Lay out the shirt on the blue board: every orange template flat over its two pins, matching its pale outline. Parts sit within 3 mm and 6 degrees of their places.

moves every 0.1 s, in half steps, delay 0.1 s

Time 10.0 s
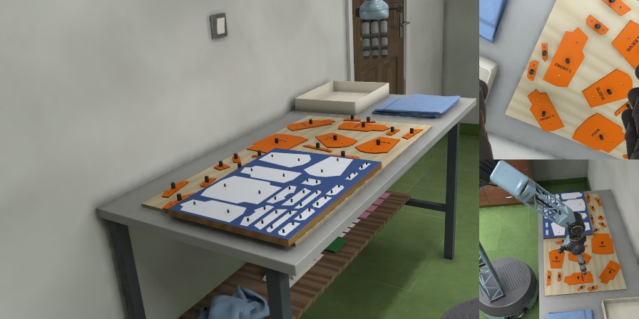C520 R616575728500600501479501402153t500408676i530590678m500590678r470590678e679423677

hold
Ri500503499r500503499
Ri500513494r500513494
Ri500520490r500520490
Ri500528483r500528483
Ri500522485r500522485
Ri500512491r500512491
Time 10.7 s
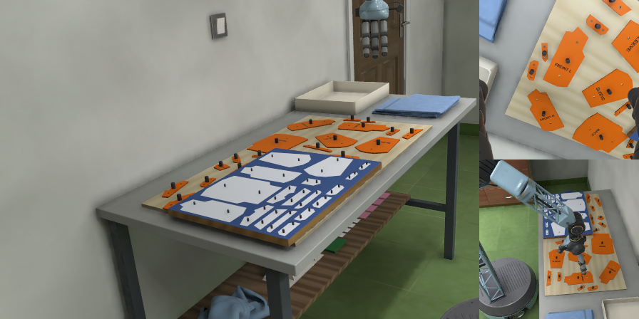C520 R616575728500600501479501402153t500407676i530615665m500590678r470615665e679423677

Ri500506494r500506494
hold
hold
R496506498500504500500t500504500m500497500
R493516497500510500500t500507500m500493500
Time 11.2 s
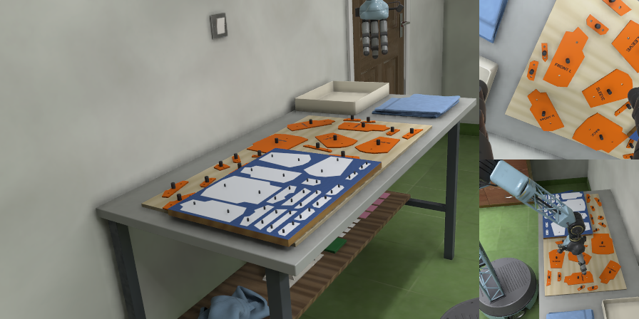C520 R616575728500600501478501402153t500408676i530619662m500589678r470619662e679423677

R487532495500514500500t500510500m500490500
R482548492500518500500t500510500m500490500
R476564490500520500500t500510499m500490499
R472576488500520500500t500508499m500490499
R472586488500518500500t500507500m500489500e455562514
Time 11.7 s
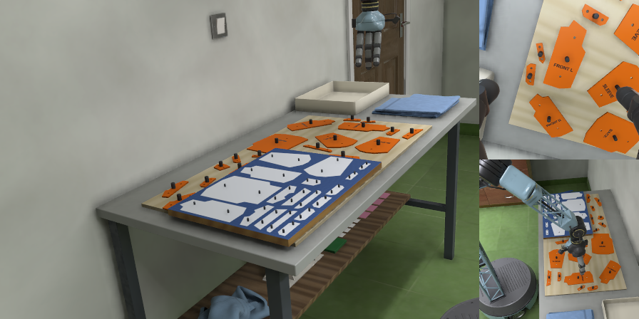C520 R611586726500600500465500406130t500422676i530619662m500575678r470619662e673429679

R472588488500518500500t500506500m500489500e456566512
R478588491501520498500t500507500m500489500e457568510
R480588492501520498500t500507500m500489500
R482588492502520501500t500508500m500489500
R485588494502520501500t500508500m500489500
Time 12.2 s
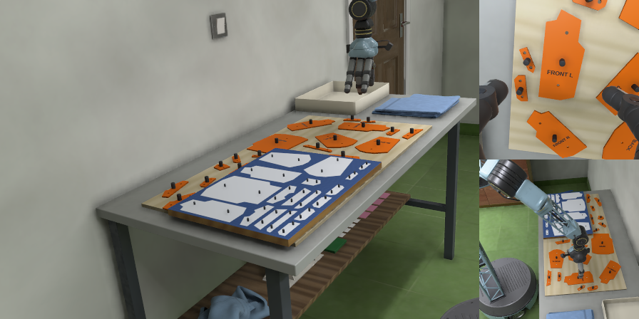C520 R605611724500600500448500415102t500432676i530619662m500557678r470619662e660449682

R491580496502520501500t500509500m500488500
R494568498500518500500t500509499m500488500
R496552498500518500500t500509499m500488500
R501538498500516500500t500509500m500488500
R501522498502512501500t500509500m500488500
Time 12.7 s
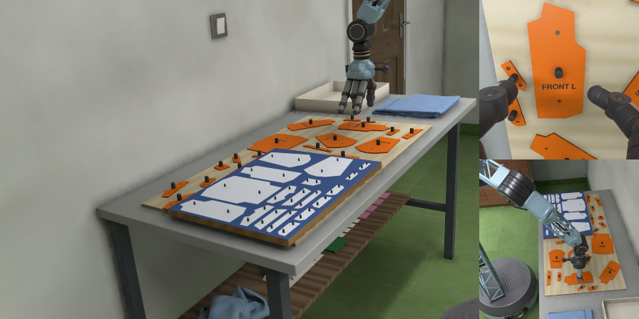C520 R603628723500600499435500424072t500444676i530619662m500539678r470619662e654463681

Rt500510500m500488500
R498502499t500511500m500488500
Rt500512500m500490500
Rt500512500m500495500
Rt500512500m500496500
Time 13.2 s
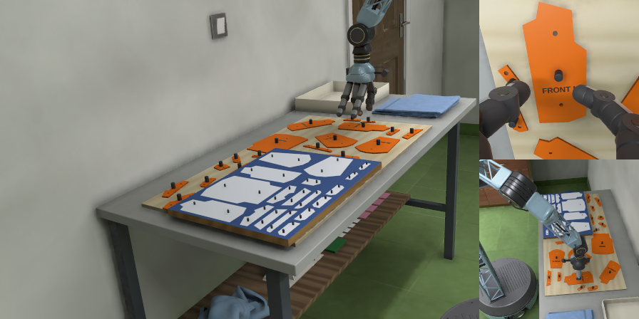C520 R603629723500600500433500426042t500459676i530619662m500523678r470619662e653464681

Rt500512500
Rt500512500
Rt500501500m500498500
Rt500506498i500504497m500489496r500504497
Rt500502500i500506495m500501500r500506495
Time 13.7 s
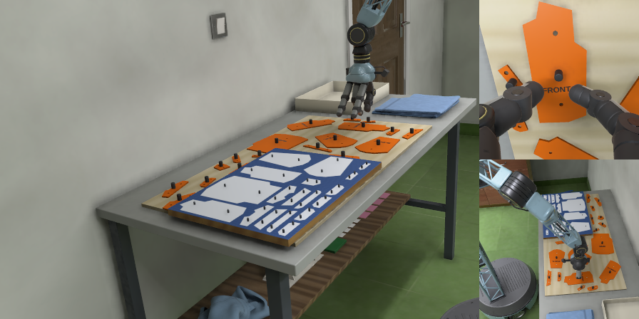C520 R603629723500600500433500426028t500470676i530619662m500521678r470619662e653464681

R500512500t500505500m500502500
R499528502m500506502
R497546501t500501500i500501499m500500501r500501499e502548496
R497552501t500507498i500498502m500487496r500498502
R501546498t500501500i500500499m500501500r500500499
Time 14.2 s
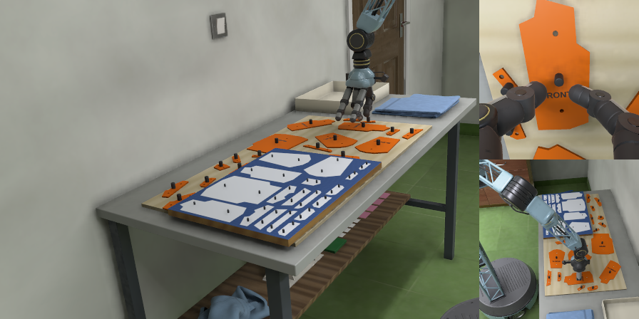C520 R603635723500600500433500426023t500474676i530624657m500520678r470624657e653469681

R500528500t500501501i500501499r500501499
R499512502t500499501
Ri500505496m500503501r500505496
R500500500500500500500i500504497r500504497
Ri500502498r500502498
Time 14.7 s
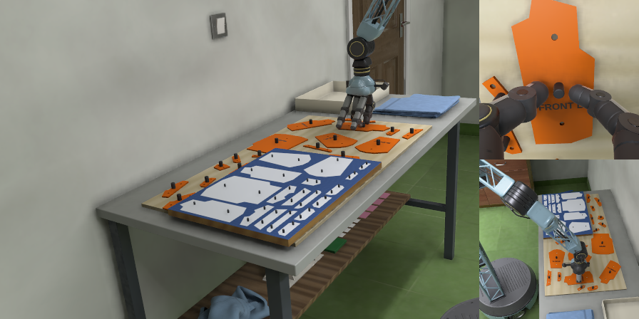C520 R603641723500600500433500426022t500476676i530624658m500521678r470624658e653476680

hold
Rt500503500m500497500
Rt500505500i500501499m500495500r500501499
Rm500495500
Rt500505500m500495500
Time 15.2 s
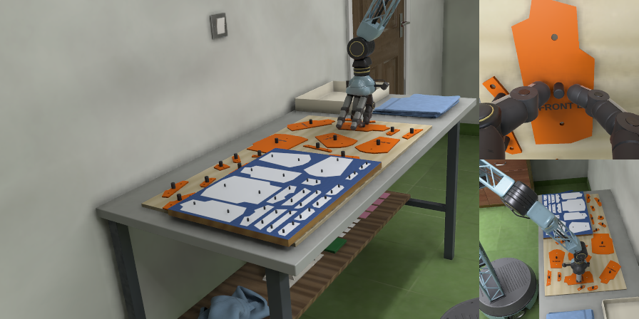C520 R603641723500600500433500426015t500479676i530623659m500518678r470623659e653476680

Rt500505500m500495500
Rt500505500
Rt500503499i500501499m500494498r500501499
Rt500507497i500497502m500488495r500497502
Rt500509495i500493506m500483492r500493506
Ri500492507r500492507
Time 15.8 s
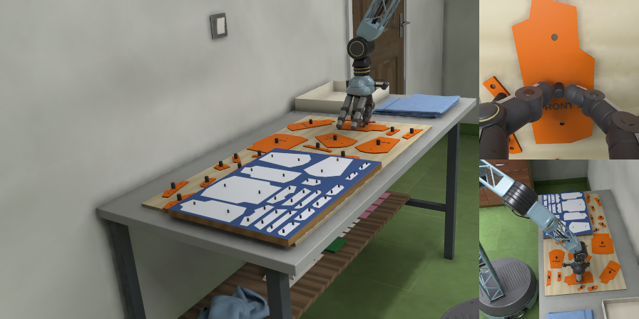C520 R603641723500600500433500426008t500483676i530619662m500514678r470619662e653476680

R500496500t500511495i500493505m500482492r500493505
R500490500t500511496i500494504r500494504
R500480500i500494504r500494504
R497466497i500494504r500494504
R490452487500504500500
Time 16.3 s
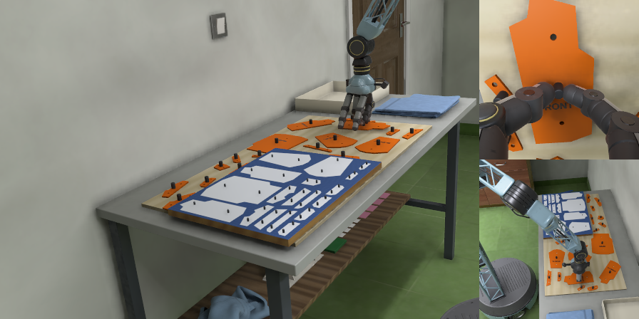C520 R603638723500600500433500426007t500483675i530609670m500514678r470609670e653473681

R477442473500512500500
R461444453498524499500
R449456440498534499500
R440470430500540500500
R440484425501540498500
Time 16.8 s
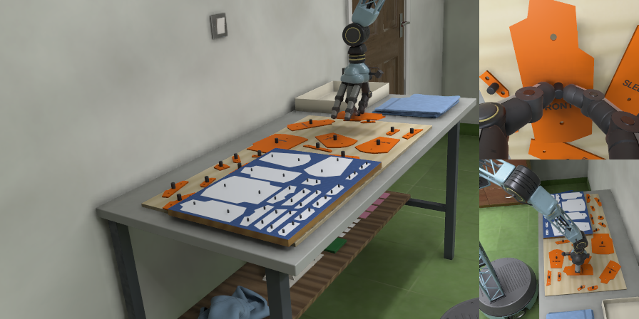C520 R596627715499600500423499437007t500483675i530605672m500514678r470605672e645459680

R437490426499540497500e418468474
R437496426498540499500
R439500427498542499500
R440500425498542499500
R436498424500540500500
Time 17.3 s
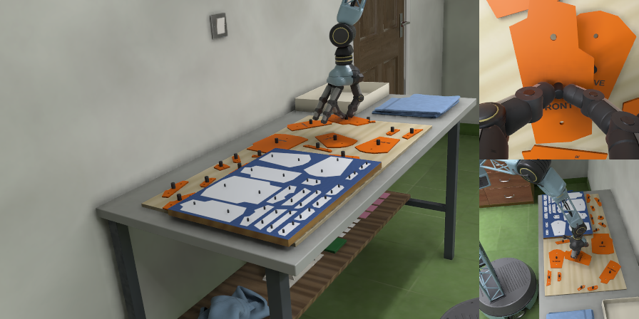C520 R579625695500600499404500472007t500483675i530605672m500514678r470605672e619450671

R436498426500540500500
R437500426501540498500
R439500427501542498500
R436498426500540500500
R437498426500540500500
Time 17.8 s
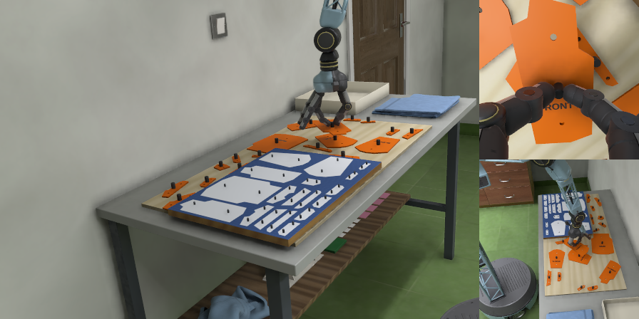C520 R564625678500600500400500505007t500483675i530605672m500514678r470605672e600447660

R437498426500540500500
R438500425500540500500
R438500425500540500500
R437500426501542498500
R437500426501542498500
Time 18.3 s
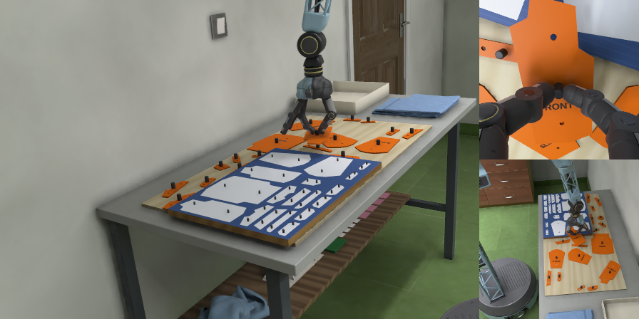C520 R547625657499600500410499543007t500483675i530605672m500514678r470605672e578445640

R437500426500540500500
R437500426502540501500
R437498426502540501500
R437498426500540500500
R437498426500540500500
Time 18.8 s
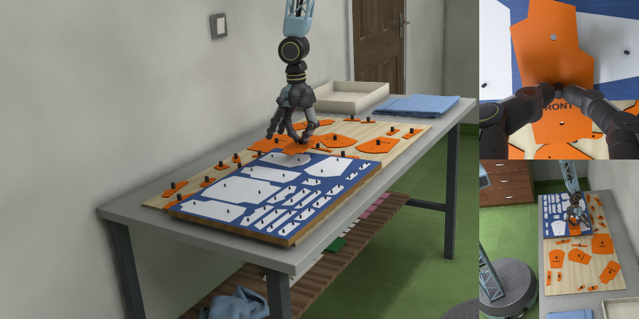C520 R532625640499600500429499570007t500483675i530605672m500514678r470605672e566446624

R437500426500542500500
R437500426502542501500
R437500426502540501500
R437498426502540501500
R437498428500540500500e468516420
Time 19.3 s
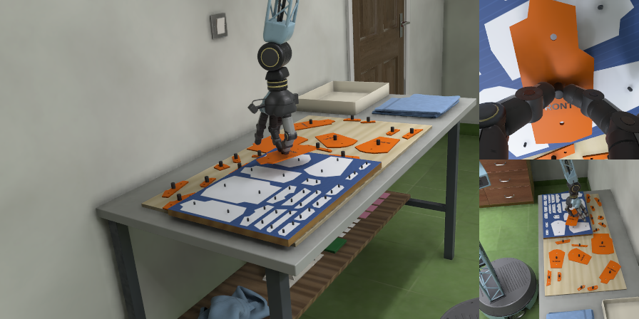C520 R515625619499600501462499593007t500483675i530605672m500514678r470605672e553448599

R437500426500540500500e472516417
R437500428503540499500e475518418
R437500426502542501500e478520417
R437498428502542501500
R437500426502540501500
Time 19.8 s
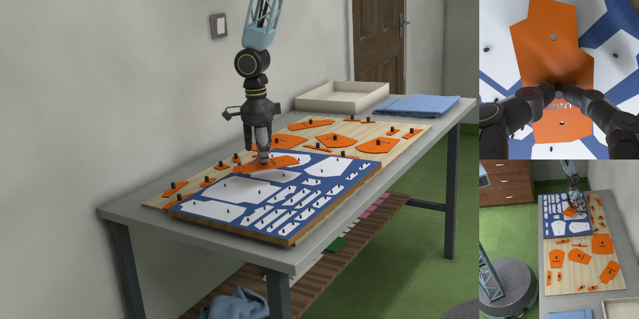C520 R501625602500600501494499600007t500483675i530605672m500514678r470605672e548452583

R436500426502540501500
R437500426500540500500
R437498428500540500500
R439500429502540501500
R437502428502542501500
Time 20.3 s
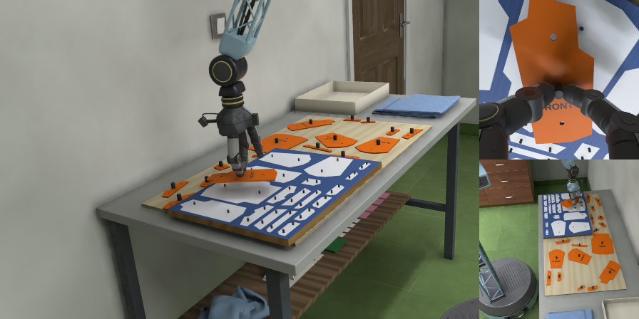C520 R483625581501600501534499594007t500483675i530605672m500514678r470605672e545462557

R437506426502542501500
R438510431501540503500
R445518438501536503500
R457522452500530500500
R476526470500520500500
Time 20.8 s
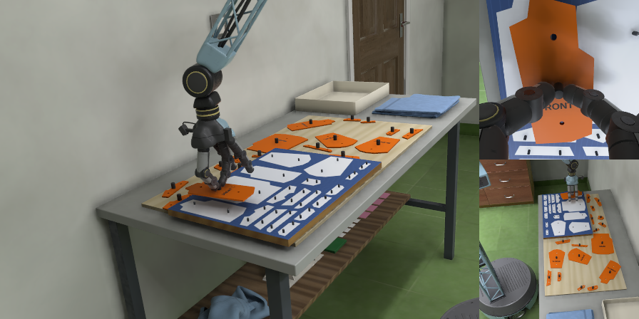C520 R468627563501600502564498577007t500483675i530605672m500514678r470605672e547478545

R488522486499512502500
R497512497
hold
hold
hold
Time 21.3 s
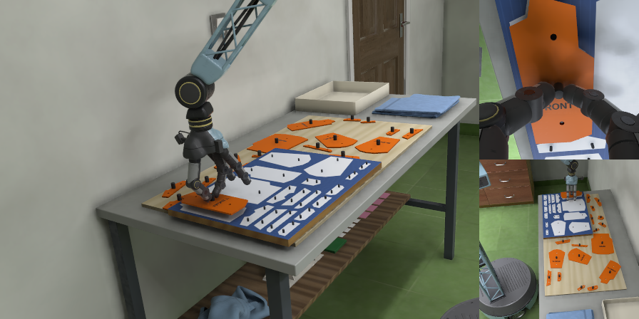C520 R466631560501600501570499572007t500483675i530605672m500514678r470605672e548482544

R497500501
R494500500501500498500
R490502498
R491502496499502497500
R496504498
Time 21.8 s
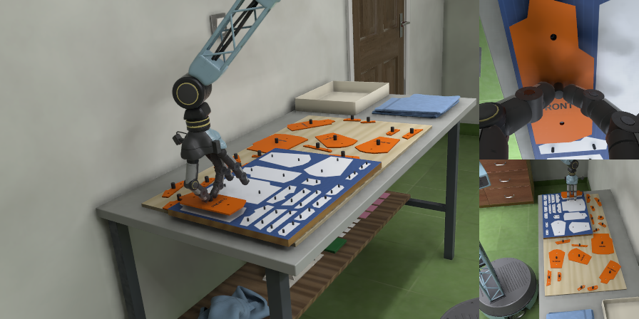C520 R464631560502600501570498572007t500483675i530605672m500514678r470605672e549486545

R498504499
R500508500
R500510500
R502512501
R500510500
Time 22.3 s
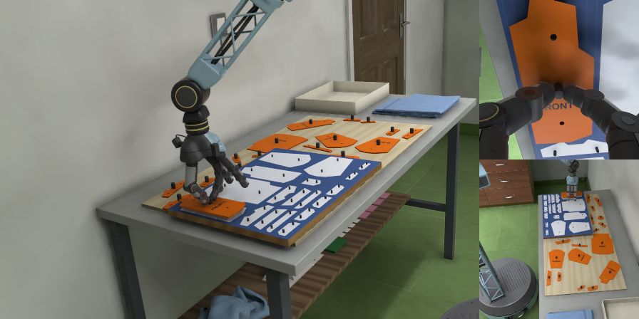C520 R464633560502600501570498571007t500483675i530605672m500514678r470605672e549488546

R499510502
R499508502
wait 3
R500500500t500506498i500499500m500490496r500499500
Rt500501500i500499500m500499500r500499500
Rt500499500i500501500m500501500r500501500
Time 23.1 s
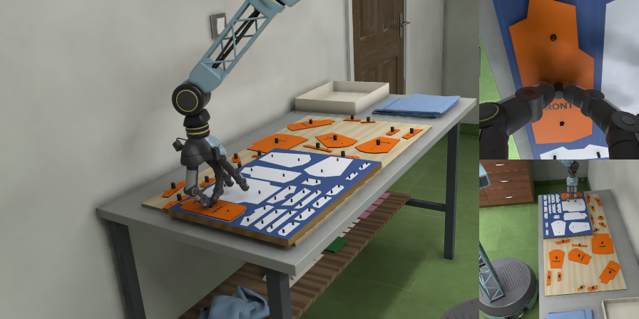C520 R464635560502600501570498571008t500483675i530603673m500514678r470603673e550491547

hold
Rt500499499m500500499
Rt500499500m500500499
Rt500495500m500504500
Rt500493500i500507495m500506500r500507495
Rt500495500
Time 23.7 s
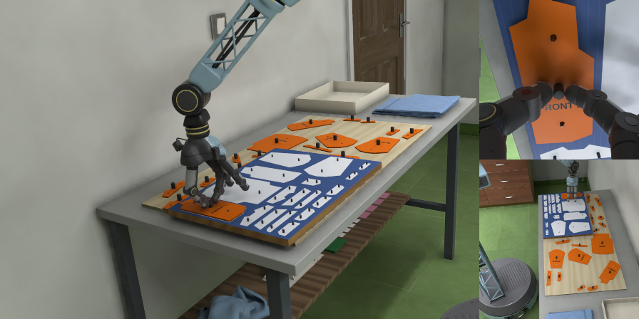C520 R464635560502600501570498571017t500478675i530606671m500519678r470606671e550491547

Rt500498500i500514489m500503500r500514489
R500496500i500514489r500514489
R500486500i500511491r500511491
R503474503500498500500i500506495r500506495
R510460508
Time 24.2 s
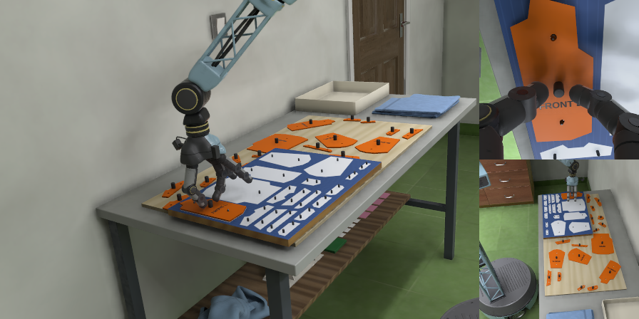C520 R464634560502600501570498571022t500476675i530622659m500522678r470622659e550490546

R525456519500494500500i500502498r500502498
R550462536500488500500i500501499r500501499
R573474554500484500500
R586484564500484500500
R592492571501484498500
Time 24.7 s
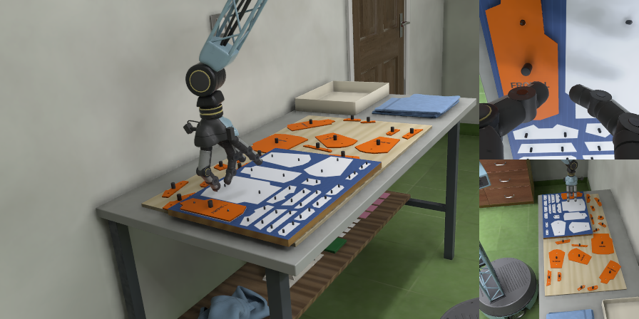C520 R477625570501600501562499578022t500476675i530624657m500522678r470624657e546466548

R595496570501484498500
R595498570499484497500
R595498570498484499500
R594500571500484500500
R594500571500484500500
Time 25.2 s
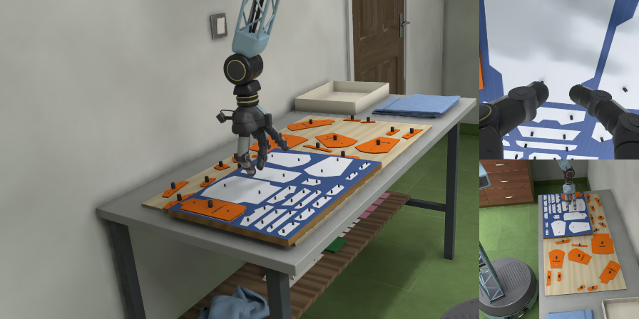C520 R501625589500600502550498586022t500476675i530624657m500522678r470624657e546451565

R595500570499484497500
R594498571498484499500
R594500571500484500500
R594498571500484500500
R593500569498484499500
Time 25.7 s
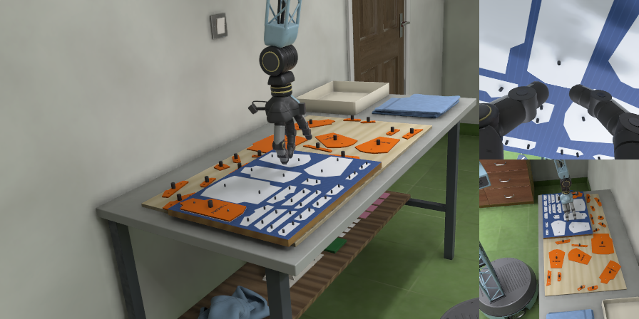C520 R522625605500600502538498592022t500476675i530624657m500522678r470624657e549445585

R593500569498484499500
R594500571500484500500
R594498571500484500500
R595498570498484499500
R594500571498484499500
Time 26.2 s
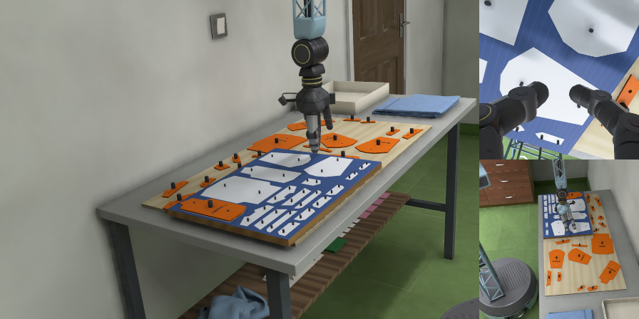C520 R546625623500600502525498597022t500476675i530624657m500522678r470624657e559441610

R592500571498484499500
R592500571500484500500
R592500571500484500500
R595500570500484500500
R594500571499484502500
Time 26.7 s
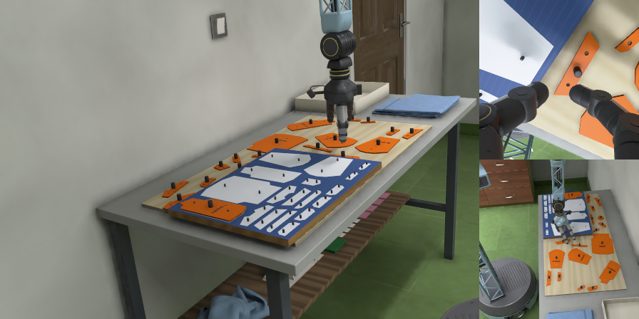C520 R572625644500600501509499600022t500476675i530624657m500522678r470624657e577440638

R594500571497484501500
R594502571498484499500
R592508571500484500500
R584518563500484500500
R572530556500484500500
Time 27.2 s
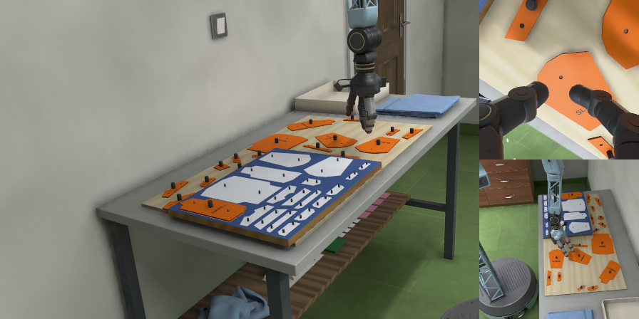C520 R593626660499600500495499600022t500476675i530624657m500522678r470624657e594441654

R554536542500484500500
R531536524500484500500
R513528510500488500500
R506516502500494500500
hold
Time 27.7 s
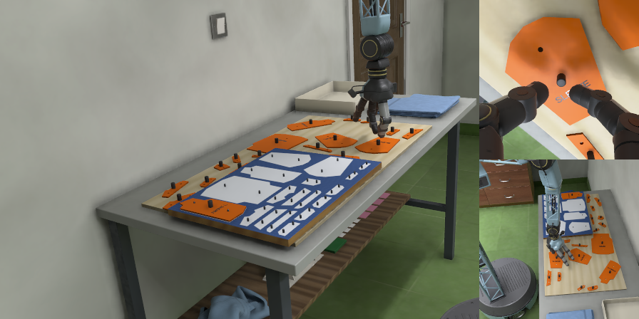C520 R603634668499600500482500598022t500476675i530624657m500522678r470624657e606449664

hold
hold
hold
R497506501502500501500
R497514503
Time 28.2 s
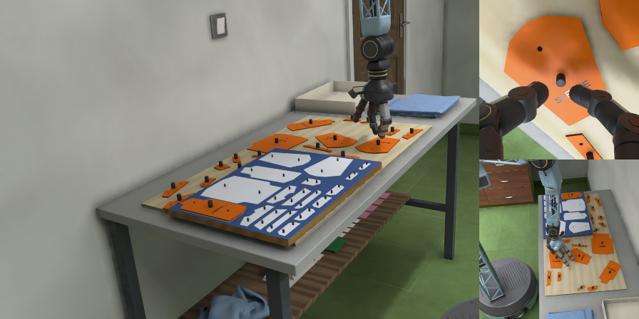C520 R603634668499600500482500598022t500476675i530624657m500522678r470624657e605450664

R497524503502500501500
R499526502
R500524500
R500520500
R500512500
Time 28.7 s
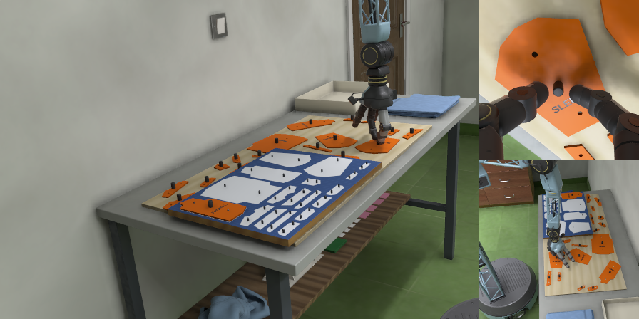C520 R602640668499600501482499598022t500476675i530624657m500522678r470624657e605456664

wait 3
Rt500502500m500497500
Rt500504500m500496500
Rm500496500
Rt500504500m500496500
Rt500504500m500496500
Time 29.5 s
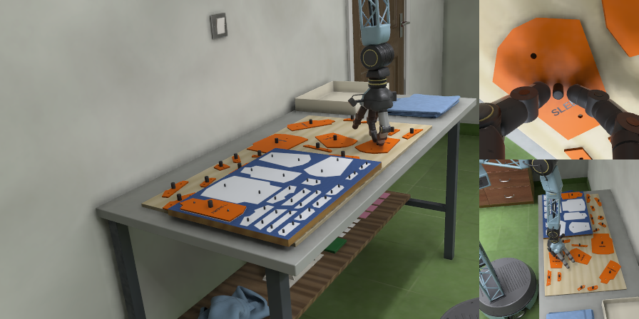C520 R602641668499600501482499598016t500479675i530624657m500518678r470624657e605456664

Rt500504500m500496500
Rt500504500m500496500
Rt500501500m500497499
Rt500505498i500495504m500491496r500495504
Rt500509496i500493506m500484493r500493506
R500498500t500510496i500493506m500484493r500493506
R500490500t500511496i500492506m500483493r500492506
R498478499i500492506r500492506
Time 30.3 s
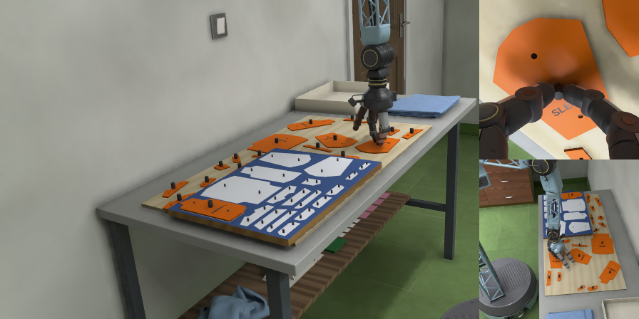C520 R602641668499600501482499598008t500483675i530619662m500514677r470619662e605456664

R497464497t500510496i500492506r500492506
R488450486500498500500i500492505r500492505
R475442472i500492505r500492505
R455444453501496498500i500492504r500493504
R438456435501496498500i500492504r500492504
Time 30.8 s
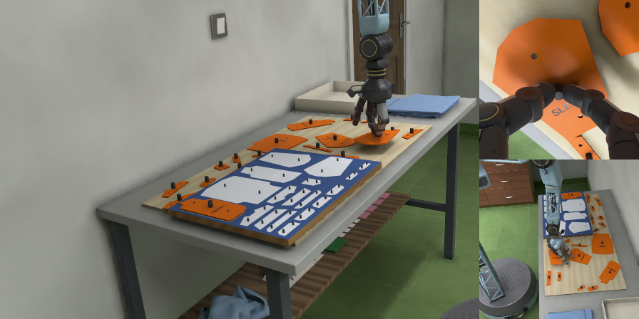C520 R600631666498600501482499598007t500483675i530607670m500514677r470607670e602447661

R426472424500496500500
R423484420500496500500i500493503r500494503e416486426
R425494419r500494502e413496418
R421498419500496500500e418500416
R421500419500496500500e429502421
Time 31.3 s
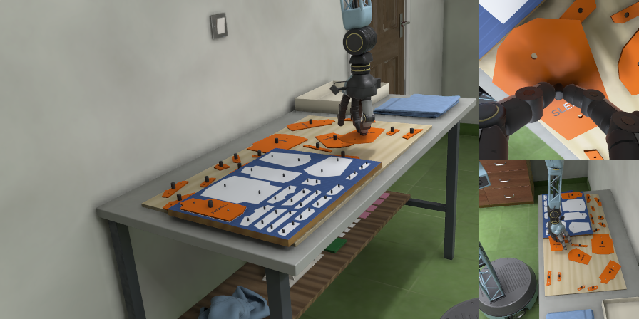C520 R583624647499600502479498598007t500483675i530596675m500514677r470597675e582440644

R423500420500496500500
R423502420500496500500
R423506418
R427510424500496500500
R438516435502496501500
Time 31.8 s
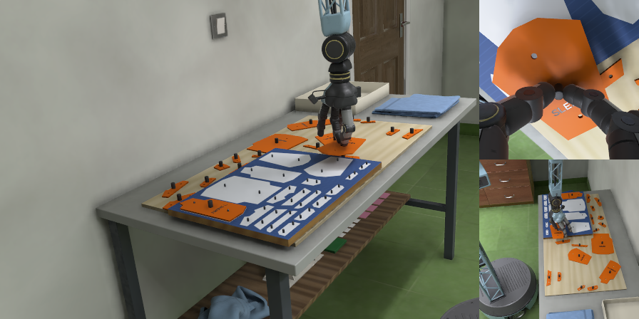C520 R561625624499600501476498597007t500483675i530595676m500514677r470594676e563441619

R454522455502496501500
R475526472
R489522489500498500500
hold
hold
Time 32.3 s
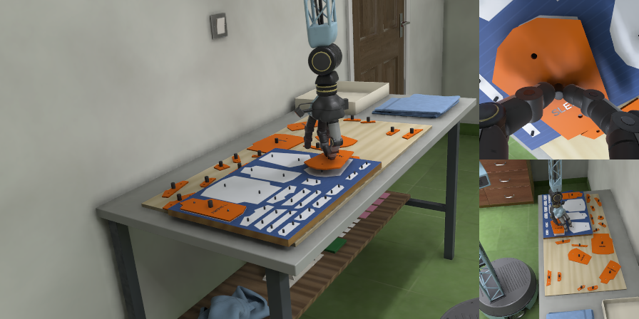C520 R553631616499600502473498596007t500483675i530595676m500514677r470594676e558446610

hold
hold
hold
R497504501499500502500
R495508502
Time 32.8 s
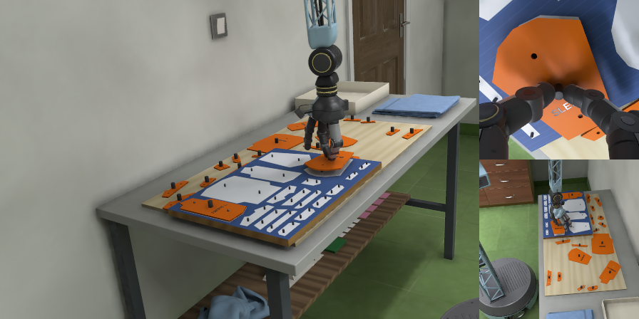C520 R552631616498600502473498596007t500483675i530595676m500514677r470594676e558447611

R497510503
R497510501
R501510498
R501510498
R502510501
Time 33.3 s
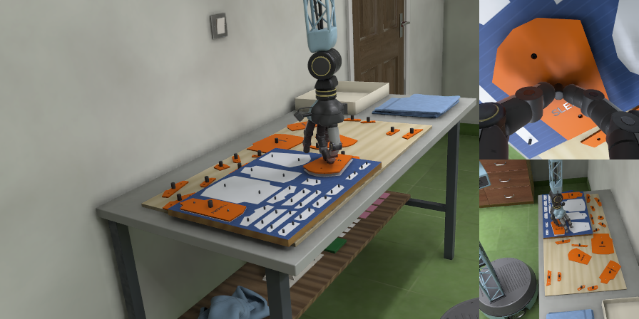C520 R552634616498600502473498596007t500483675i530595676m500514677r470594676e558449611

R502512501
hold
hold
hold
hold
Rt500506498m500491497
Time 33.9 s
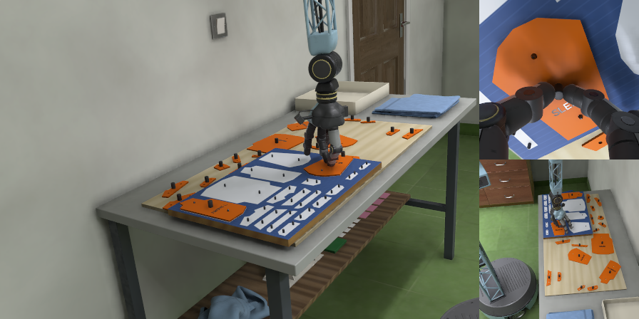C520 R552636616498600502473498596009t500483676i530595676m500515678r470594676e558451611

R500500500t500501500m500499500
Rt500499500m500501500
hold
Rt500499499m500500499
Rt500499500m500501500
Rt500495500i500504498m500505500r500504498
Rt500493500i500515492m500506500r500514493
Rt500495500i500517491r500522488
Ri500520487m500502500r500519489
R500496500i500516489r500514491
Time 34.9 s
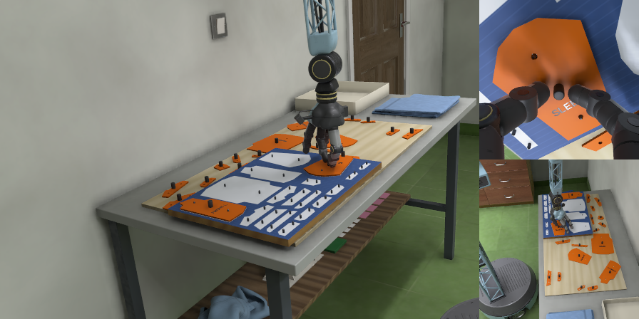C520 R552636616498600502473498596022t500476675i530610668m500521678r470611668e558451611

R500486500i500511491r500510492
R500474504i500506495r500507494
R502460512500502500500i500502498
R509458530500508500500i500505496
R514464560500520500500r500505496
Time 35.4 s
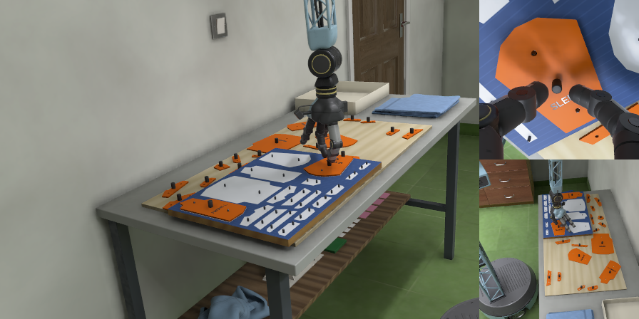C520 R552631617498600502473498596023t500476675i530620661m500521678r470620661e559446612

R520478586500530500500i500503497
R523486605498536499500
R526492608498536499500
R528496611500536500500
R528500611500536500500
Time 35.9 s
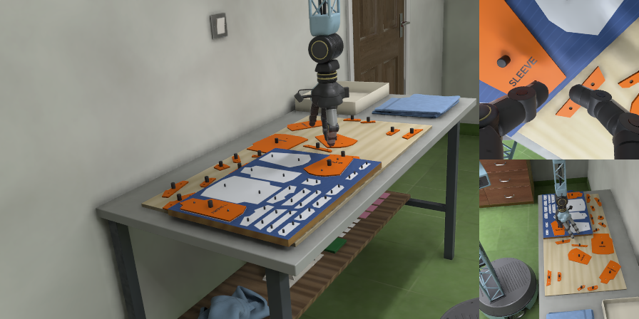C520 R558625641499600502501498600023t500476675i530625657m500521678r470625657e572441632

R528502611500536500500
R526500610500536500500
R526500610500536500500
R526502610500536500500
R526510610500536500500
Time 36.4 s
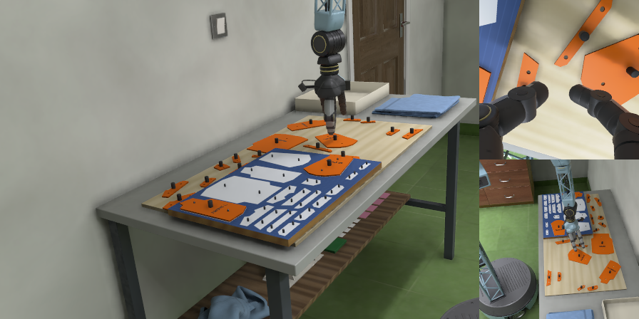C520 R564625669499600502532499595023t500476675i530625657m500521678r470625657e584445647

R524518603500536500500
R521528589500536500500e537546537
R516534565501532503500e531548530
R511538537501526503500e514546514
R505530515502518501500e503532503
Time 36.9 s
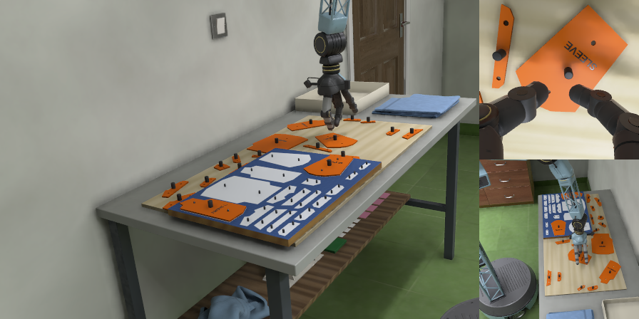C520 R569631692499600501559500581023t500476675i530625657m500521678r470625657e592456655

R498514504e497514501
R500504500e497504501
Re497498501
R503502499500500500500
hold
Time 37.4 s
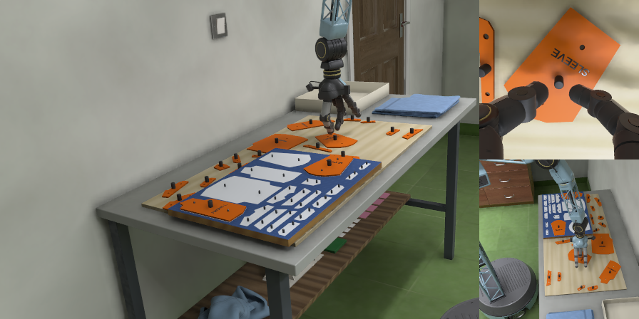C520 R570635693499600501564500577023t500476675i530625657m500521678r470625657e592458655

R500500500
R500514500
R500530500
R500532500
R503526499
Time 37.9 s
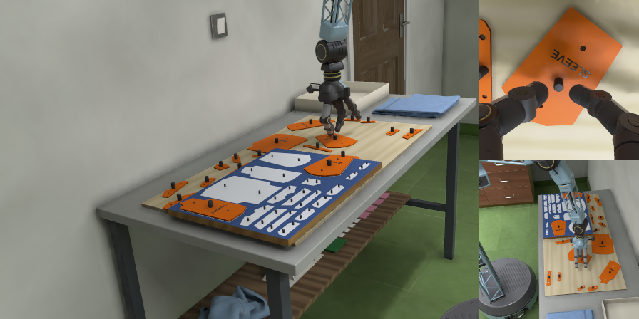C520 R570637693499600501564500577023t500476675i530625657m500521678r470625657e592461655

R500512500
hold
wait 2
Rt500502500m500498500
Rt500504500m500496500
Rm500496500
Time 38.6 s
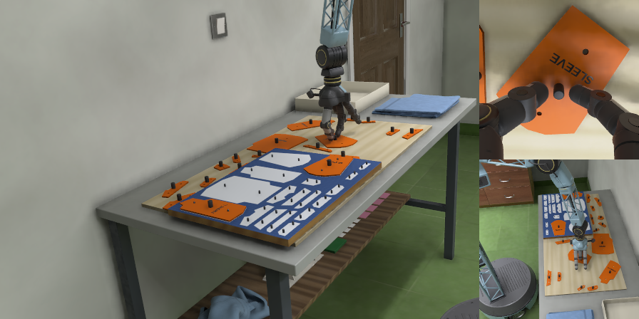C520 R570641693499600501564500577022t500476675i530625657m500521678r470625657e592464655

Rt500504500m500496500
Rt500504500m500496500
Rm500496500
Rt500504500m500496500
Rt500501500m500499499
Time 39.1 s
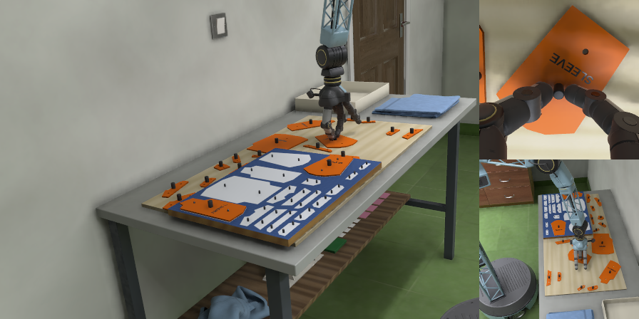C520 R570641693499600501564500577011t500482675i530625657m500515678r470625657e592464655

Rt500504499i500497503m500492497r500497503
Rt500508497i500493506m500486494r500493506
R500498500t500510496i500493506m500483493r500493506
R500492500t500511495i500492506m500483493r500492506
R501480498i500492506r500492506
R499464497t500511496i500492506r500492506
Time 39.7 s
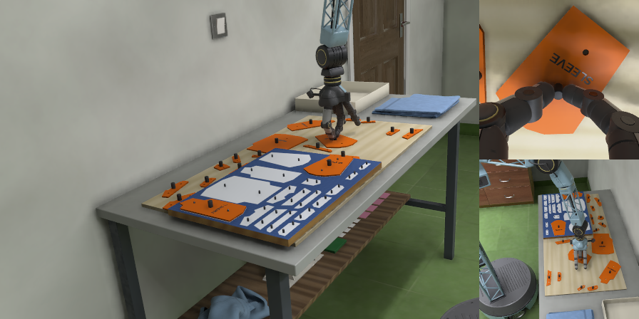C520 R570640693499600501564500577007t500483675i530618663m500513677r470618663e592463655

R489452489500498500500i500492505r500492505
R472442473500490500500i500492505r500492505
R456444456501482498500i500492505r500492505
R438454440501478498500i500492505r500492505
R431470430501476498500
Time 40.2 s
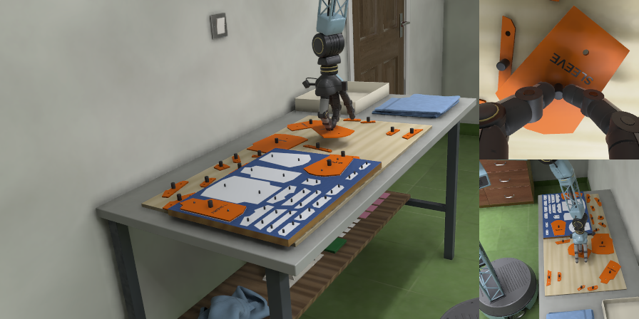C520 R564627686499600502557499582007t500483675i530604672m500513677r470605672e586449649

R427484426500476500500
R426494424498478499500
R426498424500478500500
R424500423500478500500
R426500424500478500500
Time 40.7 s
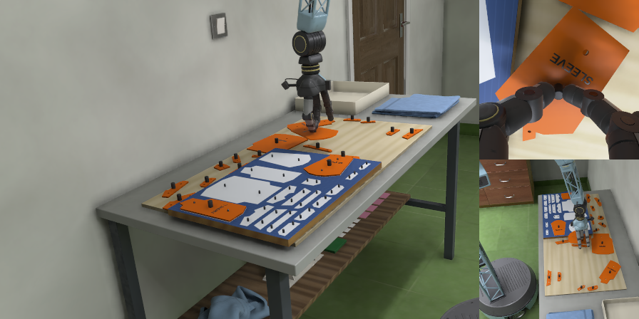C520 R547624669499600502541499591007t500483675i530600675m500513677r470600675e575447637

R425502425500478500500
R425504425500478500500
R430510428500478500500
R437516437500478500500
R455522453500480500500
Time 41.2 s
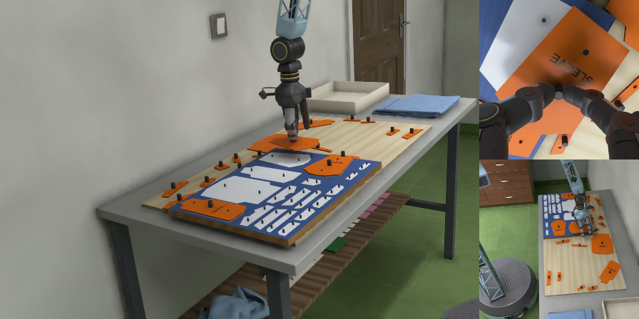C520 R526626648499600502521498598007t500483675i530600675m500513677r470600675e562451618

R470524472502486501500
R488522486502490501500
R497512497
R500502500
hold
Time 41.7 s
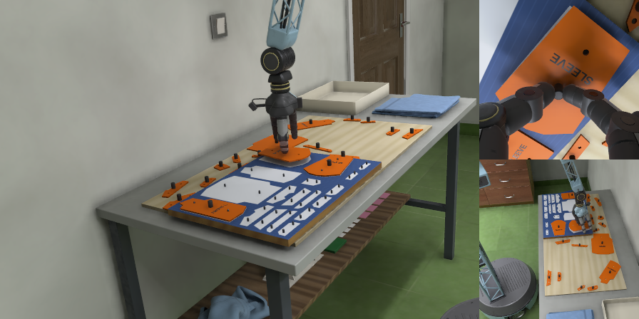C520 R521631643499600503511497599007t500483675i530600675m500513677r470600675e559455615

hold
R500500500
R500502500498498499500
R499506502496496500500
R499510502
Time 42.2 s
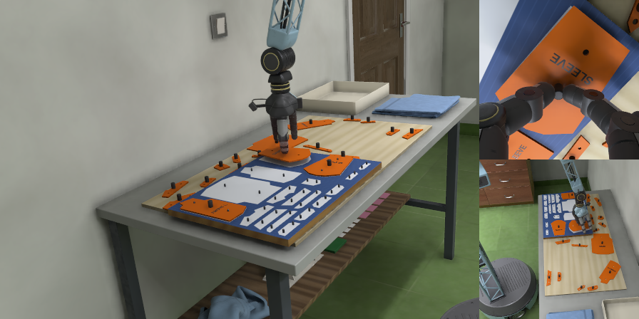C520 R521631643499600502510498599007t500483675i530600675m500513677r470600675e560456615

R500512500
R499510497
R498510499
R500510500
R502510501
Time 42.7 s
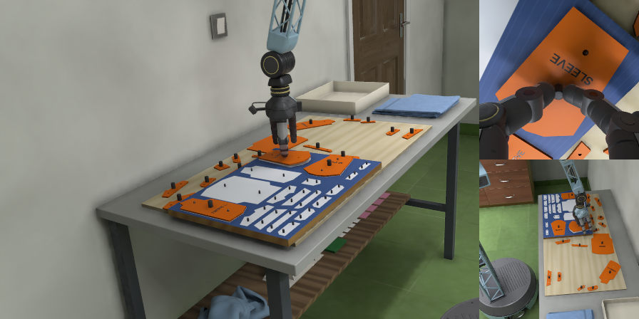C520 R521634643499600501509499600007t500483675i530600675m500513677r470600675e560459617

R500506500
R500502500
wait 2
Rt500506498m500491497
Rt500501500m500499500
Rt500499500m500501500
hold
Rt500499499m500500499
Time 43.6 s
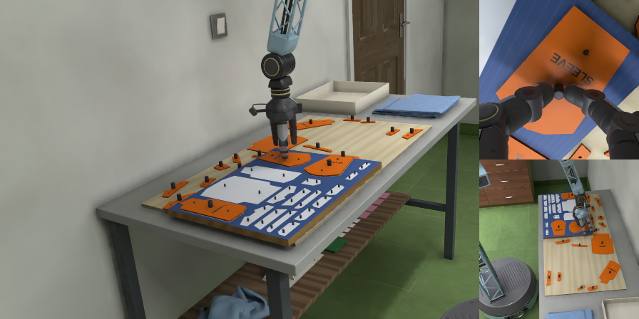C520 R521635643499600501509499600011t500482676i530600675m500515678r470600675e561460617

Rt500499500m500501500
Rt500495500m500504500
Rt500494500i500512493m500506500r500512493
Ri500518488r500515491
Rt500498500i500518488r500513491
R500496500i500514489r500507494
R500488500r500505496
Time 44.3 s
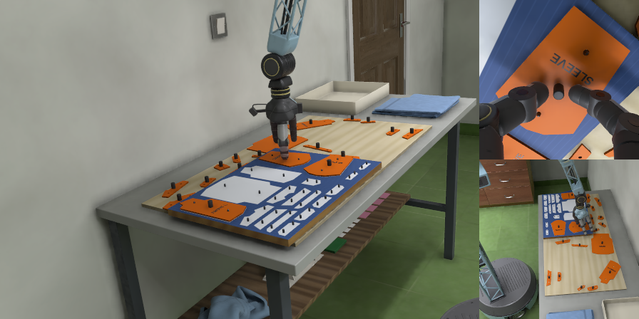C520 R521635643499600501509499600022t500476675i530617663m500521678r470612667e561460617

R498474504i500505495r500508494
R494460508i500503497r500515488
R484456522r500511490
R471464540500502500500r500505496
R457478558r500504496
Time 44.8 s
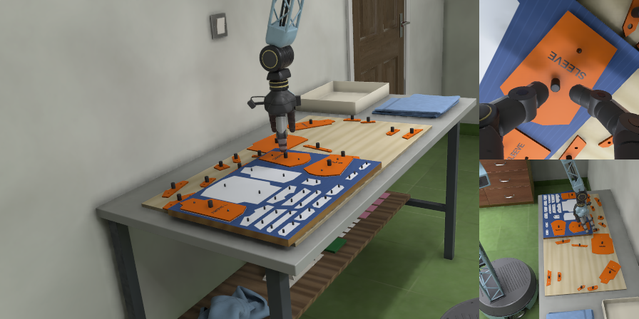C520 R520628644499600501510499600022t500476676i530624657m500522678r470621660e561454617

R452488563498502499500e510530522
R452498563500502500500r500503497e510540522
R452504563500504500500r500501499
R453516561
R457528558
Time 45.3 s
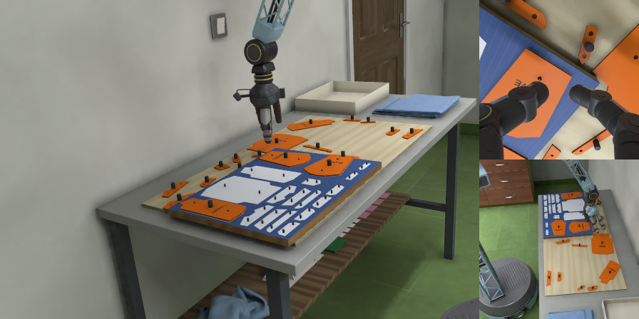C520 R507626661499600500512500599022t500476676i530624657m500522678r470625657e564465622

R466540546502502501500
R480540528
R491532511501502503500
R498516504
hold
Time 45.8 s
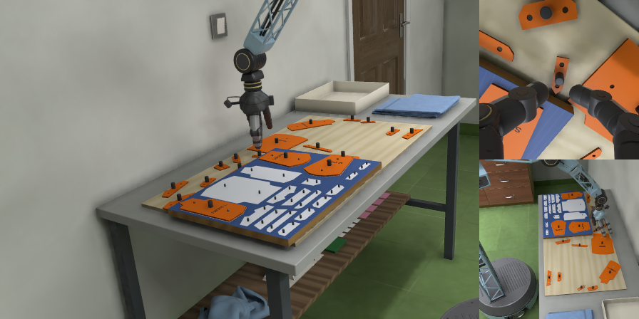C520 R500634669499600500513500599022t500476676i530624657m500522678r470625657e566480623

hold
hold
R498518499
R498532499502498501500
R501538498
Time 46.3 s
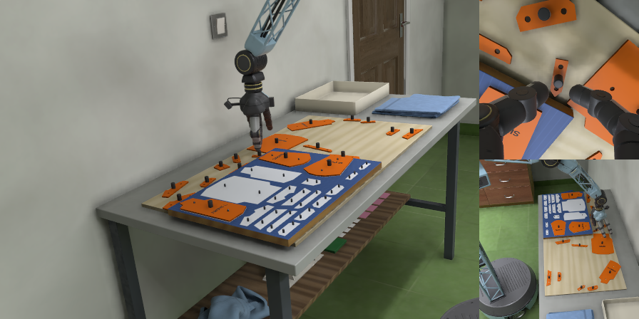C520 R500636669499600501514500599022t500476676i530624657m500522678r470625657e567485623

R498524499502500501500
hold
hold
R500500500
hold
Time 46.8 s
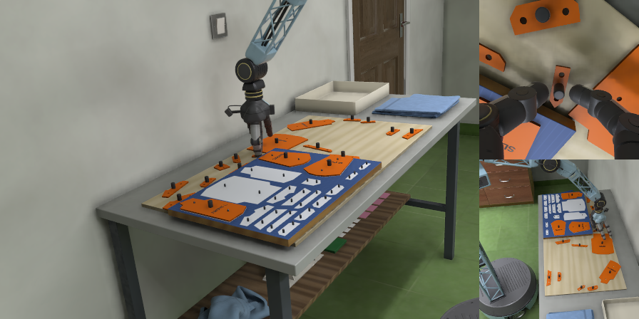C520 R500641669498600502513499599022t500476676i530624657m500522678r470625657e567488622

hold
Rt500503500m500497500
Rt500504500m500496500
Rt500504500m500496500
Rt500504500m500496500
Rt500504500m500496500
Rt500504500m500496500
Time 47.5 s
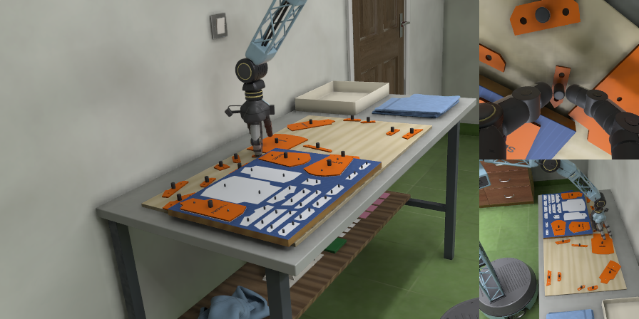C520 R500641669498600502513499599013t500481675i530624657m500517678r470625657e567488622

Rt500501500m500499500
Rt500502499i500499501m500496498r500498502
Rt500504498i500494505m500492496r500493506
Rt500506498i500493506m500490496r500493506
R500496500i500492506r500492506
R500490500t500506498i500492506r500492506
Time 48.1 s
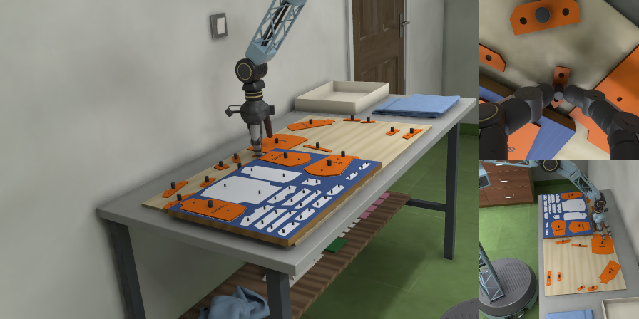C520 R500641669498600502513499599009t500483675i530620661m500514677r470620661e567488622

R500478500i500492506m500491497r500492506
R503466497i500492505r500492505
R510452487500494500500i500492505r500492505
R523442471500486500500i500492505r500492505
R540444450500476500500i500492505r500492505
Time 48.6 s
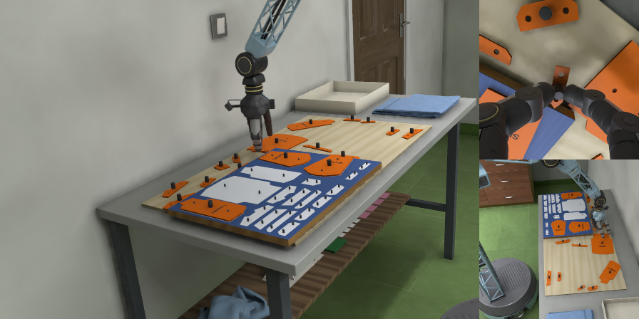C520 R501634668498600502512499599008t500483675i530608669m500514677r470608669e566479623

R557454431501468498500i500492505r500492505
R569470416499464497500i500492504r500494503
R574482411499462497500
R577494409499462497500
R577500409499462497500i500498501r500498501
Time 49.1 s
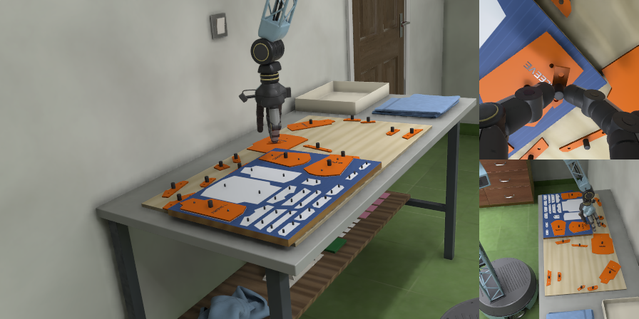C520 R515624651498600502485498599008t500483675i530597676m500514677r470598675e563453621

R575500408499462497500
R577500409498462499500
R577500409498462499500
R578502407499462497500
R575500408501462498500
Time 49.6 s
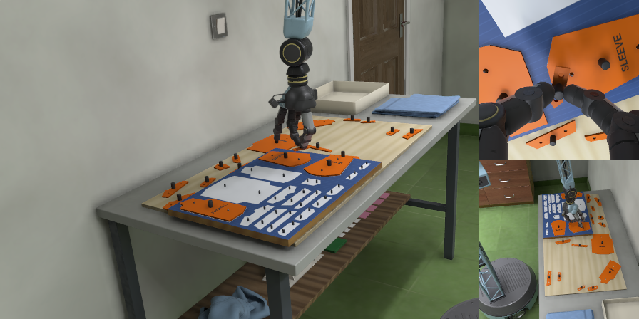C520 R535625628497600502453497588008t500483675i530595676m500514677r470596676e561443616

R575500408500462500500
R578502411498462499500
R578506411499462497500
R572512415501462498500e468514422
R559518425500464500500e469524422
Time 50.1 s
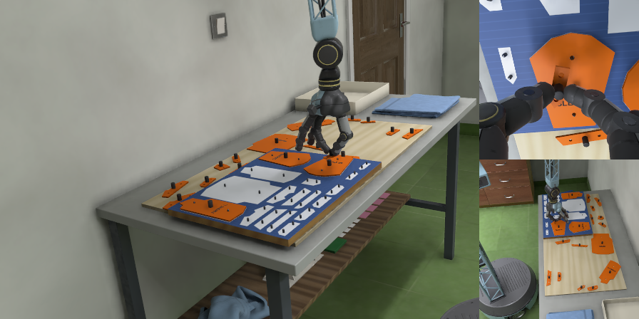C520 R555625605497600501426497567008t500483675i530595676m500514677r470596676e555440602

R544522447500470500500
R527526472499480497500
R514522488499490497500
R503514497
hold
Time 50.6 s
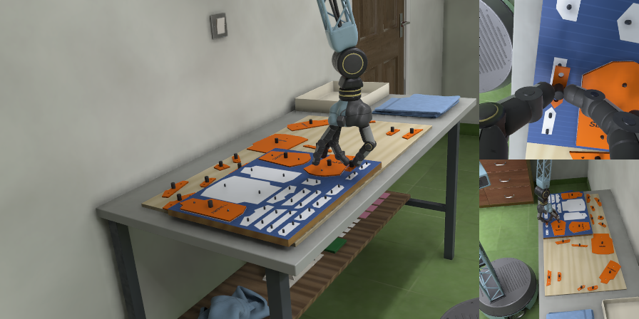C520 R565631593498600501413498549008t500483675i530595676m500514677r470596676e550447589

hold
hold
R500500500
R501504498499500502500
R499508497
R501510498499500502500
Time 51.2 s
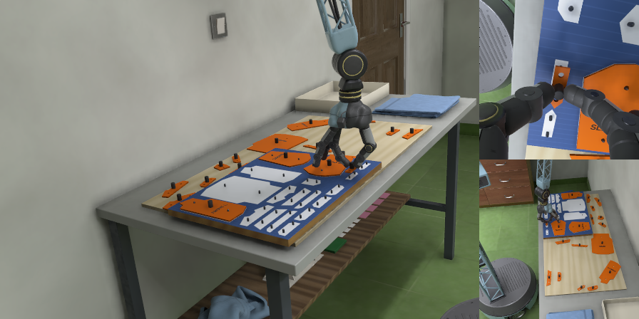C520 R565632593497600500413498549008t500483675i530595676m500514677r470596676e550448589

R500512500
R500512500
R500512500
R500510500
R500510500
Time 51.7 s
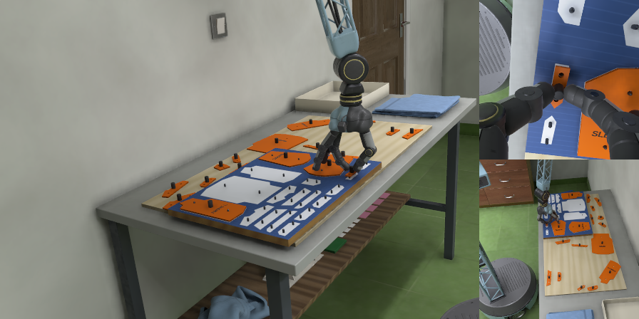C520 R564634593497600500413497549008t500483675i530595676m500514677r470596676e550451589

R499508502
R500504500
hold
hold
hold
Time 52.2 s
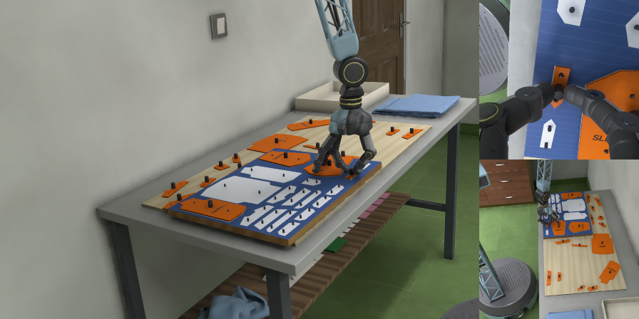C520 R564636593497600500413497549008t500483675i530595676m500514677r470596676e550452589

Rt500504498m500495498
Rt500501500m500499500
Rt500499500m500501500
hold
Rt500499500m500501500
Rt500498500
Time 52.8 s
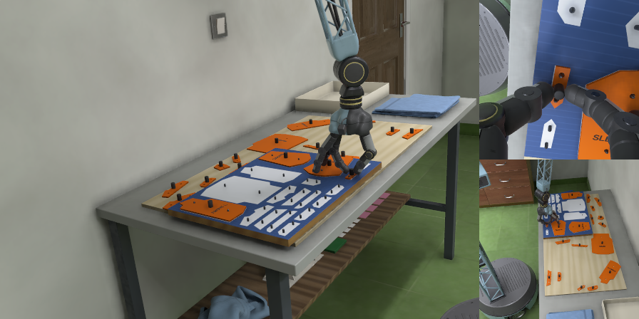C520 R564636593497600500413497549011t500482675i530595676m500516678r470596676e550452589

Rt500495500m500504500
Rt500496500
Ri500510495r500510495
Rt500498500i500517491m500502500r500517490
R500496500i500517490r500517490
R500488500i500516489m500501500r500515490
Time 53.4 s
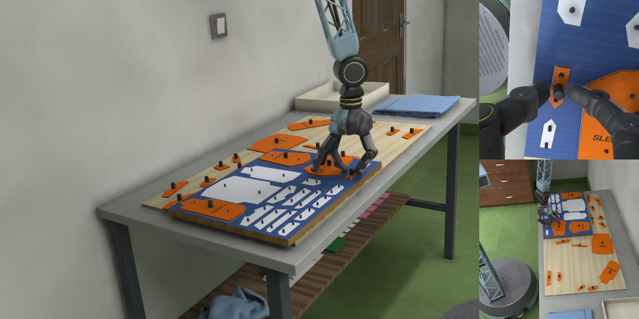C520 R564636593497600500413497549020t500477676i530603673m500520678r470604672e550452589

R501476503i500512491r500513490
R504462510500502500500i500511491r500510492
R508456527500506500500i500507494
R518462555500510500500
R526474582500514500500i500502498r500501499
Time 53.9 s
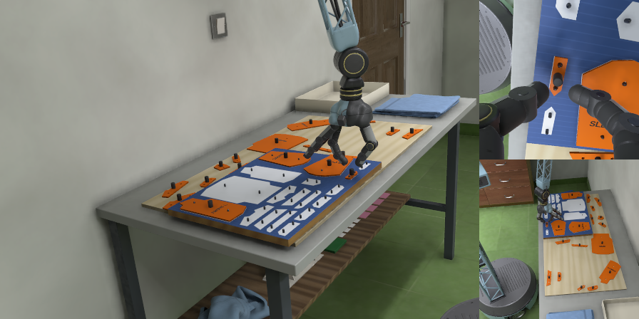C520 R565629595497600500414497550021t500477676i530622659m500521678r470623658e551446592

R533486603500516500500r500501499
R536492612498518499500
R538496613498516499500
R537498615500516500500
R538500613500516500500
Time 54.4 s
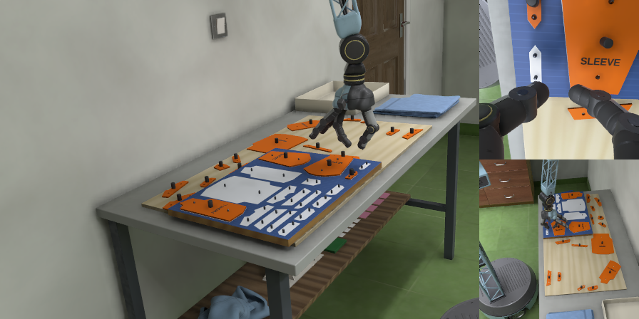C520 R574625623497600500422498562021t500477676i530624657m500521678r470625657e566441624

R536500612500516500500
R536500612500516500500
R536500612500516500500
R536500612500516500500
R537498615500516500500
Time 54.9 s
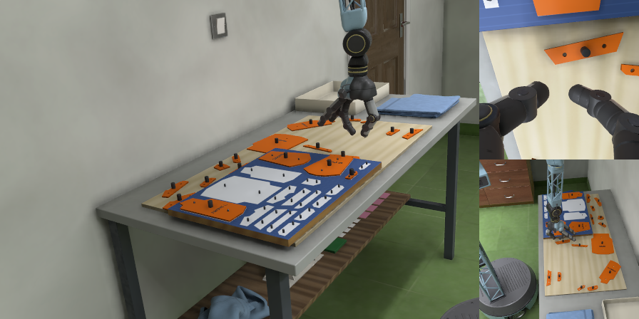C520 R583625652497600501432498573021t500477676i530624657m500521678r470625657e588440649

R538498613500516500500
R538500613500516500500
R536500612500516500500
R535500614502518501500
R535498614502516501500e597520553
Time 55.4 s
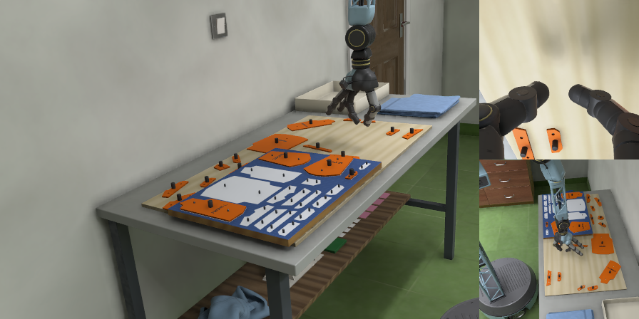C520 R592625681498600500443499582021t500477676i530624657m500521678r470625657e612443667

R536500612500516500500e597520547
R537498615500516500500e593526541
R536500612500516500500
R535498614502516501500
R536502612502516501500
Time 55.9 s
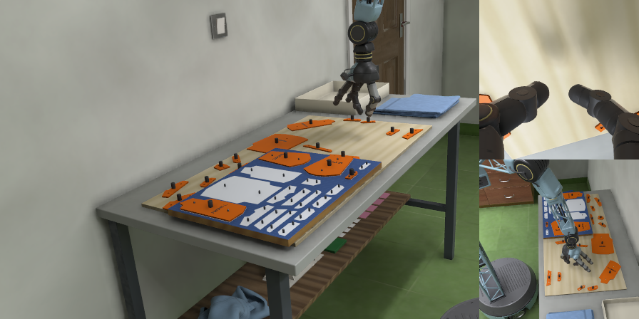C520 R600625707499600500454499589021t500477676i530624657m500521678r470625657e631448676

R536510612502516501500
R534518607502516501500
R530528590502516501500
R522534568502516501500
R513538538502516501500
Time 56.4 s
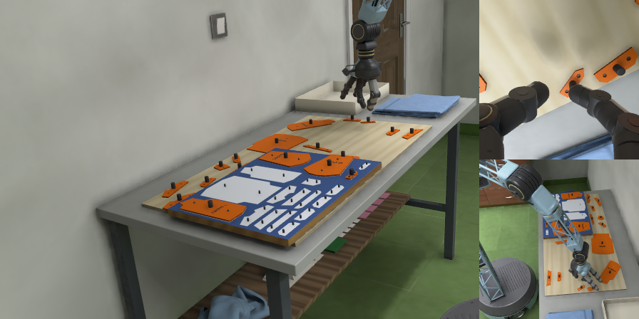C520 R610629736499600500468499595021t500477676i530624657m500521678r470625657e646466680

R504532517502514501500
R500518504
hold
hold
R501500498500500500500
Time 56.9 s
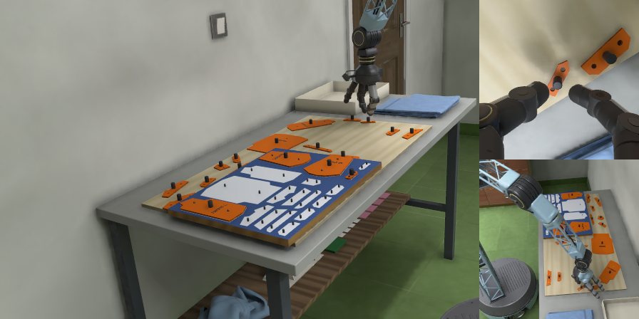C520 R611634740498600501476499597021t500477676i530624657m500521678r470625657e646472679

hold
hold
R501504498
R503510499
R503520499501502498500
R502526501
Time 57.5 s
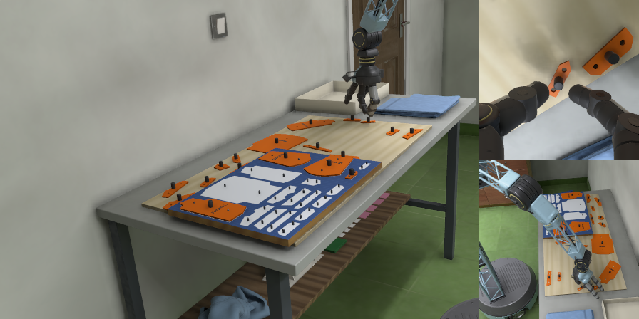C520 R611635740498600501476499597021t500477676i530624657m500521678r470625657e646473679

R500526500
R500522500
hold
hold
hold
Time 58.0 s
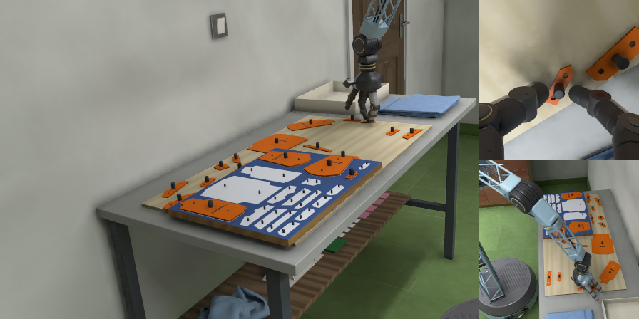C520 R611641740499600501476499597021t500477676i530624657m500521678r470625657e645479678

R500500500
hold
Rt500502500m500498500
Rt500504500m500496500
Rt500504500m500496500
Rt500504500m500496500
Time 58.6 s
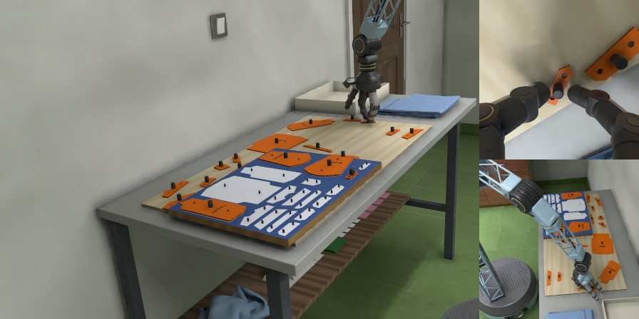C520 R611641740499600501476499597016t500479676i530624657m500518678r470625657e645478678

Rt500504500m500496500
Rt500504500m500496500
Rt500501500m500499500
Rt500502499i500498502m500495498r500498502
Rt500505498i500494505m500491496r500494505
Ri500493506m500490496r500493506
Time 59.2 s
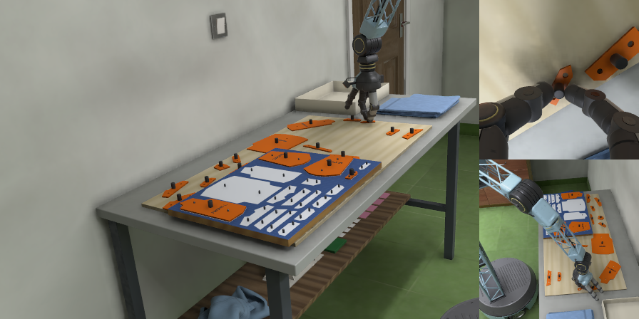C520 R611641740499600501476499597010t500482676i530624657m500516678r470625657e645478678

R501498498t500507497i500492506m500490496r500492506
R501492498i500492506r500492506
R500482500i500492506r500492506e511484505
R499468497t500506498i500492505r500492505e510468506
R497454486498496499500i500492505r500492505e502446505
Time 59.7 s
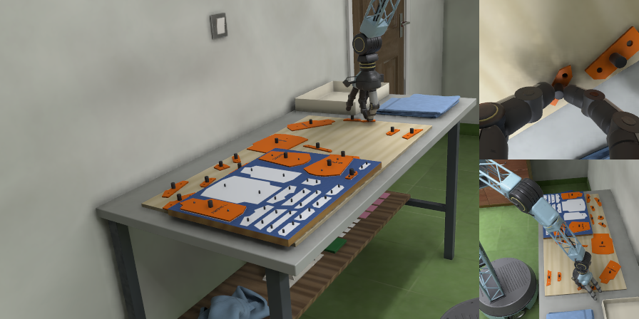C520 R611639740499600501476498597008t500483675i530613666m500514677r470613666e645477679

R492444466498486499500i500492505r500492505
R483442441500480500500i500492505r500492505
R477452415499476502500i500492504r500492504
R471466397500476500500i500493504
R471484388498476499500i500494503r500496502
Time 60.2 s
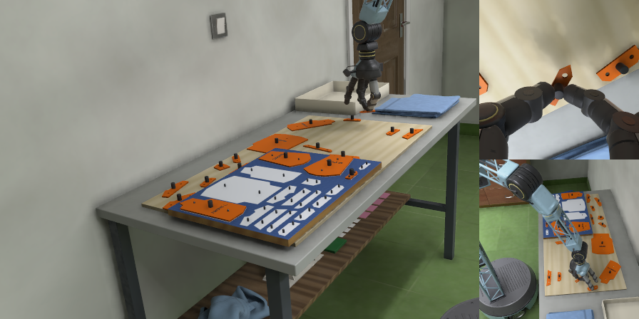C520 R608626726498600501463498593008t500483675i530600674m500514677r470600674e641454679

R469494387498476499500r500496502
R471498386498474499500
R471498388498474499500
R470500386498476499500
R470500386500476500500
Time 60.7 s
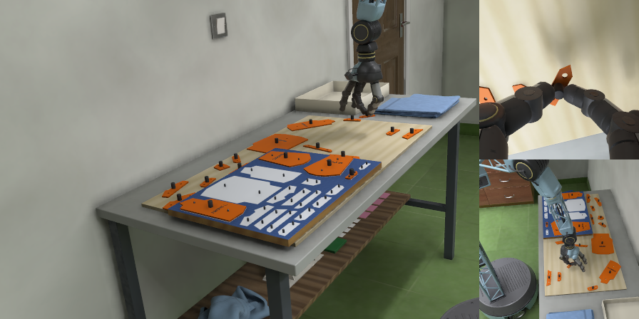C520 R600624698498600501443498582008t500483675i530595676m500514677r470595676e623444672

R470500386500476500500
R471500388498476499500
R471500388498476499500
R471500386498476499500
R470500386500476500500
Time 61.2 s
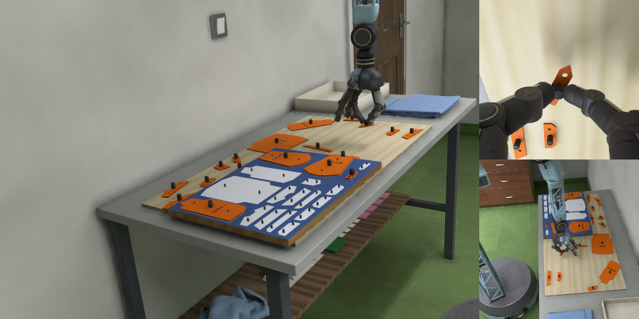C520 R594625672498600501429498570008t500483675i530595676m500514677r470595676e604440662

R470500386500476500500
R470500386500474500500e392502401
R471500388501474498500e397504394
R471500388501476498500e404506391
R471500388500476500500e415508391
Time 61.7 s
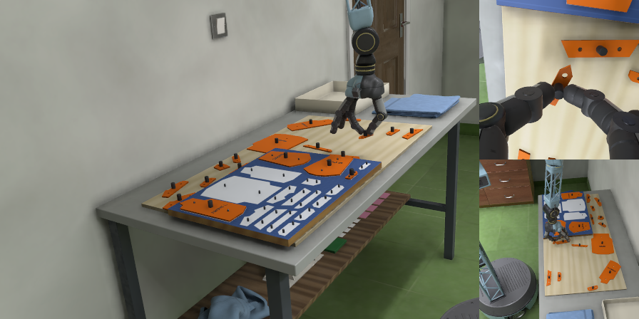C520 R586625643497600501415498553008t500483675i530595676m500514677r470595676e577440638

R471504388498476499500e420516385
R473512393498476499500e428520386
R476518408500476500500e441522397
R481522431502478501500e458528420
R489524459500482500500e474530448
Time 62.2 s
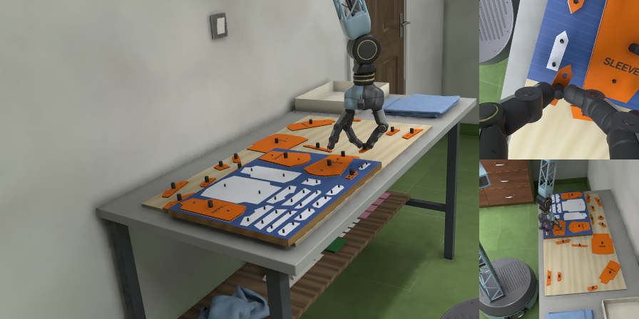C520 R579627616498600500406498534008t500483675i530595676m500514677r470595676e558444610

R497524481500488500500e487524475
Re496512494
R501504498
hold
hold
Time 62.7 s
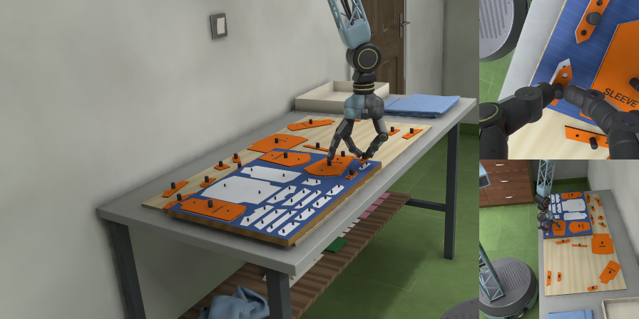C520 R577631610498600500403498525008t500483675i530595676m500514677r470595676e554449603

hold
R500504500499498502500
R498508499497496501500
R498512499
R497510501500498500500
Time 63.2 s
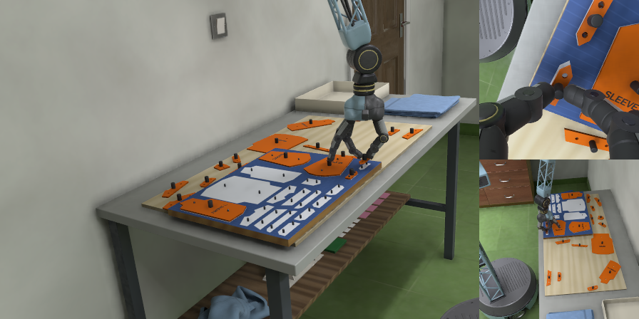C520 R577632610497600499403497523008t500483675i530595676m500514677r470595676e555450604

R500512500
R500510500
R500512500
R500512500
R500510500
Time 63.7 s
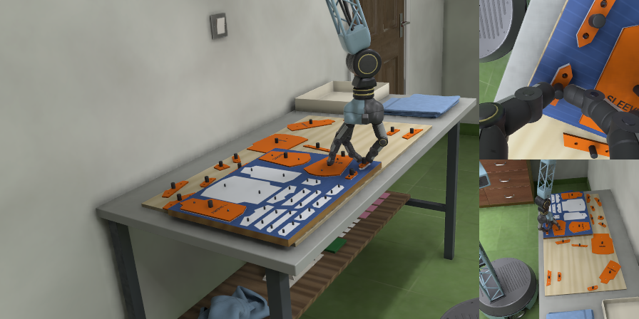C520 R577635610497600499403497523008t500483675i530595676m500514677r470595676e555453604

hold
R500500500
hold
hold
Rt500503499m500495498
Rt500501500m500499500
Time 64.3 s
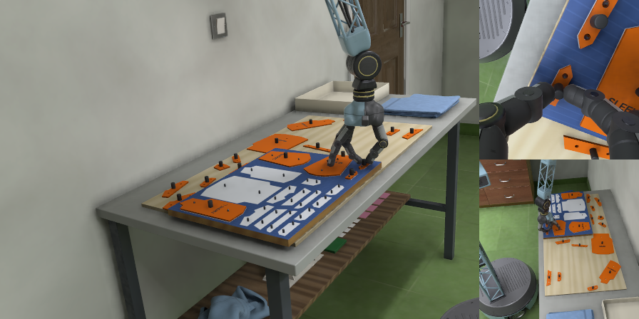C520 R577636610497600500403497523008t500483675i530595676m500514677r470595676e554454604

Rt500499500m500501500
hold
Rt500499500m500501500
Rt500498500
Rt500496500m500504500
hold
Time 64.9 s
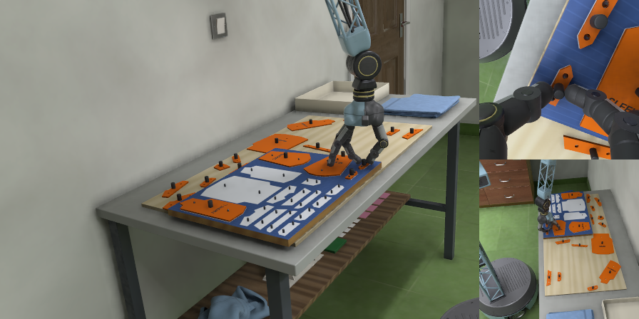C520 R577636610497600500403497523013t500481676i530595676m500516678r470595676e554454604

Ri500510495r500510495
Rt500498500i500517491m500502500r500517491
R500496500i500520487m500502500r500521487
R500486500i500518487r500518487
R501474503t500499500
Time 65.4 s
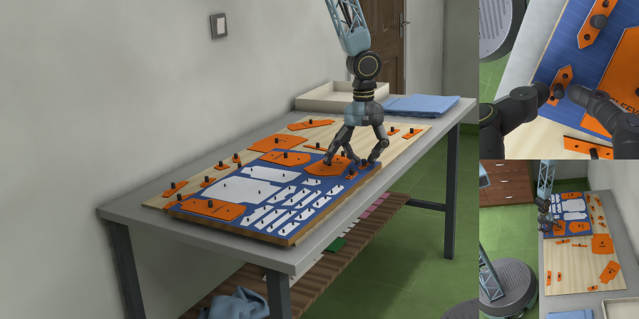C520 R577635610497600500403497523021t500477676i530612667m500521678r470613667e554453604

R506462511500502500500i500509493r500509493
R514458528500506500500i500505496
R529464555498510499500
R543476579498514499500r500501499
R550486594498514499500
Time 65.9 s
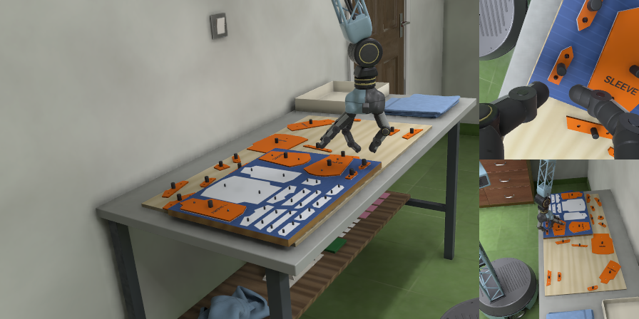C520 R581627617497600500404497527022t500477676i530624657m500521678r470624657e561444615

R552492599500514500500e564492600
R552496599500514500500e570494598
R554498600500514500500e578494599
R554500600500514500500e588494601
R553500602500514500500
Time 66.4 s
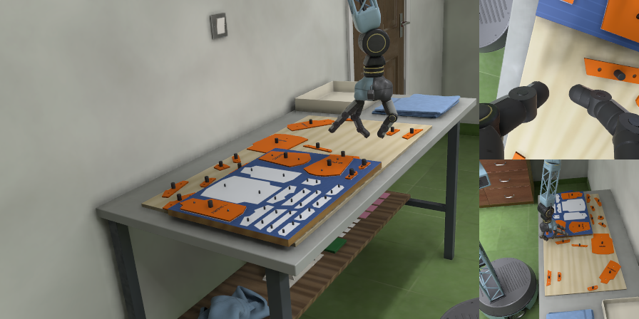C520 R594625643497600500408498539022t500477676i530624657m500521678r470625657e579442641

R552500599501514498500
R552500599501514498500
R551500597500514500500
R553500598500514500500
R550500594500514500500
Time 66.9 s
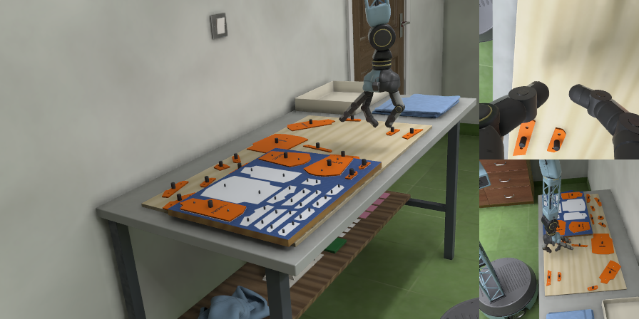C520 R606625666498600500413499549022t500477676i530624657m500521678r470625657e601441660

R549502592500512500500
R548508593500512500500
R550516594502514501500
R545526586501514503500
R534532568499514502500
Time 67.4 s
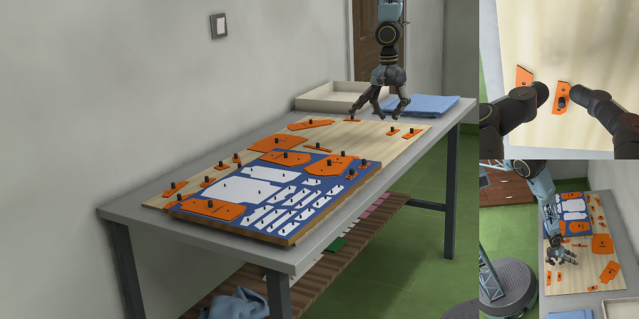C520 R620627692499600500420499560022t500477676i530624657m500521678r470625657e639446678

R522536542500514500500
R509532521502514501500
R500520504
hold
hold
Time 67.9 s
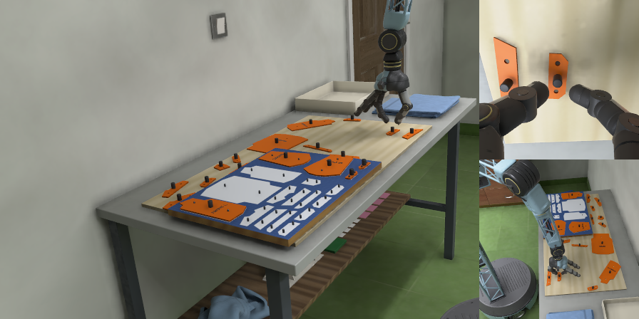C520 R624635700498600500426499567022t500477676i530624657m500521678r470625657e646453680

hold
hold
hold
R500518500501500498500
R498534499
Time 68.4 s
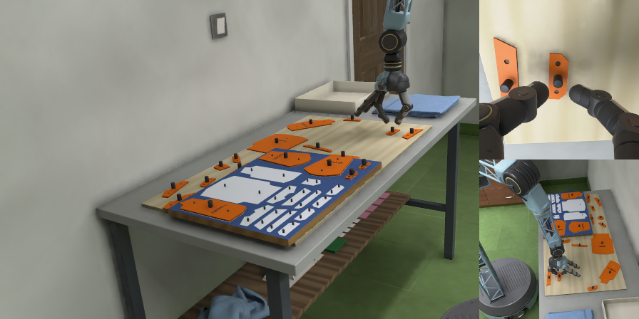C520 R624635700498600500426498567022t500477676i530624657m500521678r470625657e645454680

R497536497
R498522499e504524502
R502510501e506512502
hold
hold
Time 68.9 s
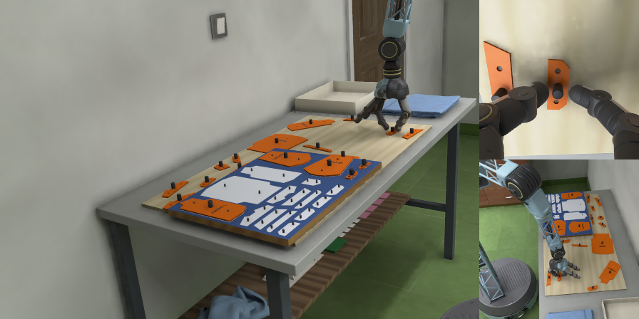C520 R624641700499600500426499567022t500477676i530624657m500521678r470625657e645460680

R499500497
hold
hold
Rt500501500m500499500
Rt500504500m500496500
hold
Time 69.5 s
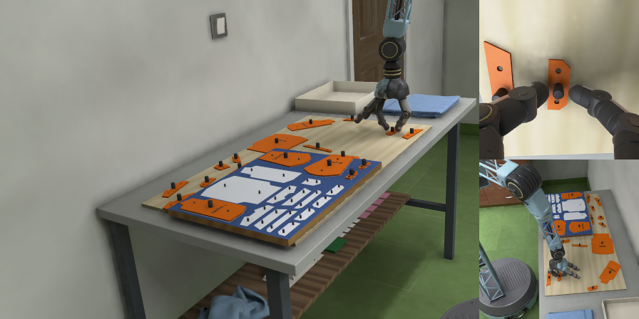C520 R624641700499600500426499567022t500477676i530624657m500521678r470625657e645460680

Rt500504500m500496500
Rt500504500m500496500
Rt500504500m500496500
Rt500504500m500496500
Rt500501500m500497499r500499501
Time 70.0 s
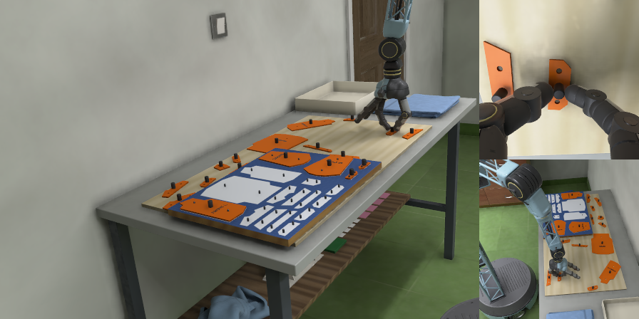C520 R624641700499600501426499567010t500482676i530624657m500516678r470625657e645460680

Rt500504498i500495504m500493497r500495504
Rt500506497i500493506m500490495r500493506
Ri500493506r500493506
R500494500t500507498i500492506m500490496r500492506
R500486500i500492506r500492506
R498472499i500492506r500492506
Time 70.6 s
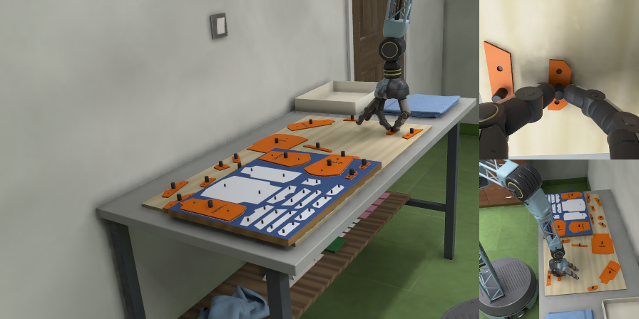C520 R624641700499600500426499567008t500483675i530617664m500514677r470617664e645459680

R494458493i500492505r500492505
R484446476i500492505r500492505
R473442454498498499500
R460450429i500493504r500493504
R449462414500498500500
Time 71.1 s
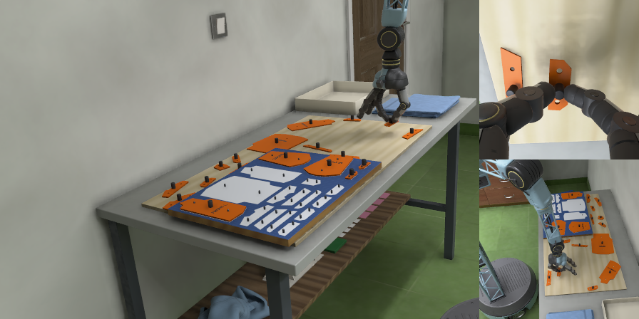C520 R620629694499600500426499567008t500484676i530604672m500515677r470605672e635445676

R443478403
R439490401501498498500i500497501r500497501
R441498397499498497500
R440500399i500498501r500497501
R442500400498498499500i500497501r500496501
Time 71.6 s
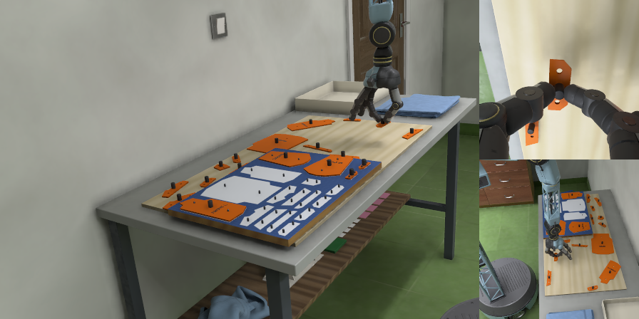C520 R605625669499600501425499566008t500484676i530598675m500515677r470598675e601440660

R440500399
R440500399500498500500
R440500399500498500500
R440500399500496500500
R440500399e414502399
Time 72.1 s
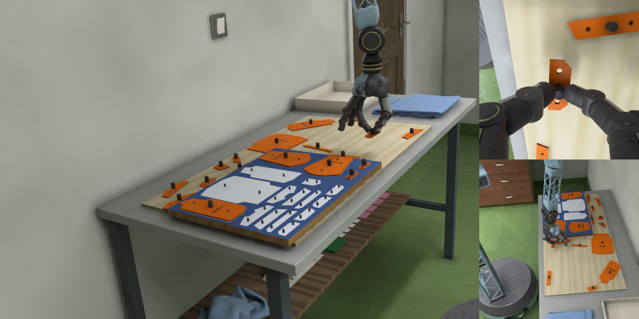C520 R590625644499600500424499565008t500484676i530595676m500515677r470594676e577441638

R439500401500498500500
R439500401500498500500
R439500401
R442500400500498500500
R440500399
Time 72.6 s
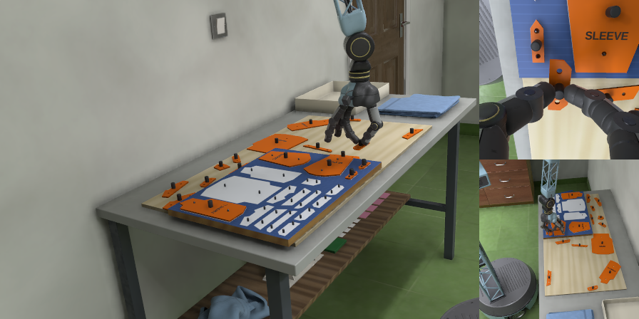C520 R575625618498600500423499564008t500484676i530595676m500515677r470594676e560441612

R440500399500498500500
R439500401
R439500401502498501500
R439500401501498503500
R440500399
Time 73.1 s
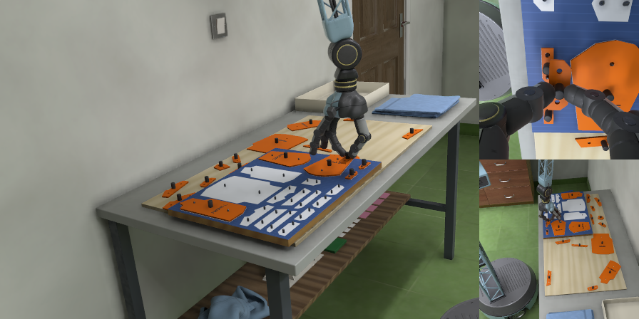C520 R560625592498600501422498562008t500484676i530595676m500515677r470594676e550440586

R439500401500498500500
R439500403
R439504401500496500500
R441508402
R449514414
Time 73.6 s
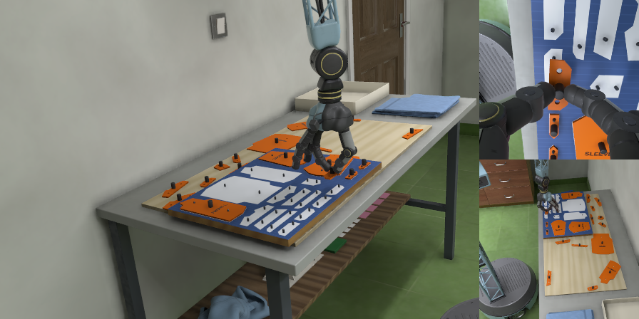C520 R544625567498600501421498561008t500484676i530595676m500515677r470594676e547441562

R459520431499498502500
R475524457
R485524479
R495516496
R498508499
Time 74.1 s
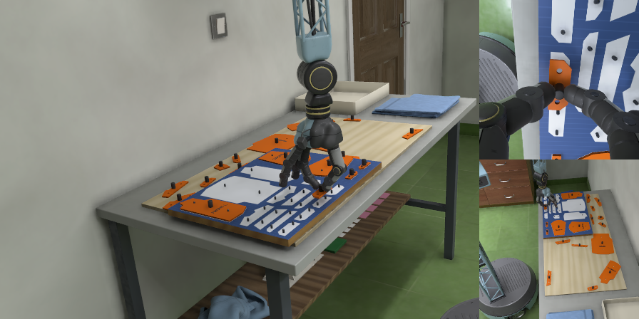C520 R537631554498600501420498560008t500484676i530595676m500515677r470594676e546446553

hold
hold
hold
R502500501500498500500
R502504501
R502508501500498500500
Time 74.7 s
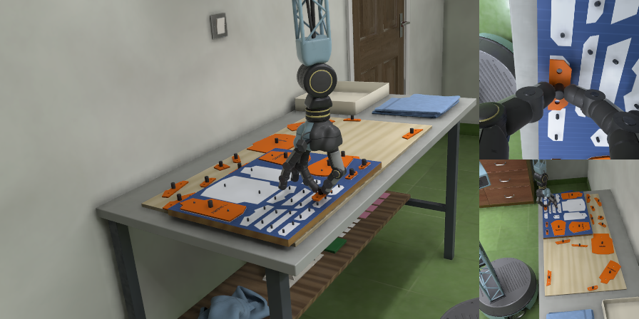C520 R537631554497600500419498559008t500484676i530595676m500515677r470594676e546447553

R499512502
R499512502
R500512500
R500510500
R500512500
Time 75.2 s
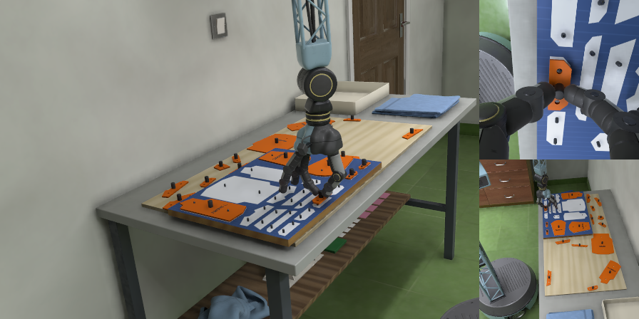C520 R537634554497600500419498559008t500484676i530595676m500515677r470594676e546450553

R500508500
R500504500
R500500500
hold
hold
Rt500505498m500493498
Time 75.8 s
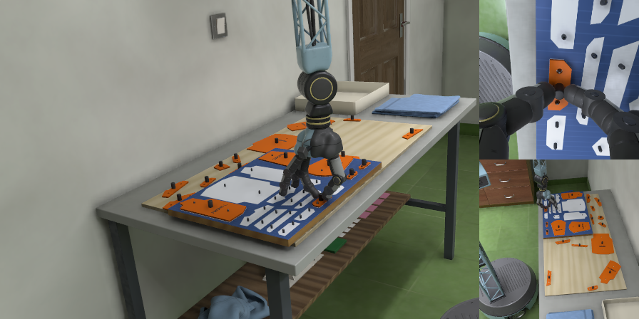C520 R537636554497600500419498559008t500484676i530595676m500515677r470594676e546451553

Rt500502499m500497499
Rt500499500m500500499
Rm500501500
Rt500499500
Rt500499500m500501500
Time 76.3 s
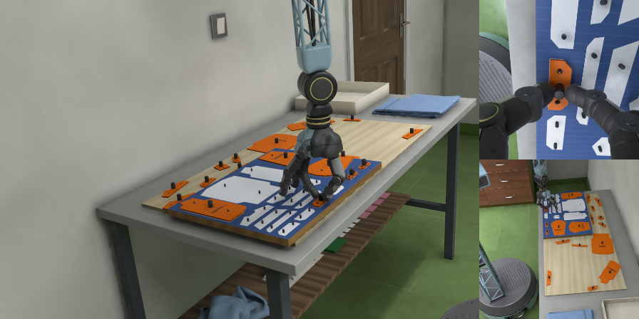C520 R537636554497600500419498559011t500482676i530595676m500517678r470594676e546451553

Rt500496500i500502499m500503500r500502499
Rt500495500m500504500
Ri500508496r500508496
Rt500497500i500518490r500518490
R500498500i500520488r500518490
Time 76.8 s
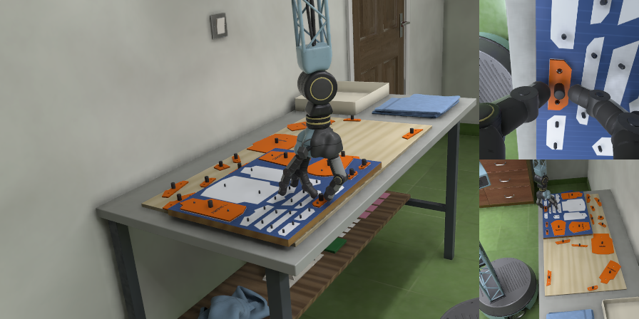C520 R537636554497600500419498559020t500477676i530603672m500521678r470602672e546451553

R500490500i500518488m500501500r500519488
R499480502i500512491r500513491
R501466509501498498500i500508494r500509493
R504458521501496498500r500505496
R508460549500494500500i500502498
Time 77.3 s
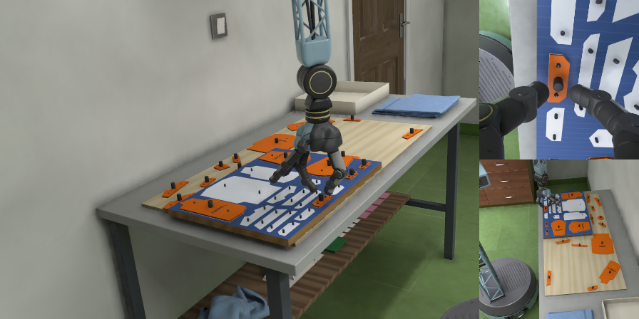C520 R537631555498600501419498558022t500477676i530623658m500521678r470622659e546447553

R511470578500494500500
R512482600498492499500
R513490609498492499500i500503497
R515498610500494500500
R515500610500494500500
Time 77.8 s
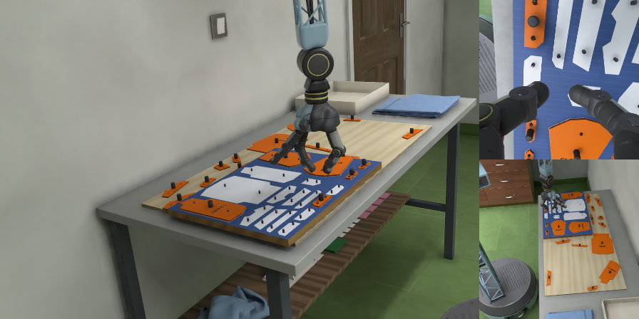C520 R539625577498600500415498553022t500477676i530622659m500521678r470625657e548440572

R514500608500492500500
R513498609500492500500i500504496
R515500610500494500500
R515500610501494498500
R515500610501494498500
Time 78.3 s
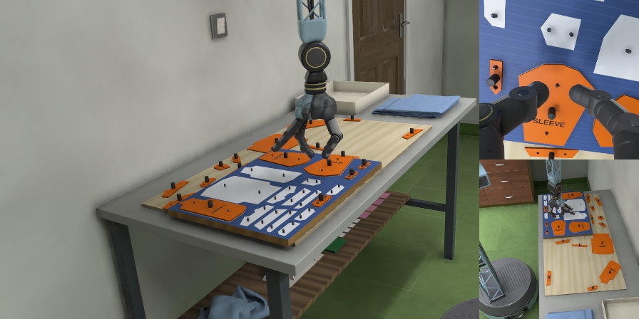C520 R543625605498600500412498548022t500477676i530622659m500521678r470625657e554441598

R513498609500494500500
R516500608500494500500
R513500609500492500500
R513500609500492500500e565512603
R513498609500494500500e574510604
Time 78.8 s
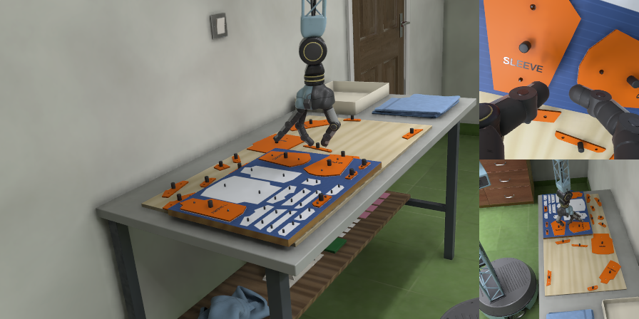C520 R546625633499600500409499542022t500477676i530622659m500521678r470625657e565442623

R515498610499494502500e572512593
R513500609499492502500e571516584
R514508608500492500500e575526581
R513516605500494500500e573536574
R513526594500494500500
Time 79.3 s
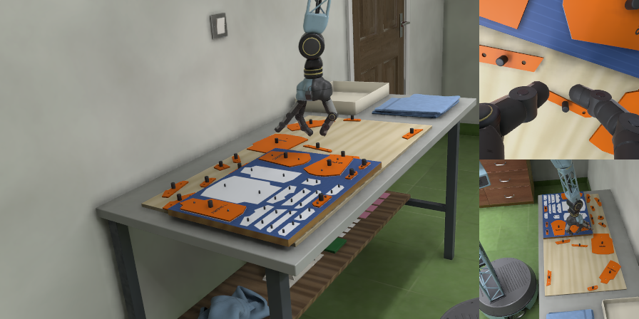C520 R550626663499600500406499535022t500477676i530622659m500521678r470625657e588448650

R509532577500494500500
R506536548502492501500
R501534524501494503500
R501522507501496503500
hold
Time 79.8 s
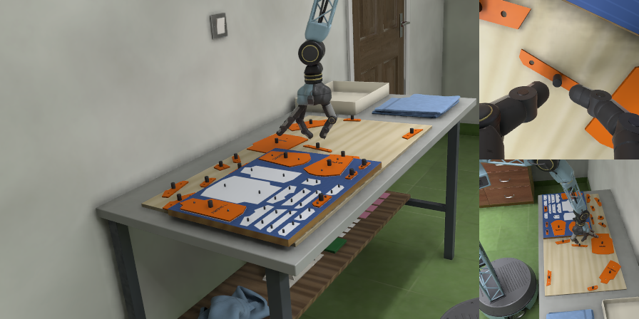C520 R551634675499600499405499530022t500477676i530622659m500521678r470625657e595459657

hold
hold
hold
R500518500501500498500
R500534500
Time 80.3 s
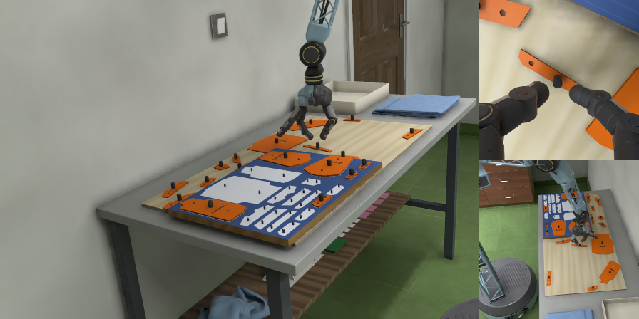C520 R551634675498600500405498530022t500477676i530622659m500521678r470625657e595459657

R500538500
R500524500
R502510501
hold
R500500500
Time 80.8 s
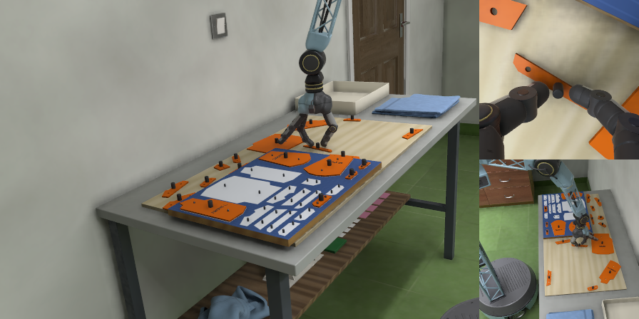C520 R552641675499600500405499530022t500477676i530622659m500521678r470625657e594465657

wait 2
Rt500503500i500503498m500497500
Rt500505500m500495500
hold
Rt500505500m500495500
Rt500505500m500495500
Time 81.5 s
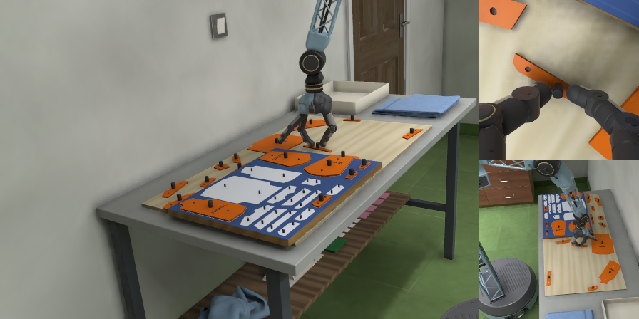C520 R552641675499600500405499530014t500480676i530624657m500518678r470625657e594465656

Rt500502499i500500501m500497499
Rt500504498i500496504m500493497r500497502
Rt500506497i500493506m500489495r500493506
R500496500i500491507m500490496r500493506
R500490500t500506498i500492507m500490496r500492506
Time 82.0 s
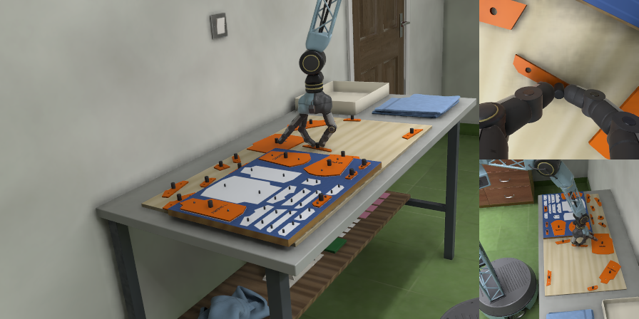C520 R552641675499600500405499530009t500483675i530620661m500515677r470620661e594465656

R498480499i500492506r500492506
R500466496i500492505r500492506
R496452483500506500500i500492505r500492505
R492442462500514500500i500492505r500492505
R488446434500524500500i500492505
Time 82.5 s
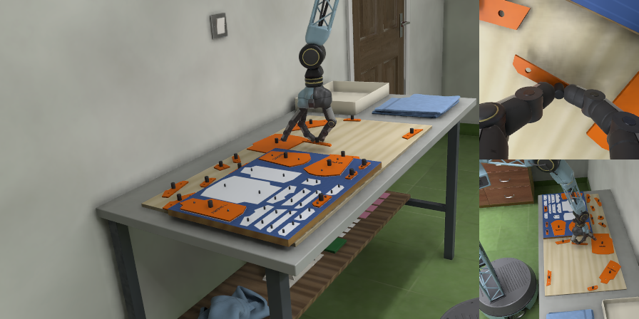C520 R551633673499600500405499533008t500483675i530608670m500515677r470608670e592455654

R482454412500532500500i500492504r500494504
R480470396498534499500
R480484392499536497500
R480496392501536498500i500496502r500500499
R479500389500534500500
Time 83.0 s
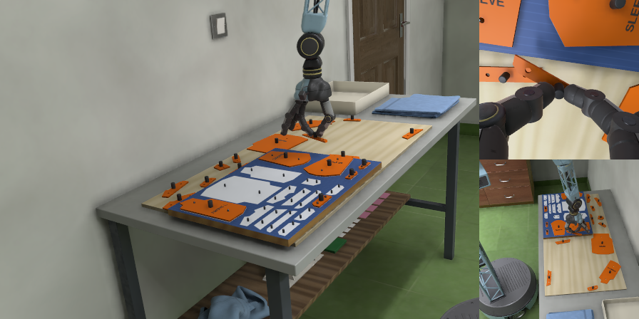C520 R547624650499600500418499558008t500483675i530598675m500515677r470601674e574443635

R479500389500534500500r500501499
R480498392500534500500i500498501r500496502
R476500390500534500500
R479500389500534500500
R479500389500536500500
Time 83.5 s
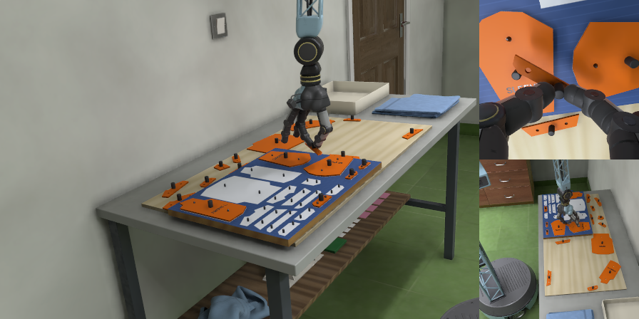C520 R542624625498600501437498578008t500483675i530595676m500515677r470599675e562441616

R481500390500536500500r500498501
R478500391500534500500
R478500391500534500500
R478500391500534500500
R478500391500536500500
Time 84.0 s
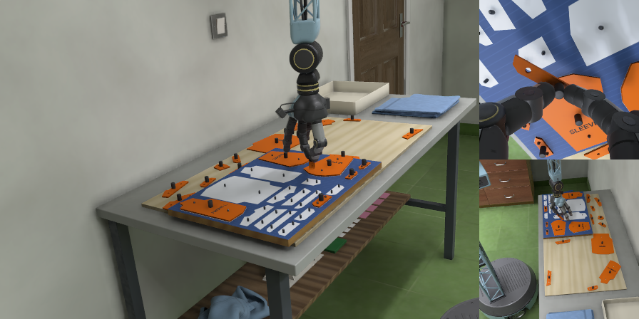C520 R536625596498600501465498593008t500483675i530595677m500515677r470596676e552441591

R478502391500536500500
R478506391500534500500
R479512398500534500500
R483518411500534500500
R487522436500528500500
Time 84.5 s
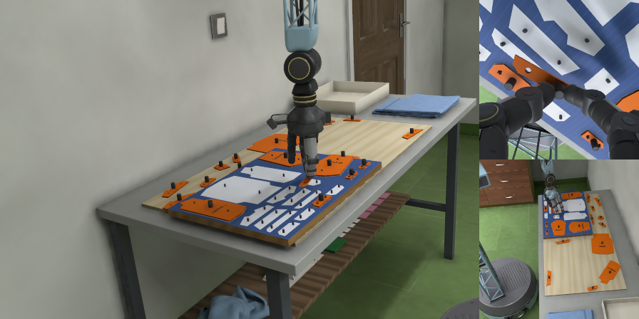C520 R531626567499600502499498600008t500483675i530595677m500515677r470596676e547443560

R494526463500518500500
R495520485499510502500
R499512497
hold
R502500501500500500500
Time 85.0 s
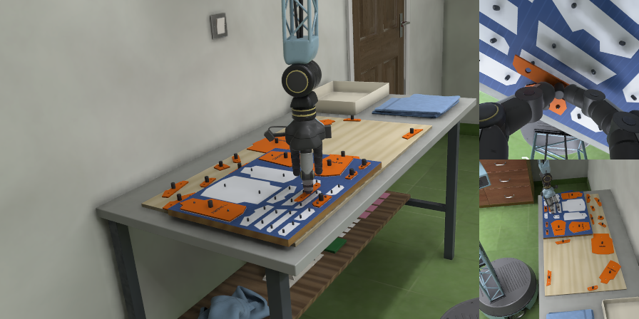C520 R529631559498600502511498599008t500483675i530595677m500515677r470596676e546447555

hold
R500500500
R499504502502504501500
R499508502504506500500
R500510500
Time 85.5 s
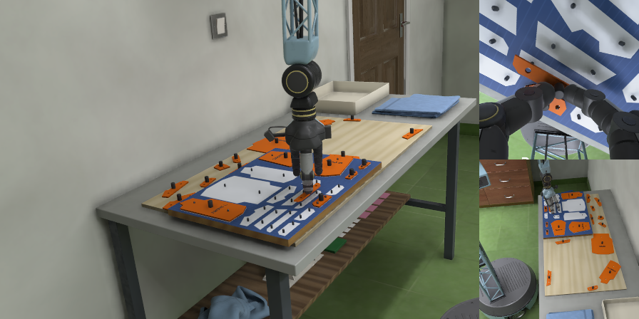C520 R529632560498600503513498599008t500483675i530595677m500515677r470596676e546448553

R501510498
R502512501
R502512501
R500512500
R500510500
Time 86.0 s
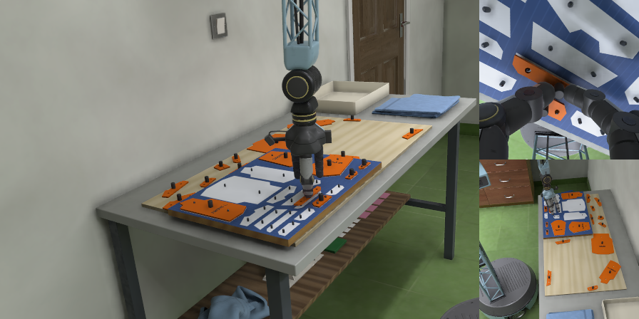C520 R529634560499600504514496599008t500483675i530595677m500515677r470596676e546451552

R500506500
hold
hold
R500500500
hold
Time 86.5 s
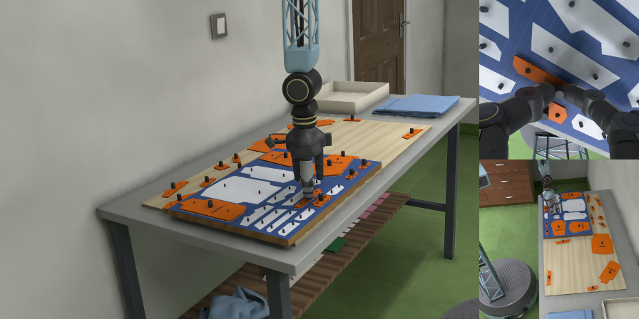C520 R529636560499600504514496599008t500483675i530595677m500515677r470596676e546452552

Rt500503499m500495498
Rt500499500m500499500
Rm500501500
Rt500499500
Rt500499500m500501500
Rt500499500m500501500
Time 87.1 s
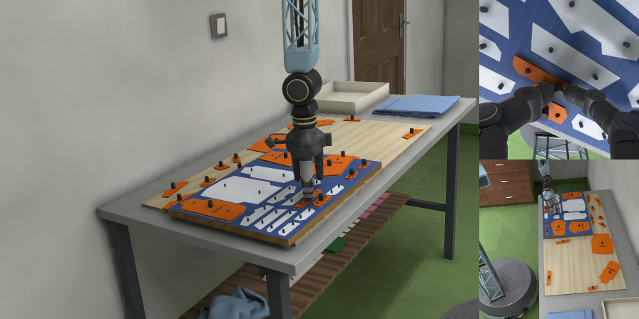C520 R529636560499600504514496599012t500482675i530595677m500516678r470596676e546452552

Rt500496500m500504500
hold
Ri500511494r500511494
Rt500498500i500517491m500502500r500517490
R500494500t500498500i500519489r500516490
R500486500i500516489r500516489
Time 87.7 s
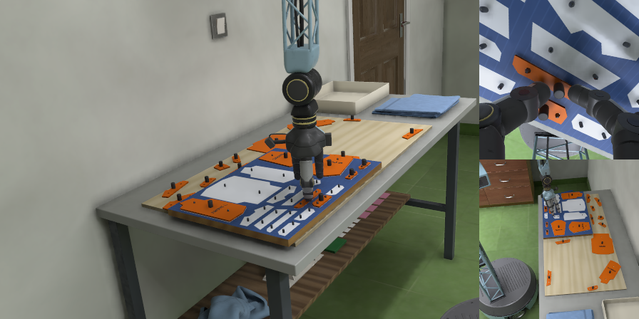C520 R529636560499600504514496599020t500478676i530607670m500520678r470608670e546452552

R502472505i500512491r500513490
R506460511500504500500i500510492r500510492
R515458532500506500500
R527466559498508499500i500503497
R537476583498510499500r500502499
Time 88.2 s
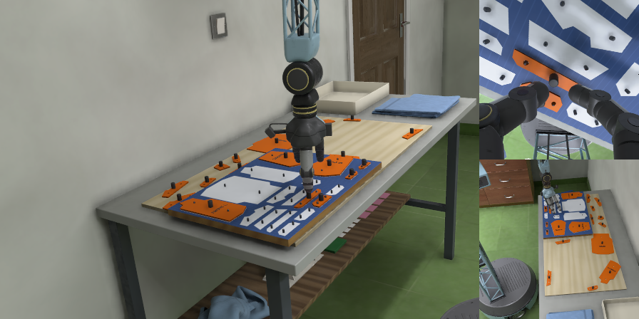C520 R531628564498600504516496599021t500476676i530623658m500521678r470623658e547443559

R543486594498510499500
R544492596498510499500i500504497
R545498595498510499500
R543500596500510500500i500503497r500501499
R544500596500510500500
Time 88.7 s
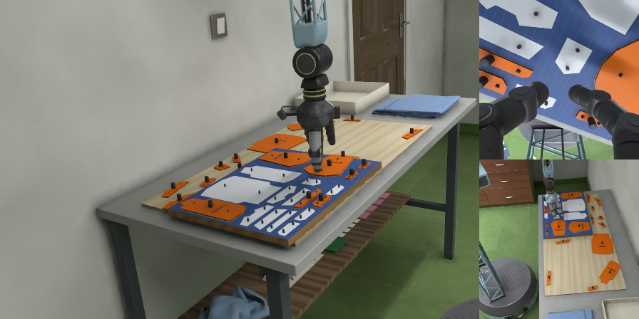C520 R542625587499600503525498597021t500476676i530624657m500521678r470623658e550440586

R544500596500510500500
R544500596500510500500
R545500595498510499500
R545498595498512499500
R543498596499512502500
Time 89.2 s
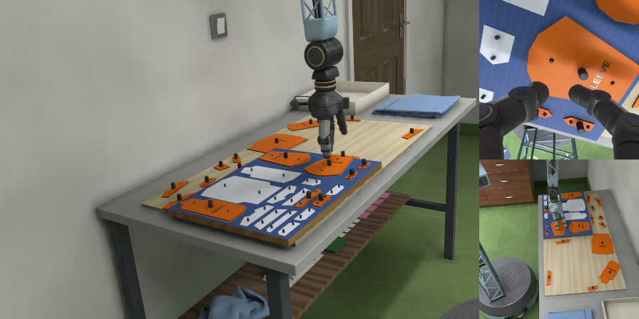C520 R553625612500600502533498594021t500476676i530625657m500521678r470623658e559440611

R543500596499510502500
R543504596500510500500
R543510594500510500500
R539520588500510500500
R537530578500510500500
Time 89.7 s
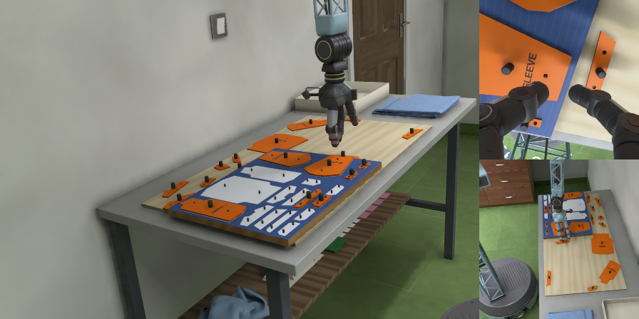C520 R563626634499600502541498591022t500476676i530625657m500521678r470623658e570441629

R528534557500510500500
R516536535500510500500
R507528514500508500500
R500514504
hold
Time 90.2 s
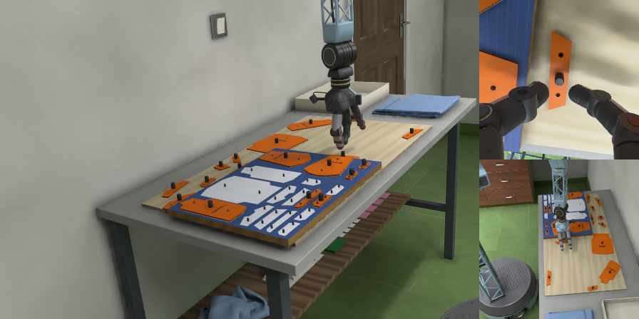C520 R569634647500600501549499587022t500476676i530625657m500521678r470623658e577450640

hold
hold
R500518500
R500534500501500503500
R500538500
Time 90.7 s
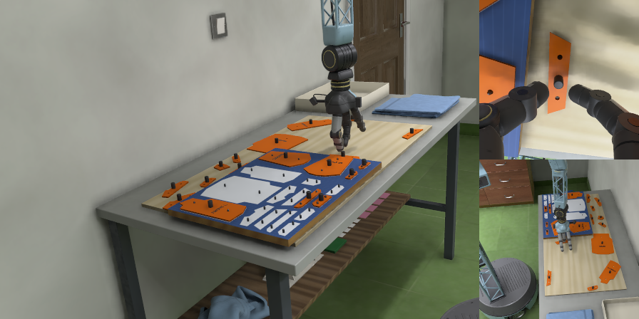C520 R569637647499600502549499587022t500476676i530625657m500521678r470623658e577453640

R500524500
R500512500
hold
hold
hold
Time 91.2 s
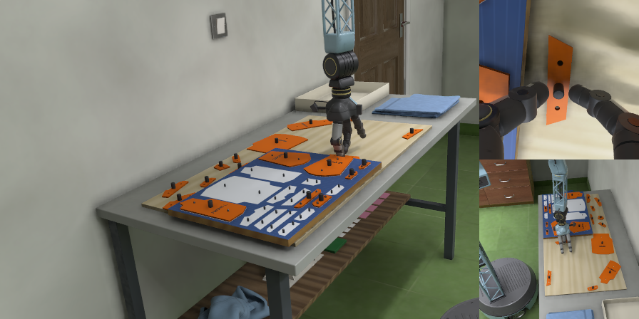C520 R569641648498600502549499587022t500476676i530625657m500521678r470623658e577456641

Rt500503500m500497500
Rt500504500m500495500
Rt500504500
Rt500504500m500495500
Rt500504500m500495500
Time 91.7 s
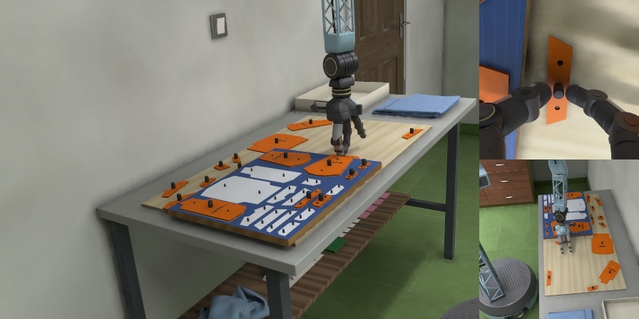C520 R569641647498600502549499587013t500480676i530625657m500516678r470623658e577456641

Rt500504500
Rt500501500m500498499
Rt500503498i500497503m500494497r500499500
Rt500505497i500493506m500490495r500496504
Rt500506498i500493506m500489496r500492507
R500496500t500506498i500492506r500492506
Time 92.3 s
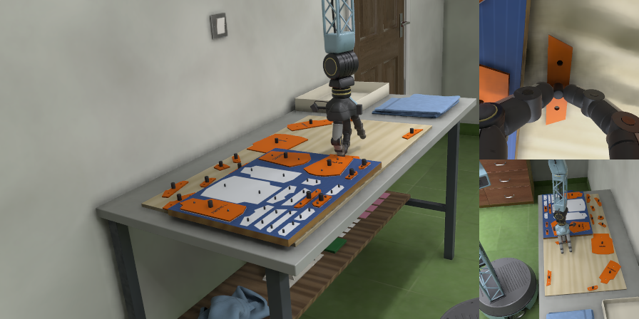C520 R569641647498600502549499587009t500482675i530623659m500514677r470620661e577456641

R500490500i500492506r500492506
R498478499i500492506r500493505
R497466497i500492505r500493505
R491452485500496500500i500492505r500495503
R482444466498486499500i500492505
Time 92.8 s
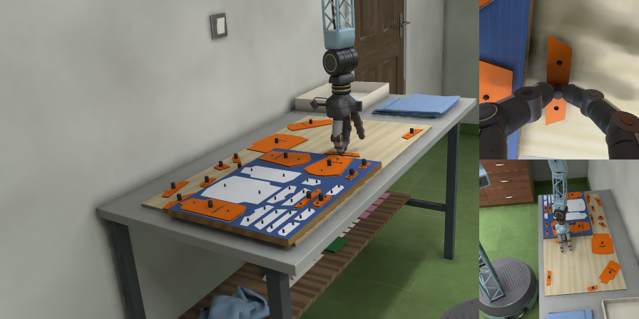C520 R568636647498600502549499587008t500482675i530609669m500513678r470608670e577450640

R465444444500476500500i500492505r500499500
R453454424501470498500i500492504r500497501
R445470412501466498500i500495502r500495502
R441486408501466498500i500497501r500494503
R444496405498466499500i500496502r500494503
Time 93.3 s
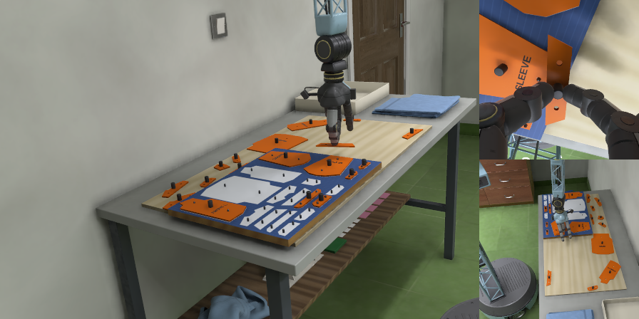C520 R558625630498600502527499596008t500482675i530598675m500513678r470602673e565440622

R442498405498466499500r500494503
R441498406500466500500
R441500406500466500500
R442500405500466500500
R443500407500466500500
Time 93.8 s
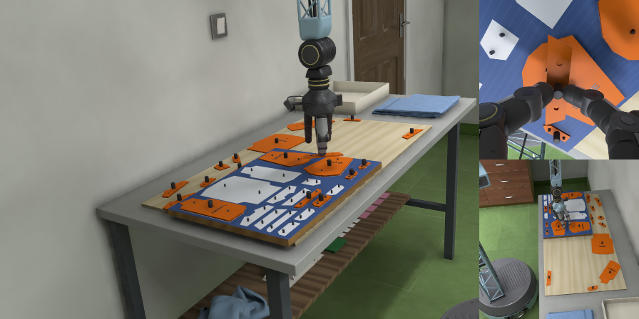C520 R543624606498600501498499600008t500482675i530595677m500513678r470596676e554440599

R441500406500466500500
R441500406500466500500
R441500406500466500500
R443500407502466501500
R443500407502466501500
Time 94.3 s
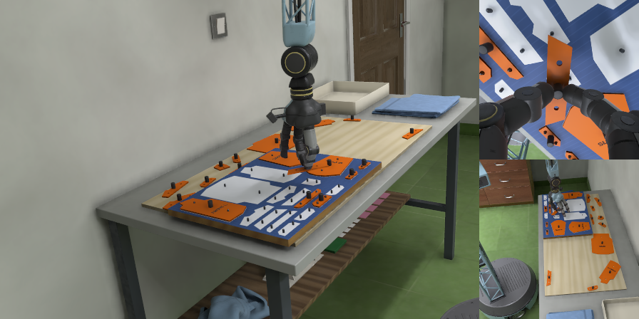C520 R530624584498600501471499596008t500482675i530595677m500513678r470596676e549441579

R442500405500468500500
R440500406500468500500
R441500406499466502500
R441500406499466502500
R443504407499466502500e500518437
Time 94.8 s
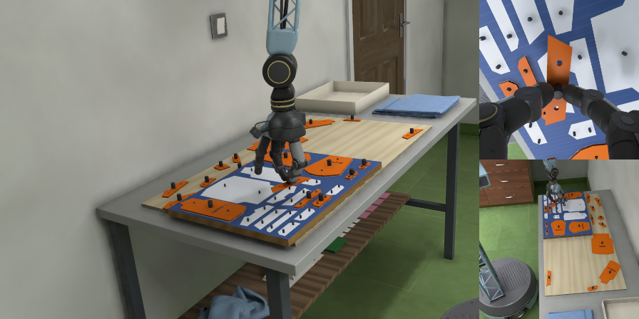C520 R514625557498600501442498581008t500482675i530595677m500513678r470596676e547444553

R445510414502466501500e500528442
R453518424502466501500e501534451
R465522444499472502500
R481526468499480502500
R491522490499490502500
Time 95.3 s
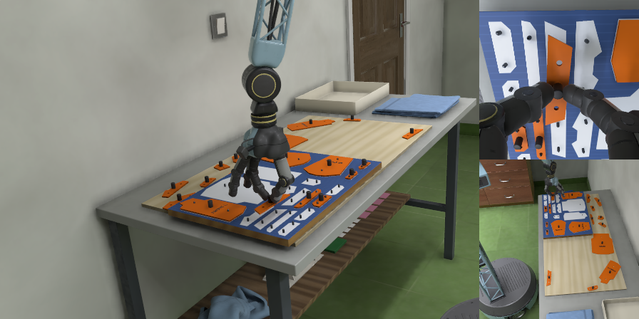C520 R502628538497600501422497562008t500482675i530594677m500513678r470596676e547452542

hold
hold
R500498500500500500500
hold
hold
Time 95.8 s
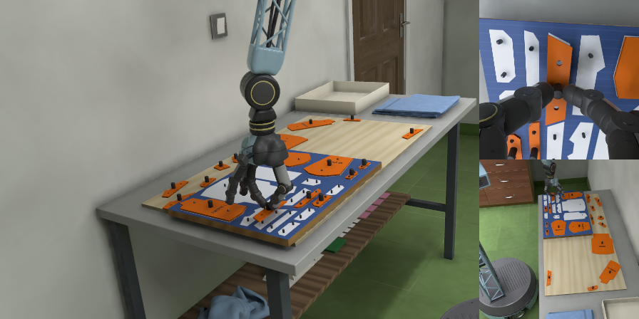C520 R502631537497600501420497560008t500482675i530594677m500513678r470596676e547454542

R502502501
R502504501
R501508503499498502500
R499512502
R502512501
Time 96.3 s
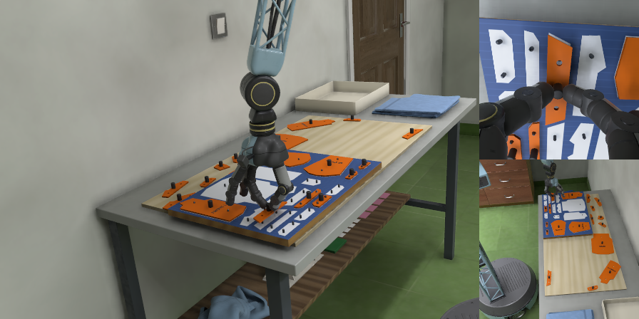C520 R502632537496600500419497559008t500482675i530594677m500513678r470596676e546455542

R500512500
R500510500
R500512500
R500510500
R500508500
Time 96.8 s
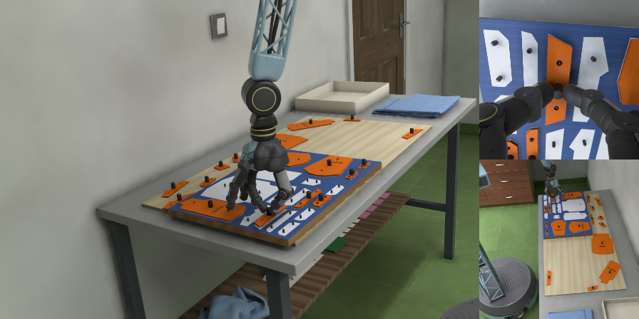C520 R502634537496600500419497559008t500482675i530594677m500513678r470596676e546458542

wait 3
Rt500504499m500494498r500499500
Rt500501499m500498499r500499500
Rt500499500m500501500r500501500
Rr500501500
Rt500499500m500501500
Rt500499500
Rt500496500m500503500
Rt500495500m500504500
Rt500496500i500506497m500505500r500505497
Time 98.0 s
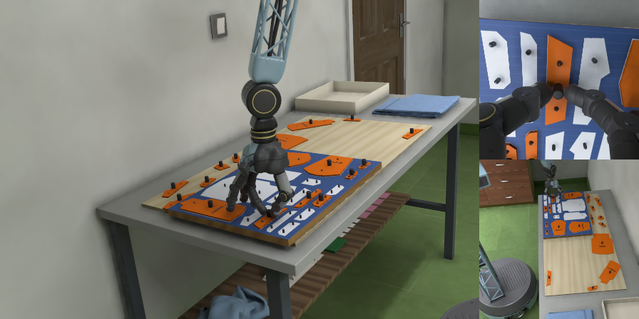C520 R502636537496600500419497559015t500479675i530594677m500517678r470596676e546459542

Rt500499500i500517491r500516491
Ri500519489r500520488
R500490500i500516490r500516490
R501478503i500513490m500501500r500514490
R498462510500498500500i500511491r500510492
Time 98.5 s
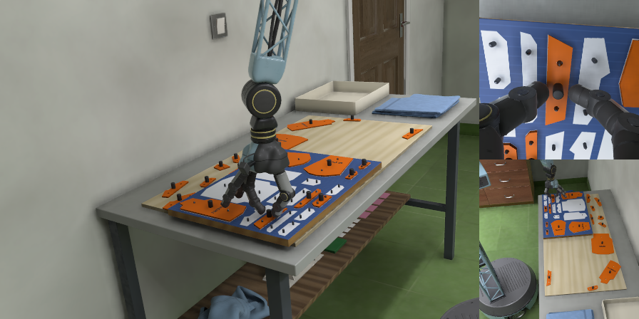C520 R502634537496600500419497559021t500477675i530614666m500521678r470615665e546457542

R497458523500492500500i500508493
R491460553498482499500i500505496
R486472581498472499500r500502498
R482482605498464499500
R480490615497460501500
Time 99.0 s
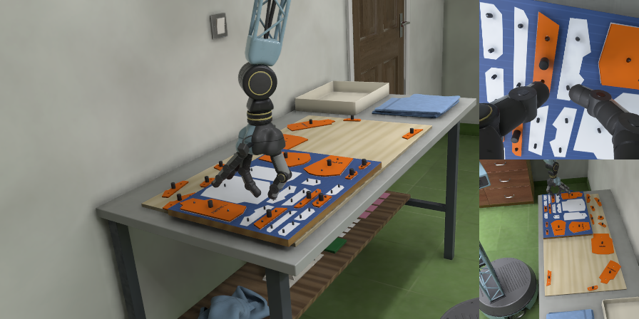C520 R500626549496600500412497547022t500477675i530625657m500521678r470624657e546449557

R481496618497460501500
R481500620497462501500
R479500619496462500500
R479500619496462500500
R479500619497462501500
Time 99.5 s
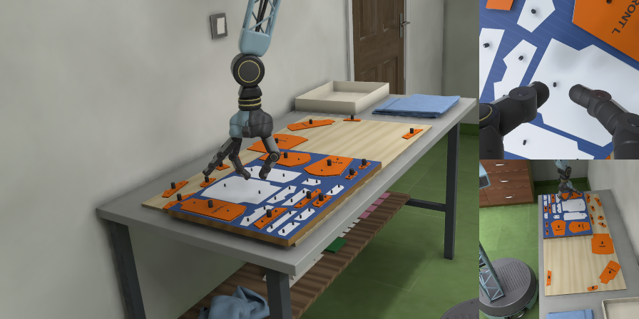C520 R494625579497600496401497513022t500477675i530625657m500521678r470625657e550453589

R480500617497462501500
R479498619497460501500
R481500620498460499500
R481500620498462499500t500499500
R477502618497462501500
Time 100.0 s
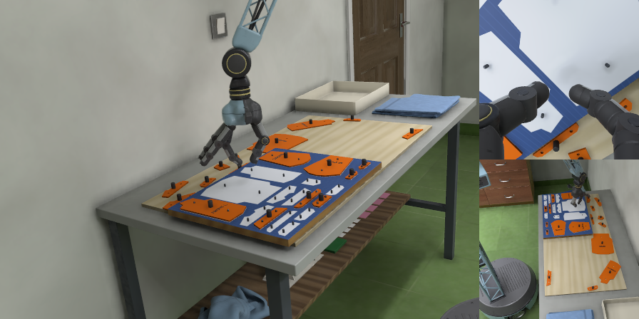C520 R489625607498600494402497482022t500477675i530625657m500521678r470625657e557461610

R477508618497462501500
R479516613498460499500
R482526596498460499500
R486534576498462499500
R492538546497470501500
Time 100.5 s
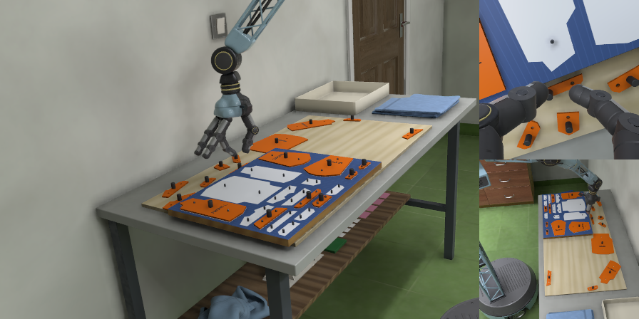C520 R484627635502600492414498449022t500476676i530625657m500521678r470625657e566480623

R495534522499480502500
R497520507502490501500
hold
hold
R501504498
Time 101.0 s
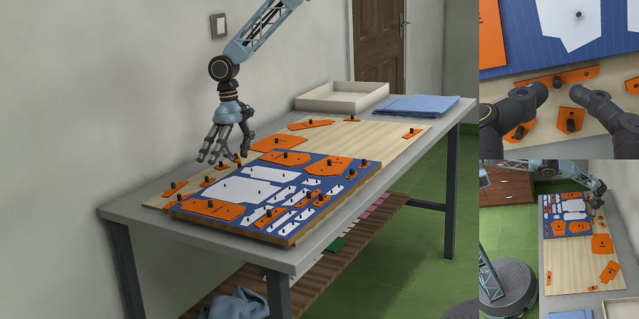C520 R483634642504600491423497436022t500476676i530625657m500521678r470625657e568495620

R503518499
R503534499501498503500
R503536499
R500526500
R500512500
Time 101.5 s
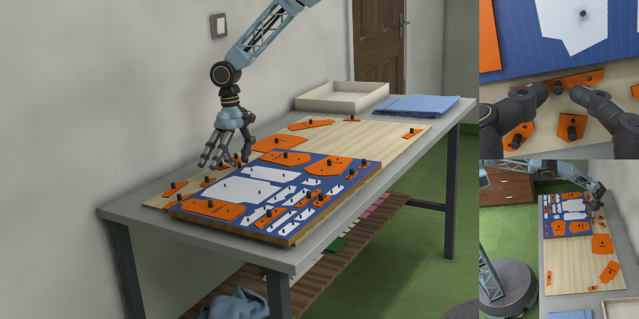C520 R483639642503600492424497435022t500476676i530625657m500521678r470625657e569500618

hold
hold
hold
hold
Rt500503500m500497500
Rt500504500m500495500
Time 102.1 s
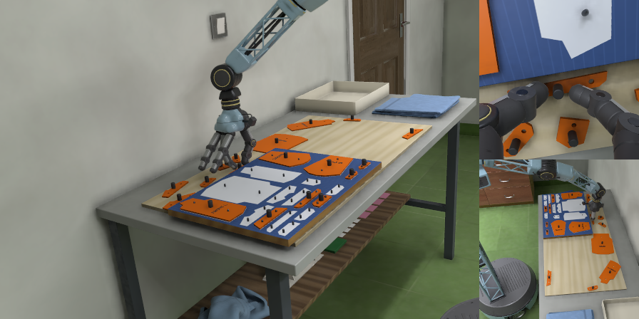C520 R483641642503600492424497435022t500476676i530625657m500521678r470625657e569503617

hold
Rt500504500m500495500
Rt500504500m500495500
Rt500504500
Rt500501500m500499500
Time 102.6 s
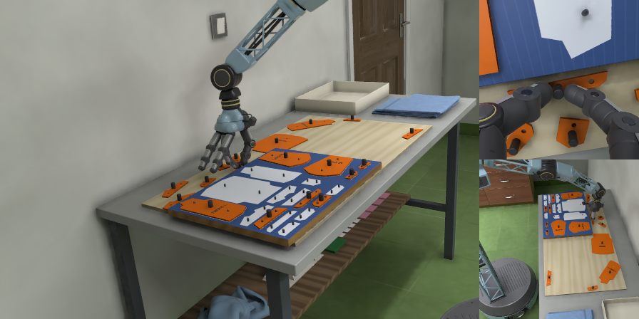C520 R483641642503600492424497435010t500482676i530625657m500515679r470625657e569503617

Rt500502499m500495498r500499501
Rt500504498i500496503m500491496r500493506
Rt500506497i500491507m500488495
R500496500m500490496r500492506
R500490500t500506498i500492506m500490496r500492506
R501478498i500492506r500492506
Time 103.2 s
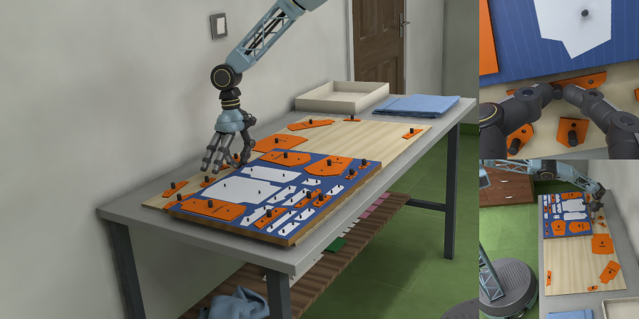C520 R483640642503600492424497435008t500482675i530616664m500513678r470616664e569501618

R502466496i500492505r500492505
R502450486i500492505r500492505
R507442462i500492505r500492505e493408532
R514442434i500492505r500492505e488396523
R521452409498502499500i500492505r500492505
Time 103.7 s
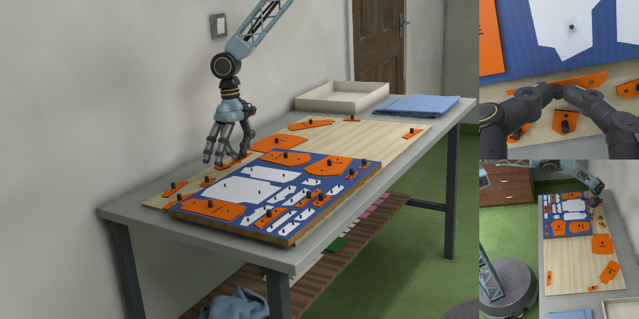C520 R485628635502600492424497435008t500482675i530604672m500513678r470604672e567481624

R526468392
R527484383
R527494383
R527498383
R527500383
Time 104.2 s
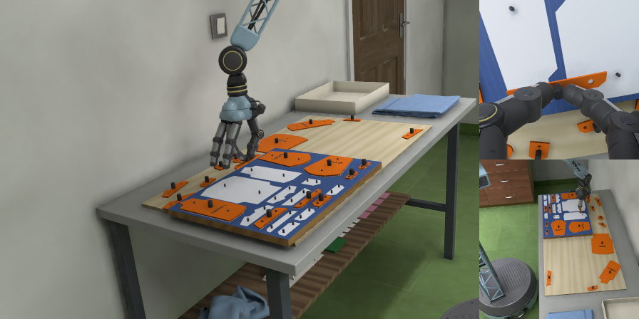C520 R491624609502600492423496436008t500482675i530598675m500513678r470598675e562466619

R528500382
R527500383498502499500
R527498383
R527500383
R527498383e474478426
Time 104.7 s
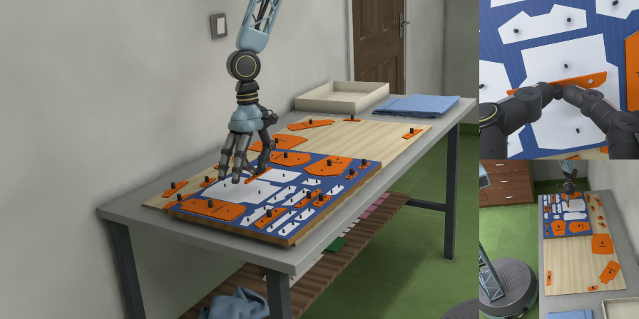C520 R498624580502600491422496437008t500482675i530598675m500513678r470598675e554457603

R527500383e476484423
R526498385e477482415
R527502383e479486409
R527506383e482492408
R527512392e485504416
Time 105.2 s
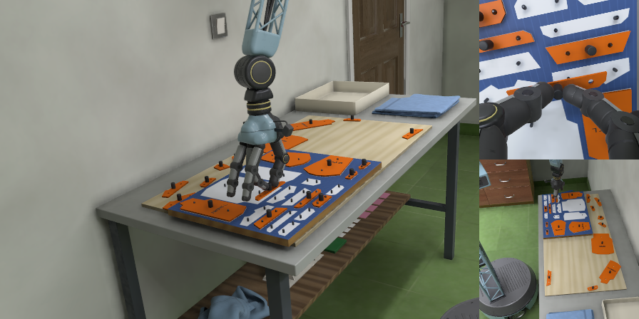C520 R505625547502600491422496437008t500482675i530598675m500513678r470598675e547451577

R520516411500502500500
R515524437
R509526463
R504522484
hold
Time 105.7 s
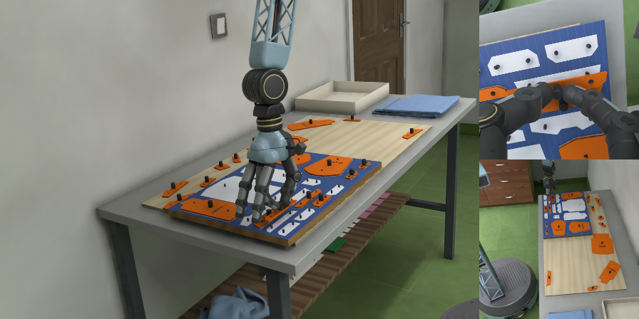C520 R509630532502600491422496438008t500482675i530598675m500513678r470598675e546455564

hold
hold
R502502501499500502500
R502508501497498501500
R502512501497498501500
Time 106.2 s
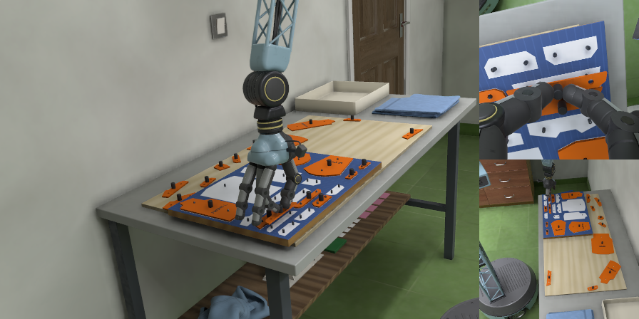C520 R509631532502600490422495438008t500482675i530598675m500513678r470598675e546456564

R499512502
R500510500
R500510500
R500512500
R500512500
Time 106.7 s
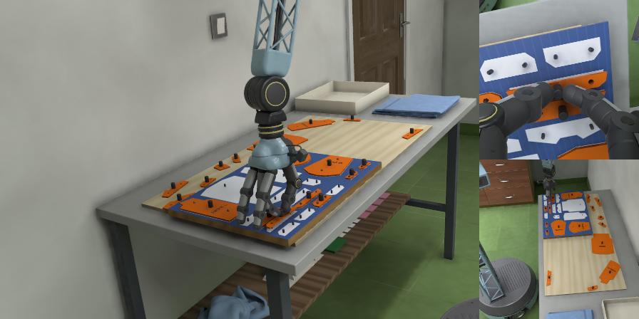C520 R509634532502599489422495437008t500482675i530598675m500513678r470598675e546459566

R501510498
R501506498
R500502500
hold
hold
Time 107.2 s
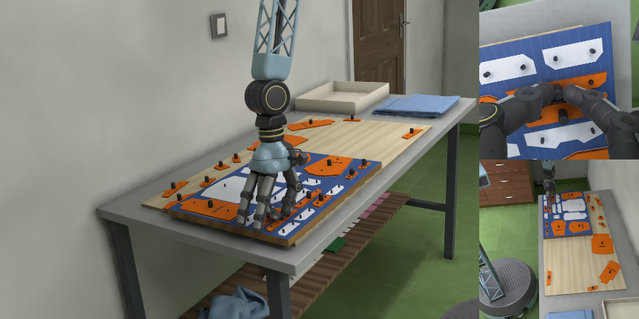C520 R509636532502599489422495437008t500482675i530598675m500513678r470598675e546461565

hold
Rt500503499m500495498
Rt500499500m500500501
Rm500501500
Rt500499500
Rt500499500m500501499
Rt500498500m500502500
Rt500495500m500504500
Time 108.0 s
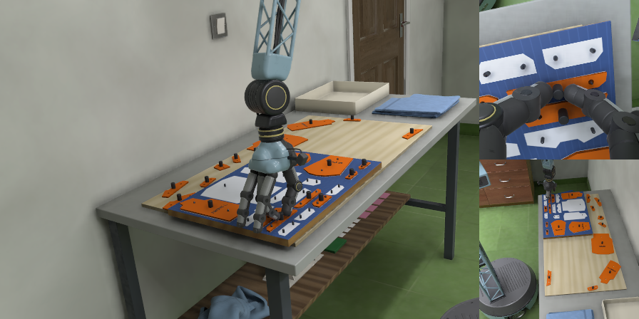C520 R509636532502599489422495437013t500480675i530598675m500516678r470598675e546461565

Rt500496500i500502499m500504500r500502499
Ri500514492m500504500r500514492
Rt500499500i500516490m500503500r500520487
R500494500i500514491r500518488
R500484500i500510492r500513489
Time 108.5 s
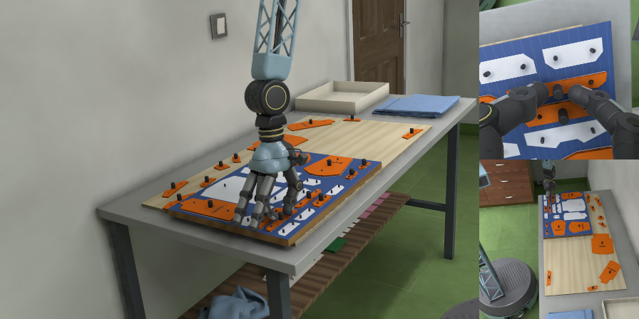C520 R509636532502599489422495437021t500476675i530611668m500520678r470613667e546461565

R502470505i500510492r500508493
R505460513i500509492r500506495
R516458535502502501500
R528466564502504501500
R537478589
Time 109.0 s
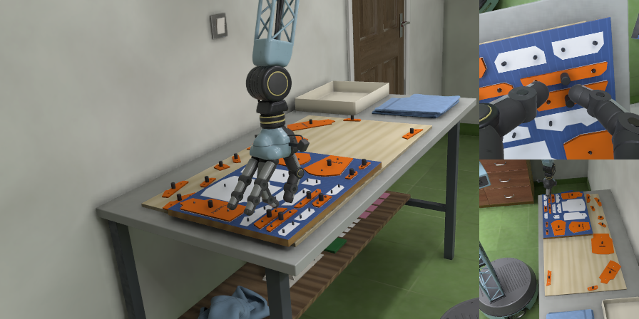C520 R512627538501600490422494438022t500476675i530624658m500521678r470625657e546450568

R541486604501504498500i500501499
R546494608
R545498610
R545500610502502501500
R545500610502504501500
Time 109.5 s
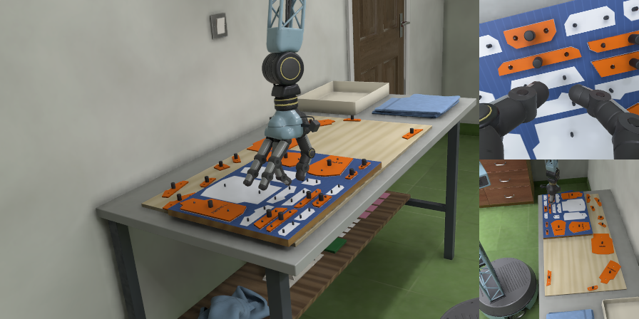C520 R522625566500600491420495440022t500476675i530624657m500521678r470625657e550445587

R548500609
R548500609501504498500
R546500608
R544500609502504501500
R544500609
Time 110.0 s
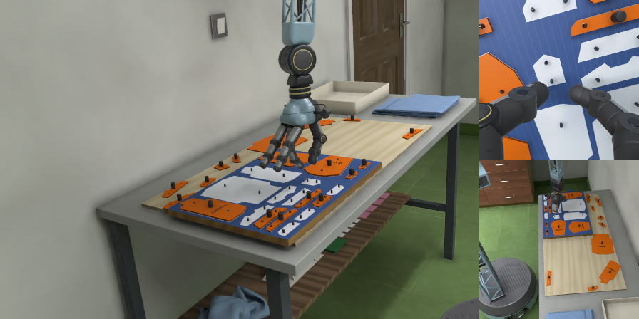C520 R534625594500600492419495442022t500476675i530624657m500521678r470625657e557443608

R546500608503504499500
R547500611
R545500610502502501500
R546500608502504501500
R546500608
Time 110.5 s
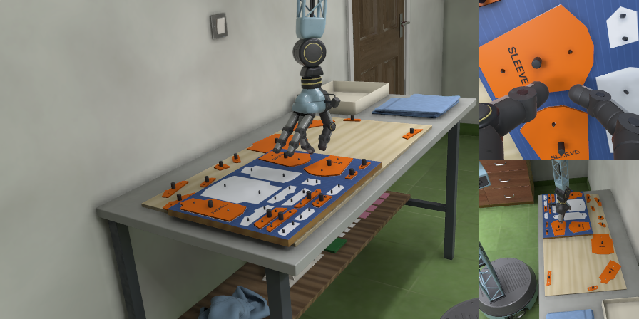C520 R545625622500600493417496444022t500476675i530624657m500521678r470625657e570443630

R546500608
R545500610502502501500
R544500609502504501500e582508584
R544500607e585512581
R546500608502504501500e586516575
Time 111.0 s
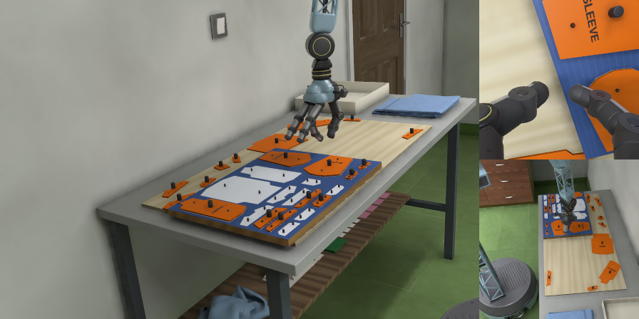C520 R557625650500600494416497446022t500476675i530624657m500521678r470625657e589445652

R545500610e583512565
R545500610502504501500e587516562
R544500609
R545500610502504501500
R544500609
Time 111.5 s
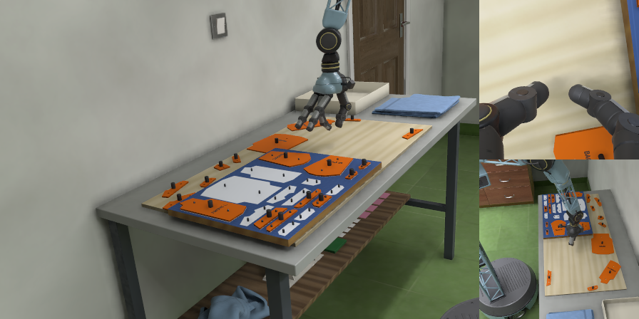C520 R567625675499600495415497448022t500476675i530624657m500521678r470625657e607448665

R544500607503504499500
R544500607
R545500610502504501500
R545500610
R545500610502502501500
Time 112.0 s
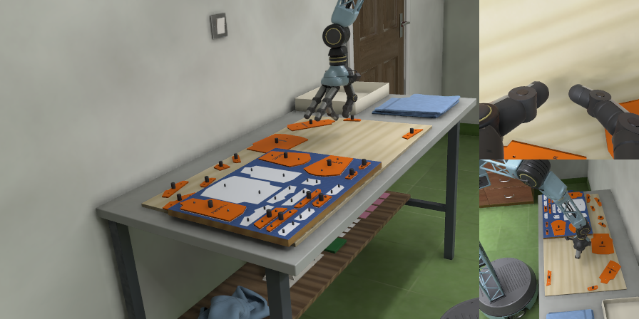C520 R580625706499600496413497451022t500476675i530624657m500521678r470625657e631457676

R544502607503502499500e563542520
R544500609503504499500e556546512
R545502610502504501500e551550508
R545504612504504502500e539558505
R544514607
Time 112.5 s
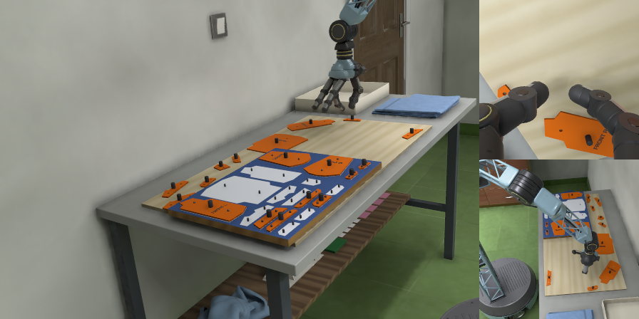C520 R591626734499600497412498453022t500476675i530624657m500521678r470625657e645471679

R539520599504502500500
R532532580
R523538555502504501500
R511538531504504502500
R504528512504502500500
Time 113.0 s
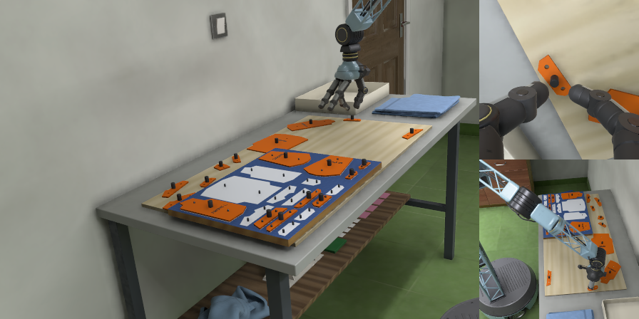C520 R599633752499600498411498455022t500476675i530624657m500521678r470625657e646491676

hold
R497502501
R500500500
hold
R500502500
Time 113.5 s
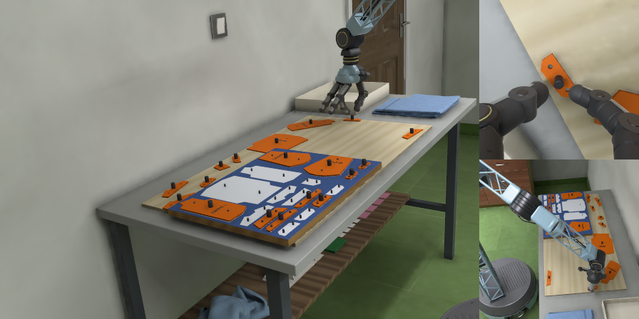C520 R599635753499600499411499455022t500476675i530624657m500521678r470625657e645493675

R498516499
R498528499500502500500
R499532497
R500522500
R501512498
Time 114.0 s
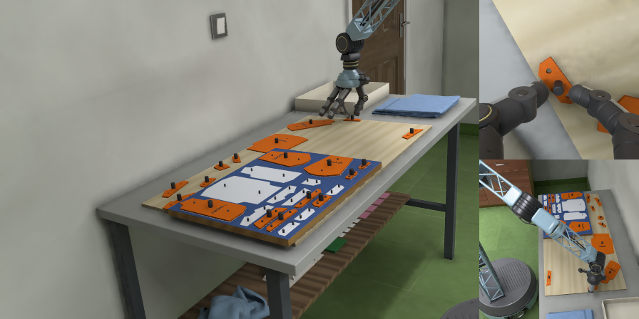C520 R598640752499600499410499456022t500476675i530624657m500521678r470625657e643500673

hold
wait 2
Rt500503500m500496500
Rt500504500m500495500
hold
Rt500504500m500495500
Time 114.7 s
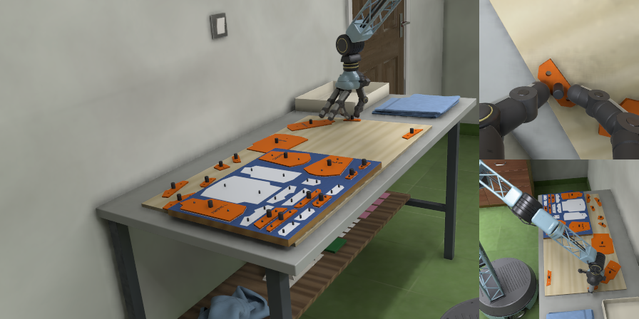C520 R598641752499600500410499456017t500478675i530624657m500518678r470625657e643500673

Rt500504500m500495500
Rt500504500
Rt500501500m500498499
Rt500503499i500497503m500494497r500498501
Rt500505497i500494505m500490495r500494505
Rt500506497i500493506m500489495r500493506
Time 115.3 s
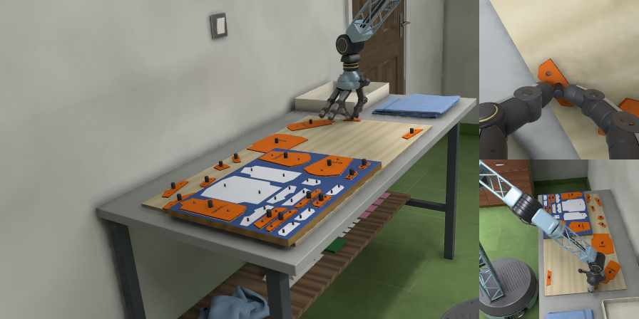C520 R598641752499600500410499456010t500482676i530623658m500514678r470623659e643500673

R500496500t500507498i500492506m500489496r500492506
R500490500t500506498i500492506r500492506
R500476500i500492506r500492506
R500462496i500492505r500492505
R494450482500506500500i500492505r500492505
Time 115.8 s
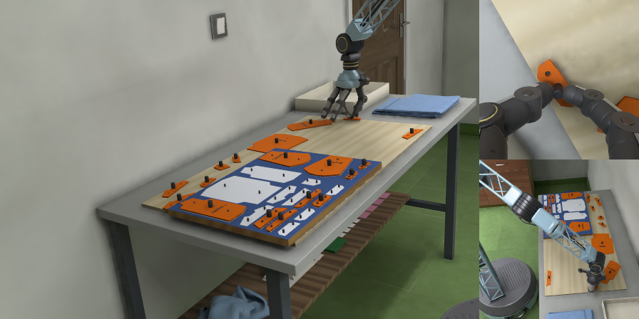C520 R598638752499600500410499456008t500482675i530612667m500513678r470612667e644494675

R488442460500514500500i500492505r500492505
R482444434500522500500i500492505r500492505e509386525
R476454412500526500500i500492504r500493504e498390516
R472470395498528499500i500493504r500496502
R469484387498530499500
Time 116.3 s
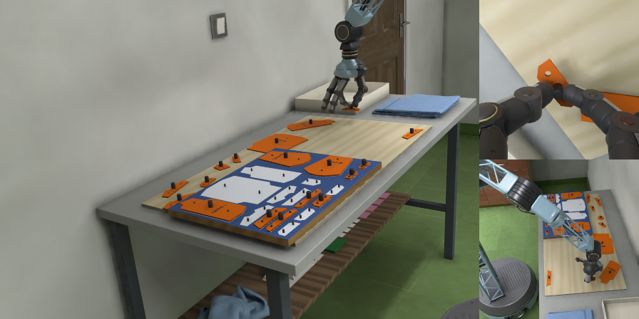C520 R595626741499600501405499469008t500482675i530601673m500513678r470601674e646472680

R468496383498530499500i500496502r500498500
R467498382497530501500
R468498383497530501500r500497501
R468500383498532499500
R467500380498532499500
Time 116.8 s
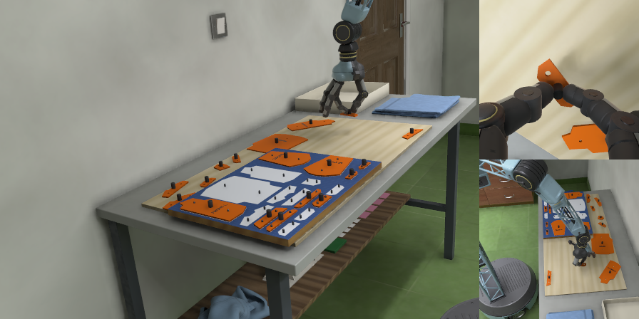C520 R587624709498600501400498498008t500482675i530595677m500513678r470596675e626451674

R466500380498530499500
R468500383500530500500
R468500383498530499500
R468500383498530499500
R468500383498530499500
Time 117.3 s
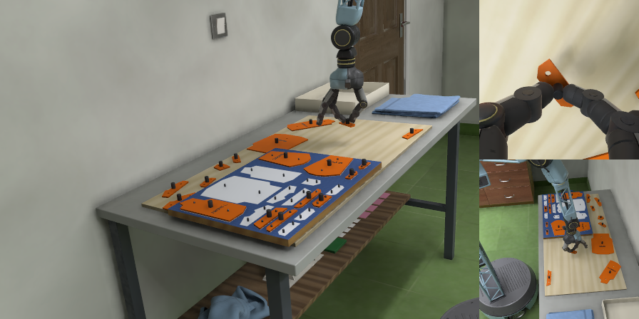C520 R578624679498600500403498525008t500482675i530595677m500513678r470596676e601443660

R468500383499530497500
R467500382499530497500
R467500382500530500500
R468500383500530500500
R468500383500530500500
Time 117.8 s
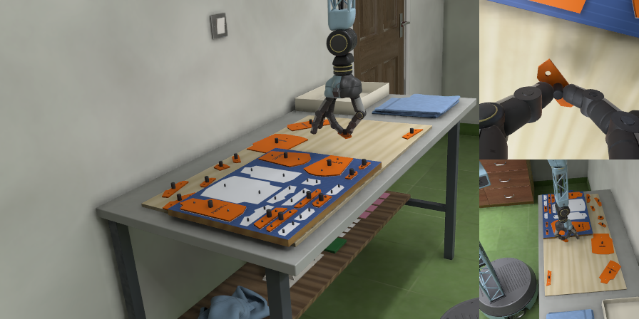C520 R570625649498600501414498550008t500482675i530595677m500513678r470595676e578440639

R467502382500530500500
R467500382500530500500
R468500383500528500500
R468500383500530500500
R468502383500530500500
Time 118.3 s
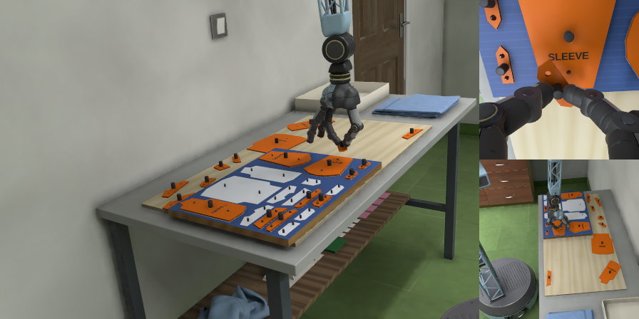C520 R563625622498600501428498569008t500482675i530595677m500513678r470595676e564440620

R468500383500530500500
R467500382500530500500
R466502384500530500500
R468506383500530500500
R471512393500530500500
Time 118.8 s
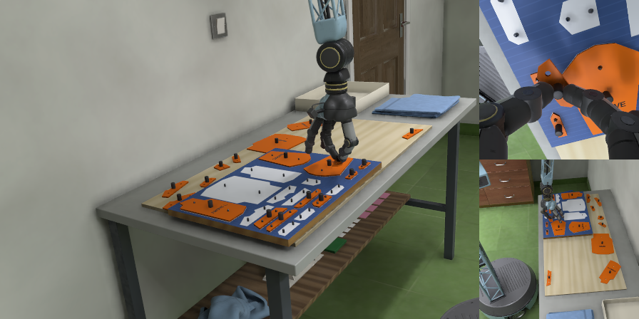C520 R555625592498600502450497586008t500482675i530595677m500513678r470595676e553440595

R474516407499530502500
R480522433499526502500
R487526462499518502500
R496522483500510500500
R500512496
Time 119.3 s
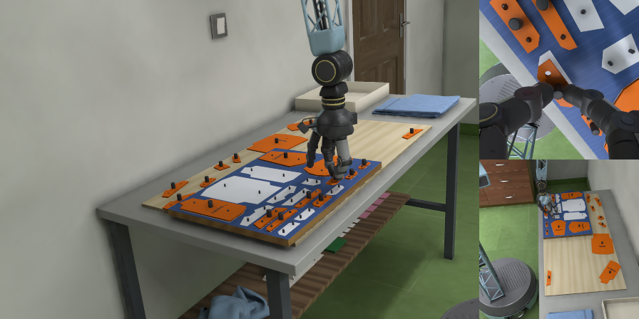C520 R549630571498600502471497596008t500482675i530595677m500513678r470595676e548445577

hold
hold
R499500502
R498502504499502502500
R498506504
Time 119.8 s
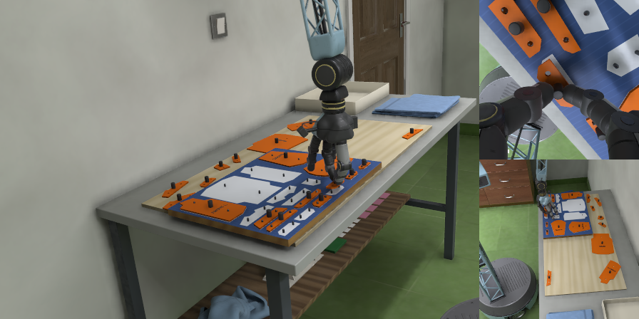C520 R549631571498600502473497596008t500482675i530595677m500513678r470595676e548447576

R500508504
R499510502
R500512500500502500500
R501512498
R500512500
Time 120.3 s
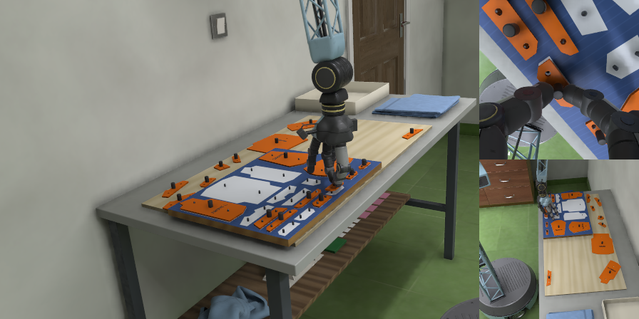C520 R549634571497600502474497597008t500482675i530595677m500513678r470595676e548449578

R498510499
R498506499
R500502500
hold
hold
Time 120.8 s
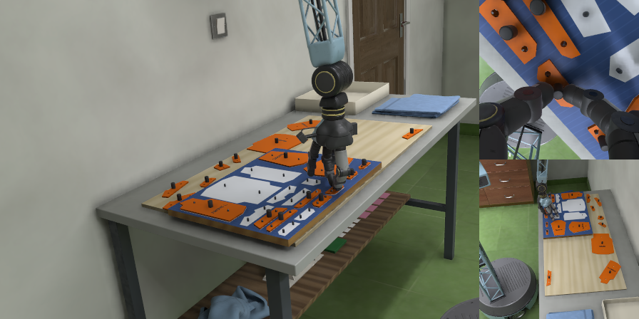C520 R549636571497600502475497597008t500482675i530595677m500513678r470595676e547451578

hold
Rt500504499m500495498
Rt500501500m500499500
R500500500t500499500m500501500
hold
Rt500499500m500501500
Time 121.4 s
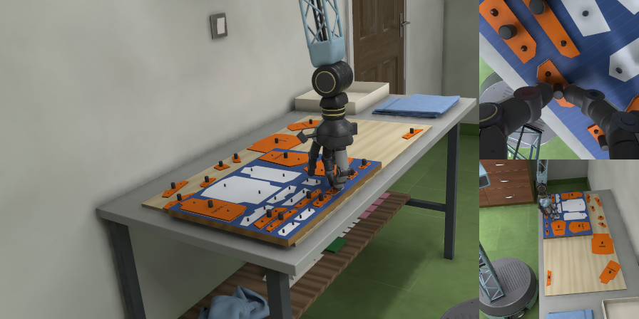C520 R549636571497600502475497597011t500481676i530595677m500515678r470595676e548451578

Rt500498500
Rt500495500m500504500
hold
Rt500497500i500510495m500505500r500510495
Rt500499500i500517491r500519489
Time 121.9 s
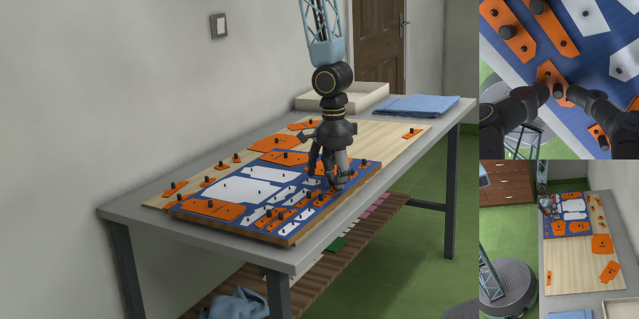C520 R549636571497600502475497597020t500477676i530596676m500519678r470597675e548451578

R500496500i500517490r500520488
R500486500i500516489r500517488
R503474503i500514490r500512491
R507462509500502500500i500511491r500508493
R520458526500510500500i500507494r500505496
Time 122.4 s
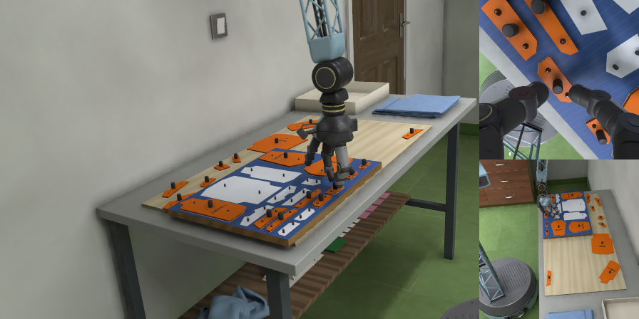C520 R549631572497600502475497597022t500476676i530621660m500521678r470622659e548447579

R538464548500522500500
R555476571498530499500e527480596
R564486585498534499500e537492615
R568494591498534499500
R571498590500534500500
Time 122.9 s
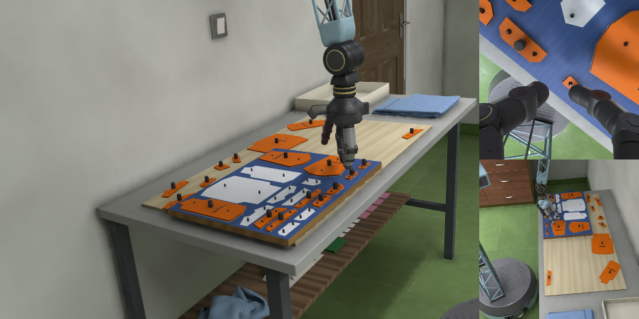C520 R561625587498600502497498600022t500476676i530624657m500521678r470625657e553442596

R571500590498534499500
R568500591498534499500
R568500591498534499500
R569500589500534500500
R571500590500534500500
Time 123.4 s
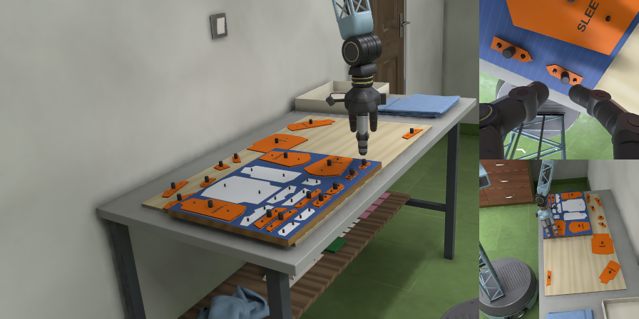C520 R580625613498600502529499596022t500476676i530624657m500521678r470625657e573443634

R570500592500534500500
R570500592500534500500
R568498591500534500500
R568498591500534500500
R568500591500534500500
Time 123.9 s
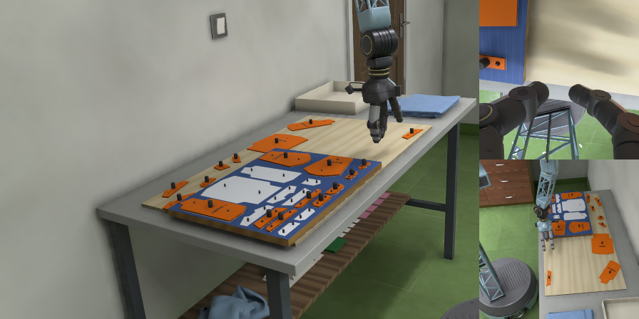C520 R596625634499600502554499584022t500476676i530624657m500521678r470625657e592443653

R569500589500534500500
R569500589500534500500
R568500591500534500500
R570500592498534499500
R571500590498534499500
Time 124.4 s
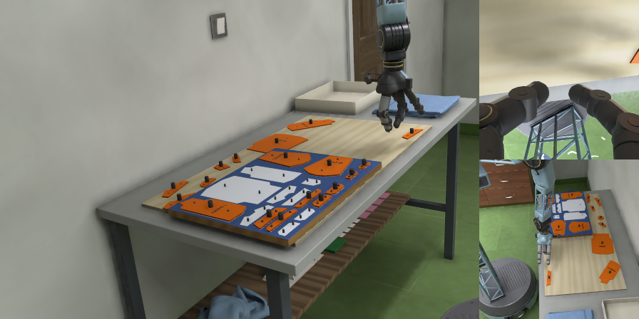C520 R615625660499600501579500562022t500476676i530624657m500521678r470625657e620441670

R571500590500534500500
R569504589500534500500
R568510591500534500500
R564520585500534500500
R554530572503534499500
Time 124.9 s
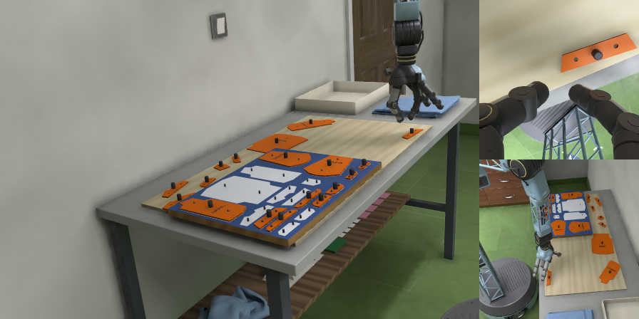C520 R633627683499600500593500536022t500476676i530624657m500521678r470625657e638443677

R542534554503530499500
R524536532500526500500
R510530513500518500500
hold
hold
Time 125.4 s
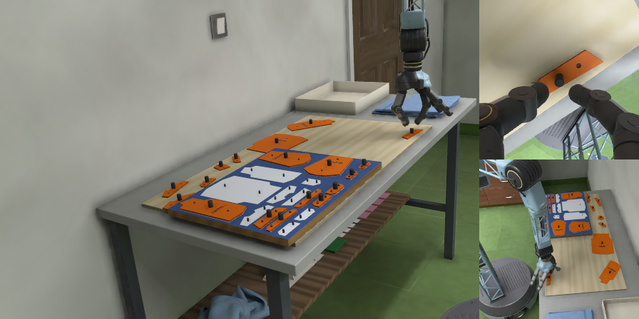C520 R639635691500600500599500517022t500476676i530624657m500521678r470625657e642450679

R500498500
hold
R500502500
R500514500
R500528500502502501500
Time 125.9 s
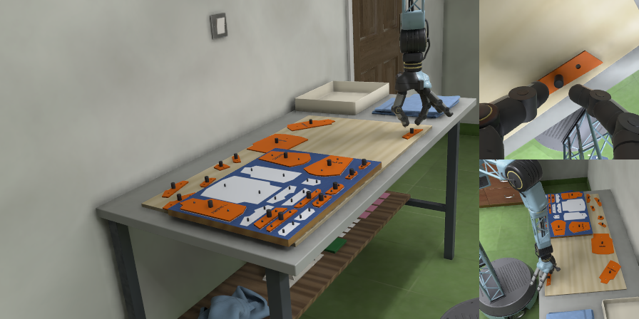C520 R639635691500600501599500517022t500476676i530624657m500521678r470625657e642451679

R502532501
R501524503
R499512502
hold
hold
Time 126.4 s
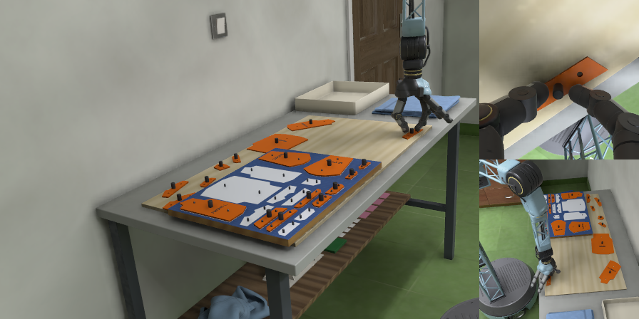C520 R639641691500600502599500516022t500476676i530624657m500521678r470625657e643457679

hold
Rt500503500m500497500
Rt500505500m500495500
Rm500495500
Rt500505500m500495500
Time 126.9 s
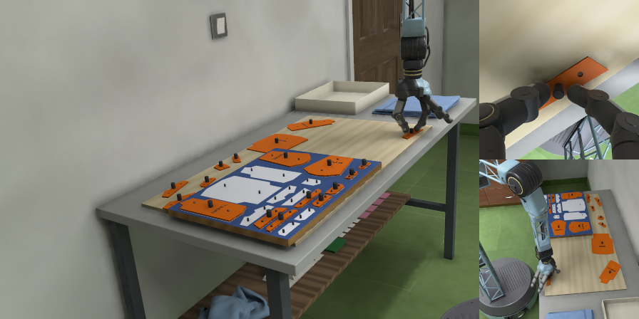C520 R639641691500600502599500516014t500480676i530624657m500517678r470625657e643457680

Rt500505500m500495500
Rt500501500m500498499
Rt500503498i500498502m500494497r500498501
Rt500505497i500493506m500489495r500494505
R500498500t500506497r500493506
R500492500t500506498i500492506r500492506
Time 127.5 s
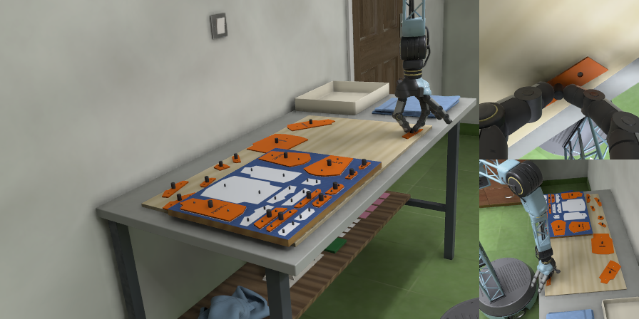C520 R639641691500600502599500516008t500483675i530619662m500514677r470620661e643456680

R499480497i500492506r500492506
R497466497i500492506r500492506
R491454490500494500500i500492505r500492505
R481448479500486500500i500492505r500492505
R469450465498476499500i500492505r500492505
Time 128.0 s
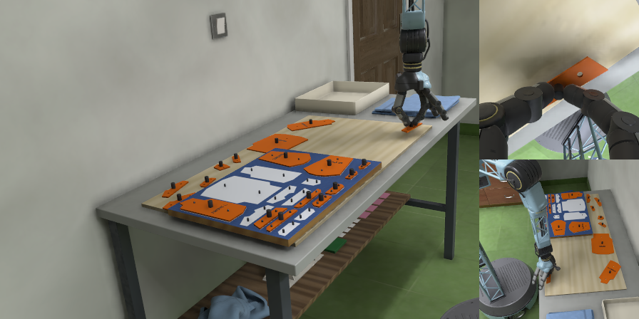C520 R637632689499600502598500521008t500483675i530607670m500514677r470607670e642448679

R459458457498468499500i500492505r500492505
R455470451498462499500i500492504r500492504
R452480448500460500500
R451488447500458500500
R449494444500458500500i500496501r500496501
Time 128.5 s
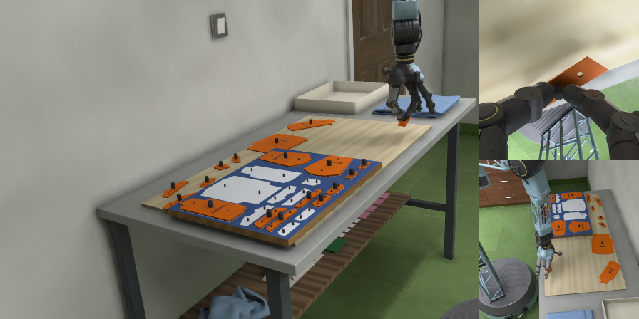C520 R627625678499600502588500547008t500483675i530598675m500514677r470598675e634441676

R449498444498460499500
R449500446498462499500
R451500447500460500500
R451500445500460500500
R451498445500460500500
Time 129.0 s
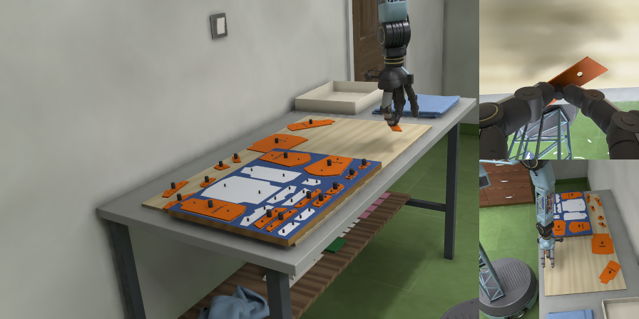C520 R613625663499600501563499578008t500483675i530594676m500514677r470594676e617440669

R449498446500460500500
R449500446500460500500
R451500447500460500500
R451500445500460500500
R451500445500460500500
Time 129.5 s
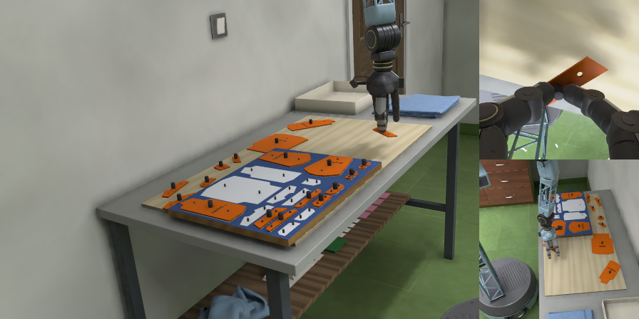C520 R602625650499600501535499594008t500483675i530594676m500514677r470594676e603440661

R449500444500460500500e424500443
R449500446500460500500e429500442
R449500446500460500500e430500439
R452500448500460500500e435498438
R452500448500460500500e439500438
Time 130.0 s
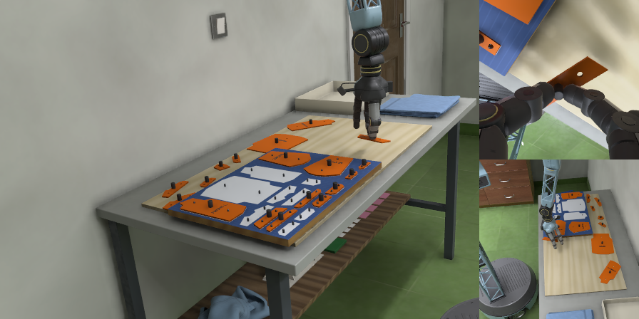C520 R588625635499600501496499600008t500483675i530594676m500514677r470594676e582440644

R451500447500460500500
R449500446500460500500
R449500446500460500500
R449500446500460500500
R451500445500460500500
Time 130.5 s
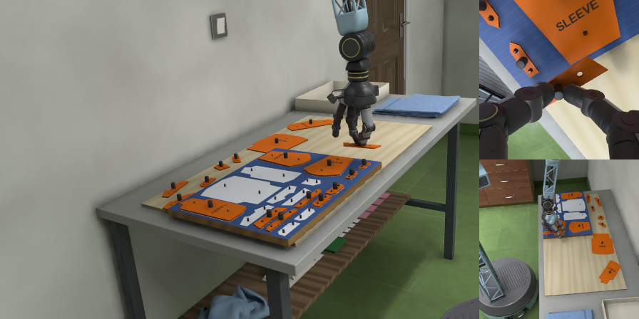C520 R575625621499600501462499592008t500483675i530594676m500514677r470594676e568440627

R451500447500460500500
R451500447500460500500
R451500447500460500500
R451500447500460500500
R451498447500460500500
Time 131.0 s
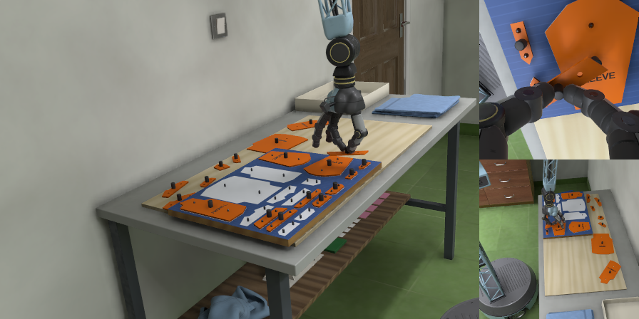C520 R563625609499600501434499575008t500483675i530594676m500514677r470594676e560440612

R451498447499460502500
R451500447499460502500
R448500448500460500500
R448500448500460500500
R449500446500460500500
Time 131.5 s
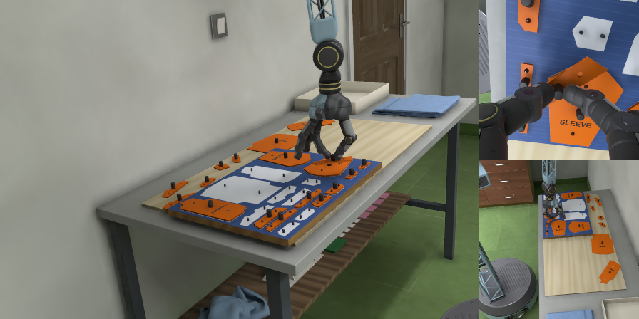C520 R549625593499600500410499545008t500483675i530594676m500514677r470594676e552440592

R451500447499460502500
R451500447499460502500
R451500447501460503500
R451502447502460501500
R449502446500460500500
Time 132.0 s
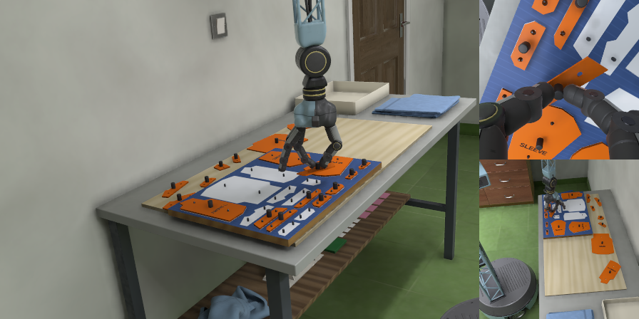C520 R538625581498600500401498514008t500483675i530594676m500514677r470594676e549440581

R449506446499460502500
R450510449499462502500
R452516448499464502500
R459520457500470500500
R475526472500480500500
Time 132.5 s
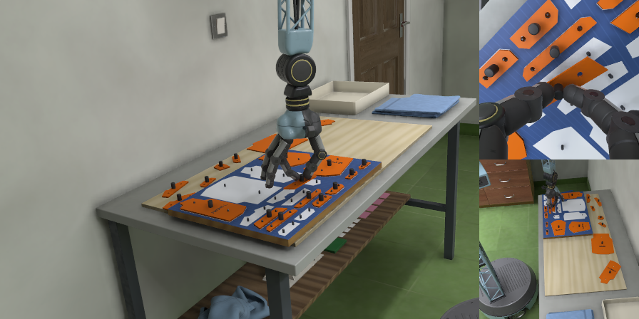C520 R525627567498600499402497480008t500483675i530594676m500514677r470594676e547444571

R488522486499488502500
R497512497
hold
hold
hold
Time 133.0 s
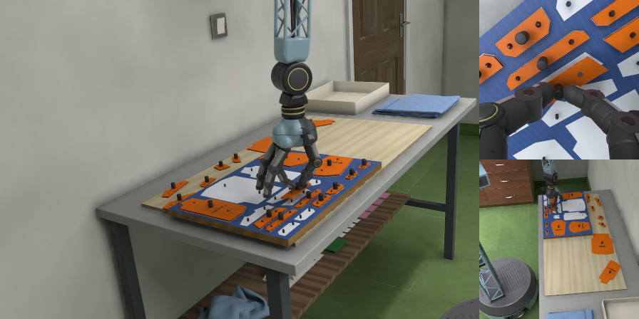C520 R523631565497600499404497473008t500483675i530594676m500514677r470594676e547448569

R498502499
R498506499503502499500
R499508497
R499510497
R500510500501500498500
R501512503
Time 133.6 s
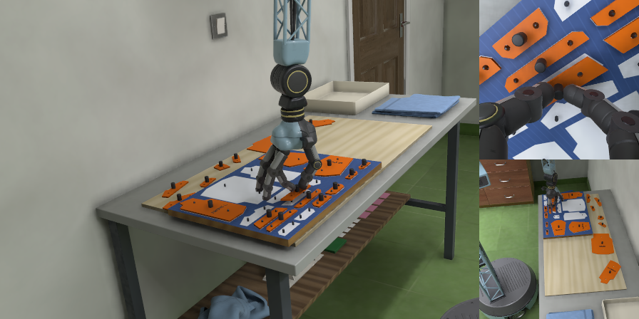C520 R522633564498600500404498474008t500483675i530594676m500514677r470594676e546451567

R500512500
R500512500
R500508500
hold
hold
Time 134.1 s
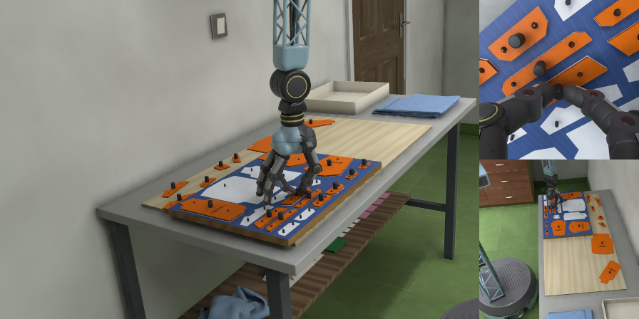C520 R522636565499600500404499474008t500483675i530594676m500514677r470594676e546453567

hold
Rt500503499m500495498
R500500500t500501500m500499500
Rt500499500m500501500
hold
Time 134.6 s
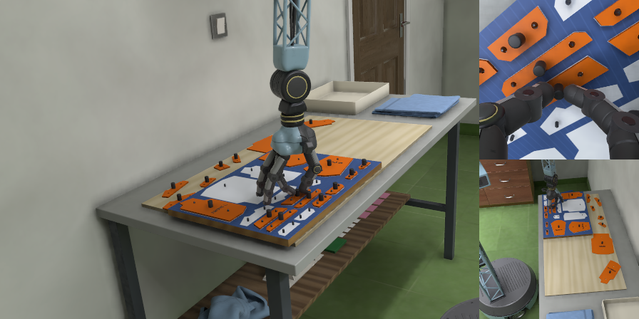C520 R522636565498600500404498474010t500482675i530594676m500515678r470594676e546453567

Rt500499500m500501500
Rt500499500
Rt500495500i500504498m500505500r500504498
hold
Rt500497500i500510496r500510496
Ri500514492r500514493
R500496500t500499500i500520488m500501500r500516490
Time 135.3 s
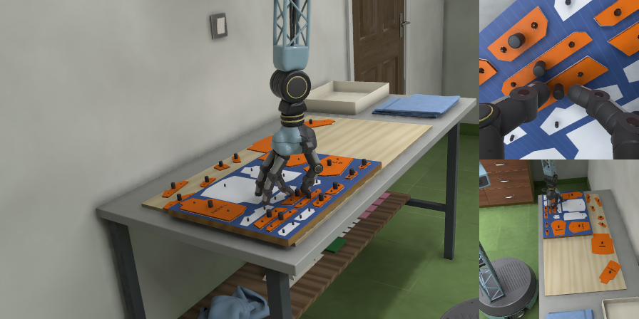C520 R522636564498600500404498474020t500477676i530601673m500520678r470602673e546453567

R500486500i500518488r500516489
R501474503i500514490r500513490
R504462510500502500500r500509493
R509458530500510500500i500504496r500506495
R519464560500522500500r500504497
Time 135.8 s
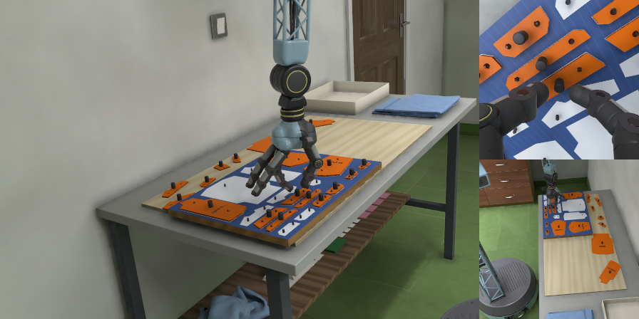C520 R523631565498600500403498474021t500476676i530622659m500521678r470620660e546448568

R527474587498532499500
R532486606498538499500i500501499
R533492613500540500500
R536496612500542500500
R536498612501542498500
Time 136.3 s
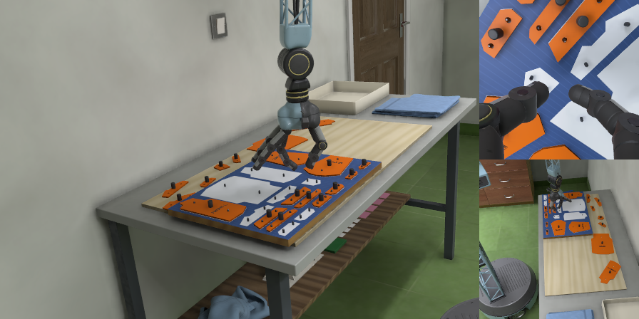C520 R529625587498600500400498501022t500476676i530624657m500521678r470625657e550442585

R536500612501542498500
R535500614500540500500
R534500612500540500500
R536500612500542500500
R534500612500542500500
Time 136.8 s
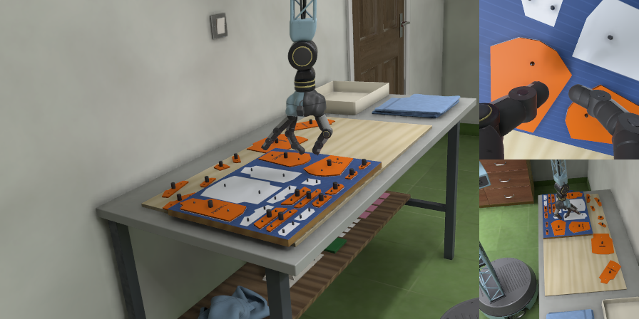C520 R538625618499600500408499540022t500476676i530624657m500521678r470625657e560442613

R533500613500540500500
R533500613500540500500
R535500614500540500500
R536498612500542500500
R533498613502542501500
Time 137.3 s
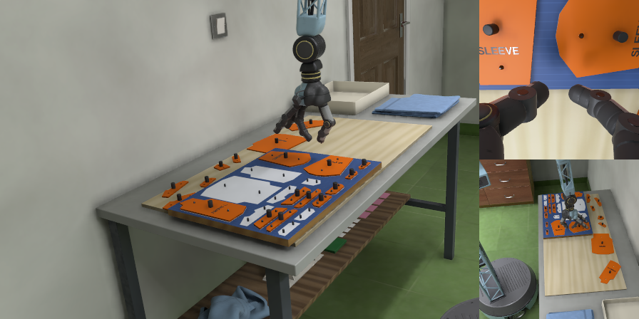C520 R547625647499600500429499570022t500476676i530624657m500521678r470625657e573444634

R534500612502540501500
R534502612500540500500
R536500612500542500500e557518561
R534500607500542500500
R528500594502540501500
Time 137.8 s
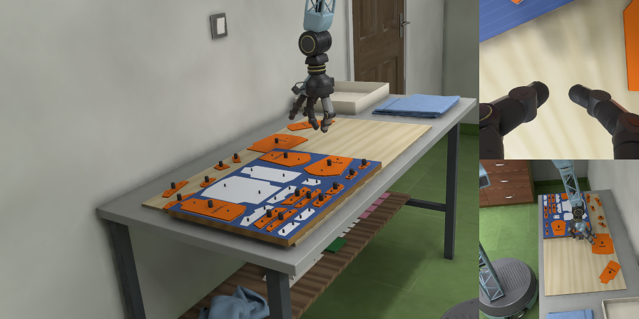C520 R556625676499600501459499591022t500476676i530624657m500521678r470625657e586448649

R521504574502536501500
R513508551502528501500
R511508531500520500500
R505504513
R500500504502502501500
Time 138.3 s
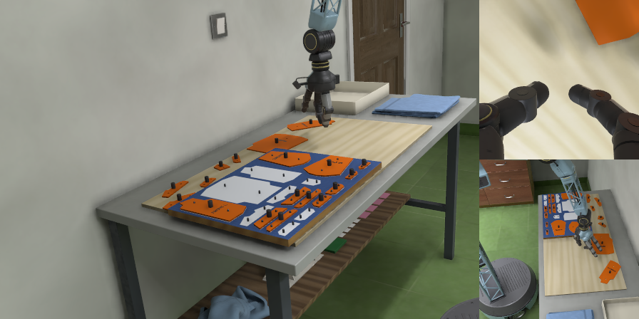C520 R560626691499600501483499598022t500476676i530624657m500521678r470625657e591452653

hold
hold
hold
B507500500
B520500500
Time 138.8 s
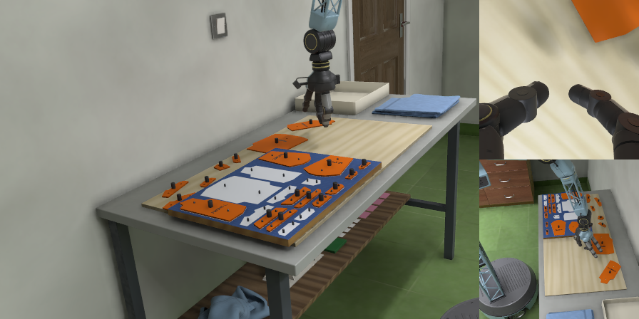C520 R560626691499600501484499599022t500476676i530624657m500521678r470625657e591452653

B537500500
B550500500
B558500500
B560500500
B558500499
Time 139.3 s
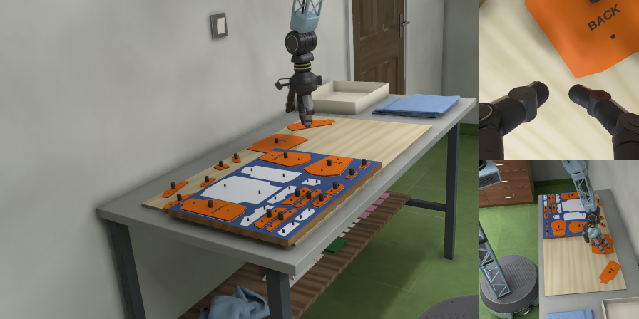C520 R539626696499600501484499599022t500476676i530624657m500521678r470625657e566452659

B552500499
B540500500
B525500500
hold
hold
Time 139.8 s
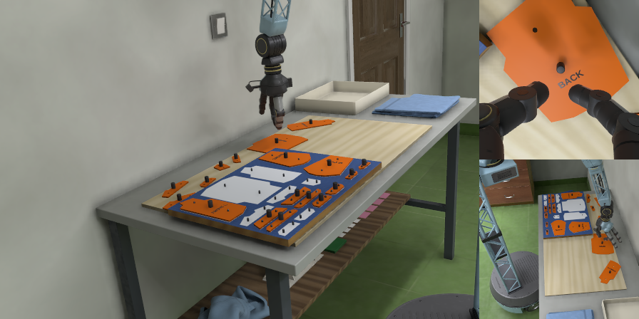C520 R519627700499600501484499599022t500476676i530624657m500521678r470625657e550452662

hold
hold
hold
hold
hold
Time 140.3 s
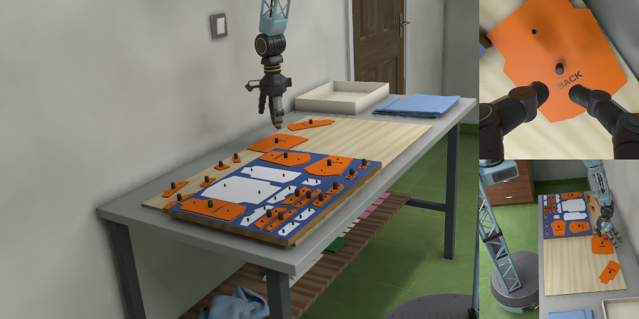C520 R519626700499600501484499599022t500476676i530624657m500521678r470625657e550452662

R496514500
R490530502
R491544501
R496544500
R501542498
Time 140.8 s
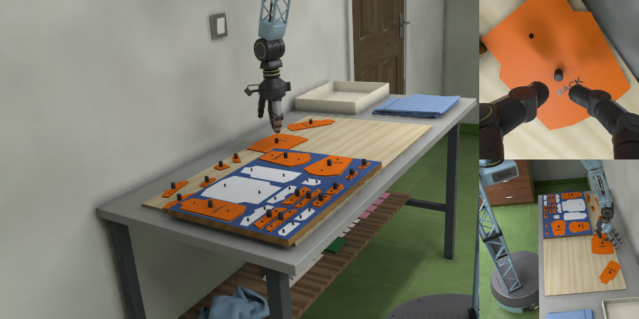C520 R518632701499600501484499599022t500476676i530624657m500521678r470625657e549460662

R500536500
R500530500
R500522500
R500512500
R500504500
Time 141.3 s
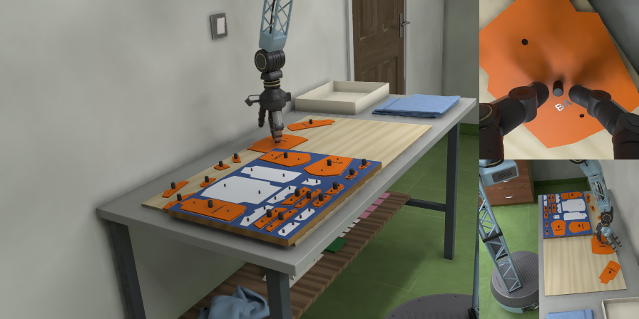C520 R518641701499600501484499599022t500476676i530624657m500521678r470625657e549467662

hold
hold
Rt500503500m500497500
Rt500504500m500495500
Rt500504500
Rt500504500m500495500
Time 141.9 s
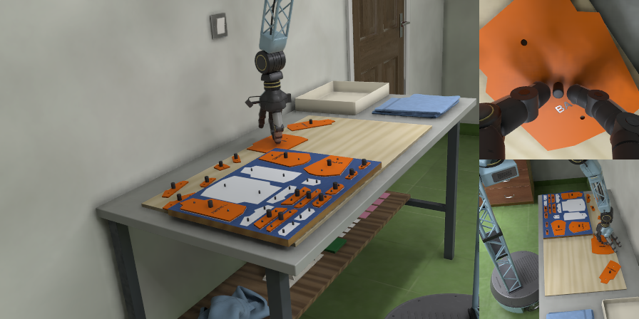C520 R518641701499600501484499599015t500479676i530624657m500517678r470625657e549467662

Rt500504500m500495500
Rt500504500
Rt500501500m500497499
Rt500505498i500497503m500491496r500496504
Rt500509496i500494505m500485493r500493506
Rt500510495i500493506m500483492r500493506
R500496500t500511496i500492506m500483493r500492506
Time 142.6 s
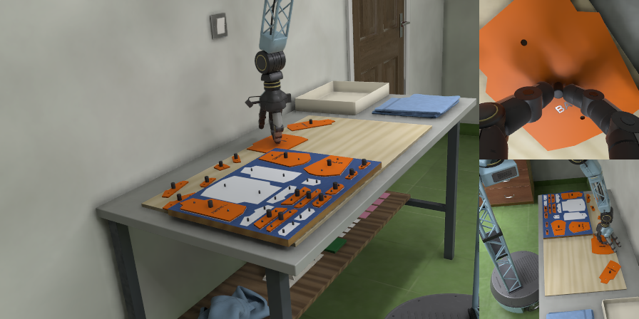C520 R518641701499600501484499599008t500482675i530621660m500514678r470620661e549467662

R500490500i500492506r500492506
R500478500i500492506r500492506
R499464497i500492505r500492505
R496450483500494500500i500492505r500492505
R490440461500484500500i500492505r500493504
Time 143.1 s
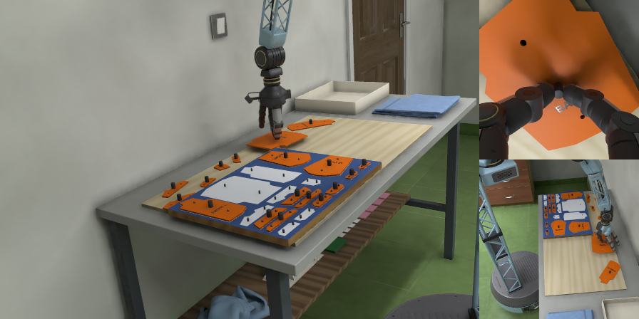C520 R518636700499600501484498599008t500483675i530609669m500514678r470608670e549463662

R482444438500474500500i500492505r500492504
R477454421500466500500i500492504
R475472409498462499500i500493503r500494503
R473484404498460499500i500495502r500494503
R473494402501460498500i500496502
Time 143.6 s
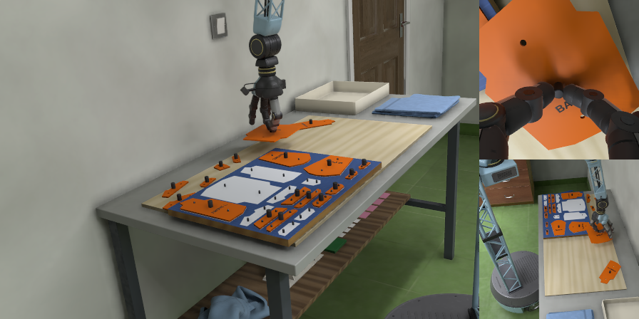C520 R512625680498600501455498589008t500483675i530597675m500514678r470598675e541446654

R471496403501460498500
R472498402500460500500
R473498402498460499500
R475498405498460499500
R473498404500460500500
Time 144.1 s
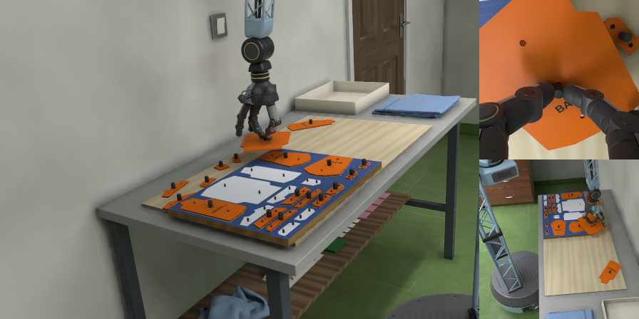C520 R505624655498600501427498568008t500483675i530594677m500514678r470595676e530443640

R471500403500460500500
R473500402500460500500
R473498404500460500500
R473498404500460500500
R473498404500460500500
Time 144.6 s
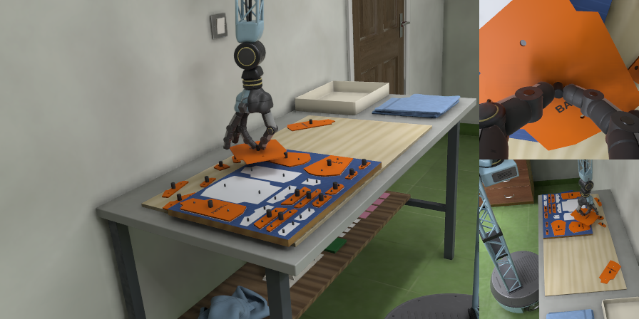C520 R498624631498600501407498538008t500483675i530594677m500514678r470595676e519441623

R473500404498460499500
R473500404498460499500
R473500404500460500500
R473500402500460500500
R473504402500458500500
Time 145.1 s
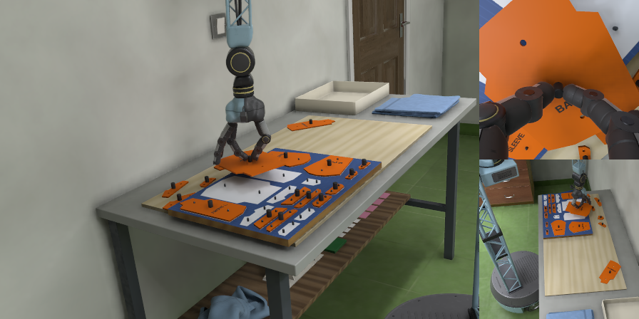C520 R491625606498600500400498503008t500483675i530594677m500514678r470595676e511441603

R474510411499460502500
R477516421499464502500
R481520440500472500500
R489524463500480500500
R495522485500490500500
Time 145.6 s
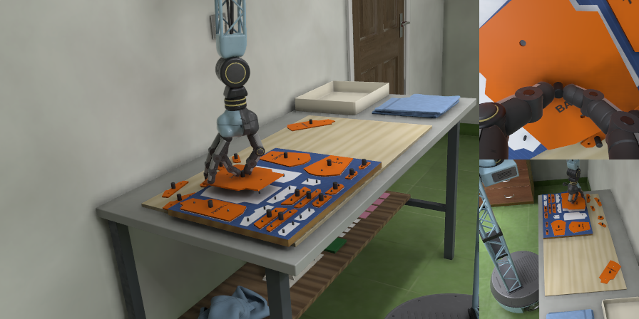C520 R486629588498600500403498475008t500483675i530594677m500514678r470595676e507446589

hold
R500500500
R500498500499500502500
hold
hold
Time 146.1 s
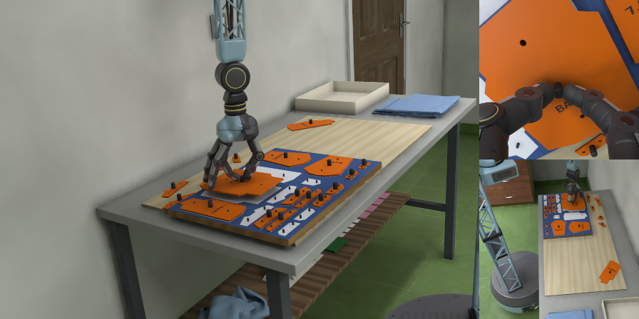C520 R486631587497600499404497473008t500483675i530594677m500514678r470595676e507447589

R500498500
R496500498502500501500
R493502497503500503500
R493504497
R496504500
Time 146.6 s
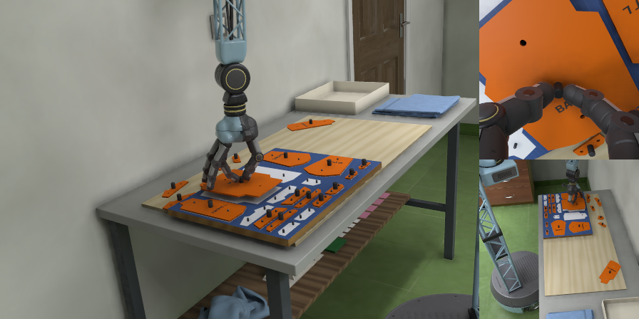C520 R485631587496600500404496473008t500483675i530594677m500514678r470595676e506448587

R499506502
R500508500
R501510498
R501510498
R502510501
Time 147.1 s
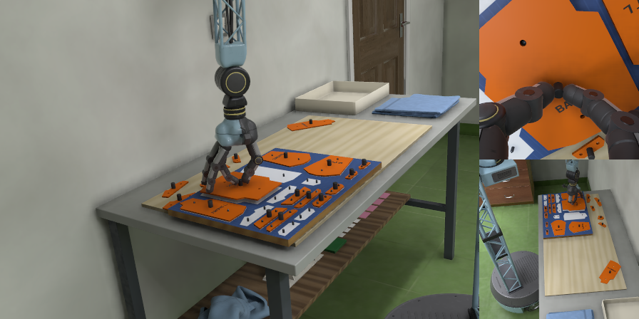C520 R484633587496600500404496473008t500483675i530594677m500514678r470595676e506450586

R500510500
R500508500
hold
hold
hold
R500500500t500506498m500490496
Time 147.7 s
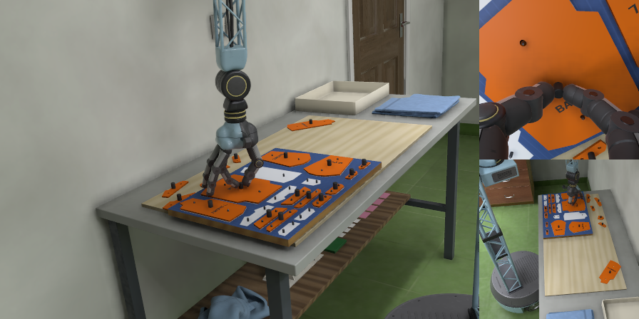C520 R485635587496600500404496473008t500483675i530594677m500514678r470595676e506452586

Rt500501500m500499500
Rt500499500m500501500
hold
Rt500499499m500500499
Rt500499500m500501500
Rt500495500m500504500
Rt500494500i500515492m500507500r500514492
Rt500495500i500517491m500505500r500519489
Rt500498500i500520488r500520488
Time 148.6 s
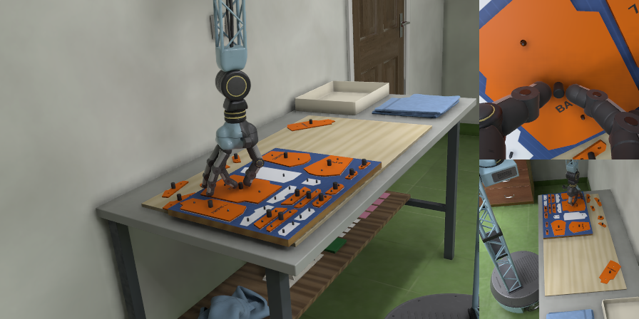C520 R484635587496600500404496473020t500477676i530601673m500520678r470601673e506452586

R500496500i500516489r500517488
R500486500i500513490r500512491
R498474504i500509493
R494460508500502500500r500504497
R481458525500510500500i500502498
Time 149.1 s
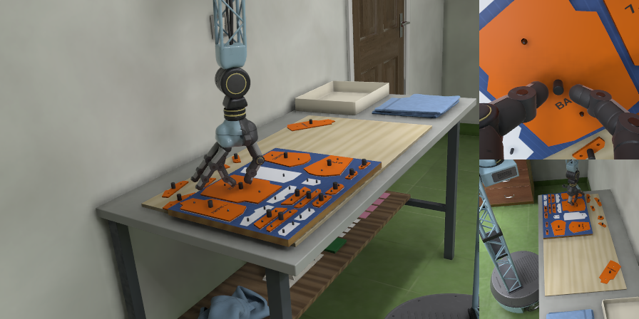C520 R484633587496600500404496473023t500476676i530622659m500521678r470623658e506450586

R460464549500522500500
R443476569499532497500i500501499r500501499
R434486581499534497500i500504496
R431498584498534499500r500502498e519526579
R432508585498534499500
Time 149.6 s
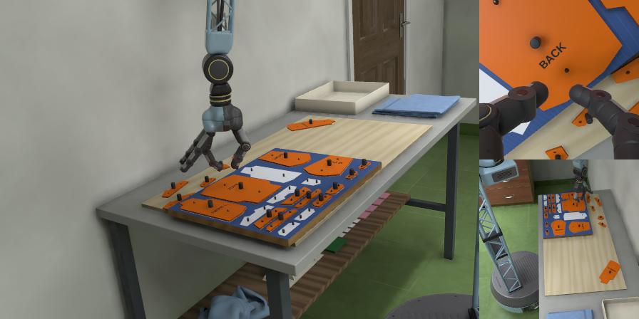C520 R472625602497600501400497495023t500476676i530622659m500522678r470623659e510447601

R437518580498536499500
R443528569498536499500
R458536550500532500500
R477538529500526500500
R491530511499518502500
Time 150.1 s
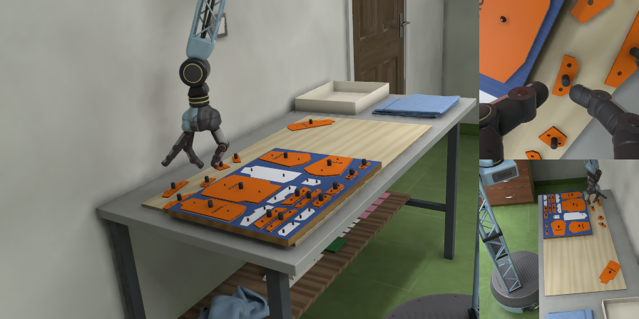C520 R458631619499600500403499525023t500476676i530622659m500522678r470623659e513461611

R497516503
Rr500503497
hold
hold
R500516500
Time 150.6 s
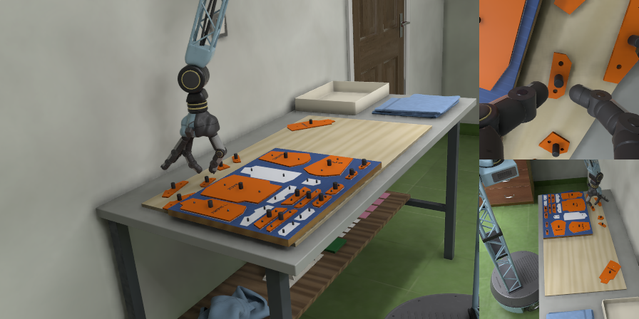C520 R457634620498600500405498531023t500476676i530622659m500522678r470623659e513463611

R498532499
R498536499501500498500
R498524499
R500510500
hold
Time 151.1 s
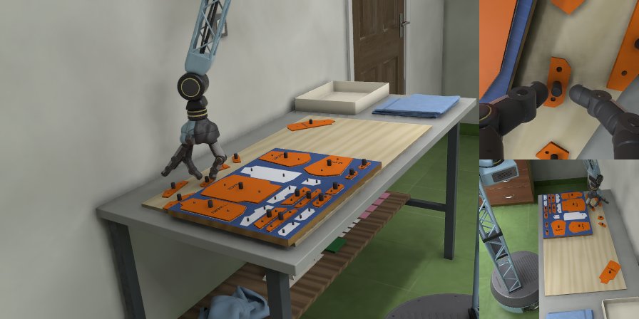C520 R457640620499600500405499530023t500476676i530622659m500522678r470622659e513469610

hold
hold
Rt500501500i500503497m500498500r500502498
Rt500504500m500495500
hold
Rt500504500i500503497m500495500
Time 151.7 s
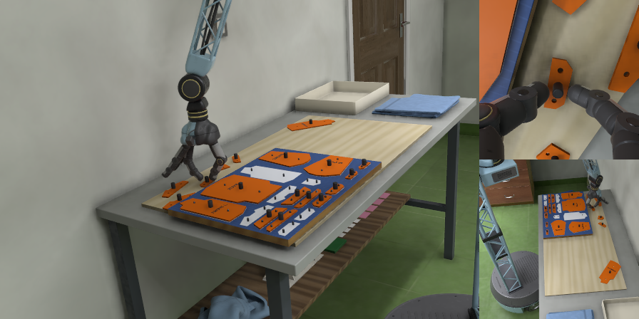C520 R457640620499600500405499530018t500478676i530621660m500519678r470622660e513470610

Rt500504500m500495500
Rt500504500
Rt500504500m500497500
Rt500501499m500497498
Rt500503498i500501499m500492496r500501499
Rt500506497i500497503m500488495r500496503
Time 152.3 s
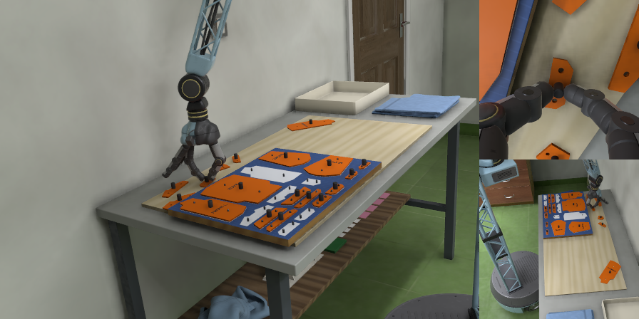C520 R457640620499600500405499530010t500482676i530621661m500515678r470621660e513470610

Ri500493505r500492506
R500494500i500492506m500490497r500492506
R500486500i500492506r500495503
R501472498i500492505r500499501
R506460492
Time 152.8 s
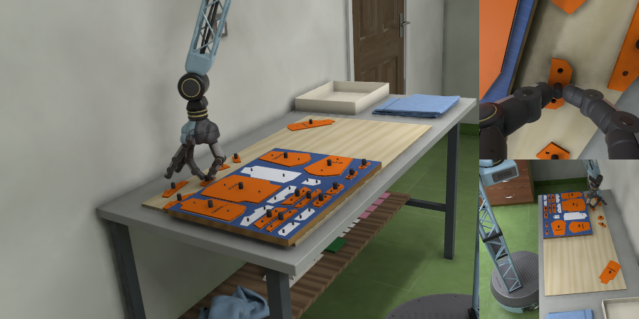C520 R457639620499600500405499530008t500482675i530611668m500513678r470606671e512467610

R513446475500502500500
R525442454500504500500i500495503r500501499
R541448428500506500500i500493504
R550462410
R555478399500504500500
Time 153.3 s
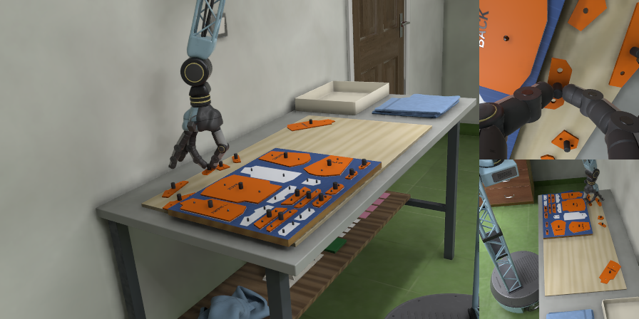C520 R463626608498600500406498533008t500482675i530601674m500513678r470604673e510449601

R556492396501506498500
R560498397501506498500
R559500395501504498500
R558500396500504500500
R558500396500504500500
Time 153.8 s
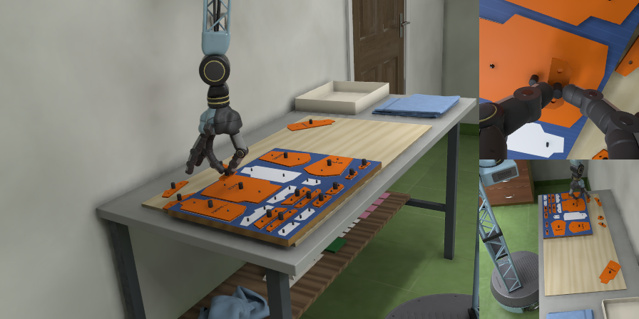C520 R478624582498600501407498537008t500482675i530599675m500513678r470603673e506442578

R558500396500506500500
R559500395
R558502396501504498500
R558502396501504498500
R558500396500506500500
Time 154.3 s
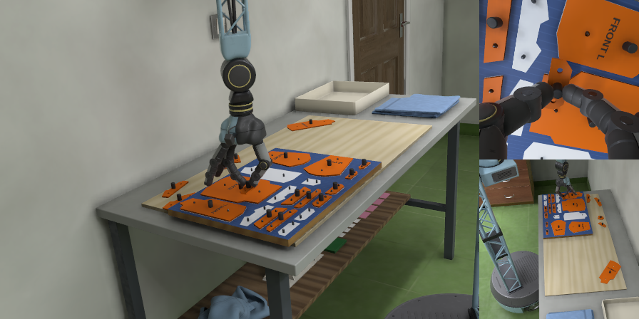C520 R493625556498600501409497541008t500482675i530599675m500513678r470603673e506440553

R558500396500506500500
R558504396
R555508399500504500500
R548514411500504500500
R540520430500506500500
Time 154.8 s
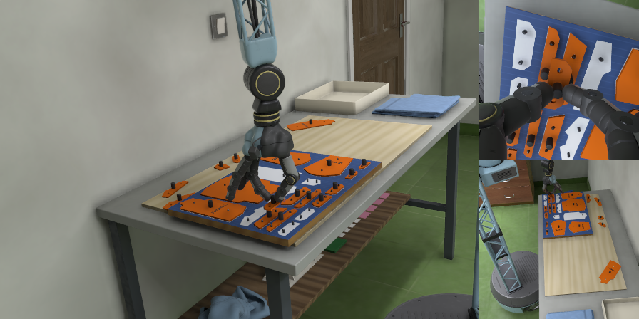C520 R506626532497600501411497545008t500482675i530599675m500513678r470603673e511441532

R527526457
R514526478500504500500
R503516493
R501506498497502501500
hold
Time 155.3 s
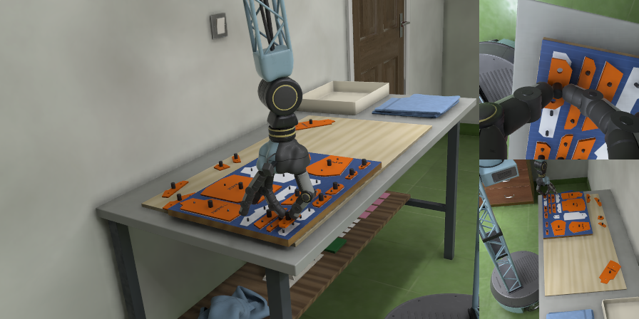C520 R512631521497600501412497548008t500482675i530599675m500513678r470603674e514446521

hold
hold
R498502499
R496506498503498499500
R496508498
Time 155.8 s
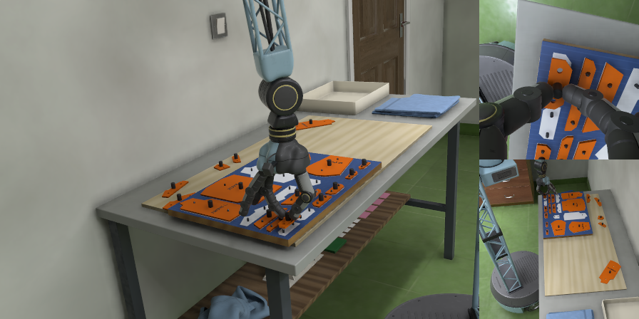C520 R512631521497600500412497548008t500482675i530599675m500513678r470603674e513446522

R499510497
R500510500
R501512503
R499512502
R500512500
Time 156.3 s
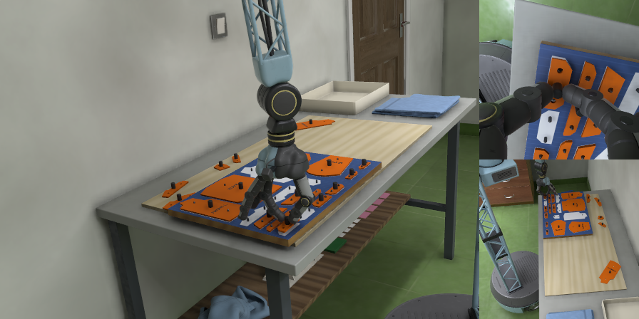C520 R512634521497600502412497548008t500482675i530599675m500513678r470603674e514450520

R500508500
hold
R500500500
hold
hold
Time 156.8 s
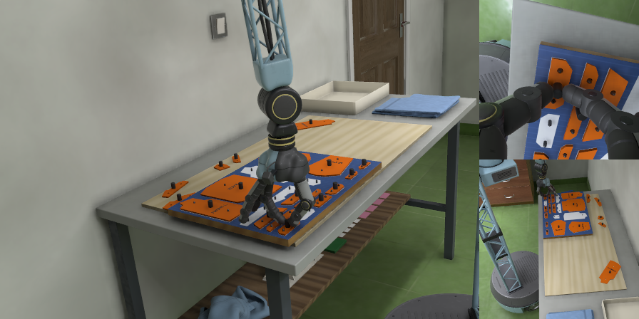C520 R512636521497600502412497548008t500482675i530599675m500513678r470603674e513451520

Rt500504499i500499500m500493497r500504498
Rt500501499m500498499r500501499
Rt500499500i500501500m500501500r500499500
Ri500501500r500499501
Rt500499500m500501500
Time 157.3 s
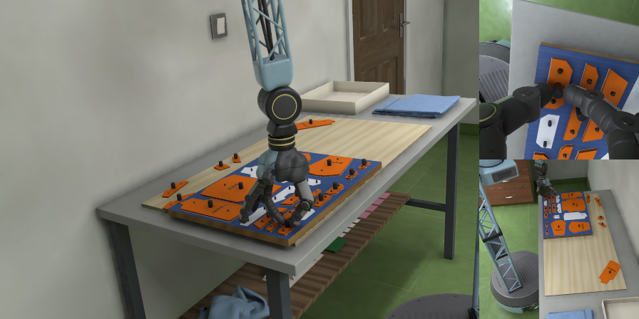C520 R512636521497600502412497548011t500481675i530600675m500515678r470603673e513451520

Rt500499500
Rt500496500i500503498m500504500r500502499
Rt500495500i500510494m500507500r500508494
Ri500515491m500506500r500510493
Rt500498500i500516490r500514489
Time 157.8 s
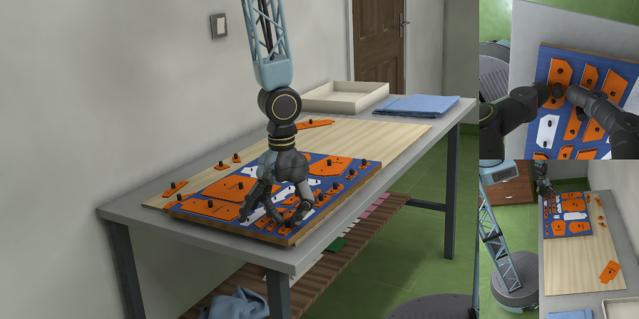C520 R512636521497600502412497548021t500476675i530608670m500520678r470607671e513451520

R500498500i500512491
R500490500t500501500r500510492
R499480502i500505496r500507494
R495466507500502500500
R485458515500506500500i500505496
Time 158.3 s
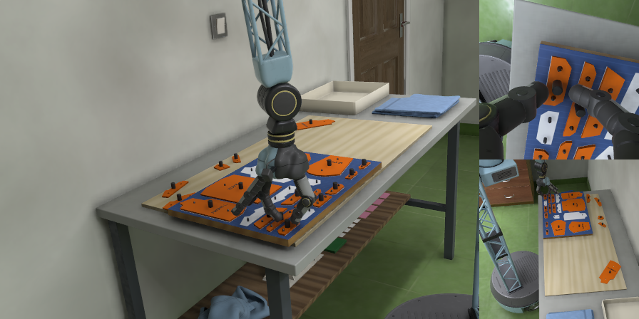C520 R512633521497600502412497548022t500476675i530618663m500521678r470614666e514449520

R464460535500512500500i500505496
R443472554500518500500i500504496
R426484569500522500500
R421490575498522499500i500504496
R420496577498522499500
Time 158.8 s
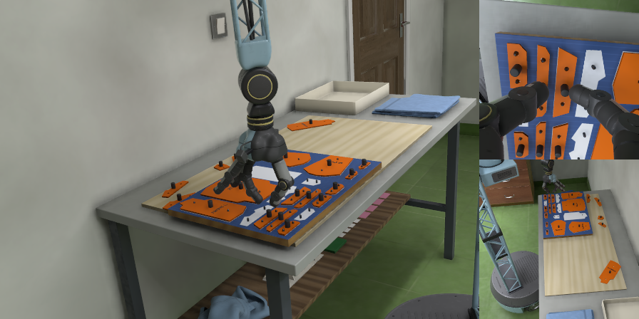C520 R497625535497600502420497561022t500477675i530621661m500521678r470614666e510441534

R420498577500522500500
R420500577500522500500
R419500575500520500500
R420500577500520500500
R418500577500522500500i500505496
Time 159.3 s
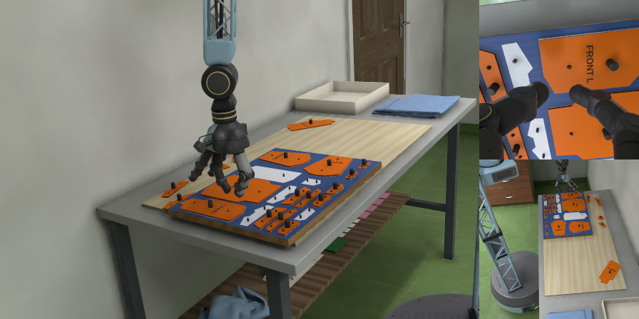C520 R478625552498600502432498573022t500477675i530621660m500521678r470614666e507443548

R418498577499522502500
R420500577499522502500i500503497e494524556
R420500577499522502500e495528554
R420502577500522500500e496536546
R419506575500520500500e497546540
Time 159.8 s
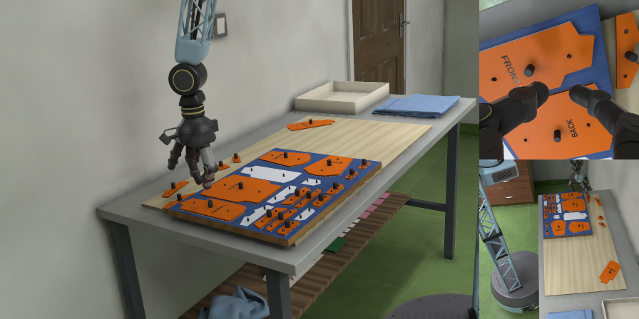C520 R458625572499600501447498585022t500477675i530625657m500521678r470614666e505449562

R423514572499520502500e497556538
R431524567501522503500
R445534555501522503500
R464538535501522503500
R482534518499518502500
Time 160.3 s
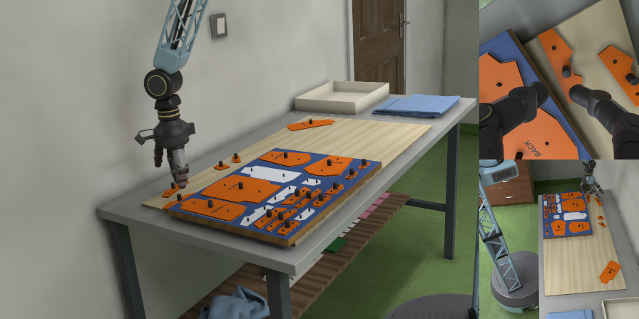C520 R440631588499600501466499594022t500477675i530625656m500521678r470614666e505467571

R493522506499512502500
R499508502
hold
hold
hold
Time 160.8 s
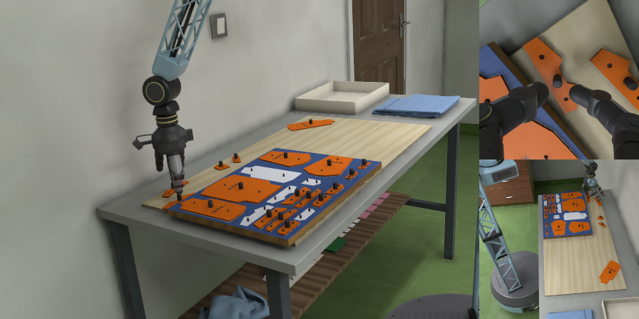C520 R439634589499600501471499596022t500477675i530625656m500521678r470614666e505471571

R501516498
R501532498500498500500
R503536499
R500524500
R500512500501500503500
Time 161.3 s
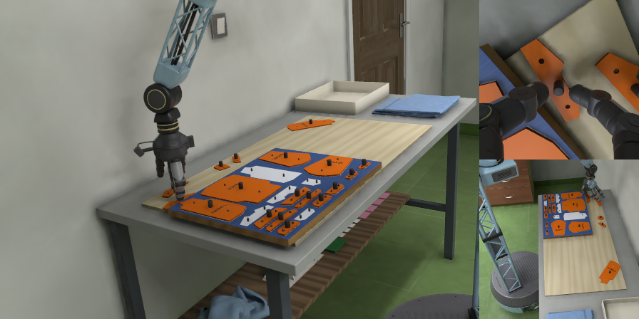C520 R439640589499600501470499595022t500477675i530625656m500521678r470614666e506477571

hold
hold
hold
Rt500502501m500496500r500510491
Rt500504501m500495500
Rm500495500
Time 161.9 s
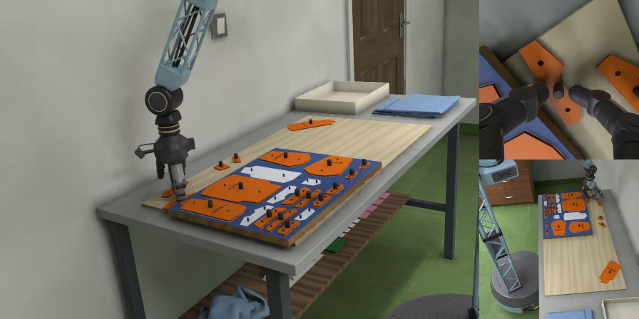C520 R439641589498600501470498595018t500478676i530625656m500519678r470617663e506477571

Rt500505500m500495500
Rt500506500m500495500
Rt500504499i500498501m500496499r500505495
Rt500506498i500494506m500492497r500502498
Rt500507497i500493506m500488495r500498502
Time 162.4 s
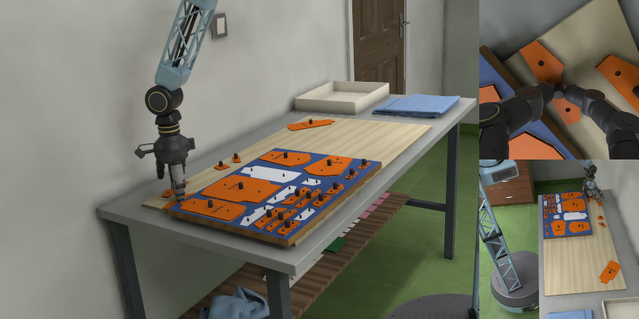C520 R439641589498600501470498595009t500483676i530623658m500515678r470618663e506477571

R500496500i500492506m500489495r500495504
R500490500t500508497i500492506m500488495r500494504
R500478500i500492506r500494504
R503466499i500492505r500494504
R514452488i500492505r500493505
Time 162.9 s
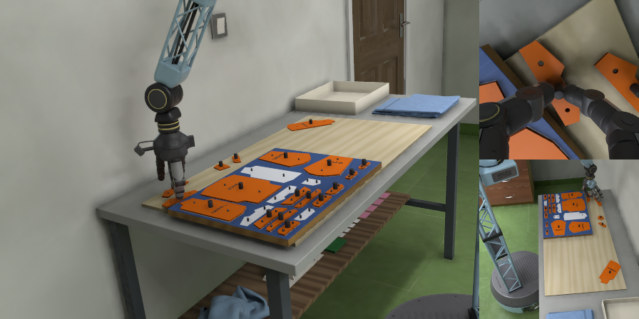C520 R439638589498600501470498595008t500483676i530612667m500514678r470610668e505475571

R530442476498498499500i500492505r500493504
R550444458500496500500i500492505r500497502
R566454445501496498500i500492505
R578470433501496498500i500493504r500499501
R581484430501496498500r500499500
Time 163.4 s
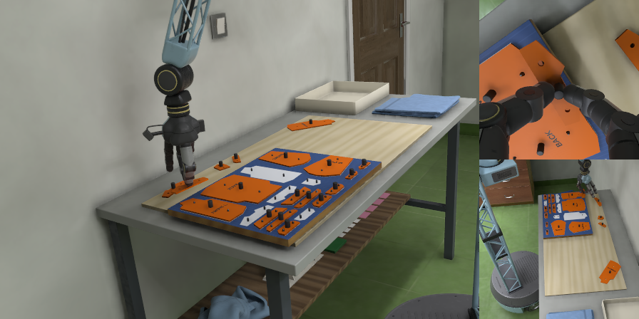C520 R450625580497600501468498595008t500483676i530600674m500514678r470605672e504456567

R583494431501496498500r500501499
R583498431499496497500
R585500431499496497500i500499500r500498501
R583500431500496500500
R584502429500496500500
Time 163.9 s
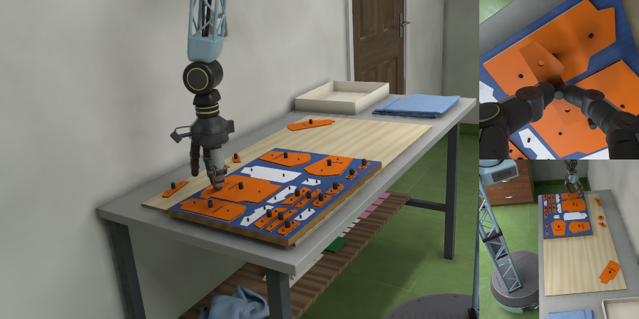C520 R471624562498600501465498594008t500483676i530596676m500514678r470604672e505445557

R583506431501496498500i500498500r500497501
R577512435499496497500
R568518441499496497500r500497501
R551522461500496500500r500496502
R530526476500494500500
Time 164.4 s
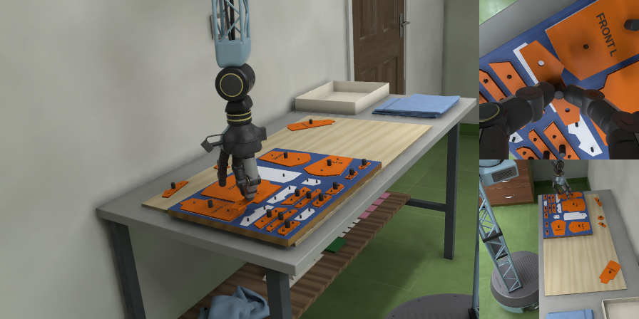C520 R492628545498600501461498592008t500483676i530594676m500514678r470599675e507444545

R513522490r500496502
hold
R500502500
hold
hold
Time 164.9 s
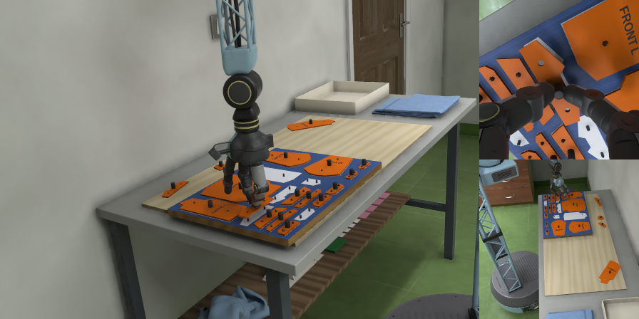C520 R493631544498600501460498591008t500483676i530594676m500514678r470595676e507446544

hold
R499504502
R499508502502498501500
R500512500
R500512500
R502512501
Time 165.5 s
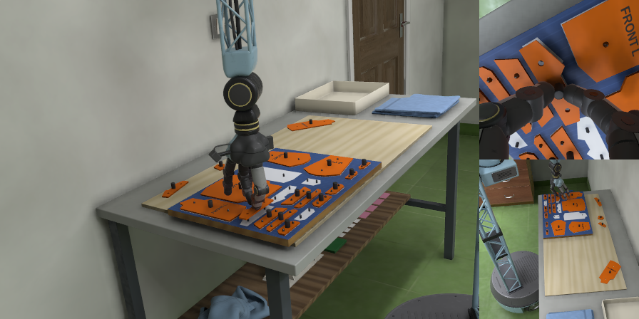C520 R493632544498600502459497591008t500483676i530594676m500514678r470595676e507448543

R502512501
R501512498
R501512498
R500508500
hold
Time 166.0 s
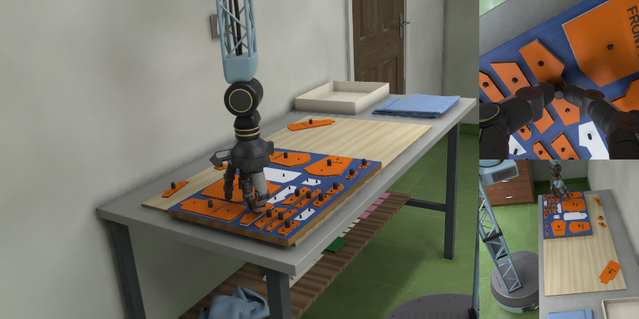C520 R493635544498600502459497591008t500483676i530594676m500514678r470595676e507451543

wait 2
Rt500504499m500494498
Rt500499500m500499500
Rm500501500
Rt500499500
Rt500499500m500501500
Rt500499500i500502499m500501500r500502499
Rt500495500i500504498m500505500r500504498
Rt500495500i500514493m500506500r500516491
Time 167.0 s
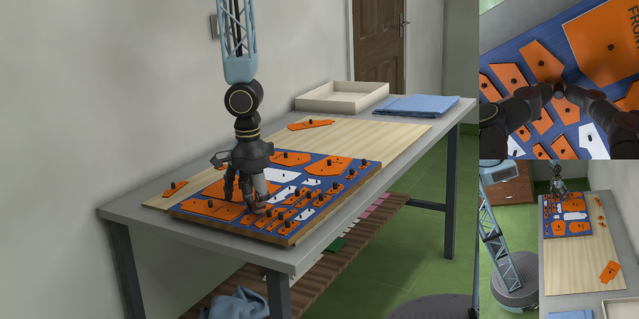C520 R493636544498600502459497591013t500481676i530595676m500516678r470596676e507452543

Ri500522488m500504500r500517490
Ri500520488m500502500r500516490
Ri500514490r500515489
Ri500509493r500512491
R500494500i500506495r500508493
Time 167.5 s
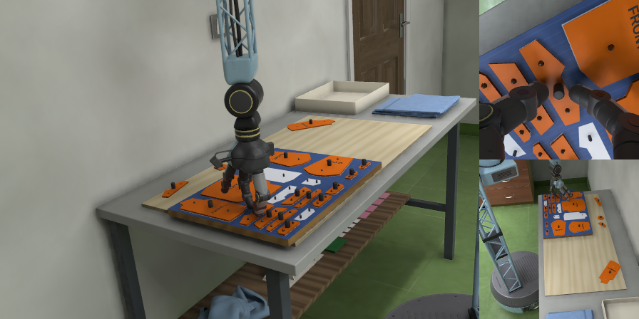C520 R493636544498600502459497591022t500476676i530620661m500521678r470620661e507452543

R500486500i500504497
R497472503r500501499
R492460510500502500500i500501499r500505496
R478458526500512500500r500505496
R458464550500524500500
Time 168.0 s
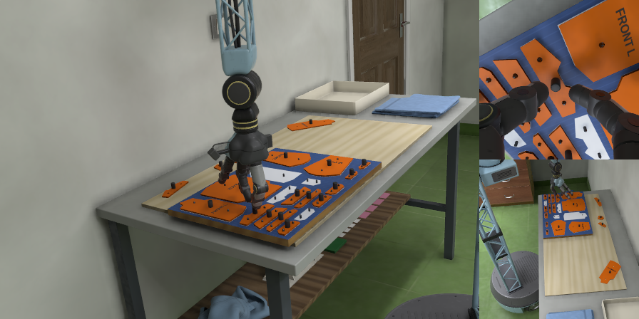C520 R491629546497600502462497592022t500476676i530623659m500521678r470624658e507445544

R442476567500532500500i500502498
R434486576498538499500
R434494576498540499500i500503497
R433496578500542500500
R434498576500542500500e495520533
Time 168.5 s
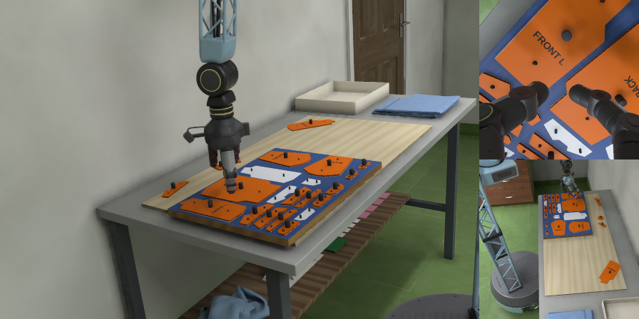C520 R475625564499600502493498600022t500476676i530622659m500521678r470623658e506444554

R434500575500540500500r500502498
R435502577500540500500
R433500578500540500500
R434498576500542500500
R434500575501542503500
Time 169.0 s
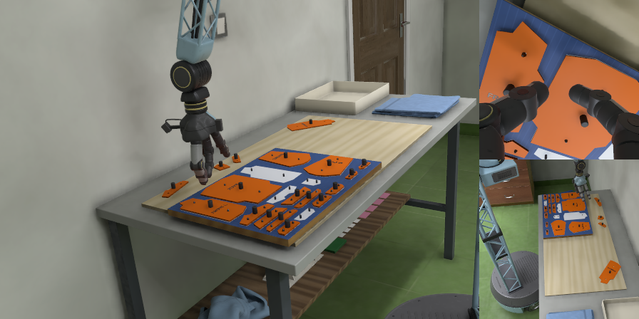C520 R458625583500600501530499596022t500476676i530622659m500521678r470623659e505452561

R434500576501540503500
R434502576500540500500
R434504576500540500500
R434510575501542503500
R440520572501540503500
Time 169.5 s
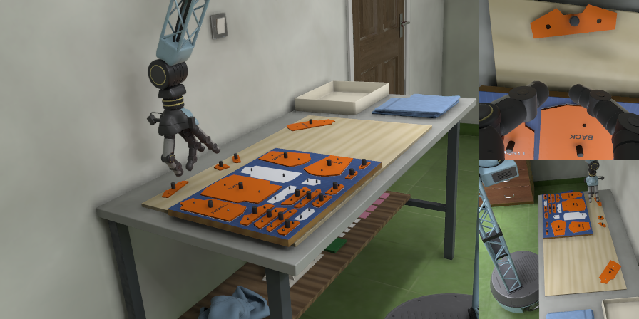C520 R443625600501600501559499581022t500476676i530622659m500521678r470623659e504463565

R445530566501540503500
R460536550501536503500
R476538527501528503500
R491528511501518503500
hold
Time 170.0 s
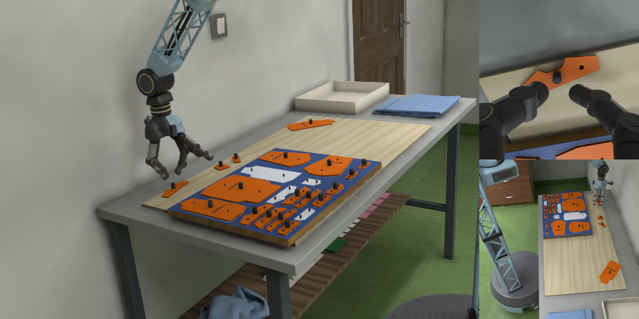C520 R432633613500600501580499560022t500476676i530622659m500521678r470623659e506483574

R497502501499502502500
hold
hold
R501518498
R499534497
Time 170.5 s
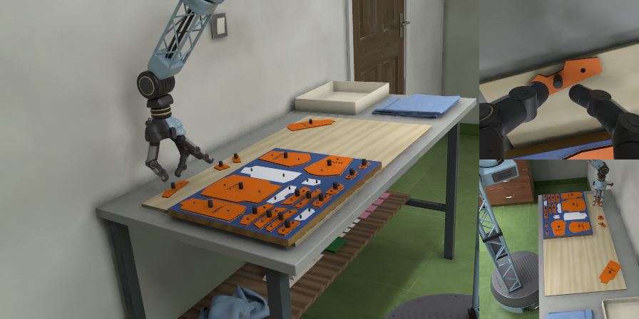C520 R432635613499600501582500558022t500476676i530622659m500521678r470623659e507486575

R501538498
R500526500
R502512501
hold
hold
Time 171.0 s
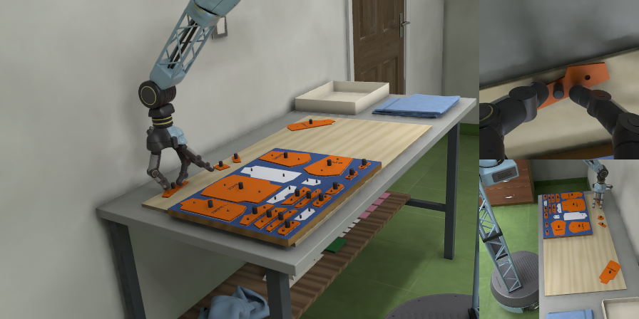C520 R432641612500600501581500558022t500476676i530622659m500521678r470623659e509493576

R500500500
hold
Rt500505500i500502498m500496500r500502498
Rt500506500m500494500
Rt500506500
Rt500506500i500503497m500494500
Rt500503499i500503497m500496499r500502498
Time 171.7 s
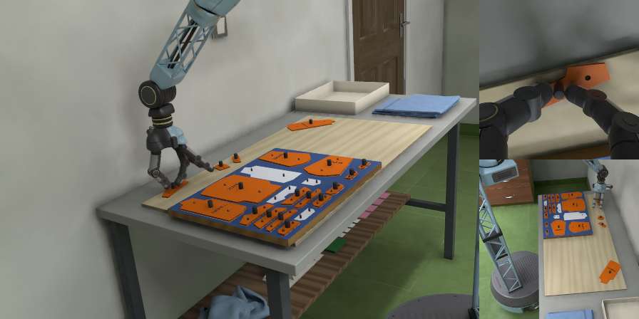C520 R432641612499600501581500558011t500482676i530621660m500516679r470622659e509493576

Rt500506498i500500499m500492497r500499500
Rt500507497i500496503m500488495r500495504
Rt500507497i500493505m500489495r500493506
R500496500t500508497i500494504m500488496r500494505
R500490500i500497502r500495503
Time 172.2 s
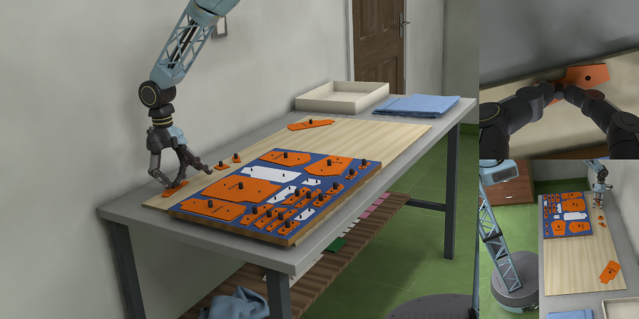C520 R432641612499600501581500558008t500483676i530611668m500514678r470614666e509493576

R500480500i500499500r500495503
R503468499
R508460497500494500500
R512458492500484500500
R522464488501474498500
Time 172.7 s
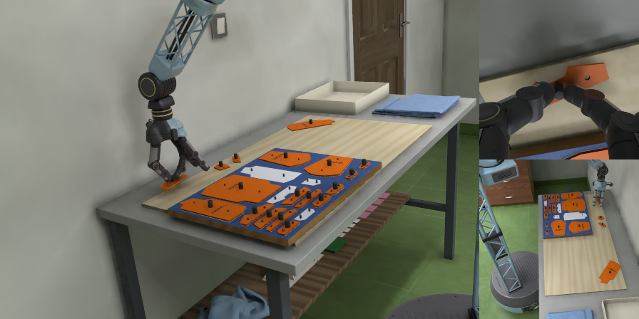C520 R433634612499600501580500560008t500483676i530603674m500514678r470603674e507485574

R528468486501466498500
R533474483501462498500
R534476482498460499500
R536482480498460499500
R537484483500460500500
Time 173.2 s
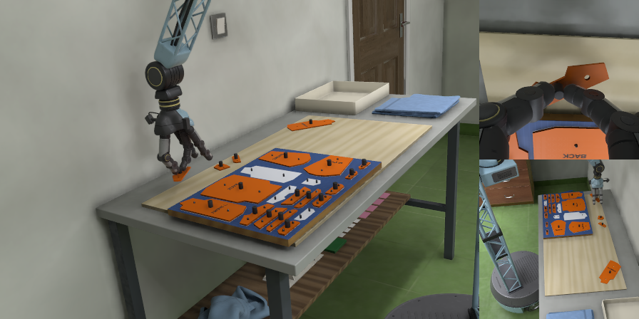C520 R440627608499600501557500582008t500483676i530602674m500514678r470603674e505469572

R539490479501460498500
R537490479499460497500
R539494479499462497500
R540496482498462499500
R539498479498460499500
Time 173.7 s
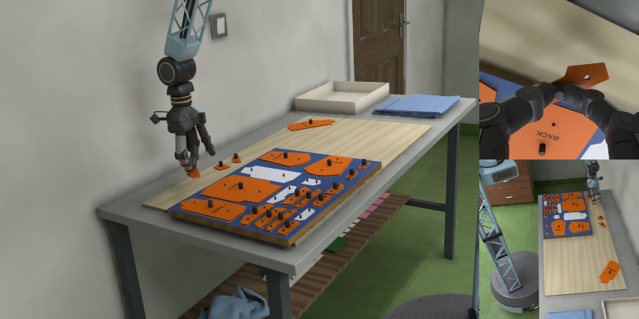C520 R450625603499600501526499597008t500483676i530602674m500514678r470602674e504458573

R538498481500460500500
R539500479501460498500
R539498479499462497500
R541500480498462499500
R540500482498462499500
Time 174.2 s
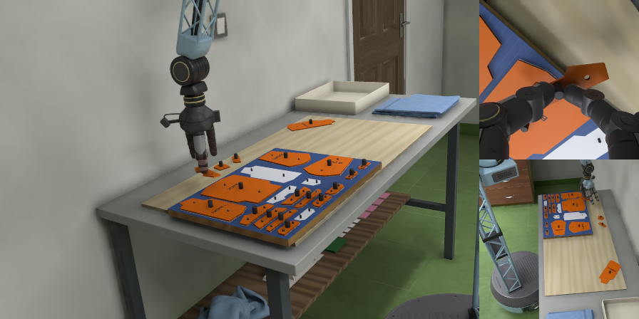C520 R460624598500600501491499600008t500483676i530602674m500514678r470602674e505451576

R540500482500460500500
R539500479500460500500
R540500477500460500500
R540498482498460499500
R540498482498460499500
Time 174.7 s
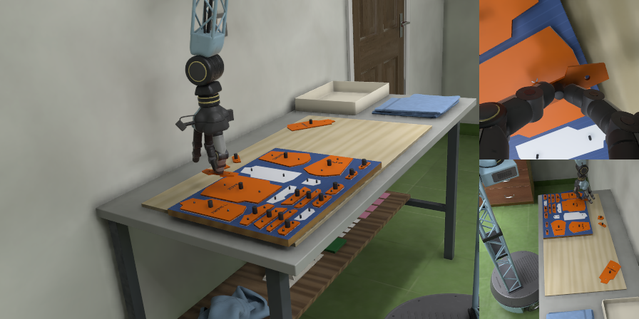C520 R471625593499600501454499589008t500483676i530602674m500514678r470602674e506445581

R540500482500462500500
R540500477500462500500
R540500477500460500500
R538500481500460500500
R540500482500460500500
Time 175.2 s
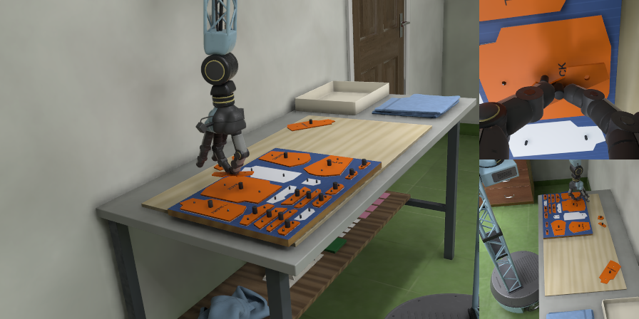C520 R481625588498600501426498567008t500483676i530602674m500514678r470602674e507443583

R540498482498462499500
R541500480498462499500
R540500482500462500500
R541500480500460500500
R539500479500460500500
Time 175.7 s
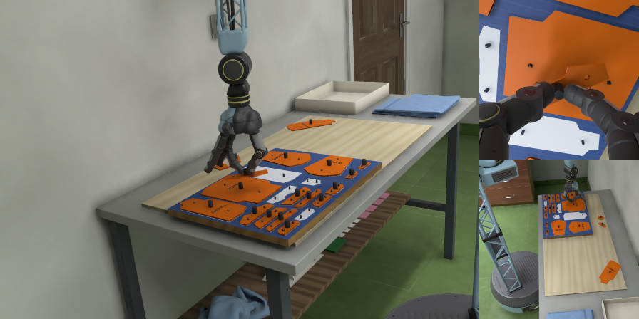C520 R491625583498600500407498538008t500483676i530602674m500514678r470602674e507441582

R539500479500460500500
R540500482500460500500
R538502481500460500500
R538504481500462500500
R541504480500462500500
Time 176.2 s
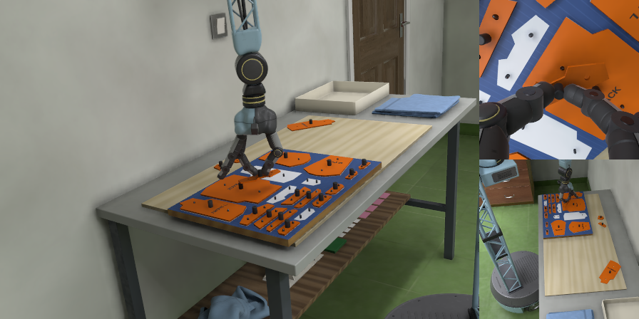C520 R500625579498600499400498506008t500483676i530602674m500514678r470602674e506440579

R540504482500460500500
R541506480500460500500
R538510481500462500500
R538514481500464500500
R532518485500470500500
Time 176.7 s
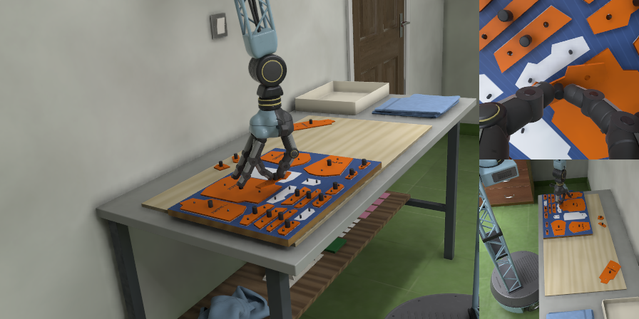C520 R510627574498600499404497472008t500483676i530602674m500514678r470602674e506442571

R522522490500480500500
R511520494t500507498i500505497m500488495r500505497
R503512497500496500500
hold
hold
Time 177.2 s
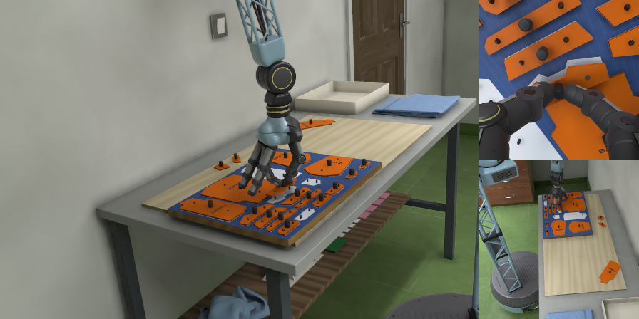C520 R514631572498600499408497460008t500483676i530605672m500514678r470606672e505447566

hold
R500502500
R499506497
R499510497501502498500
R499510497
R500512500
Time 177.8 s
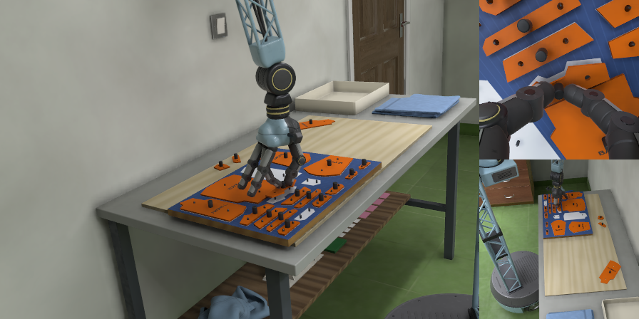C520 R514632571498600499408498461008t500483676i530606671m500514678r470607671e505448565

R500512500
R500512500
R500510500
R500510500
hold
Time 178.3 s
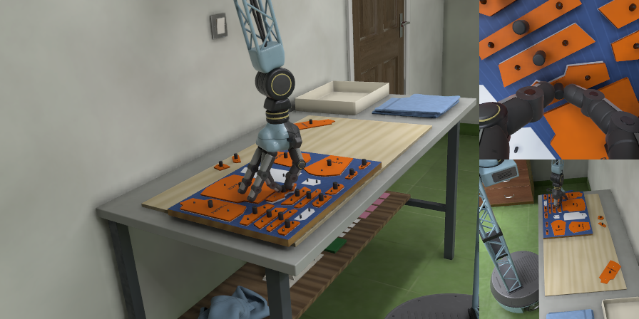C520 R514635571499600499408498461008t500483676i530606671m500514678r470607671e505451565

R500502500
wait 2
Rt500505498m500492497
Rt500501499m500498499
Rt500499500i500501500m500501500
hold
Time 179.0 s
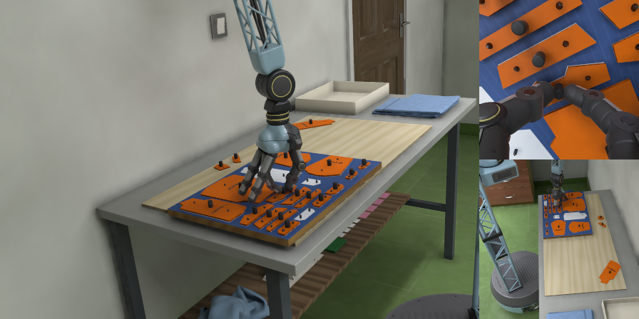C520 R514636571499600499408498461009t500483676i530606671m500515678r470607671e504452565

Rt500499500m500501500
Rt500499500i500500501
Rt500496500i500500501m500504500
Rt500494500i500507495m500506500r500507495
Ri500507495m500505500r500511492
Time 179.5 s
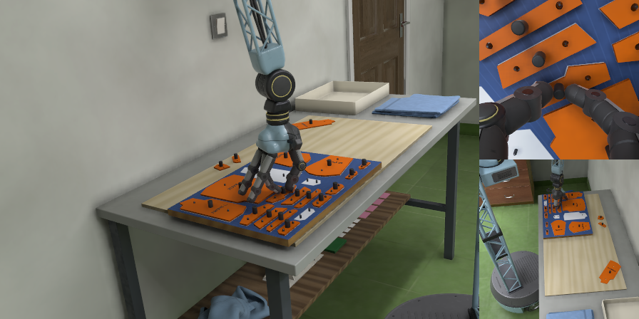C520 R514636571499600499408498461013t500481676i530606672m500517678r470607671e504452565

Rt500497500i500514490r500509493
Ri500510492
Ri500510492r500507494
R500496500t500500499i500507494r500509493
R500488500
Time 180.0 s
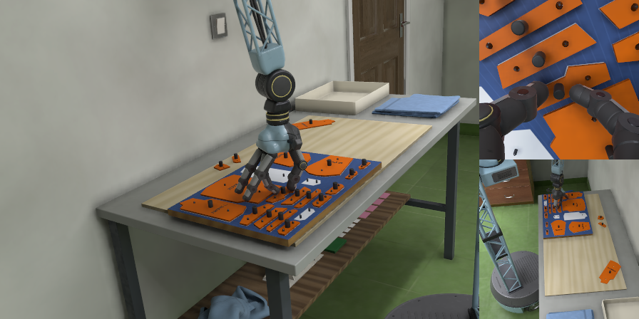C520 R514636571499600499408498461023t500476676i530622660m500522679r470619662e505452565

R499476502500498500500
R496464509500496500500r500501499
R488458523500496500500r500502498
R473462549500494500500
R459472574500490500500
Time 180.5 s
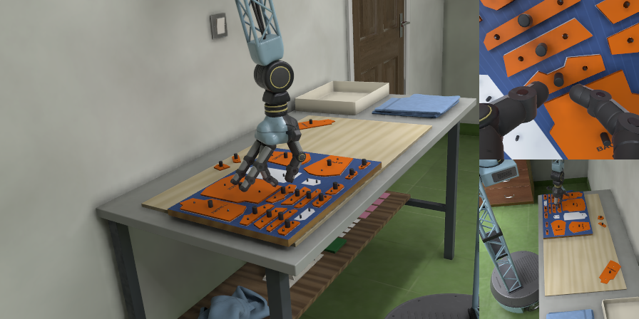C520 R512628574498600499409498459023t500476676i530624658m500522679r470623659e505443570

R448484593500490500500r500503497
R443492600500490500500
R442496604500490500500
R440498603500490500500
R442500604500490500500
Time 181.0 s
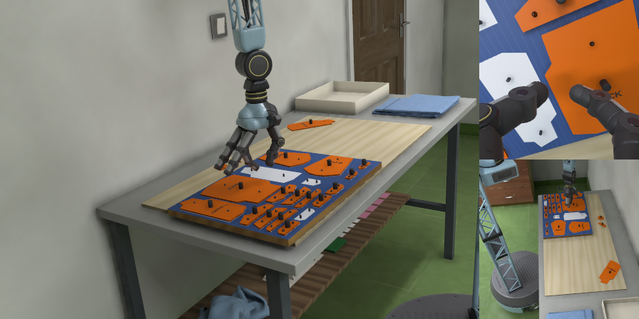C520 R498625598499600499413498450023t500476676i530623658m500522679r470622659e510441599

R442500604500490500500
R442500604500490500500
R440498603499490502500
R440498603499492502500
R442502604499492502500
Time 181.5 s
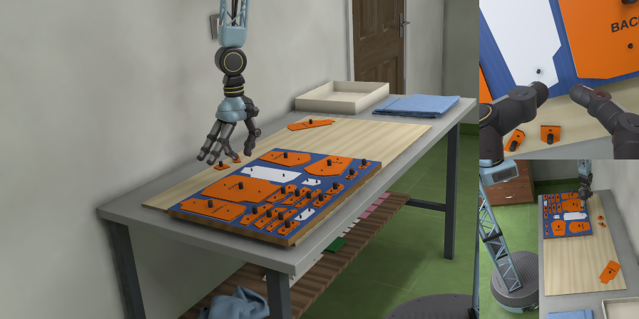C520 R483625624499600499418499443023t500476676i530623658m500522679r470622659e521447628

R443510602500490500500
R445516596499490502500
R451526581499490502500
R462534565501490503500
R478538538502490501500
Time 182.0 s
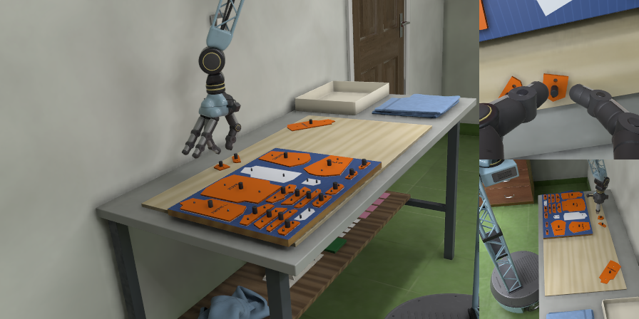C520 R470629648500600498423499436023t500476676i530623658m500522679r470622659e531463644

R489532517501492503500
R497520503
R500506500501498503500
hold
hold
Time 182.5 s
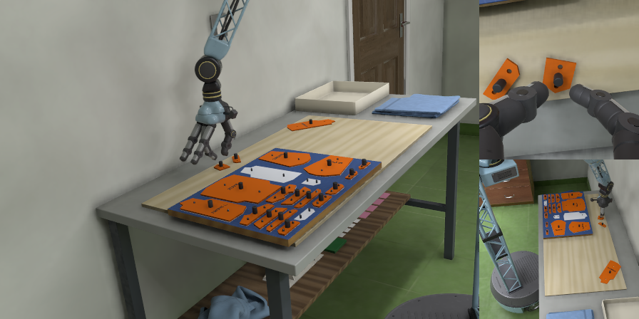C520 R467634652499600499427498432023t500476676i530623658m500522679r470622659e532468644

R501518498501500498500
R503534499e500538496
R503538497e503538497
R500524500e504524500
hold
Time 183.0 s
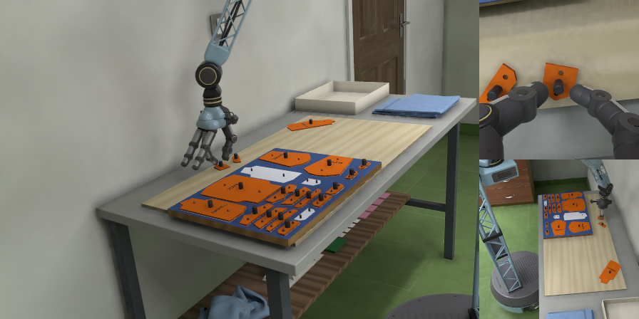C520 R468640651500600499427499432023t500476676i530623658m500522679r470622659e532475643

R500504500
hold
hold
hold
Rt500503500m500495499r500502498
Rt500504500m500494499
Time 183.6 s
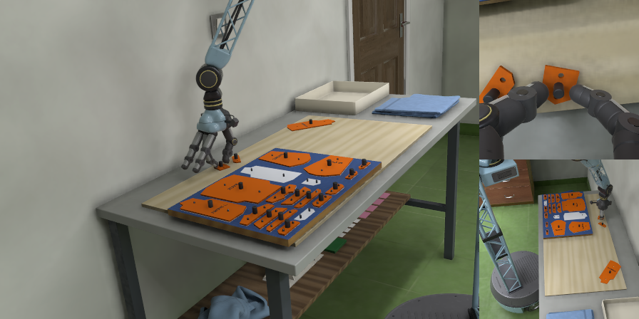C520 R468641652500600499427499432023t500476676i530623658m500522679r470622659e532476643

Rt500504500
Rt500504500m500495500r500503497
Rt500504500m500496500
Rt500504500
Rt500500501m500499500
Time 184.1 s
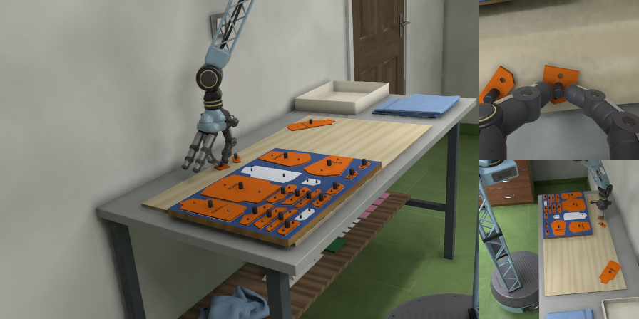C520 R468641652499600499427499432010t500482676i530623658m500515678r470621661e532476643

Rt500502499i500499500m500495498r500503498
Rt500505498i500496503m500490496r500499501
Rt500506497i500492506m500489495r500494505
R500496500t500507497i500493506m500489496r500492506
R500490500i500495504r500491507
R501478498i500497502r500493505
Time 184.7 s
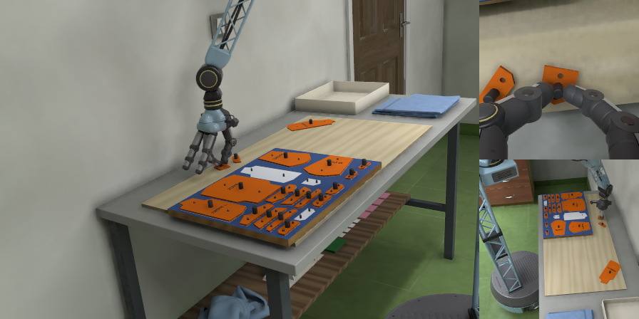C520 R468640652500600499427499432008t500482675i530612668m500513677r470615665e532475643

R502466496r500492505
R504458495500506500500
R514458488500514500500i500498501r500494503
R520462482500524500500i500497502r500494503
R524468478501534498500i500497502r500493504
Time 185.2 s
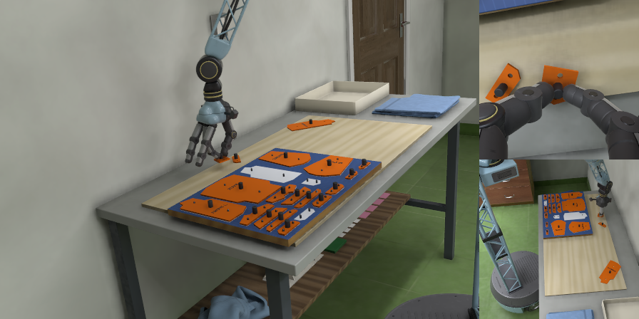C520 R469633650499600500424499435008t500482675i530608670m500513678r470606671e531466644

R528474475499540497500i500496502r500493503
R529478471498540499500i500498501r500494503
R534482471500540500500
R533486468501540498500i500497501r500497501
R533488468501540498500
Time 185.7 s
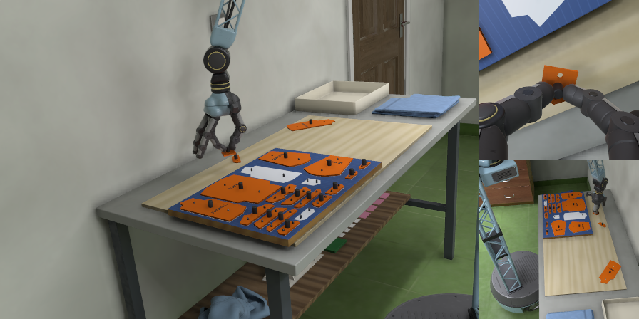C520 R477626643499600500406499467008t500482675i530604672m500513678r470596676e526451636

R533492468499540497500
R534494471500540500500i500495502
R535498469500540500500
R535500467501538498500i500495502
R535500467501538498500
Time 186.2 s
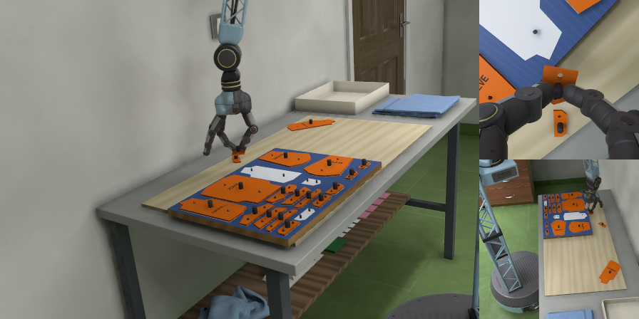C520 R484624636499600500400499499008t500482675i530598675m500513678r470594676e522446629

R535500467500540500500
R535500469500540500500
R533500468500540500500
R533500468500540500500
R534500466500540500500
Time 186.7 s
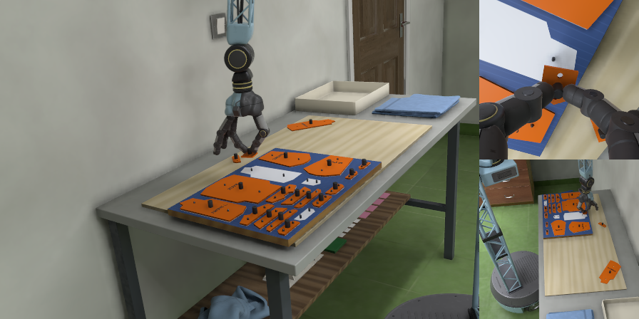C520 R494624627499600500407499537008t500482675i530595676m500513678r470594676e518442619

R535500469501540498500
R535500469501540498500
R535500467500540500500
R535500467500540500500
R535498469500540500500
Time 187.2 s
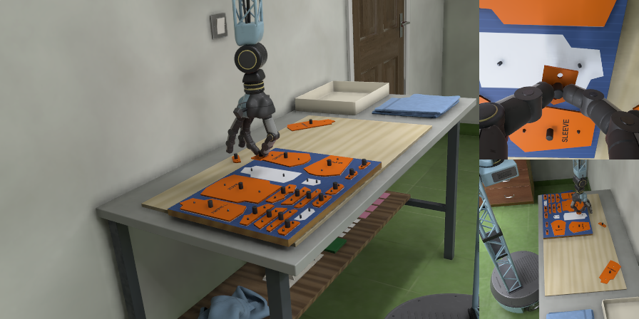C520 R502625620499600501424499565008t500482675i530595676m500513678r470594676e515441614

R533498468500540500500
R533500468500538500500
R533500468500538500500
R535500469500540500500
R535500467500540500500
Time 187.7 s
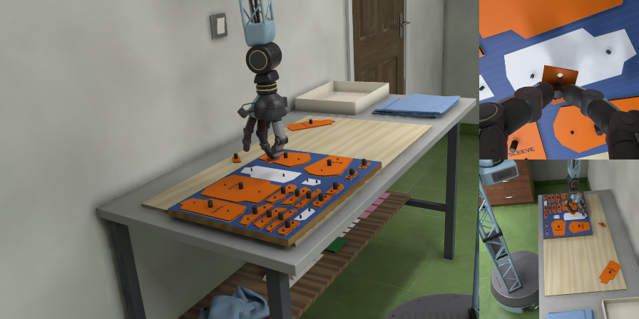C520 R511624611499600501454498589008t500482675i530595676m500513678r470594676e514440610

R534500466500540500500
R534500466500540500500
R535500469500540500500
R535500469500540500500
R533502468500540500500
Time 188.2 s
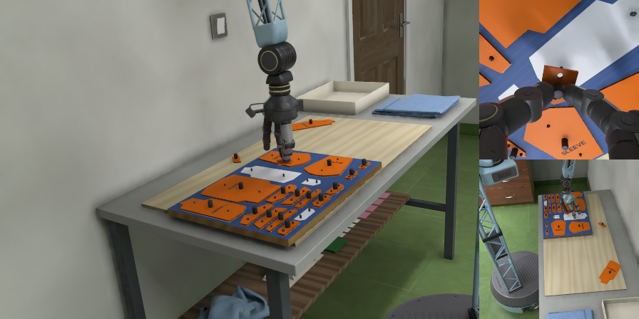C520 R519625604499600502485498599008t500482675i530595676m500513678r470594676e514440611

R533502468500540500500
R535504467500540500500
R535506469500540500500e504514517
R533508468500540500500
R530508469500538500500
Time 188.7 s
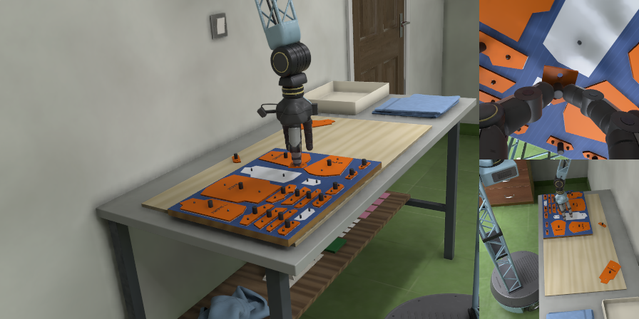C520 R529626595499600502524498597008t500482675i530595676m500513678r470594676e515444615

R533512468500536500500
R530518476500528500500
R518524482499520502500
R508522490
R502512496498504499500
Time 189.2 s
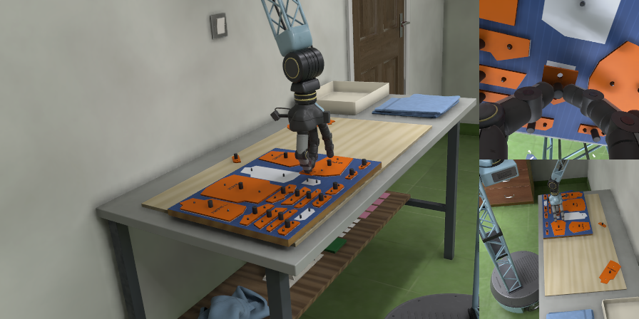C520 R535629589500600503547498588008t500482675i530595676m500513678r470594676e517451620

R500502500
R500500500500500500500
hold
hold
hold
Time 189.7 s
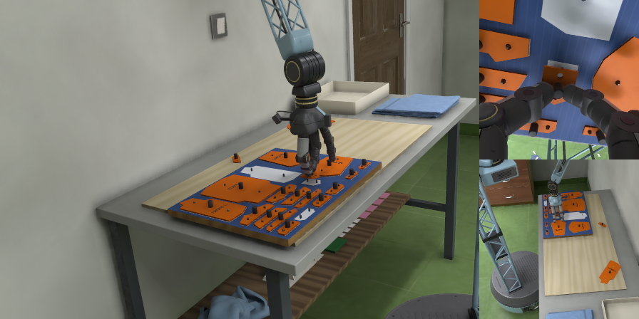C520 R535631589500600502548498588008t500482675i530595676m500513678r470594676e517453621

R504502502502500501500
R505506504504500502500
R503506503
R499506502
R499506502
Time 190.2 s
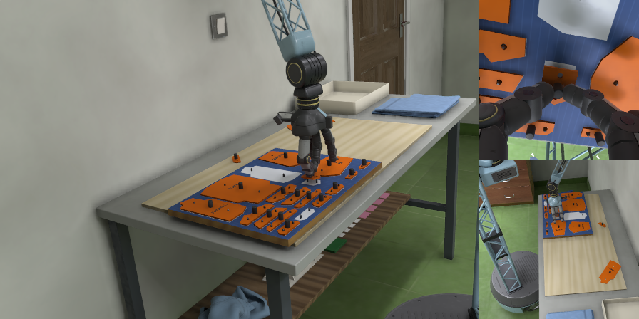C520 R536632589499600504548497588008t500482675i530595676m500513678r470594676e517454621

R500510500
R500510500
R500512500
R500512500
R500512500
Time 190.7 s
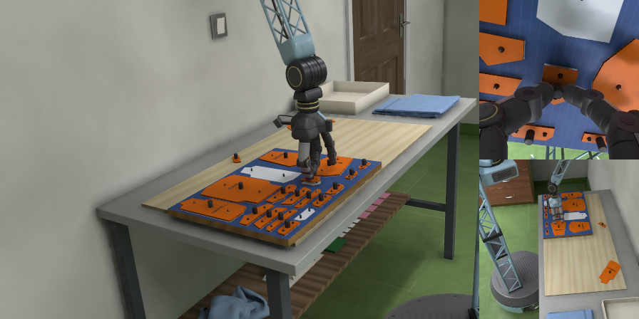C520 R536635590499600504548497588008t500482675i530595676m500513678r470594676e517457621

hold
hold
hold
Rt500505498m500492497
Rt500502499m500497499
Rt500499500m500501500
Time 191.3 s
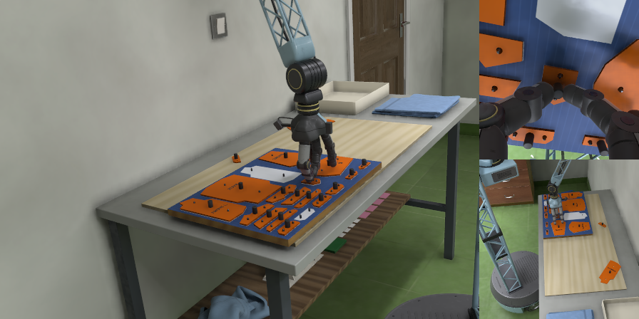C520 R536636590499600504548497588009t500482675i530595676m500514678r470594676e517458621

hold
Rt500499500m500501500
Rt500499500
Rt500497500m500503500
Rt500495500m500504500
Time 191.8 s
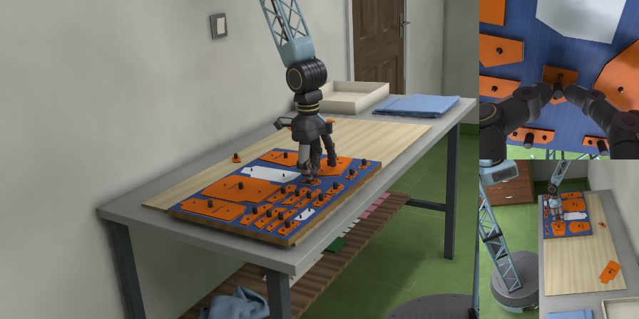C520 R536636590499600504548497588012t500480676i530595676m500516678r470594676e517458621

Rt500496500i500504498m500504500r500504498
Rt500498500i500515492m500504500r500515492
R500498500i500520488r500517491
R500490500i500519488r500521487
R501480503i500515489r500517488
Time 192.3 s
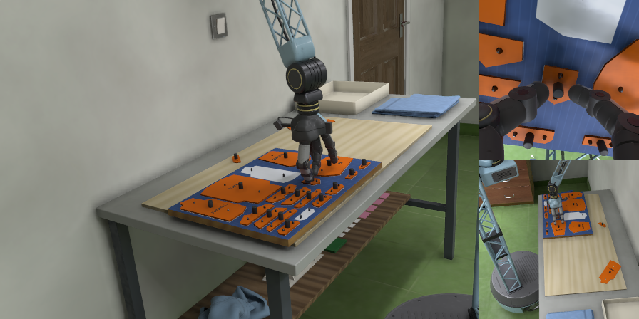C520 R536635590499600504548497588021t500477676i530613666m500521678r470611667e517457621

R501466507500502500500r500512491
R503458519500504500500i500507495r500507494
R506462548500508500500
R510472580500512500500
R513482603498512499500r500501499
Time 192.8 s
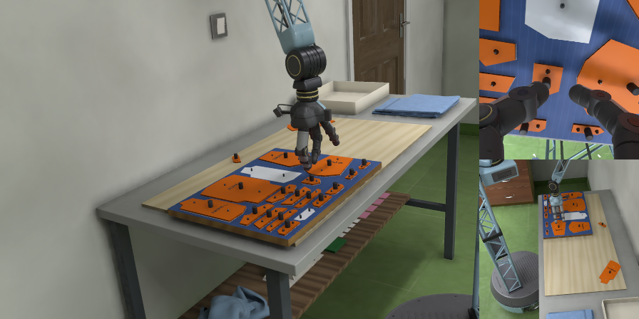C520 R537627599499600504553497585022t500477676i530625657m500521678r470624657e521448628

R516490613498512499500
R517496615500512500500
R517498615500514500500
R516500617500512500500
R514500616500512500500
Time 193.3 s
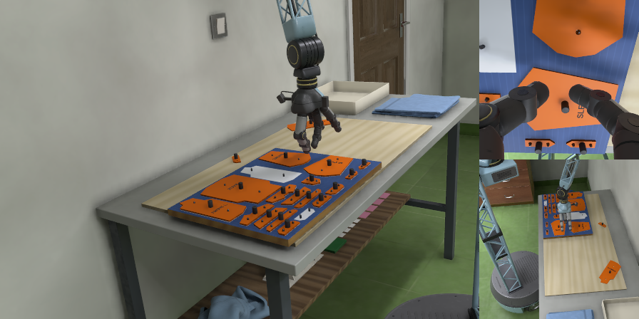C520 R541625628500600503562498579022t500477676i530624657m500521678r470624657e536442647

R514500616500512500500
R514498616500514500500
R516500617500514500500
R515500615500512500500
R515500615500512500500
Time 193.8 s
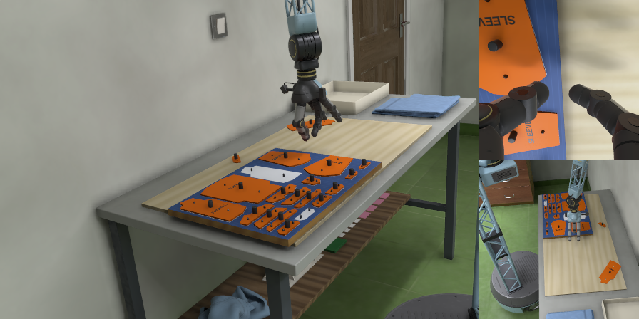C520 R544625655500600503570498572022t500477676i530624657m500521678r470624657e546440657

R515498615500512500500
R516500617500514500500
R516500617500512500500
R516500617500512500500
R515498615500512500500
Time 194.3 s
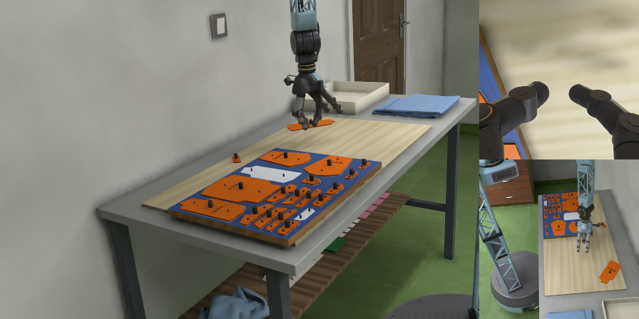C520 R548625684500600502577499564022t500477676i530624657m500521678r470624657e554441665

R515500615502514501500
R514500616502514501500
R516500617500512500500e528532522
R516498617500512500500
R516498617502512501500
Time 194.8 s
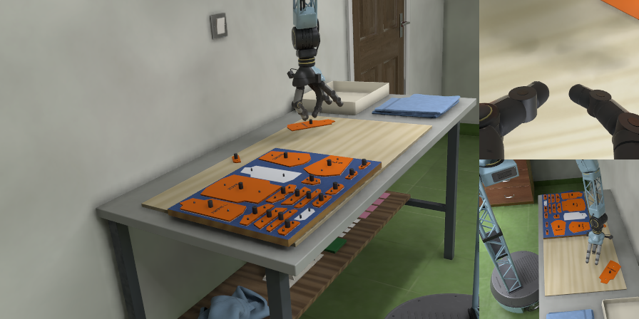C520 R552625717500600501584499554022t500477676i530624657m500521678r470624657e562449671

R515502615502512501500
R515508615502512501500
R514516612500514500500
R515524599502514501500
R513532579502512501500
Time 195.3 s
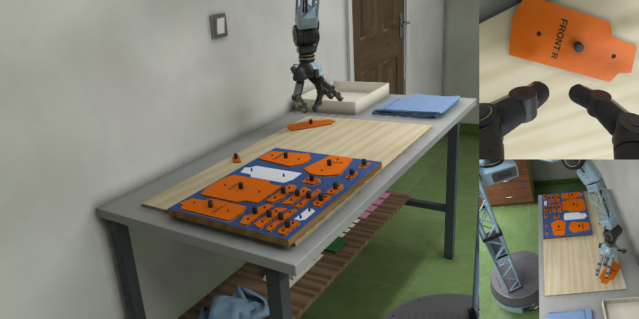C520 R555627743500600500589499545022t500477676i530624657m500521678r470624657e567462675

R508538549502512501500
R504536526502512501500
R499522508
hold
hold
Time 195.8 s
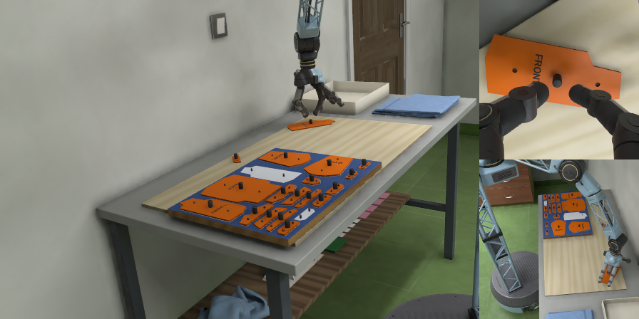C520 R556634752500600501593500537022t500477676i530624657m500521678r470624657e572479676

hold
hold
R498520499
R497536497
R500540496
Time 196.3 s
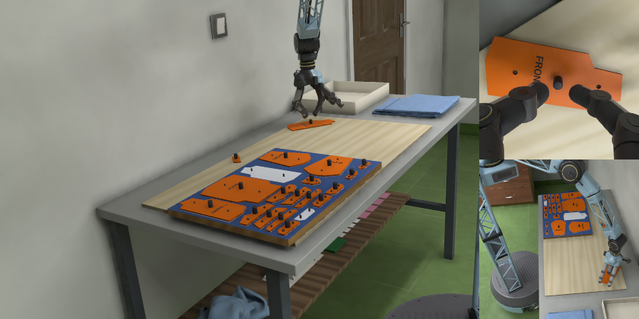C520 R556636752500600501593500537022t500477676i530624657m500521678r470624657e572479676

R500524500
R500512500
hold
hold
hold
Rt500501500m500498500
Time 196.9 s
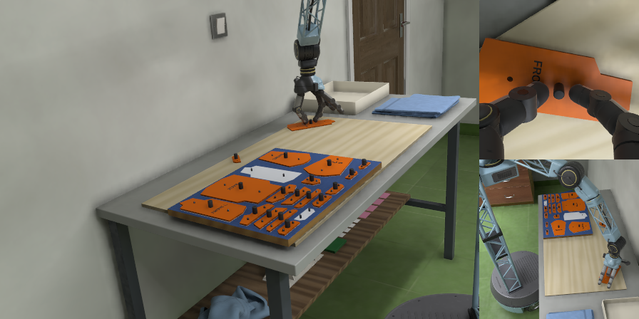C520 R556641752500600501593500537022t500477676i530624657m500521678r470624657e573486675

Rt500504500m500495500
hold
Rt500504500m500495500
Rt500504500m500495500
Rt500504500
Rt500504500m500499500
Rt500503499i500499501m500493497r500499501
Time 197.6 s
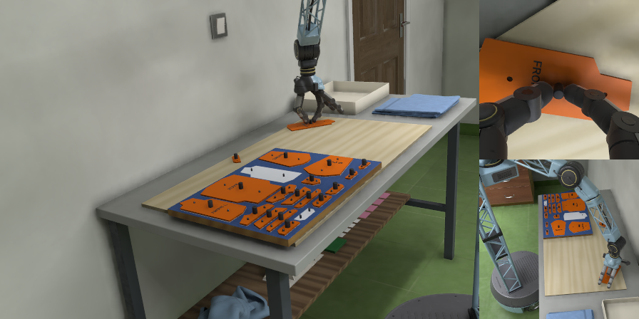C520 R556641752500600501593500537010t500482676i530624657m500515679r470624657e573486675

Rt500507497i500495504m500487494r500494505
Rt500510495i500493506m500481491r500493506
R500498500i500493506m500483492r500492506
R500492500t500510496i500492506m500482493r500492506
R500486500i500492506r500492506
R499472497i500492506r500492505
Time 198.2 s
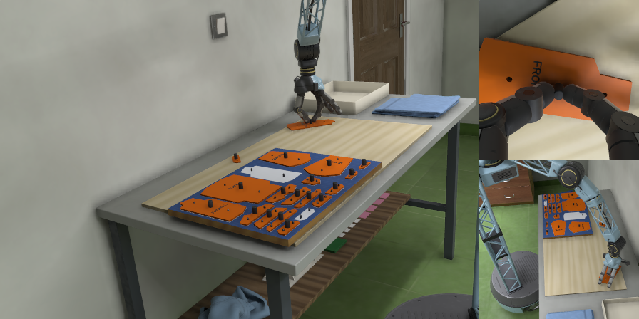C520 R556640752500600501593500537007t500483675i530615665m500514678r470614665e573485675

R497458492i500492505r500492505
R489444474500490500500r500492505
R482440454500480500500i500497502r500492505
R473448435500470500500i500495503r500492505
R471460423498464499500r500492504
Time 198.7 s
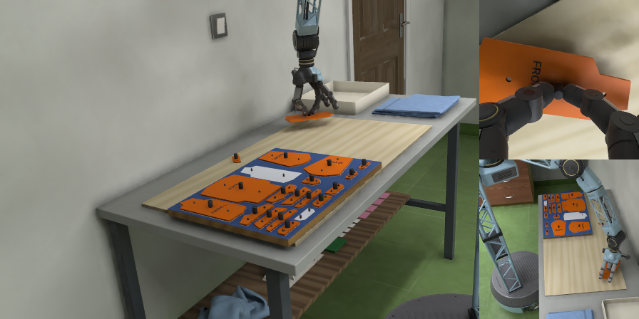C520 R554630747499600502590500543007t500483675i530606671m500513678r470604672e569470675

R468478415498460499500i500498501
R466488414498460499500i500499500
R467496413498460499500
R465498412498460499500i500498501r500498501
R467498413500460500500i500496502
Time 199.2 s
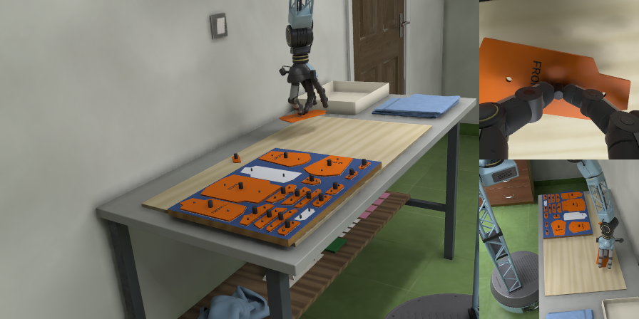C520 R546624727499600502571499571007t500483675i530602673m500513678r470596676e562454672

R467498413500460500500
R467498413498460499500
R469500413498460499500
R467500413498460499500i500498501
R466498414498460499500
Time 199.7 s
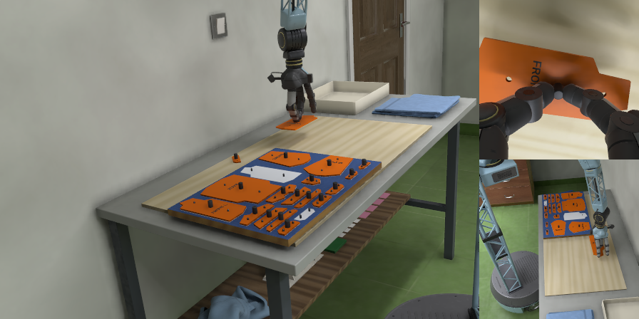C520 R538624704499600502541499591007t500483675i530598675m500513678r470594677e556447666

R467500413498460499500
R467500413500460500500
R469500413500460500500
R468498415500460500500
R467500413500460500500
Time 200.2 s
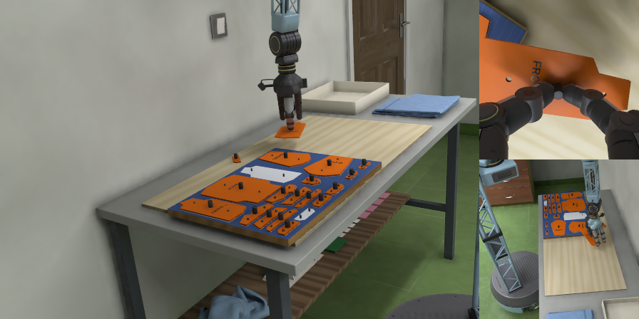C520 R529624680499600502503498600007t500483675i530597676m500513678r470594677e545442657

R467500413500460500500
R467500413498460499500
R466500414500460500500
R468500415500460500500
R468500415500460500500
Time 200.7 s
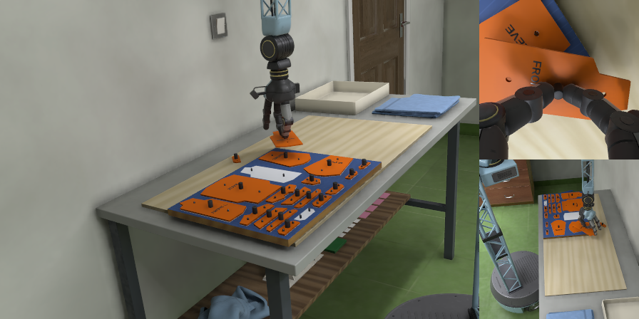C520 R521625658499600502468498595007t500483675i530597676m500513678r470594677e533441644

R469500413500460500500
R467500413500460500500
R467500413500460500500
R466500414500460500500
R468504415499460502500
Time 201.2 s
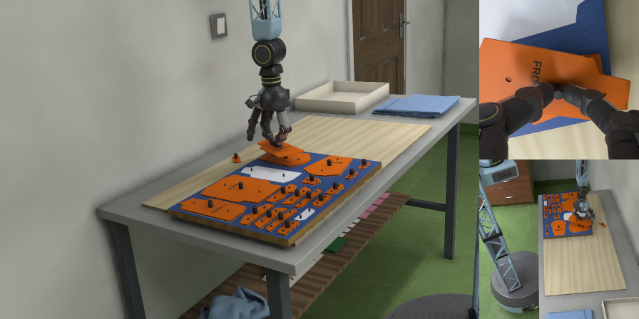C520 R513625638498600502440497580007t500483675i530597676m500513678r470594677e524441631

R470508416499460502500
R472514421500462500500
R473518430500466500500
R481524453500476500500
R490524476500484500500
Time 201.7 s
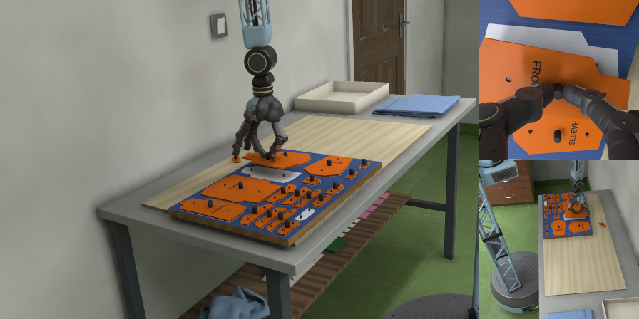C520 R505628617497600501417497555007t500483675i530597676m500513678r470594677e515443613

R498516495
hold
R500500500
hold
hold
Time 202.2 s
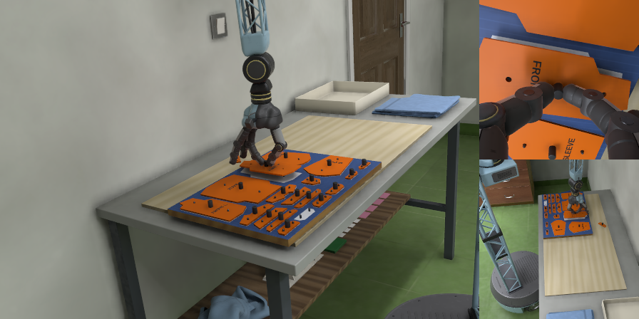C520 R504631614497600501413497549007t500483675i530597676m500513678r470594677e513447610

R500502500
R503506499501498503500
R503510497
R503510499502498501500
R500510500
R500512500
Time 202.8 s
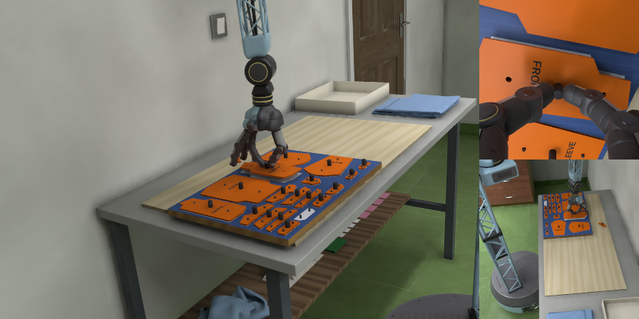C520 R505633614496600502412496548007t500483675i530597676m500513678r470594677e513448610

R500512500
R500510500
R498508499
hold
hold
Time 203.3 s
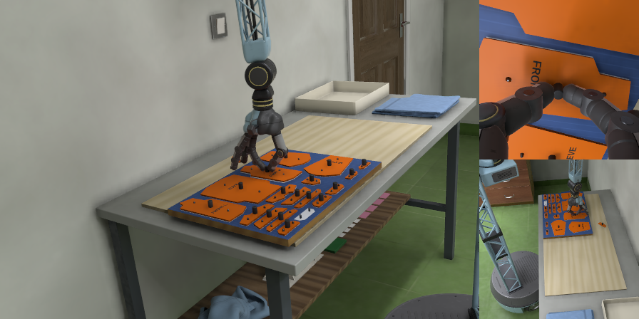C520 R504636614496600502412496548007t500483675i530597676m500513678r470594677e512451609

hold
R502500501t500509497i500499500m500485494
Rt500504499m500494498
Rt500499500i500501500m500501500
Ri500501500
Rt500499500
Rt500499500m500500499
Rt500498500m500502500
Rt500494500i500506497m500507500r500507497
Rt500494500i500515491r500517491
Rt500496500i500520487m500504500r500517491
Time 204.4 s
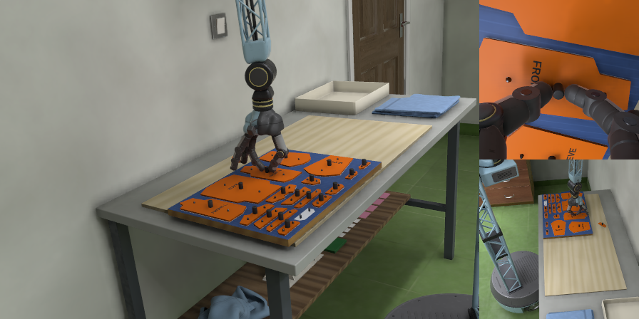C520 R505636614496600502412496548015t500479676i530598675m500517678r470596676e512451609

Rt500499500i500518487r500516490
R500492500i500514490r500512491
R500482500i500509493r500507494
R496468505r500505496
R494458515i500502498r500505496
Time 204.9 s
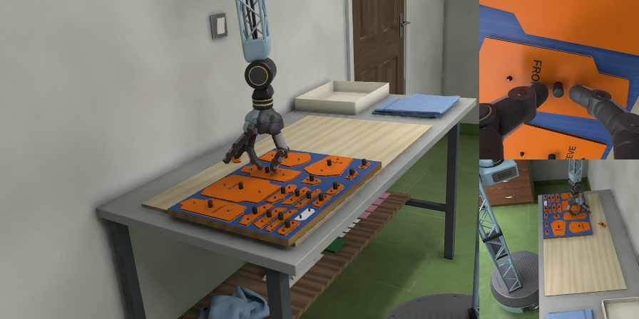C520 R504634614496600502412496548023t500476676i530622659m500521678r470617664e512450609

R484460539
R471468566498502499500r500505496
R463480584i500504497r500504496
R461488590
R460494585498502499500i500503497r500504497
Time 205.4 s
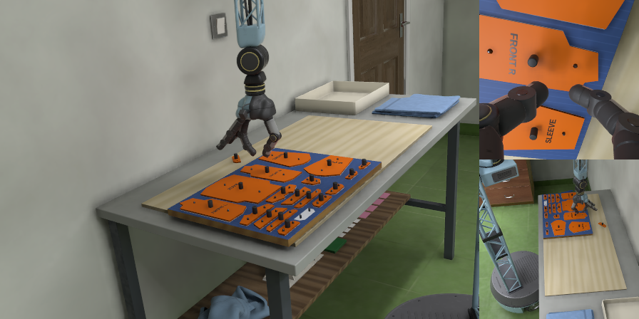C520 R499626626496600502413496549023t500476676i530622660m500521678r470622660e517442618

R460498585r500503497
R461500588500502500500r500503497e533520561
R461502588
R459506587500502500500
R460512585
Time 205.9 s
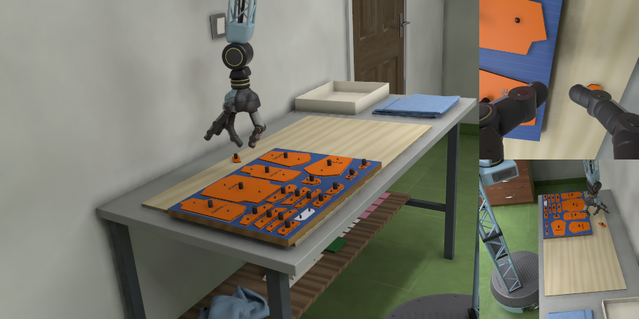C520 R489625648497600501413497550023t500476676i530625657m500521678r470624657e525446634

R463522578500502500500
R468532571
R477536549500502500500
R487534527
R496524509
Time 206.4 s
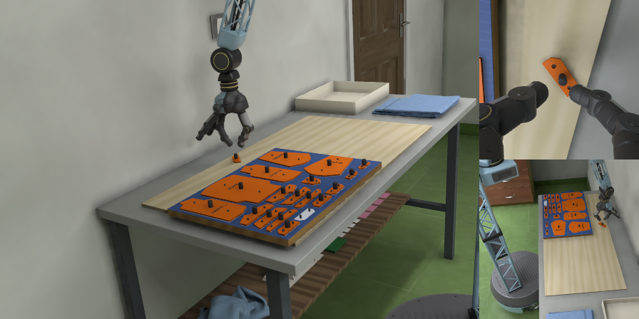C520 R480631666499600500414499551023t500476676i530625657m500521678r470624657e531460643

hold
hold
hold
R500500500
R500506500
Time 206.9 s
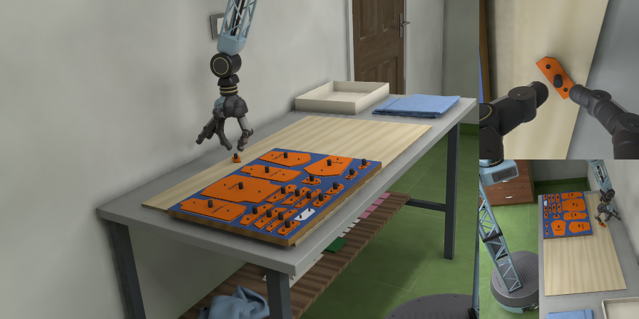C520 R480634668498600500414498551023t500476676i530625657m500521678r470624657e531463643

R500522500
R501532498
R501532498498500499500
R497520501
hold
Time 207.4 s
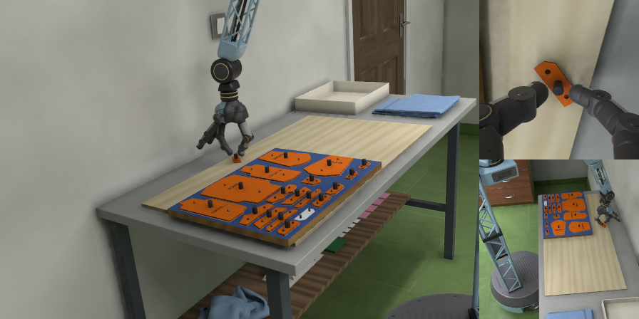C520 R480640668499600500414499551023t500476676i530625657m500521678r470624657e531470643

hold
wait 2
Rt500501500m500499500
Rt500504500m500495500
Rt500505500
Rt500505500m500495500
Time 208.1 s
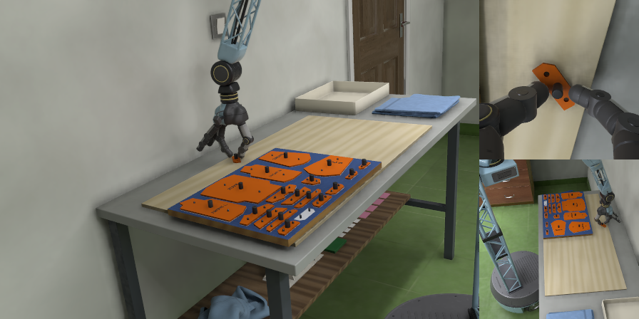C520 R480641668498600500414499551018t500478676i530625657m500519678r470624657e531470643

Rt500505500m500495500
Rt500505500m500496500
Rt500501500m500497499
Rt500503498i500497503m500493497r500497503
Rt500506497i500493506m500489495r500493506
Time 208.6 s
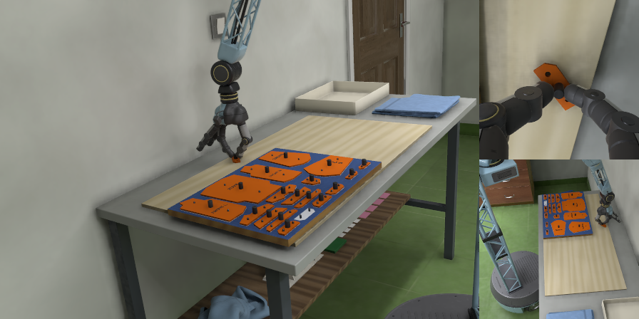C520 R480641668498600500414499551010t500482676i530625657m500515678r470624657e531470643

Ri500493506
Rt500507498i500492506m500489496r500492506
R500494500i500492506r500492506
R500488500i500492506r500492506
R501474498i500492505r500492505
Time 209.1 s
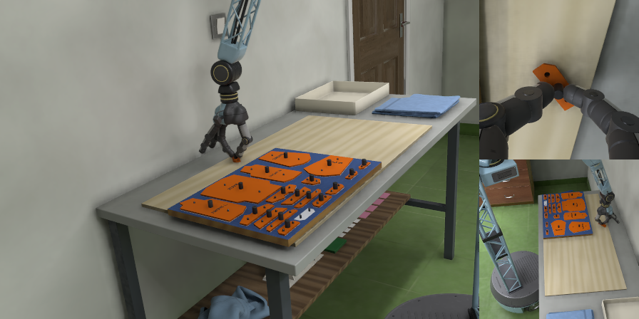C520 R479640668498600500414499551008t500483675i530613667m500514678r470612667e531469644

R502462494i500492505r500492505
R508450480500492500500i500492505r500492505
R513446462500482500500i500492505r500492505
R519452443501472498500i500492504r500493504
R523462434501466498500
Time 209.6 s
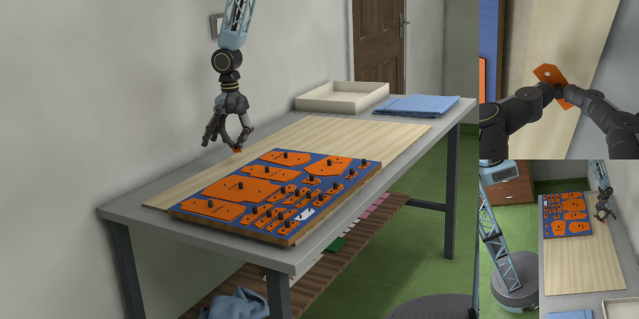C520 R481629662498600500410498544008t500483676i530602673m500514678r470602674e530458643

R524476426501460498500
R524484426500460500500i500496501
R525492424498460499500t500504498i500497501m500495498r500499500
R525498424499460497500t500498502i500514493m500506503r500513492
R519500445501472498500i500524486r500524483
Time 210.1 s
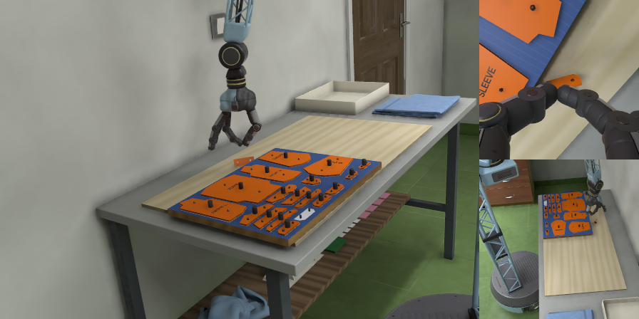C520 R489624642499600500400499508000t500487674i530598675m500507676r470600674e525445633

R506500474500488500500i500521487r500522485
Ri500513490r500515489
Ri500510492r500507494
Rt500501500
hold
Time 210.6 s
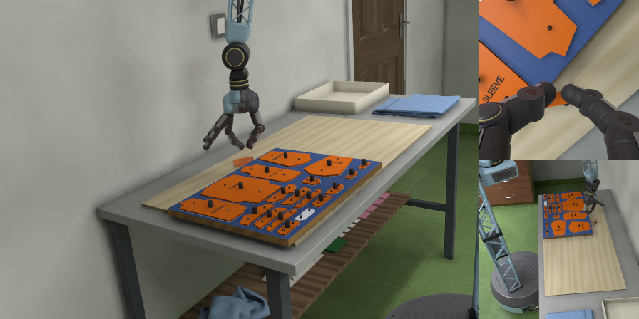C520 R489624639499600500400499502005t500485676i530624658m500512678r470622659e524445631

R500500500t500499500m500502500r500505496
R498500510494496500500t500495500m500505500r500505496
R495500522487492501500t500492500m500508500
R492500540478490500500t500491500m500509500r500502498
R489500552474488500500m500506500e588548612
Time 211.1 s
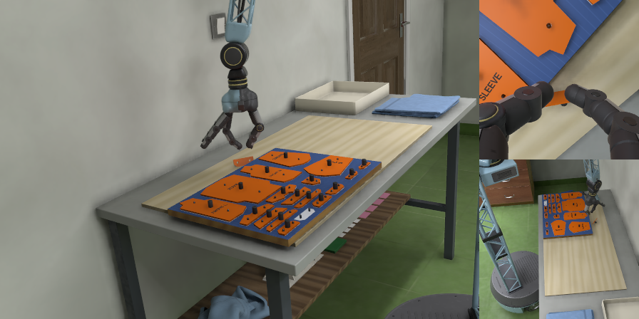C520 R489625641499600495400499499015t500480676i530625657m500518678r470624657e528446638

R486502559472486499500e591562603
R484508558472484499500
R486522555472486499500
R487530551472486499500
R491546537471486497500
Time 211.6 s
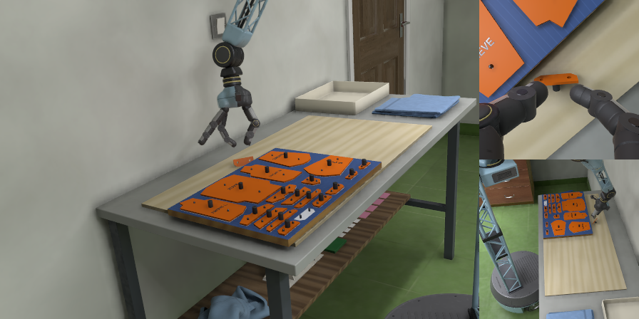C520 R485628656504595470401499485024t500475676i530625657m500522678r470625657e550469663

R492552525474486496500
R494550515478488495500
R497538507482490497500
R499522502487494499500
R503510499
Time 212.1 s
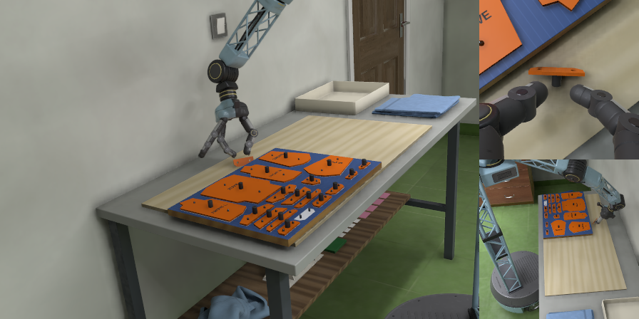C520 R484638659511588454403499475024t500475676i530625657m500522678r470625657e552494659

R502502501500500500500
hold
hold
R501508498
R504516495
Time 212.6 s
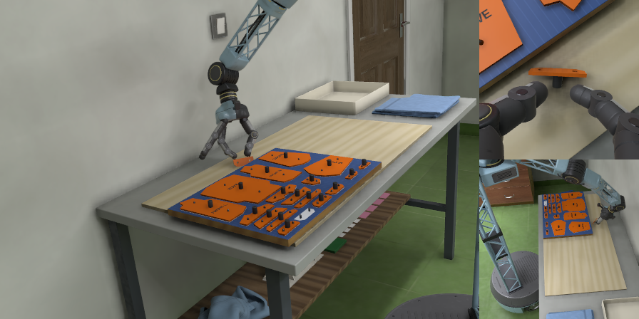C520 R485639659511587453403499475024t500475676i530625657m500522678r470625657e552498658

R504520491
R502518490
R501512492
R502508496
hold
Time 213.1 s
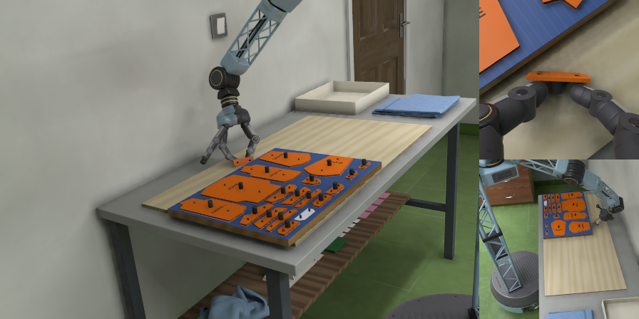C520 R485642658511587453403499475024t500476676i530625657m500522678r470625657e552500656

hold
Rt500502500m500498500
Rt500505500m500495500
R499504497500500500500m500495500
Rt500505500m500495500
Rt500506500m500495500
Rm500495500
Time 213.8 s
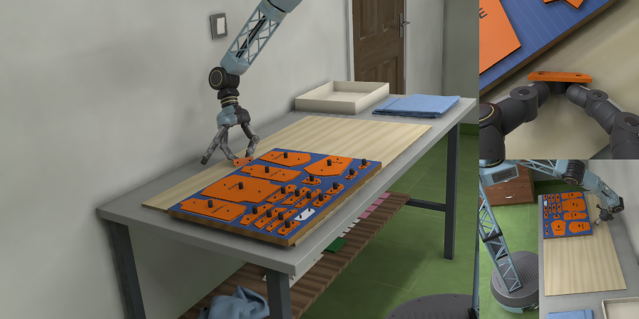C520 R486642658512587453403500475017t500477676i530625657m500518678r470625657e552501656

Rt500507499m500495500
R497506497t500508499m500495500
Rt500508499m500495500
Rm500495500
Rt500508499m500496500
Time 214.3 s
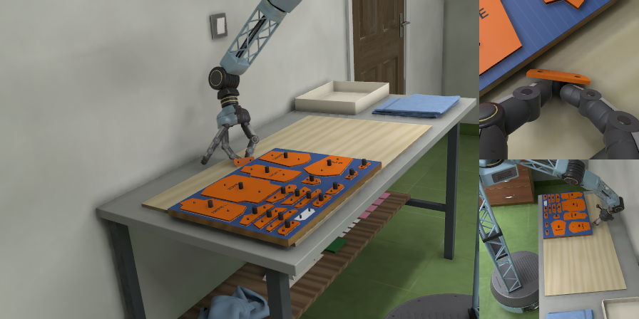C520 R486642658512587453403500475007t500480677i530625657m500511678r470625657e552501656

Rt500508499m500499500
Rt500505498m500497498
Rt500507496i500498502m500492496r500497503
Rt500508496i500495504m500491496r500493506
R498502495i500493506m500493497r500493506
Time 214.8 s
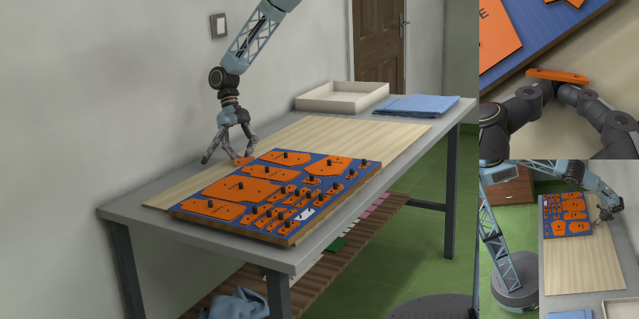C520 R486642658512587453403500475003t500482677i530625657m500508678r470624657e552501656

R500498496i500493505m500494498r500494505
R499494497i500492506r500494504
R498492499i500493505r500495504
R499492497509500504500t500504499i500492505r500495503
R500490496519500506500t500504499i500493504m500495498r500494504
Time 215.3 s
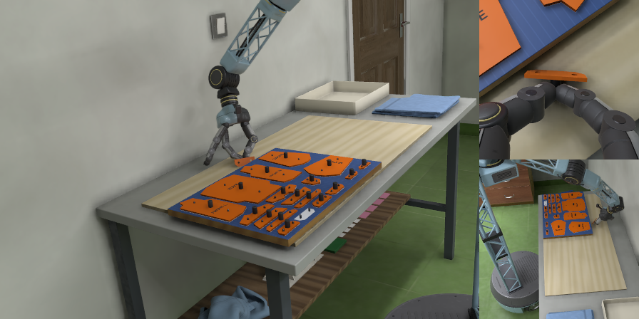C520 R485641658511588453403499475000t500486675i530613666m500505677r470614666e552497658

R502486496528500510500t500505498i500492505m500494497r500494504
R504486495535500510500t500506498i500492505m500492497r500492505
R502488494540500512500t500507498i500492504m500491496r500492505
R500488494540500512500i500492504r500493504
R502490494540502512500i500494503r500495503
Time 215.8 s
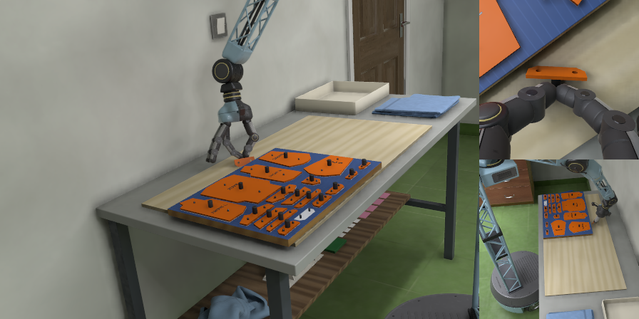C520 R485639657503598480403498475000t500486675i530600673m500505677r470604672e544472657

R504490495538502512500t500504499i500493504m500494498r500495503
R502492494535500510500t500501499i500501500m500498499r500499500
R500494496529500508500i500507496r500504497
R499496497526500506500i500511494r500507495
R500496500524500506500i500510494r500508495
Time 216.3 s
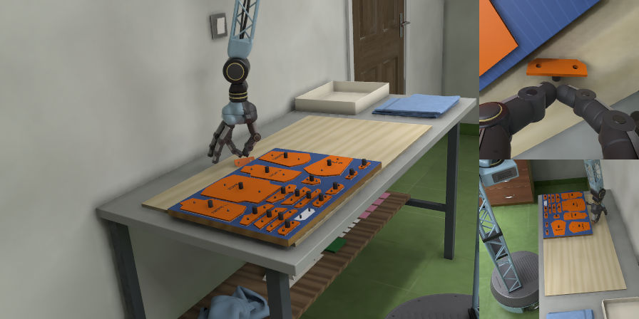C520 R486637656494600506403495475000t500486676i530598675m500506677r470600674e527459638

R498496499524500506500i500507496r500506496
R497498497524502504500i500505497r500505498
R497500497524502504500r500503498
R497502497524500506500i500502499
R499506497526500506500e461550349
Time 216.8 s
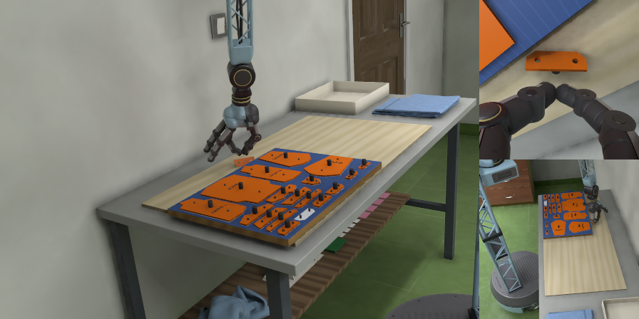C520 R485636656488596525403495475000t500485675i530609669m500506677r470610668e511460607

R499508497527500507500
R499510497527500507500r500501500e481576347
R500512496530500506500e494586344
R501512498527500507500e504582365
R502512496520500504500e510570394
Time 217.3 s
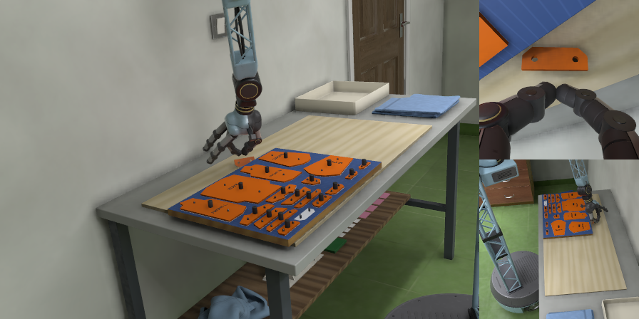C520 R484637656482588544404494474000t500485675i530610668m500506677r470611668e505474573

R501510498512500503500e509548437
hold
hold
hold
hold
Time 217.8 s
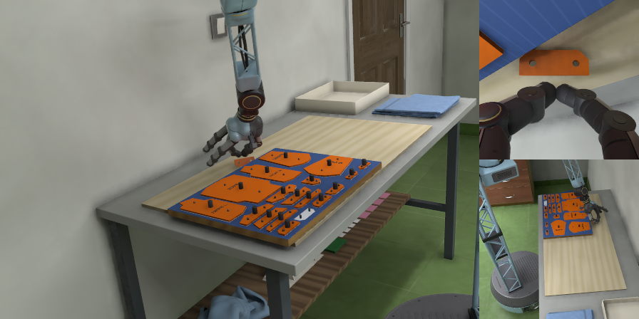C520 R484638656480583552404493474000t500485675i530610668m500506677r470610668e507483559

hold
R500498500
R500492500494498498500
R501486498489494495500
R502480494482490492500
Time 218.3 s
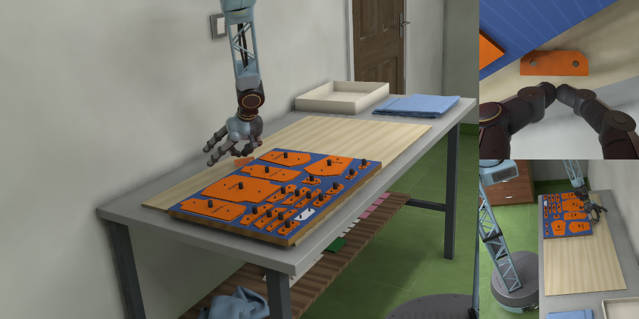C520 R484637655480585549404494472000t500485675i530610668m500506677r470610668e506479564

R505480489476486490500
R503482482470484488500
R502488479469482487500
R500492478470484488500
R500496478473484487500
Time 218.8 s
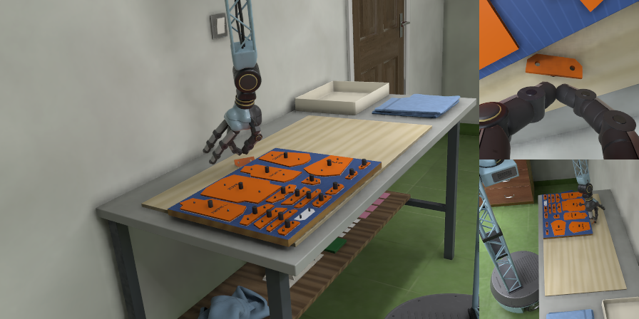C520 R486634651485595528408497460000t500485675i530610668m500506677r470610668e508459596

R501500477473486487500
R500504480475486487500
R502510484476486486500
R499516487476484486500
R499520491478486486500
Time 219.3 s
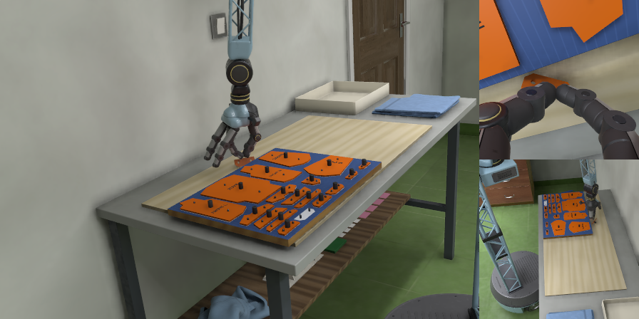C520 R486636646495600508414499449000t500485675i530610668m500506677r470610668e520456627

R499522497482492490500
R500522500489496495500
R498518499
R500512500
R496506505500500500500
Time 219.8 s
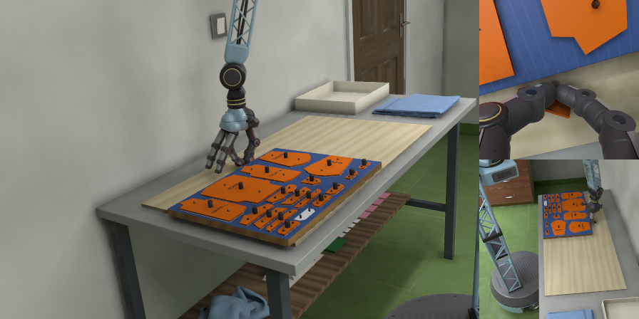C520 R486641645499600499416499445000t500485675i530610668m500506677r470610668e527463638

R494504508
R491504511
R488502514
R487500516
R487500516
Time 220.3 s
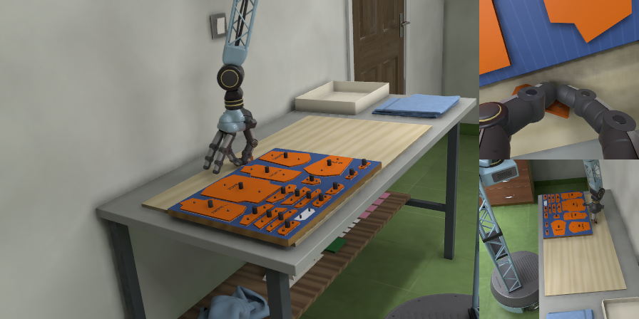C520 R484641649500600499416499445000t500485675i530610668m500506677r470610668e528466640

R489500515
R491500511
hold
hold
hold
R499494497t500501499i500501499m500499499r500501499
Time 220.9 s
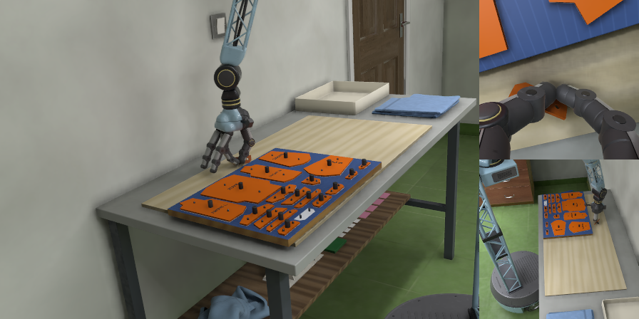C520 R482641651499600499416499445000t500485675i530610668m500506677r470610668e529467641

R500488496t500497500i500506495m500506500r500506496
R500478496500506500500t500492500i500512491m500514501r500512491
R503472499500510500500t500490500i500513490m500516501r500513490
R504468512500514500500
R503472529500514500500t500496500i500505496m500506500
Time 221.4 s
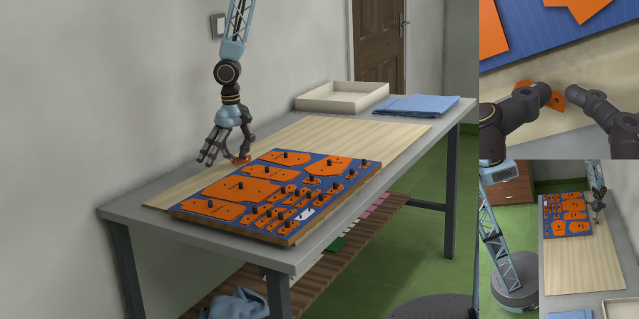C520 R482636651499600500413499450020t500477675i530623658m500520678r470623658e529461641

R505486556498514499500
R505504571498512499500m500499500
R507520561500514500500m500499500
R503528534500512500500
R501526509500508500500
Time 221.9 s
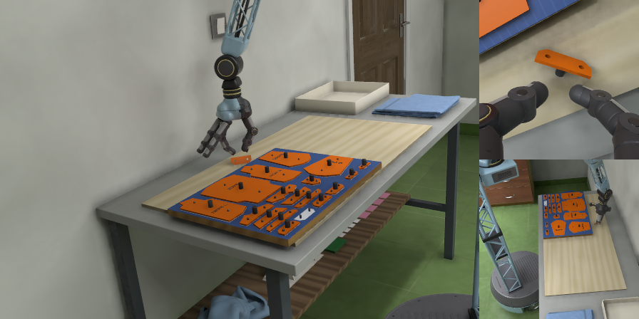C520 R483637664499600499408499461023t500476675i530625656m500521678r470624657e535466648

R500522500
R501510492
R502502484
R503498477
R504498476
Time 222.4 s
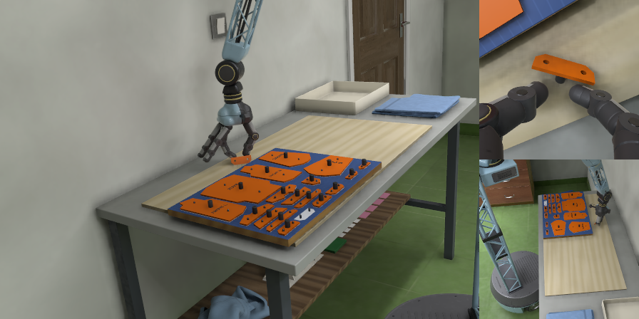C520 R483640662499600499407499462023t500476675i530625656m500521678r470625657e534468647

R503498477
R502496479
R505496478
R505496478
R503488482
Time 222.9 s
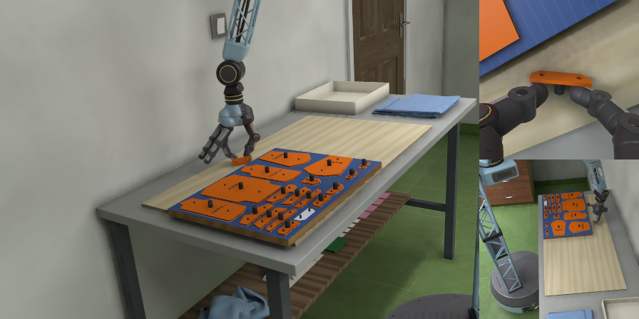C520 R484639657499600499407499462023t500476675i530625656m500521678r470625657e531465644

R502480486
R500472489
R501474492
R502484496
hold
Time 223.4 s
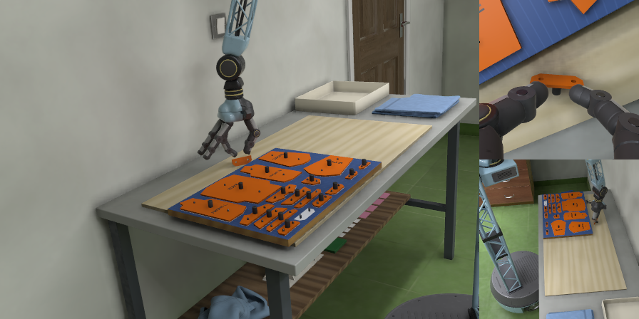C520 R485634653499600499407499462023t500476675i530625656m500521678r470625657e530459642

R500498500
hold
hold
R498500510
R495502522
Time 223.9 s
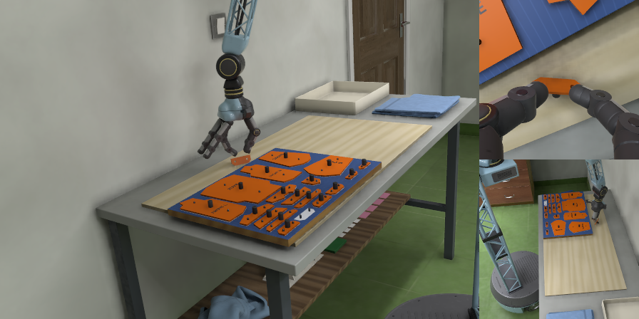C520 R485634653499600499407499462023t500476675i530625656m500521678r470625657e530458642

R490506535
R487512538501500503500
R487520531e518534520
R493524523e514534514
R496522514500500500500
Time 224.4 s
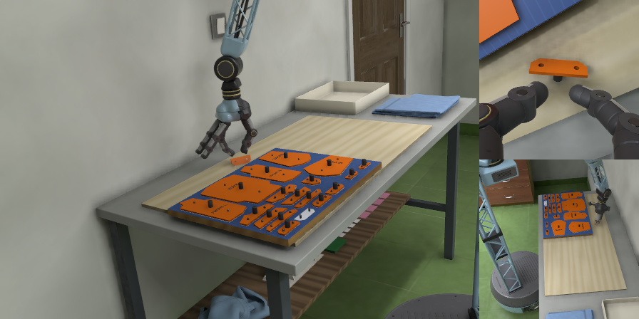C520 R482637662499600499407499462023t500476675i530625656m500521678r470625657e534465647

R500520500
R503510488
R507504479
R508500475
R511498474
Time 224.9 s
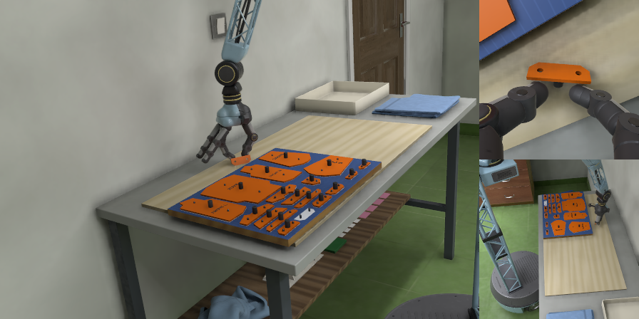C520 R483640660499600499407498462023t500476675i530625656m500521678r470625657e533467646

R510498476
R510498476
R510500476
R508498475
R506488481
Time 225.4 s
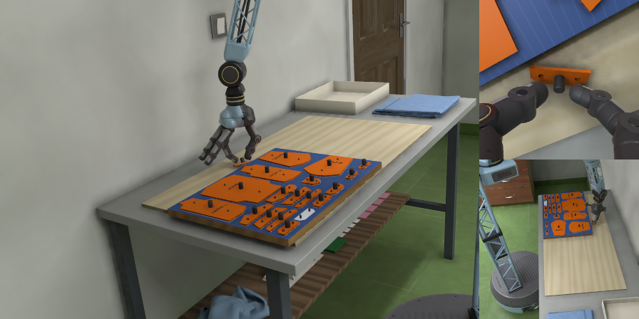C520 R485640653498600499408498462023t500476675i530625656m500521678r470625657e530464642

R505478487
R502470494
R500470500
R500482500
hold
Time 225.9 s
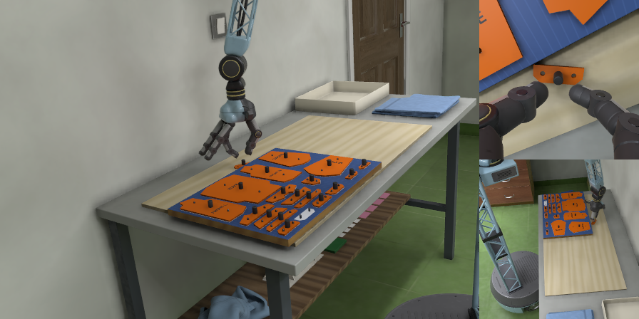C520 R486634651498600499407498462023t500476675i530625656m500521678r470625657e529457641

R500500500
hold
hold
R501498498500508500500
R501498498500516500500
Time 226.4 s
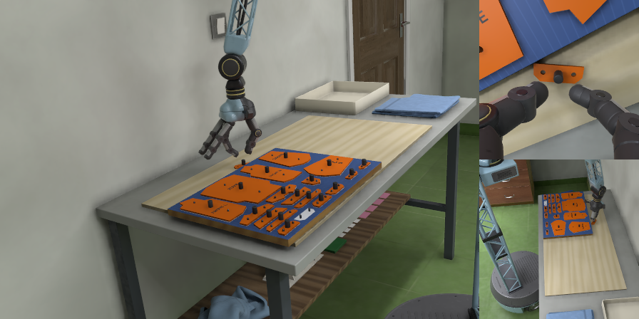C520 R486634651499600499407498462023t500476675i530625656m500521678r470625657e529458641

R501500498500528500500
R502500501501536498500
R502500501501540498500
R501498498500540500500
R501500498500540500500
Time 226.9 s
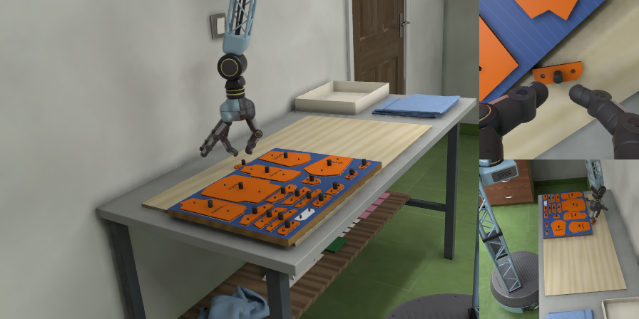C520 R486634651499600500400499493023t500476675i530625656m500521678r470625657e527457638

R501500498500542500500
R501500498500542500500
R501500498500540500500
R501500498500540500500
R501500498500540500500
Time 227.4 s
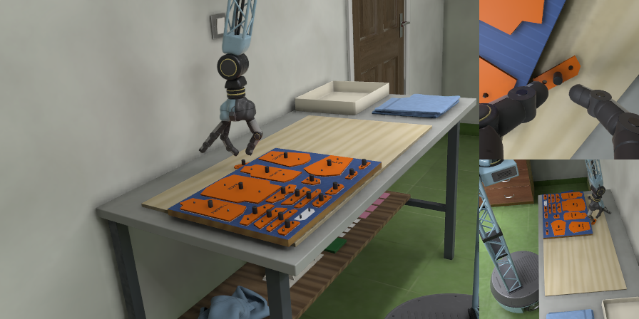C520 R486634651498600500404499529023t500476675i530625656m500521678r470625657e525456635

R501500498500540500500
R500500500500540500500
R500500500500540500500
R501500498500540500500
R501500498501540498500
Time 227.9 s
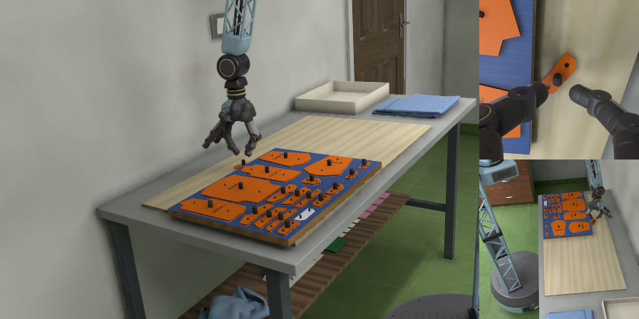C520 R486634651498600500419499558023t500476675i530625656m500521678r470625657e523456632

R501500498501540498500
R500500500500540500500
R502502501500540500500
R502502501500540500500
R501500498500540500500
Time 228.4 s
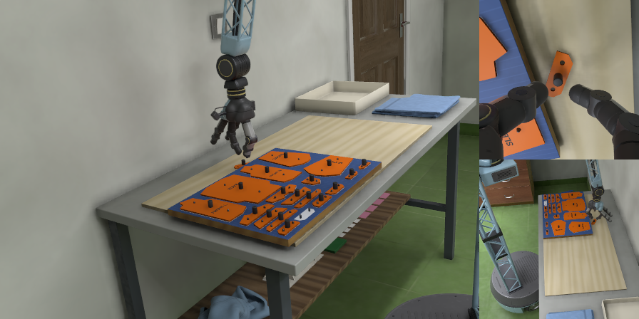C520 R486634651499600500447499585023t500476675i530625656m500521678r470625657e521456628

R501500498502540501500
R500500500502538501500
R500500500500532500500
R500500500500524500500
R500500500500512500500
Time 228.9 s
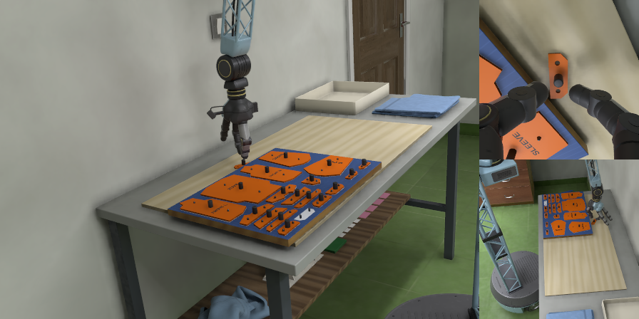C520 R486634650498600501476499597023t500476675i530625656m500521678r470625657e519456625

hold
R500500500
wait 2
R500516500
R500534500
R502536501497500501500
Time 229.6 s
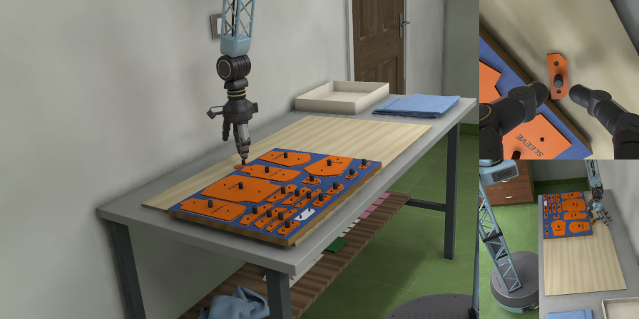C520 R486635650498600501477499597023t500476675i530625656m500521678r470625657e519457625

R499524502
R499510502
R499504497
hold
hold
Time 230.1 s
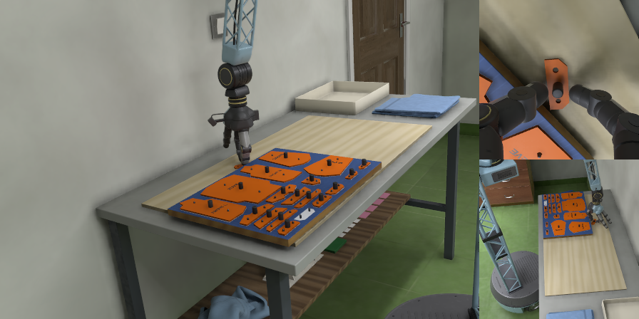C520 R486641651498600500477500597023t500476675i530625656m500521678r470625657e520463626

hold
Rt500503500m500497500
Rt500504500m500495500
hold
Rt500504500m500495500
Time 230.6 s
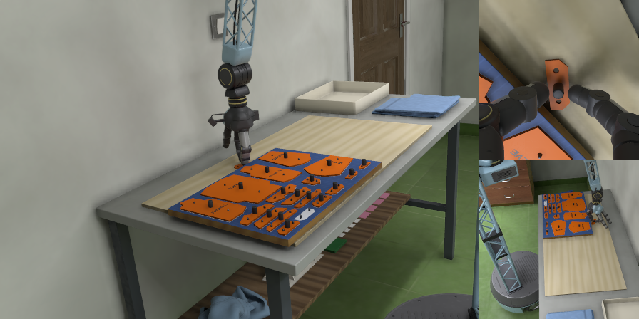C520 R486641650498600500477500597017t500478675i530625656m500518678r470625657e520463626

Rt500504500m500495500
Rt500504500
Rt500501500m500499500
Rt500501499i500498502m500496498r500499500
Rt500504498i500494505m500491496r500496503
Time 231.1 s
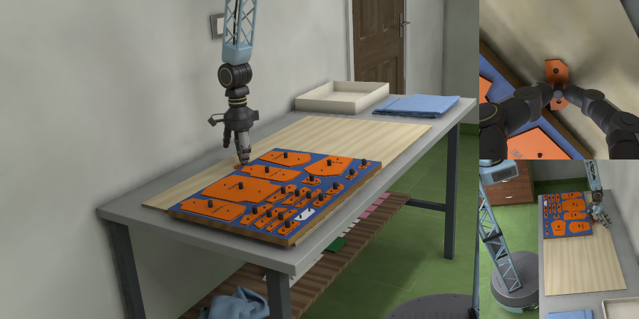C520 R486641650498600500477500597011t500481676i530625657m500515678r470624657e520463626

Rt500506497i500493506m500489495r500493506
R500496500t500506498i500493506m500490496r500492506
R500492500t500506498i500492506r500492506
R500480500i500492506r500492506
R502466496i500492506r500492505
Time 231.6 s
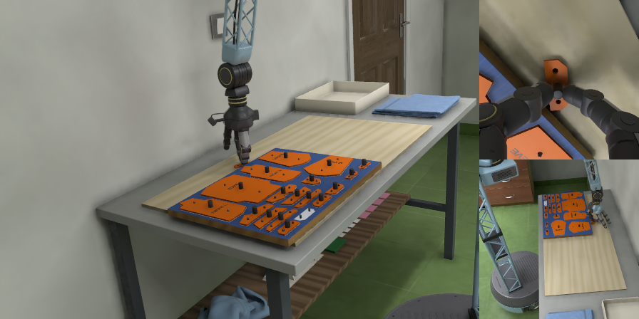C520 R486640651498600500477500597008t500482675i530615665m500513677r470614665e520461626

R503458493500496500500i500492505r500492505
R505460483501486498500i500492505r500492505
R508464475501474498500i500495503r500492505
R509468469500466500500i500495503r500492505
R511472468500462500500i500496502r500493504
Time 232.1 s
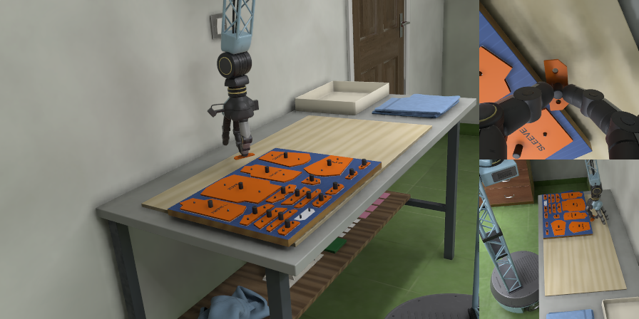C520 R487631647498600500468499595008t500482675i530605672m500513677r470604672e519453625

R515478465500460500500
R512482460501458498500i500497501
R514486456501460498500i500497501
R513488458500460500500i500496502
R515492459500460500500i500496502
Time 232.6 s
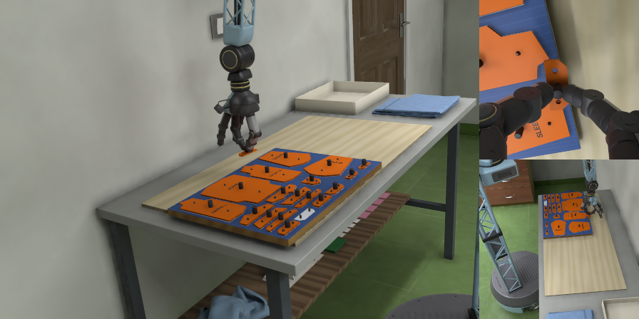C520 R491625637498600501435498576008t500482675i530599675m500513677r470597676e518444622

R515496459499460497500
R514498456499460497500
R514498456500460500500
R516498457500460500500
R514498456500460500500
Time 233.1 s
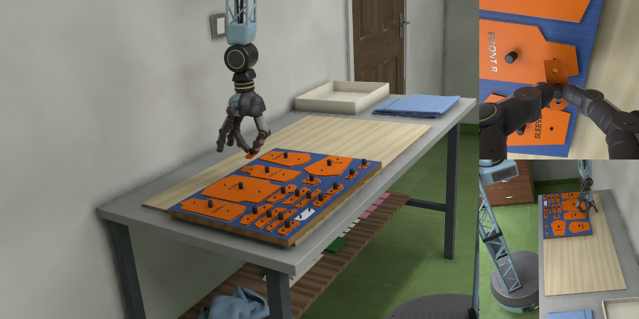C520 R495624626498600500412498548008t500482675i530596676m500513677r470597676e516442617

R514500456500458500500
R514500456500458500500
R516500457501460498500
R516500457500460500500
R516502457500460500500
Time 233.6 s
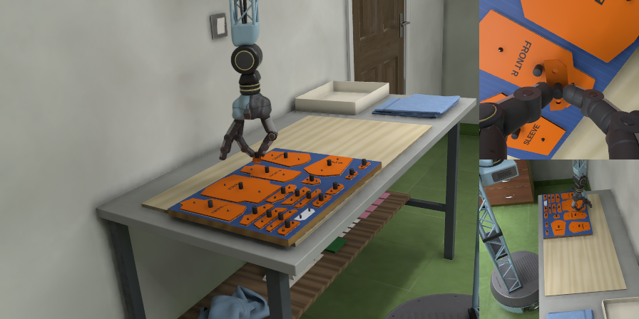C520 R498624616499600501401499517008t500482675i530596676m500513677r470597676e514441611

R516500457500460500500
R516500457501460498500
R516500457501460498500
R513500458500460500500
R513500458500460500500
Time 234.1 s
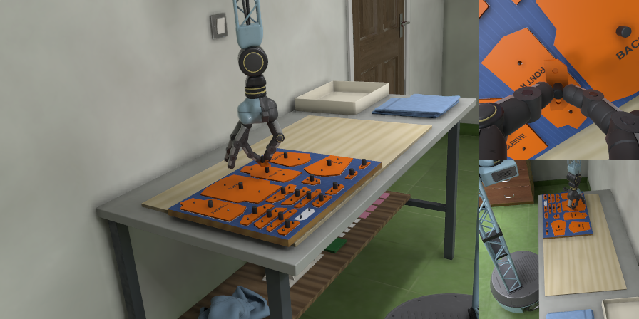C520 R502625604499600501403499478008t500482675i530596676m500513677r470597676e510440599

R513500458500460500500
R516500457498460499500
R516500457500460500500
R515500459500460500500
R514500456501460498500
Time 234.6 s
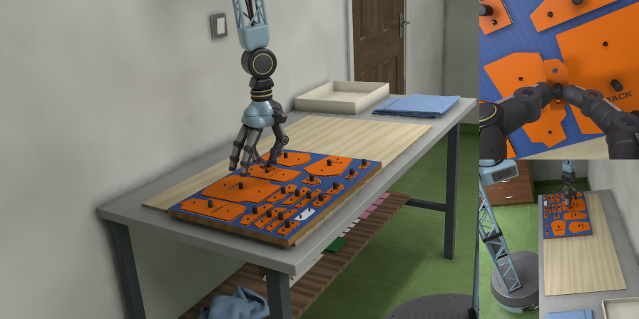C520 R506625593499600500417499445008t500482675i530596676m500513677r470597676e507440586

R514500456501460498500
R514500456500458500500
R516500457500458500500
R516500457500460500500
R514500456500460500500
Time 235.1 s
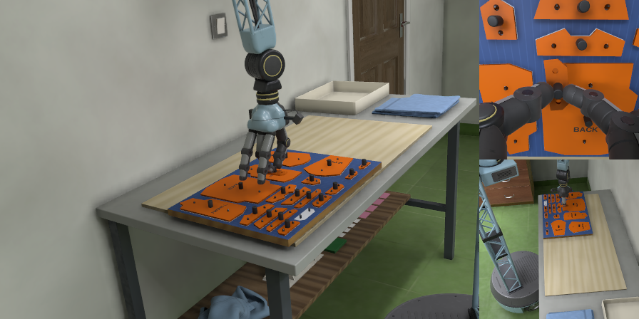C520 R510625582499600500442500418008t500482675i530596676m500513677r470597676e506440570

R515500459500460500500
R515500459501460498500
R515500459501460498500
R513500458500460500500
R514500456498460499500
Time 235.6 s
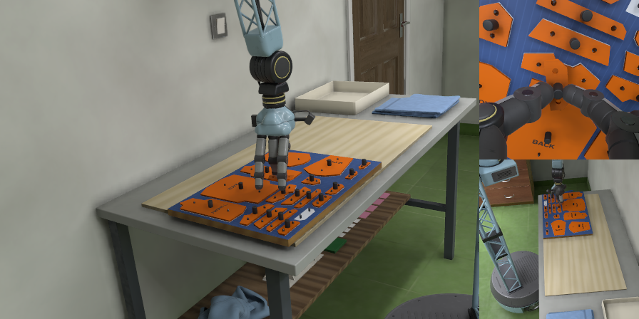C520 R513625572500600500471500404008t500482675i530596676m500513677r470597676e506441556

R514500456498460499500
R515498459500460500500
R515500459500458500500e517508412
R514500456500460500500
R514502456500460500500
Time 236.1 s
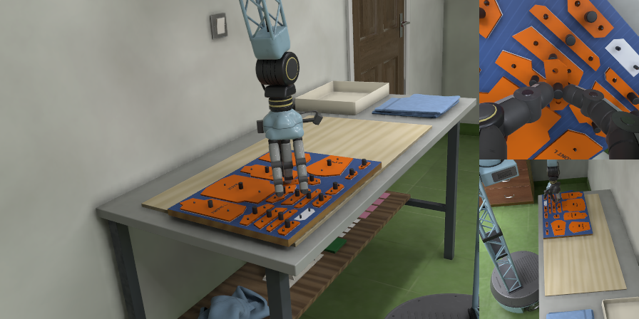C520 R517625559500600499510499401008t500482675i530596676m500513677r470597676e510443533

R513500458500460500500
R515502459500460500500
R515504459500460500500
R516506457501458498500
R513508458501460498500
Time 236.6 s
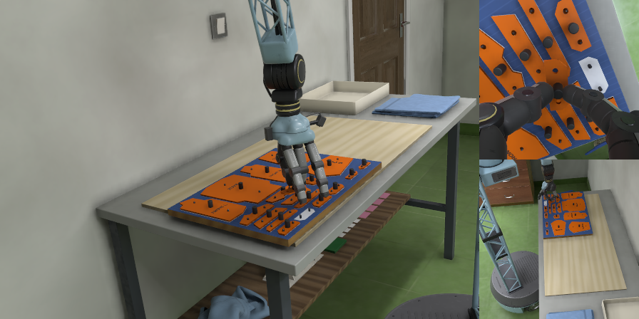C520 R521625550500600499541499409008t500482675i530596676m500513677r470597676e515445518

R512510460500462500500
R514512460498464499500
R513518464498470499500
R507524477500480500500
R505522489500490500500
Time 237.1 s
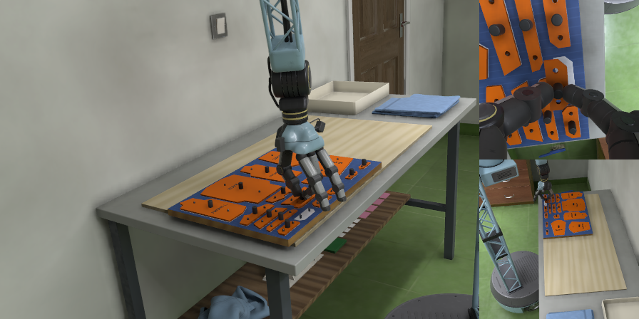C520 R524628539502600499568498427008t500482675i530596676m500513677r470597676e522450503

R500510496
hold
hold
hold
hold
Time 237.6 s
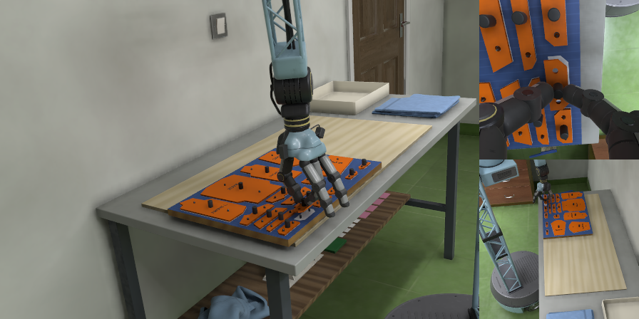C520 R525631537502600499572498430008t500482675i530596676m500513677r470597676e523453500

R503502499
R504506495
R504508495
R501506498
R500506500
R499508502
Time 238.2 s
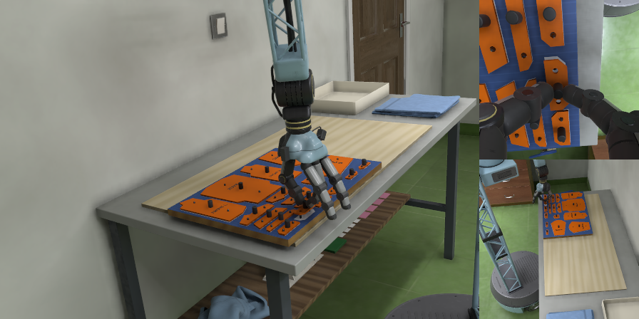C520 R525633537502600500571498430008t500482675i530596676m500513677r470597676e524454500

R500512500
R500512500
R500512500
R500510500
R500506500
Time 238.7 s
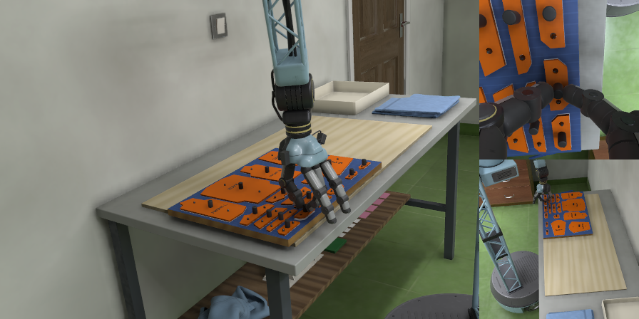C520 R525635537502600499571498430008t500482675i530596676m500513677r470597676e523457500

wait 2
Rt500505499i500499500m500493498
Rt500502499m500498499
Rt500499500i500501500m500501500
Ri500501500
Rt500499500
Rt500499500m500501500
Rt500496500m500503500
Rt500496500m500504500
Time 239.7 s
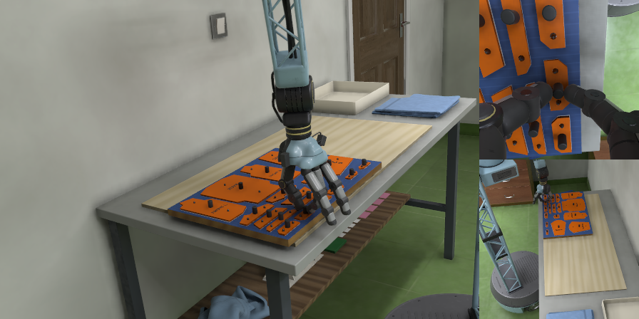C520 R525636537502600499571498430013t500480675i530596676m500516678r470597676e523457499

Ri500507497m500504500r500506497
Ri500516491m500504500r500516491
Ri500516490r500516490
R500490500i500513491r500513491
R500478500i500513490r500506495
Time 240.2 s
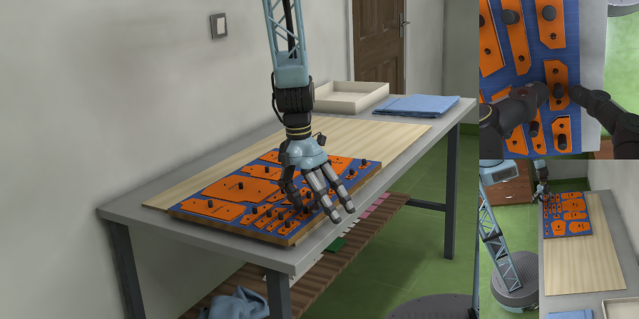C520 R525636537502600499571498430021t500477675i530610668m500521678r470612668e523457499

R502460501i500512491r500508494
R504446502i500509493r500507495
R511424505r500506495
R521412507r500505496
R531412509r500507494
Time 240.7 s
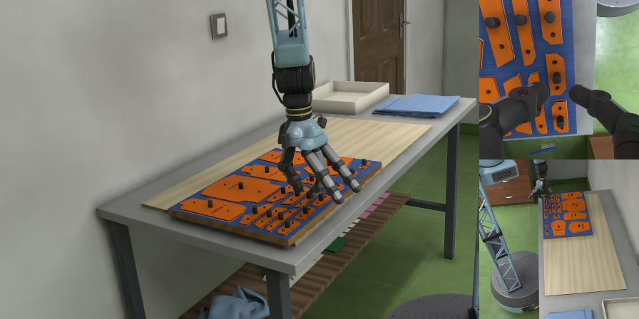C520 R527620538501600499571499430022t500477675i530624657m500521678r470618663e525442499

R536424508r500507494
R534442508r500504496
R526460506
R516480504
hold
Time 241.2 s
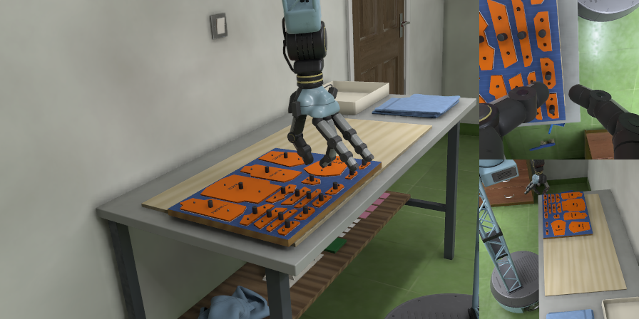C520 R534607539501600499571499430022t500477675i530624657m500521678r470624657e529431497

hold
hold
hold
hold
hold
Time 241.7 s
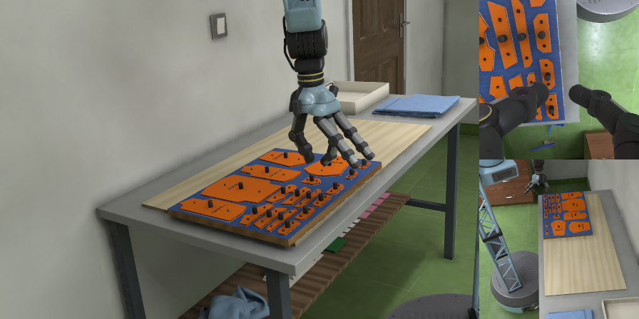C520 R534606539502600499571498430022t500477675i530624657m500521678r470625657e529430497

hold
hold
hold
hold
hold
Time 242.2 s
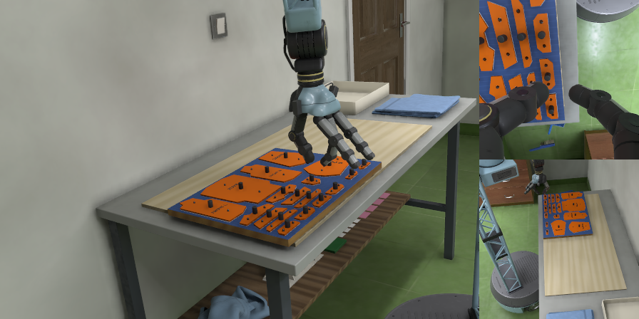C520 R534606539502600499571498430022t500477675i530624657m500521678r470625657e529430497

done
